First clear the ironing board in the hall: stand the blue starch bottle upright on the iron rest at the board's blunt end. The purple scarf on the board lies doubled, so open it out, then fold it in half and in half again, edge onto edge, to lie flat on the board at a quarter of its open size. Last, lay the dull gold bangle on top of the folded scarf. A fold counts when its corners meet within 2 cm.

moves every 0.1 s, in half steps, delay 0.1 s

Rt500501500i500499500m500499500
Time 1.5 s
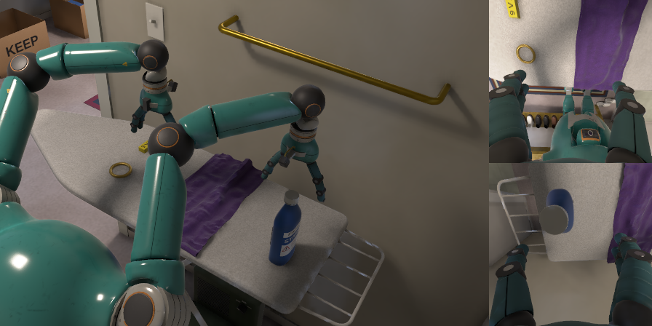C540 R540695464500600500416500554126t500425646i512574647m488574647e470654443 L453695505500600500585499447126t500575645i512426647m488426647e380652502

R499500496t500509500i500491500m500491500
R497500490503500497500t500512500i500488500m500488500
R496500483505500496500t500511500i500489500m500489500
R495500481505500496500t500508499i500490499m500490499
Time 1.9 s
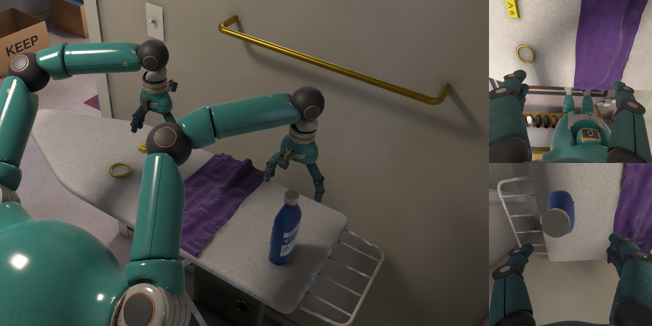C540 R540695462502600502416500554108t500436646i512562647m488562647e468654443 L453695505500600499585499447126t500575645i512426647m488426647e380652502

R495502481506500498500t500507500i500489500m500489500
R495502481506500498500t500506500i500489500m500489500
R496500480505498496500t500506500i500490500m500490500
R495500478505498496500t500507500i500496500m500496500
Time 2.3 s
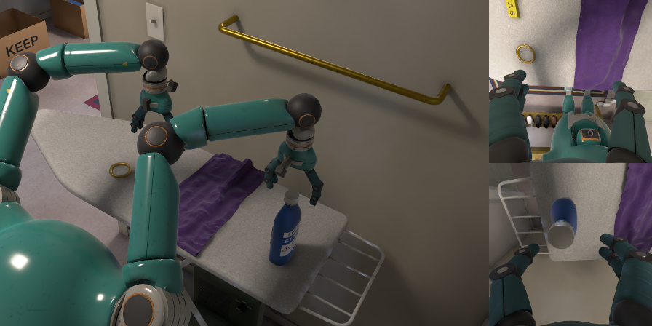C540 R539696458504600506415500553088t500444646i512550647m488550647e464653442 L453695505500600499585499447126t500575645i512426647m488426647e380652502

R495502478505500496500t500508500i500496500m500496500
R496502480505500496500t500501500i500499500m500499500
R496500483506500498500t500505501i500491500m500491500
R496500485t500501500i500499500m500499500
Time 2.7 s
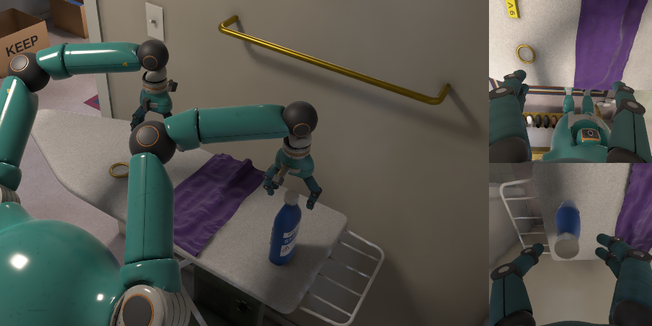C540 R538696454506599511415500553079t500449646i512546647m488546647e461652441 L453695505500600499585499447126t500575645i512426647m488426647e380652502

R497500490503500497500i500499500m500499500e494506502
Rt500513498i500493499m500493499
Rt500502500i500501500m500501500
hold
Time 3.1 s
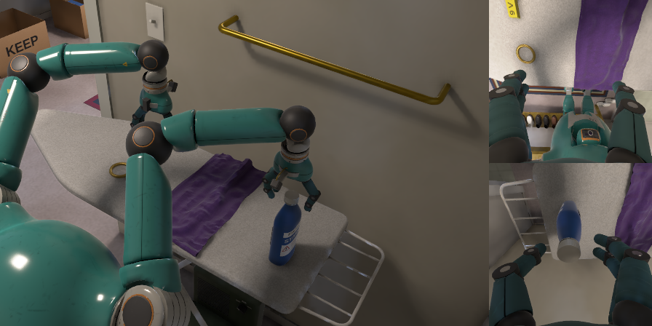C540 R538696452508599512415500553066t500458645i512541646m488541646e460653441 L453695505500600499585499447126t500575645i512426647m488426647e380652502

Rt500495500i500505500m500505500
Rt500501500i500498500m500498500
Rt500504500i500495500m500495500
hold
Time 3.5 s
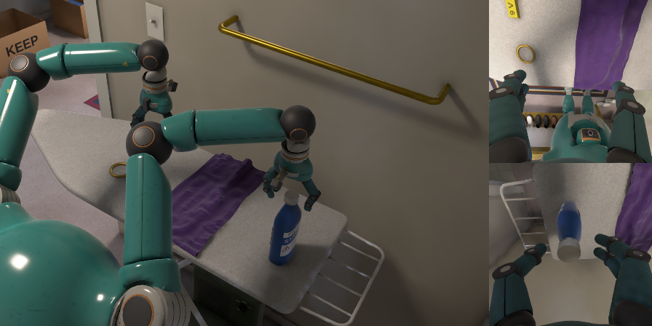C540 R538696452508599512415500553070t500455646i512542647m488542647e460653441 L453695505501600500585499447126t500575645i512426647m488426647e380652502

Rt500505500i500495500m500495500
Rt500504500i500495500m500495500
Rt500505500i500495500m500495500
Rt500505500i500495500m500495500
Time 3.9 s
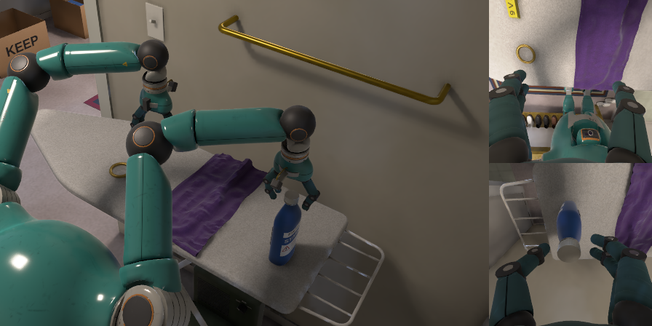C540 R538696452508599512415500553059t500461646i512537647m488537647e460653441 L453695505501600500585499447126t500575645i512426647m488426647e380652502

Rt500505500i500495500m500495500
Rt500505500i500495500m500495500
Rt500505500i500495500m500495500
Rt500506500i500495500m500495500
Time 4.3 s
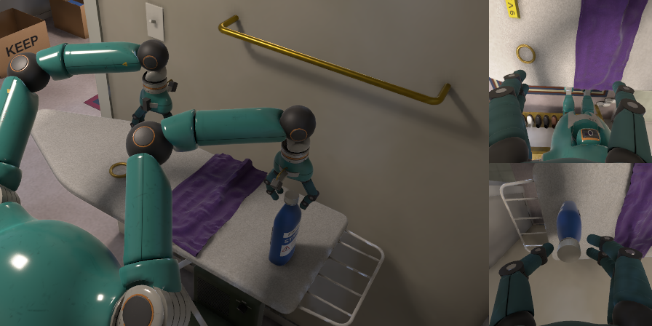C540 R538696452507599512415500553048t500466646i512531647m488531647e460653441 L453695505500600500585499447126t500575645i512426647m488426647e380652502

Rt500506500i500495500m500495500
Rt500506500i500494500m500494500
Rt500506500i500494500m500494500
Rt500501500i500494500m500494500
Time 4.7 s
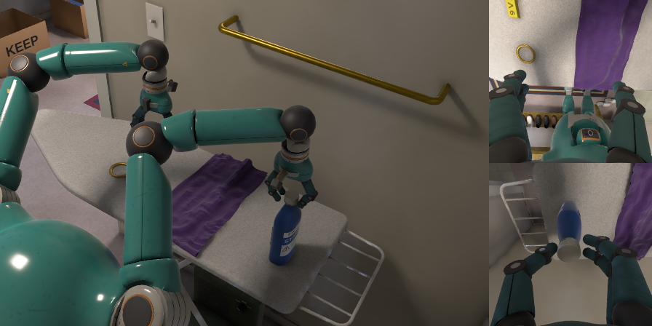C540 R538696452508599512415500553035t500473646i512525647m488525647e460653441 L453695505500600500585499447126t500575645i512426647m488426647e380652502

R500500500i500494500m500494500
Ri500494500m500494500
Ri500494500m500494500
Rt500505499i500498499m500498499
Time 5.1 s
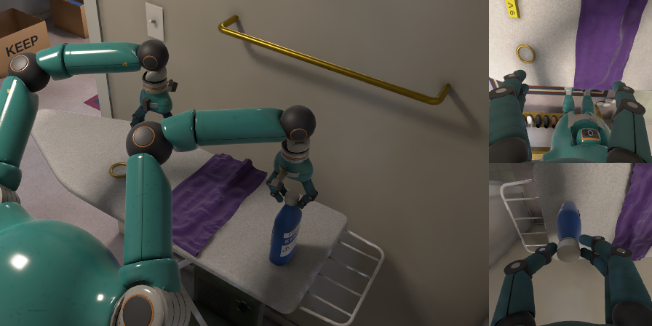C540 R538696452508599512415500553032t500471646i512520647m488520647e460653441 L453695505501600500585499447126t500575645i512426647m488426647e380652502

Rt500518494i500490496m500490496
Rt500529488i500482492m500482492
Rt500533485i500476490m500476490
Rt500531486
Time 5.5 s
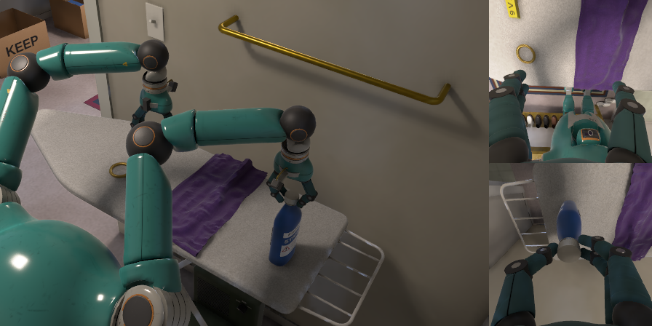C540 R538696452507599512415500553028t500474645i512519647m488519647e460653441 L453695505500600500585499447126t500575645i512426647m488426647e380652502

Ri500476490m500476490
hold
hold
hold
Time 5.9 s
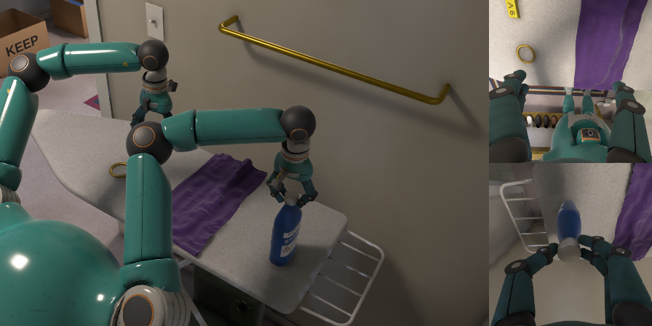C540 R538696452507599512415500553028t500475645i512519647m488519647e460653441 L453695505500600500585499447126t500575645i512426647m488426647e380652502

hold
R503484497
R511470494
R525462490
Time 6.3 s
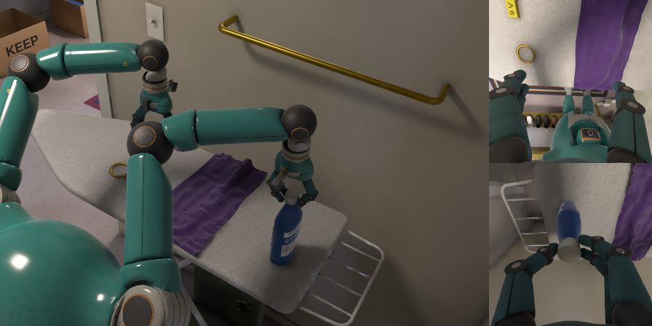C540 R539694452507599512415500553028t500475645i512519647m488519647e461652441 L453696506500600499585499447126t500575645i512426647m488426647e380652502

R538462487
R559476483
R577490481
R584498480e581490488
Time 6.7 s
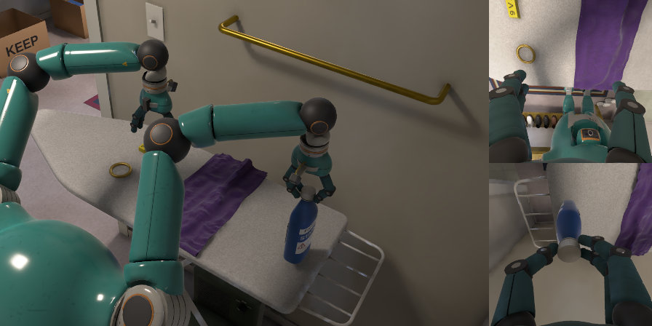C540 R551689448507599512415500553028t500475645i512519647m488519647e474649439 L453695505501600500585499447126t500575645i512426647m488426647e380652502

R584498480e580490484
R583498478e583496481
R583500478e583500478
R577504481e576504476
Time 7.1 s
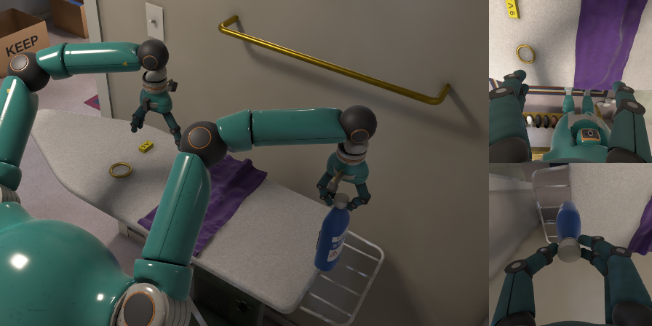C540 R569690444507599511415500553028t500475645i512519647m488519647e492648435 L453696505500600499585499447126t500575645i512426647m488426647e380652502

R569504483
R547516488
R525524493
R507530496
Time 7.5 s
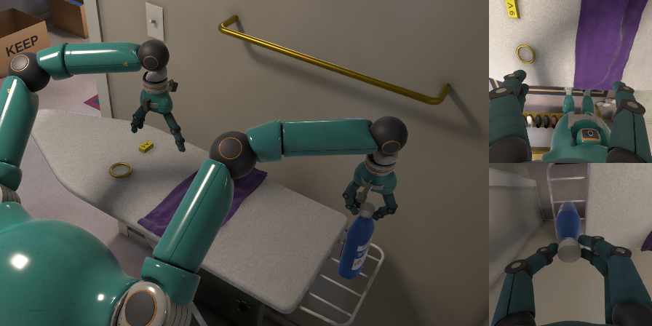C540 R580694441507599512415500553028t500475645i512519647m488519647e502650432 L453695505500600500585499447126t500575645i512426647m488426647e380652502

R502526499
R498514501
hold
hold
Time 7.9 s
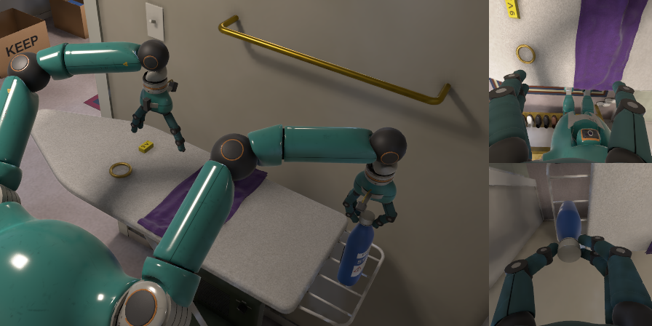C540 R581698441507599512415500553028t500475645i512519647m488519647e502652434 L453695505500600499585499447126t500575645i512426647m488426647e380652502

hold
hold
hold
R496494498
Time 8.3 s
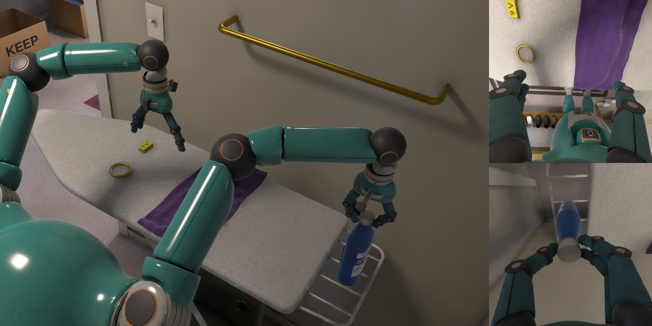C540 R581698441507599512415500553028t500475645i512519647m488519647e502652434 L453695505500600500585499447126t500575645i512426647m488426647e380652502

hold
hold
hold
R500498500
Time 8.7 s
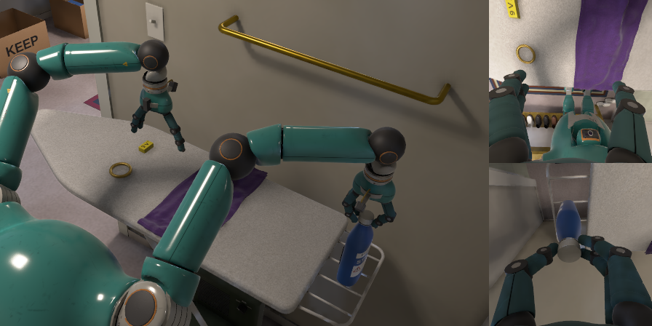C540 R580698441508599512415500553028t500475645i512519647m488519647e502652434 L453695505500600499585499447126t500575645i512426647m488426647e380652502

R500502500
R499504498
R499504498
R499504498
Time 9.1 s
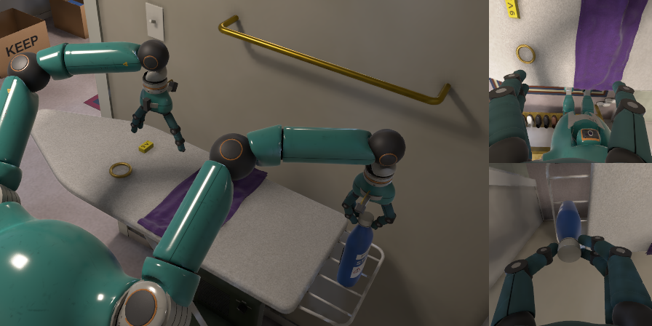C540 R580700441508599512415500553028t500475645i512519647m488519647e501652434 L453695505500600499585499447126t500575645i512426647m488426647e380652502

R500506500
R500506500
R499506498
R500496500
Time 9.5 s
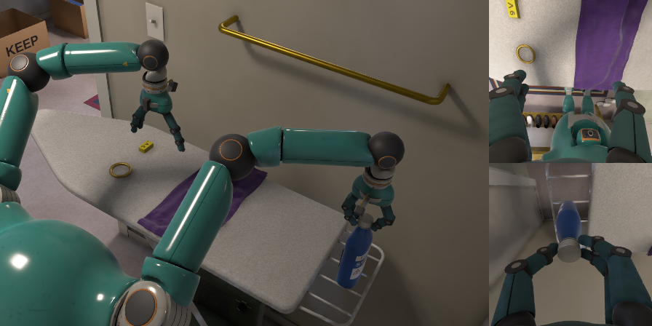C540 R580701440508599512415500553027t500475645i512520646m488519647e501653435 L453695505501600500585499447126t500575645i512426647m488426647e380652502

hold
hold
hold
R497496500
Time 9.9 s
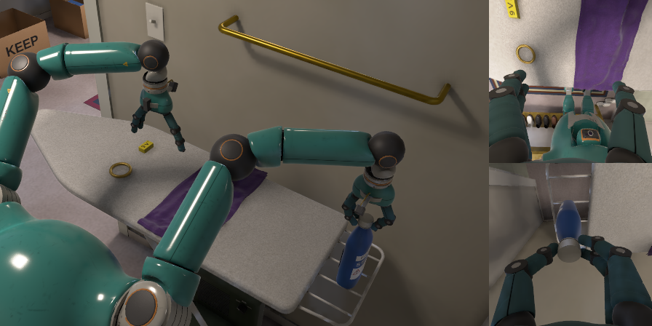C540 R581701441507599512415500553027t500475645i512519647m488520647e502653434 L453696505500600499585499447126t500575645i512426647m488426647e380652502

Rt500529488i500475489m500475489
R500500500t500516495i500487495m500487495
Rt500501500i500500501m500500501
Rt500499500i500501500m500502500
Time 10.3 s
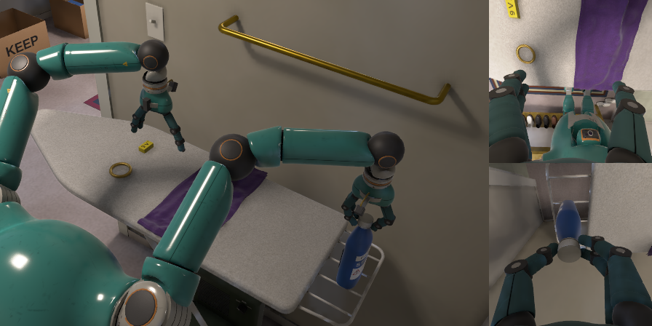C540 R580701441508599512415500553029t500474645i512520647m488520647e502653435 L453695505501600500585499447126t500575645i512426647m488426647e380652502

Rt500498500i500503500m500503500
Rt500497499i500503499m500503499
Rt500492500i500511500m500510500
Rt500488500i500514500m500514500
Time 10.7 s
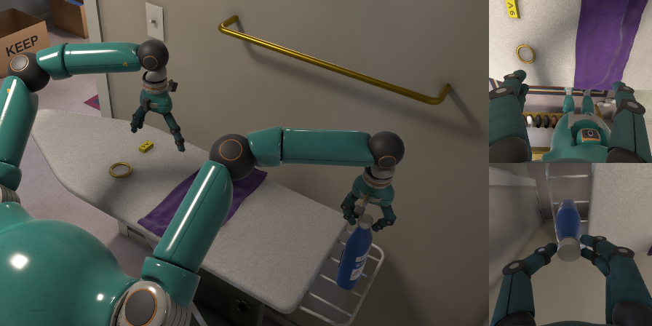C540 R580701441508599512415500553038t500469645i512525647m488525647e502653435 L453696505500600499585499447126t500575645i512426647m488426647e380652502

Rt500492500
Rt500497500i500506500m500507500
Rt500501500
hold
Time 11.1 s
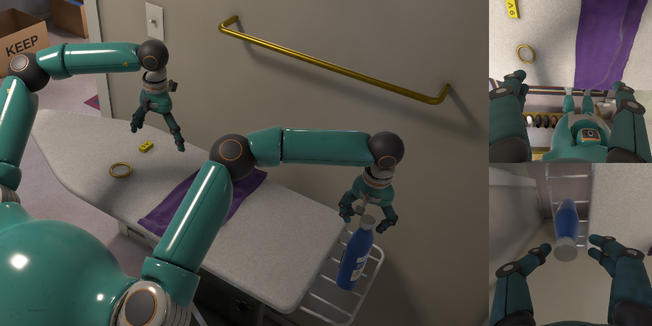C540 R580701441508599512415500553056t500462645i512535647m488536647e502653435 L453695505500600499585499447126t500575645i512426647m488426647e380652502

hold
hold
hold
hold
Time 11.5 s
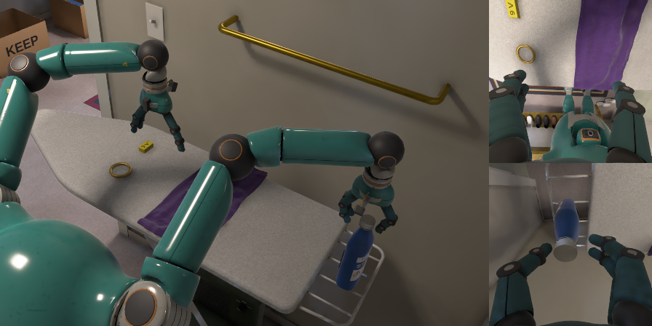C540 R580701441508599512415500553056t500463645i512535647m488536647e502653435 L453695505500600499585499447126t500575645i512426647m488426647e380652502

hold
R500482500
R498464501
R497446503
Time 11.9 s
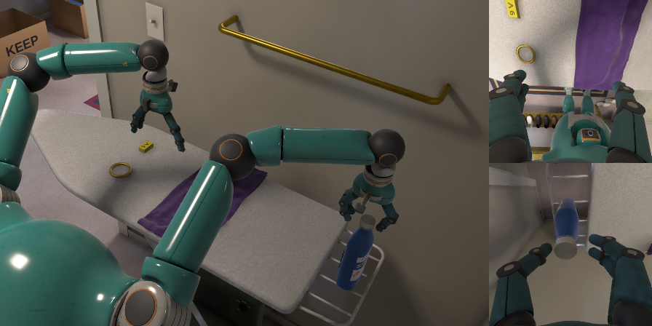C540 R580697441508599512415500553056t500463645i512535647m488536647e502652434 L453695505500600499585499447126t500575645i512426647m488426647e380652502

R491440508
R469444523504500499500
R448458538507500496500
R434468549511498494500
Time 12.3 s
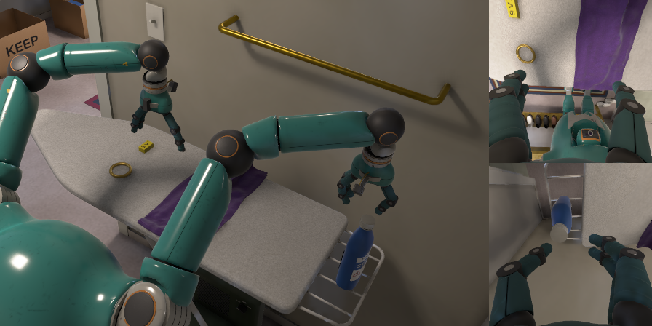C540 R574686445509599514415500553056t500463645i512535647m488536647e497647433 L453695505500600500585499447126t500575645i512426647m488426647e380652502

R434476549511498494500
R449486539507500496500
R468492527e461494503
R485496513502500499500e482494500
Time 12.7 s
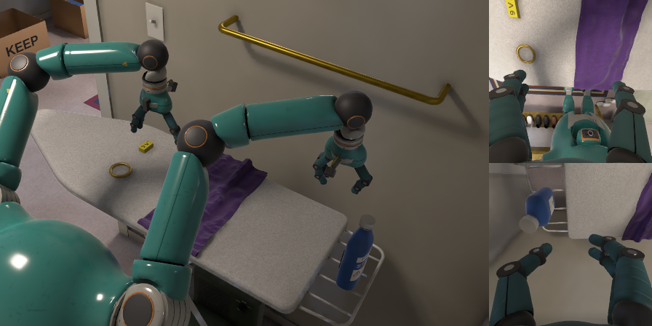C540 R563682454512597520415500553056t500463645i512535647m488536647e484646436 L453696505500600499585499447126t500575645i512426647m488426647e380652502

hold
hold
R500500500
hold
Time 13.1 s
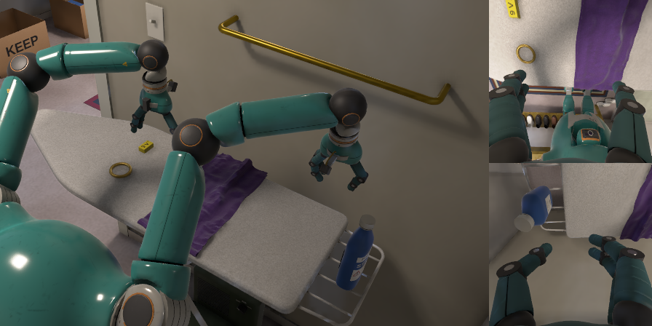C540 R563682454513597520415500553056t500463645i512535647m488536647e483646436 L453695505500600500585499447126t500575645i512426647m488426647e380652502

hold
R500502500
hold
hold
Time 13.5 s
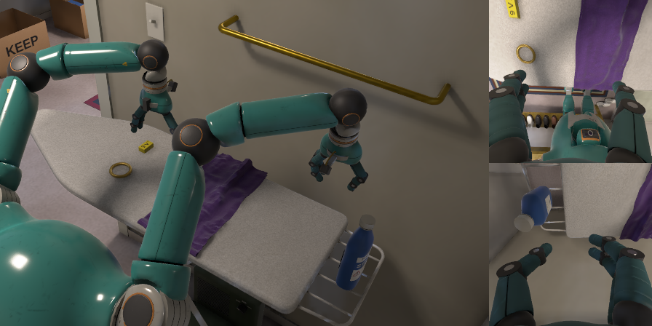C540 R563682454513597520415500553056t500463645i512535647m488536647e483646436 L453695505501600500585499447126t500575645i512426647m488426647e380652502

hold
R502500499
R505494493497502497500
R513484484494504492500
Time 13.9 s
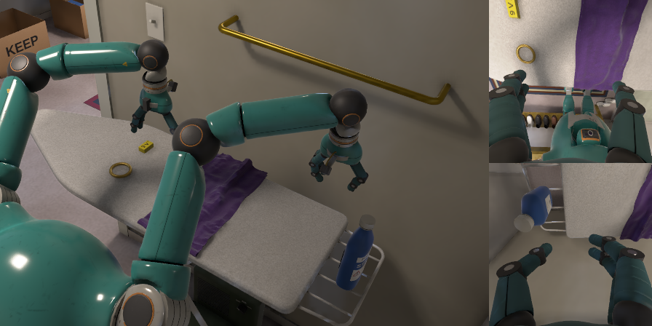C540 R563682454513597520415501553056t500463645i512535647m488536647e483646436 L453695505500600500585499447126t500575645i512426647m488426647e380652502

R521470472488506489500
R531456459482508484500
R535444448478510479500
R536428437473514473500
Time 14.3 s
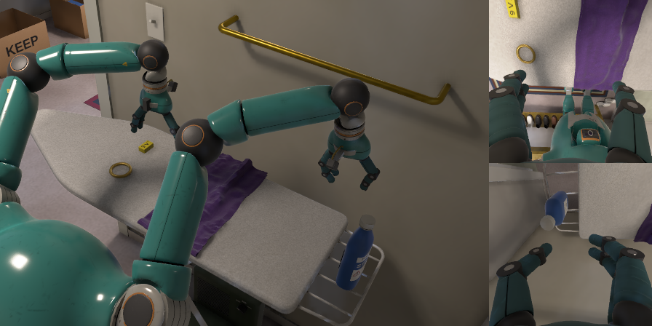C540 R569673445525597506419517557056t500463645i512535647m488536647e486645435 L453695505500600500585499447126t500575645i512426647m488426647e380652502

R536412427466520468500
R531398418462524466500
R523384414457526463500e520506499
R509370413451530460500e521508501
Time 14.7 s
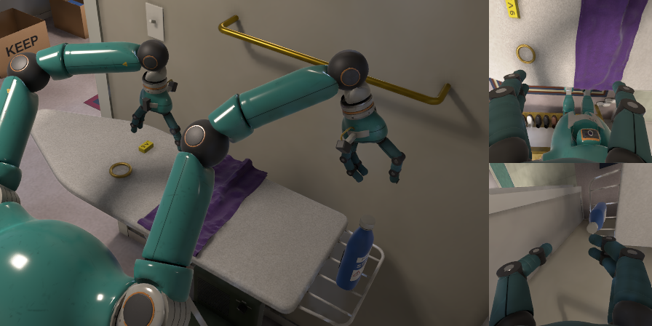C540 R576651427546585475438551559056t500463645i512535647m488536647e489645434 L453695505501600500585499447126t500575645i512426647m488426647e380652502

R491356417449534457500e521506501
R473348426448538455500
R454342437443542453500
R434342454441544453500
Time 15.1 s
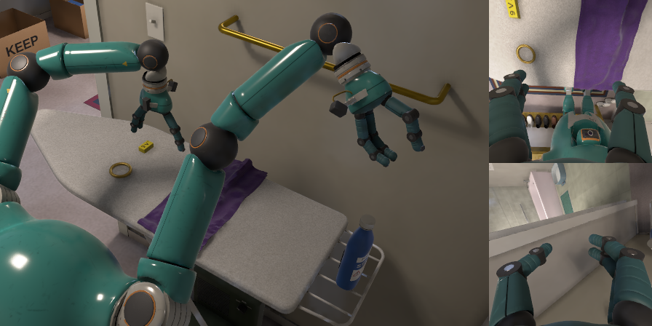C540 R571618410555550433475586544056t500463645i512535647m488536647e493646433 L453695505501600500585499447126t500575645i512426647m488426647e380652502

R416346473439548454500
R401358493438552455500
R391376512437558458500
R387396533437564464500
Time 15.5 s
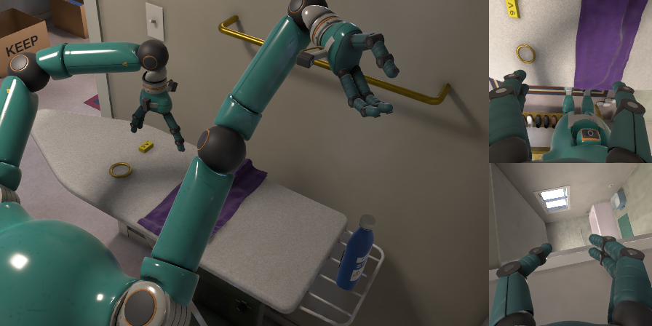C540 R549586407531497405515599502056t500463645i512535647m488536647e498647432 L453695505501600500585499447126t500575645i512426647m488426647e380652502

R394422551438568468500
R408448568443570472500
R426474577451566475500
R443494575458560477500
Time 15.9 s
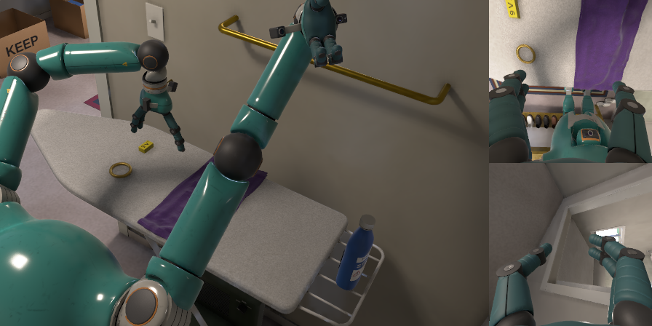C540 R528573421479456412523585452056t500463645i512535647m488536647e506649429 L453695505501600500585499447126t500575645i512426647m488426647e380652502

R458508575464552481500
R475514567472544484500
R484518557476536486500
R490516539483526488500
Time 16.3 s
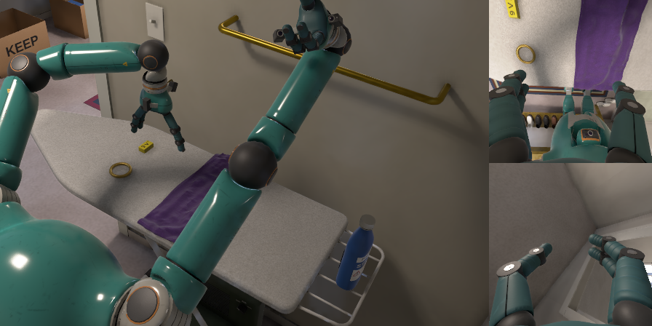C540 R521575436448443436512569428056t500463645i512535647m488536647e513652427 L453695505501600500585499447126t500575645i512426647m488426647e380652502

R496514529489516493500
R499506514495508497500
hold
hold
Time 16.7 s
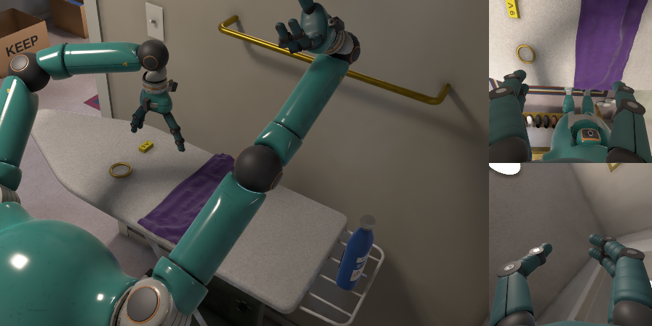C540 R520577440441442444509564424056t500463645i512535647m488536647e514652426 L453695505501600500585499447126t500575645i512426647m488426647e380652502

hold
hold
R500500500
R496500501497502497500
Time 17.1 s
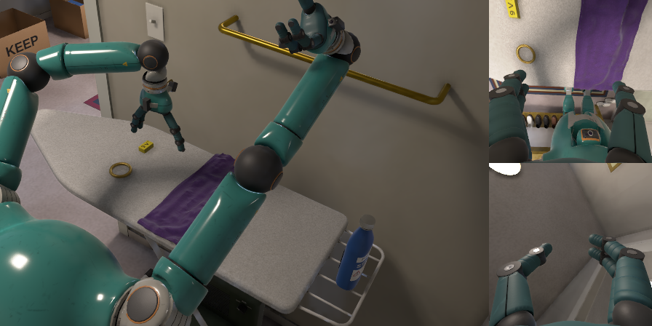C540 R520577440441442444509564424056t500463645i512535647m488536647e514652426 L453695505500600500585499447126t500575645i512426647m488426647e380652502

R487500506494504489500
R478502511489506483500
R466502512484508474500
R458506521476512468500
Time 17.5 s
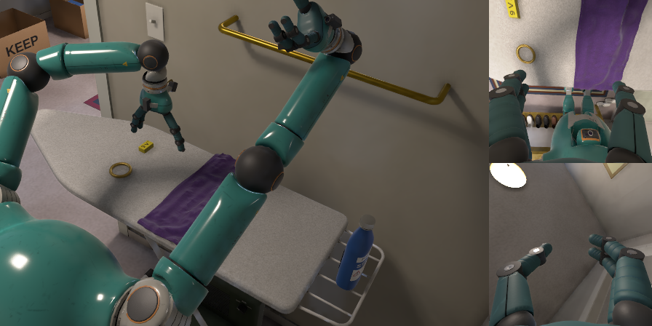C540 R515577442432445451513557419056t500463645i512535647m488536647e515653426 L453695505500600499585499447126t500575645i512426647m488426647e380652502

R450510528471516462500
R445520540464520457500
R440530549458522452500
R437544562451526450500
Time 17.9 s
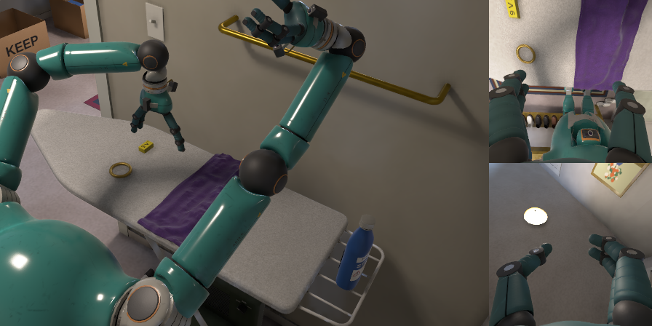C540 R503582451412461475514528405056t500463645i512535647m488536647e517655425 L453695505500600500585499447126t500575645i512426647m488426647e380652502

R439556571445530449500
R446574583438534447500
R456590588436538447500
R467608592433544449500
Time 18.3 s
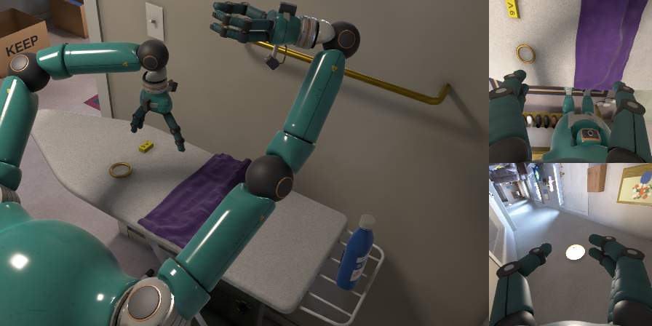C540 R491598470401494509492482402056t500463645i512535647m488536647e520657424 L453695505500600500585499447126t500575645i512426647m488426647e380652502

R479626595431548451500
R498640592431550453500
R513652585432554455500e524516485
R528662575433556456500
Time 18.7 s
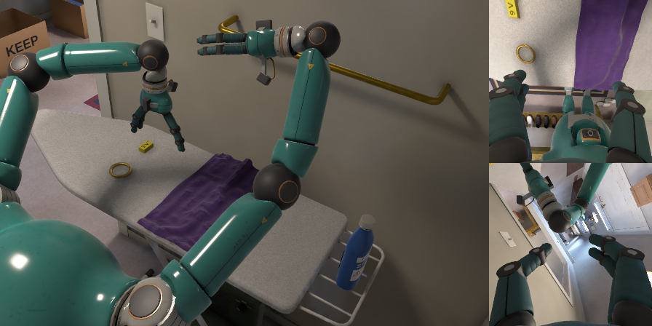C540 R490629490415540536447447433056t500463645i512535647m488536647e525662422 L453695505501600499585499447126t500575645i512426647m488426647e380652502

R542666561437556458500
R554668546441558460500
R562662532447556461500e522516482
R568658517451554463500e518514488
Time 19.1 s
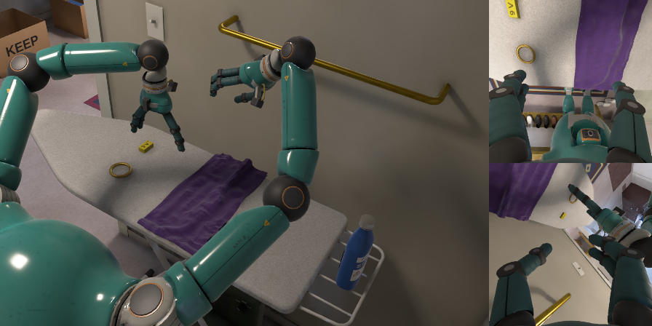C540 R502666501450578538414450488056t500463645i512535647m488536647e530667419 L453695506500600499585499447126t500575645i512426647m488426647e380652502

R572646503458550465500e519516485
R572636493462544466500e515516487
R565618485467540470500e513510487
R560608479472536472500
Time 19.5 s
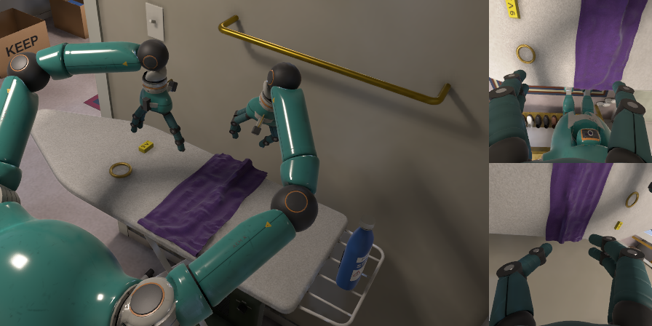C540 R518697499482595524408475530056t500463645i512535647m488536647e534670417 L453695505501600499585499447126t500575645i512426647m488426647e380652502

R554590474477530475500
R547576475482524478500
R538560480486518483500e506504492
R527542483490512488500
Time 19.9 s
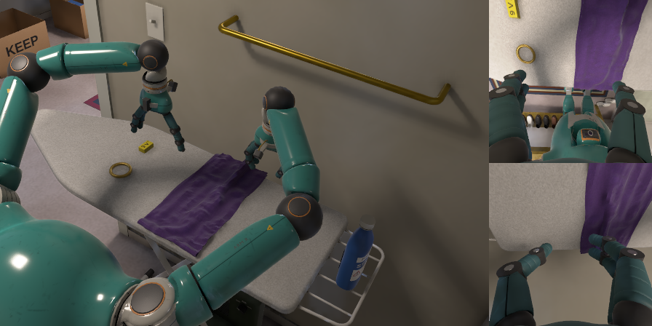C540 R529714494502599512413495550056t500463645i512535647m488536647e536673415 L453695505500600500585499447126t500575645i512426647m488426647e380652502

R515524487494508492500
R508512494
hold
hold
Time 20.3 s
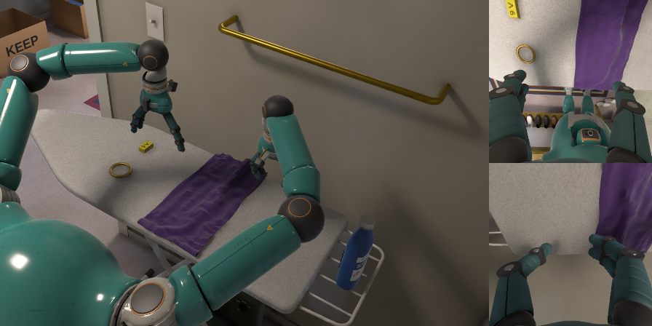C540 R531717492505599509415500553056t500463645i512535647m488536647e536673414 L453695505500600500585499447126t500575645i512426647m488426647e380652502

hold
R500510500t500505500i500495500m500495500 L508512494
R498522501 L517528486
R498534501t500505500m500495500 L528548477
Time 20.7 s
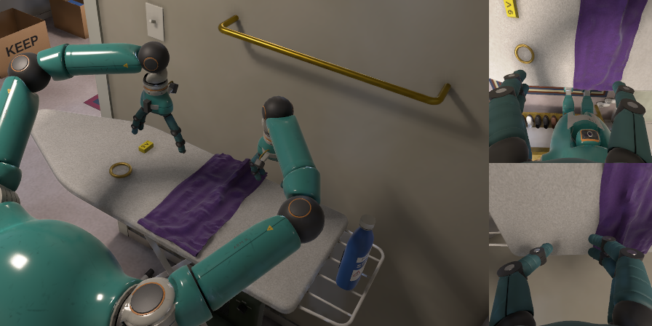C540 R531719492505599509415500553050t500466645i512533647m488533647e537674414 L455698504501600500585499447126t500575645i512426647m488426647e381653503

R498538501t500506499i500495499m500495499 L536562471
R498526501496500501500t500501500i500499500m500499500 L541572469
R497510503494500502500 L546576465
R497502503497500503500i500501500 L546578462501500502500e550520498
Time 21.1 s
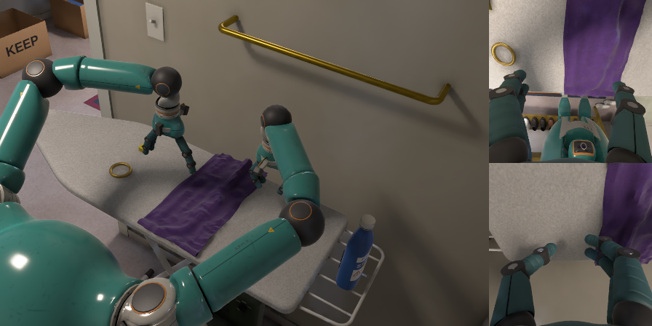C540 R531725492505600507415500553044t500469645i512530647m488530647e537677415 L463713497500600500585500447126t500575645i512426647m488426647e390658504

L545578463e553522495
L543574464e549526496
L540572470e544530497
L529560479
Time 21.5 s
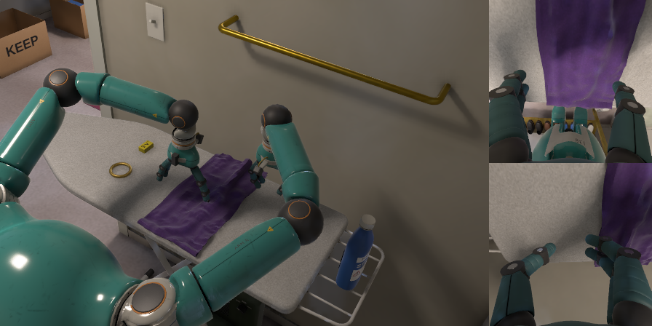C540 R531725492504600506415500553045t500469645i512530647m488531647e537677415 L473729490499600500585501447126t500575645i512426647m488426647e401663503

L519554485
L514548489
L511548491
L509542495
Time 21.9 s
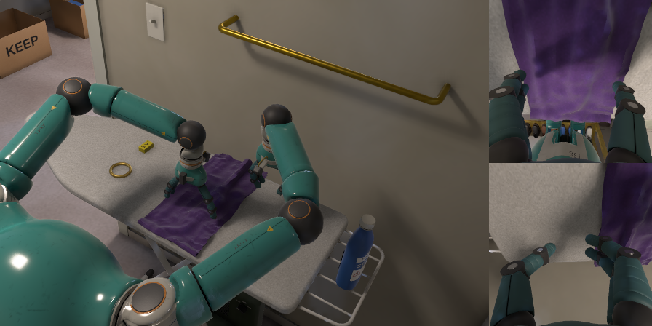C540 R531725492504600506415500553045t500469645i512530647m488531647e537677415 L476740487499600500585501447126t500575645i512426647m488426647e406668503

L506534498
L502518499
hold
hold
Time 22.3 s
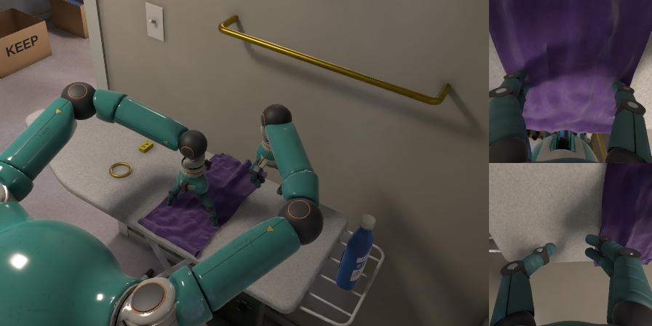C540 R531725492504600506415500553045t500469645i512530647m488531647e537677415 L477745487500600500585500447126t500575645i512426647m488426647e407671503

hold
hold
hold
L500504500
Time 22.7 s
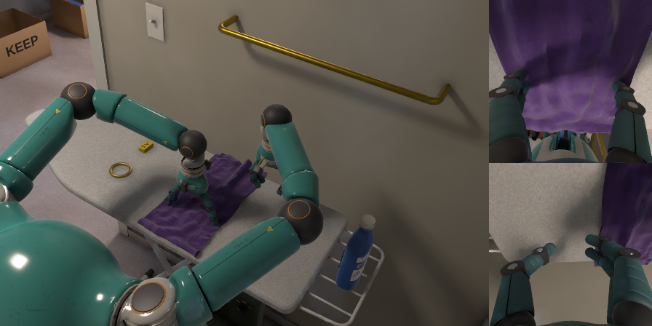C540 R531725492504600506415500553045t500469645i512530647m488531647e537677415 L477745487500600500585500447126t500575645i512426647m488426647e406671503

hold
L500506500
hold
hold
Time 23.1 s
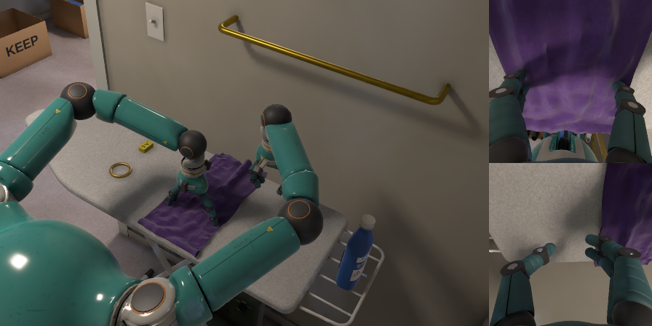C540 R531725492504600506415500553045t500469645i512530647m488531647e537677415 L477745487500600500585500447126t500575645i512426647m488426647e406671503

hold
hold
hold
hold
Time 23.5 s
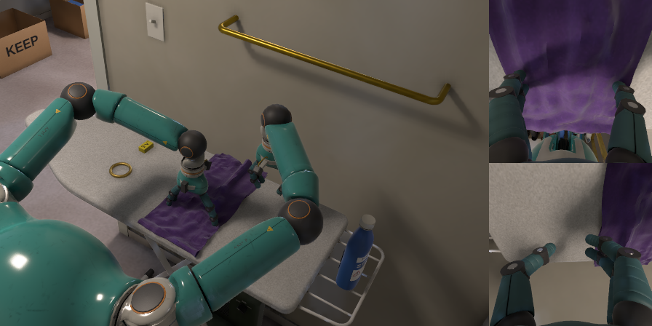C540 R531725492504600506415500553045t500469645i512530647m488531647e537677415 L477745487500600500585500447126t500575645i512426646m488426646e406671503

L496506493
L488506479
L479506465
L470506454
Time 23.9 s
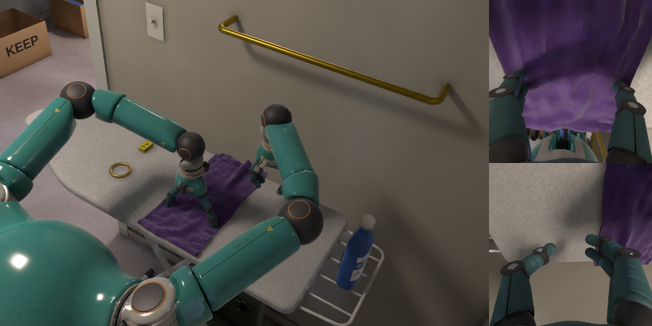C540 R531725492504600506415500553045t500469645i512530647m488531647e537677415 L475745483500600501585500447126t500577645i512425646m488425646e406670503

L467506450i500501501m500501501
L465506448i500502501
L465506448t500497502m500502501
L464506450
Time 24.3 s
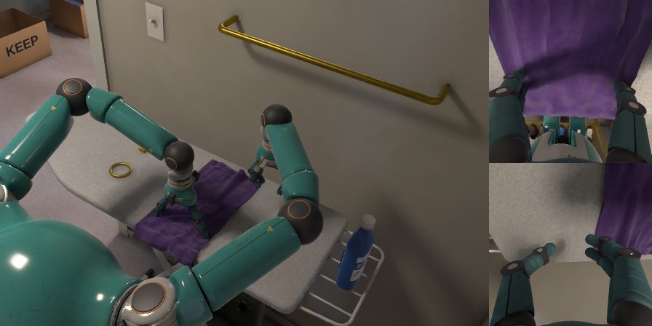C540 R531725492504600506415500553045t500469645i512530647m488531647e537677415 L469745473500600501585500447126t500577645i512425646m488425646e404667503

L468506454t500496502
L474506462
L481506474t500495501m500502500
L489506486t500495501
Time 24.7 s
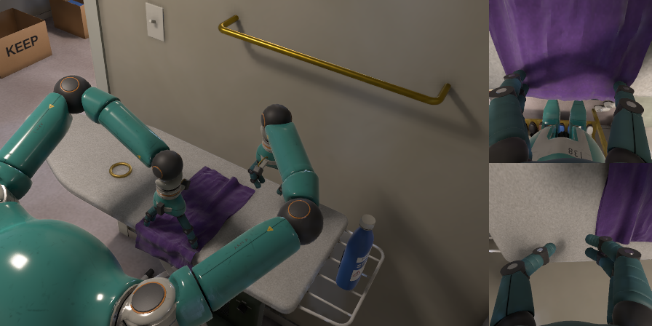C540 R531725492504600506415500553045t500469645i512530647m488531647e537677415 L464745465501600501585500447126t500576645i512426647m488426647e403666503

hold
Li500502501
Lt500496502
hold
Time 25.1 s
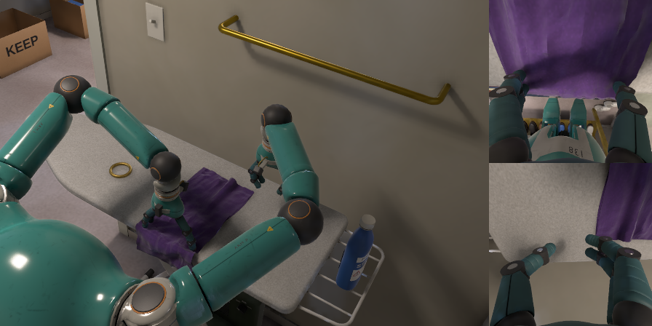C540 R531725492504600506415500553045t500469645i512530647m488531647e537677415 L464745465500600501585500447126t500575645i512426647m488426646e403666503

hold
Li500503500m500501501
hold
R498500501 L496504498t500494501i500505500m500505501
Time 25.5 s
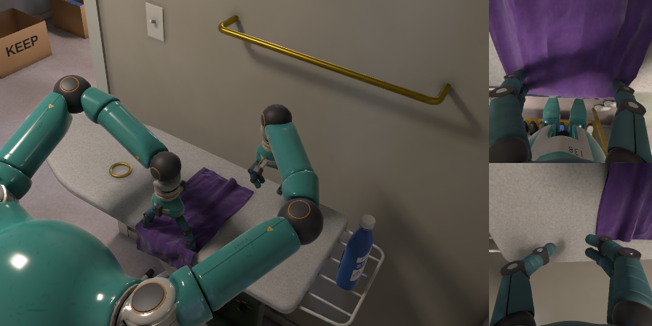C540 R531725492504600506415500553045t500469645i512530647m488531647e537677415 L464745465501600501585500447126t500575645i512427646m488426647e403666503

R489504509 L493492501t500487500i500511500m500512500
R474508519498500501500 L490476503i500513500
R451512532 L487460513t500490500i500512500m500510500
R436516542498500501500 L483454527500504500500t500493500i500512500m500510500
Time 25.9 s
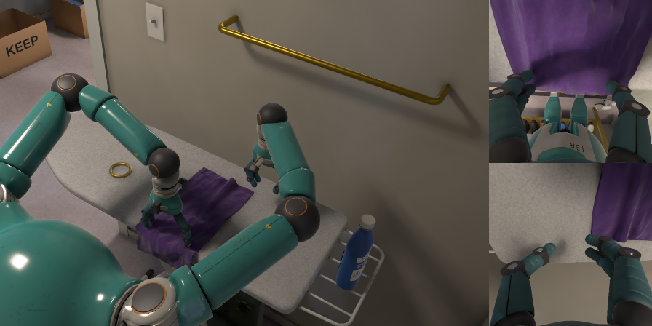C540 R525726496503600506415500553045t500469645i512530647m488531647e534677420 L462740466500600500585500447106t500562646i512440647m488439647e401664503

R428520548496500501500 L477462545500516500500t500494500i500512500m500511500
R427520550 L471474560498526501500t500495500i500512500m500510500
R435522543498500501500 L466484572498532501500t500494500i500512500m500510500e438506520
R448526535498500501500 L464486582500536500500t500493500i500512500m500511500e434508518
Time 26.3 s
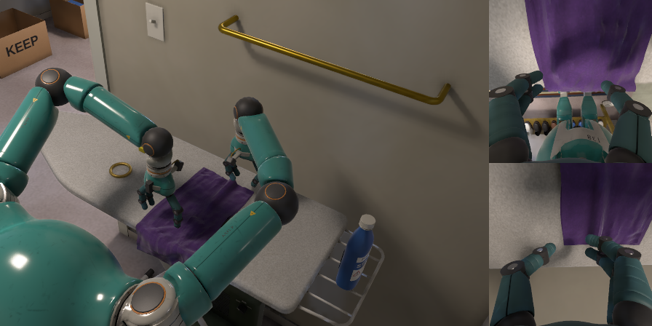C540 R510731506503600503415501553045t500469645i512530647m488531647e524680432 L456734478500600500575500433086t500555646i512454647m488451647e389663507

R462530526 L462488586501536502500t500492500i500512500m500511500e436512516
R474532519 L462490586501536502500t500491500i500505500m500511500e440512513
R483536511 L463488587500536500500t500491500i500505500m500505500
R488540507 L463488584498536501500t500491500i500503500m500505500
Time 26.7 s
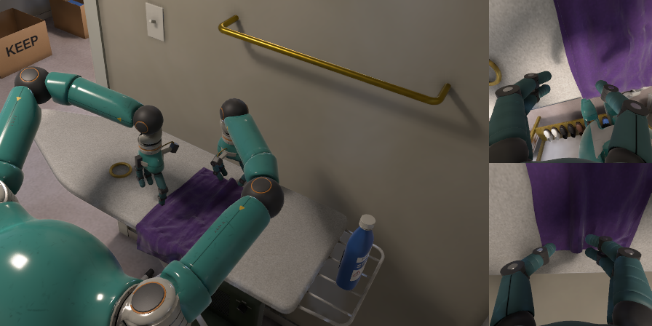C540 R504738511502600503415501553045t500469645i512530647m488531647e519683437 L447731497499600500554500416065t500545646i512464647m488463647e375666510

R491536505 L465488580501534502500t500491500i500503500m500504500
R493530504 L469490572501530502500t500497499i500504499m500504499
R494520502 L476492556500524500500t500485497i500514497m500514497
L484496537500516500500t500499500i500501500m500501500
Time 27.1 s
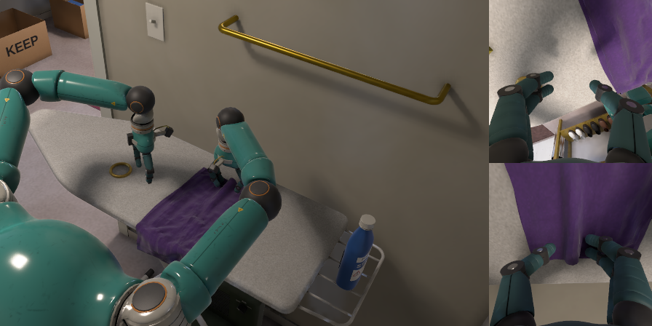C540 R502744512503600503415501553045t500469645i512530647m488531647e518687438 L440729512499600500535500406050t500536645i512470646m488468646e367669511

L492498519500508500500t500488498i500506499m500507499
Lt500503501i500493501m500495501
Li500495501
hold
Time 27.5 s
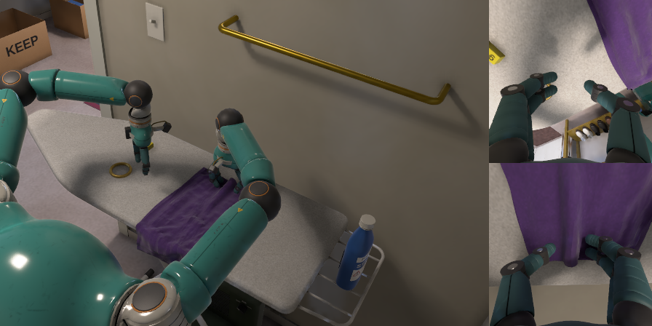C540 R502744512502600503415501553045t500469645i512530647m488531647e518687438 L439729515499600500531500405046t500532645i512469646m488469646e366669511

Rt500503500i500497500m500496500
Rt500505500i500495500m500494500 L500500500
hold
Rt500505500i500495500m500494500
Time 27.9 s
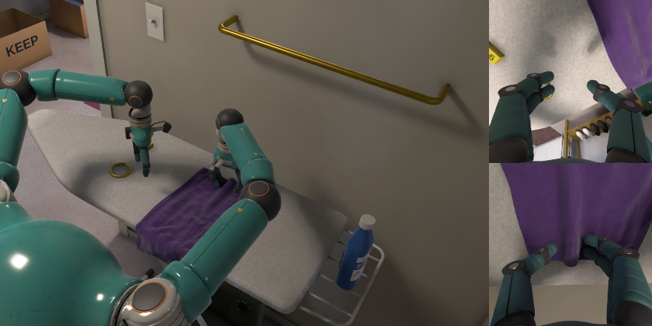C540 R502744512502600503415501553037t500472645i512527646m488526647e518687438 L439729515499600500531500405050t500534646i512467647m488468646e366669511

Rt500504500i500495500m500494500
Rt500504500i500495500m500494500
Rt500504500i500495500m500494500
Rt500504500i500495500m500494500
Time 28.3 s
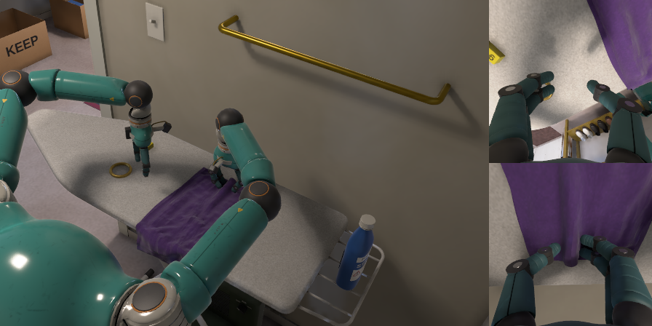C540 R502744512502600503415501553026t500477645i512521646m488519647e518687438 L439729515499600500531500405050t500534646i512467647m488468646e366669511

Rt500504500i500495500m500494500
Rt500504500i500495500m500494500
Rt500504500i500495500m500494499
Rt500504500i500495500m500494499
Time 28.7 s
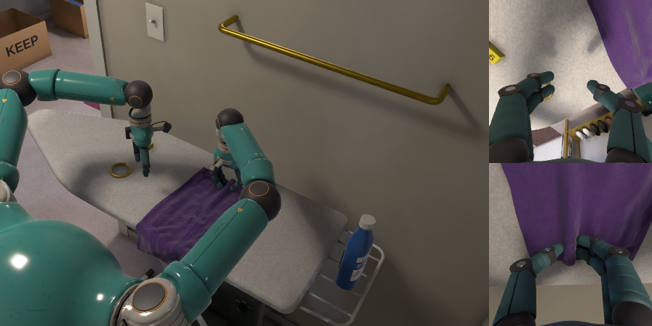C540 R502744512502600503415501553015t500482645i512515647m488513647e518687438 L439729515499600500531500405050t500534646i512467647m488468646e366669511

Rt500504500i500495500m500494500
Rt500504500i500495500
Rt500504500i500495500m500496500
Rt500504500i500495500m500495500
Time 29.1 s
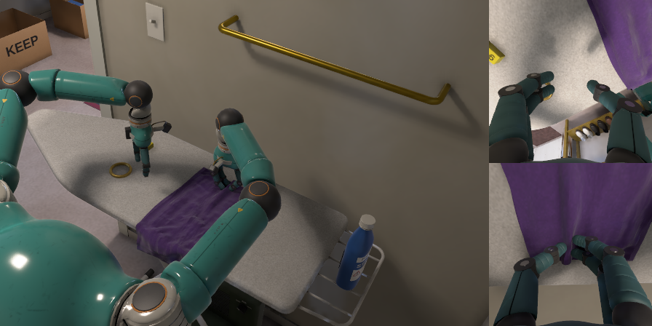C540 R502744512502600503415501553005t500487645i512510647m488507647e518687438 L439729515499600500531500405050t500534646i512467647m488468646e366669511

Rt500504500i500495500m500495500
Rt500504500i500495500m500495500
Rt500504500i500495500m500496500
Rt500505500i500494500
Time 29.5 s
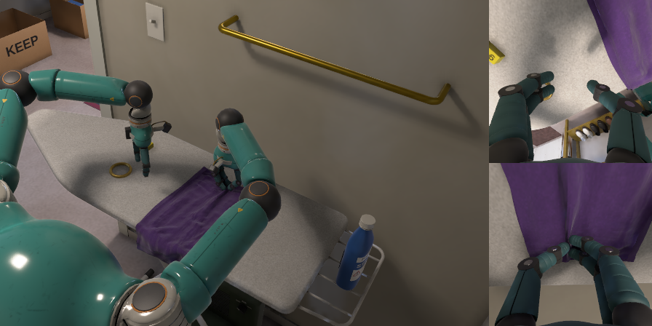C540 R502744512502600503415501553000t500490646i512505647m488503647e518687438 L439729515499600500531500405050t500534646i512467647m488468646e366669511

hold
Rt500506499
Rt500507497i500494497m500493497
Rt500518490i500485492m500484492
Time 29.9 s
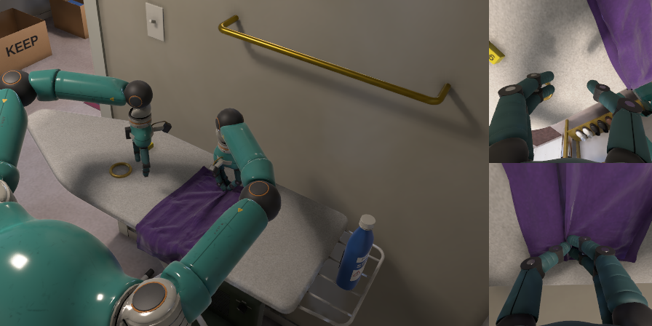C540 R502744512502600503415501553000t500491647i512503648m488504648e518687438 L439729515499600500531500405050t500534646i512467647m488468646e366669511

Rt500528482i500477486m500476486
Rt500531480i500475485m500474484
hold
Rt500529481
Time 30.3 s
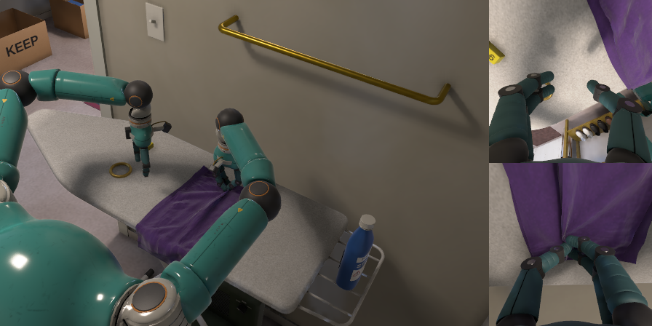C540 R502744512502600503415501553000t500494645i512501647m488502647e518687438 L439729515499600500531500405050t500534646i512467647m488468646e366669511

hold
hold
hold
hold
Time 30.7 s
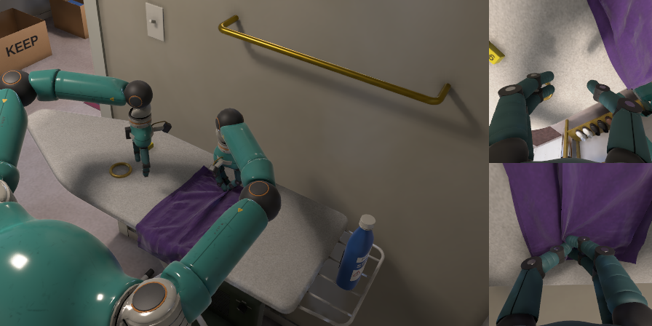C540 R502744512502600503415501553000t500494645i512501647m488502647e518687438 L439729515499600500531500405050t500534646i512467647m488468646e366669511

R512498493 L511502504500506500500
R523494484 L520502509500514500500
R531494477 L535504515500520500500
R532496476498502501500 L544506519502526499500e542502501
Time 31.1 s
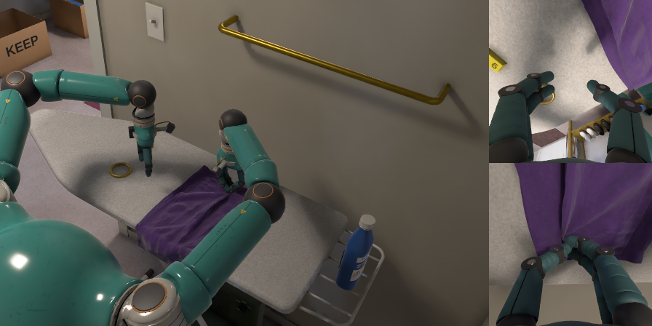C540 R506743509503600503415501553000t500494645i512501647m488502647e522686435 L444729517499600500523500403050t500534646i512467647m488468646e370670511

R534498475498508501500 L549506522502530499500
R534498472498514501500 L550504523502530499500
R537498467500520503500 L549508522500530500500
R542500460498522504500 L549506522500530500500
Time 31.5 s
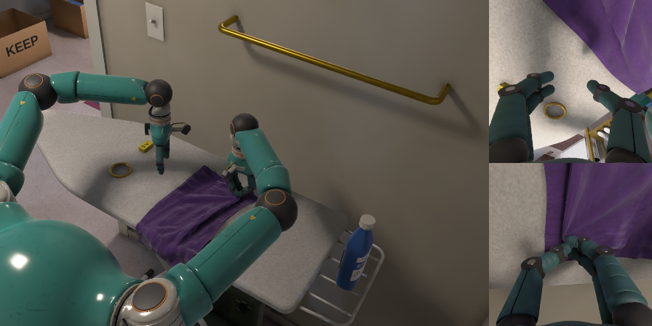C540 R513743503501600502420500561000t500494645i512501646m488501647e528685429 L454731521499600500500500400050t500534646i512467647m488468646e381672511

R547500456497524503500 L550506523502530499500
R544500456497524503500 L549506522502530499500
R542500453497524503500 L548508520502530499500
R540500451498522501500 L548508518502530499500
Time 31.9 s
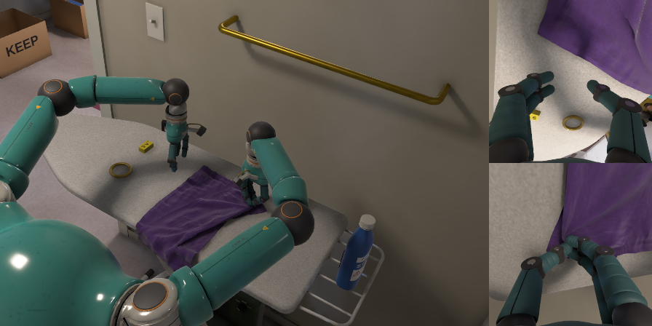C540 R523743493499600500432499574000t500494645i512501646m488501647e536685419 L465732526500600501478501402050t500534646i512467647m488468646e392675510

R536500450498520501500 L543506514502528499500
R535502448500520500500 L534506510500524500500
R534502446499520498500 L531508506500518500500
R534502446497520500500 L533510502502516499500
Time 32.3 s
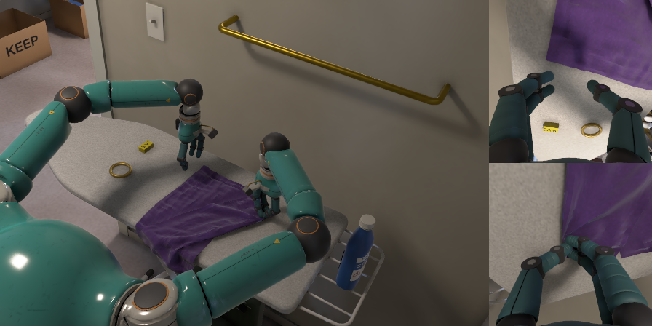C540 R530743481500600500444500583000t500494645i512501646m488501647e543684408 L473734528500600500461500408050t500534646i512467647m488468646e402678507

R534502446498520501500 L534512498502516499500
R531502449500520500500e520490445 L532516495500518500500
R526500456500518500500e514488455 L526514491500516500500
R519500466500512500500 L521512493500512500500
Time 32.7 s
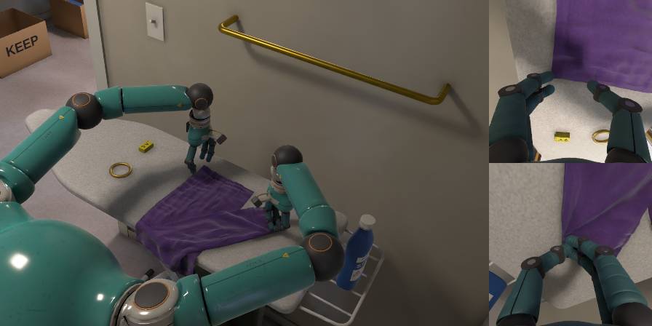C540 R537743471500600500457500590000t500494645i512501646m488500647e547682397 L479737527500600501450501414050t500534646i512467647m488468646e408680505

R510500484500506500500 L510506497
R503500495 L504502499500502500500
R500500500m500477486
hold
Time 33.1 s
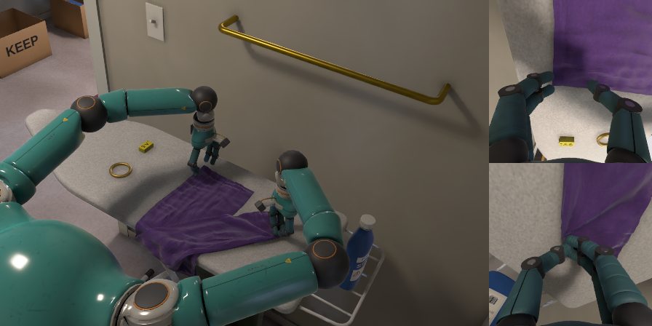C540 R538743468500600500459499591000t500494645i512501646m488500647e548682394 L481737527500600501447501415050t500534646i512467647m488468646e410681504

hold
hold
hold
hold
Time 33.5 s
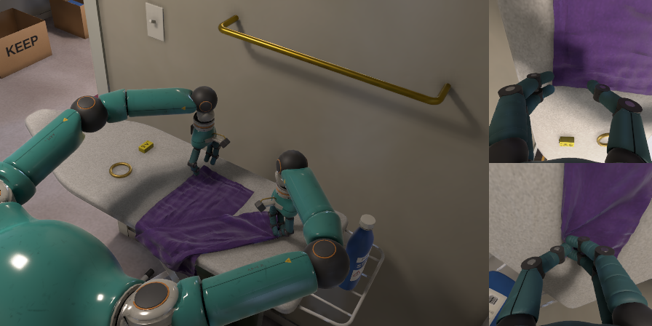C540 R538743468500600500459500591000t500494645i512501646m488500647e547682394 L481737527500600501447501415050t500534646i512467647m488468646e410681504

hold
hold
hold
hold
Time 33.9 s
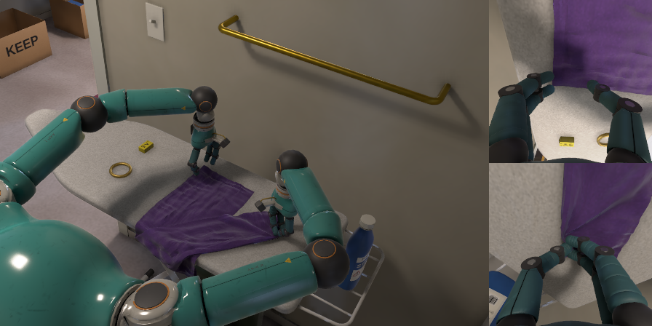C540 R538743468500600500459500591000t500494645i512501646m488500647e547682394 L481737527500600501447501415050t500534646i512467647m488468646e410681504

hold
hold
hold
hold
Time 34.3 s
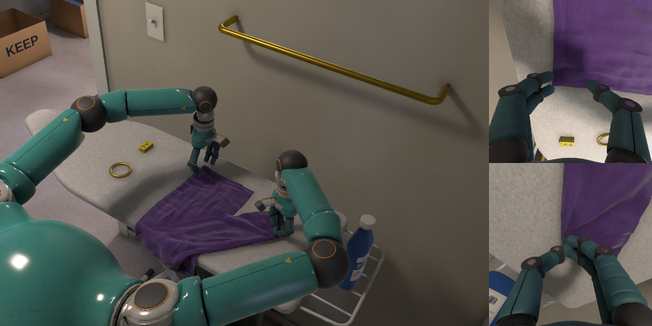C540 R538743468500600500459500591000t500494645i512501646m488500647e547682394 L481737527500600501447501415050t500534646i512467647m488468646e410681504

hold
hold
hold
hold
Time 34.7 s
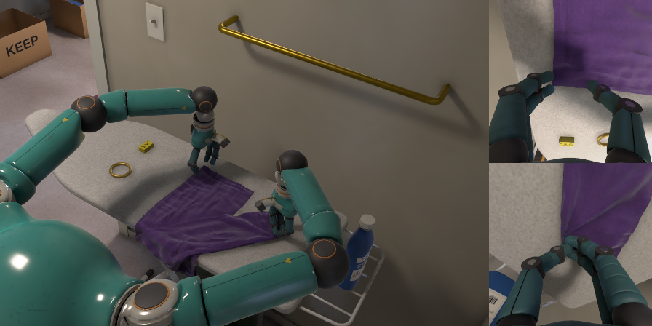C540 R538743468500600500459500591000t500494645i512501646m488500647e547682394 L481737527500600501447501415050t500534646i512467647m488468646e410681504

hold
hold
hold
hold
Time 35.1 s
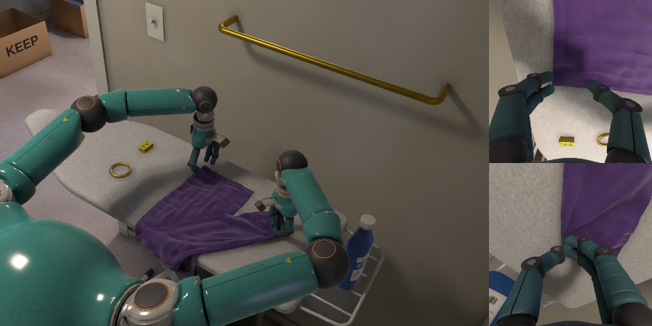C540 R538743468500600500459500591000t500494645i512501646m488500647e547682394 L481737527500600501447501415050t500534646i512467647m488468646e410681504

hold
hold
hold
hold
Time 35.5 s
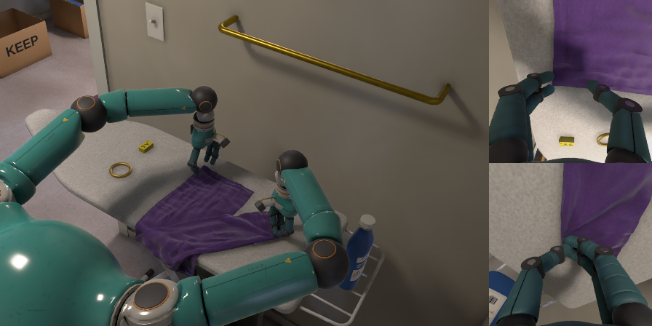C540 R538743468500600500459500591000t500494645i512500646m488500647e547682394 L481737527500600501447501415050t500534646i512467647m488468646e410681504

hold
hold
hold
hold
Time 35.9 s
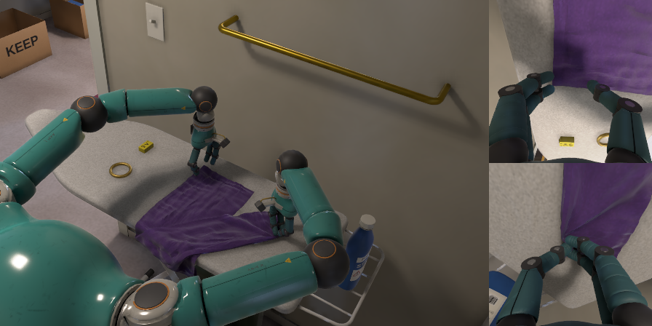C540 R538743468500600500459500591000t500494645i512500646m488500647e547682394 L481737527500600501447501415050t500534646i512467647m488468646e410681504

hold
hold
hold
hold
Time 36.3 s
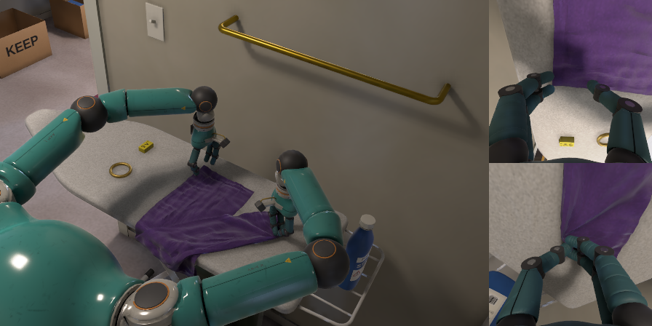C540 R538743468500600500459500591000t500494645i512500646m488500647e547682394 L481737527500600501447501415050t500534646i512467647m488468646e410681504

hold
hold
hold
Rt500526483i500479487m500479487
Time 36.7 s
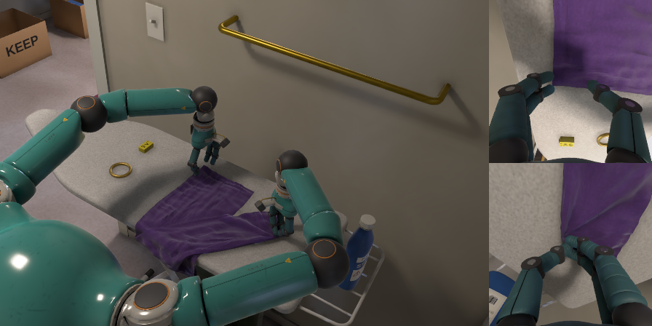C540 R538743468500600500459500591000t500494645i512500646m488500647e547682394 L481737527500600501447501415050t500534646i512467647m488468646e410681504

Rt500513492i500492494m500492494
Rt500494499i500511499m500511499
Rt500484500i500520500m500520500
Rt500481502i500520501m500522501
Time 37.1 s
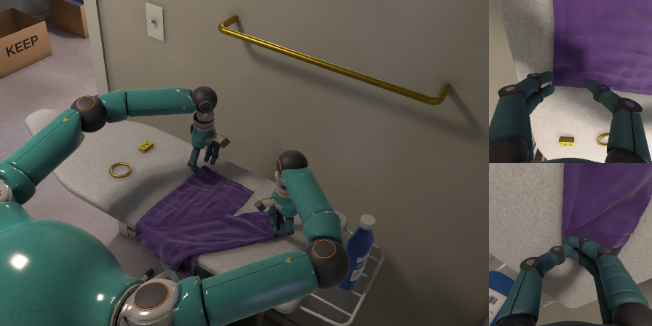C540 R538743468500600500459500591001t500490644i512508645m488508645e547682394 L481737527500600501447501415050t500534646i512467647m488468646e410681504

Ri500515501
Rt500495501i500506501m500506501
hold
Rt500501500i500499500m500499500
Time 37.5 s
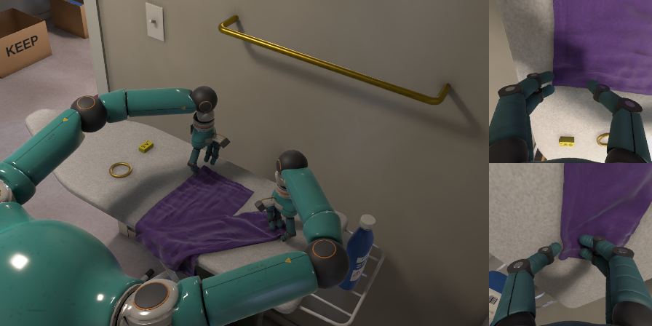C540 R538743468500600500459500591028t500477646i512522647m488522647e547682394 L481737527500600501447501415050t500534646i512467647m488468646e410681504

Ri500499500
hold
hold
R500484500t500494500i500507500m500506500
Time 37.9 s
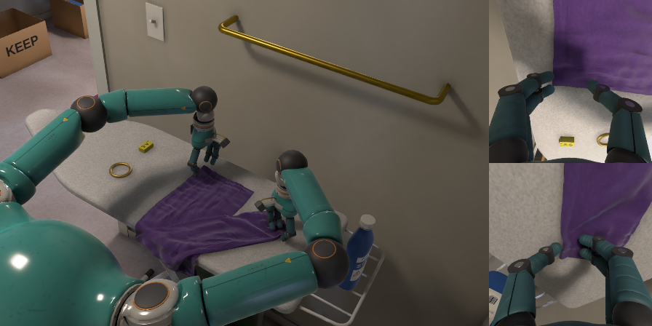C540 R538743468500600500459500591027t500478646i512521647m488522647e547682394 L481737527500600501447501415050t500534646i512467647m488468646e410681504

R500468500t500488500i500512500m500512500
R498466507500494500500m500511500
R497474513500488500500
R496486514500478500500
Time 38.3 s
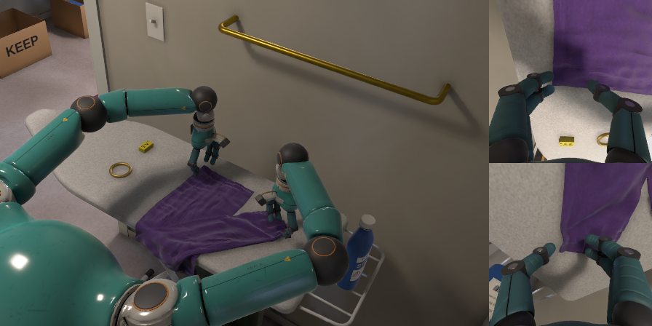C540 R538737470499600500455499590049t500466646i512532647m488532647e547680396 L481737527500600501447501415050t500534646i512467647m488468646e410681504

R497494513500468500500
R496498514500464500500
R496500517500464500500
R496502517500462500500
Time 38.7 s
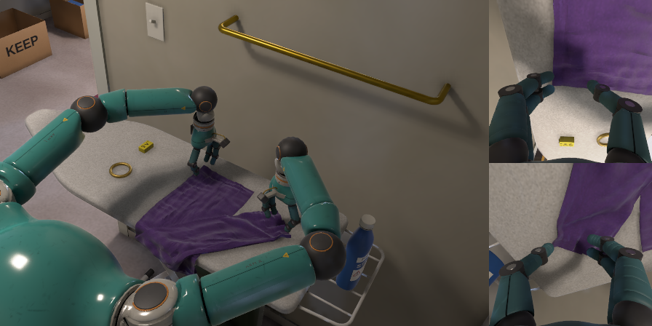C540 R537736473499600500435499576050t500466646i512533647m488533647e546681399 L481737527500600501447501415050t500534646i512467647m488468646e410681504

R494502518500462500500
R494502518500464500500
R497502518500464500500
R497502518500462500500
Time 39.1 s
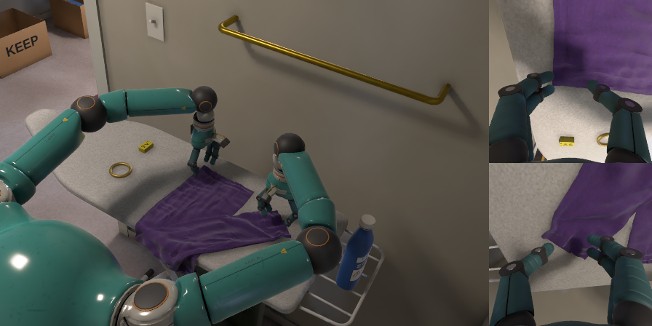C540 R536737477499600500416499555050t500466646i512533647m488533647e544682403 L481737527500600501447501415050t500534646i512467647m488468646e410681504

R495502519500462500500
R492502519500464500500
R494502518502464499500
R494502518502464499500
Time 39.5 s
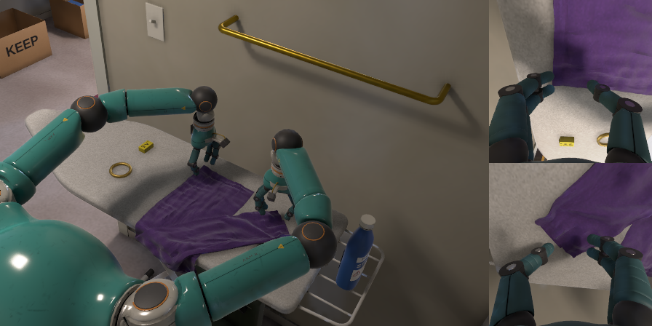C540 R535737481499600500404500529050t500466646i512533647m488533647e543683407 L481737527500600501447501415050t500534646i512467647m488468646e410681504

R497502518500464500500
R495502519500462500500
R494502518500464500500
R494500515500466500500
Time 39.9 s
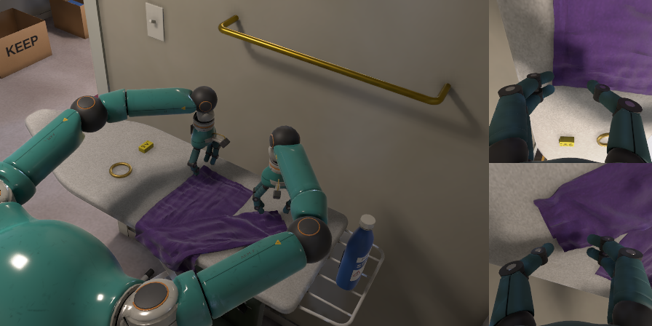C540 R534737485499600499400499502050t500466646i512533647m488533647e541684411 L481737527500600501447501415050t500534646i512467647m488468646e410681504

R496500514500468500500e492496512
R497500513501476502500
R498502510501484502500
hold
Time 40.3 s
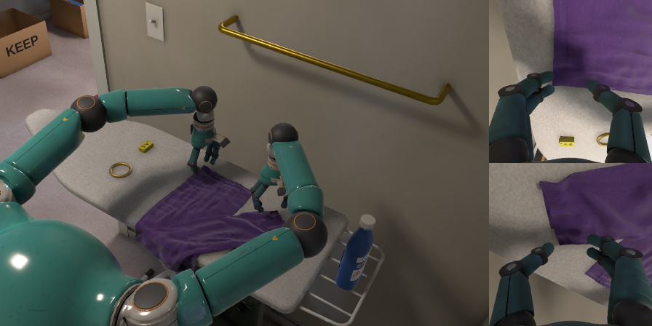C540 R533738487499600499401499483050t500466646i512533647m488533647e540684414 L481737527500600501447501415050t500534646i512467647m488468646e410681504

hold
hold
R499512498500498497500 L495512507502502499500
R497524500 L490526513
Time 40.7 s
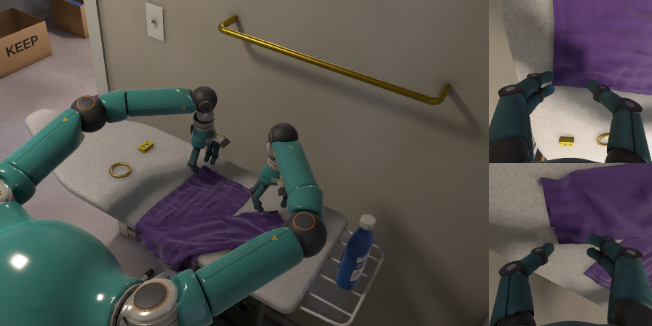C540 R533738487500600500402500482050t500466646i512533647m488533647e540684413 L481738527500600501447501415050t500534646i512467647m488468646e409681505

R496530501500498500500 L488532517500502500500
R496528501500498500500 L491526515
R500516500500498500500 L495516509500502500500
R500504500
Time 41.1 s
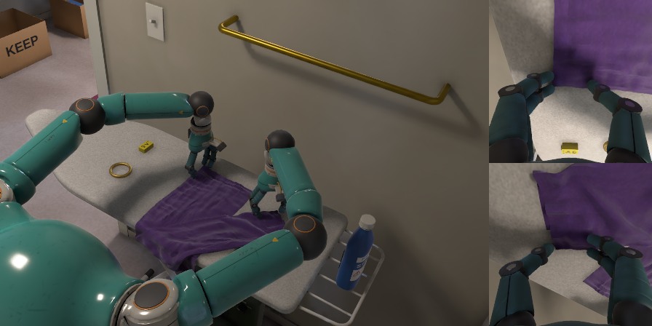C540 R532744487500600500402500480050t500466646i512533647m488533647e540687414 L479744530500600501445501416050t500534646i512467647m488468646e408684506

hold
hold
R500502500
R500504500 L500502500
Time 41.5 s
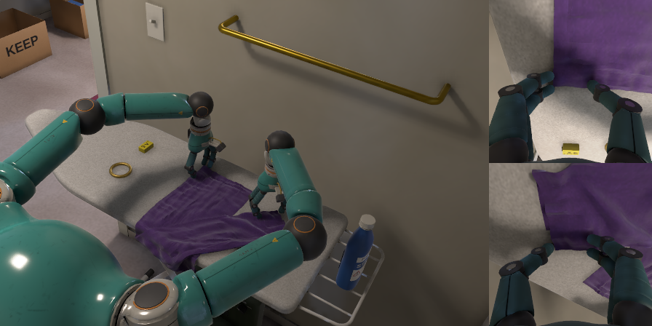C540 R532744487500600500402500480050t500466646i512533647m488533647e540687414 L479744530500600501445501416050t500534646i512467647m488468646e408684506

R500506500 L500506500
R500506500 L500508500
R500508500 L500508500
R500508500 L500508500
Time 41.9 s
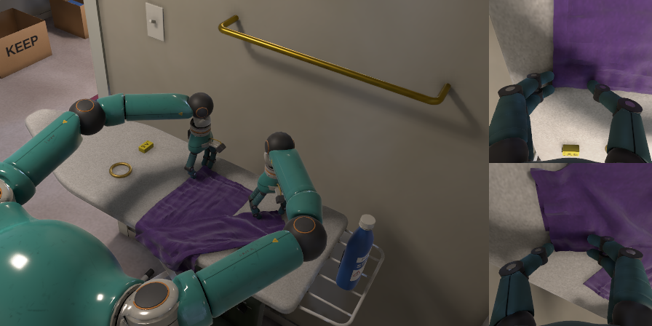C540 R532745487500600500402500480050t500466646i512533647m488533647e540687414 L479745530500600501445501416050t500534645i512467647m488468646e408685506

R500508500
hold
L501510502
hold
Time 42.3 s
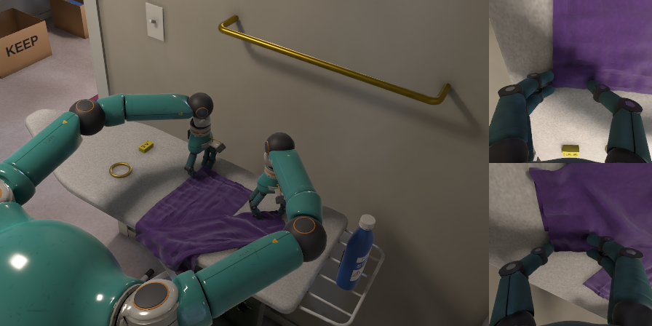C540 R532745487499600500402499480050t500465646i512532646m488533646e540687414 L479745530500600501445501416050t500534645i512467647m488468646e408685506

hold
Rt500505499i500496500m500496500 Lt500496500i500504500m500504500
Rt500505500m500495500 Li500505500m500505500
Rt500505500i500495500 L500508500t500496500i500505500
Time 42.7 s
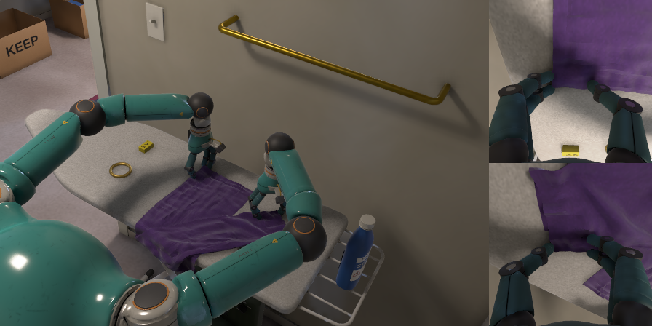C540 R532745487499600500402499480046t500469645i512531646m488531646e540687414 L478745530500600501445501416046t500534645i512470647m488470646e408685506

Rt500504500m500495500 Lt500495500i500505500m500505500
Rt500505500i500495500 Li500505500m500505500
Rt500505500m500495500 L503508503t500500501i500505500m500505500
Rt500505500i500495500 Li500505500m500505500
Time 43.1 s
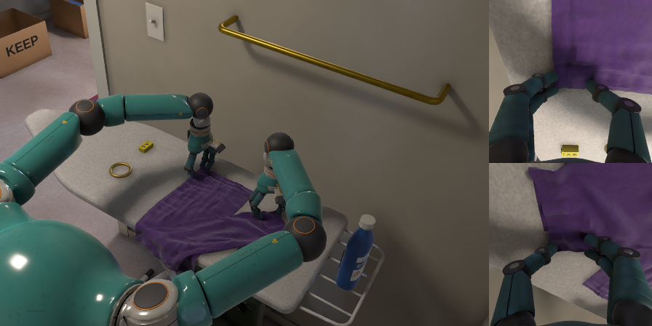C540 R532745487499600500402499480038t500473645i512528646m488528646e540687414 L478745530500600501445501416040t500533645i512475647m488476646e408685506

Rt500505500m500495500 Li500505500m500505500
Rt500505500i500495500 Li500505500m500505500
Rt500505500m500495500 Lt500499500i500505500m500505500
Rt500505500i500495500m500495500 Li500505500m500505500
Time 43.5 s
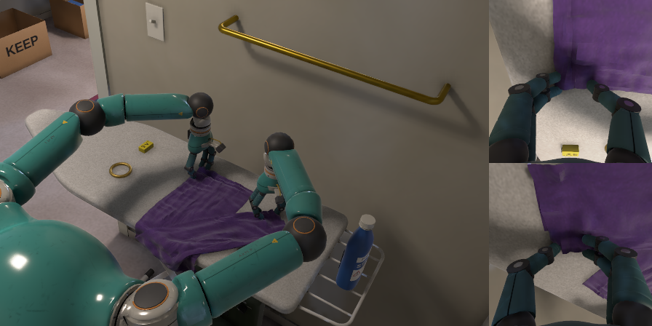C540 R532745487499600500402499480030t500478645i512525646m488525646e540687414 L478745530500600501445501416035t500533646i512481647m488481646e408685506

Rt500505500 Li500505500m500505500
Rt500505500i500495500m500495500 Li500505500m500505500
Rt500505500i500495500m500495500 Li500505500m500505500
Rt500505500i500495500m500495500 Li500505500m500505500
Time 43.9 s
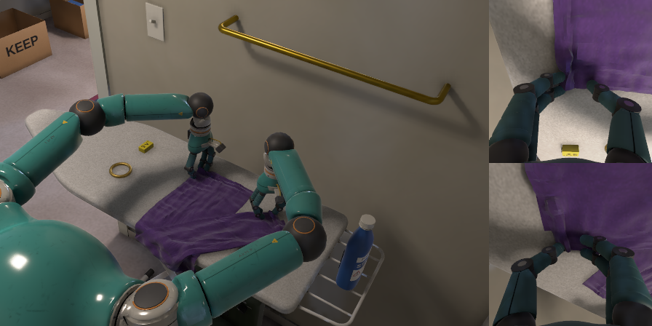C540 R532745487499600500402499480021t500483646i512521647m488522647e540687414 L478745530500600501445501416030t500533646i512486647m488487647e408685506

Rt500505500i500495500m500495500 Li500505500m500505500
Rt500505500i500495500m500495500 Li500505500m500505500
Rt500505500i500495500m500495500 Li500506500m500505500
Rt500505500i500495500m500495500 Li500506500m500505500
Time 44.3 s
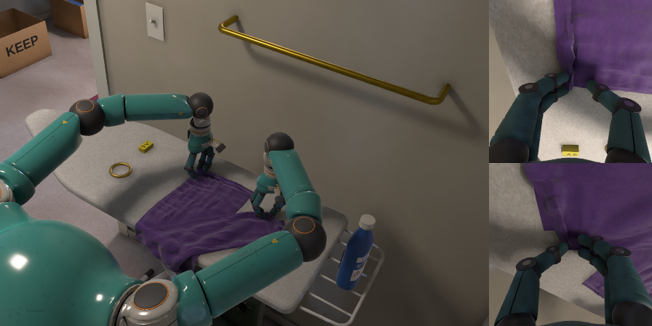C540 R532745487499600500402499480012t500489646i512518647m488518647e540687414 L478745530500600501445501416024t500533646i512492647m488492647e408685506

Rt500505500i500494500m500494500 Li500506500m500505500
Rt500505500m500494500 Li500506500m500505500
Rt500505500i500494500m500494500 Li500501499m500501499
Rt500505500i500494500m500494500 Lt500486497i500509495m500508496
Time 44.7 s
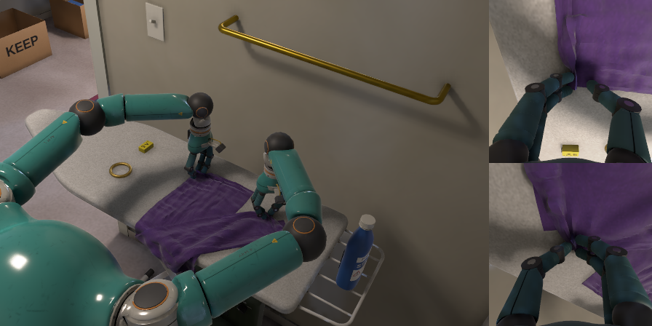C540 R532745487499600500402499480002t500495646i512514647m488514647e540687414 L478745530500600501445501416019t500533646i512498647m488497647e408685506

Ri500494500m500494500 Lt500474492i500516490m500516491
Ri500493499m500493499 Lt500467487i500521488m500521488
Rt500502499i500497499m500497499 Lt500475490i500517491m500517491
Rt500513493i500489495m500489495 Lm500515492
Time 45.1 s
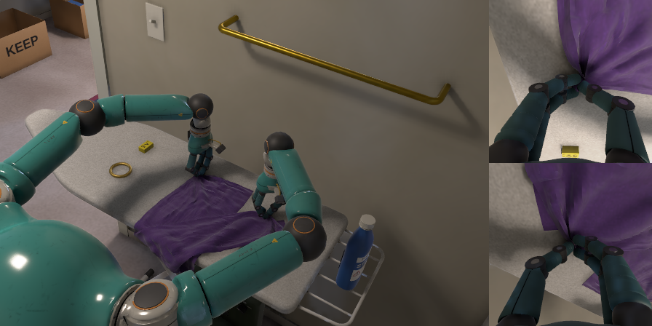C540 R532745487499600500402499480000t500497646i512511647m488511648e540687414 L478745530500600501445501416000t500519642i512507642m488507642e408685506

R506508501t500524486i500481491m500480491 L501506502t500479491
Rt500530479i500475487m500475487 L501508502t500478490
Rt500528480i500476488
hold
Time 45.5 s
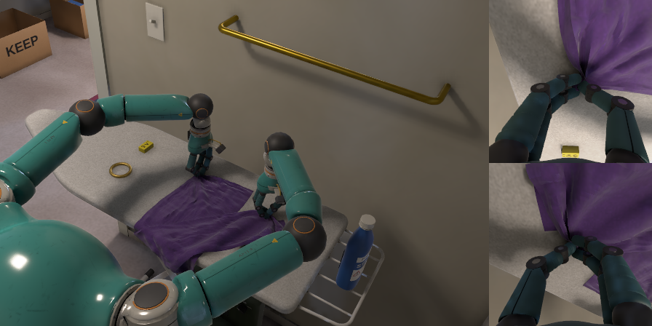C540 R532745487500600500402499480000t500500645i512510646m488508646e540687414 L478745530500600501445501416000t500519643i512508642m488508642e408685506

R503508500
L501510502
hold
hold
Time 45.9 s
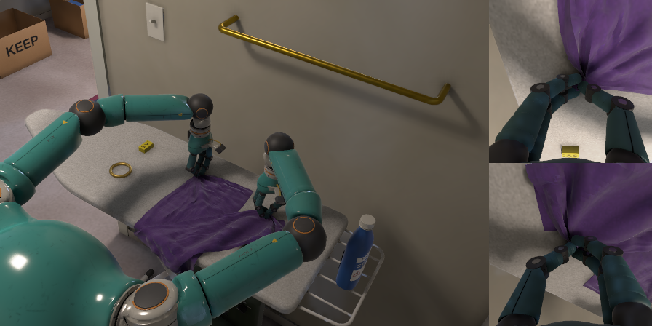C540 R532745487500600500402500480000t500500645i512510646m488508646e540687414 L478745530500600501445501416000t500519643i512508642m488508642e408685506

hold
R503510500
L501508502
R503508500
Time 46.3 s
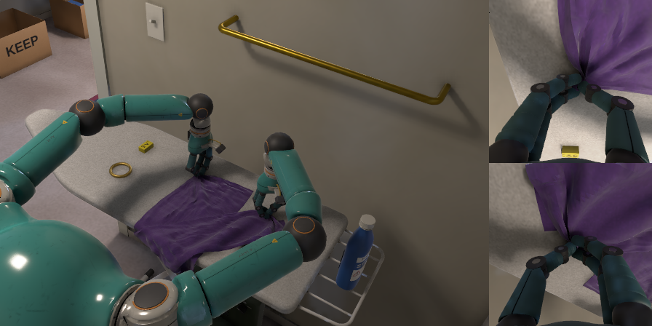C540 R532745487500600500402500480000t500500645i512510646m488508646e540687414 L478745530500600501445501416000t500519643i512508642m488508642e408685506

hold
hold
L501510502
hold
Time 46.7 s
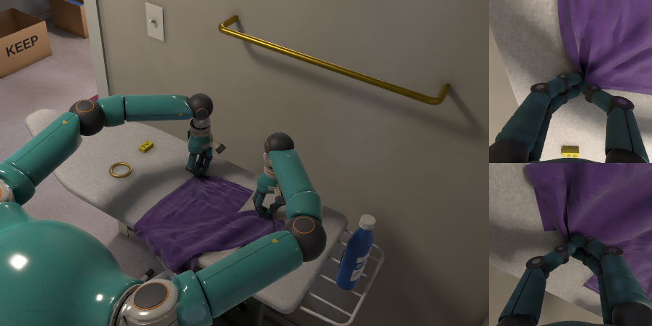C540 R532745487500600500402500480000t500500645i512510646m488508646e540687414 L478745530500600501445501416000t500519643i512508642m488508642e408685506

L501508502
hold
hold
R502492496 L500492500
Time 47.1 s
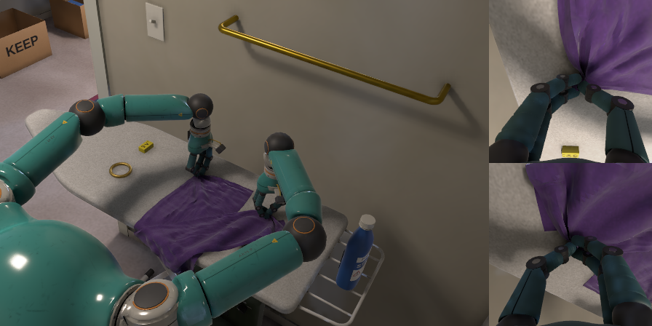C540 R532745487500600500402500480000t500500645i512510646m488508646e540687414 L478745530500600501445501416000t500519643i512508642m488508642e408685506

R501474494 L499476496
R498452494 L496452493
R494440492 L494438492
R494446492 L495446494
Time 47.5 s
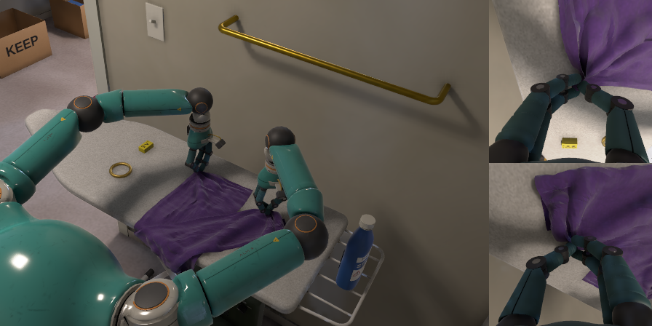C540 R532736486500600500402500480000t500500644i512509646m488507646e540683412 L478737529501600501445501416000t500518643i512507643m488507643e407681506

R495462494 L498462494
R500482497 L497482497
R502494499 L499494498
R500500500
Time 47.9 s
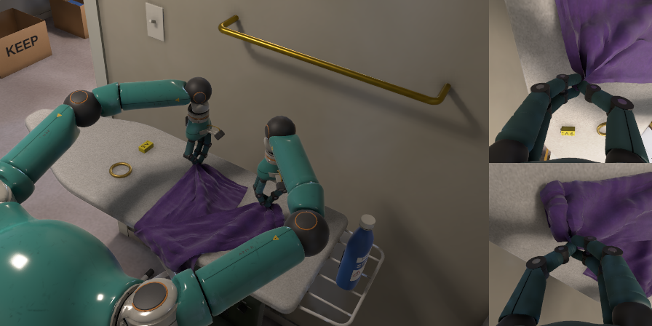C540 R531731485500600500402500480000t500500644i512509646m488507646e540681412 L477731528501600501445501416000t500518643i512507643m488507643e406678505

hold
hold
hold
R500500500 L498500501
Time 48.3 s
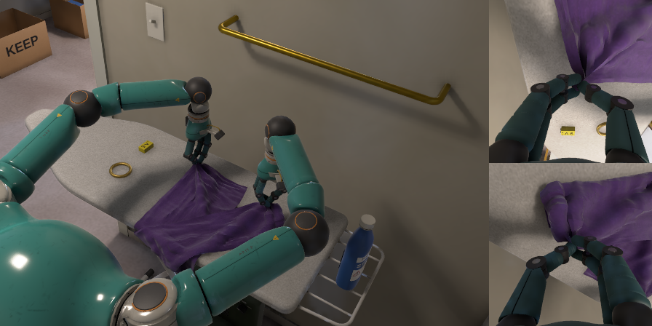C540 R531731485500600500402500480000t500500644i512509646m488507646e540681412 L477731528501600501445501416000t500518643i512507643m488507643e406678505

R500490497502498499500 L493492501499494498500
R502478493503496497500 L487480500500488497500
R504462489506494498500 L477462501502480496500
R504452486507492496500 L469450500502474496500
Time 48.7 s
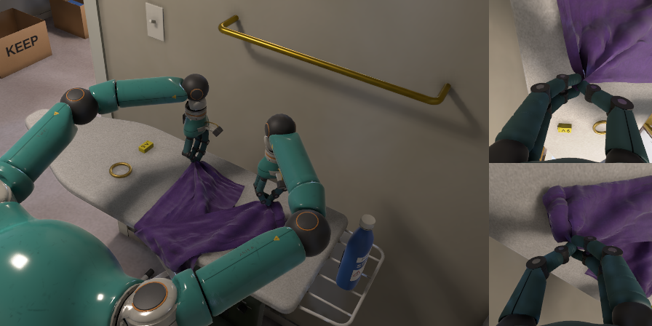C540 R531727484501600502402501478000t500500644i512509646m488507646e541679410 L475727528502600502452503412000t500518643i512507643m488508643e402676507

R504442483509492495500 L462442500501468494500
R505440481509492495500 L460440499501466494500
R505438481509490495500 L459438500501466494500
R504440483507488496500 L460438499501466494500
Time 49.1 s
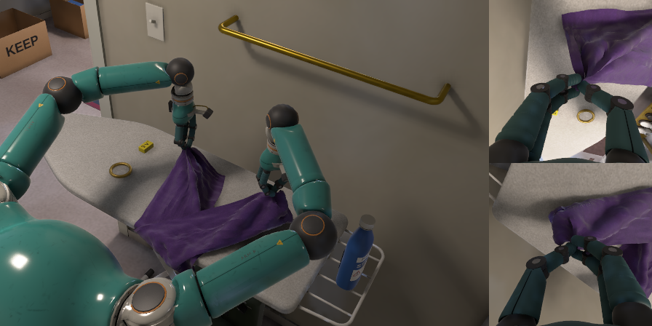C540 R532714480504599509404507472000t500500644i512509646m488507646e542674404 L466714528506600504475505403000t500518643i512507643m488508642e392669508

R506440485507490496500 L458442503501464494500
R507446484509490495500 L454446507501464494500
R507452484509490495500 L450452512502466493500e449474498
R507456486508490494500 L449456516502466493500e448476496
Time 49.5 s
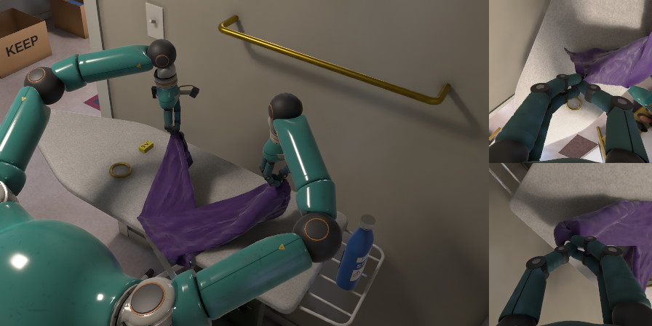C540 R534702477506598516407512465000t500500644i512509646m488507646e543670399 L457702530510599507502507400000t500518643i512507643m488508642e382663508

R510464490506490495500 L444460523499466496500e449480495
R509470492502490496500m500479489 L434464530497466497500
R509476492500490497500 L427472537499464498500
R508480494497490497500t500521484m500488493 L422478543499464498500
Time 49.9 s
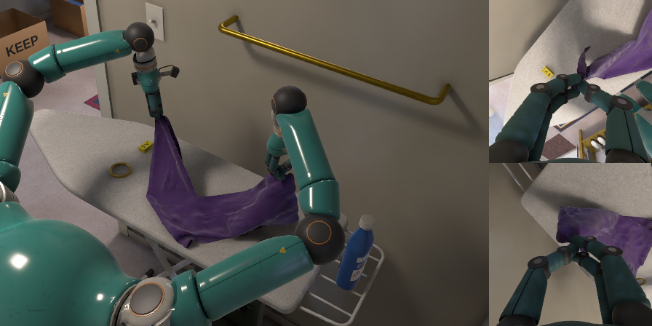C540 R536695475508598519411516458000t500505642i512509646m488499642e543667397 L443694536511599509528506404000t500518643i512507643m488508642e370660507

R511484494497490497500 L418486549499466498500
R510488497499490496500 L418492554499466498500t500478490
R512492498499492496500 L416496556499466498500
R512494498497492497500 L416496556499468498500
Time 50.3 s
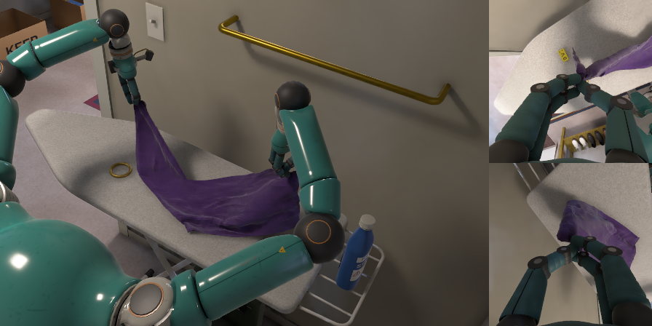C540 R538692474510598519414518452000t500505642i512509646m488499642e542666396 L425692547510599510552504414000t500518643i512507643m488508642e359661507

R512496498497490497500 L416498556499468498500e464500494
R512498498497490497500 L418498557499468498500
R512498498500492497500 L419496556499468498500
R512496498500492497500 L418496554499468498500
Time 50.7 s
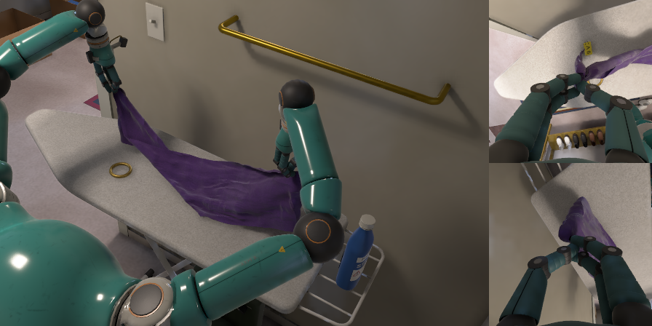C540 R540691474510598518418519446000t500505642i512508646m488499642e542666396 L407691559509599511571502429000t500517643i512507643m488508642e352662505

R512496498497490497500 L423498551499470498500
R509498498497492497500 L432498546499472498500
R507498499499494498500 L448498535500478500500
L465498524500486500500
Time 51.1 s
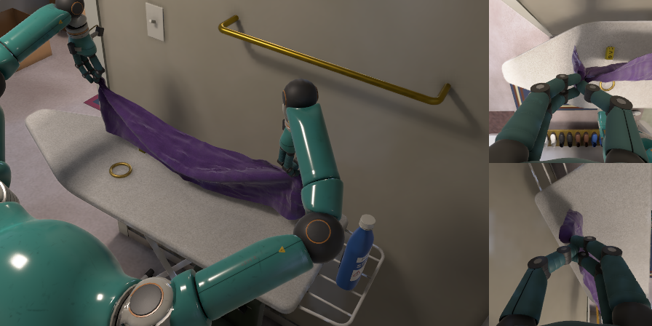C540 R543691473511598518422520441000t500505642i512508646m488499642e542666396 L392691569508599511583500445000t500517643i512507643m488508642e350663505

R502500499500498500500 L483498511
L495500504
R500500500
hold
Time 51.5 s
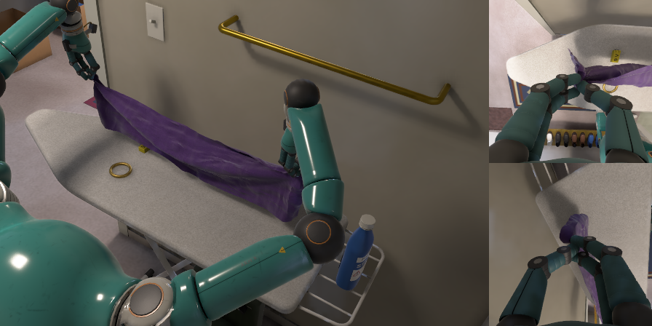C540 R543691473511598518423520440000t500505642i512508646m488499642e542666396 L390691570507599511585500447000t500517643i512507643m488508642e350663505

hold
hold
hold
hold
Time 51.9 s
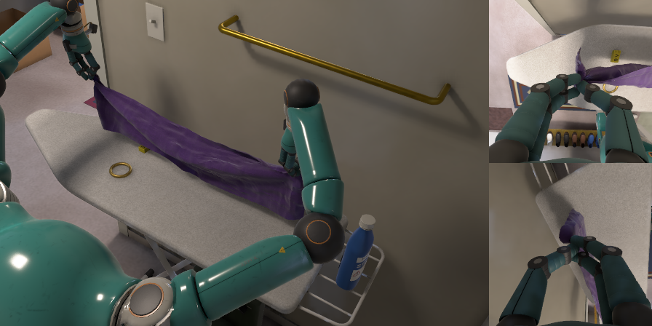C540 R543691473511598518423520440000t500505642i512508646m488499642e542666396 L390691570507599512585500447000t500517643i512507643m488508642e350663505

hold
hold
hold
hold
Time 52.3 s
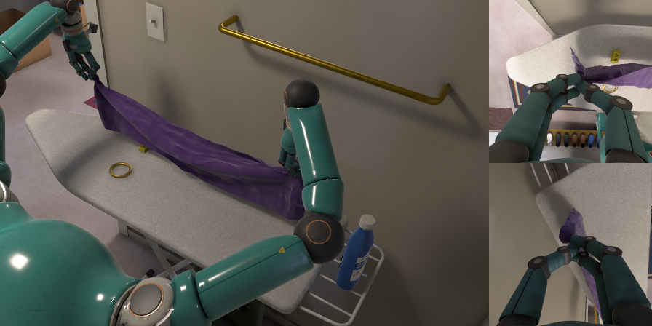C540 R543691473511598518423520440000t500505642i512508646m488499642e542666396 L390691570507599512585500447000t500517643i512507643m488508642e350663505

hold
hold
hold
hold
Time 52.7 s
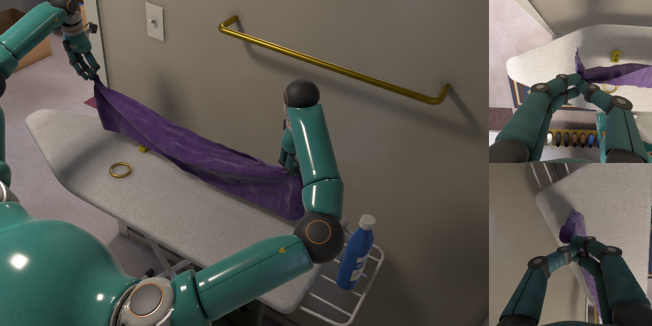C540 R543691473511598518423520440000t500505642i512508646m488499642e542666396 L390691570507599512585500447000t500517643i512507643m488508642e350663505

hold
hold
hold
hold
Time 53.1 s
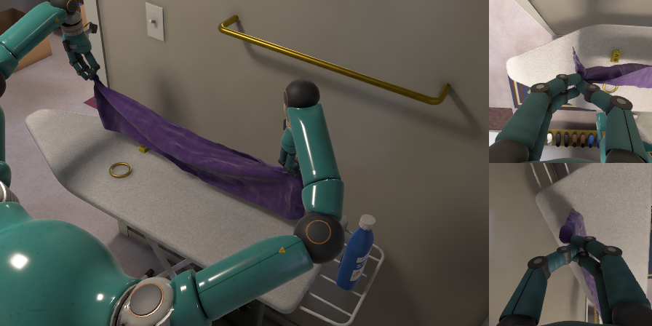C540 R543691473511598518423520440000t500505642i512508646m488499642e542666396 L390691570507599512585500447000t500517643i512507643m488508642e350663505

hold
hold
hold
hold
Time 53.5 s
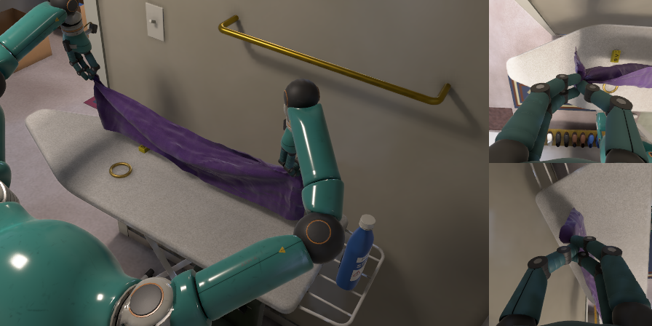C540 R543691473511598518423520440000t500505642i512508646m488499642e542666396 L390691570507599512585500447000t500517643i512507643m488508642e350663505

hold
hold
hold
hold
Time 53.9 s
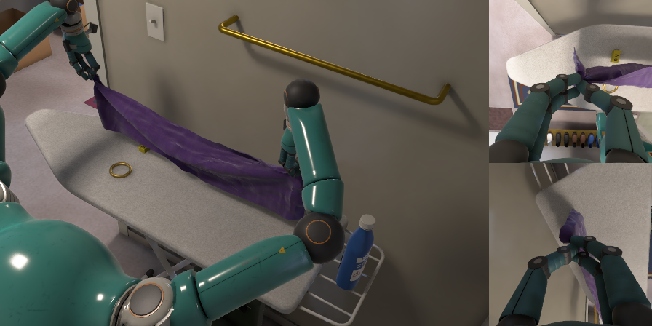C540 R543691473511598518423520440000t500505642i512508646m488499642e542666396 L390691570507599512585500447000t500517643i512507643m488508642e350663505

hold
R497512497499494498500 L499512496
R496528493497488497500 L495526491
R491546486497480497500e512514477 L491546486502498499500
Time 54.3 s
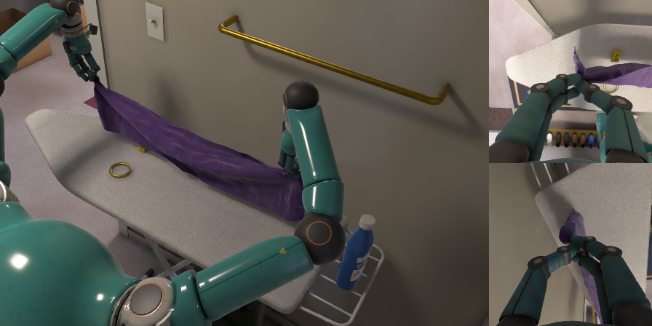C540 R542693473511598518425520436000t500505642i512508646m488499642e543667395 L389694569507599512585500447000t500517643i512507643m488508642e347664505

R490560482495474497500e514518470 L489560483
R488568479495470497500 L487568477502500499500
R488572479495466497500 L487570477e448516481
R485574476495464497500t500521485 L485574476500500497500
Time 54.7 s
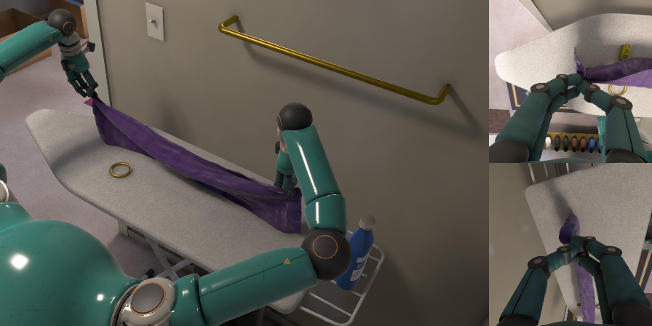C540 R540708468510598516442519421000t500505642i512508646m488499642e546672389 L387708565508599513585501447000t500517643i512507643m488508642e336669502

R484570474495466497500 L484570474502500496500
R484564474493466495500 L483564473
R484554474493464495500 L483554473
R486544473495464497500 L483544473
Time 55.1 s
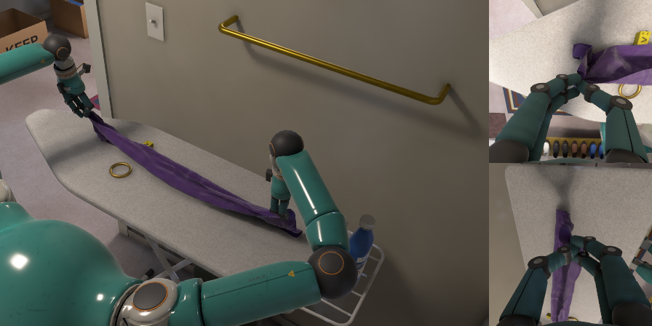C540 R536722463510599514465517408000t500505642i512508646m488499642e549677383 L383721559509599515585500447000t500517643i512507643m488508642e327673498

R485536476496466498500 L486536473
R485530476494466499500 L484530474
R484528474493464498500 L484530474
R484526474495464497500 L484526474
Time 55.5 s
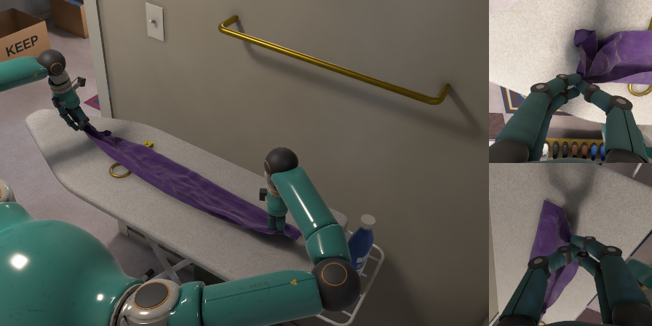C540 R533729457507599513491513401000t500505642i512508646m488499642e550679379 L380729554509599515585500447000t500517643i512507643m488508642e321674494

R486524473495466497500 L483524473
R486522473493466498500 L483522473
R484522474494464499500 L484522474
R483520476494464499500 L484520474
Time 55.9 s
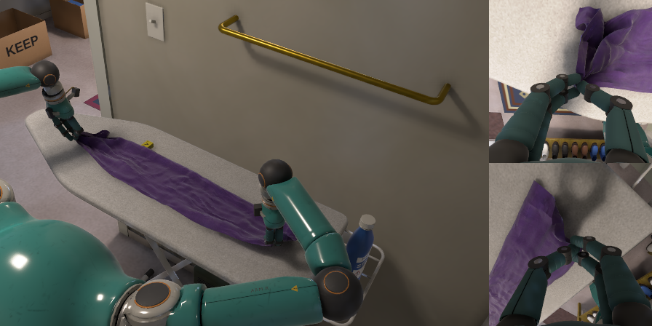C540 R529734451506599510517509402000t500505642i512507646m488499642e550680375 L376734548509599515585500447000t500517643i512507643m488508642e316675490

R484518474495466497500e500498484 L484520474
R483520470495466497500e499492480 L482520471
R481522467494464499500e501500476 L479520468
R479520468496464501500e501504479 L481518467
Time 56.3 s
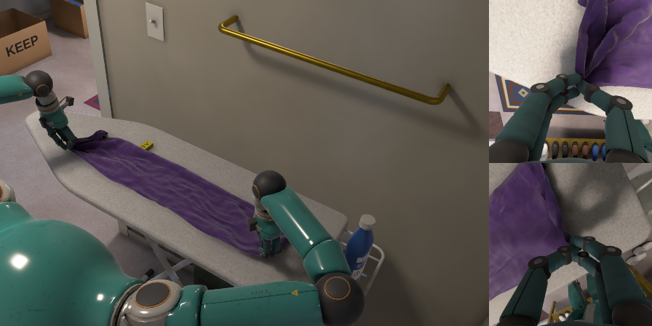C540 R525738445505600508542505410000t500505642i512507646m488499642e550680371 L372738542509598515585500447000t500517643i512507643m488508642e311675484

R482518468494466499500e500502482 L481520467
R483514473496468498500 L482516471
R484514474497470500500 L483514476
R489510480497478500500 L488508482
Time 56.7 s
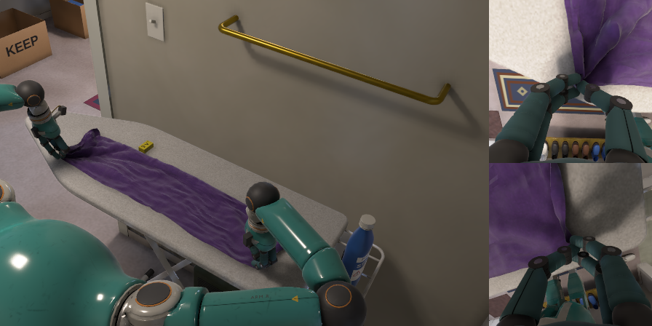C540 R522742439504600506563502422000t500506642i512507646m488499642e550680368 L368742535509598515585500447000t500517643i512507643m488508642e307676479

R493506488497484500500 L494506487
R496502495
R499500498500498500500
hold
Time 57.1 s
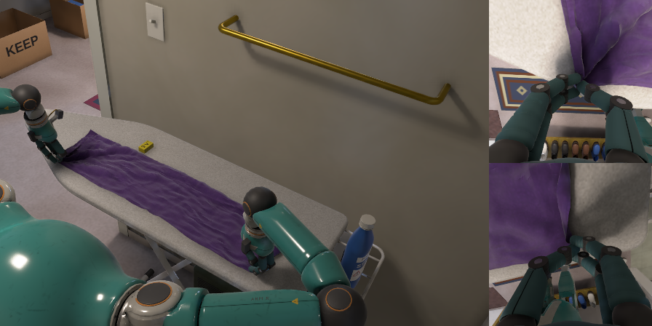C540 R520742437504600506568501427000t500506642i512507646m488499642e550680367 L368742534509599515585500447000t500517643i512507643m488508642e306676478

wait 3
Rt500518486i500481490m500490494 Lt500480490i500513491m500512492
Rt500504495i500492495m500500499 Lt500488495i500499497m500498498
Rt500482502i500507499m500515503 Lt500500501i500481503m500480503
Rt500475504i500515501m500520504 Lt500506503i500474504m500472504
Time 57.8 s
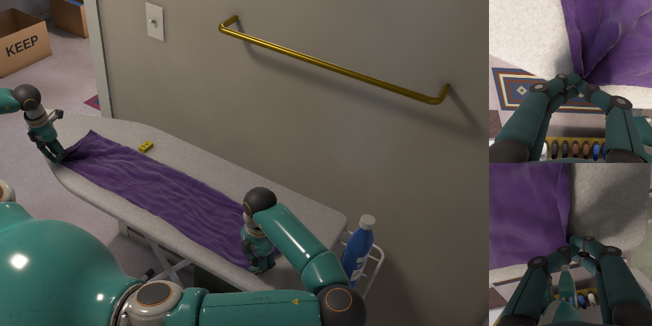C540 R521742437504600506568502427000t500504640i512506644m488501642e550680367 L368742534509599515585500447000t500515642i512502643m488502643e306676478

Rt500473505i500518502m500521505 Lt500509504i500472504m500472504
Rt500469506i500517503 Lt500507502i500483502m500484502
Rt500487502i500506501 Li500493500
Rt500497500i500501500 Li500499500m500499500
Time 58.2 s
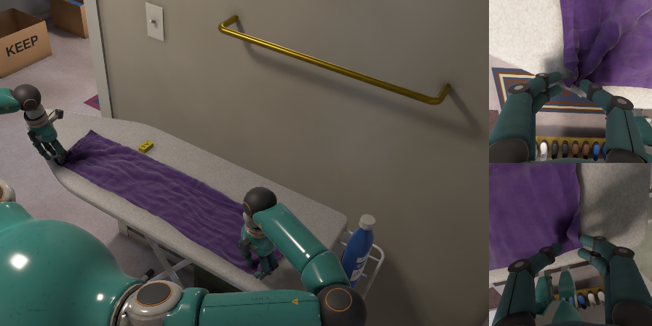C540 R520742437504600506568502427032t500473646i512524647m488521647e550680367 L368742534509599515585500447029t500523646i512477647m488478647e306676478

Rt500503500i500498500 Li500501500
hold
Rt500502500
hold
hold
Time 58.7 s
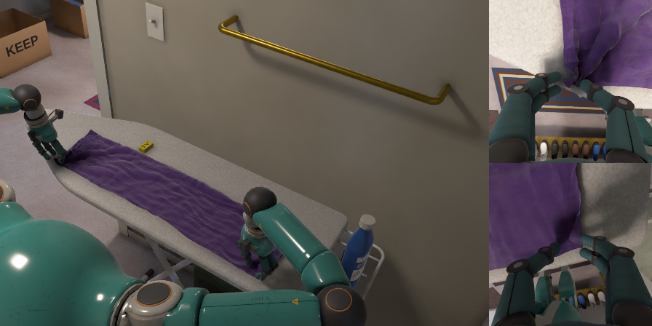C540 R520742437504600506568502427028t500477645i512522647m488522647e550680367 L368742534509599515585500447029t500524645i512478647m488477647e306676478

R500486500t500494500i500506500m500507500 L498484501t500504500i500496500m500496500
R500470500t500489500i500511500m500511500 L500464500
R501458502m500510500 L503446497i500496500
R507456505 L509442492
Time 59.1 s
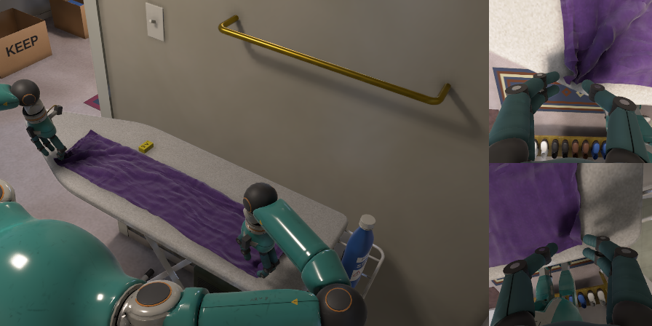C540 R521737437504600506568502427045t500468646i512531647m488530647e550679367 L368735534509598515585500447035t500527645i512475647m488474647e306675477

R518462519500496500500 L529450482
R528474531498492501500 L553466467498500501500
R537488542496488501500 L573484456497500503500
R541498547496486501500 L582496448497500503500
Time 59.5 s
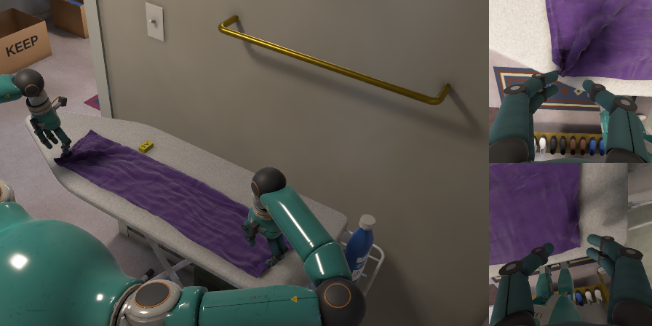C540 R526731443503600505572501431050t500466646i512533647m488533647e550679371 L378728527508599514585500447037t500527645i512474647m488474647e309674481

R544504547496486501500e500504538 L588502443497500503500
R544506547497486500500 L588502443496500501500
R542506548498488501500 L586502445496500501500e562486553
R541506547498488501500 L588502446e567480551
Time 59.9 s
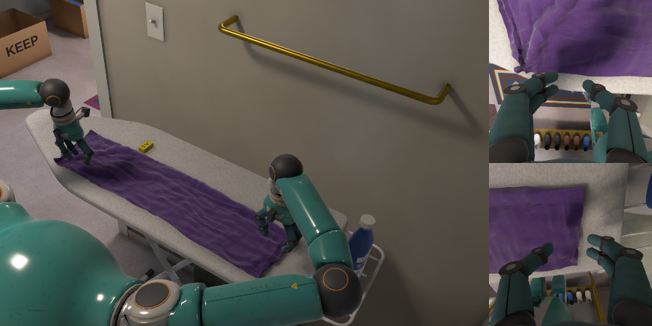C540 R535732453501600502579500438050t500466646i512533647m488533647e550680380 L397728515507599512585500448037t500527645i512474647m488474647e321673493

R542506545497486500500 L588502443498500501500
R540508542497486500500 L588502443496500501500
R532512536497490500500 L586502445496500501500
R523516525500494500500 L586502445496500501500
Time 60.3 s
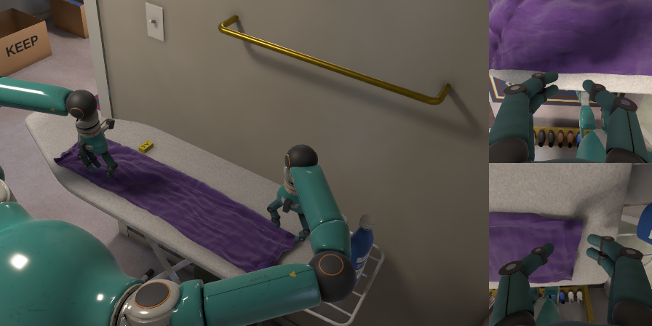C540 R544734462500600500584499446050t500466646i512533647m488533647e549683389 L416728503506599510585500448037t500527645i512474647m488474647e339669504

R513520513 L586502445e602482530
R505522503 L589502445498500501500e607480523
R501514502500500500500 L588502446497500503500e612488517
R498506501 L586504445e610490508
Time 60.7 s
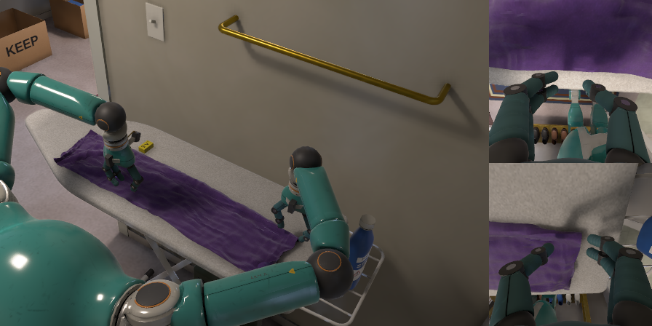C540 R546738464500600500585500447050t500466646i512533647m488533647e549685390 L436729491504600508585501448037t500527645i512474647m488474647e363666509

R498500501 L586502445496502501500e608490499
L586502445e605492492
L589502445497500500500
L589502445
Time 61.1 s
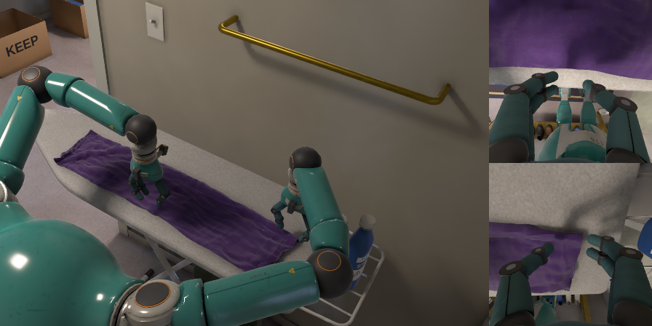C540 R545738464500600500585499447050t500466646i512533647m488533647e549685390 L455729479503600505585501447037t500527645i512474647m488474647e387664508

L588500446498500501500
L586502445497500503500
L588502443496500501500e594502457
L589502445e589502450
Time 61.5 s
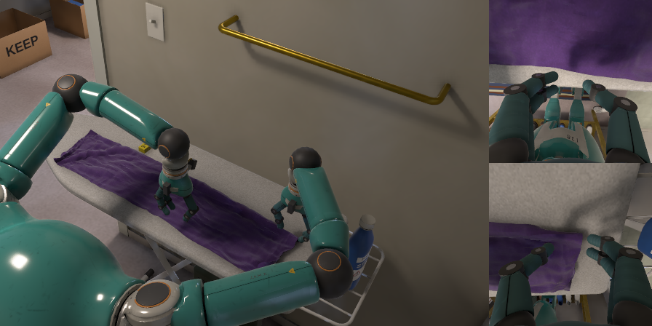C540 R545738464500600500585500447050t500466646i512533647m488533647e549685390 L474730467501600503585501447037t500527645i512474647m488474647e408665500

L588502446497500500500e585506446
L588502443
L585504449497500500500
L579508451
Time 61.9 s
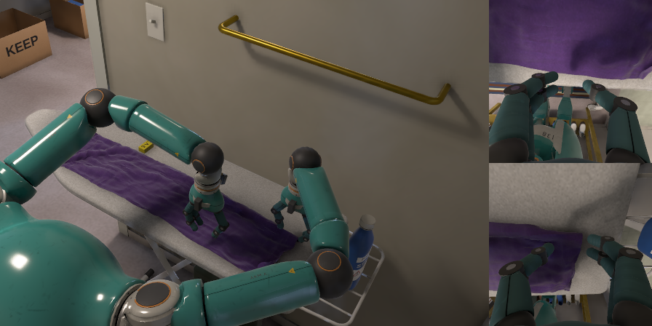C540 R545738464500600500585500447050t500466646i512533647m488533647e549685390 L493730455500600501585501447037t500527645i512474647m488474647e426667487

L568510457
L562512462
L557514466
L555518466
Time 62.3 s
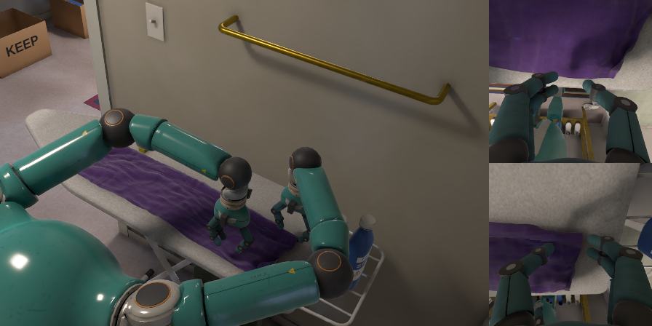C540 R545738464500600500585500447050t500466646i512533647m488533647e549685390 L507733446500600501585501447037t500527645i512474647m488474647e438672474

L556518464
L555518466
L545514473
L533510481
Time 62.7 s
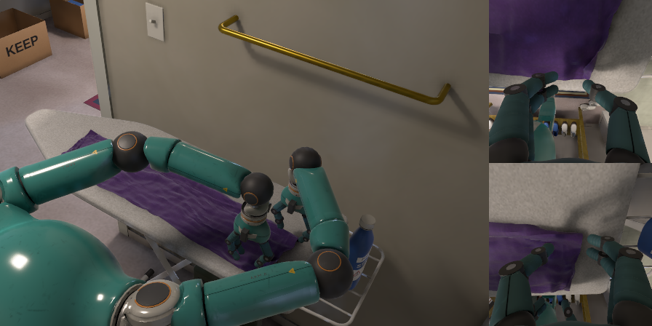C540 R545738464500600500585500447050t500466646i512533647m488533647e549685390 L518737439500600501585501447037t500527645i512474647m488474647e446678460

L517506489
L505502496
L501500502500500500500
hold
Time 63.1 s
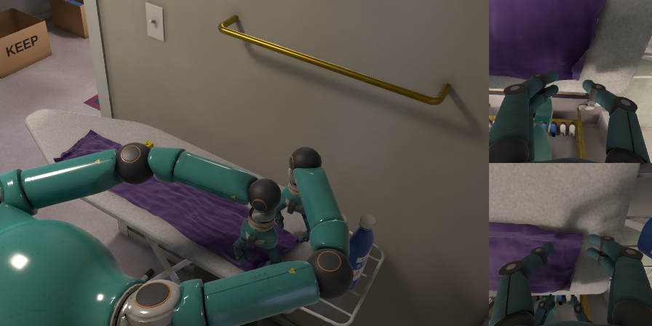C540 R545738464500600500585500447050t500466646i512533647m488533647e549685390 L520737438500600501585500447037t500527645i512474647m488474647e448679456

hold
R503514500 L504514499
R504526499 L510526497
R504532499 L512532495
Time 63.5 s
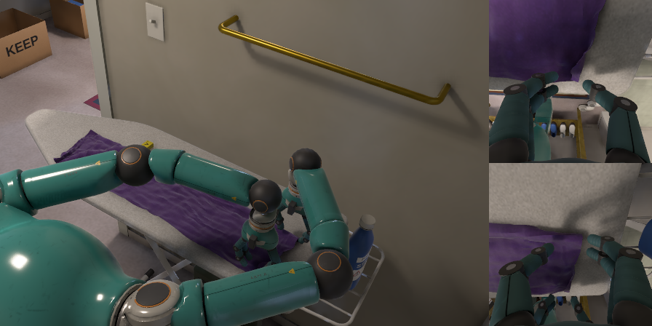C540 R546740464500600500585500447050t500466646i512533647m488533647e549686390 L521740438500600500585501447037t500527645i512474647m488474647e449681454

R506528501 L512528495
R503516500 L506518498
hold
hold
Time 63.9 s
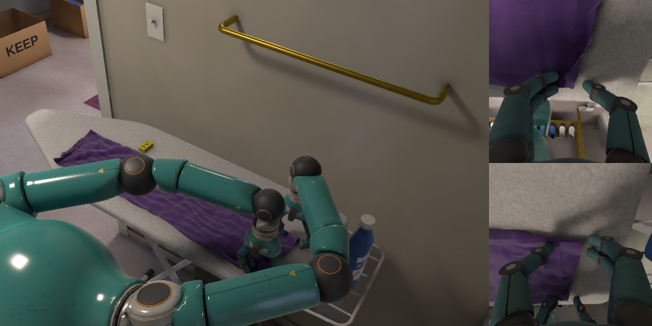C540 R547744464500600500585499447050t500466646i512533647m488533647e549687390 L522744437500600500585501447037t500527645i512474647m488474647e450684452

hold
R500502500
R500504500 L501504502
R500506500 L500506500
R500506500 L500506500
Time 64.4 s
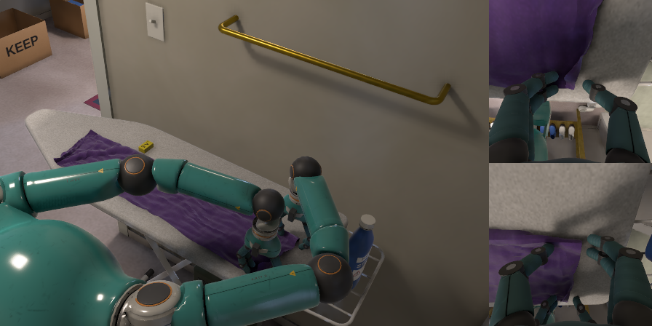C540 R547745464500600500585500447050t500466646i512533647m488533647e549688390 L522744437500600501585501447036t500527645i512474647m488474646e450684452

R500508500 L500508500
R500508500
L502506499
hold
Ri500499500
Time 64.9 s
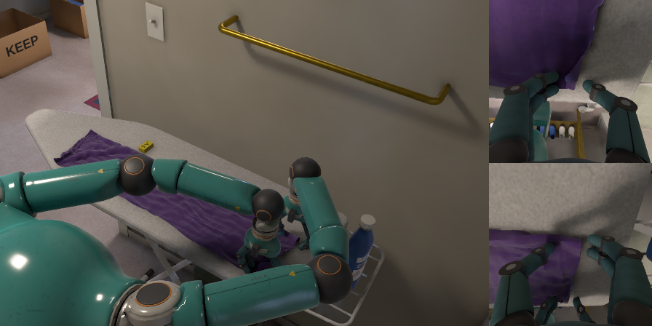C540 R546745464501600500585499447050t500466645i512534647m488533647e549688390 L522744437500600501585501447036t500527645i512474647m488474646e450684452

hold
Rm500501500
Li500499500
Lm500499501
Rt500505500i500495500m500495500 Lt500495500i500505500m500504500
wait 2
Rt500505500i500495500m500495500 Lt500495500i500505500m500505500
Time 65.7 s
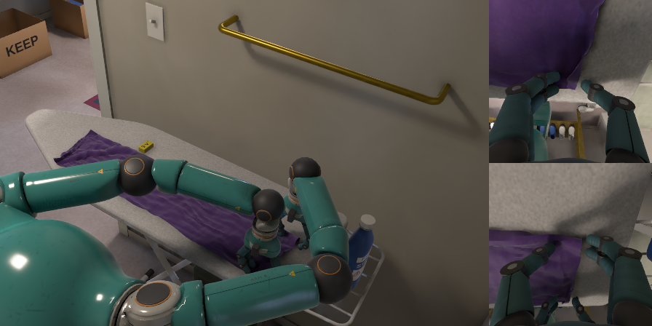C540 R546745464501600500585500447045t500468645i512531647m488530647e549688390 L522744437500600501585501447030t500524645i512477647m488475646e450684452

Rt500505500i500495500m500495500 Lt500495500i500505500
Rt500505500i500495500m500495500 Li500505500m500504500
Rt500505500i500495500m500495500 Lt500495500i500505500m500505500
Rt500505500i500495500m500495500 Lt500495500i500505500
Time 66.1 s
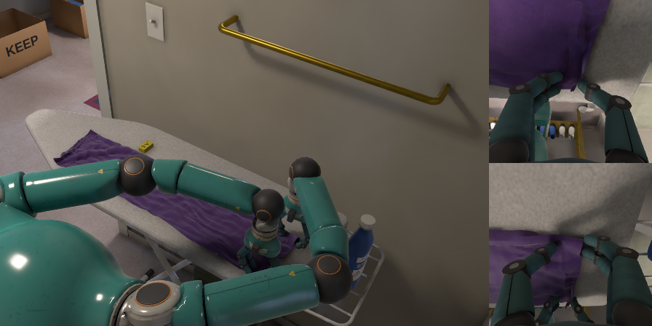C540 R546745464500600501585500447037t500471646i512527647m488524646e549688390 L522744438500600501585501447022t500519645i512481647m488478646e450684452

Rt500501500i500495500m500495500 Lt500495500i500506500m500505500
Ri500495500m500495500 Lt500495500i500506500m500505500
Ri500495500m500495500 L503508497t500495500i500503499m500505500
Ri500495500m500495500 Lt500495500i500501499m500505500
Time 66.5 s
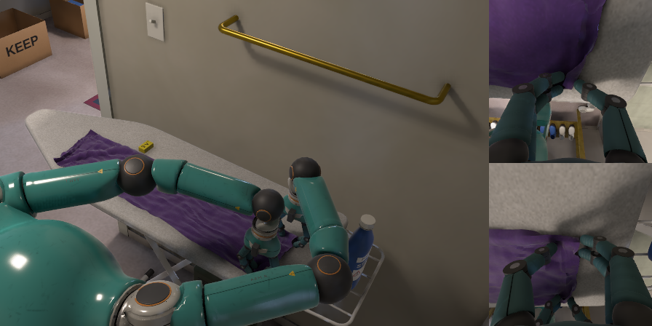C540 R546745464500600501585500447032t500471646i512521647m488519646e550688390 L522744438499600501585501447012t500512645i512483647m488482647e450684452

Ri500495500m500495500 Lt500495500m500505500
Ri500495500m500495500 L503506497t500495500m500501500
Ri500495500m500495500 Lt500495500
Ri500495500m500495500 Lt500495500
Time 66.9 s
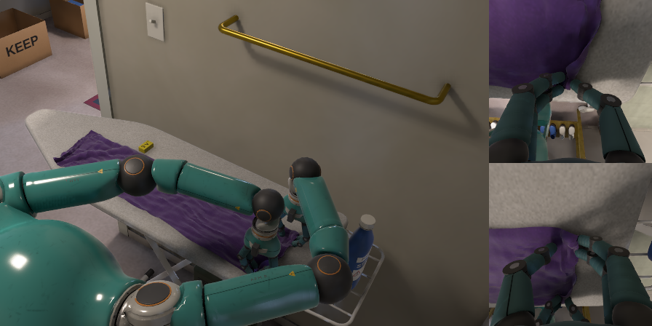C540 R546745464500600501585500447027t500470646i512516647m488513647e550688390 L522744438499600501585501447006t500507645i512484646m488482647e450684452

Ri500495500m500495500 Lt500495500
Ri500495500m500495500 Lt500496498i500503499m500504499
Ri500495500m500495500 L502508499t500486492i500512496m500514496
Ri500495500m500495500 Lt500477484i500521491m500522491
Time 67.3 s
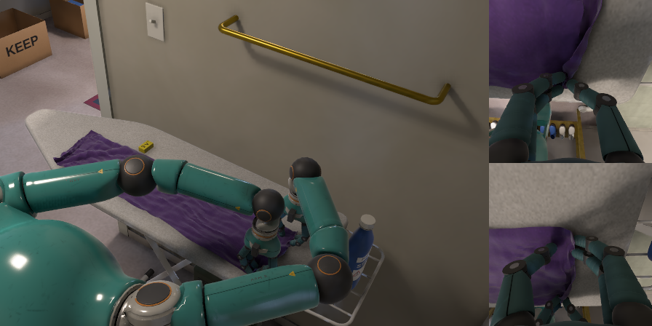C540 R546745464500600501585500447021t500470646i512510647m488508647e550688390 L522745438499600501585501447000t500500643i512487645m488484646e450684452

Ri500495500m500495500 Lt500477483i500521490m500523490
Ri500495500m500495500 Lt500478485
Ri500495500m500495500 Li500520491
Ri500495500 L502506499m500517492
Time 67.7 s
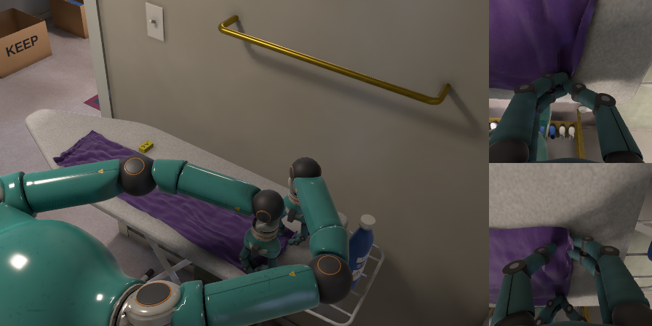C540 R546745464500600501585500447016t500470646i512505647m488502647e550688390 L522745438500600501585501447000t500497642i512488645m488489644e450684452

Rt500507498i500496498m500496498
Rt500519494i500488493m500488493
Rt500530489i500481489m500481489
Rt500528488i500482489m500481489 L503508497
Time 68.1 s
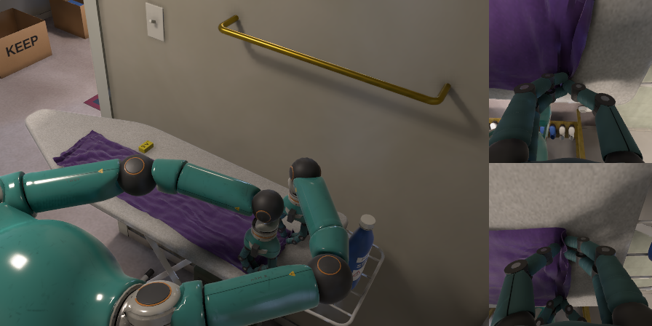C540 R546746464500600500585500447000t500482642i512495642m488494643e550688390 L522745438500600501585501447000t500497642i512488645m488489644e450684453

R502504499499500498500t500522490i500485492
R502506499 L502506499
R503506500t500522490
R503508500i500485491
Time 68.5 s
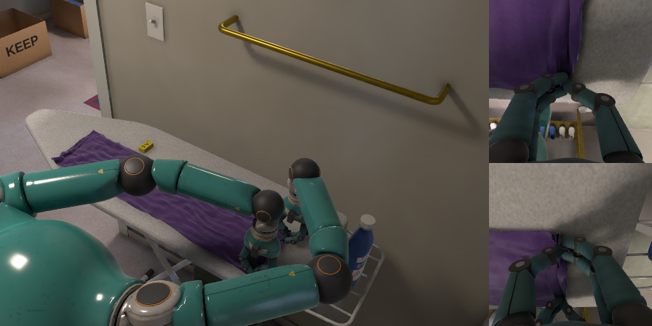C540 R546746464501600500585500447000t500484643i512494643m488493643e549688390 L522745438500600501585501447000t500497642i512488645m488489644e450684452

hold
Ri500484491 L502508499
Rt500522489
hold
Ri500484490
L503506497
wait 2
R503506500 L502508499
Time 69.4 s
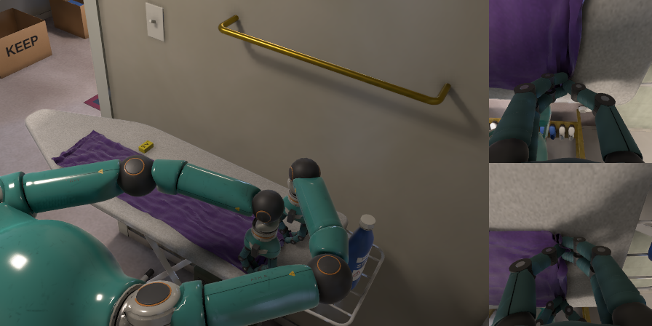C540 R546746464501600500585500447000t500484643i512494643m488493643e549688390 L522745438500600501585501447000t500497642i512488645m488489644e450685452

hold
hold
R502508499 L502506499
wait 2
R506498501 L506496495497502497500
R510486502 L509486492498502491500
R512468505503500497500 L515470490499500486500
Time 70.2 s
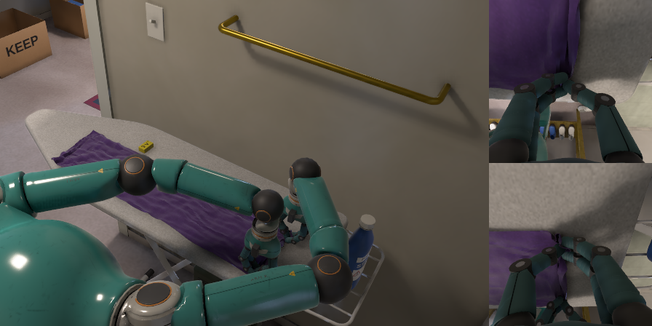C540 R547745464501600500585499447000t500484643i512494643m488493643e549688390 L523744437502600500585498447000t500497642i512488645m488489644e449683454

R512454508 L517458489499500483500
R514450507505500496500 L517454486498500481500
R515454509 L518458488498500481500
R514466507503500497500 L515468490499500486500
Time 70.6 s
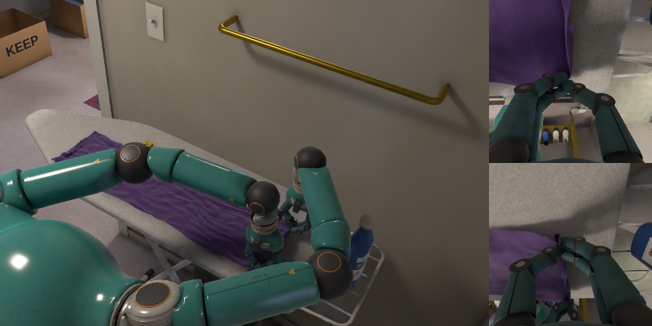C540 R550735466503600503585499447000t500484643i512494643m488493643e549684390 L528734434516599499584486447000t500497642i512488645m488490644e447677457

R507476505 L511478491498500491500
R504488502 L503488495498500494500
L500496497
hold
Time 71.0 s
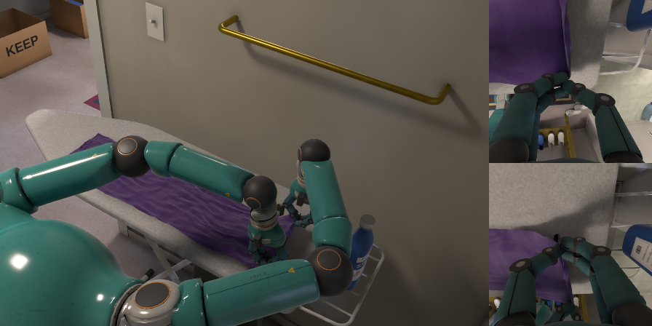C540 R551731466503600503585499447000t500484643i512494643m488493643e549683391 L529731434521598499583481447000t500497642i512488645m488490644e446675458

hold
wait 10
R501500502501500502500 L500500497
R504490499503500500500 L502492496499500496500
R507478496506500498500 L505480493500500490500
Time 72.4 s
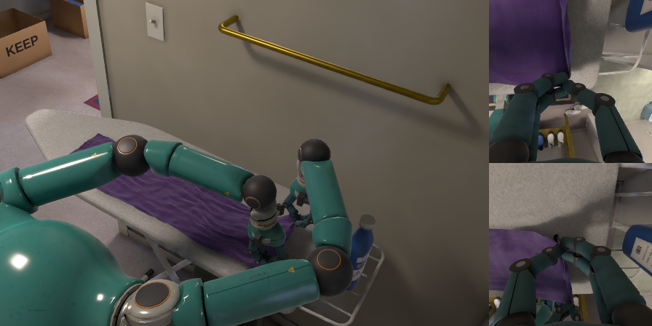C540 R551731466503600504585500447000t500484643i512494643m488493643e549683390 L529731433521598498583481447000t500497642i512488645m488490644e446675459

R512460493506500495500 L511462491498502481500
R517446489509500495500 L517448489497502474500
R518434488512500493500 L518438488496500470500
R520430486514500491500 L520434486496500467500
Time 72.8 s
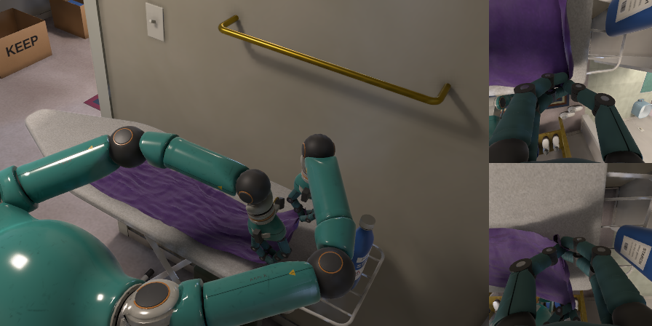C540 R554722465506599510585500447000t500485642i512494643m488493643e549679386 L533721432536593497579468447000t500497642i512488645m488490644e442669463

R521428485512500493500 L521430485496500467500m500517492
R523428487513500494500 L520430486496500467500
R521428488513500494500 L520432489495500465500
R520426489514500491500e495474481 L520430489496502467500
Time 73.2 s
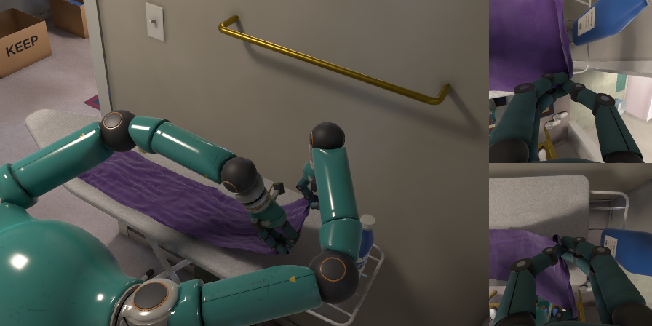C540 R559706462511598519585501448000t500485642i512494643m488493643e548675381 L538706429558581495568448449000t500497642i512488645m488490644e438662468

R518418490515502487500e492468478 L520422489498500473500
R518414488517502483500t500521489e493474479 L520416489501500479500
R518410488518502480500e493478482 L520410489500500482500
R518410490519502479500 L518410490500500484500
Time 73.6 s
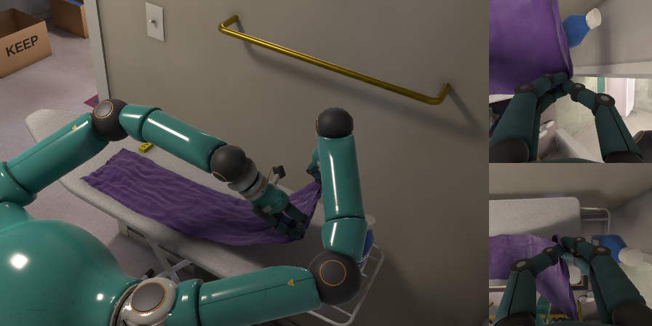C540 R563688459521593530585498447000t500485642i512494643m488493643e547669376 L542689427573568495557436449000t500497642i512488645m488490644e435656466

R515408493519502479500 L518410493500498484500i500521491
R515408493519502479500 L516410492500498484500
R515414493518502480500 L515416493500500484500
R513424494516502482500 L514424491501500486500
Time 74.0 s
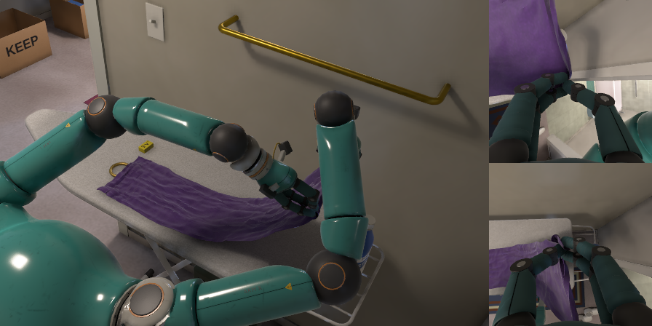C540 R566669458534584542584493446000t500485642i512494643m488492643e545665375 L546669426580559495549429449000t500496642i512488645m488490644e434651461

R510442497511502485500 L511444494501500489500m500517492
R509460498508500491500 L507462496
R504482502 L504480499500500497500
R503496503
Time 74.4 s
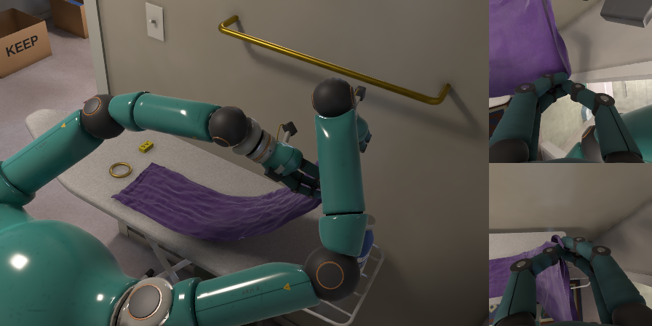C540 R568657456541578548583490445000t500485642i512494643m488492643e544663375 L548658425584554495545426449000t500496642i512488646m488491644e435649457

R501500504500502497500
hold
R500502503
hold
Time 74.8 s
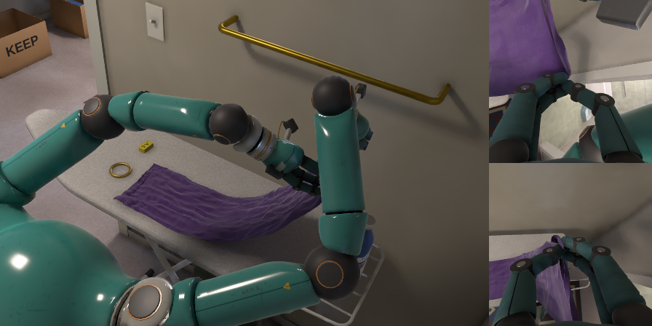C540 R568657457542577547582489444000t500485642i512494643m488492643e544663375 L548657425584553495544426449000t500496642i512488646m488491644e434649457

hold
hold
hold
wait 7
R488508510500498503500 L485508507501500504500
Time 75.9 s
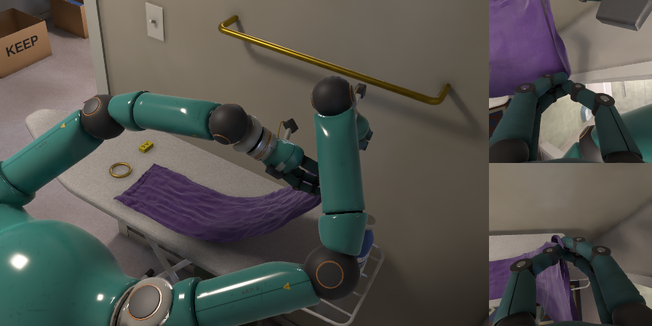C540 R568657457542577547582489444000t500485642i512494643m488492643e544663375 L548657425584553495544426449000t500496642i512488646m488491644e434649457

R470516520501498507500 L470516517502500509500
R450524533499498511500 L449524532504498515500
R433532542499498514500 L432532540504498520500
R423538548497496515500e497498531 L420536548503498523500e452484558
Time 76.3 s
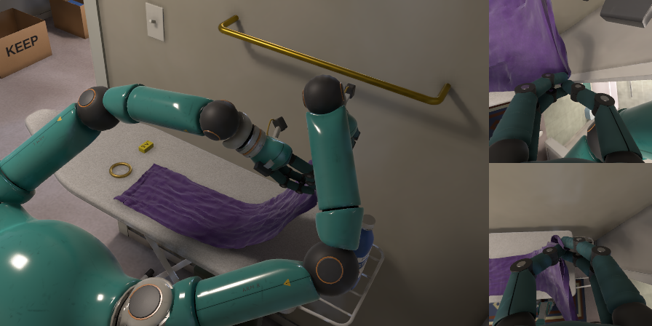C540 R559661462536580548584495446000t500485642i512494643m488492643e544663379 L538661431579561497551431448000t500496642i512488646m488491644e429647466

R417540550498496517500 L415538551505498525500
R415538551498496520500 L414538553503498526500
R415540551498496520500 L414540553503498526500
R417542550497496518500 L415540551503498526500
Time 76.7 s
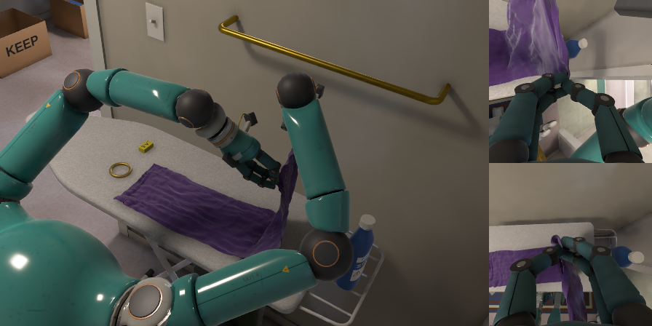C540 R541669473523585547585505448000t500485642i512494643m488492643e543663387 L520670441568573500562442447000t500497642i512488646m488491644e418645478

R417544550497496518500 L415542551504500527500
R418544549498496517500 L417542550505500525500
R419546546498496517500 L418544549503498523500
R420550545496496514500e487508547 L420548548502498522500
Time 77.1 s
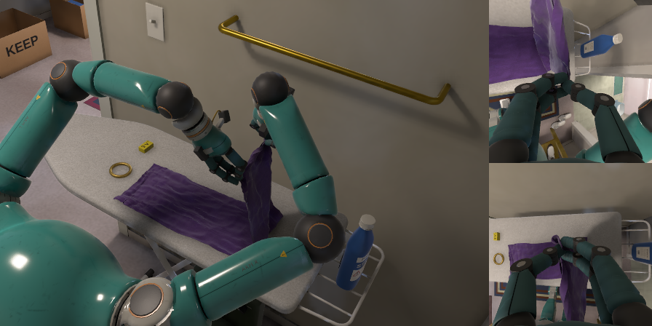C540 R523679483511588546586515451000t500486642i512494643m488492643e541666398 L502679452555584503571455446000t500497642i512488646m488491644e408646488

R422550546496498511500 L422550546499500521500i500521490
R422552546496498508500 L424552547498500517500
R422556543496498508500 L425554544498500517500e445520537
R422558543496498508500 L426556542498500517500t500479485e444518533
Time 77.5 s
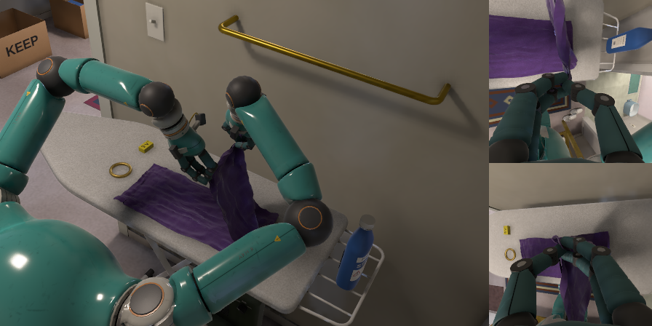C540 R505691493504590543585519452000t500486642i512494643m488492642e537668409 L485691462544590502577464447000t500496642i512488646m488493644e396651497

R425556544496498508500 L428556541498500517500
R425556544495498507500 L426556542498500517500
R425560544495498507500 L425558544498500517500
R423558545496498508500 L427558544498500517500t500480486i500522490
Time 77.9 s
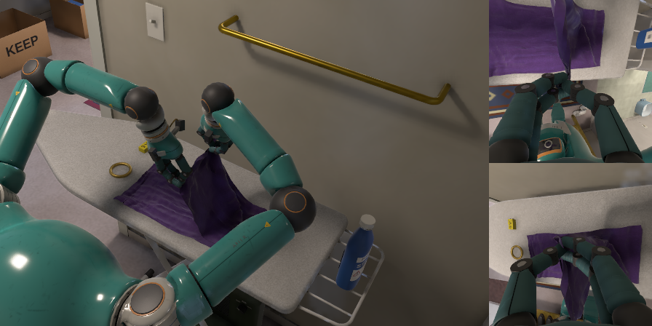C540 R489703503499592540585522452000t500486642i512494643m488492642e531673422 L468703471533594501580473447000t500495641i512488646m488496643e384656504

R425556544496500508500 L429556543498500517500
R428556541496500508500 L432554540498500517500
R431552539497498505500 L436550539497500515500e450522512
R435546538495498504500 L443546534499500514500e457516507
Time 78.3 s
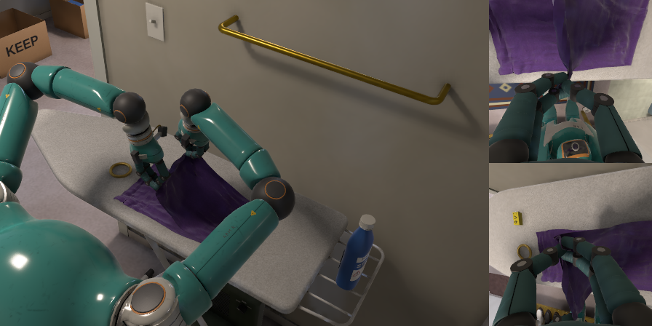C540 R473715512494593537584525452000t500486642i512494643m488492642e521678434 L453715480521598500583482447000t500495641i512488646m488496643e372663508

R441542535496500501500 L449540529500500513500
R443540534494500499500 L452540529502500512500
R444540536494500499500 L453538531502500512500
R444540536494500499500 L451540532500500513500
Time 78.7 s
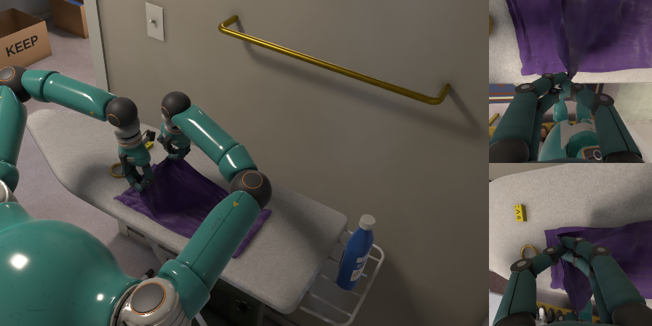C540 R460724520494594533584523451000t500486642i512494643m488492642e509682443 L442724487513599500584489447000t500495641i512488646m488496643e364667510

R443540534494500499500 L453540531500500513500
R443540534496500498500 L453538531502500512500
R445540534496500498500 L454538530502500512500
R450538531496500501500 L459536526500500510500e477510498
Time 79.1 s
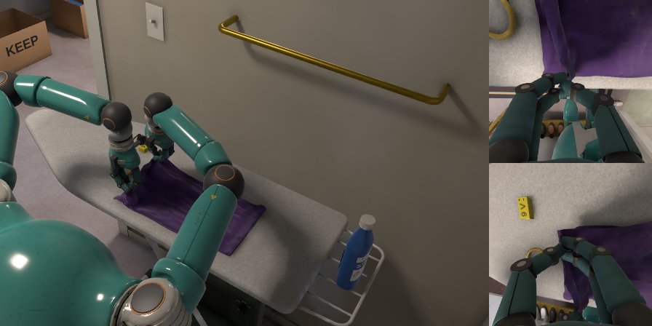C540 R448733527495596528585520450000t500486642i512494643m488492642e494686450 L432732493504600501585497447000t500495641i512488646m488496643e357671510

R461534525496500501500 L467532519500500510500
R473530517 L477528513
R483528511 L485528510
R489528509 L489528506
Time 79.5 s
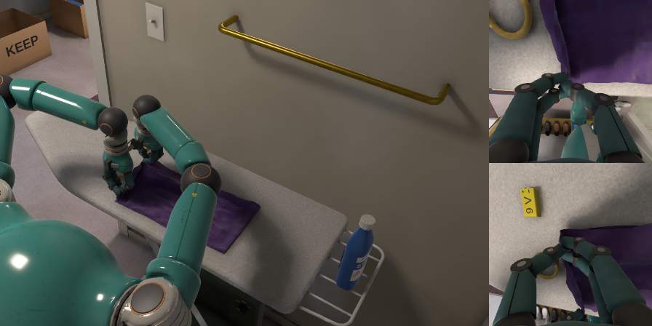C540 R442740531494596526585519450000t500486642i512494643m488492643e484689452 L426739497499600501585501447000t500495641i512488646m488496643e354673510

R492524506 L491524505
R494514502 L494514502
hold
L502500499
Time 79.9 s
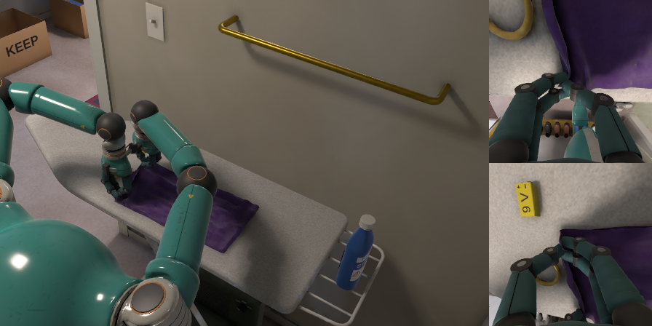C540 R440743532494596527585519450000t500486642i512494643m488492643e482691453 L425742498499600501585501447000t500495641i512488646m488496643e353675510

hold
R501500502
hold
Rt500518491i500488492m500490493 Lt500484488i500520491m500509495
Rt500508497i500503498m500505499 Lt500500497i500509496m500499500
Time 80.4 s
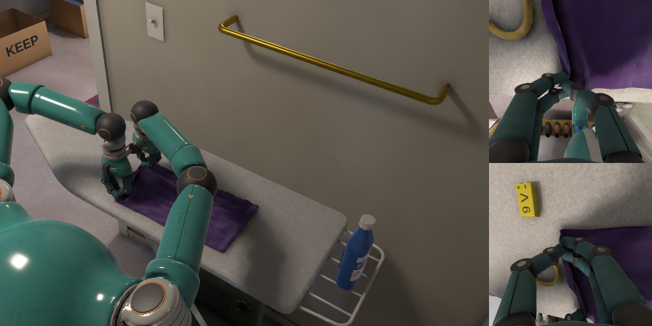C540 R441743532494596527585519450000t500486642i512494643m488492643e482691453 L425743498499600501585501447000t500495641i512488646m488496643e353675510

Rt500497502i500520502m500522503 Lt500519503i500497500m500488503
Rt500491504i500522503m500523504 Lt500524504i500492501m500484504
Rt500488505i500525504m500523504 Lt500527505i500489502
Rt500493502i500514502m500514502 Lt500515502i500493501
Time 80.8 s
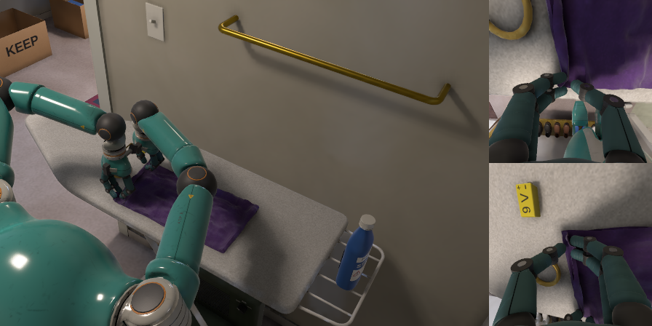C540 R441743532494596527584519450017t500480645i512515646m488514646e482691453 L425743497499600501585501447017t500517645i512482646m488483646e353675510

Ri500506501m500507501 Lt500505501
hold
Rt500501500
Lt500499500
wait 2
R500498500t500499500 L500498500m500499500
R500490500t500491500i500508500m500509500 L500490500t500509500i500491500m500491500
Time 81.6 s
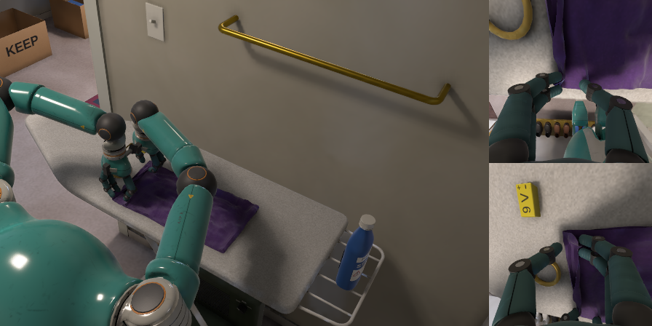C540 R441743532494596527584519450024t500479646i512521647m488520647e482691453 L425742497499600501585501447025t500522646i512479647m488480647e353674510

R500478500t500487500i500512500m500513500 L500478500t500512500i500488500m500487500
R503464497 L502464499m500489500
R507456496 L506456498
R512456493 L512456493
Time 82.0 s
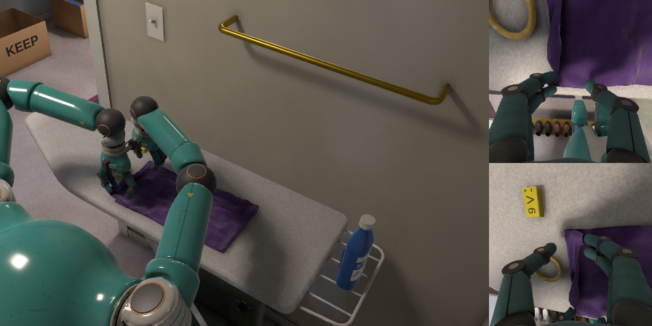C540 R441737532494596527584519450047t500467646i512531647m488532647e483687452 L425737497499600501585501447047t500533646i512469647m488468647e353672510

R517460489 L518460488
R518468490 L518470490e519480498
R514478491 L514478491
R506488495 L506488495
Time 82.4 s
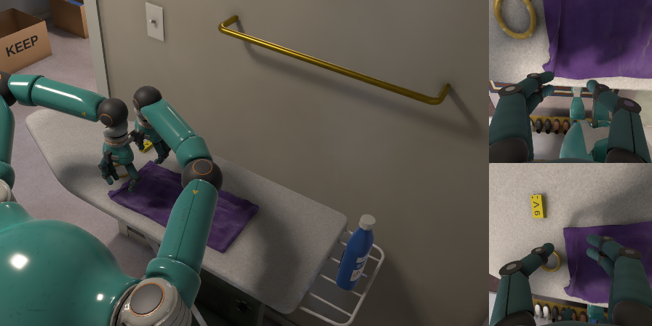C540 R444729530494596527584519450050t500466646i512533647m488533647e487684451 L429729495499600501585501447049t500534646i512467647m488467647e356668509

hold
hold
hold
R515502493497500500500 L492508506t500497500i500502500m500502500
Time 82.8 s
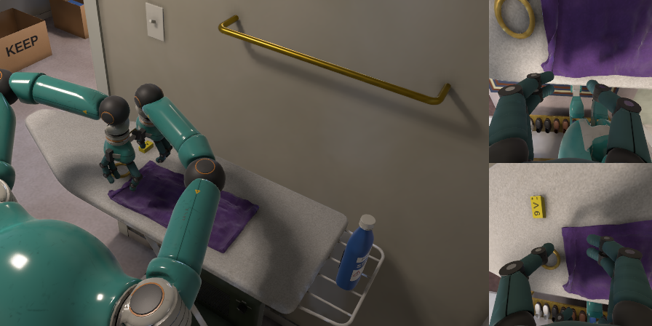C540 R445728529494596527584519450050t500466646i512533647m488533647e487683451 L429728495499600501585501447049t500534646i512467647m488467647e357668509

R533502486496500498500 L482516512t500490498i500507499m500507499
R555502478493500498500 L468526518t500497499i500502500m500502500
R571502470490500498500 L462532520t500490498i500508499m500508499
R585504464490500498500 L466534518t500502500i500500501m500500501
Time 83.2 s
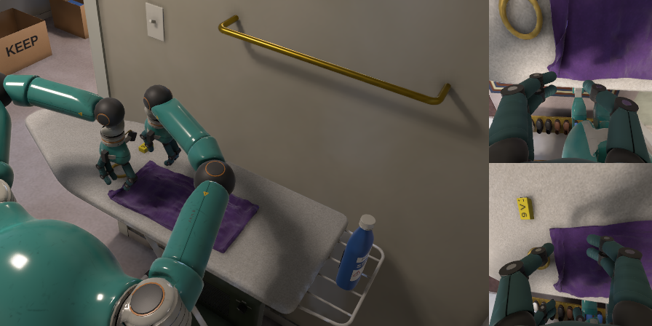C540 R456729525495597522585515449050t500466646i512533647m488533647e496683449 L423733498499600501585501447039t500527645i512472646m488471646e350671508

R590504462490500498500 L476532515t500503501i500499500
R592504461487500497500 L485532510m500498500
R594504459487500497500 L491532505
R592504461487500497500 L496530501
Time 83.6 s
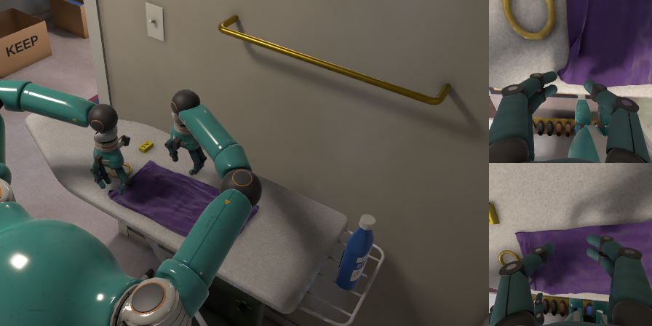C540 R475730516497599514585510448050t500466646i512533647m488533647e511684442 L419740501499600501585501447041t500530646i512471646m488472647e346674508

R592504461489500496500 L500524500
R592504461489500496500 L500514500
R592506461487500497500
R592506461487500497500
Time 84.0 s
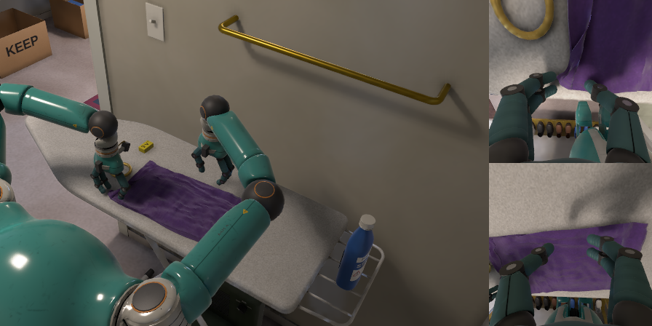C540 R495731507499600506585504448050t500466646i512533647m488533647e522685435 L419743501499600501585501447042t500530646i512471646m488471646e346675509

R590504462490500498500
R577508465493500498500
R564512468493500498500
R556516470
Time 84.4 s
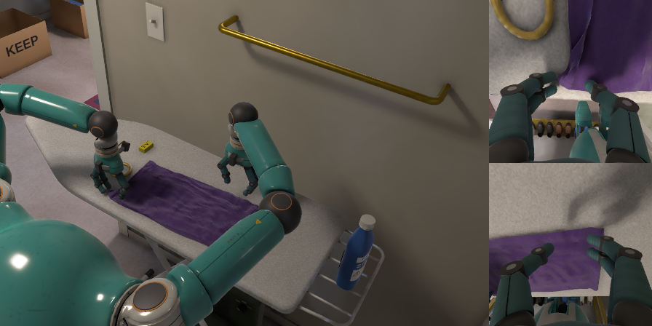C540 R512733499500600500585500447050t500466646i512533647m488533647e530685427 L419743501499600501585501447042t500530646i512471646m488471646e346675509

R550518472
R541516477
R530512483
R515508490
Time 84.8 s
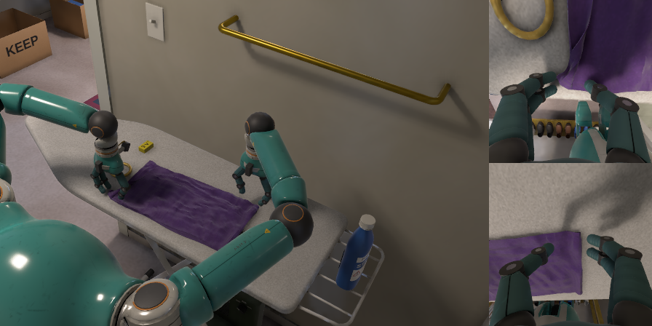C540 R521736493501600499585499447050t500466646i512533647m488533647e535687421 L419743501499600501585501447042t500530646i512471646m488471646e346675509

hold
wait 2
Lt500495500i500504500m500504500
hold
Lt500495500i500504500m500504500
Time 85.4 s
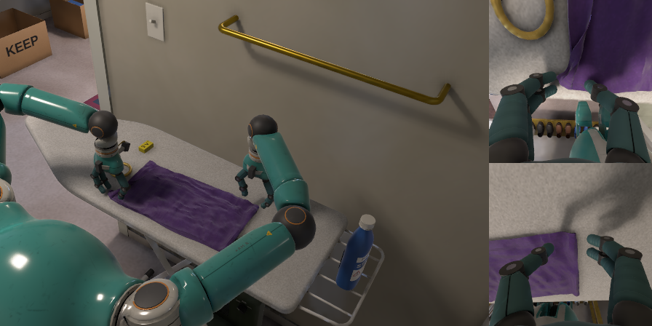C540 R522736493501600499585499447050t500466646i512533647m488533647e535687421 L419743501499600501585501447038t500528646i512472646m488473646e346675509

Lt500495500i500504500m500504500
Lt500495500i500504500m500504500
Lt500495500i500504500m500504500
Lt500495500i500504500m500504500
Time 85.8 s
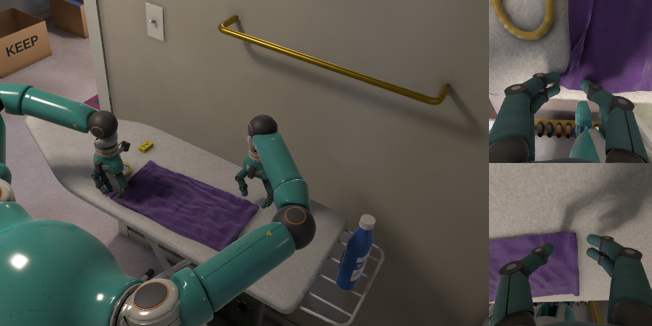C540 R522736493501600499585499447050t500466646i512533647m488533647e535687421 L419743501499600501585501447027t500522646i512477646m488478646e346675509

Lt500495500i500504500m500504500
Lt500495500i500504500m500504500
Lt500495500i500504500m500504500
Lt500495500i500504500m500504500
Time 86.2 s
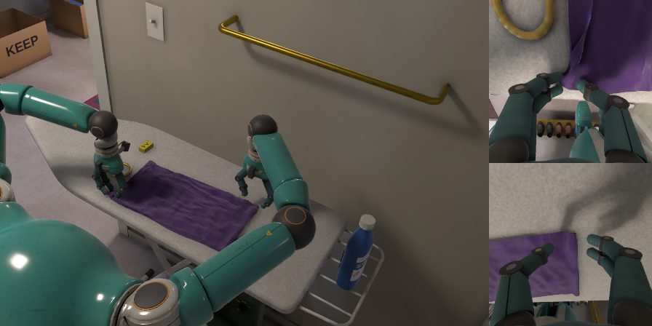C540 R522736493501600499585499447050t500466646i512533647m488533647e535687421 L419743501499600501585501447017t500516646i512481646m488482646e346675509

Lt500495500i500504500m500504500
Lt500495500i500504500m500504500
Lt500495500i500504500m500504500
Lt500495500i500504500m500504500
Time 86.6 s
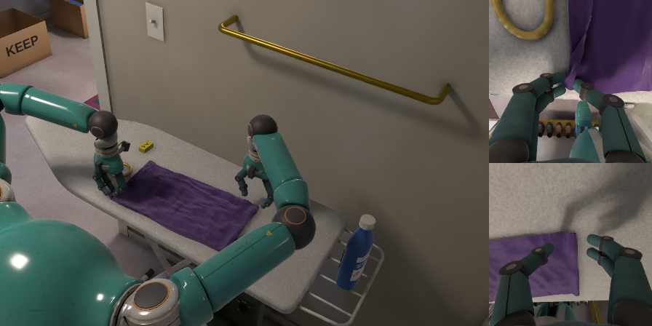C540 R522736493501600499585499447050t500466646i512533647m488533647e535687421 L419743501499600501585501447006t500510646i512486646m488487646e346675509

Lt500495500i500504500m500504500
Lt500495500i500504500m500504500
Lt500495500i500504500m500505500
Li500504500m500505500
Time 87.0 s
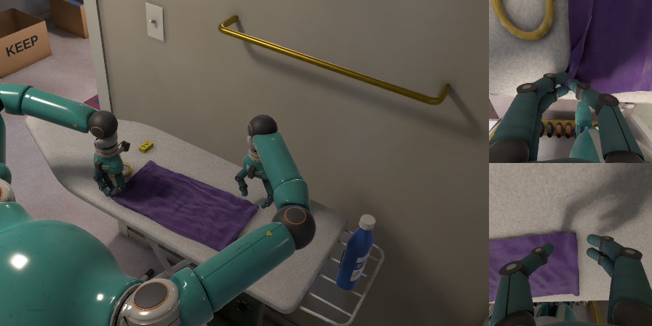C540 R522736493501600499585499447050t500466646i512533647m488533647e535687421 L419743501499600501585501447000t500504646i512490646m488491646e346675509

Li500504500m500505500
Li500505500m500505500
Li500506500m500506500
Li500506499m500506499
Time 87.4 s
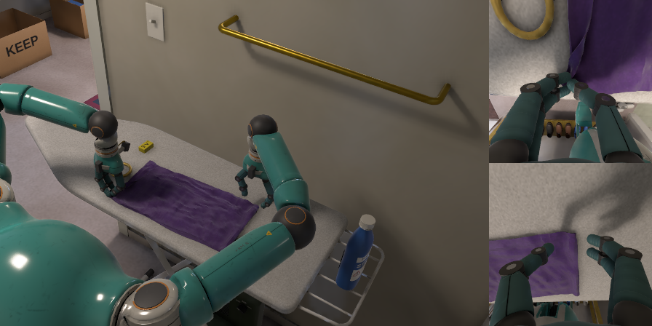C540 R522736493501600499585499447050t500466646i512533647m488533647e535687421 L419743501499600501585501447000t500503646i512493647m488494648e346675509

Lt500497499i500502499m500503499
Lt500486493i500510495m500511494
Lt500476485i500517490m500519489
Lt500470478i500523486m500525485
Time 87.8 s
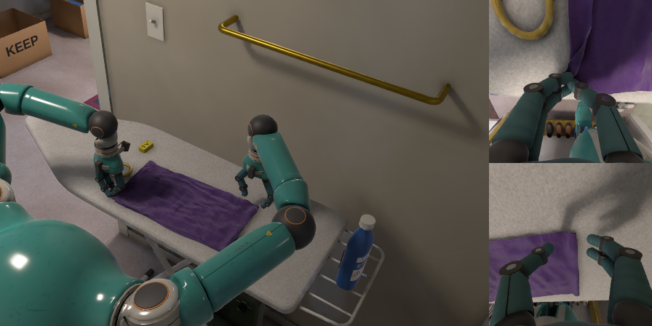C540 R522736493501600499585499447050t500466646i512533647m488533647e535687421 L419743501499600501585501447000t500502646i512497646m488497647e346675509

Lt500472480
Li500520489
Lt500478483i500517490m500519488
hold
Lt500478484
Lm500519489
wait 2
L508500494
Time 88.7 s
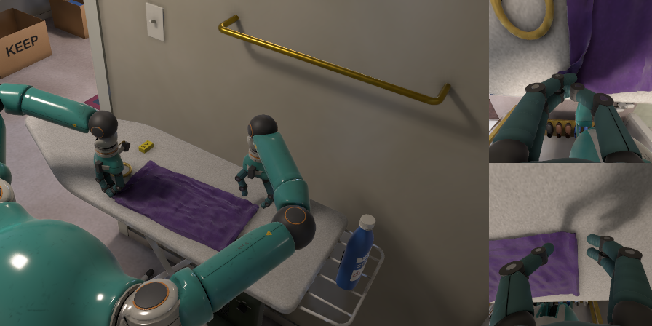C540 R522736493501600499585499447050t500466646i512533647m488533647e535687421 L419743501499600501585501447000t500496642i512501644m488502645e346675509

L514500486
L518498480
L518498480e519492505
L516498482e521492503
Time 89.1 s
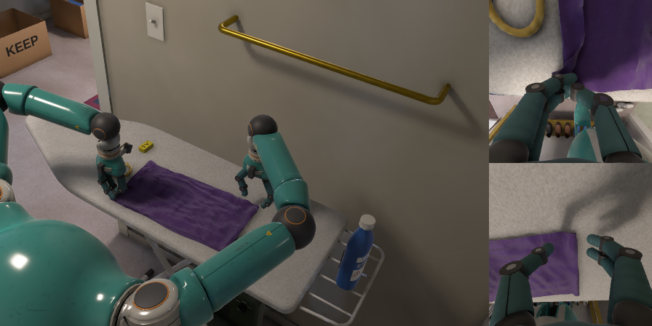C540 R522736493501600499585499447050t500466646i512533647m488533647e535687421 L422743498499600501585501447000t500496642i512501644m488502645e350675510

L513498484e518496503
L508500491e510498502
Lt500509503i500495503m500494502
L500500500
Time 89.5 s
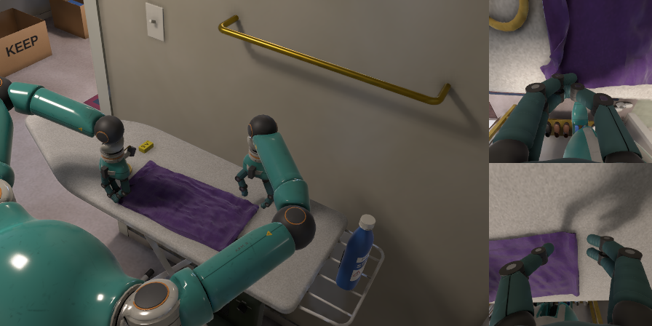C540 R522736493501600499585499447050t500466646i512533647m488533647e535687421 L424743495499600501585501447000t500496643i512501644m488501645e353674510

hold
Lt500506502i500496502
Li500495501m500496501
Lt500512502i500490502m500490502
Lt500520502i500482502m500482502
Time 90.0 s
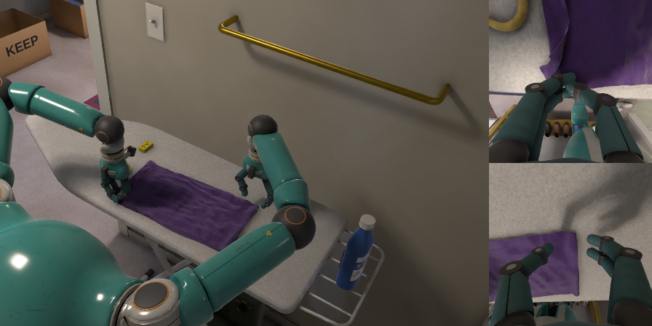C540 R522736493501600499585499447050t500466646i512533647m488533647e535687421 L424743495499600501585501447000t500500643i512499645m488499645e353674510

Lt500524502i500480502m500480502
Li500480502m500481502
Li500490500
Lt500503500i500496500m500496500
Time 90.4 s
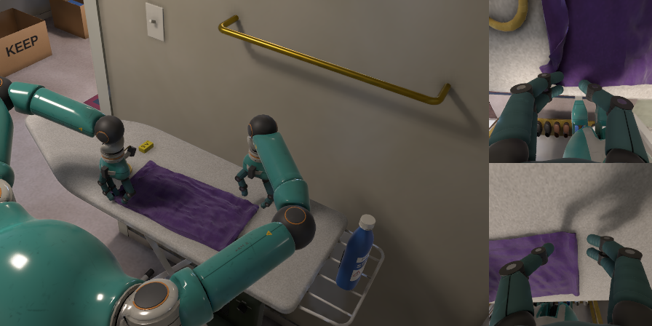C540 R522736493501600499585499447050t500466646i512533647m488533647e535687421 L424743495499600501585501447027t500523645i512479647m488479647e353674510

Lt500500501
hold
Lm500501500
Lt500499500i500501500
Lt500499500
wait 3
L500486500t500507500i500494500m500493500
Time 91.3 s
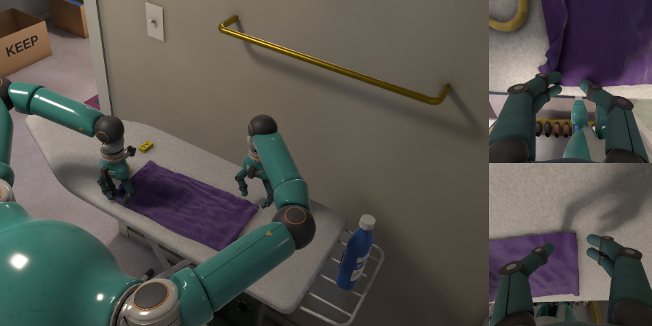C540 R522736493501600499585499447050t500466646i512533647m488533647e535687421 L424743495499600501585501447026t500522645i512479647m488479647e353674510

L502468499t500512500i500488500m500488500
L509456495i500489500
L515452490
L520460489
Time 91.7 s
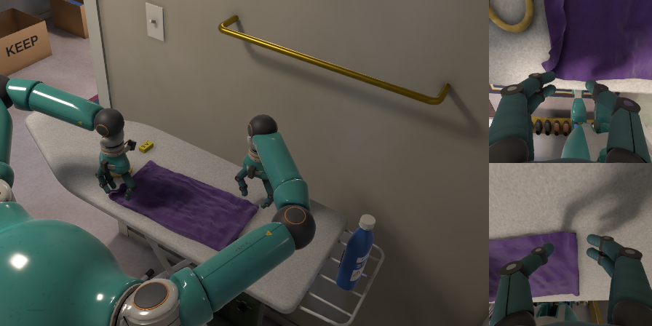C540 R522736493501600499585499447050t500466646i512533647m488533647e535687421 L426734494500600501585501447049t500534646i512468647m488468647e354671509

L518474490
L511488494
L503496497
hold
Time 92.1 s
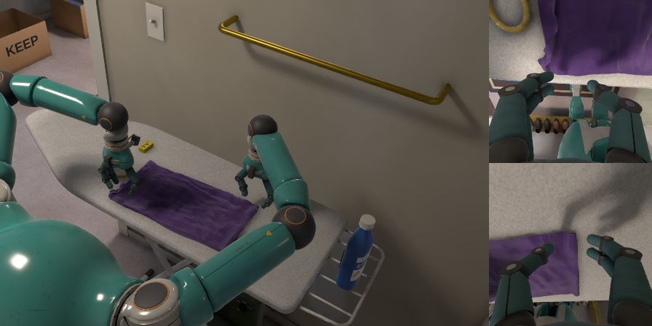C540 R522736493501600499585499447050t500466646i512533647m488533647e535687421 L428731492499600501585501447050t500534646i512467647m488467647e357669510

hold
L497504513t500498500i500502500m500502500
L495510525t500491498i500507498m500508498
L490516542t500497499i500502499m500503499
L488520551t500490498i500508499m500508498
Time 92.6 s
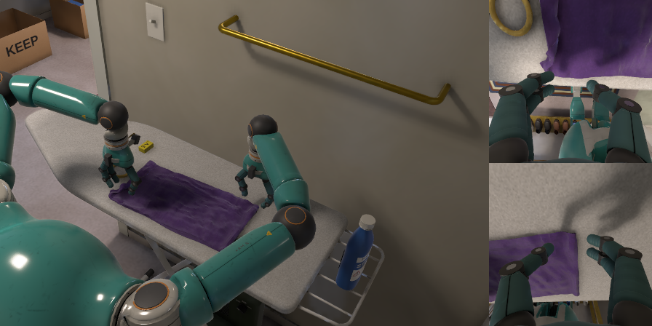C540 R522736493501600499585499447050t500466646i512533647m488533647e535687421 L428732496499600501585501447042t500530645i512471646m488471646e355671510

L488524549500502500500t500502501i500499501m500499501
L491526536i500499501
L495528522m500497501
L497530513e498506501
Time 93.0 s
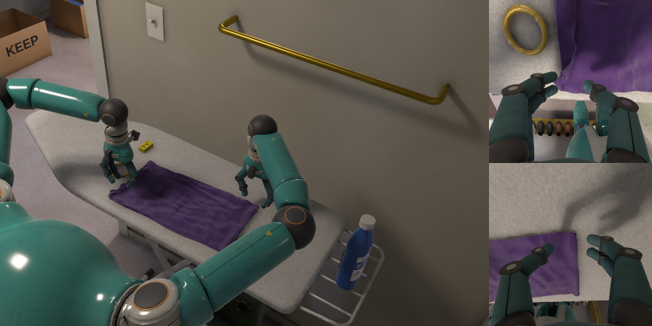C540 R522736493501600499585499447050t500466646i512533647m488533647e535687421 L425737505499600500585501447041t500530645i512471646m488472647e352674510

L498530504
L500524500
R500500500 L500514497
hold
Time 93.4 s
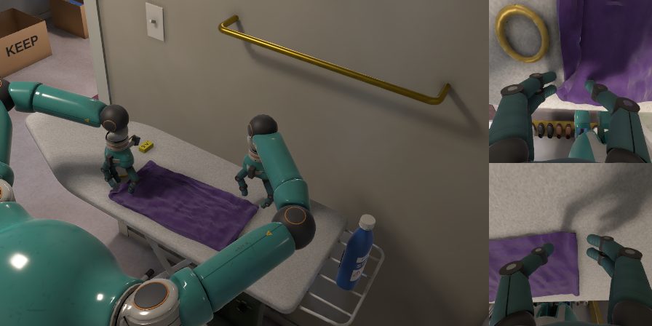C540 R522736493501600499585499447050t500466646i512533647m488533647e535687421 L425743506499600501585501447043t500531645i512471647m488471647e352676510

L500500500
hold
Lt500496500i500504500m500504500
Lt500495500i500505500m500505500
Lm500505500
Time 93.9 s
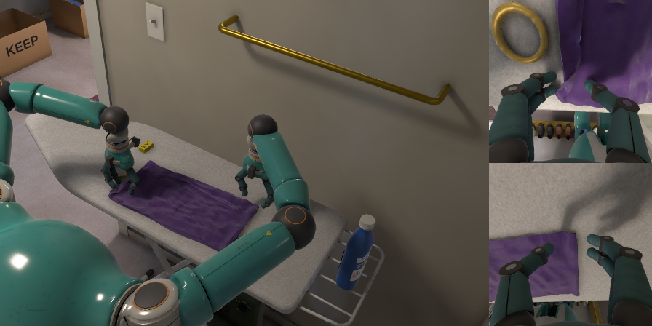C540 R522736493501600499585499447050t500466646i512533647m488533647e535687421 L425743506499600501585501447037t500528645i512473647m488473647e352676510

Lt500495500i500505500m500505500
Lt500495500i500505500m500505500
Lt500495500i500505500m500505500
Lt500495500i500505500m500505500
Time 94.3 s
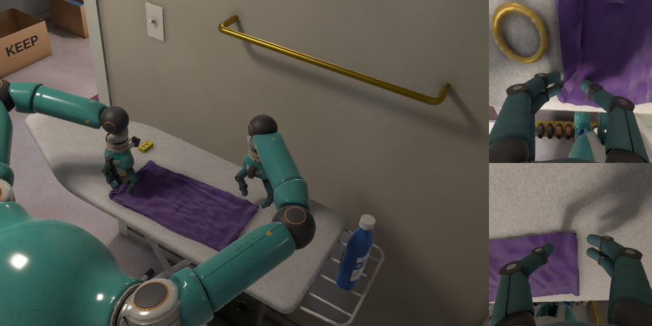C540 R522736493501600499585499447050t500466646i512533647m488533647e535687421 L425743506499600501585501447026t500522645i512479646m488479647e352676510

Lt500495500i500505500m500505500
Lt500495500i500505500m500505500
Lt500495500i500505500m500505500
Lt500495500i500505500m500505500
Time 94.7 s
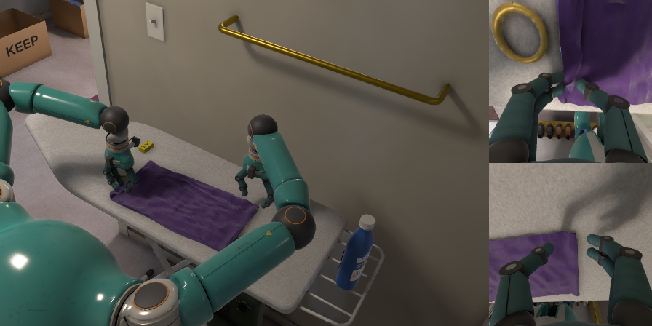C540 R522736493501600499585499447050t500466646i512533647m488533647e535687421 L425743506499600501585501447014t500516645i512484647m488484647e352676510

Lt500496500i500505500m500505500
Lt500495500i500505500m500505500
Lt500496500i500505500m500505500
Lt500495500i500505500m500505500
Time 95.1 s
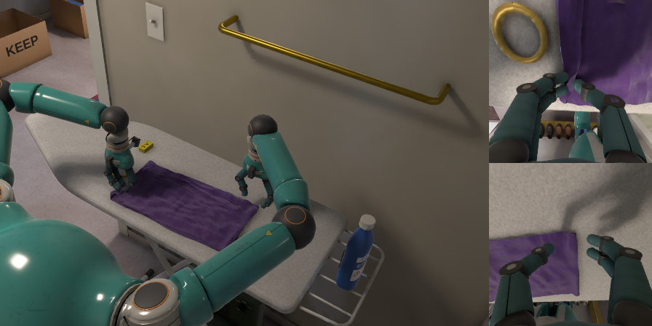C540 R522736493501600499585499447050t500466646i512533647m488533647e535687421 L425743506499600501585501447003t500511645i512490647m488490647e352676510

Lt500495500i500505500m500506500
Lt500495500i500505500m500506500
Lt500495500i500505500m500506500
Lt500495500i500506500m500505500
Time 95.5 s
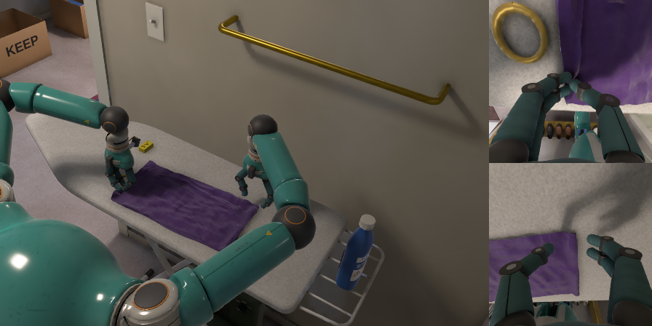C540 R522736493501600499585499447050t500466646i512533647m488533647e535687421 L425743506499600501585501447000t500507646i512494648m488496647e352676510

Lt500494497i500506497m500505497
Lt500482490i500516492m500514493
Lt500472482i500524486m500522487
Lt500470480i500526485m500523487
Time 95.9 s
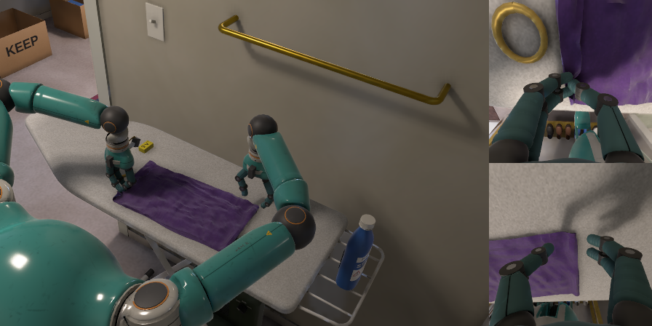C540 R522736493501600499585499447050t500466646i512533647m488533647e535687421 L425743506499600501585501447000t500503645i512497647m488500646e352676510

Li500524486
hold
Lt500474482
Lm500519488
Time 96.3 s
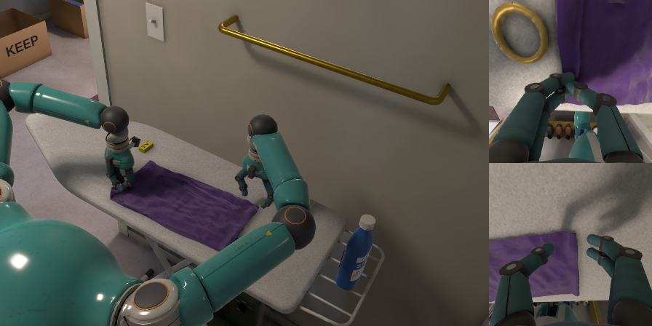C540 R522736493501600499585499447050t500466646i512533647m488533647e535687421 L425743506499600501585501447000t500501644i512497646m488503645e352676510

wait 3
L503498497499496498500
L505496496499490498500
L508494494500482500500
L509494492498478501500
L510494490498474501500
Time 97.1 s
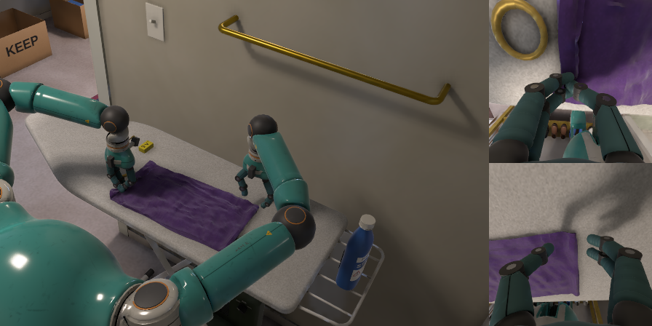C540 R522736493501600499585499447050t500466646i512533647m488533647e535687421 L426742505500600500589500455000t500501644i512497646m488504644e353675511

L510494490500470500500
L508498488500468500500
L507502489500468500500m500518489
L505506491500472500500
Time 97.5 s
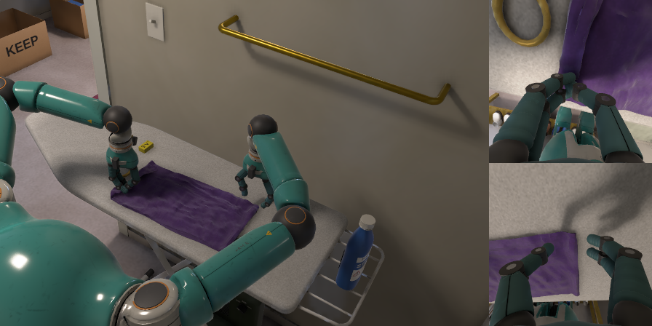C540 R522736493501600499585499447050t500466646i512533647m488533647e535687421 L428742503499600500597500476000t500499643i512500646m488504644e355675511

L504506492500476500500
L502506493500482500500e504494499
L502504496500488500500t500478484
hold
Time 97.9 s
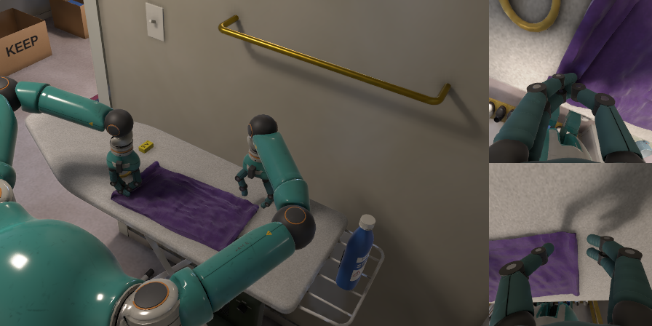C540 R522736493501600499585499447050t500466646i512533647m488533647e535687421 L429743501500600500600500492000t500497642i512501645m488505644e356674511

hold
hold
L498500501500504500500
L497500503500510500500
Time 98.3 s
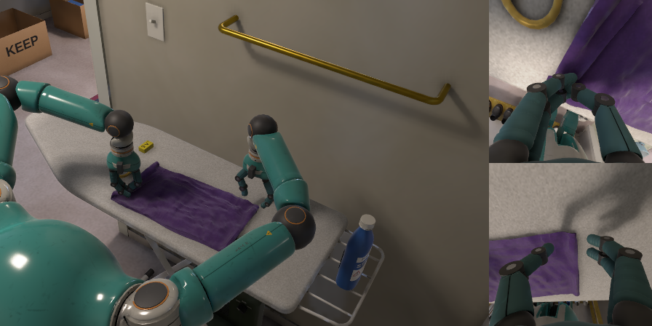C540 R522736493501600499585499447050t500466646i512533647m488533647e535687421 L429743501500600500600500492000t500497642i512501645m488505644e356674511

L495500504500518500500
L495500504500522500500
L493500504500526500500
L491500505500530500500
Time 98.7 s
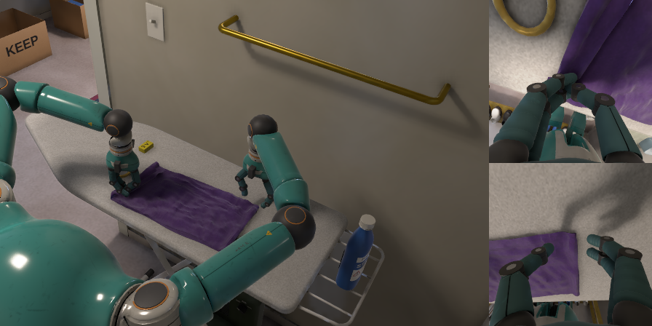C540 R522736493501600499585499447050t500466646i512533647m488533647e535687421 L428743502499600500597501477000t500497642i512501645m488505644e355675511

L492500506500532500500
L494500505500532500500i500519488
L494500505500528500500
L494500502500524500500
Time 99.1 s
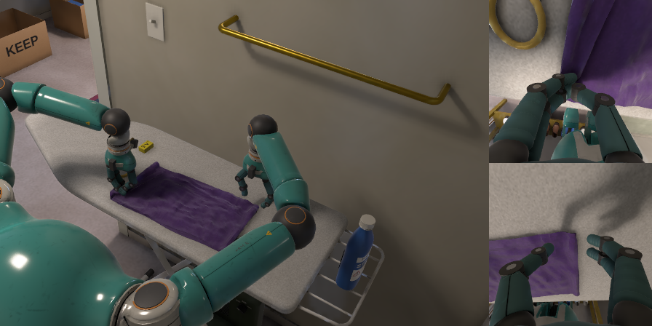C540 R522736493501600499585499447050t500466646i512533647m488533647e535687421 L426743503499600500589501455000t500497642i512501645m488505644e353676511

L495500504500518500500
L497500503500512500500
hold
hold
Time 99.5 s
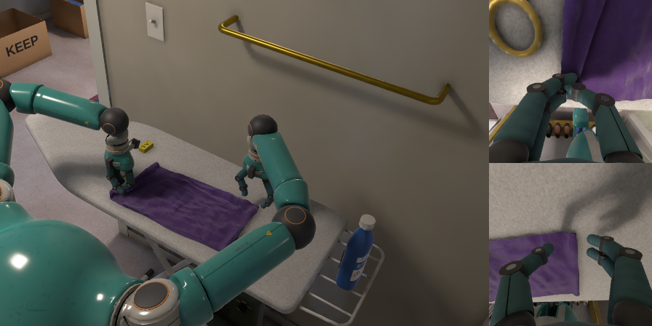C540 R522736493501600499585499447050t500466646i512533647m488533647e535687421 L425743504499600500585501447000t500498642i512501645m488505644e352676511

Lt500479485i500519489m500516490
Lt500488491i500511493m500508494
Lt500505499i500495499m500492500
Lt500518503i500484502m500484502
Lt500520503i500481502m500482503
Lt500519505i500484503m500482505
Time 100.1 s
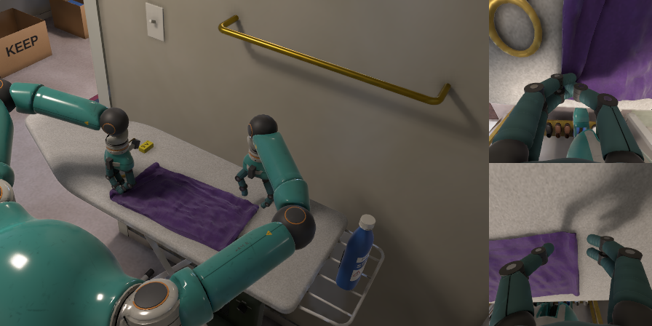C540 R522736493501600499585499447050t500466646i512533647m488533647e535687421 L425743504499600500585501447000t500501641i512496644m488502642e352676511

Lt500515505i500492502
Li500498501m500491502
hold
hold
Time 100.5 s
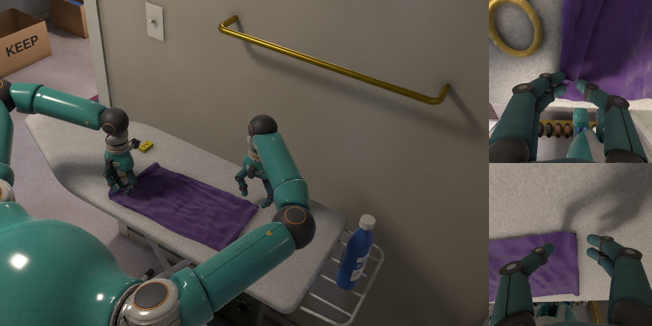C540 R522736493501600499585499447050t500466646i512533647m488533647e535687421 L425743504499600500585501447016t500518646i512484647m488485647e352676511

hold
hold
L500486500t500508500i500492500m500492500
L499474498t500511500i500488500m500488500
L492464494e490476490
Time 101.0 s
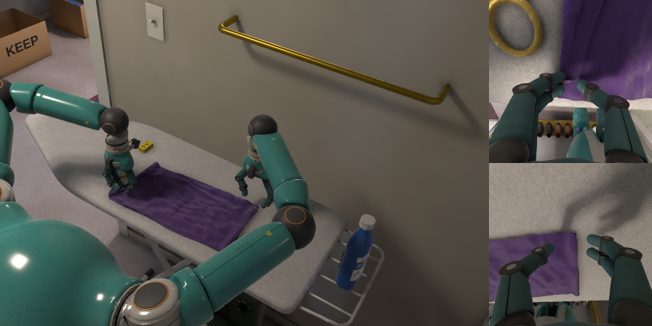C540 R522736493501600499585499447050t500466646i512533647m488533647e535687421 L425741503499600500585501447023t500521646i512481647m488481647e352675510

L484462490e483478488
L480472488
L480484488
L488492492
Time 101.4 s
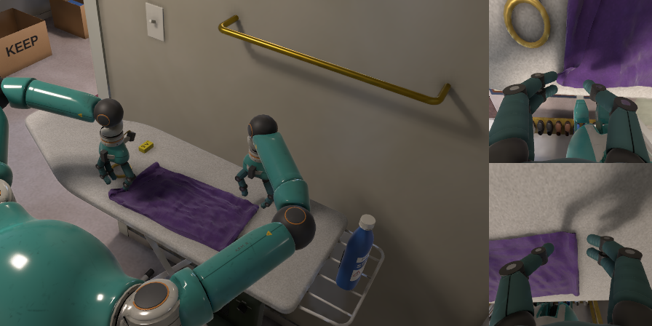C540 R522736493501600499585499447050t500466646i512533647m488533647e535687421 L422735501500600500585500447039t500528646i512472647m488472647e348672508

hold
hold
hold
L493510504499500498500t500495500i500506500m500505500
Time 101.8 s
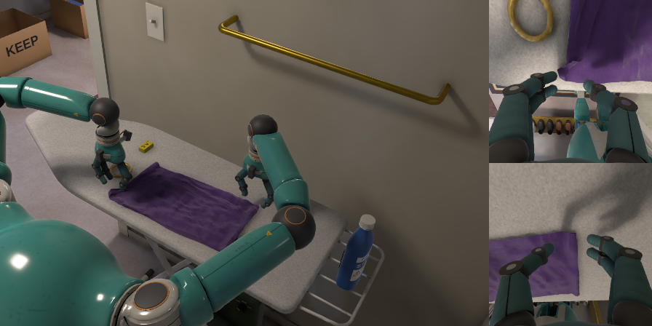C540 R522736493501600499585499447050t500466646i512533647m488533647e535687421 L421734500499600500585500447039t500529646i512472647m488472647e348672508

L485518507499500496500
L482524510498500494500m500505500
L480526511496500495500t500496499i500503499
L485528507497500497500t500499500i500501500m500502500
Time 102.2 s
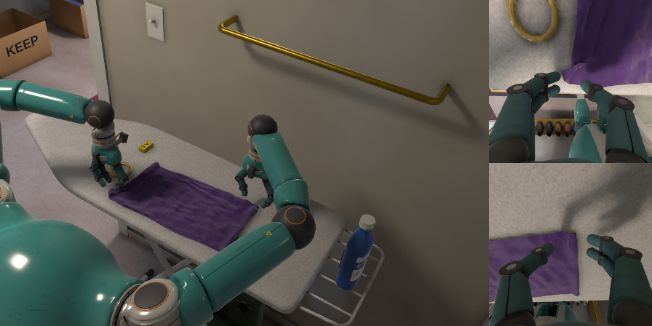C540 R522736493501600499585499447050t500466646i512533647m488533647e535687421 L418739502503600498585497447029t500523646i512478647m488477647e342674507

L491526502
L497522500
L500518500
L500512500
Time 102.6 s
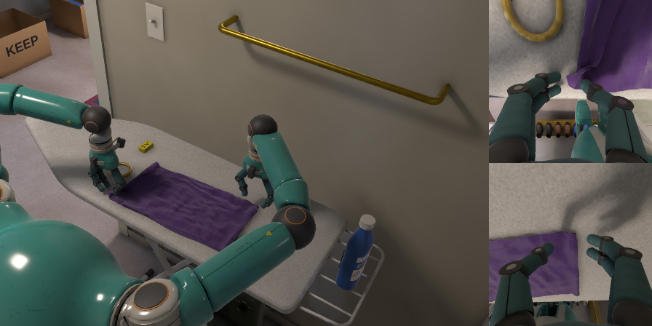C540 R522736493501600499585499447050t500466646i512533647m488533647e535687421 L417743503503600498585496447028t500523646i512478647m488478647e341676507

hold
hold
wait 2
L500502500
hold
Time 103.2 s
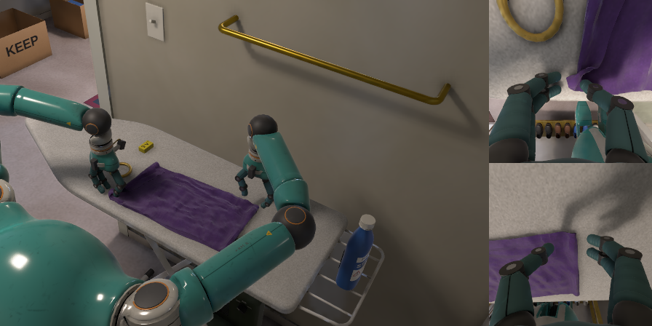C540 R522736493501600499585499447050t500466646i512533647m488533647e535687421 L416744503503600498585496447028t500523646i512478647m488478647e341676507

L500504500
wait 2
Lt500495500i500505500m500504500
L502502499m500505500
L506502498t500494500i500506500m500505500
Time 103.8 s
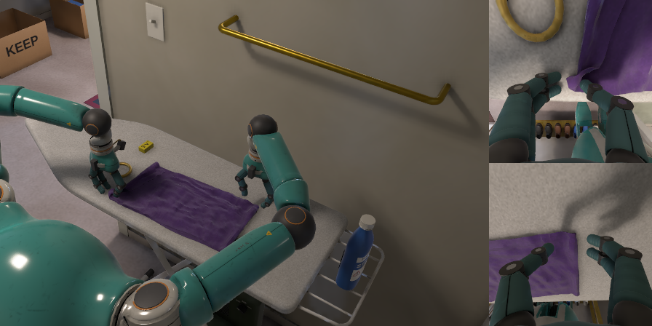C540 R522736493501600499585499447050t500466646i512533647m488533647e535687421 L416744503503600498585496447024t500521646i512480647m488480647e341676507

L507502496t500494500i500505500m500505500
L506502498t500495500i500505500m500505500
L505502496t500495500i500505500m500505500
L505502496t500494500i500505500m500505500
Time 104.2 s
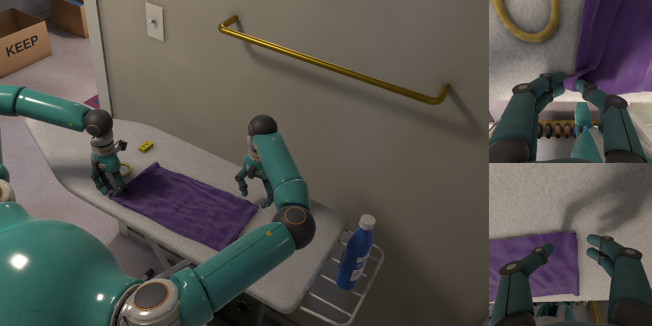C540 R522736493501600499585499447050t500466646i512533647m488533647e535687421 L418745502503600498585496447012t500514646i512485647m488486647e342676507

L505502496i500505500m500505500
L505502496t500494500i500505500m500505500
L505504496t500494500i500505500m500505500
L505504496t500494500i500505500m500505500
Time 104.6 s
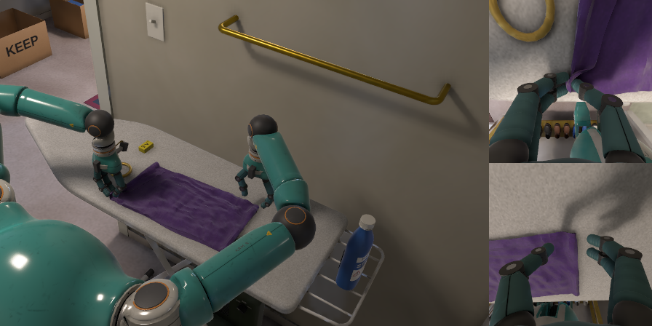C540 R522736493501600499585499447050t500466646i512533647m488533647e535687421 L419745501504600498585496447001t500509646i512491647m488491647e343676508

Lt500494500i500506500m500506500
L500504500t500499499i500507499m500506499
Li500508499m500508499
Lt500491496i500508497m500507497
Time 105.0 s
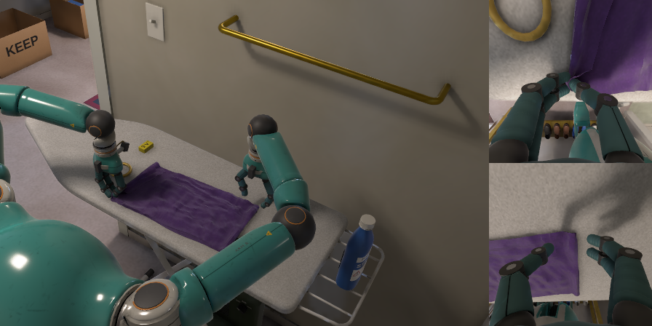C540 R522736493501600499585499447050t500466646i512533647m488533647e535687421 L419744501503600498585496447000t500508647i512494648m488495648e344676508

L500498500t500478489i500515492m500515492
L500490500t500469481i500522487m500522487
L500478500t500468479i500525485m500524486
L503466497
L509460495501500502500i500524486
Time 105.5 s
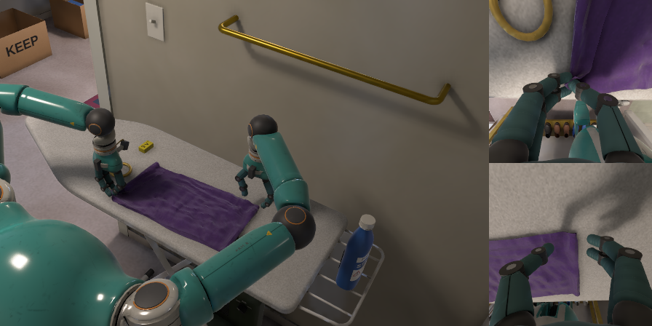C540 R522736493501600499585499447050t500466646i512533647m488533647e535687421 L419741501503600498585496447000t500505646i512494647m488496647e344675508

L515454490501500504500
L518452488502500506500
L517460486502500506500
L512472490
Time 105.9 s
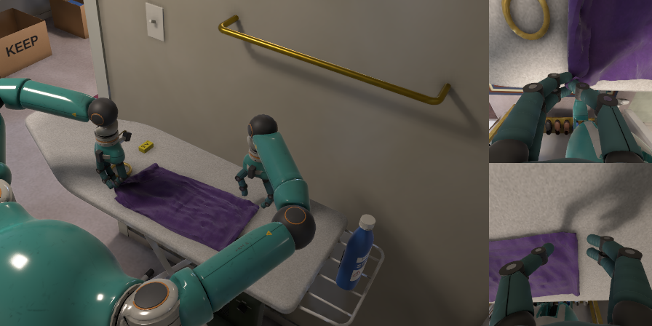C540 R522736493501600499585499447050t500466646i512533647m488533647e535687421 L422731499501600499585499447000t500504646i512494647m488496647e349671508

L506486495501500502500
L502496499
hold
hold
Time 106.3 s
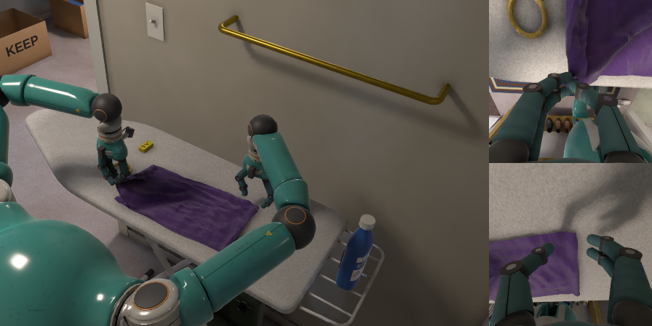C540 R522736493501600499585499447050t500466646i512533647m488533647e535687421 L424729498499600500585501447000t500504646i512494647m488496647e351671508

hold
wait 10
R484498506501500502500 L502498499505500496500
R465494511 L502496499508500491500
R441490520504500505500 L500492497511500485500
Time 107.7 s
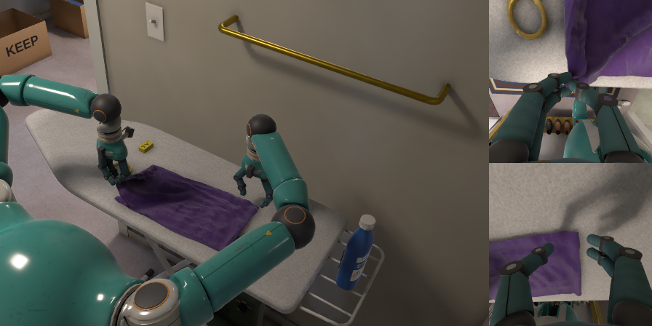C540 R518736494500600500585500447050t500466646i512533647m488533647e534687422 L424728497502600503585500447000t500504646i512494647m488496647e349670508

R423488527505502506500 L500490497514498483500
R412488531504500507500 L500490497518500480500
R409486531504500507500 L502490499518500480500
R409486531505500509500 L502494499513500484500e479492487
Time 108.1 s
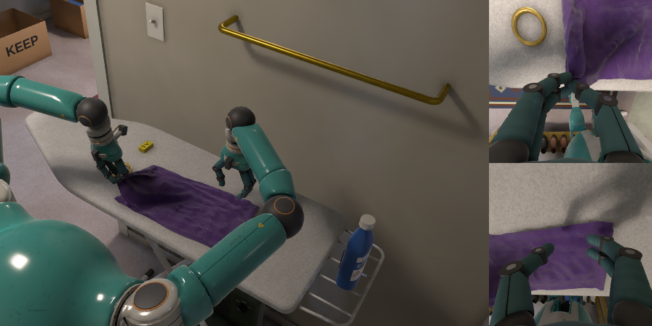C540 R500733501495600503585506447050t500466646i512533647m488533647e527687430 L424726497516598515585495447000t500504645i512494647m488496647e343670506

R407486532506500508500 L502496499508500491500
R407488532506500508500
R407486532504500507500 L500500500502500499500
R407486532504500507500
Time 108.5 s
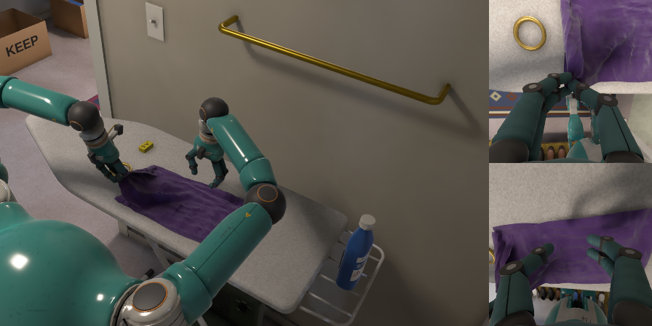C540 R480730508489599506584512447050t500466646i512533647m488533647e518686438 L425725497520596519584493447000t500504645i512494647m488496647e341669504

R412490531506500508500
R423496529505500506500
R435504528502500506500
R442510527502500506500
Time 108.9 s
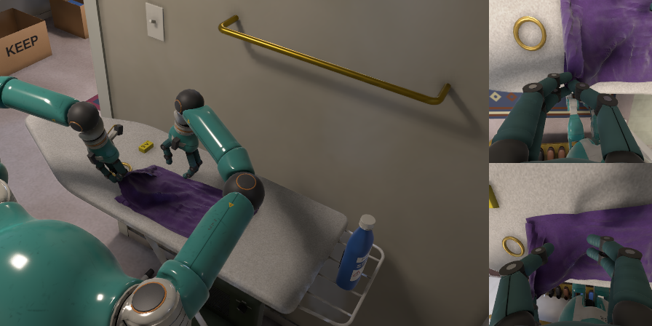C540 R463729514485598509583518448050t500466646i512533647m488533647e506686445 L425726497520596519584493447000t500504645i512494647m488496647e341669504

R446512526
R455512524503500503500
R466510518
R484506508
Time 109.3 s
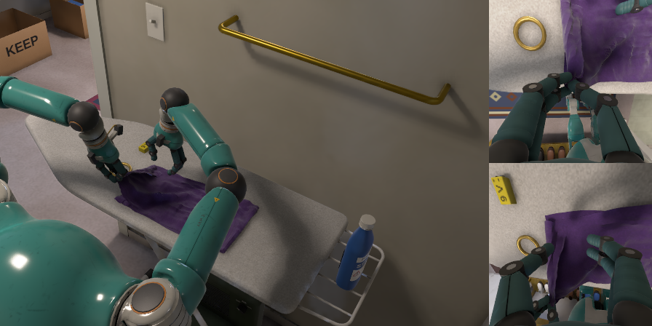C540 R453732520483598510583520448050t500466646i512533647m488533647e498687449 L425726497520596519584493447000t500504645i512494647m488496647e341669504

R495502504
hold
hold
R487502497t500496500i500504500m500504500
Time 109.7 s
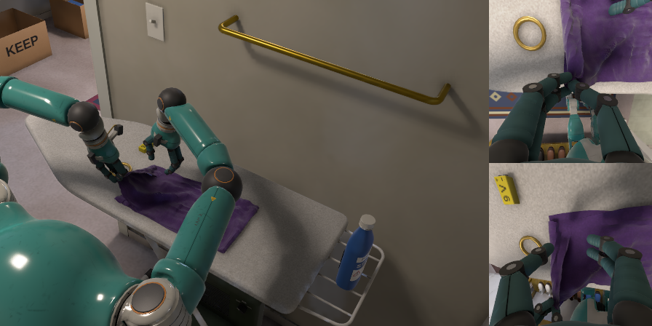C540 R452732520483598511583520448050t500466646i512533647m488533647e497687449 L425726497520596519584493447000t500504645i512494647m488496647e341669504

R476504496t500493500i500507500m500507500
R465508495503500500500
R459510495
R459512495
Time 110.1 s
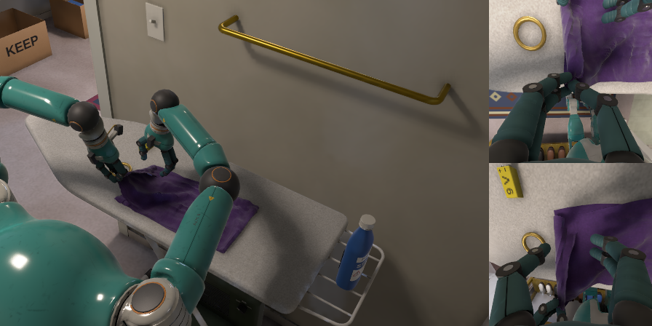C540 R446733519482598512583521448062t500460646i512539647m488539647e495688450 L425726497520596519584493447000t500504645i512494647m488496647e341669504

R466514497
R477522498
R489526499
R497526500
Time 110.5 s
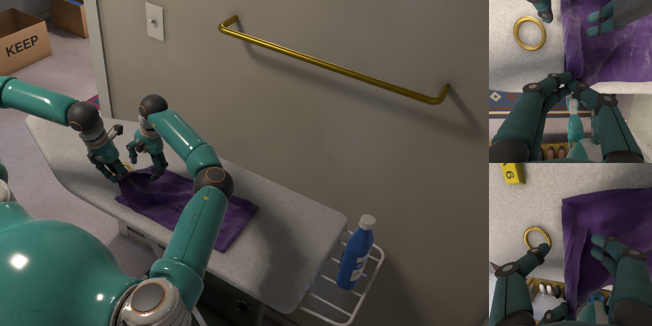C540 R440738519483598512583521448063t500459646i512539647m488540647e492690451 L425726497520596519584493447000t500504645i512494647m488496647e341669504

R500522500
R500512500
R500504500
hold
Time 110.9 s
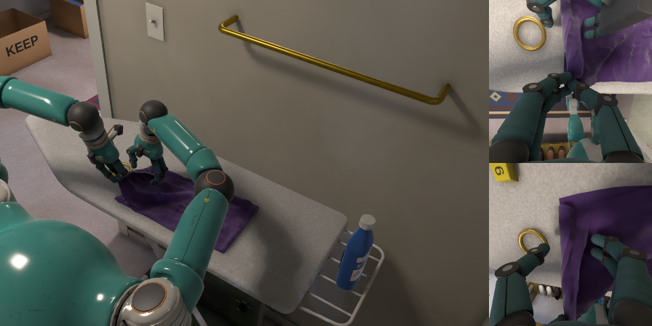C540 R440741519482598512583521448063t500459646i512539647m488540647e492691451 L425726497520596519584493447000t500504645i512494647m488496647e341669504

hold
R498502501t500502500i500498500m500498500
R497502503t500510500i500490500m500490500
R497502505t500512500i500488500m500488500
R497500505t500512500i500488500m500488500
R497500505t500502500i500498500m500499500
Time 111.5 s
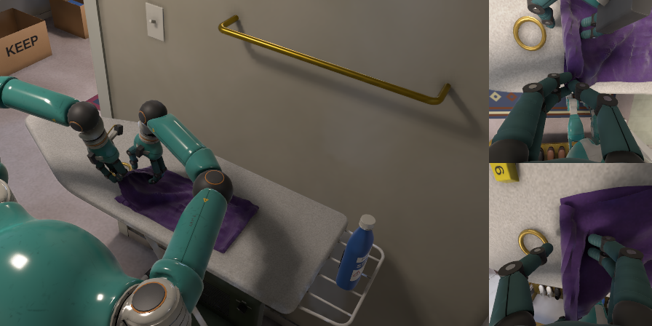C540 R440741520482598512583521448045t500468646i512531647m488531647e491692451 L425726497520596519584493447000t500504645i512494647m488496647e341669504

R497502505t500509498i500492498m500493498
R497502505t500504500i500495500m500496500
R495502504t500505500i500495500m500495500
R495500504t500500501i500500501m500499500
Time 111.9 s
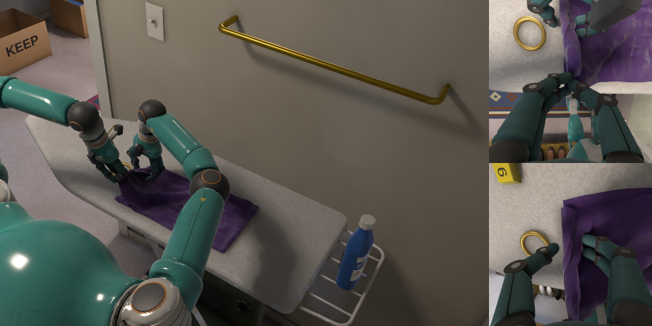C540 R439741521482598512583521448031t500476645i512524647m488525646e489692451 L425726497520596519584493447000t500504645i512494647m488496647e341669504

R497500505t500511497i500491498m500492498
R497502505t500501500i500499500m500498500
hold
R498502504
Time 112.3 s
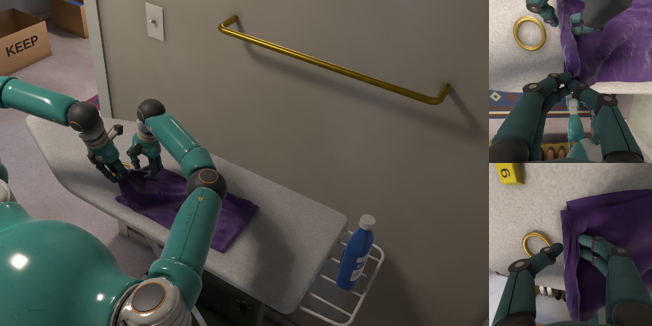C540 R438742521482598512583521448023t500480644i512520646m488521646e488692452 L425726497520596519584493447000t500504645i512494647m488496647e341669504

R498500504
R497500503
hold
hold
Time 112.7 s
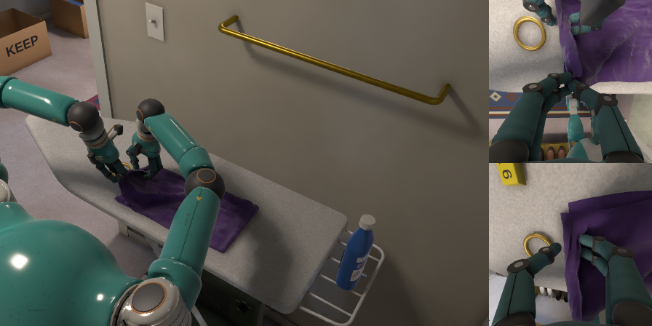C540 R438742522482598512583521448027t500477645i512522647m488522646e487692452 L425726497520596519584493447000t500504645i512494647m488496647e341669504

hold
R499500498
R496500493
R493500485498500501500
R489500486
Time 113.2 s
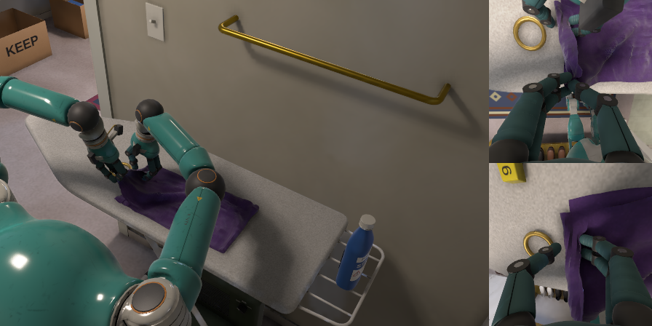C540 R437742520482598512583521448027t500477645i512522647m488522646e488692452 L425726497520596519584493447000t500504645i512494647m488496647e341669504

R485498494
R483498501
R484498506
R489498506
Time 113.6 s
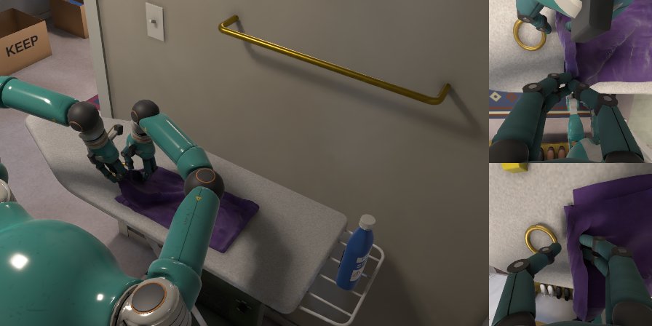C540 R434741520482598511583521448027t500477645i512522647m488522646e486692452 L425726497520596519584493447000t500504645i512494647m488496647e341669504

hold
hold
hold
R495500507 L498504504
R491498515501502502500 L495508507
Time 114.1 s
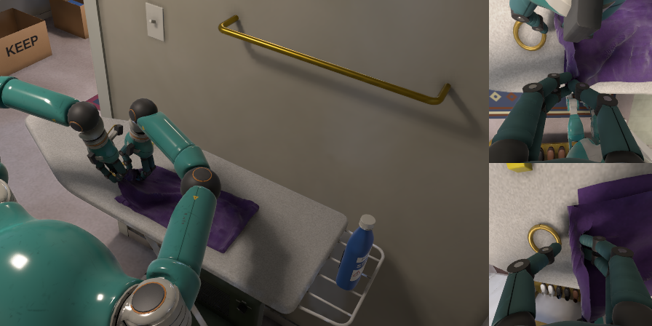C540 R433741521482598511583521448027t500477645i512522647m488522646e484691453 L425726497520596519584493447000t500504645i512494647m488496647e341669504

R487498519503500500500 L495512509
R487498519503500500500 L496512508
R487498519504500502500 L496510508
R490496516 L495510507
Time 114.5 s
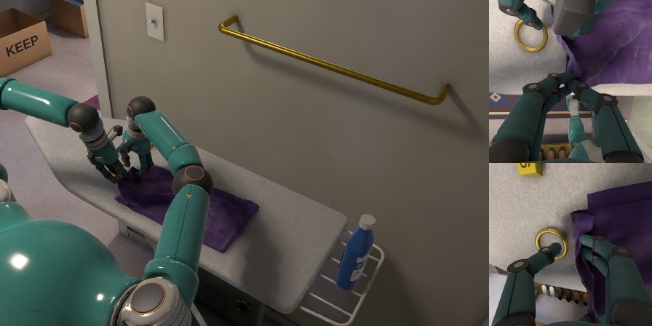C540 R430741525481597513583523448027t500477645i512522647m488522646e478691453 L424728499520596519584493447000t500504645i512494647m488496647e340670504

R493498511
hold
hold
hold
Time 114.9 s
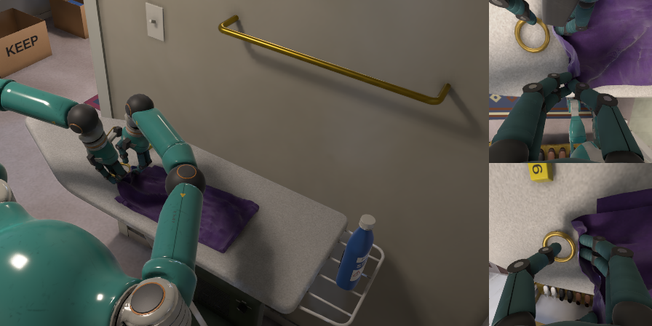C540 R429740527481597514582524449027t500477645i512522647m488522646e476691453 L423729500520596519584493447000t500504645i512494647m488496647e339671504

R507500499503500500500
R513500500504500502500
R517502504 L501500502
R515502511501500502500
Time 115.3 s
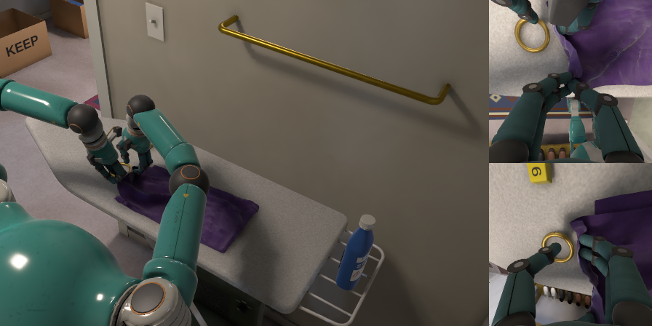C540 R431740527480597516582525449027t500477645i512522647m488522646e479691453 L423729500520596519584493447000t500504645i512494647m488496647e339671504

R509502514
R504504515
hold
hold
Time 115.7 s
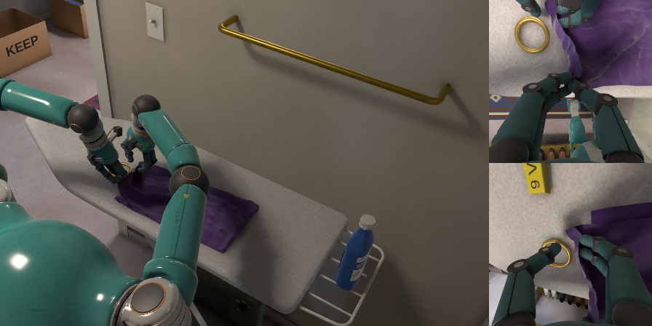C540 R433741529480597516582526449027t500477645i512522647m488522646e477692453 L423729500520596519584493447000t500504645i512494647m488496647e339671504

hold
R501502502499500496500t500502500i500497500m500497500
R501506504496500493500t500504499i500496499m500497499
R498510504493500488500t500502500i500498500m500498500
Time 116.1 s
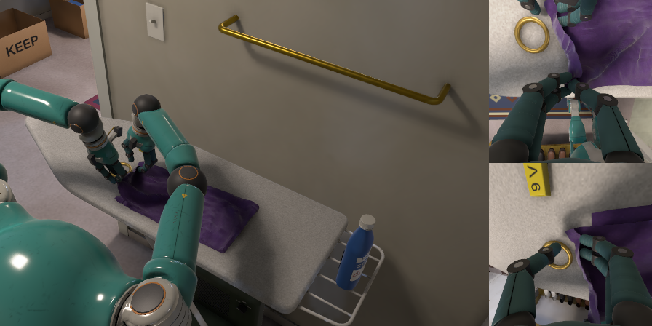C540 R433741530481597515583524449025t500478645i512521647m488521646e474691454 L423729500520596519584493447000t500504645i512494647m488496647e339671504

R500512503493502485500t500505499i500496499m500497500
R500508503494500487500t500500501i500500501m500500501
R501506502497500490500i500501500
R500504500498500494500i500501500
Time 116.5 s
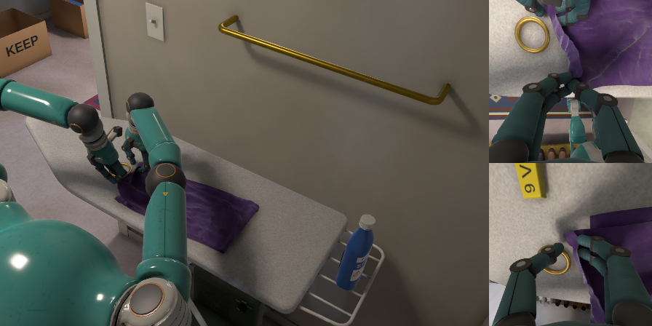C540 R433743530490599510584514448020t500481645i512518647m488519647e460691453 L423729500520596519584493447000t500504645i512494647m488496647e339671504

R503502500t500499500
hold
hold
Rt500505500i500496500m500495500
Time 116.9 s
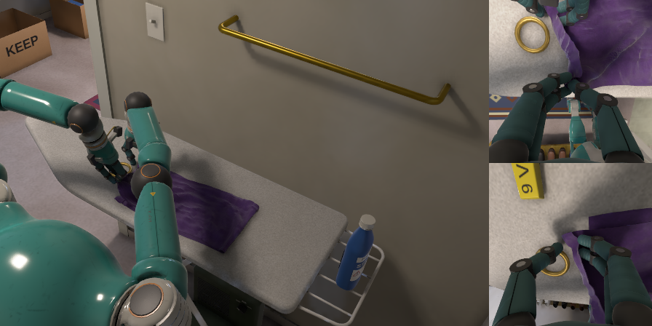C540 R434744530492599510584512448022t500480646i512519646m488519647e457691452 L423729500520596519584493447000t500504645i512494647m488496647e339671504

hold
Rt500505500i500495500m500494500
Rt500505500i500495500m500494500
R500502500t500505500i500495500m500494500
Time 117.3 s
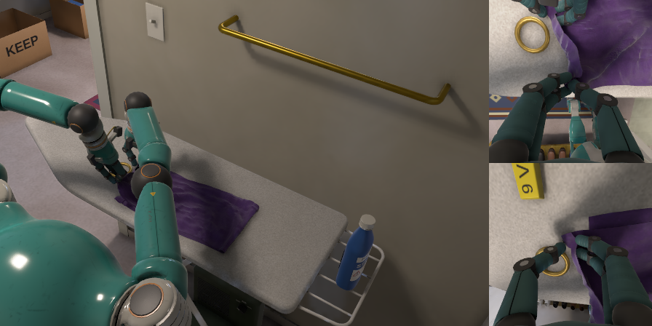C540 R434744530492599510584512448011t500486646i512514646m488513647e457691452 L423729500520596519584493447000t500504645i512494647m488496647e339671504

Rt500505500i500495500m500494500
Rt500505500i500495500m500494500
Rt500505500i500495500m500494500
Rt500505500i500495500m500494500
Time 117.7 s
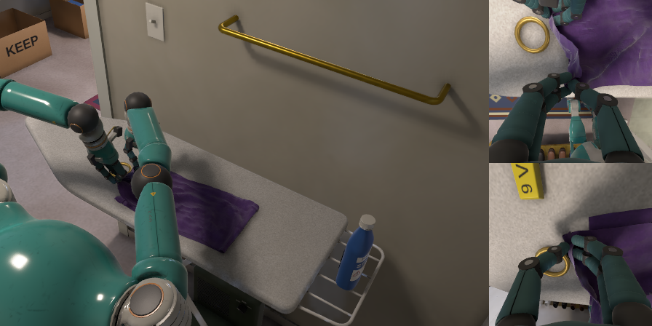C540 R434744530492599510584512448000t500492646i512508647m488507647e457691452 L423729500520596519584493447000t500504645i512494647m488496647e339671504

Rt500505500i500495500m500494499
Rt500506500i500495500
Ri500495500m500495499
Rt500508496i500495498m500491497
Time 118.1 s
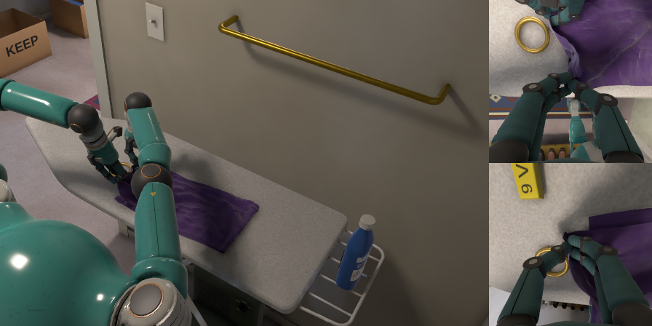C540 R434744530492599510584512448000t500494647i512504647m488506648e457691452 L423729500520596519584493447000t500504645i512494647m488496647e339671504

Rt500520489i500486493m500481491
Rt500530480i500478487m500474485
Rt500531479i500477487m500472484
Ri500479487m500473484
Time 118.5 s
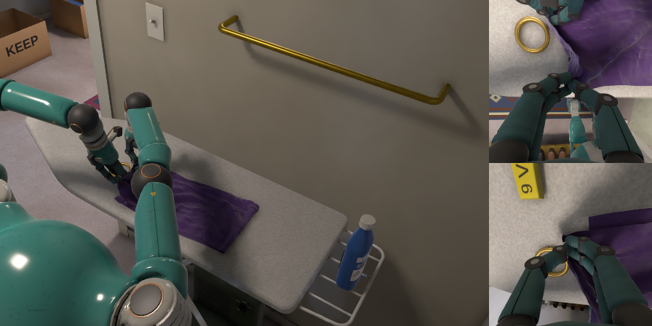C540 R434744530492599510584512448000t500498645i512499645m488504648e457691452 L423729500520596519584493447000t500504645i512494647m488496647e339671504

Rt500529480
hold
hold
R500502500
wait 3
R503490497 L506498492497500500500
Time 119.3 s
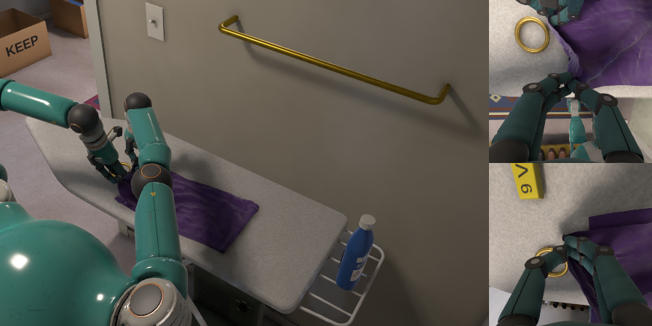C540 R434744530492599510584512448000t500498645i512499645m488504648e457691452 L423729500520596519584493447000t500504645i512494647m488496647e339671504

R508480494 L511496485494500499500
R516474492i500481488 L518494480494502499500
R520472489 L519492479494502499500
R523468484501500502500 L516494479494500499500
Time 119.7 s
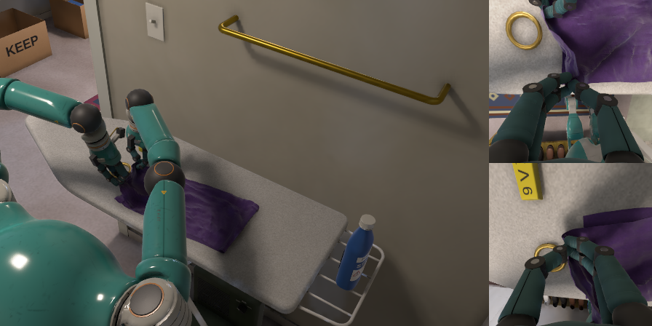C540 R436739529492599510584512448000t500498645i512499645m488504648e467688453 L427728496520597515584491446000t500504645i512494647m488496647e343670506

R528468480 L513496484
R532468479501500502500 L508498491497500500500
R529468479503500503500
R523474481
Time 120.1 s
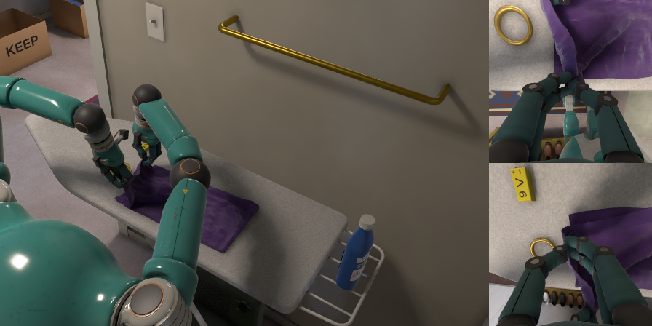C540 R442732524491599512584514448000t500498645i512499645m488504648e482685452 L429727494521597513584489447000t500504645i512494647m488496647e345670506

R517480486
R511490494500500500500
R504496499
hold
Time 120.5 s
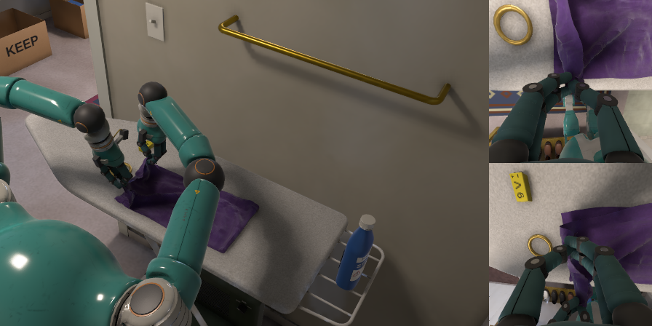C540 R445729522491599512584515448000t500498645i512499645m488504648e487684451 L428727494521597513584489447000t500504645i512494647m488496647e345670506

hold
R502498499 L502498499
R511490494 L511490494
R522478489502500499500 L521480488500502497500
R539462481504500499500 L538466480499502493500
R552448472504500499500 L549454475498500491500e539476504
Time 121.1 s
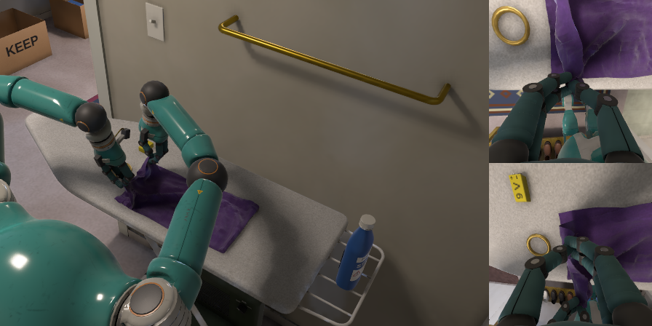C540 R448726521491599513584514448000t500498645i512499645m488504648e492681449 L432724492522597512583488446000t500504645i512494647m488496647e349668507

R561440468504500499500 L557448469497500490500e548472502
R563438466504500499500 L559446467497502490500e551472499
R565440465503500497500 L560446466497502490500
R567440465503500497500 L563446466498500488500
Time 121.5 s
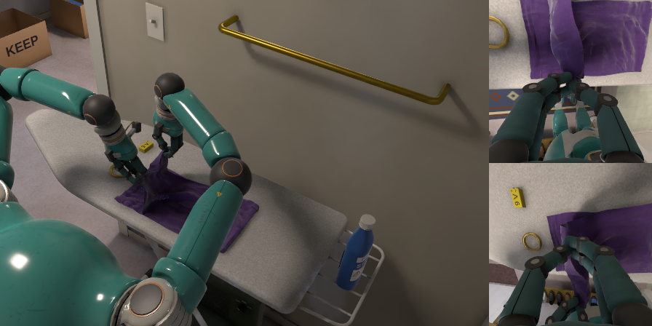C540 R461713514492598517584516449000t500498645i512499645m488504648e506675443 L444713485529595510582481446000t500504645i512494647m488496647e360662507

R569442464506500498500 L566450464498500488500
R570442463505500496500 L568448463498502488500
R571444460506500495500 L569450461497502490500
R572448459506500492500 L571452460497502490500e561472483
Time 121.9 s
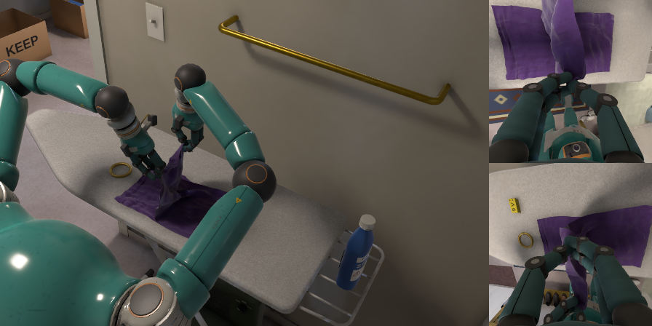C540 R476701506494598521585516449000t500498645i512499645m488504648e518670433 L459701477537593508580473446000t500504645i512494647m488496647e374657506

R577450458508502491500 L572454459497500490500
R578450457508502491500 L574454458497500490500
R578452457508502491500 L575456456497502490500
R577454458508500491500 L577458458497502490500
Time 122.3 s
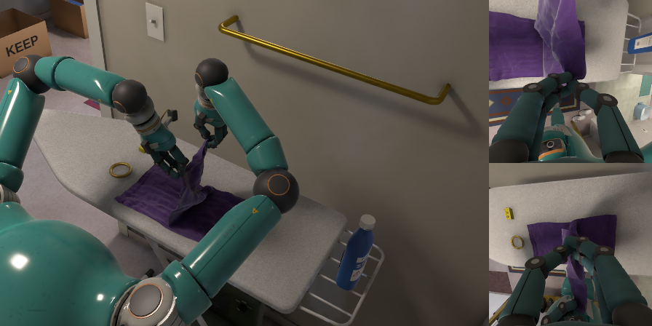C540 R493690496501596527585513449000t500498645i512499645m488504648e528666422 L475691468543590506577466446000t500504645i512494647m488496647e388652501

R578456457508500491500 L577458458498500488500
R580458455508502491500e534476434 L578460457498500488500e561478461
R580458455510502490500e530472426 L577462455497502490500
R577460455508502491500e527480432 L575464456497502490500
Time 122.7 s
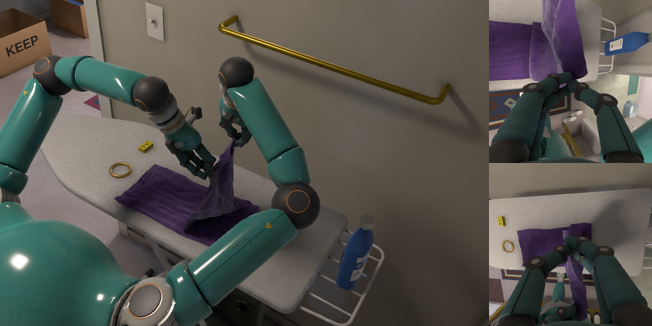C540 R510680487508594533585511449000t500498645i512499645m488504648e535661407 L492682459550587504574460446000t500503645i512494647m488496647e402648492

R574466458504502489500 L572468459498500488500
R574468460503502487500 L571470460500500487500
R571472460503502487500 L569474461499500486500
R571472460504502486500 L568474460499502486500
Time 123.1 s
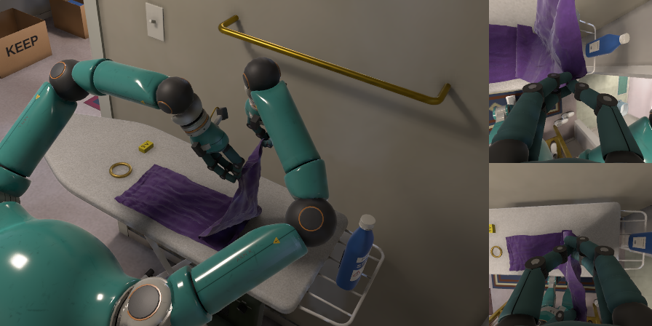C540 R526673478516592537585506448000t500498645i512499645m488504648e539660397 L508675450556583502570453446000t500503645i512494647m488496647e414646483

R571474460504502486500 L568476460499502486500
R572476459501502486500 L571478460499500486500
R572476459501504486500 L571480460497500487500
R572476459503504487500 L569480459499500486500
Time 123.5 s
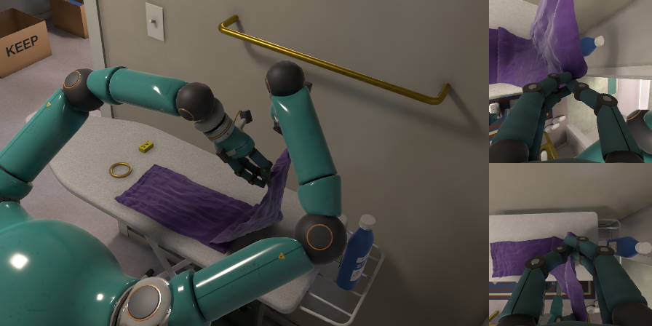C540 R542667469525589538585499447000t500498645i512499645m488504648e542660388 L523670441564577501565446447000t500503645i512494647m488496647e424646473

R571478460503502487500 L566480461500500487500
R565480462503502487500 L562482465500502487500
R550484472502502490500 L548484471500502490500
R533488483502502493500 L532490482499500493500
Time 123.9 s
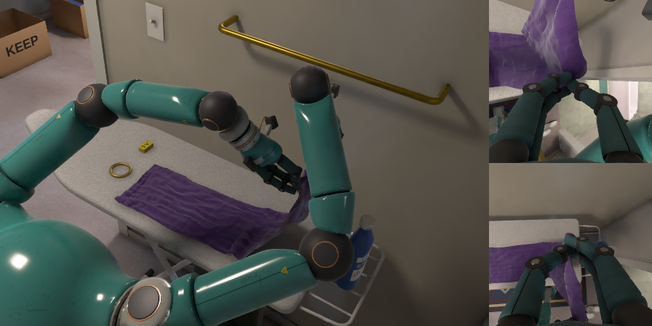C540 R557663460534586539583492445000t500498645i512499645m488504648e543661381 L537666433570571500560440447000t500503645i512494647m488496647e432648462

R515494493 L516494492
hold
R500500500
hold
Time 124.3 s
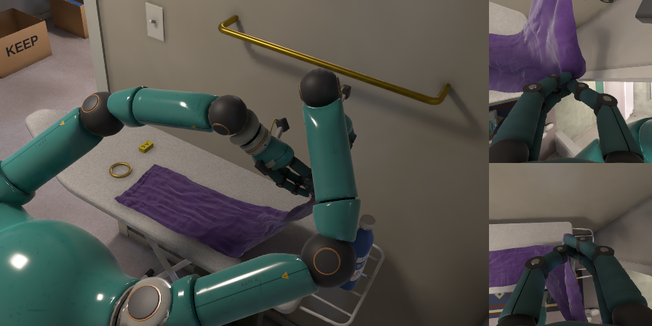C540 R560661459536585540583491445000t500498645i512499645m488504648e543661379 L540665431572570500559439447000t500503645i512494647m488496647e433648459

hold
hold
hold
hold
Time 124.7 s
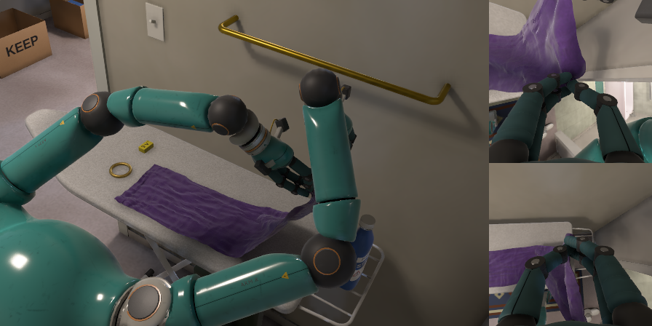C540 R560661458536585540583491445000t500498645i512499645m488504648e543661379 L540665431572570500559439447000t500503645i512494647m488496647e433648459

hold
hold
hold
hold
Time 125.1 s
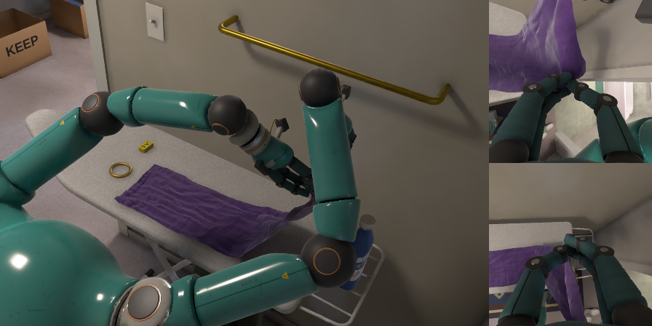C540 R560661459536585540583491445000t500498645i512499645m488504648e543661379 L540665431572570500559439447000t500503645i512494647m488496647e433648459

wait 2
R486506509500498503500 L488504507500500503500
R471512518499498506500 L473510517499500506500
R452520529499498508500e496496517 L454516530499500508500
R435526538499498511500 L440520537500500510500
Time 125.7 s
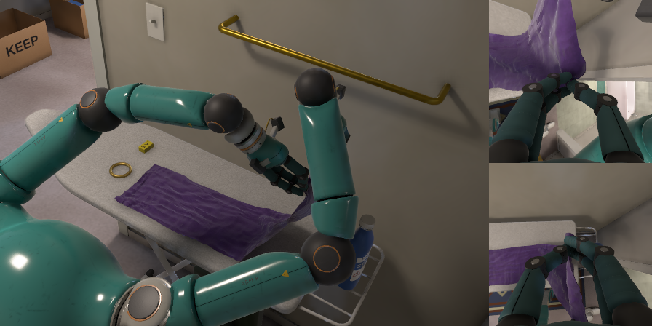C540 R554664462532586540584494446000t500498645i512499645m488504648e543661382 L534667435569572499561441447000t500503645i512494647m488496647e430648465

R425530544497498513500 L429524543500500513500
R420532548499496514500 L426524545500500516500
R418536549500496516500 L426528548500500516500e449494555
R418538549500496516500 L424530547500500516500e448498553
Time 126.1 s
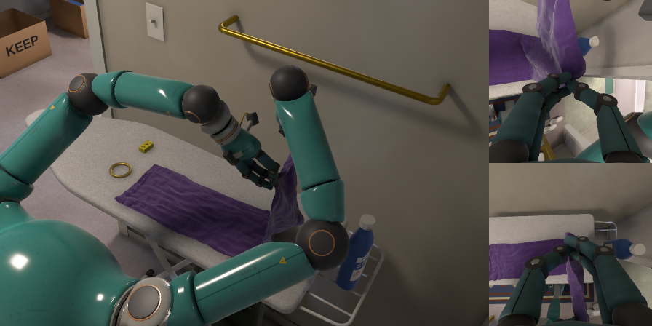C540 R537671472522589540585502448000t500498645i512499645m488504648e542661390 L519672444562578500566447447000t500503645i512494647m488496647e420647478

R420538548499496514500 L424534547500498516500
R420542548499498514500 L426536545500500516500
R422546546496498514500 L426540545499500514500
R423548545493498511500 L426544545497500513500
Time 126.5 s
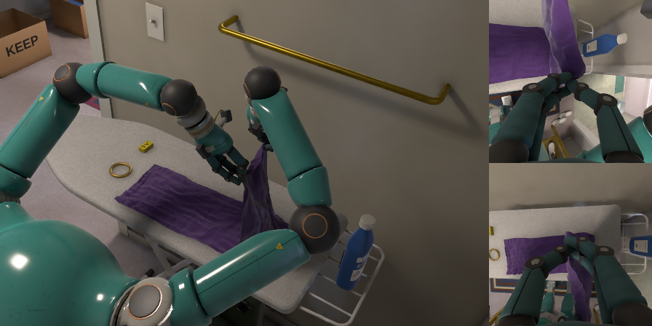C540 R519680483512592538586510449000t500498645i512499645m488504648e539663401 L502680454554584500571454447000t500503645i512494647m488496647e408649490

R425548544492498509500e476504556 L427546544498500510500
R425552544492498506500 L428550541498502510500
R426554542492500506500 L429554540495502509500
R427560544491500508500 L429558543495502509500
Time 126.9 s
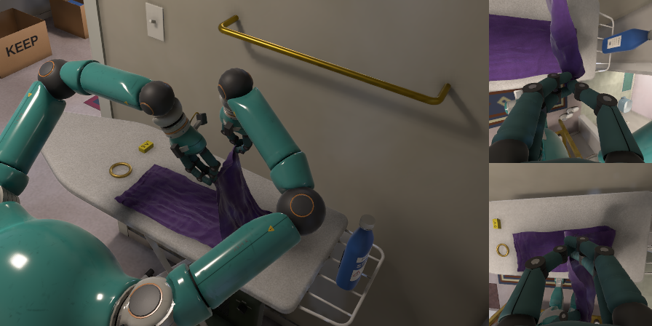C540 R503691492507594533585511449000t500498645i512499645m488504648e533665414 L486691463548588497574458448000t500503645i512494647m488496647e395655501

R427558544491498508500 L429556543498500510500e434528533
R426558542492498506500 L431556541498500510500e430526529
R428558541492500506500 L431556539496502508500
R428556541491500508500 L431558541495502509500
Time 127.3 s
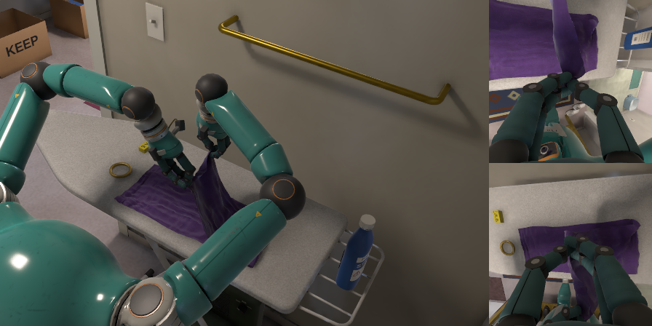C540 R487704501502596526585512449000t500498645i512499645m488504648e525670427 L471704472543590495576461448000t500503645i512494647m488496646e380662507

R431556541491498508500 L432558540496500511500
R434554539494498508500 L435554538498500510500
R443548531495500504500 L446546532498502507500
R450540528496500501500 L453540528497502505500
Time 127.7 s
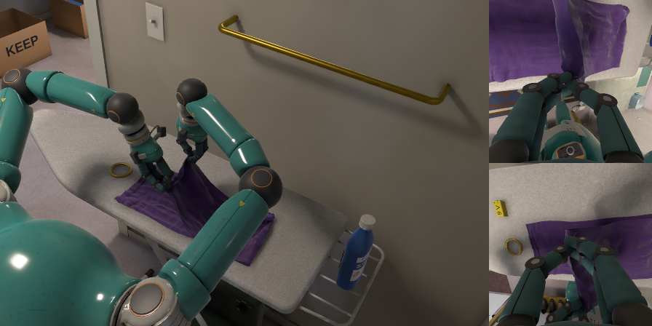C540 R473716509498598520585513449000t500498645i512499645m488504648e515675437 L457716480537592492578464449000t500503645i512494647m488496646e366669511

R455536527496500501500 L456536526495502504500
R456536526496500501500 L458534524495500504500e452516498
R456536526494500499500 L458536524495500504500e454510494
R456536526494500499500 L458536524495500504500e454514494
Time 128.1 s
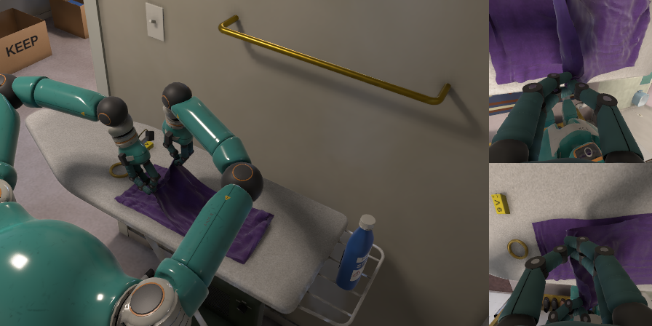C540 R463724515497599516585511448000t500499645i512499645m488504648e505679444 L448724485535593489579465449000t500503645i512494647m488497646e356673511

R456534526 L459536526495502504500
R456536526496500501500 L459536526
R456536526494500499500t500527481 L459534526498500504500
R457536523494500499500 L459534523497500505500
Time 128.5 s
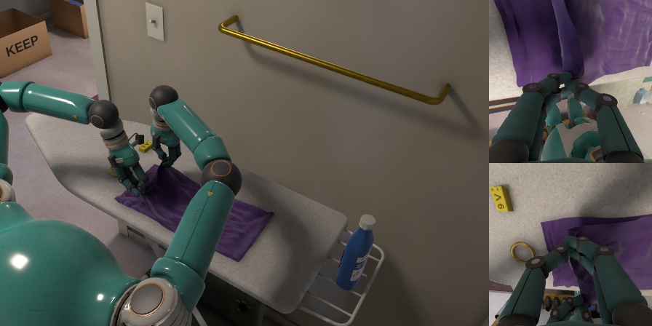C540 R454731521497599512585509448000t500499645i512499645m488504648e492683450 L439731491532594487579465449000t500503645i512494647m488497646e346677509

R464530519 L465530521495500504500
R474522516497500500500 L474522516
R486512509 L488512507
hold
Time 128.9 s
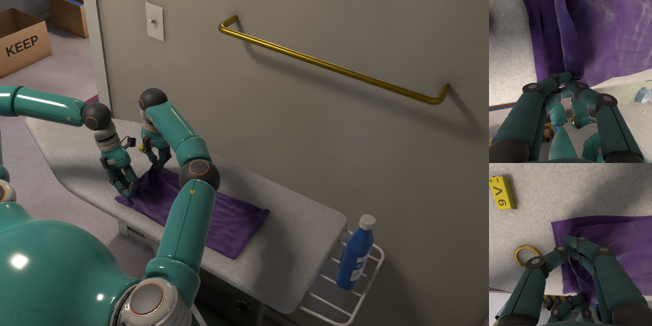C540 R448736524498600510585507448000t500499645i512499645m488504648e483685452 L433736494531594485580466450000t500503645i512494647m488497646e341679507

L500500500
hold
hold
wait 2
R497504503501500494500 L497502503497502497500
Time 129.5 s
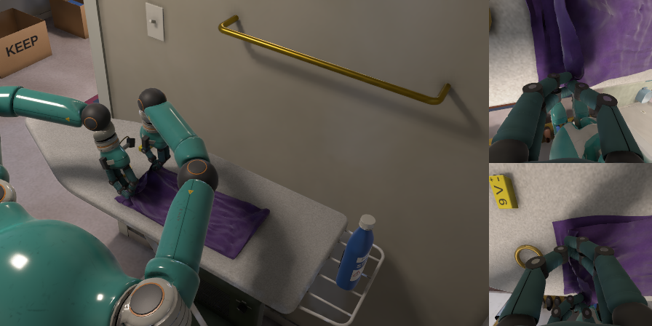C540 R448736524498599510585507448000t500499645i512499645m488504648e483685452 L433736494531594485580466450000t500503645i512494647m488497646e341679507

R492508506501500489500 L492506506495502494500
R486514511502502480500 L485510510492500491500
R484518516501502473500 L482512510491500489500
R481520515501502473500 L479514509490500488500
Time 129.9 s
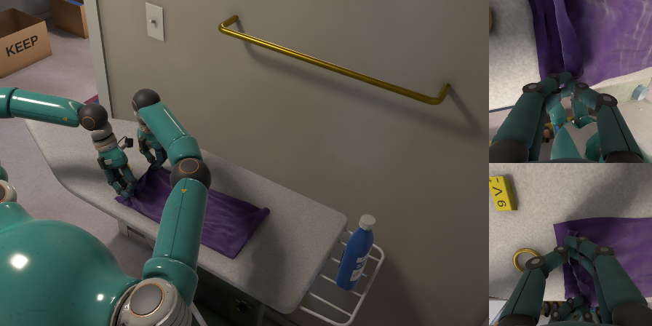C540 R446739526508599511585499447000t500499645i512499645m488504648e472686453 L431738495535591481577460451000t500503645i512494647m488497646e335680505

R481518515502502475500 L480512511491500489500
R486516511501500479500 L485510510492500491500
R492510506500500484500 L489506506495500494500
L494504502497500497500
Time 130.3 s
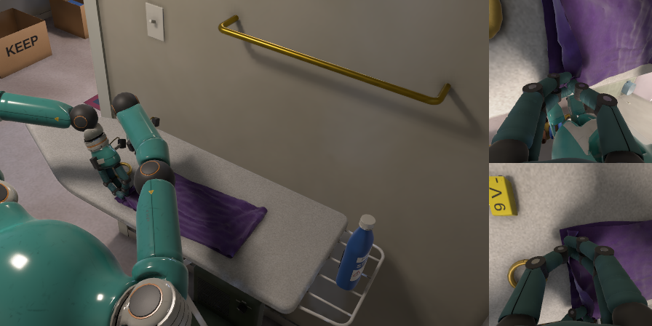C540 R443742529525596511583484447000t500499645i512499645m488504648e451690451 L427740497542587475574451454000t500503645i512494647m488497646e329681502

hold
R501500502502500499500
Lt500472481
hold
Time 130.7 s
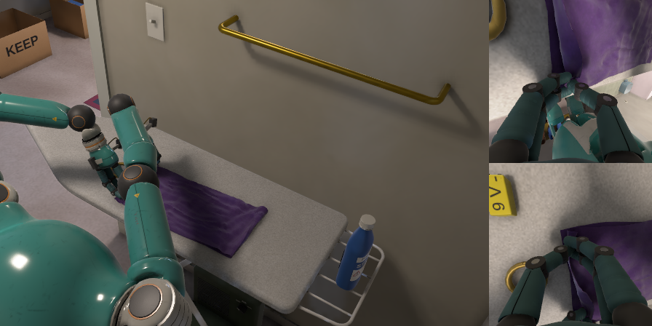C540 R443742529527595512583483446000t500499645i512498645m488504648e450690451 L427740498543587475573450454000t500503645i512494647m488497646e328681502

Ri500482489m500474484
Rt500515489i500492494m500485490
Rt500492498i500512500m500506497
Rt500476501i500519501m500520499
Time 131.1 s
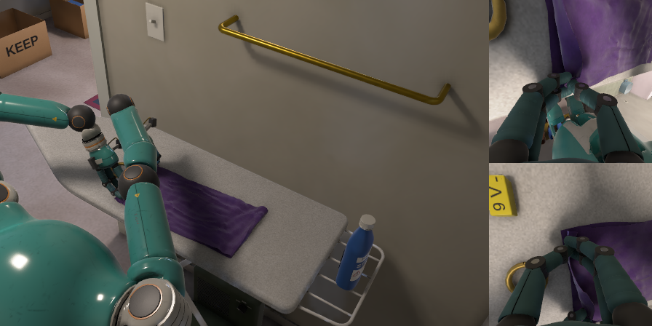C540 R443742529527595512583483446000t500499643i512501644m488504646e450690451 L427740498543587475573450454000t500503645i512494647m488497646e329681502

Rt500474502i500524502m500524500
Rt500474503i500520503m500523501
Rt500490500m500510500
Rt500498500m500502500
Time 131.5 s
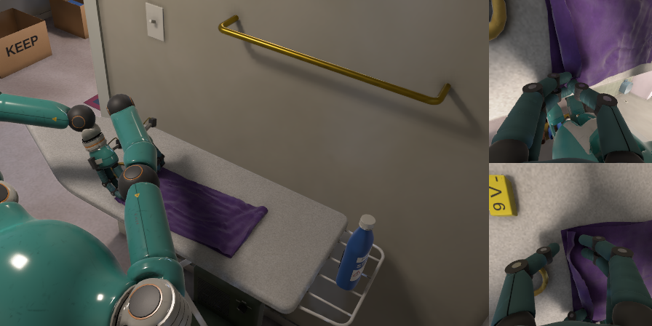C540 R443742529527595512583483446038t500471646i512524647m488528646e450690451 L427740497543587475573450454000t500503645i512494647m488497646e329681502

hold
hold
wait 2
Ri500499500
R501500502499500506500t500505500i500495500m500496500
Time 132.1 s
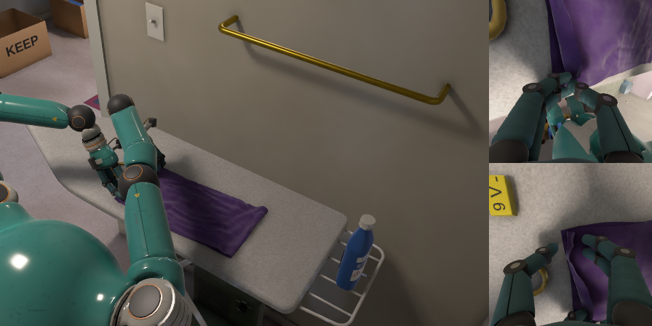C540 R443742529527595512583483446036t500473645i512525647m488527646e450690451 L427740497543587475573450454000t500503645i512494647m488497646e329681502

R501498502500500513500
R503498503501500520500m500496500
R505500503500498526500i500497499m500498500
R503500503500498528500t500506498i500494498m500495499
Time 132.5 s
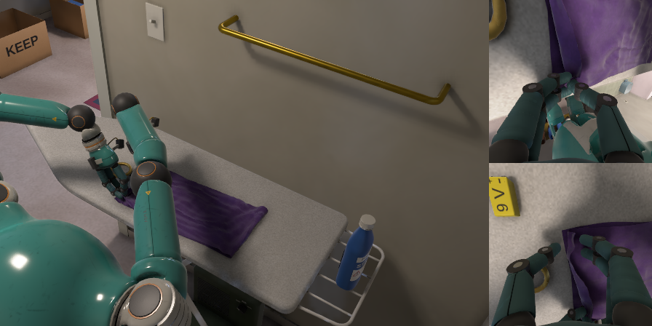C540 R443742529517598512584492446027t500477645i512521647m488523646e462688453 L427740497543587475573450454000t500503645i512494647m488497646e329681502

R501498504500498528500t500502500i500499500m500499500
R498498507499498524500t500500501i500502501
R495498507501500517500i500503501
R486502509503500510500
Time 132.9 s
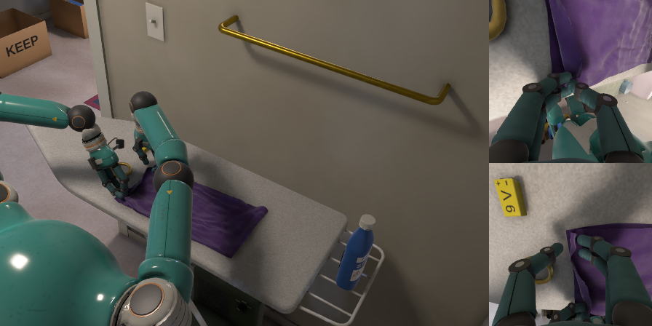C540 R443742530498599512585508448024t500479645i512520647m488521646e470689453 L427740497543587475573450454000t500503645i512494647m488497646e329681502

R483502511504500507500t500499500
R482502512504500505500
R482502512504500505500
R486504509
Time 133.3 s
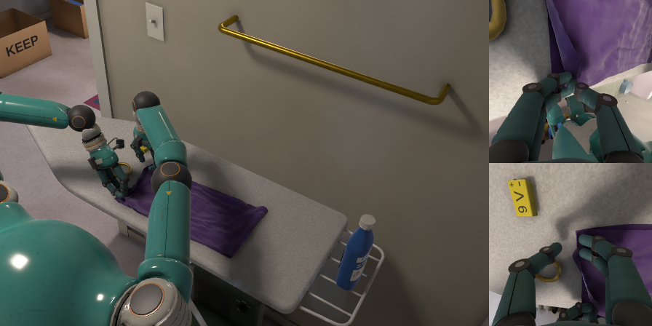C540 R440742533493599515584514448026t500478646i512521647m488521646e466690453 L427740498543587475573450454000t500503645i512494647m488497646e329681502

R493508504
R497506503
hold
hold
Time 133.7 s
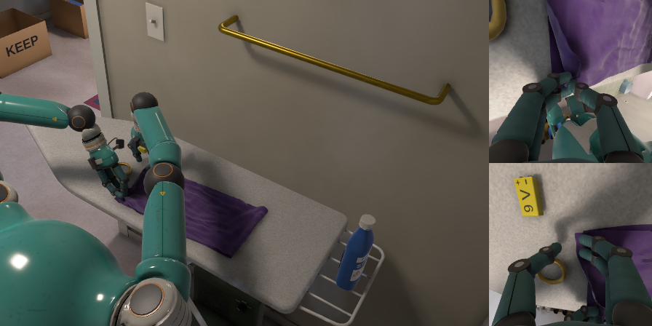C540 R438743534492599515584515448026t500478646i512521647m488521646e463690453 L427740497543587475573450454000t500503645i512494647m488497646e329681502

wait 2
Lm500522487
Lt500478485i500520489m500517490
Lt500496495i500504495m500501496
Lt500514500i500489499m500486500
Lt500519501i500485500m500482501
Lt500521502i500485500m500482501
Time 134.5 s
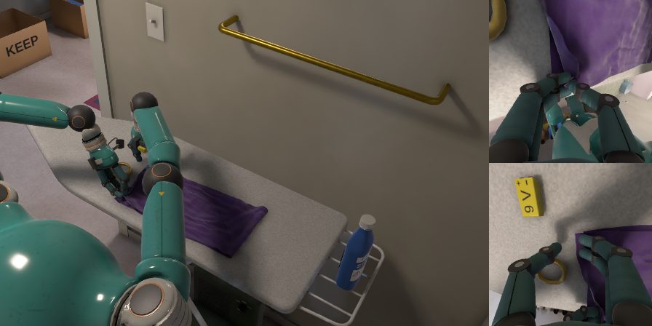C540 R438743534492599515584515448026t500478646i512521647m488521646e463690453 L427740497543587475573450454001t500509644i512489646m488491645e329681502

Lt500511501i500491500m500490501
Lt500503500i500497500m500497500
Lt500499500
Lm500501500
Li500501500
hold
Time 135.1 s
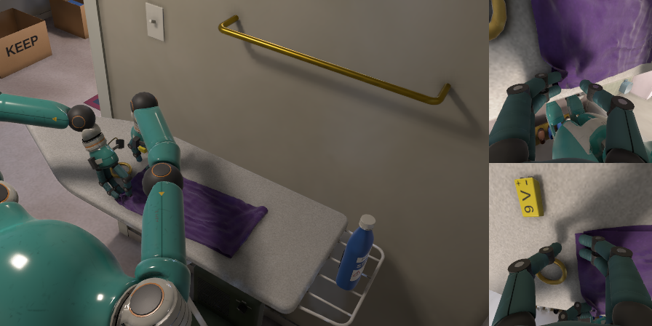C540 R438743534492599515584515448026t500478646i512521647m488521646e463690453 L427740497543587475573450454027t500522645i512479646m488479646e329681502

hold
L495500504503500503500
L489498506505500506500
L486498509507500512500
L483498511509500514500
L485498510507500512500
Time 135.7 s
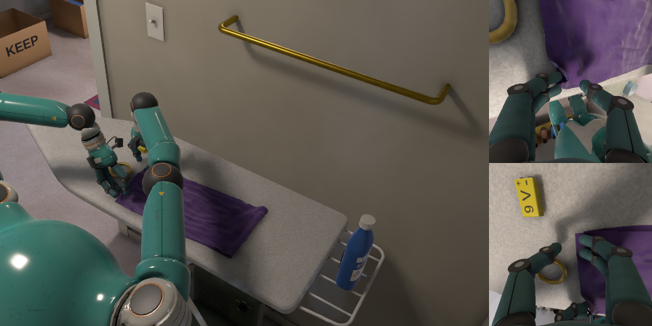C540 R438743534492599515584515448026t500478646i512521647m488521646e463690453 L424740499537590478576457452026t500522645i512479646m488479646e329680502

L489500506505500509500
L495500504504500505500
hold
hold
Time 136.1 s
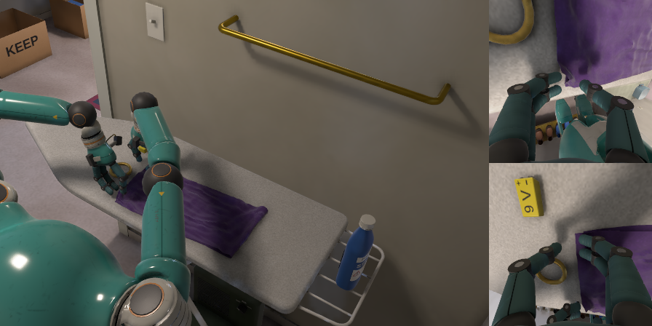C540 R438743534492599515584515448026t500478646i512521647m488521646e463690453 L422740500533593482579463451026t500522645i512479646m488479646e330680502

hold
R500490500 L498500501503500503500
R500480500 L498498504505500509500
R500474500 L495498507507502515500
R499472498 L492498509511500520500
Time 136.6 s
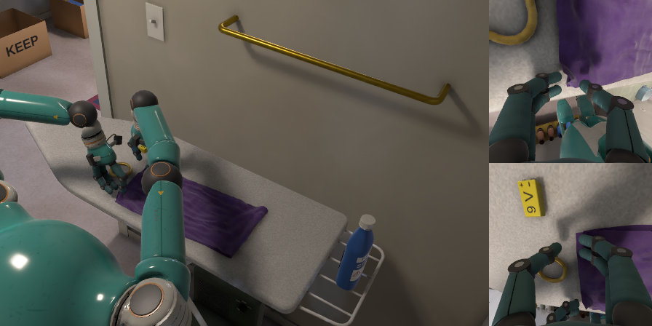C540 R438741534492598515584515448026t500478646i512521647m488521646e462688453 L422740501529594484580467450026t500522645i512479646m488479646e332680503

R499472498 L492502506512500521500e527492514
R500472500 L493508501512500521500e530490514
R500474500 L495510497511500517500
R502478499e475490495 L493512495509500514500
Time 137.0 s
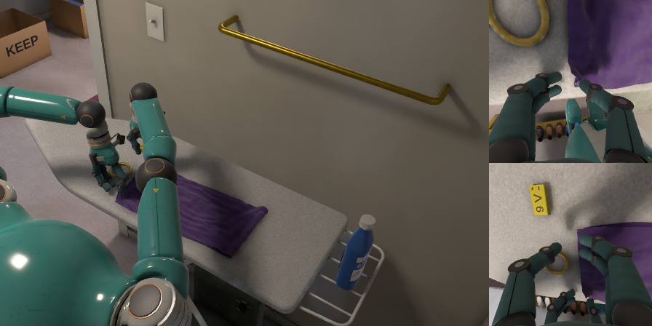C540 R438734534492598515584515448026t500478646i512521647m488521646e457685452 L420741502514599492584484448026t500522645i512479646m488479646e338678506

Re481494495 L495512494506500511500
L496508495505500509500
L499504498
hold
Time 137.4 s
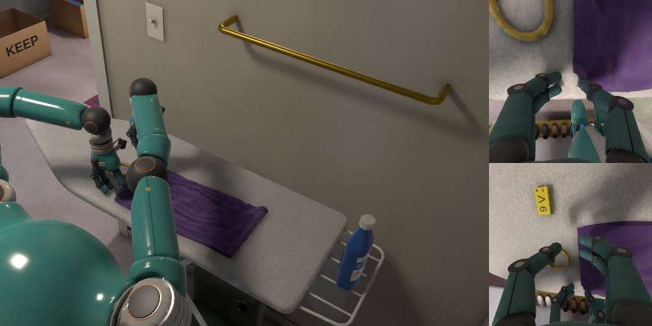C540 R438732534492598516584515448026t500478646i512521647m488521646e455685451 L419743501507600496585492447026t500522645i512479646m488479646e341679507

L500500500
hold
R500498500t500496500i500504500m500504501 L500496500t500505500i500495500m500495500
R503494500t500488500i500512500m500512501e529496504 L500482500t500512500i500488500m500488500
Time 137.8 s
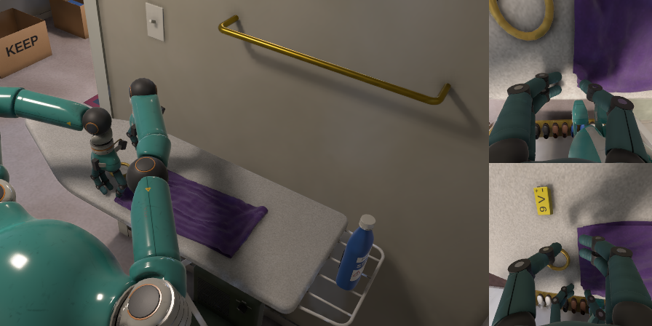C540 R438732534492598516584515448027t500477646i512521647m488522646e455685451 L419743501507600496585492447028t500523645i512478646m488478646e341679507

R507488496i500512500m500511500 L500466500
R518486490 L503452497501500502500
R525484487 L511444494m500497500
R545490479 L533456483
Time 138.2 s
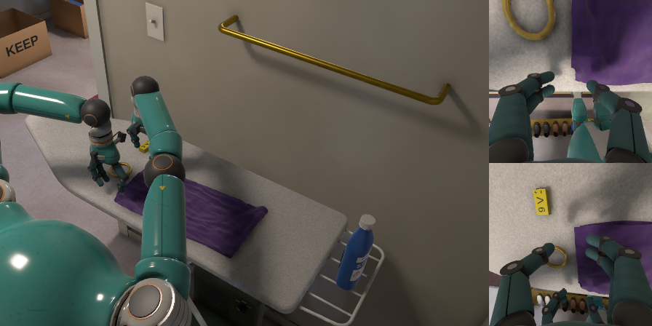C540 R441729532493599516584515448049t500466646i512533647m488532647e469683453 L419733500506600497585493447050t500534645i512467646m488467646e342676507

R564494471496500498500m500501500 L556474470500500503500
R583500463493500498500 L577490458e594490523
R591502459493498498500 L589500450503500503500e607488521
R595504455493498498500e601494472 L593502449e615490514
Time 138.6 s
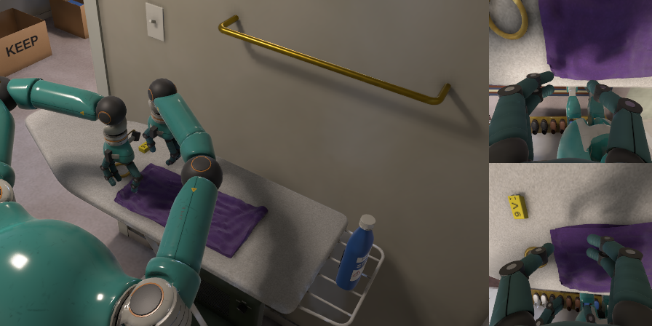C540 R458729524494599512584512448050t500466646i512533647m488533646e491682450 L435730492505600497585495447050t500534645i512467646m488467646e360673511

R595506455493500498500 L592504448503500503500e618494504
R594502457495500497500 L592502448e616496496
R594506457495500497500 L592504448501500502500e614498487
R595502458493500498500 L593502449501500502500e609494478
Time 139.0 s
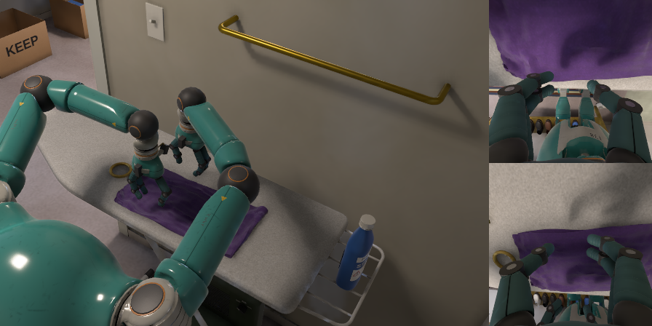C540 R478730515496600509585508447050t500466646i512533647m488533646e510681442 L455731481502600498585497447050t500534645i512467646m488467646e385672511

R595502458492500496500 L592504448501500502500
R594504457492500496500 L592504448
R594504457495498497500 L593504449503500500500
R595504458495498497500 L593504449
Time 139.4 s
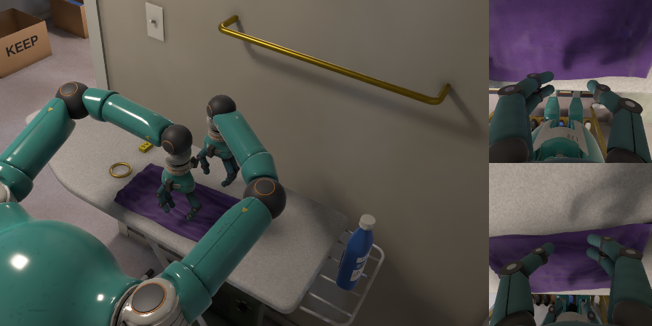C540 R499731505498600504585503447050t500466646i512533647m488533646e523682433 L475731470500600500585499447050t500534645i512467646m488467646e408672503

R594504459495500497500 L589504450501500502500
R582508461495500497500 L580506455501500502500
R569512464496500498500 L568510460
R560514469 L559516465
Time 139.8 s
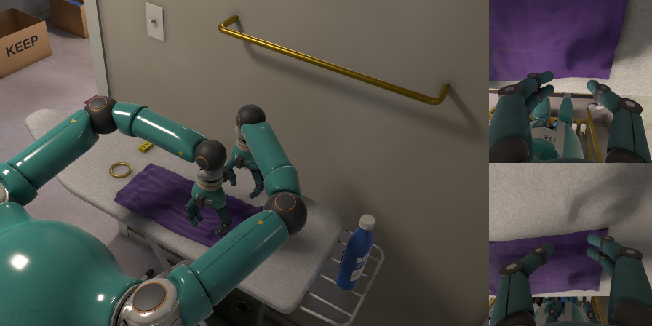C540 R517733496500600500585500448050t500466646i512533647m488533646e532683424 L493733460499600500585501447050t500534645i512467646m488467646e426674491

R554518471 L551520468
R542518476 L542518473
R532514482e515498477 L532512482
R515508490 L516506492
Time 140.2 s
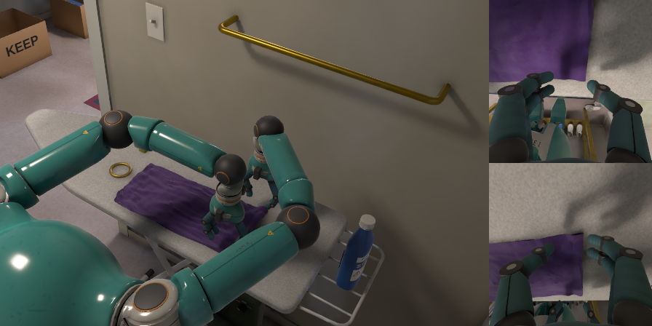C540 R526736491500600500585500447050t500466646i512533647m488533646e537684417 L502736454499600500585501447050t500534645i512467646m488467646e434677483

hold
R500502500 L500502500
hold
R500502500t500503500i500497500m500497500 L500502500t500497500i500503500m500503500
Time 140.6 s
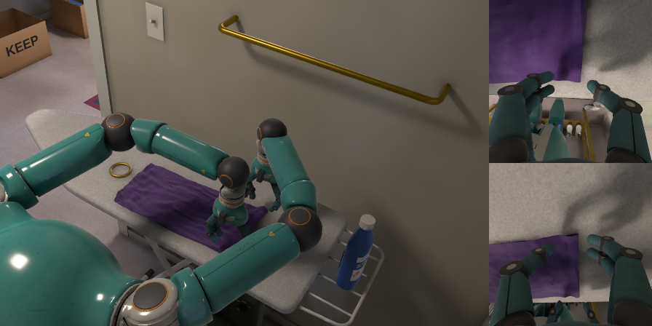C540 R527737490500600500585500447050t500466646i512533647m488533646e538684417 L503737454499600500585501447050t500534645i512467646m488467646e435677482

R497514500t500505499i500496499 L502514499t500495500i500504500m500504500
R496528498499500498500t500503500i500497500 L503526497t500497500i500503500m500503500
R497536497t500506499i500495499m500496499 L506532498t500493499i500505499m500505499
R499532498t500499500i500500501m500499500 L506528498t500501500i500500501m500500501
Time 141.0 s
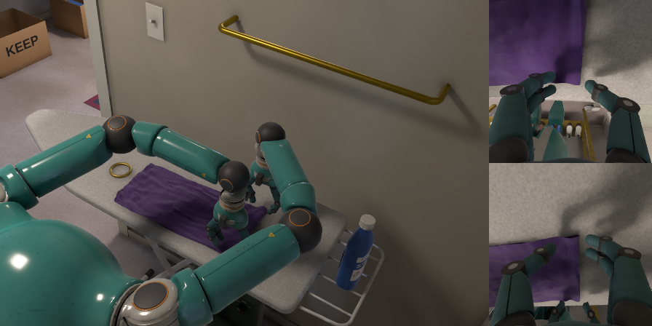C540 R527742490501600499585499448042t500470645i512529646m488530646e538686417 L503741454499600500585501447042t500530645i512471646m488471646e435680482

R499520498i500501500 L502518499t500501500i500499500m500499500
L500506500
R500500500 Lm500499500
hold
hold
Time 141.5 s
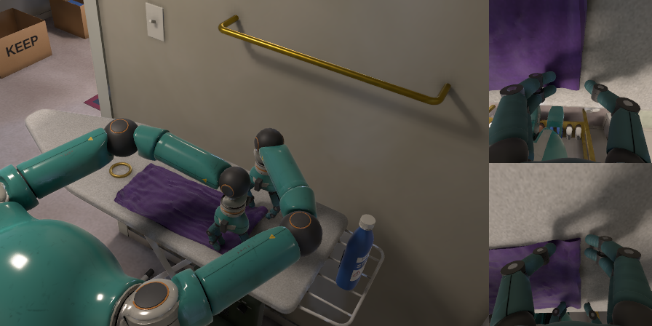C540 R527744490501600499585499447044t500469645i512530646m488530646e538687417 L504744453499600500585501447044t500531645i512470646m488470647e436681482

R500502500 L500502500
R500506500 L500506500
R500508500 L500508500
R500508500 L500508500
R500508500 L500508500
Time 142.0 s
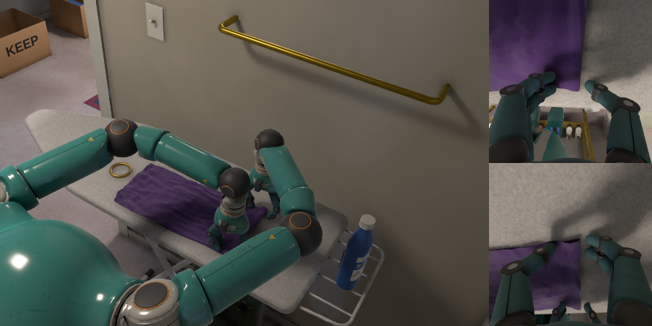C540 R526745490501600500585499447044t500469645i512530646m488530646e538688417 L504744454499600501585501447043t500531645i512470646m488470646e436682482

hold
R502508499t500499501
Li500500501
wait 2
Rt500504500i500495500m500495500 Lt500496500i500505500m500504500
hold
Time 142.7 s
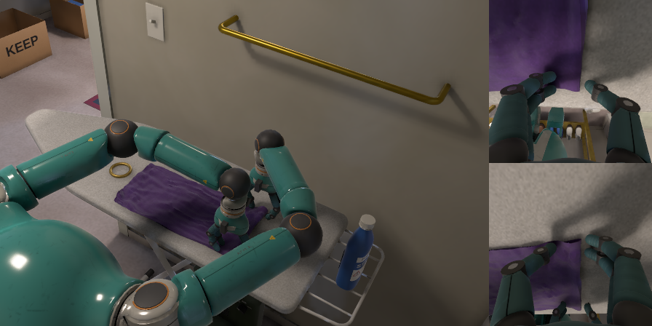C540 R526745490500600500585500447043t500470645i512530646m488529646e538688416 L504744454499600501585501447043t500531645i512470646m488470646e436682481

Rt500504500i500495500 Lt500496500
Rt500504500i500495500m500495500 Lt500496500i500505500m500504500
Rt500504500i500495500m500495500 L503506497t500496500
Rt500499500i500495500 Lt500496500i500505500m500504500
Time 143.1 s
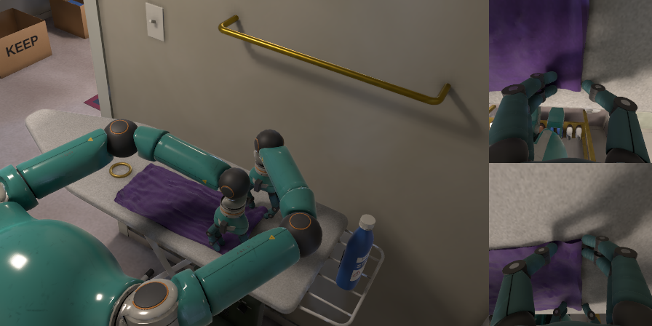C540 R526745490500600500585500447035t500472645i512524646m488524646e538688416 L503744454499600501585502447036t500525645i512472647m488472646e436682482

Ri500495500m500495500 Lt500496500i500505500m500504500
Ri500495500m500496500 Lt500496500i500505500m500504500
Ri500495500m500496500 Lt500496500i500505500m500499500
Ri500495500m500495500 Lt500496501i500505500
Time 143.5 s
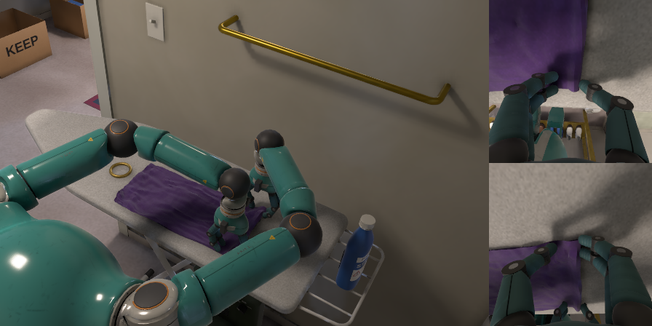C540 R526745490500600500585500447030t500471645i512518646m488518646e538688416 L503744454499600501585502447029t500521645i512474647m488474646e436681481

R502510499t500499500i500495500 Lt500496501i500501500
Ri500495500m500495500 Lt500496500
Ri500495500m500495500 L502506499t500494500
R503508500t500499501i500495500 Lt500494500i500501500
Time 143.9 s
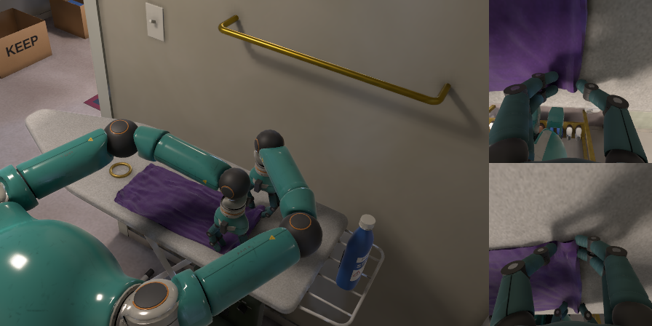C540 R526745490500600500585500447026t500470645i512513647m488514646e538688416 L504744453499600501585501447026t500516646i512473647m488473646e436681482

Rt500499501i500495500m500495500 Lt500495500
R502508499i500495500m500495500 Lt500494500
Ri500495500m500495500 Lt500494500
Ri500495500m500495500 Lt500495500
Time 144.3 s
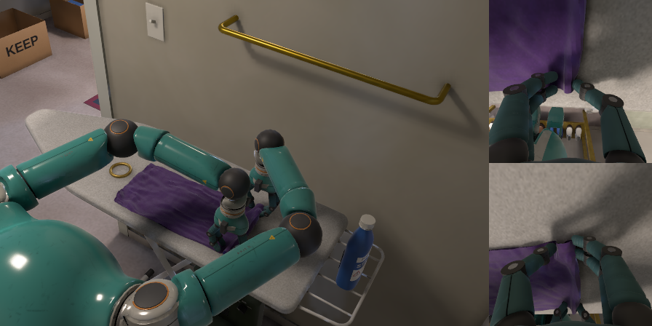C540 R526745490500600500585500448021t500470645i512507647m488508647e538688416 L504744453499600501585501447019t500509646i512473647m488473646e436681482

Ri500495500m500495500 L500508500t500494500
Ri500495500m500495500 Lt500494500
Rt500500501i500499499m500499499 Lt500489495i500510498m500508499
Rt500512498i500492496m500492496 Lt500480487i500520494m500518495
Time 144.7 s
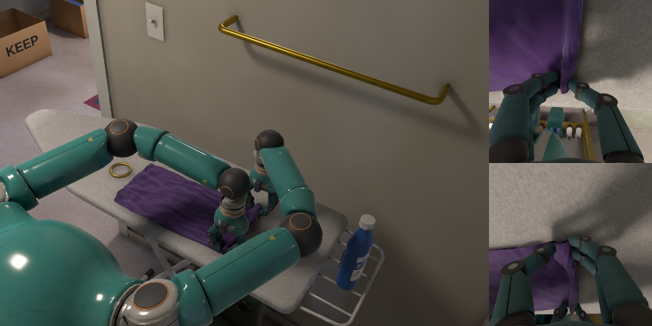C540 R526745490500600500585500447015t500470645i512502647m488503647e538688416 L504744453499600501585501447012t500502646i512473647m488473646e436681482

Rt500524492i500484491m500484491 L502506499t500475481i500527491m500525492
Rt500531487i500479488m500479488 Lt500481486
Rt500525489i500483490m500483490 L502504499
R503506497 L502504499t500484489m500516495
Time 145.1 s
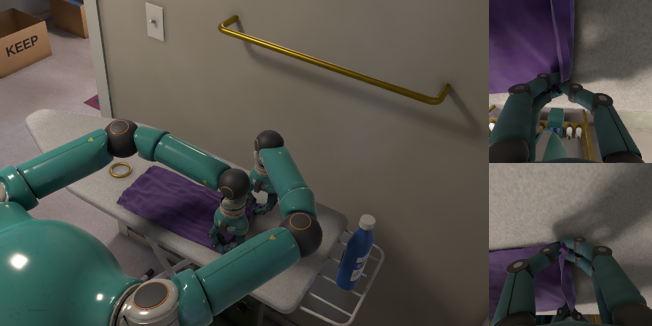C540 R526745490500600500585500447000t500482642i512493642m488495642e538688417 L504745453499600501585501447000t500492639i512483644m488483644e436682482

R503508500 L502506499
Rm500484491 Li500519493
Lt500484488m500516494
L502508499t500483488
R503510497
Lm500517494
R504508499
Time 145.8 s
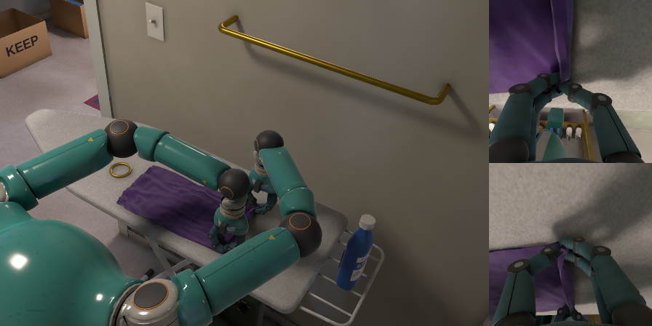C540 R526746490500600500585500448000t500482642i512493642m488495643e538688416 L504745453499600501585501447000t500491640i512482645m488483644e436682482

L502506499
Li500520492
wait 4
L500508500
hold
hold
hold
R495498504 L495496504
R487484506499502498500 L486484509
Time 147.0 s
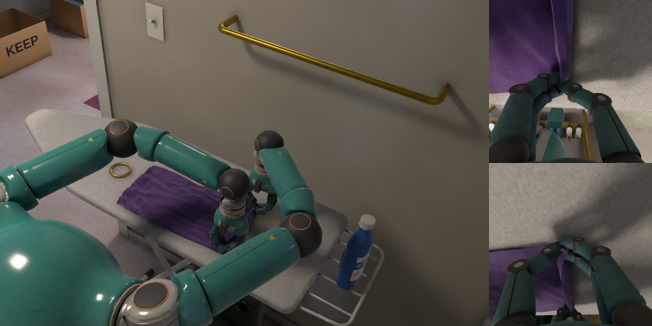C540 R526745490501600500585499447000t500482643i512493642m488495643e538688417 L503745454499600501585501447000t500492640i512482645m488483645e435682482

R475468513502502499500m500484490 L477468516
R467454517503500497500 L468456518m500517493
R466450518 L467452519i500521492
R467454517502500499500 L470454520
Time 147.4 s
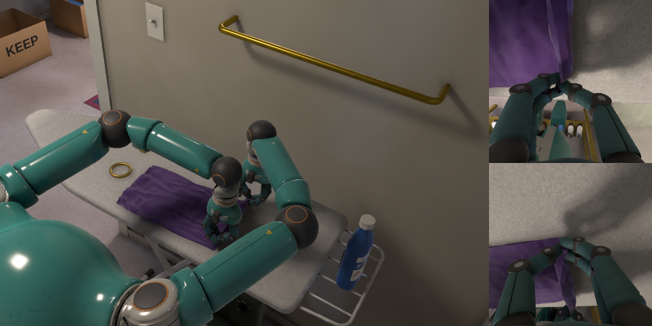C540 R520737493502600501585499447000t500482643i512493642m488495643e535684420 L497736457500600501585501447000t500492640i512483645m488484645e430676487

R475464513 L477464516
R482474510502500499500 L483474511m500518493
R493486504 L491486505
hold
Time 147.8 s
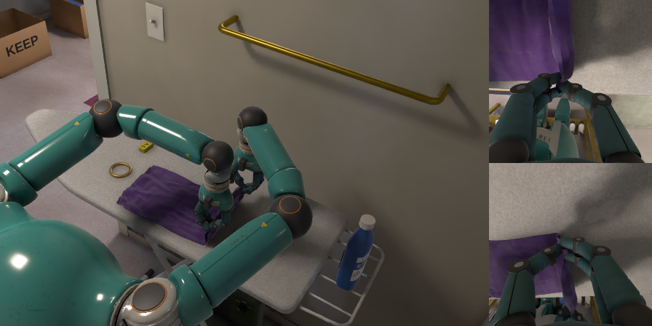C540 R516731495503600502585499447000t500482643i512493642m488495643e533681423 L493730460500600500585500447000t500492640i512483645m488484645e426673490

hold
hold
hold
R485494507503500500500 L488496507499502498500
R470486514 L471488516497502497500
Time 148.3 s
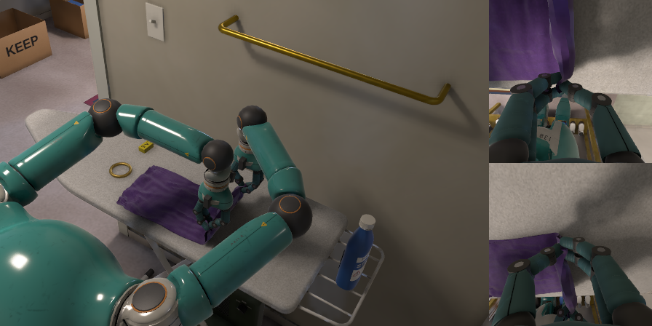C540 R515730496502600503585499447000t500482643i512493642m488495643e532681423 L493730460500600500585500447000t500492640i512483646m488484645e425673491

R449476523504500499500 L451478525495500494500
R432472530506500498500 L436472532494498492500
R423470535507500496500 L427470537492500491500
R417472537507500496500 L421472539494500489500
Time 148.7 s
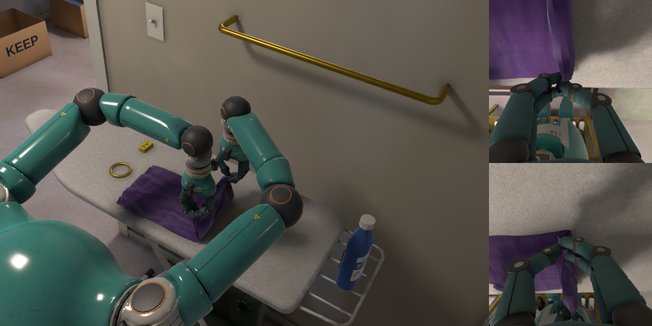C540 R501724502504600507585500447000t500482643i512493642m488495643e525678430 L480724467506600496584493447000t500492640i512483646m488484645e410671501

R415482539506500495500 L421482539494500489500
R418494539505500496500 L424494539492500491500
R424504537503500495500 L428504538494500492500e403508530
R427514534501500492500 L431514536494500492500
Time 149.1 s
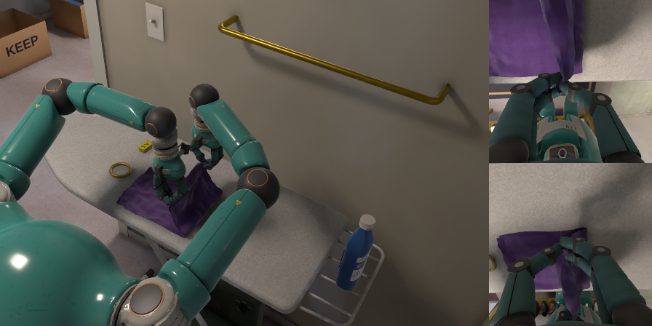C540 R484722511508599510585499447000t500482643i512493642m488495643e513676439 L463722475514599492584484448000t500492640i512483646m488484645e388672510

R429520533500500490500 L434520533494500492500
R431528533500502490500 L434526533494500492500
R434530533501502492500 L437530534494500492500
R434532533499500493500 L439532532495500491500
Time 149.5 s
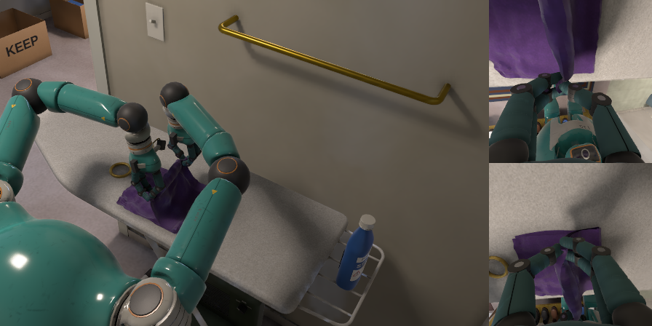C540 R469727518515598510584493446000t500482643i512493642m488495643e496677447 L449727482520597488582476449000t500492640i512483646m488484645e367678513

R437532531499500493500 L442530530495500491500
R440532528499500493500 L445530527494502492500
R455528521501500494500 L458526521496502495500
R470526514 L471524516499500498500
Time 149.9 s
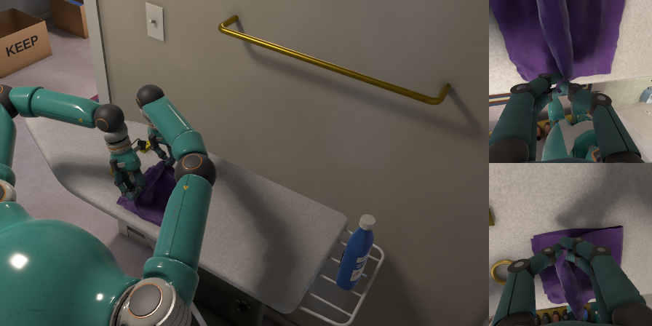C540 R457734524520598509583488446000t500482643i512493642m488495643e479682452 L438734488526595484580470449000t500492640i512483646m488484645e350682511

R483526511 L483522511
R486526509 L486522509e482498494
R486526509 L488524507500500500500e483500496
R488522507 L491520508
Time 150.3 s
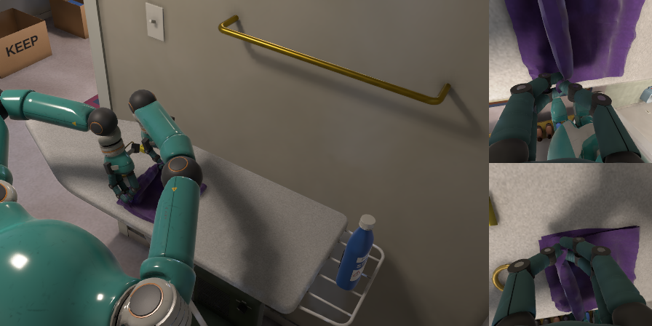C540 R454739526520598509583488446000t500482643i512493642m488495643e473685453 L434739490526595484581470449000t500492640i512483646m488484645e346683510

R493514504 L494512505
hold
hold
hold
R498500501t500520491i500490493m500488492 L498500501t500487490i500518493m500515494
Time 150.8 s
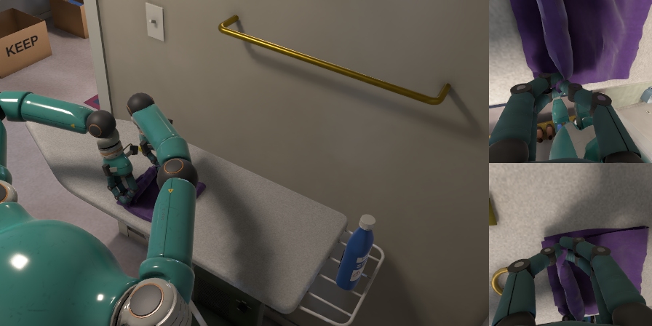C540 R453741527520598509583488446000t500482643i512493642m488495643e472686453 L434740491526595484581470449000t500492640i512483646m488484645e345683510

R495500504t500509497i500506500m500504499 L494500502t500505499i500508497m500506498
R493500504500500503500t500497502i500525504m500522503 L493500504t500524504i500496500m500495501
R493500504t500491503i500531504m500524503 L494500505t500530505i500491501m500490502
R494500505501500502500t500488503i500529503m500528503 L494500505t500533505i500488502m500488502
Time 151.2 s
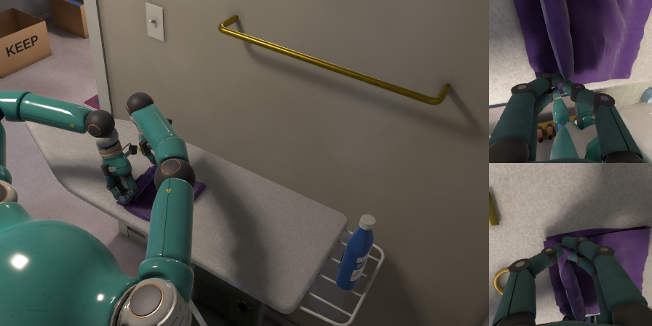C540 R452741527519598509584489446005t500483643i512505644m488505644e469687453 L432740491526595484580470449003t500504642i512484645m488484645e343683509

R494500505501500502500t500493501i500515501m500516501 L494498505t500517502i500493501m500493501
R493500504503500503500m500508501 L493498504t500507500
R493500504i500500501 L493500504t500499500
R494500505500498503500i500499500 L494500505t500499500
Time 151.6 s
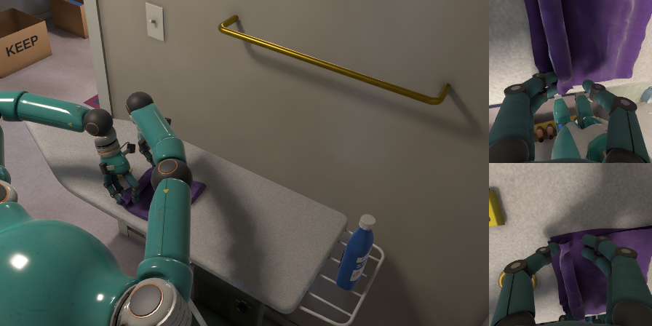C540 R450741528518598510584491446034t500474645i512526646m488525647e468687453 L431740492526595484581470449035t500527645i512475646m488475647e342683509

R493500504 L495500504
L497500503
R498500501
hold
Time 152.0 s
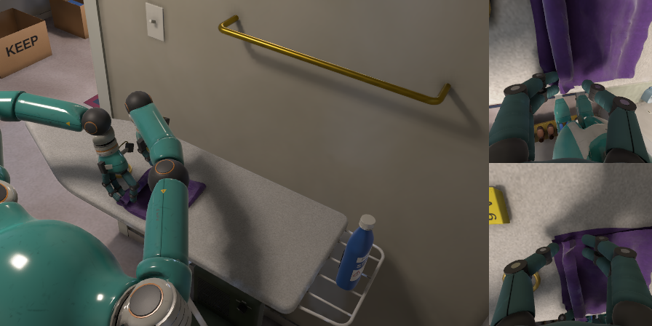C540 R449741529516598510584491447034t500474645i512525646m488526647e466687453 L430740493526595484581470449034t500526645i512475646m488475647e341683508

hold
R500500500501500504500t500503501i500496501m500495500 L497502500503500503500
R499498498500500510500t500504501i500496501 L497504500506500511500
R499498498501500517500t500502500i500498500m500497500 L497504503511498517500
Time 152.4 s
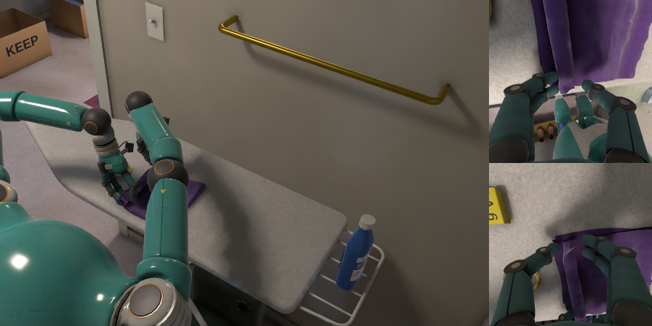C540 R449741529514598511585493447031t500475645i512523647m488524647e469687453 L430740493524596486581472449034t500526645i512475646m488475647e343683509

R497500500501500520500t500510497i500492498m500492498 L497502505514498520500
R496500501500500518500t500501500i500499500m500499500 L494502505511500520500
R491500502501500514500 L489504506507500515500
R487500506502500509500 L484504508505500509500
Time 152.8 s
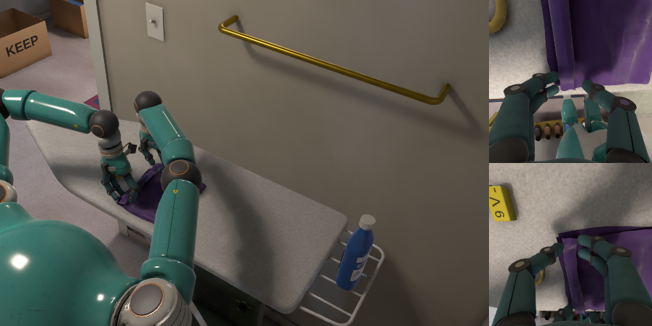C540 R448741529501599511585505447021t500481645i512519646m488519646e475688453 L428741494511599493584487448034t500526645i512475646m488475647e349682511

R481500508504500507500 L479502512
R476498512504500507500i500501500m500501500 L476500515501500502500
R479500512502500506500 L476500515501500502500
R479500512504498505500 L477500513501500502500
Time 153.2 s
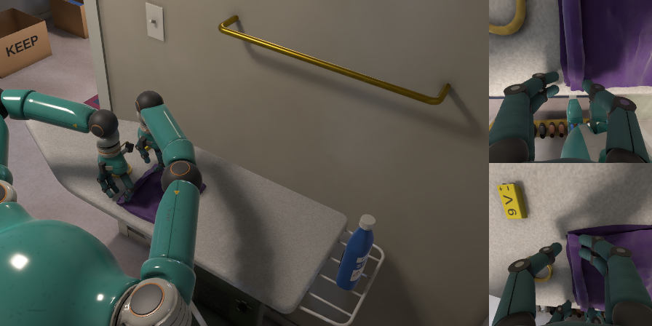C540 R444741531496599513584511447025t500478646i512521647m488520647e471688453 L424741497508600495585491448034t500526645i512475646m488475647e345682510

R479500512505498506500 L479502512501500502500
R485502510 L484504508501500502500
R491506508 L489506506
R495506504 L495506504
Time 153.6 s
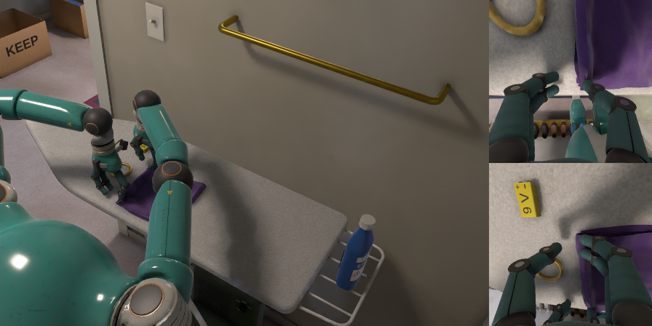C540 R440741533492599515584515448026t500478646i512521647m488521647e467689453 L420742499507600496585492447034t500526645i512475646m488475647e341682508

hold
hold
hold
L494500502
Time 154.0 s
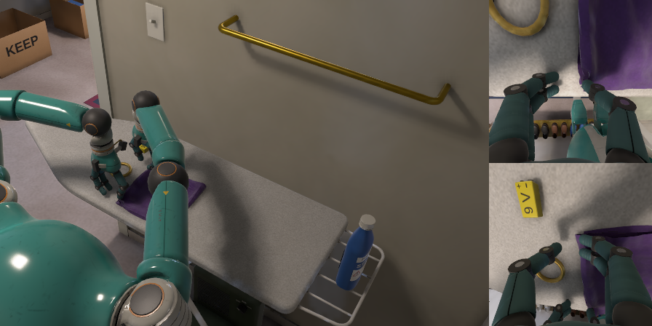C540 R439742533492599516584515448026t500478646i512521647m488521647e466689453 L419742499507600496585492448034t500526645i512475646m488475647e341682508

L488500505
L487498506
L487498506
L487500506
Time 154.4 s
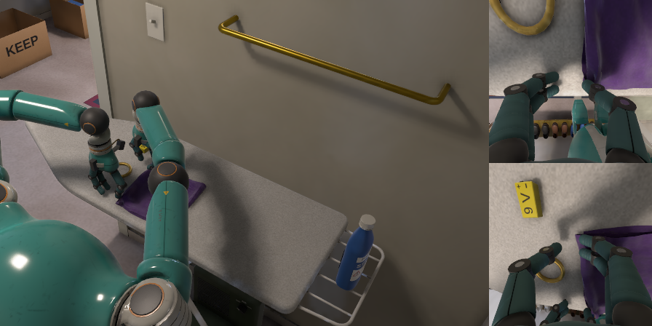C540 R439742533493599516584515448026t500478646i512521647m488521647e466689453 L417742500507600496585492448034t500526645i512475646m488475647e338681507

L488500505
hold
hold
hold
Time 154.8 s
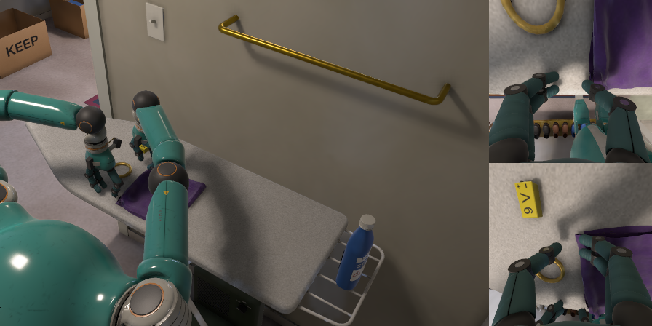C540 R439742533493599516584515448026t500478646i512521647m488521647e466689453 L415742501507600496585492448034t500526645i512475646m488475647e337681506

R500492500 L503488500501500502500
R500482500 L507474496
R500478500 L518474488502500506500e534484510
R499478498 L529484482506500511500e558488520
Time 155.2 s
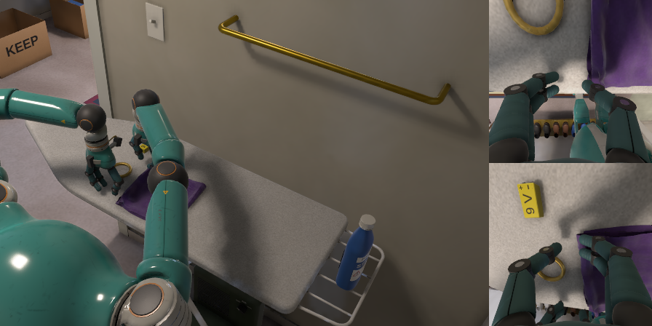C540 R440739534493598516584515448026t500478646i512521647m488521647e465688453 L416739500506600497585493448034t500526645i512475646m488475647e340680507

R500480500 L536492478507500512500
R501480502 L537498475507500512500
R500480500 L529506479505500509500
R499482498 L520516486504500505500
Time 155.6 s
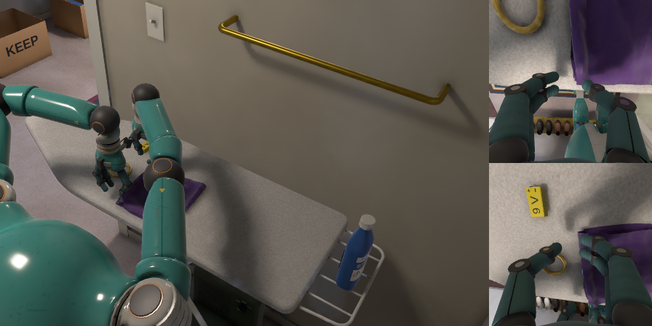C540 R439735534492598516584515448026t500478646i512521647m488521647e463685453 L423737496497600502585503447034t500526645i512475646m488475647e354679512

R500490500 L511524494503500503500
L502524499
L493516504
L486508509
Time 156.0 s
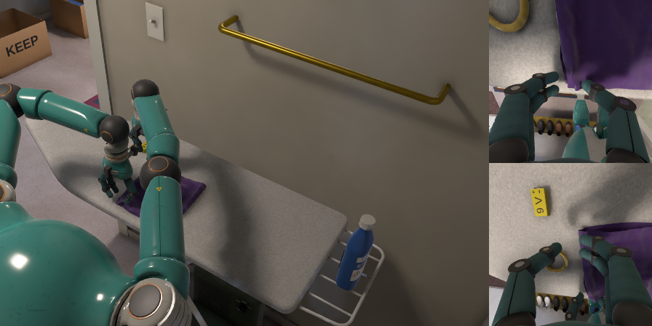C540 R439733534492599515584515448026t500478646i512521647m488521647e462685453 L425742495495600503585506447034t500526645i512475646m488475647e356681513

L485502510
L484500508
L484500508
L485500510
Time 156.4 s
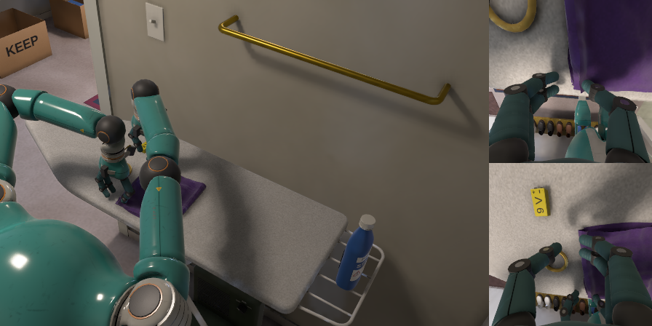C540 R439733534492598516584515448026t500478646i512521647m488521647e462685453 L422742496495600503585506448034t500526645i512475646m488475647e352681512

L485500510
L486500509
L491500505
hold
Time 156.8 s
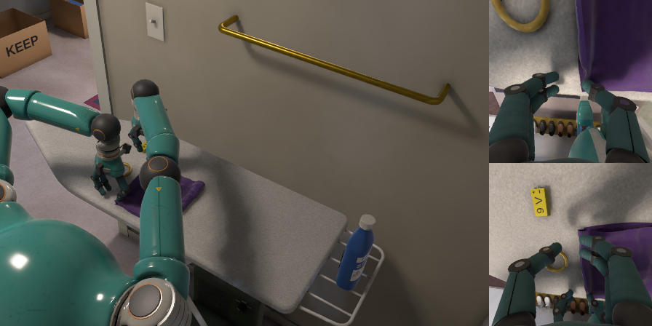C540 R439733534492598516584515448026t500478646i512521647m488521647e462685453 L419743498495600503585506448034t500526645i512475646m488475647e349681511

hold
hold
L500486500499500498500
L498472501497500497500
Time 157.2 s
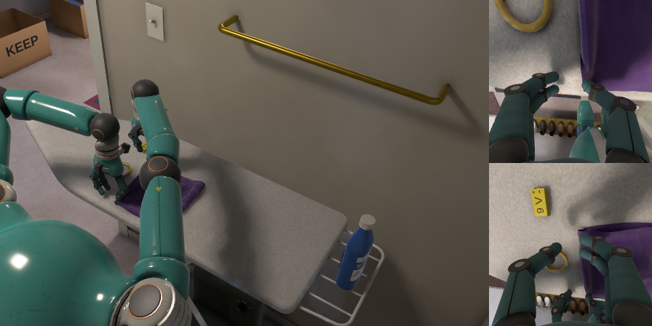C540 R439733534492598516584515448026t500478646i512521647m488521647e462685453 L418742498495600503585505447034t500526645i512475646m488475647e348681511

L497462503496500495500
L497462503496502495500
L497464503499502496500
L498470501497500497500
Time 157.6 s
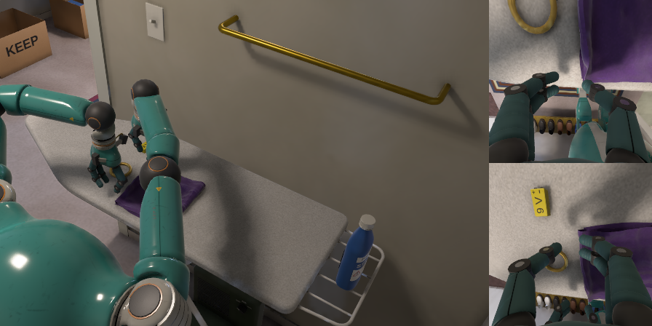C540 R439733534492598516584515448026t500478646i512521647m488521647e462685453 L418734499499600501585501447034t500526645i512475646m488475647e345678509

L500482500
L500494500500500500500
hold
hold
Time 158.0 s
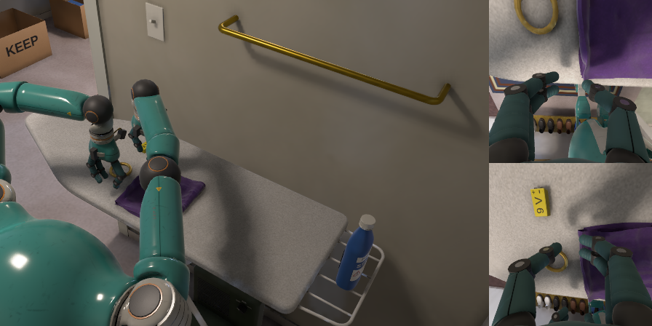C540 R439733534492598516584515448026t500478646i512521647m488521647e462685453 L418731499500600500585500447034t500526645i512475646m488475647e345677509

R509490492 L496500514
R520478484 L493498529
R534472475 L488496546e484498493
R540470464 L486496555e482494491
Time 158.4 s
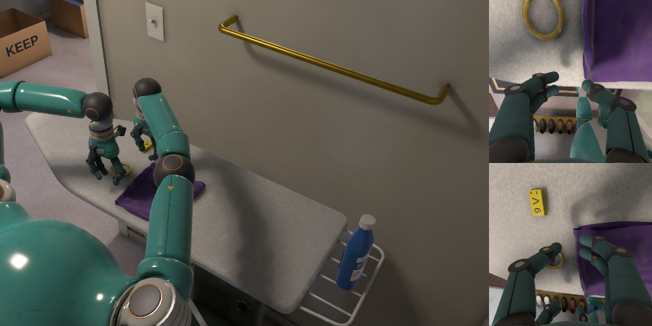C540 R443729530493598516584515448026t500478646i512521647m488521647e475682453 L416731504499600500585501447034t500526645i512475646m488475647e343677508

R554474453497500500500 L483494561
R565478447 L484494562
R573484440494500499500 L482494564
R574486439493500498500 L484494562
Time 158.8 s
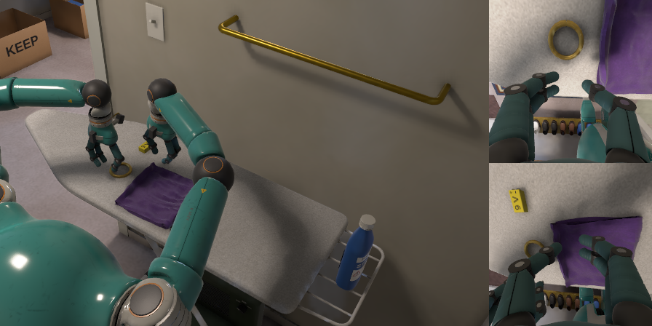C540 R457725519493599514584513448026t500478646i512521647m488521647e497679447 L412729518500600500585500447034t500526645i512475646m488475647e340677507

R574486439493500498500 L483494561
R573486440495498497500 L484494557
R574486439495500497500 L488496546503498500500
R574488439493500498500 L491498533
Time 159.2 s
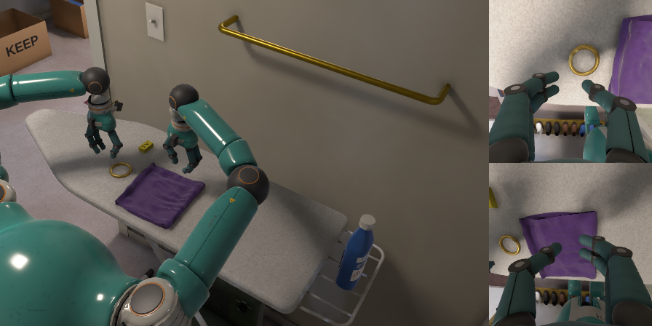C540 R473722506495599511584510447026t500478646i512521647m488521647e515678438 L409728530500600500585500447034t500526645i512475646m488475647e339678507

R574486439493500498500e562488449 L496498517
R575486441e561486445
R574486439495500497500
R574486439493500498500
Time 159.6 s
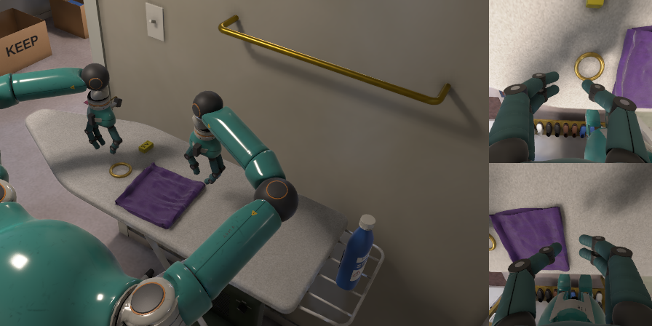C540 R489719492497600507584506447026t500478646i512521647m488521647e528676426 L408728532499600501585501447034t500526645i512475646m488475647e339678507

R575486441493500498500
R575486441495500497500
R573486440495498497500 L500500500
R573488440495500497500
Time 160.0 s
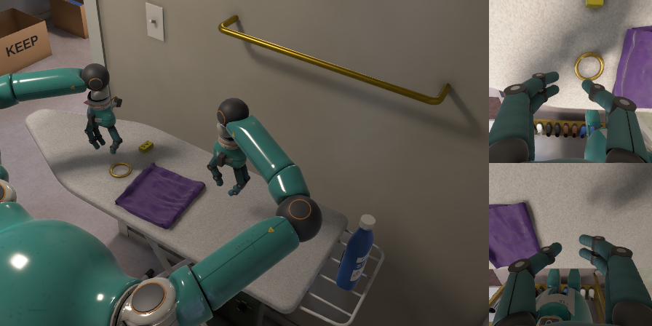C540 R505716479499600503585503447026t500478646i512521647m488521647e538675413 L408728532499600501585501447034t500526645i512475646m488475647e339678507

R568488444496500498500
R562488452496500498500
R546492465496500498500
R528496477496500498500
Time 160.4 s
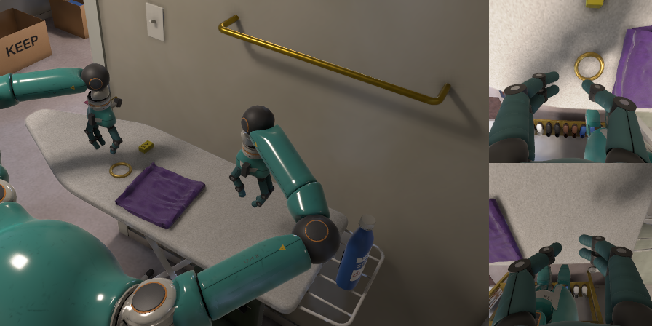C540 R518714468500600501585500447026t500478646i512521647m488521647e543675401 L408728532499600501585501447034t500526645i512475646m488475647e339678507

R514498489
hold
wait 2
Lt500502501i500498501m500498501
Lt500514504i500486504m500486504
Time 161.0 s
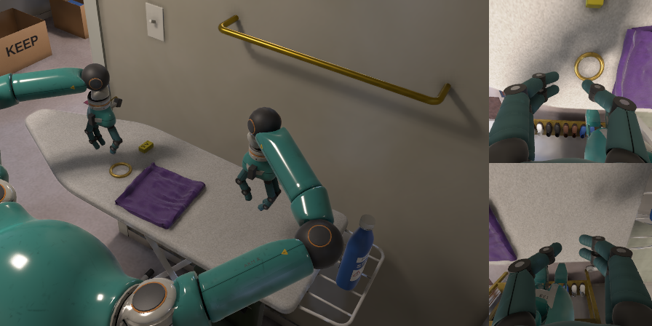C540 R520713467500600500585499447026t500478646i512521647m488521647e544675400 L408728532499600501585501447035t500527646i512474647m488474647e339678507

Lt500530504i500471504m500469504
Lt500542500i500458500m500463501
Lt500533497i500468497m500465496
Li500478495m500478495
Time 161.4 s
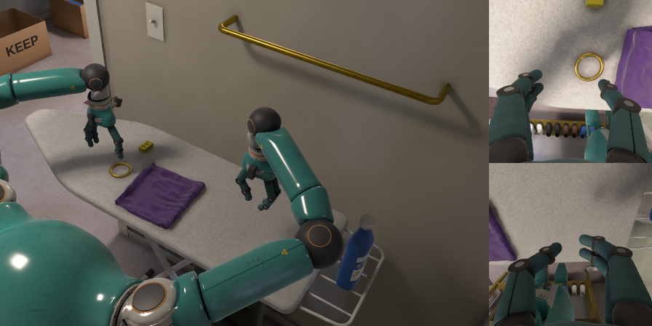C540 R519713467500600500585499447026t500478646i512521647m488521647e544675400 L408728532499600501585501447112t500566649i512436650m488438650e339678507

Lt500511497i500490497
hold
Lt500503499
L500502500t500491500i500509500m500508500
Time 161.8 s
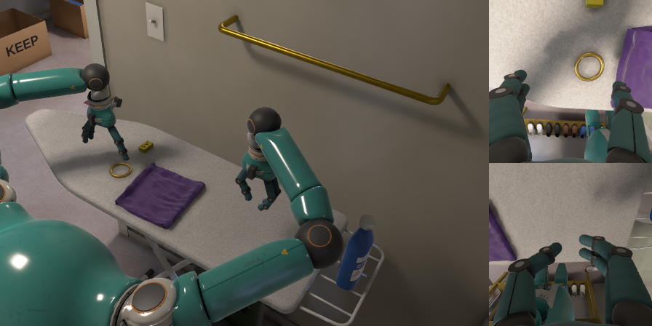C540 R519713467500600500585499447026t500478646i512521647m488521647e544675400 L408728532499600501585501447126t500576646i512426647m488427647e339678507

L501506502t500487500i500512500m500512500
L503510500i500511500m500512500
L503514500t500491499i500511499m500511499
L503516500t500493500i500511500m500511500
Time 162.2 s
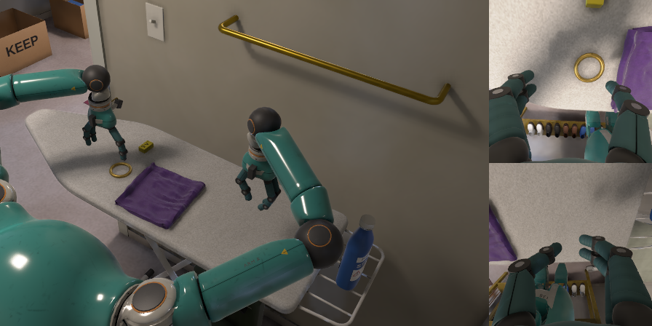C540 R519713467500600500585499447026t500478646i512521647m488521647e544675400 L409730532499600501585501447105t500562646i512440647m488441647e340679507

L504516499t500494500i500511500m500512500
L504516499t500494500i500512500m500513499
L503516500t500493500i500512496m500512495
L503516500t500492499i500512491m500512489
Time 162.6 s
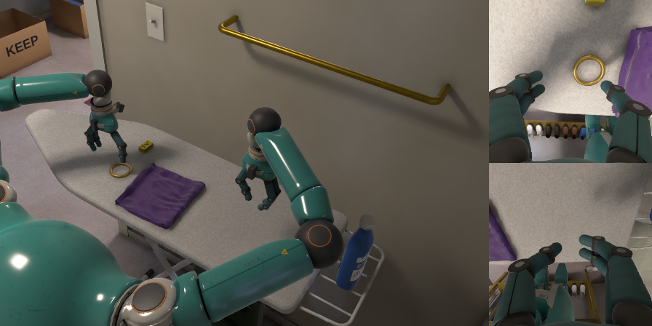C540 R519713467500600500585499447026t500478646i512521647m488521647e544675400 L410733532499600501585501447081t500554646i512455646m488456645e340680507

L504518499499500498500t500492500i500513485m500513486
L504518499t500491497i500511488m500511489
L503516500t500491493i500510492m500511494
L503516500t500490490i500510497m500510498
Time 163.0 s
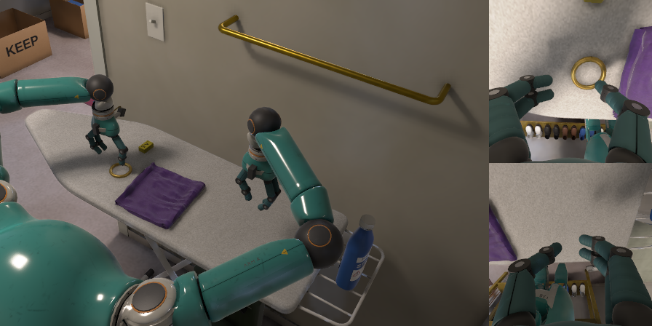C540 R519713467500600500585499447026t500478646i512521647m488521647e544675400 L410737532500600500585500447055t500543643i512470631m488471631e340681508

L503518500t500487486i500506499m500506499
L504518499t500489490i500505500m500505500
L506514501t500491494i500504500
L504512502t500494498i500503500m500502500
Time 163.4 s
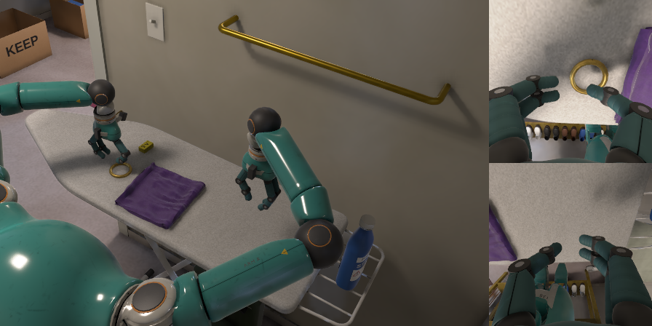C540 R519713467500600500585499447026t500478646i512521647m488521647e544675400 L411741532500600500585500447034t500529630i512477631m488478631e341683508

L501510502t500495500
L500506500500502500500t500496500i500499500
Lt500495499i500501499m500502499
Lt500497500i500501500m500500499
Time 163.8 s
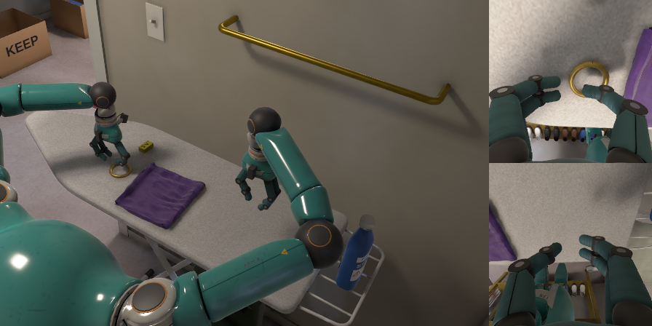C540 R519713467500600500585499447026t500478646i512521647m488521647e544675400 L412742532500600500585500447027t500524629i512479630m488479631e341683509

Lt500499499i500502499m500502499
Lt500500501i500500501m500499501
L500504500m500499501
L500512500
L500518500
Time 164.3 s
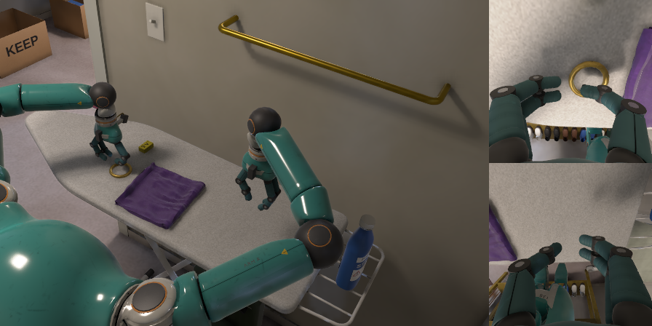C540 R519713467500600500585499447026t500478646i512521647m488521647e544675400 L412743532500600500585500447026t500522630i512479631m488479631e341684509

L500520500
L502520499e503500500
L502520499
L500514500
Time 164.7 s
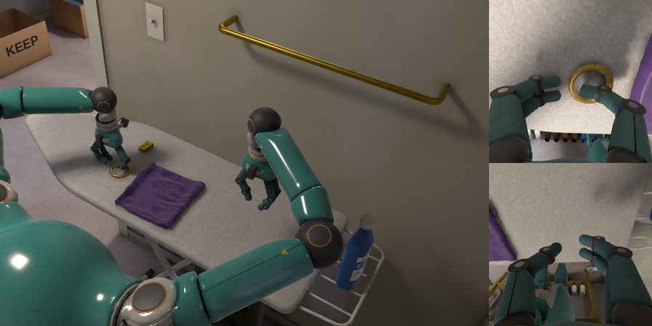C540 R519713467500600500585499447026t500478646i512521647m488521647e544675400 L412747532500600500585500447026t500522630i512479631m488479631e342684509

hold
hold
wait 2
L500502500
hold
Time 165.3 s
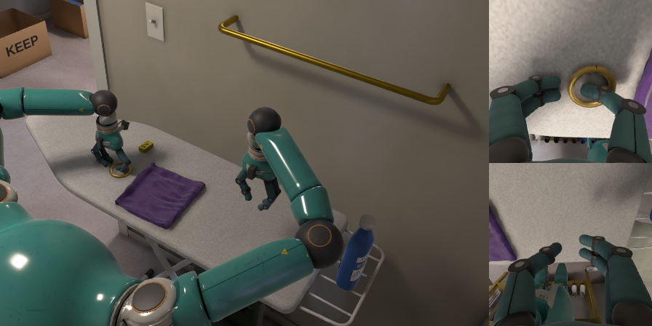C540 R519713467500600500585499447026t500478646i512521647m488521647e544675400 L412748532500600500585500447026t500522630i512479631m488479631e341685509

L500504500
hold
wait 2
Lt500495500i500505500m500505500
L500502500
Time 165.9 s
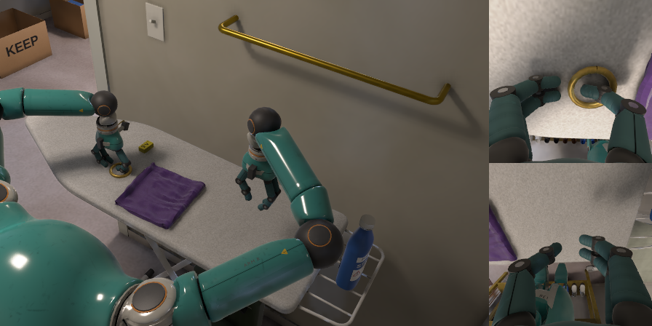C540 R519713467500600500585499447026t500478646i512521647m488521647e544675400 L412749532500600500585500447026t500522630i512479631m488479631e341685509

Lt500495500i500505500m500505500
Lt500497500i500505500m500505500
L500504500t500497500i500505500m500505500
Li500505500m500505500
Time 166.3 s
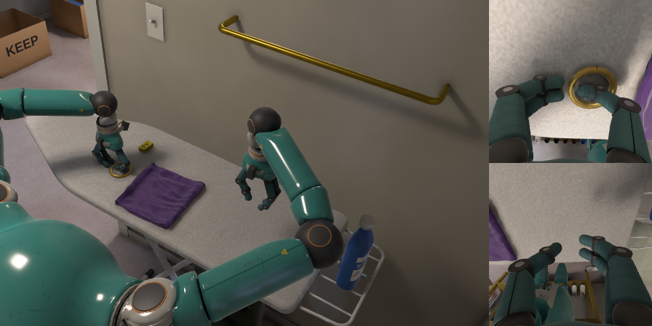C540 R519713467500600500585499447026t500478646i512521647m488521647e544675400 L412749532500600500585500447014t500517630i512485631m488485631e342685509

Lt500497500i500505500m500505500
L500502500t500496500i500505500m500505500
Lt500496500i500505500m500505500
Lt500501500i500501500m500501500
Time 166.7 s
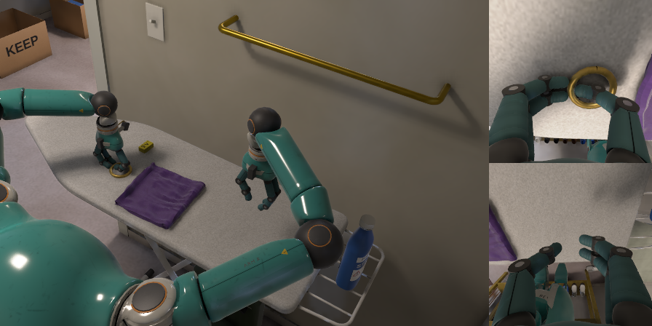C540 R519713467500600500585499447026t500478646i512521647m488521647e544675400 L412749532500600500585500447006t500514630i512490631m488490631e342685509

Lt500494496i500505497m500505497
Lt500488491i500510493m500510493
Lt500483488i500513491m500513491
hold
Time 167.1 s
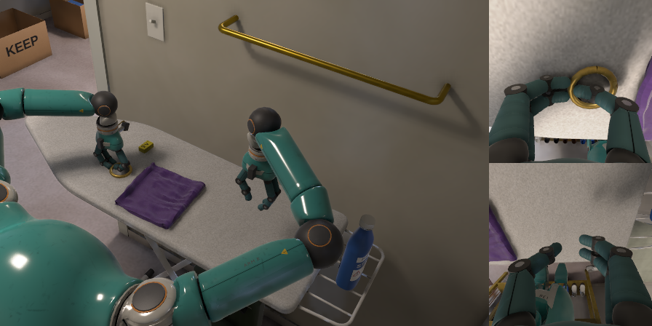C540 R519713467500600500585499447026t500478646i512521647m488521647e544675400 L412749532500600500585500447002t500512628i512492629m488492629e342685509

Lt500484490i500513492m500513492
L500502500
hold
Li500514492
R500500500
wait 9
L500488500
L500472500
L502458499
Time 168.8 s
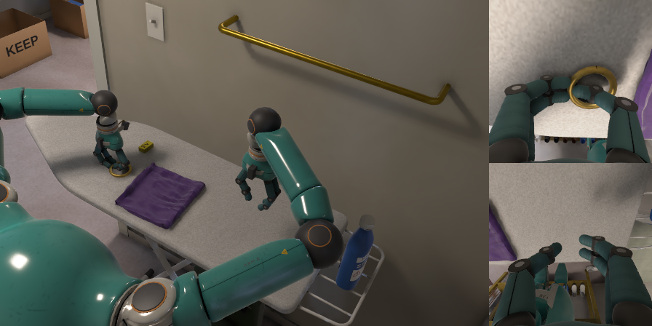C540 R519713467500600500585499447026t500478646i512521647m488521647e544675400 L412747532500600500585500447002t500511628i512492630m488492630e341684509

L502452499
L503450500
L503452500
L503458497
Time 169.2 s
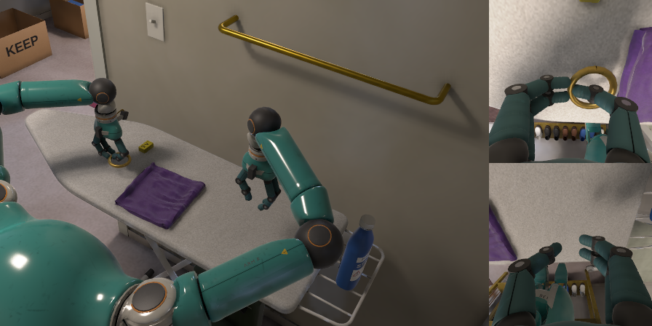C540 R519713467500600500585499447026t500478646i512521647m488521647e544675400 L412736532500600500585500447002t500511628i512492630m488492630e342681508

L503466497
L502482499
L500494500
hold
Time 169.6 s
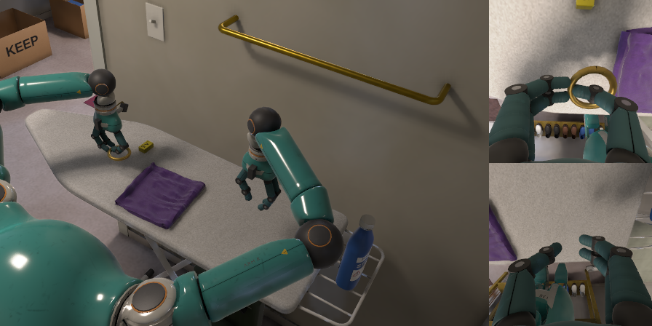C540 R519713467500600500585499447026t500478646i512521647m488521647e544675400 L413732531500600500585500447002t500511628i512492630m488492630e342680508

hold
L512500493
L527502483
L544502469
L559502459e548498515
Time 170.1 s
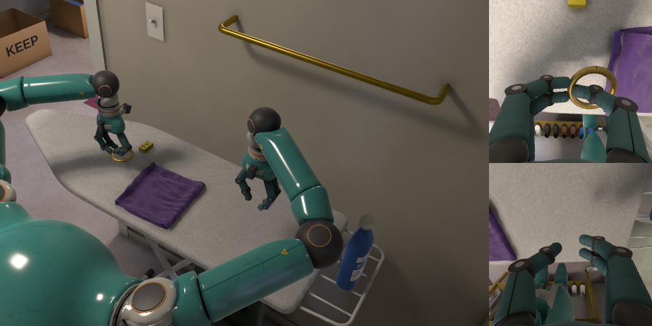C540 R519713467501600500585499447026t500478646i512521647m488521647e544675400 L418732528500600500585500447002t500511628i512492630m488492630e346680510

L569504451e560496516
L573504448
L573504448
L572504449
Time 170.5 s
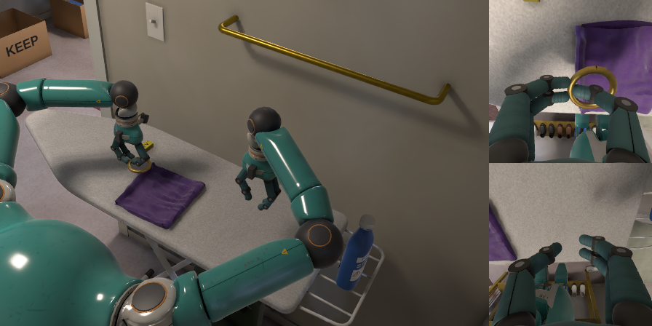C540 R519713467501600500585499447026t500478646i512521647m488521647e544675400 L433733517500600500585500447002t500511628i512492630m488492630e360680513

L564506455
L555512463
L538520474
L524524483
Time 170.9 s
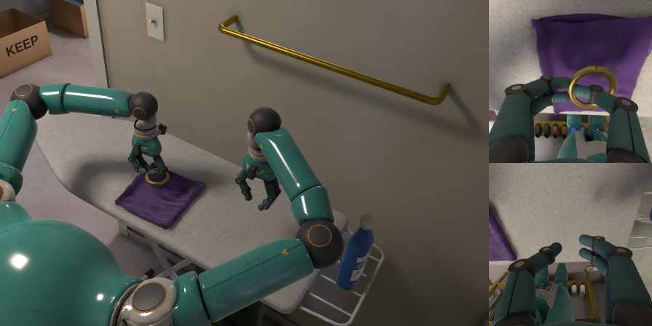C540 R520713467501600500585499447026t500478646i512521647m488521647e544675400 L445735509500600500585501447002t500511628i512492630m488492630e372682514

L515528490
L511530494
L506532495e508508501
L505532496
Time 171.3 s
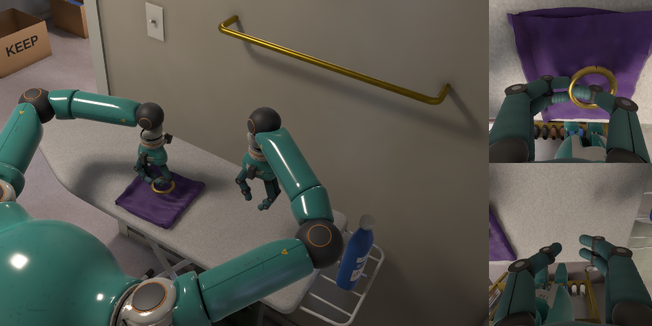C540 R519713467500600500585499447026t500478646i512521647m488521647e544675400 L448742507500600500585500447002t500511628i512492630m488492630e375685515

L503528497
L503526497
L502516499
hold
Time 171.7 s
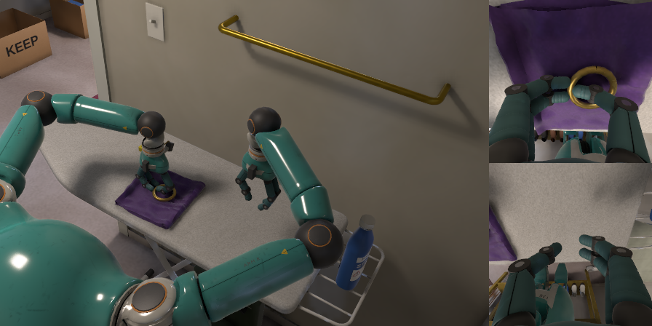C540 R519713467500600500585499447026t500478646i512521647m488521647e544675400 L449747507500600500585500447002t500511628i512492630m488492630e375687515

Lt500485491i500515490
hold
Lt500489493i500511493m500511494
Lt500496498i500504498m500504498
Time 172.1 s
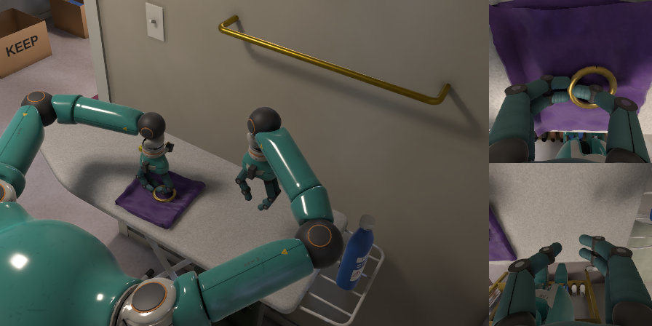C540 R519713467500600500585499447026t500478646i512521647m488521647e544675400 L449747507500600500585500447002t500511628i512492630m488492630e375687515

Lt500501500i500499500m500499500
L500498500t500502500i500498500m500498500
Lt500503499i500497499m500497499
Lt500505500i500493500m500494500
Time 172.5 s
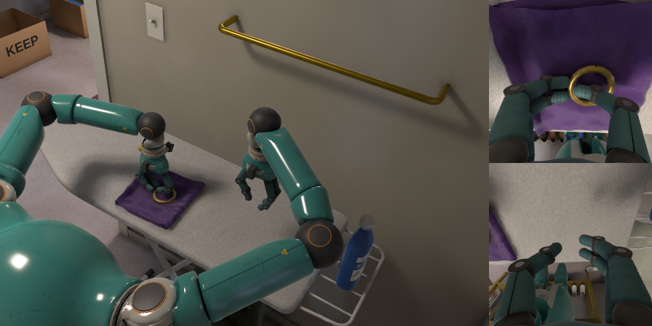C540 R519713467500600500585499447026t500478646i512521647m488521647e544675400 L449747507500600500585500447006t500514629i512490630m488490630e375687515

Lt500507500i500490500m500490500
Lt500506501m500492501
Li500495501m500494501
hold
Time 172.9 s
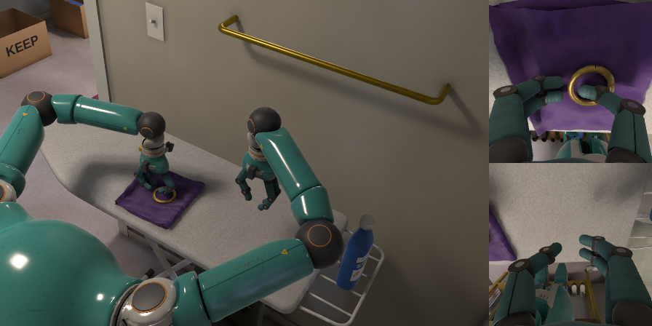C540 R519713467500600500585499447026t500478646i512521647m488521647e544675400 L449747507500600500585500447022t500520629i512481630m488482630e375687515

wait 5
L500498500
hold
L502498499
hold
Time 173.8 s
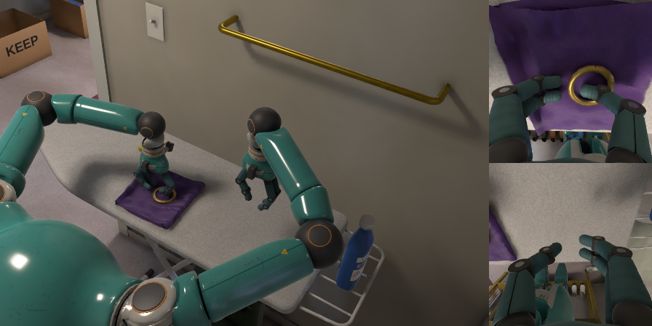C540 R519713467500600500585499447026t500478646i512521647m488521647e544675400 L449746507500600500585500447023t500521629i512481631m488480631e375687515

L500498500
hold
L500498500
hold
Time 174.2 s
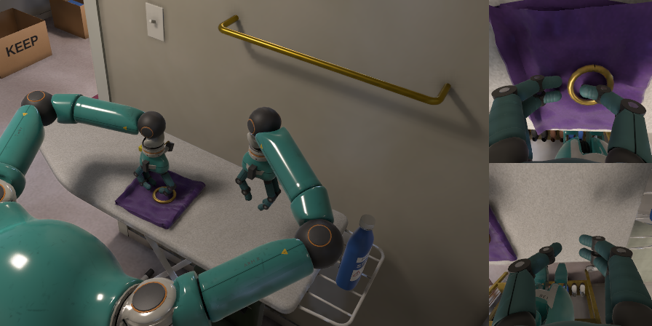C540 R519713467500600500585499447026t500478646i512521647m488521647e544675400 L449746507500600500585500447023t500521629i512481631m488480631e375686515

hold
hold
L500486500
L500470500
L498454501
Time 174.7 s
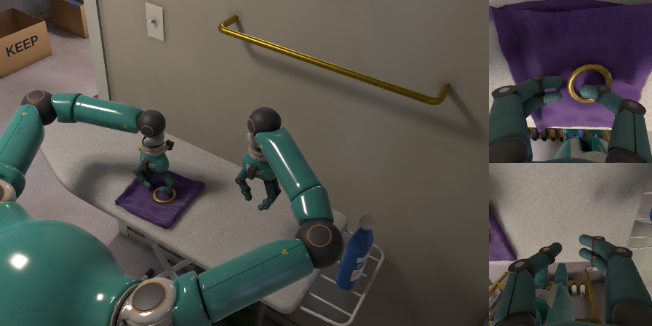C540 R519713467500600500585499447026t500478646i512521647m488521647e544675400 L449743507500600500585500447023t500521629i512481631m488480631e375685515

L496446501
L487444503
L472448507
L449456513
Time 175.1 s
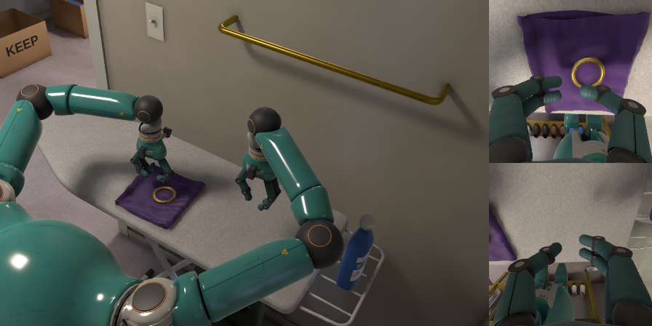C540 R520713467500600500585499447026t500478646i512521647m488521647e544675400 L446731507500600500585500447023t500521629i512481631m488480631e372680514

L428464520
L420470522e420482488
L417474522e421480482
L417474524
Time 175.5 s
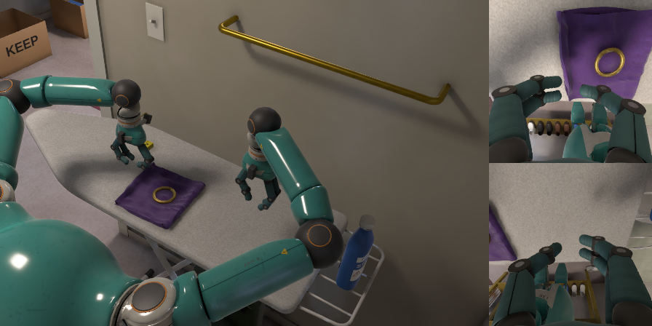C540 R519713467500600500585499447026t500478646i512521647m488521647e544675400 L429724512500600500585500447023t500521629i512481631m488480631e356676511

L414472524
L417472524
L417474522
L422474522
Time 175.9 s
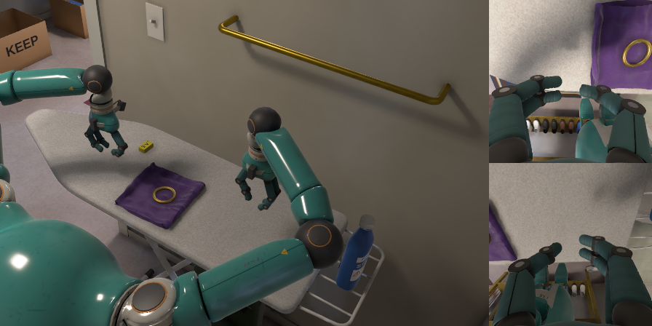C540 R519713467500600500585499447026t500478646i512521647m488521647e544675400 L411718517500600500585500447023t500521629i512481631m488480631e339675505

L430476519
L447484515
L465490511
L484494506
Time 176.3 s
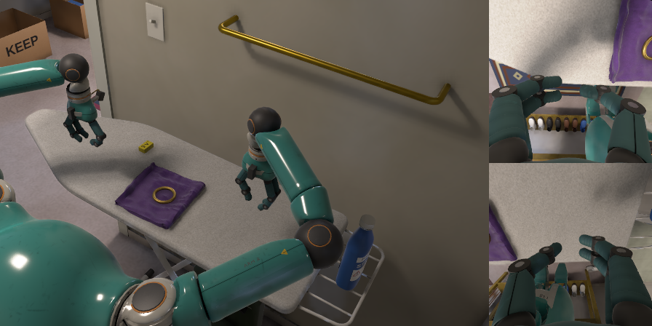C540 R519713467500600500585499447026t500478646i512521647m488521647e544675400 L399715520500600500584500446023t500521629i512481631m488480631e329674500

hold
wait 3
Rt500496500i500504500m500504500 Lt500503500i500496500m500497500
Rt500488500i500512500m500512500 Lt500511501i500488500m500488500
Rt500480500i500520500m500520500 Lt500515506i500480510m500480510
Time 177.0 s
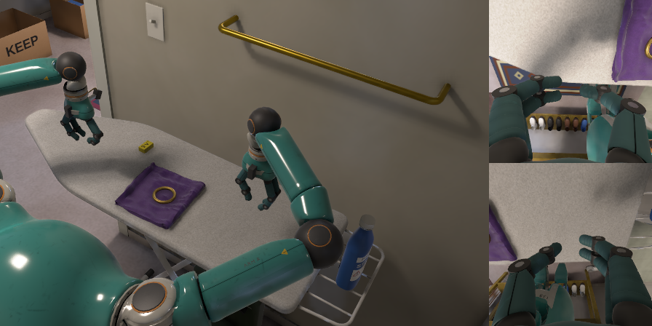C540 R519713467500600500585499447029t500476646i512523647m488523647e544675400 L398714520500600500585500447026t500523629i512479631m488479631e329674500

Rt500482500i500518500m500518500 Lt500518513i500484513m500484513
Lt500513512i500491510
Li500494506m500494506
Lt500502503
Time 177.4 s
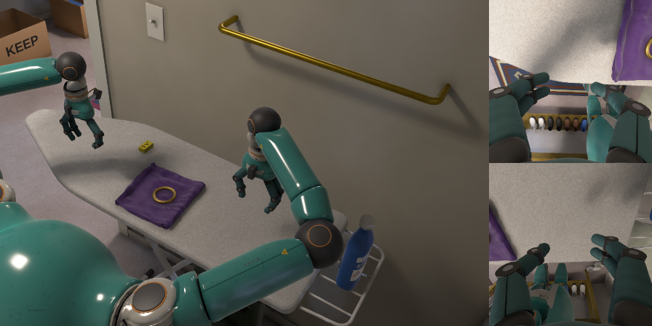C540 R519713467500600500585499447067t500457646i512541647m488541647e544675400 L398714520500600500585500447064t500542642i512461643m488460643e329674500

hold
hold
Lt500501500
hold
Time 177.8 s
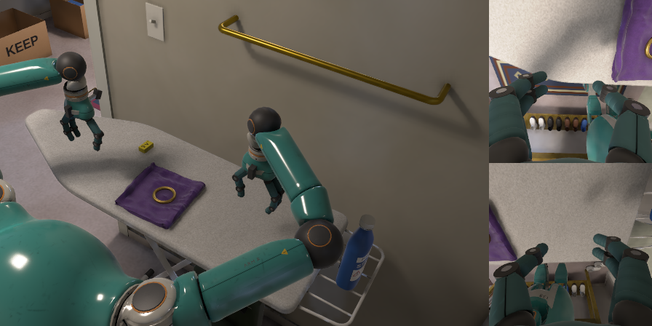C540 R519713467500600500585499447069t500456646i512542647m488542647e544675400 L398714520500600500585500447068t500543644i512457645m488457645e329674500

hold
hold
hold
hold
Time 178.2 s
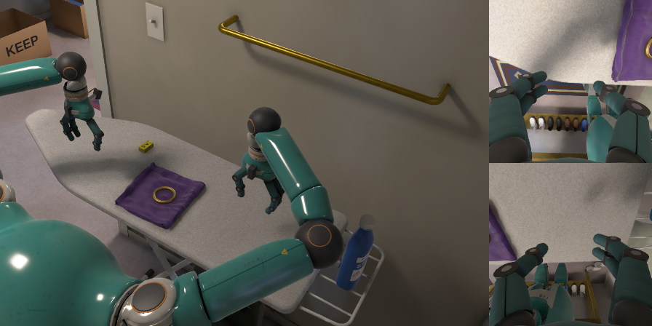C540 R519713467500600500585499447069t500456646i512542647m488542647e544675400 L398714520500600500585500447070t500544644i512457645m488457645e329674500

hold
hold
hold
hold
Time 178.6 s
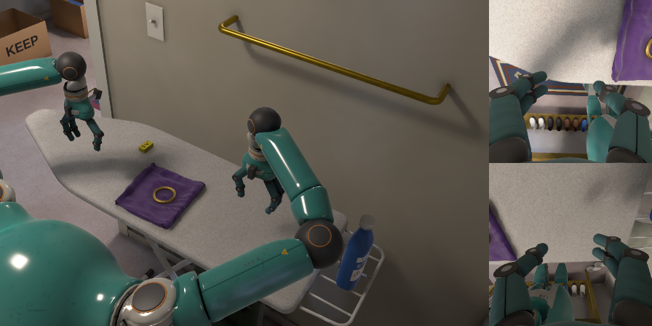C540 R519713467500600500585499447069t500456646i512542647m488542647e544675400 L398714520500600500585500447070t500544644i512457645m488457645e329674500

done
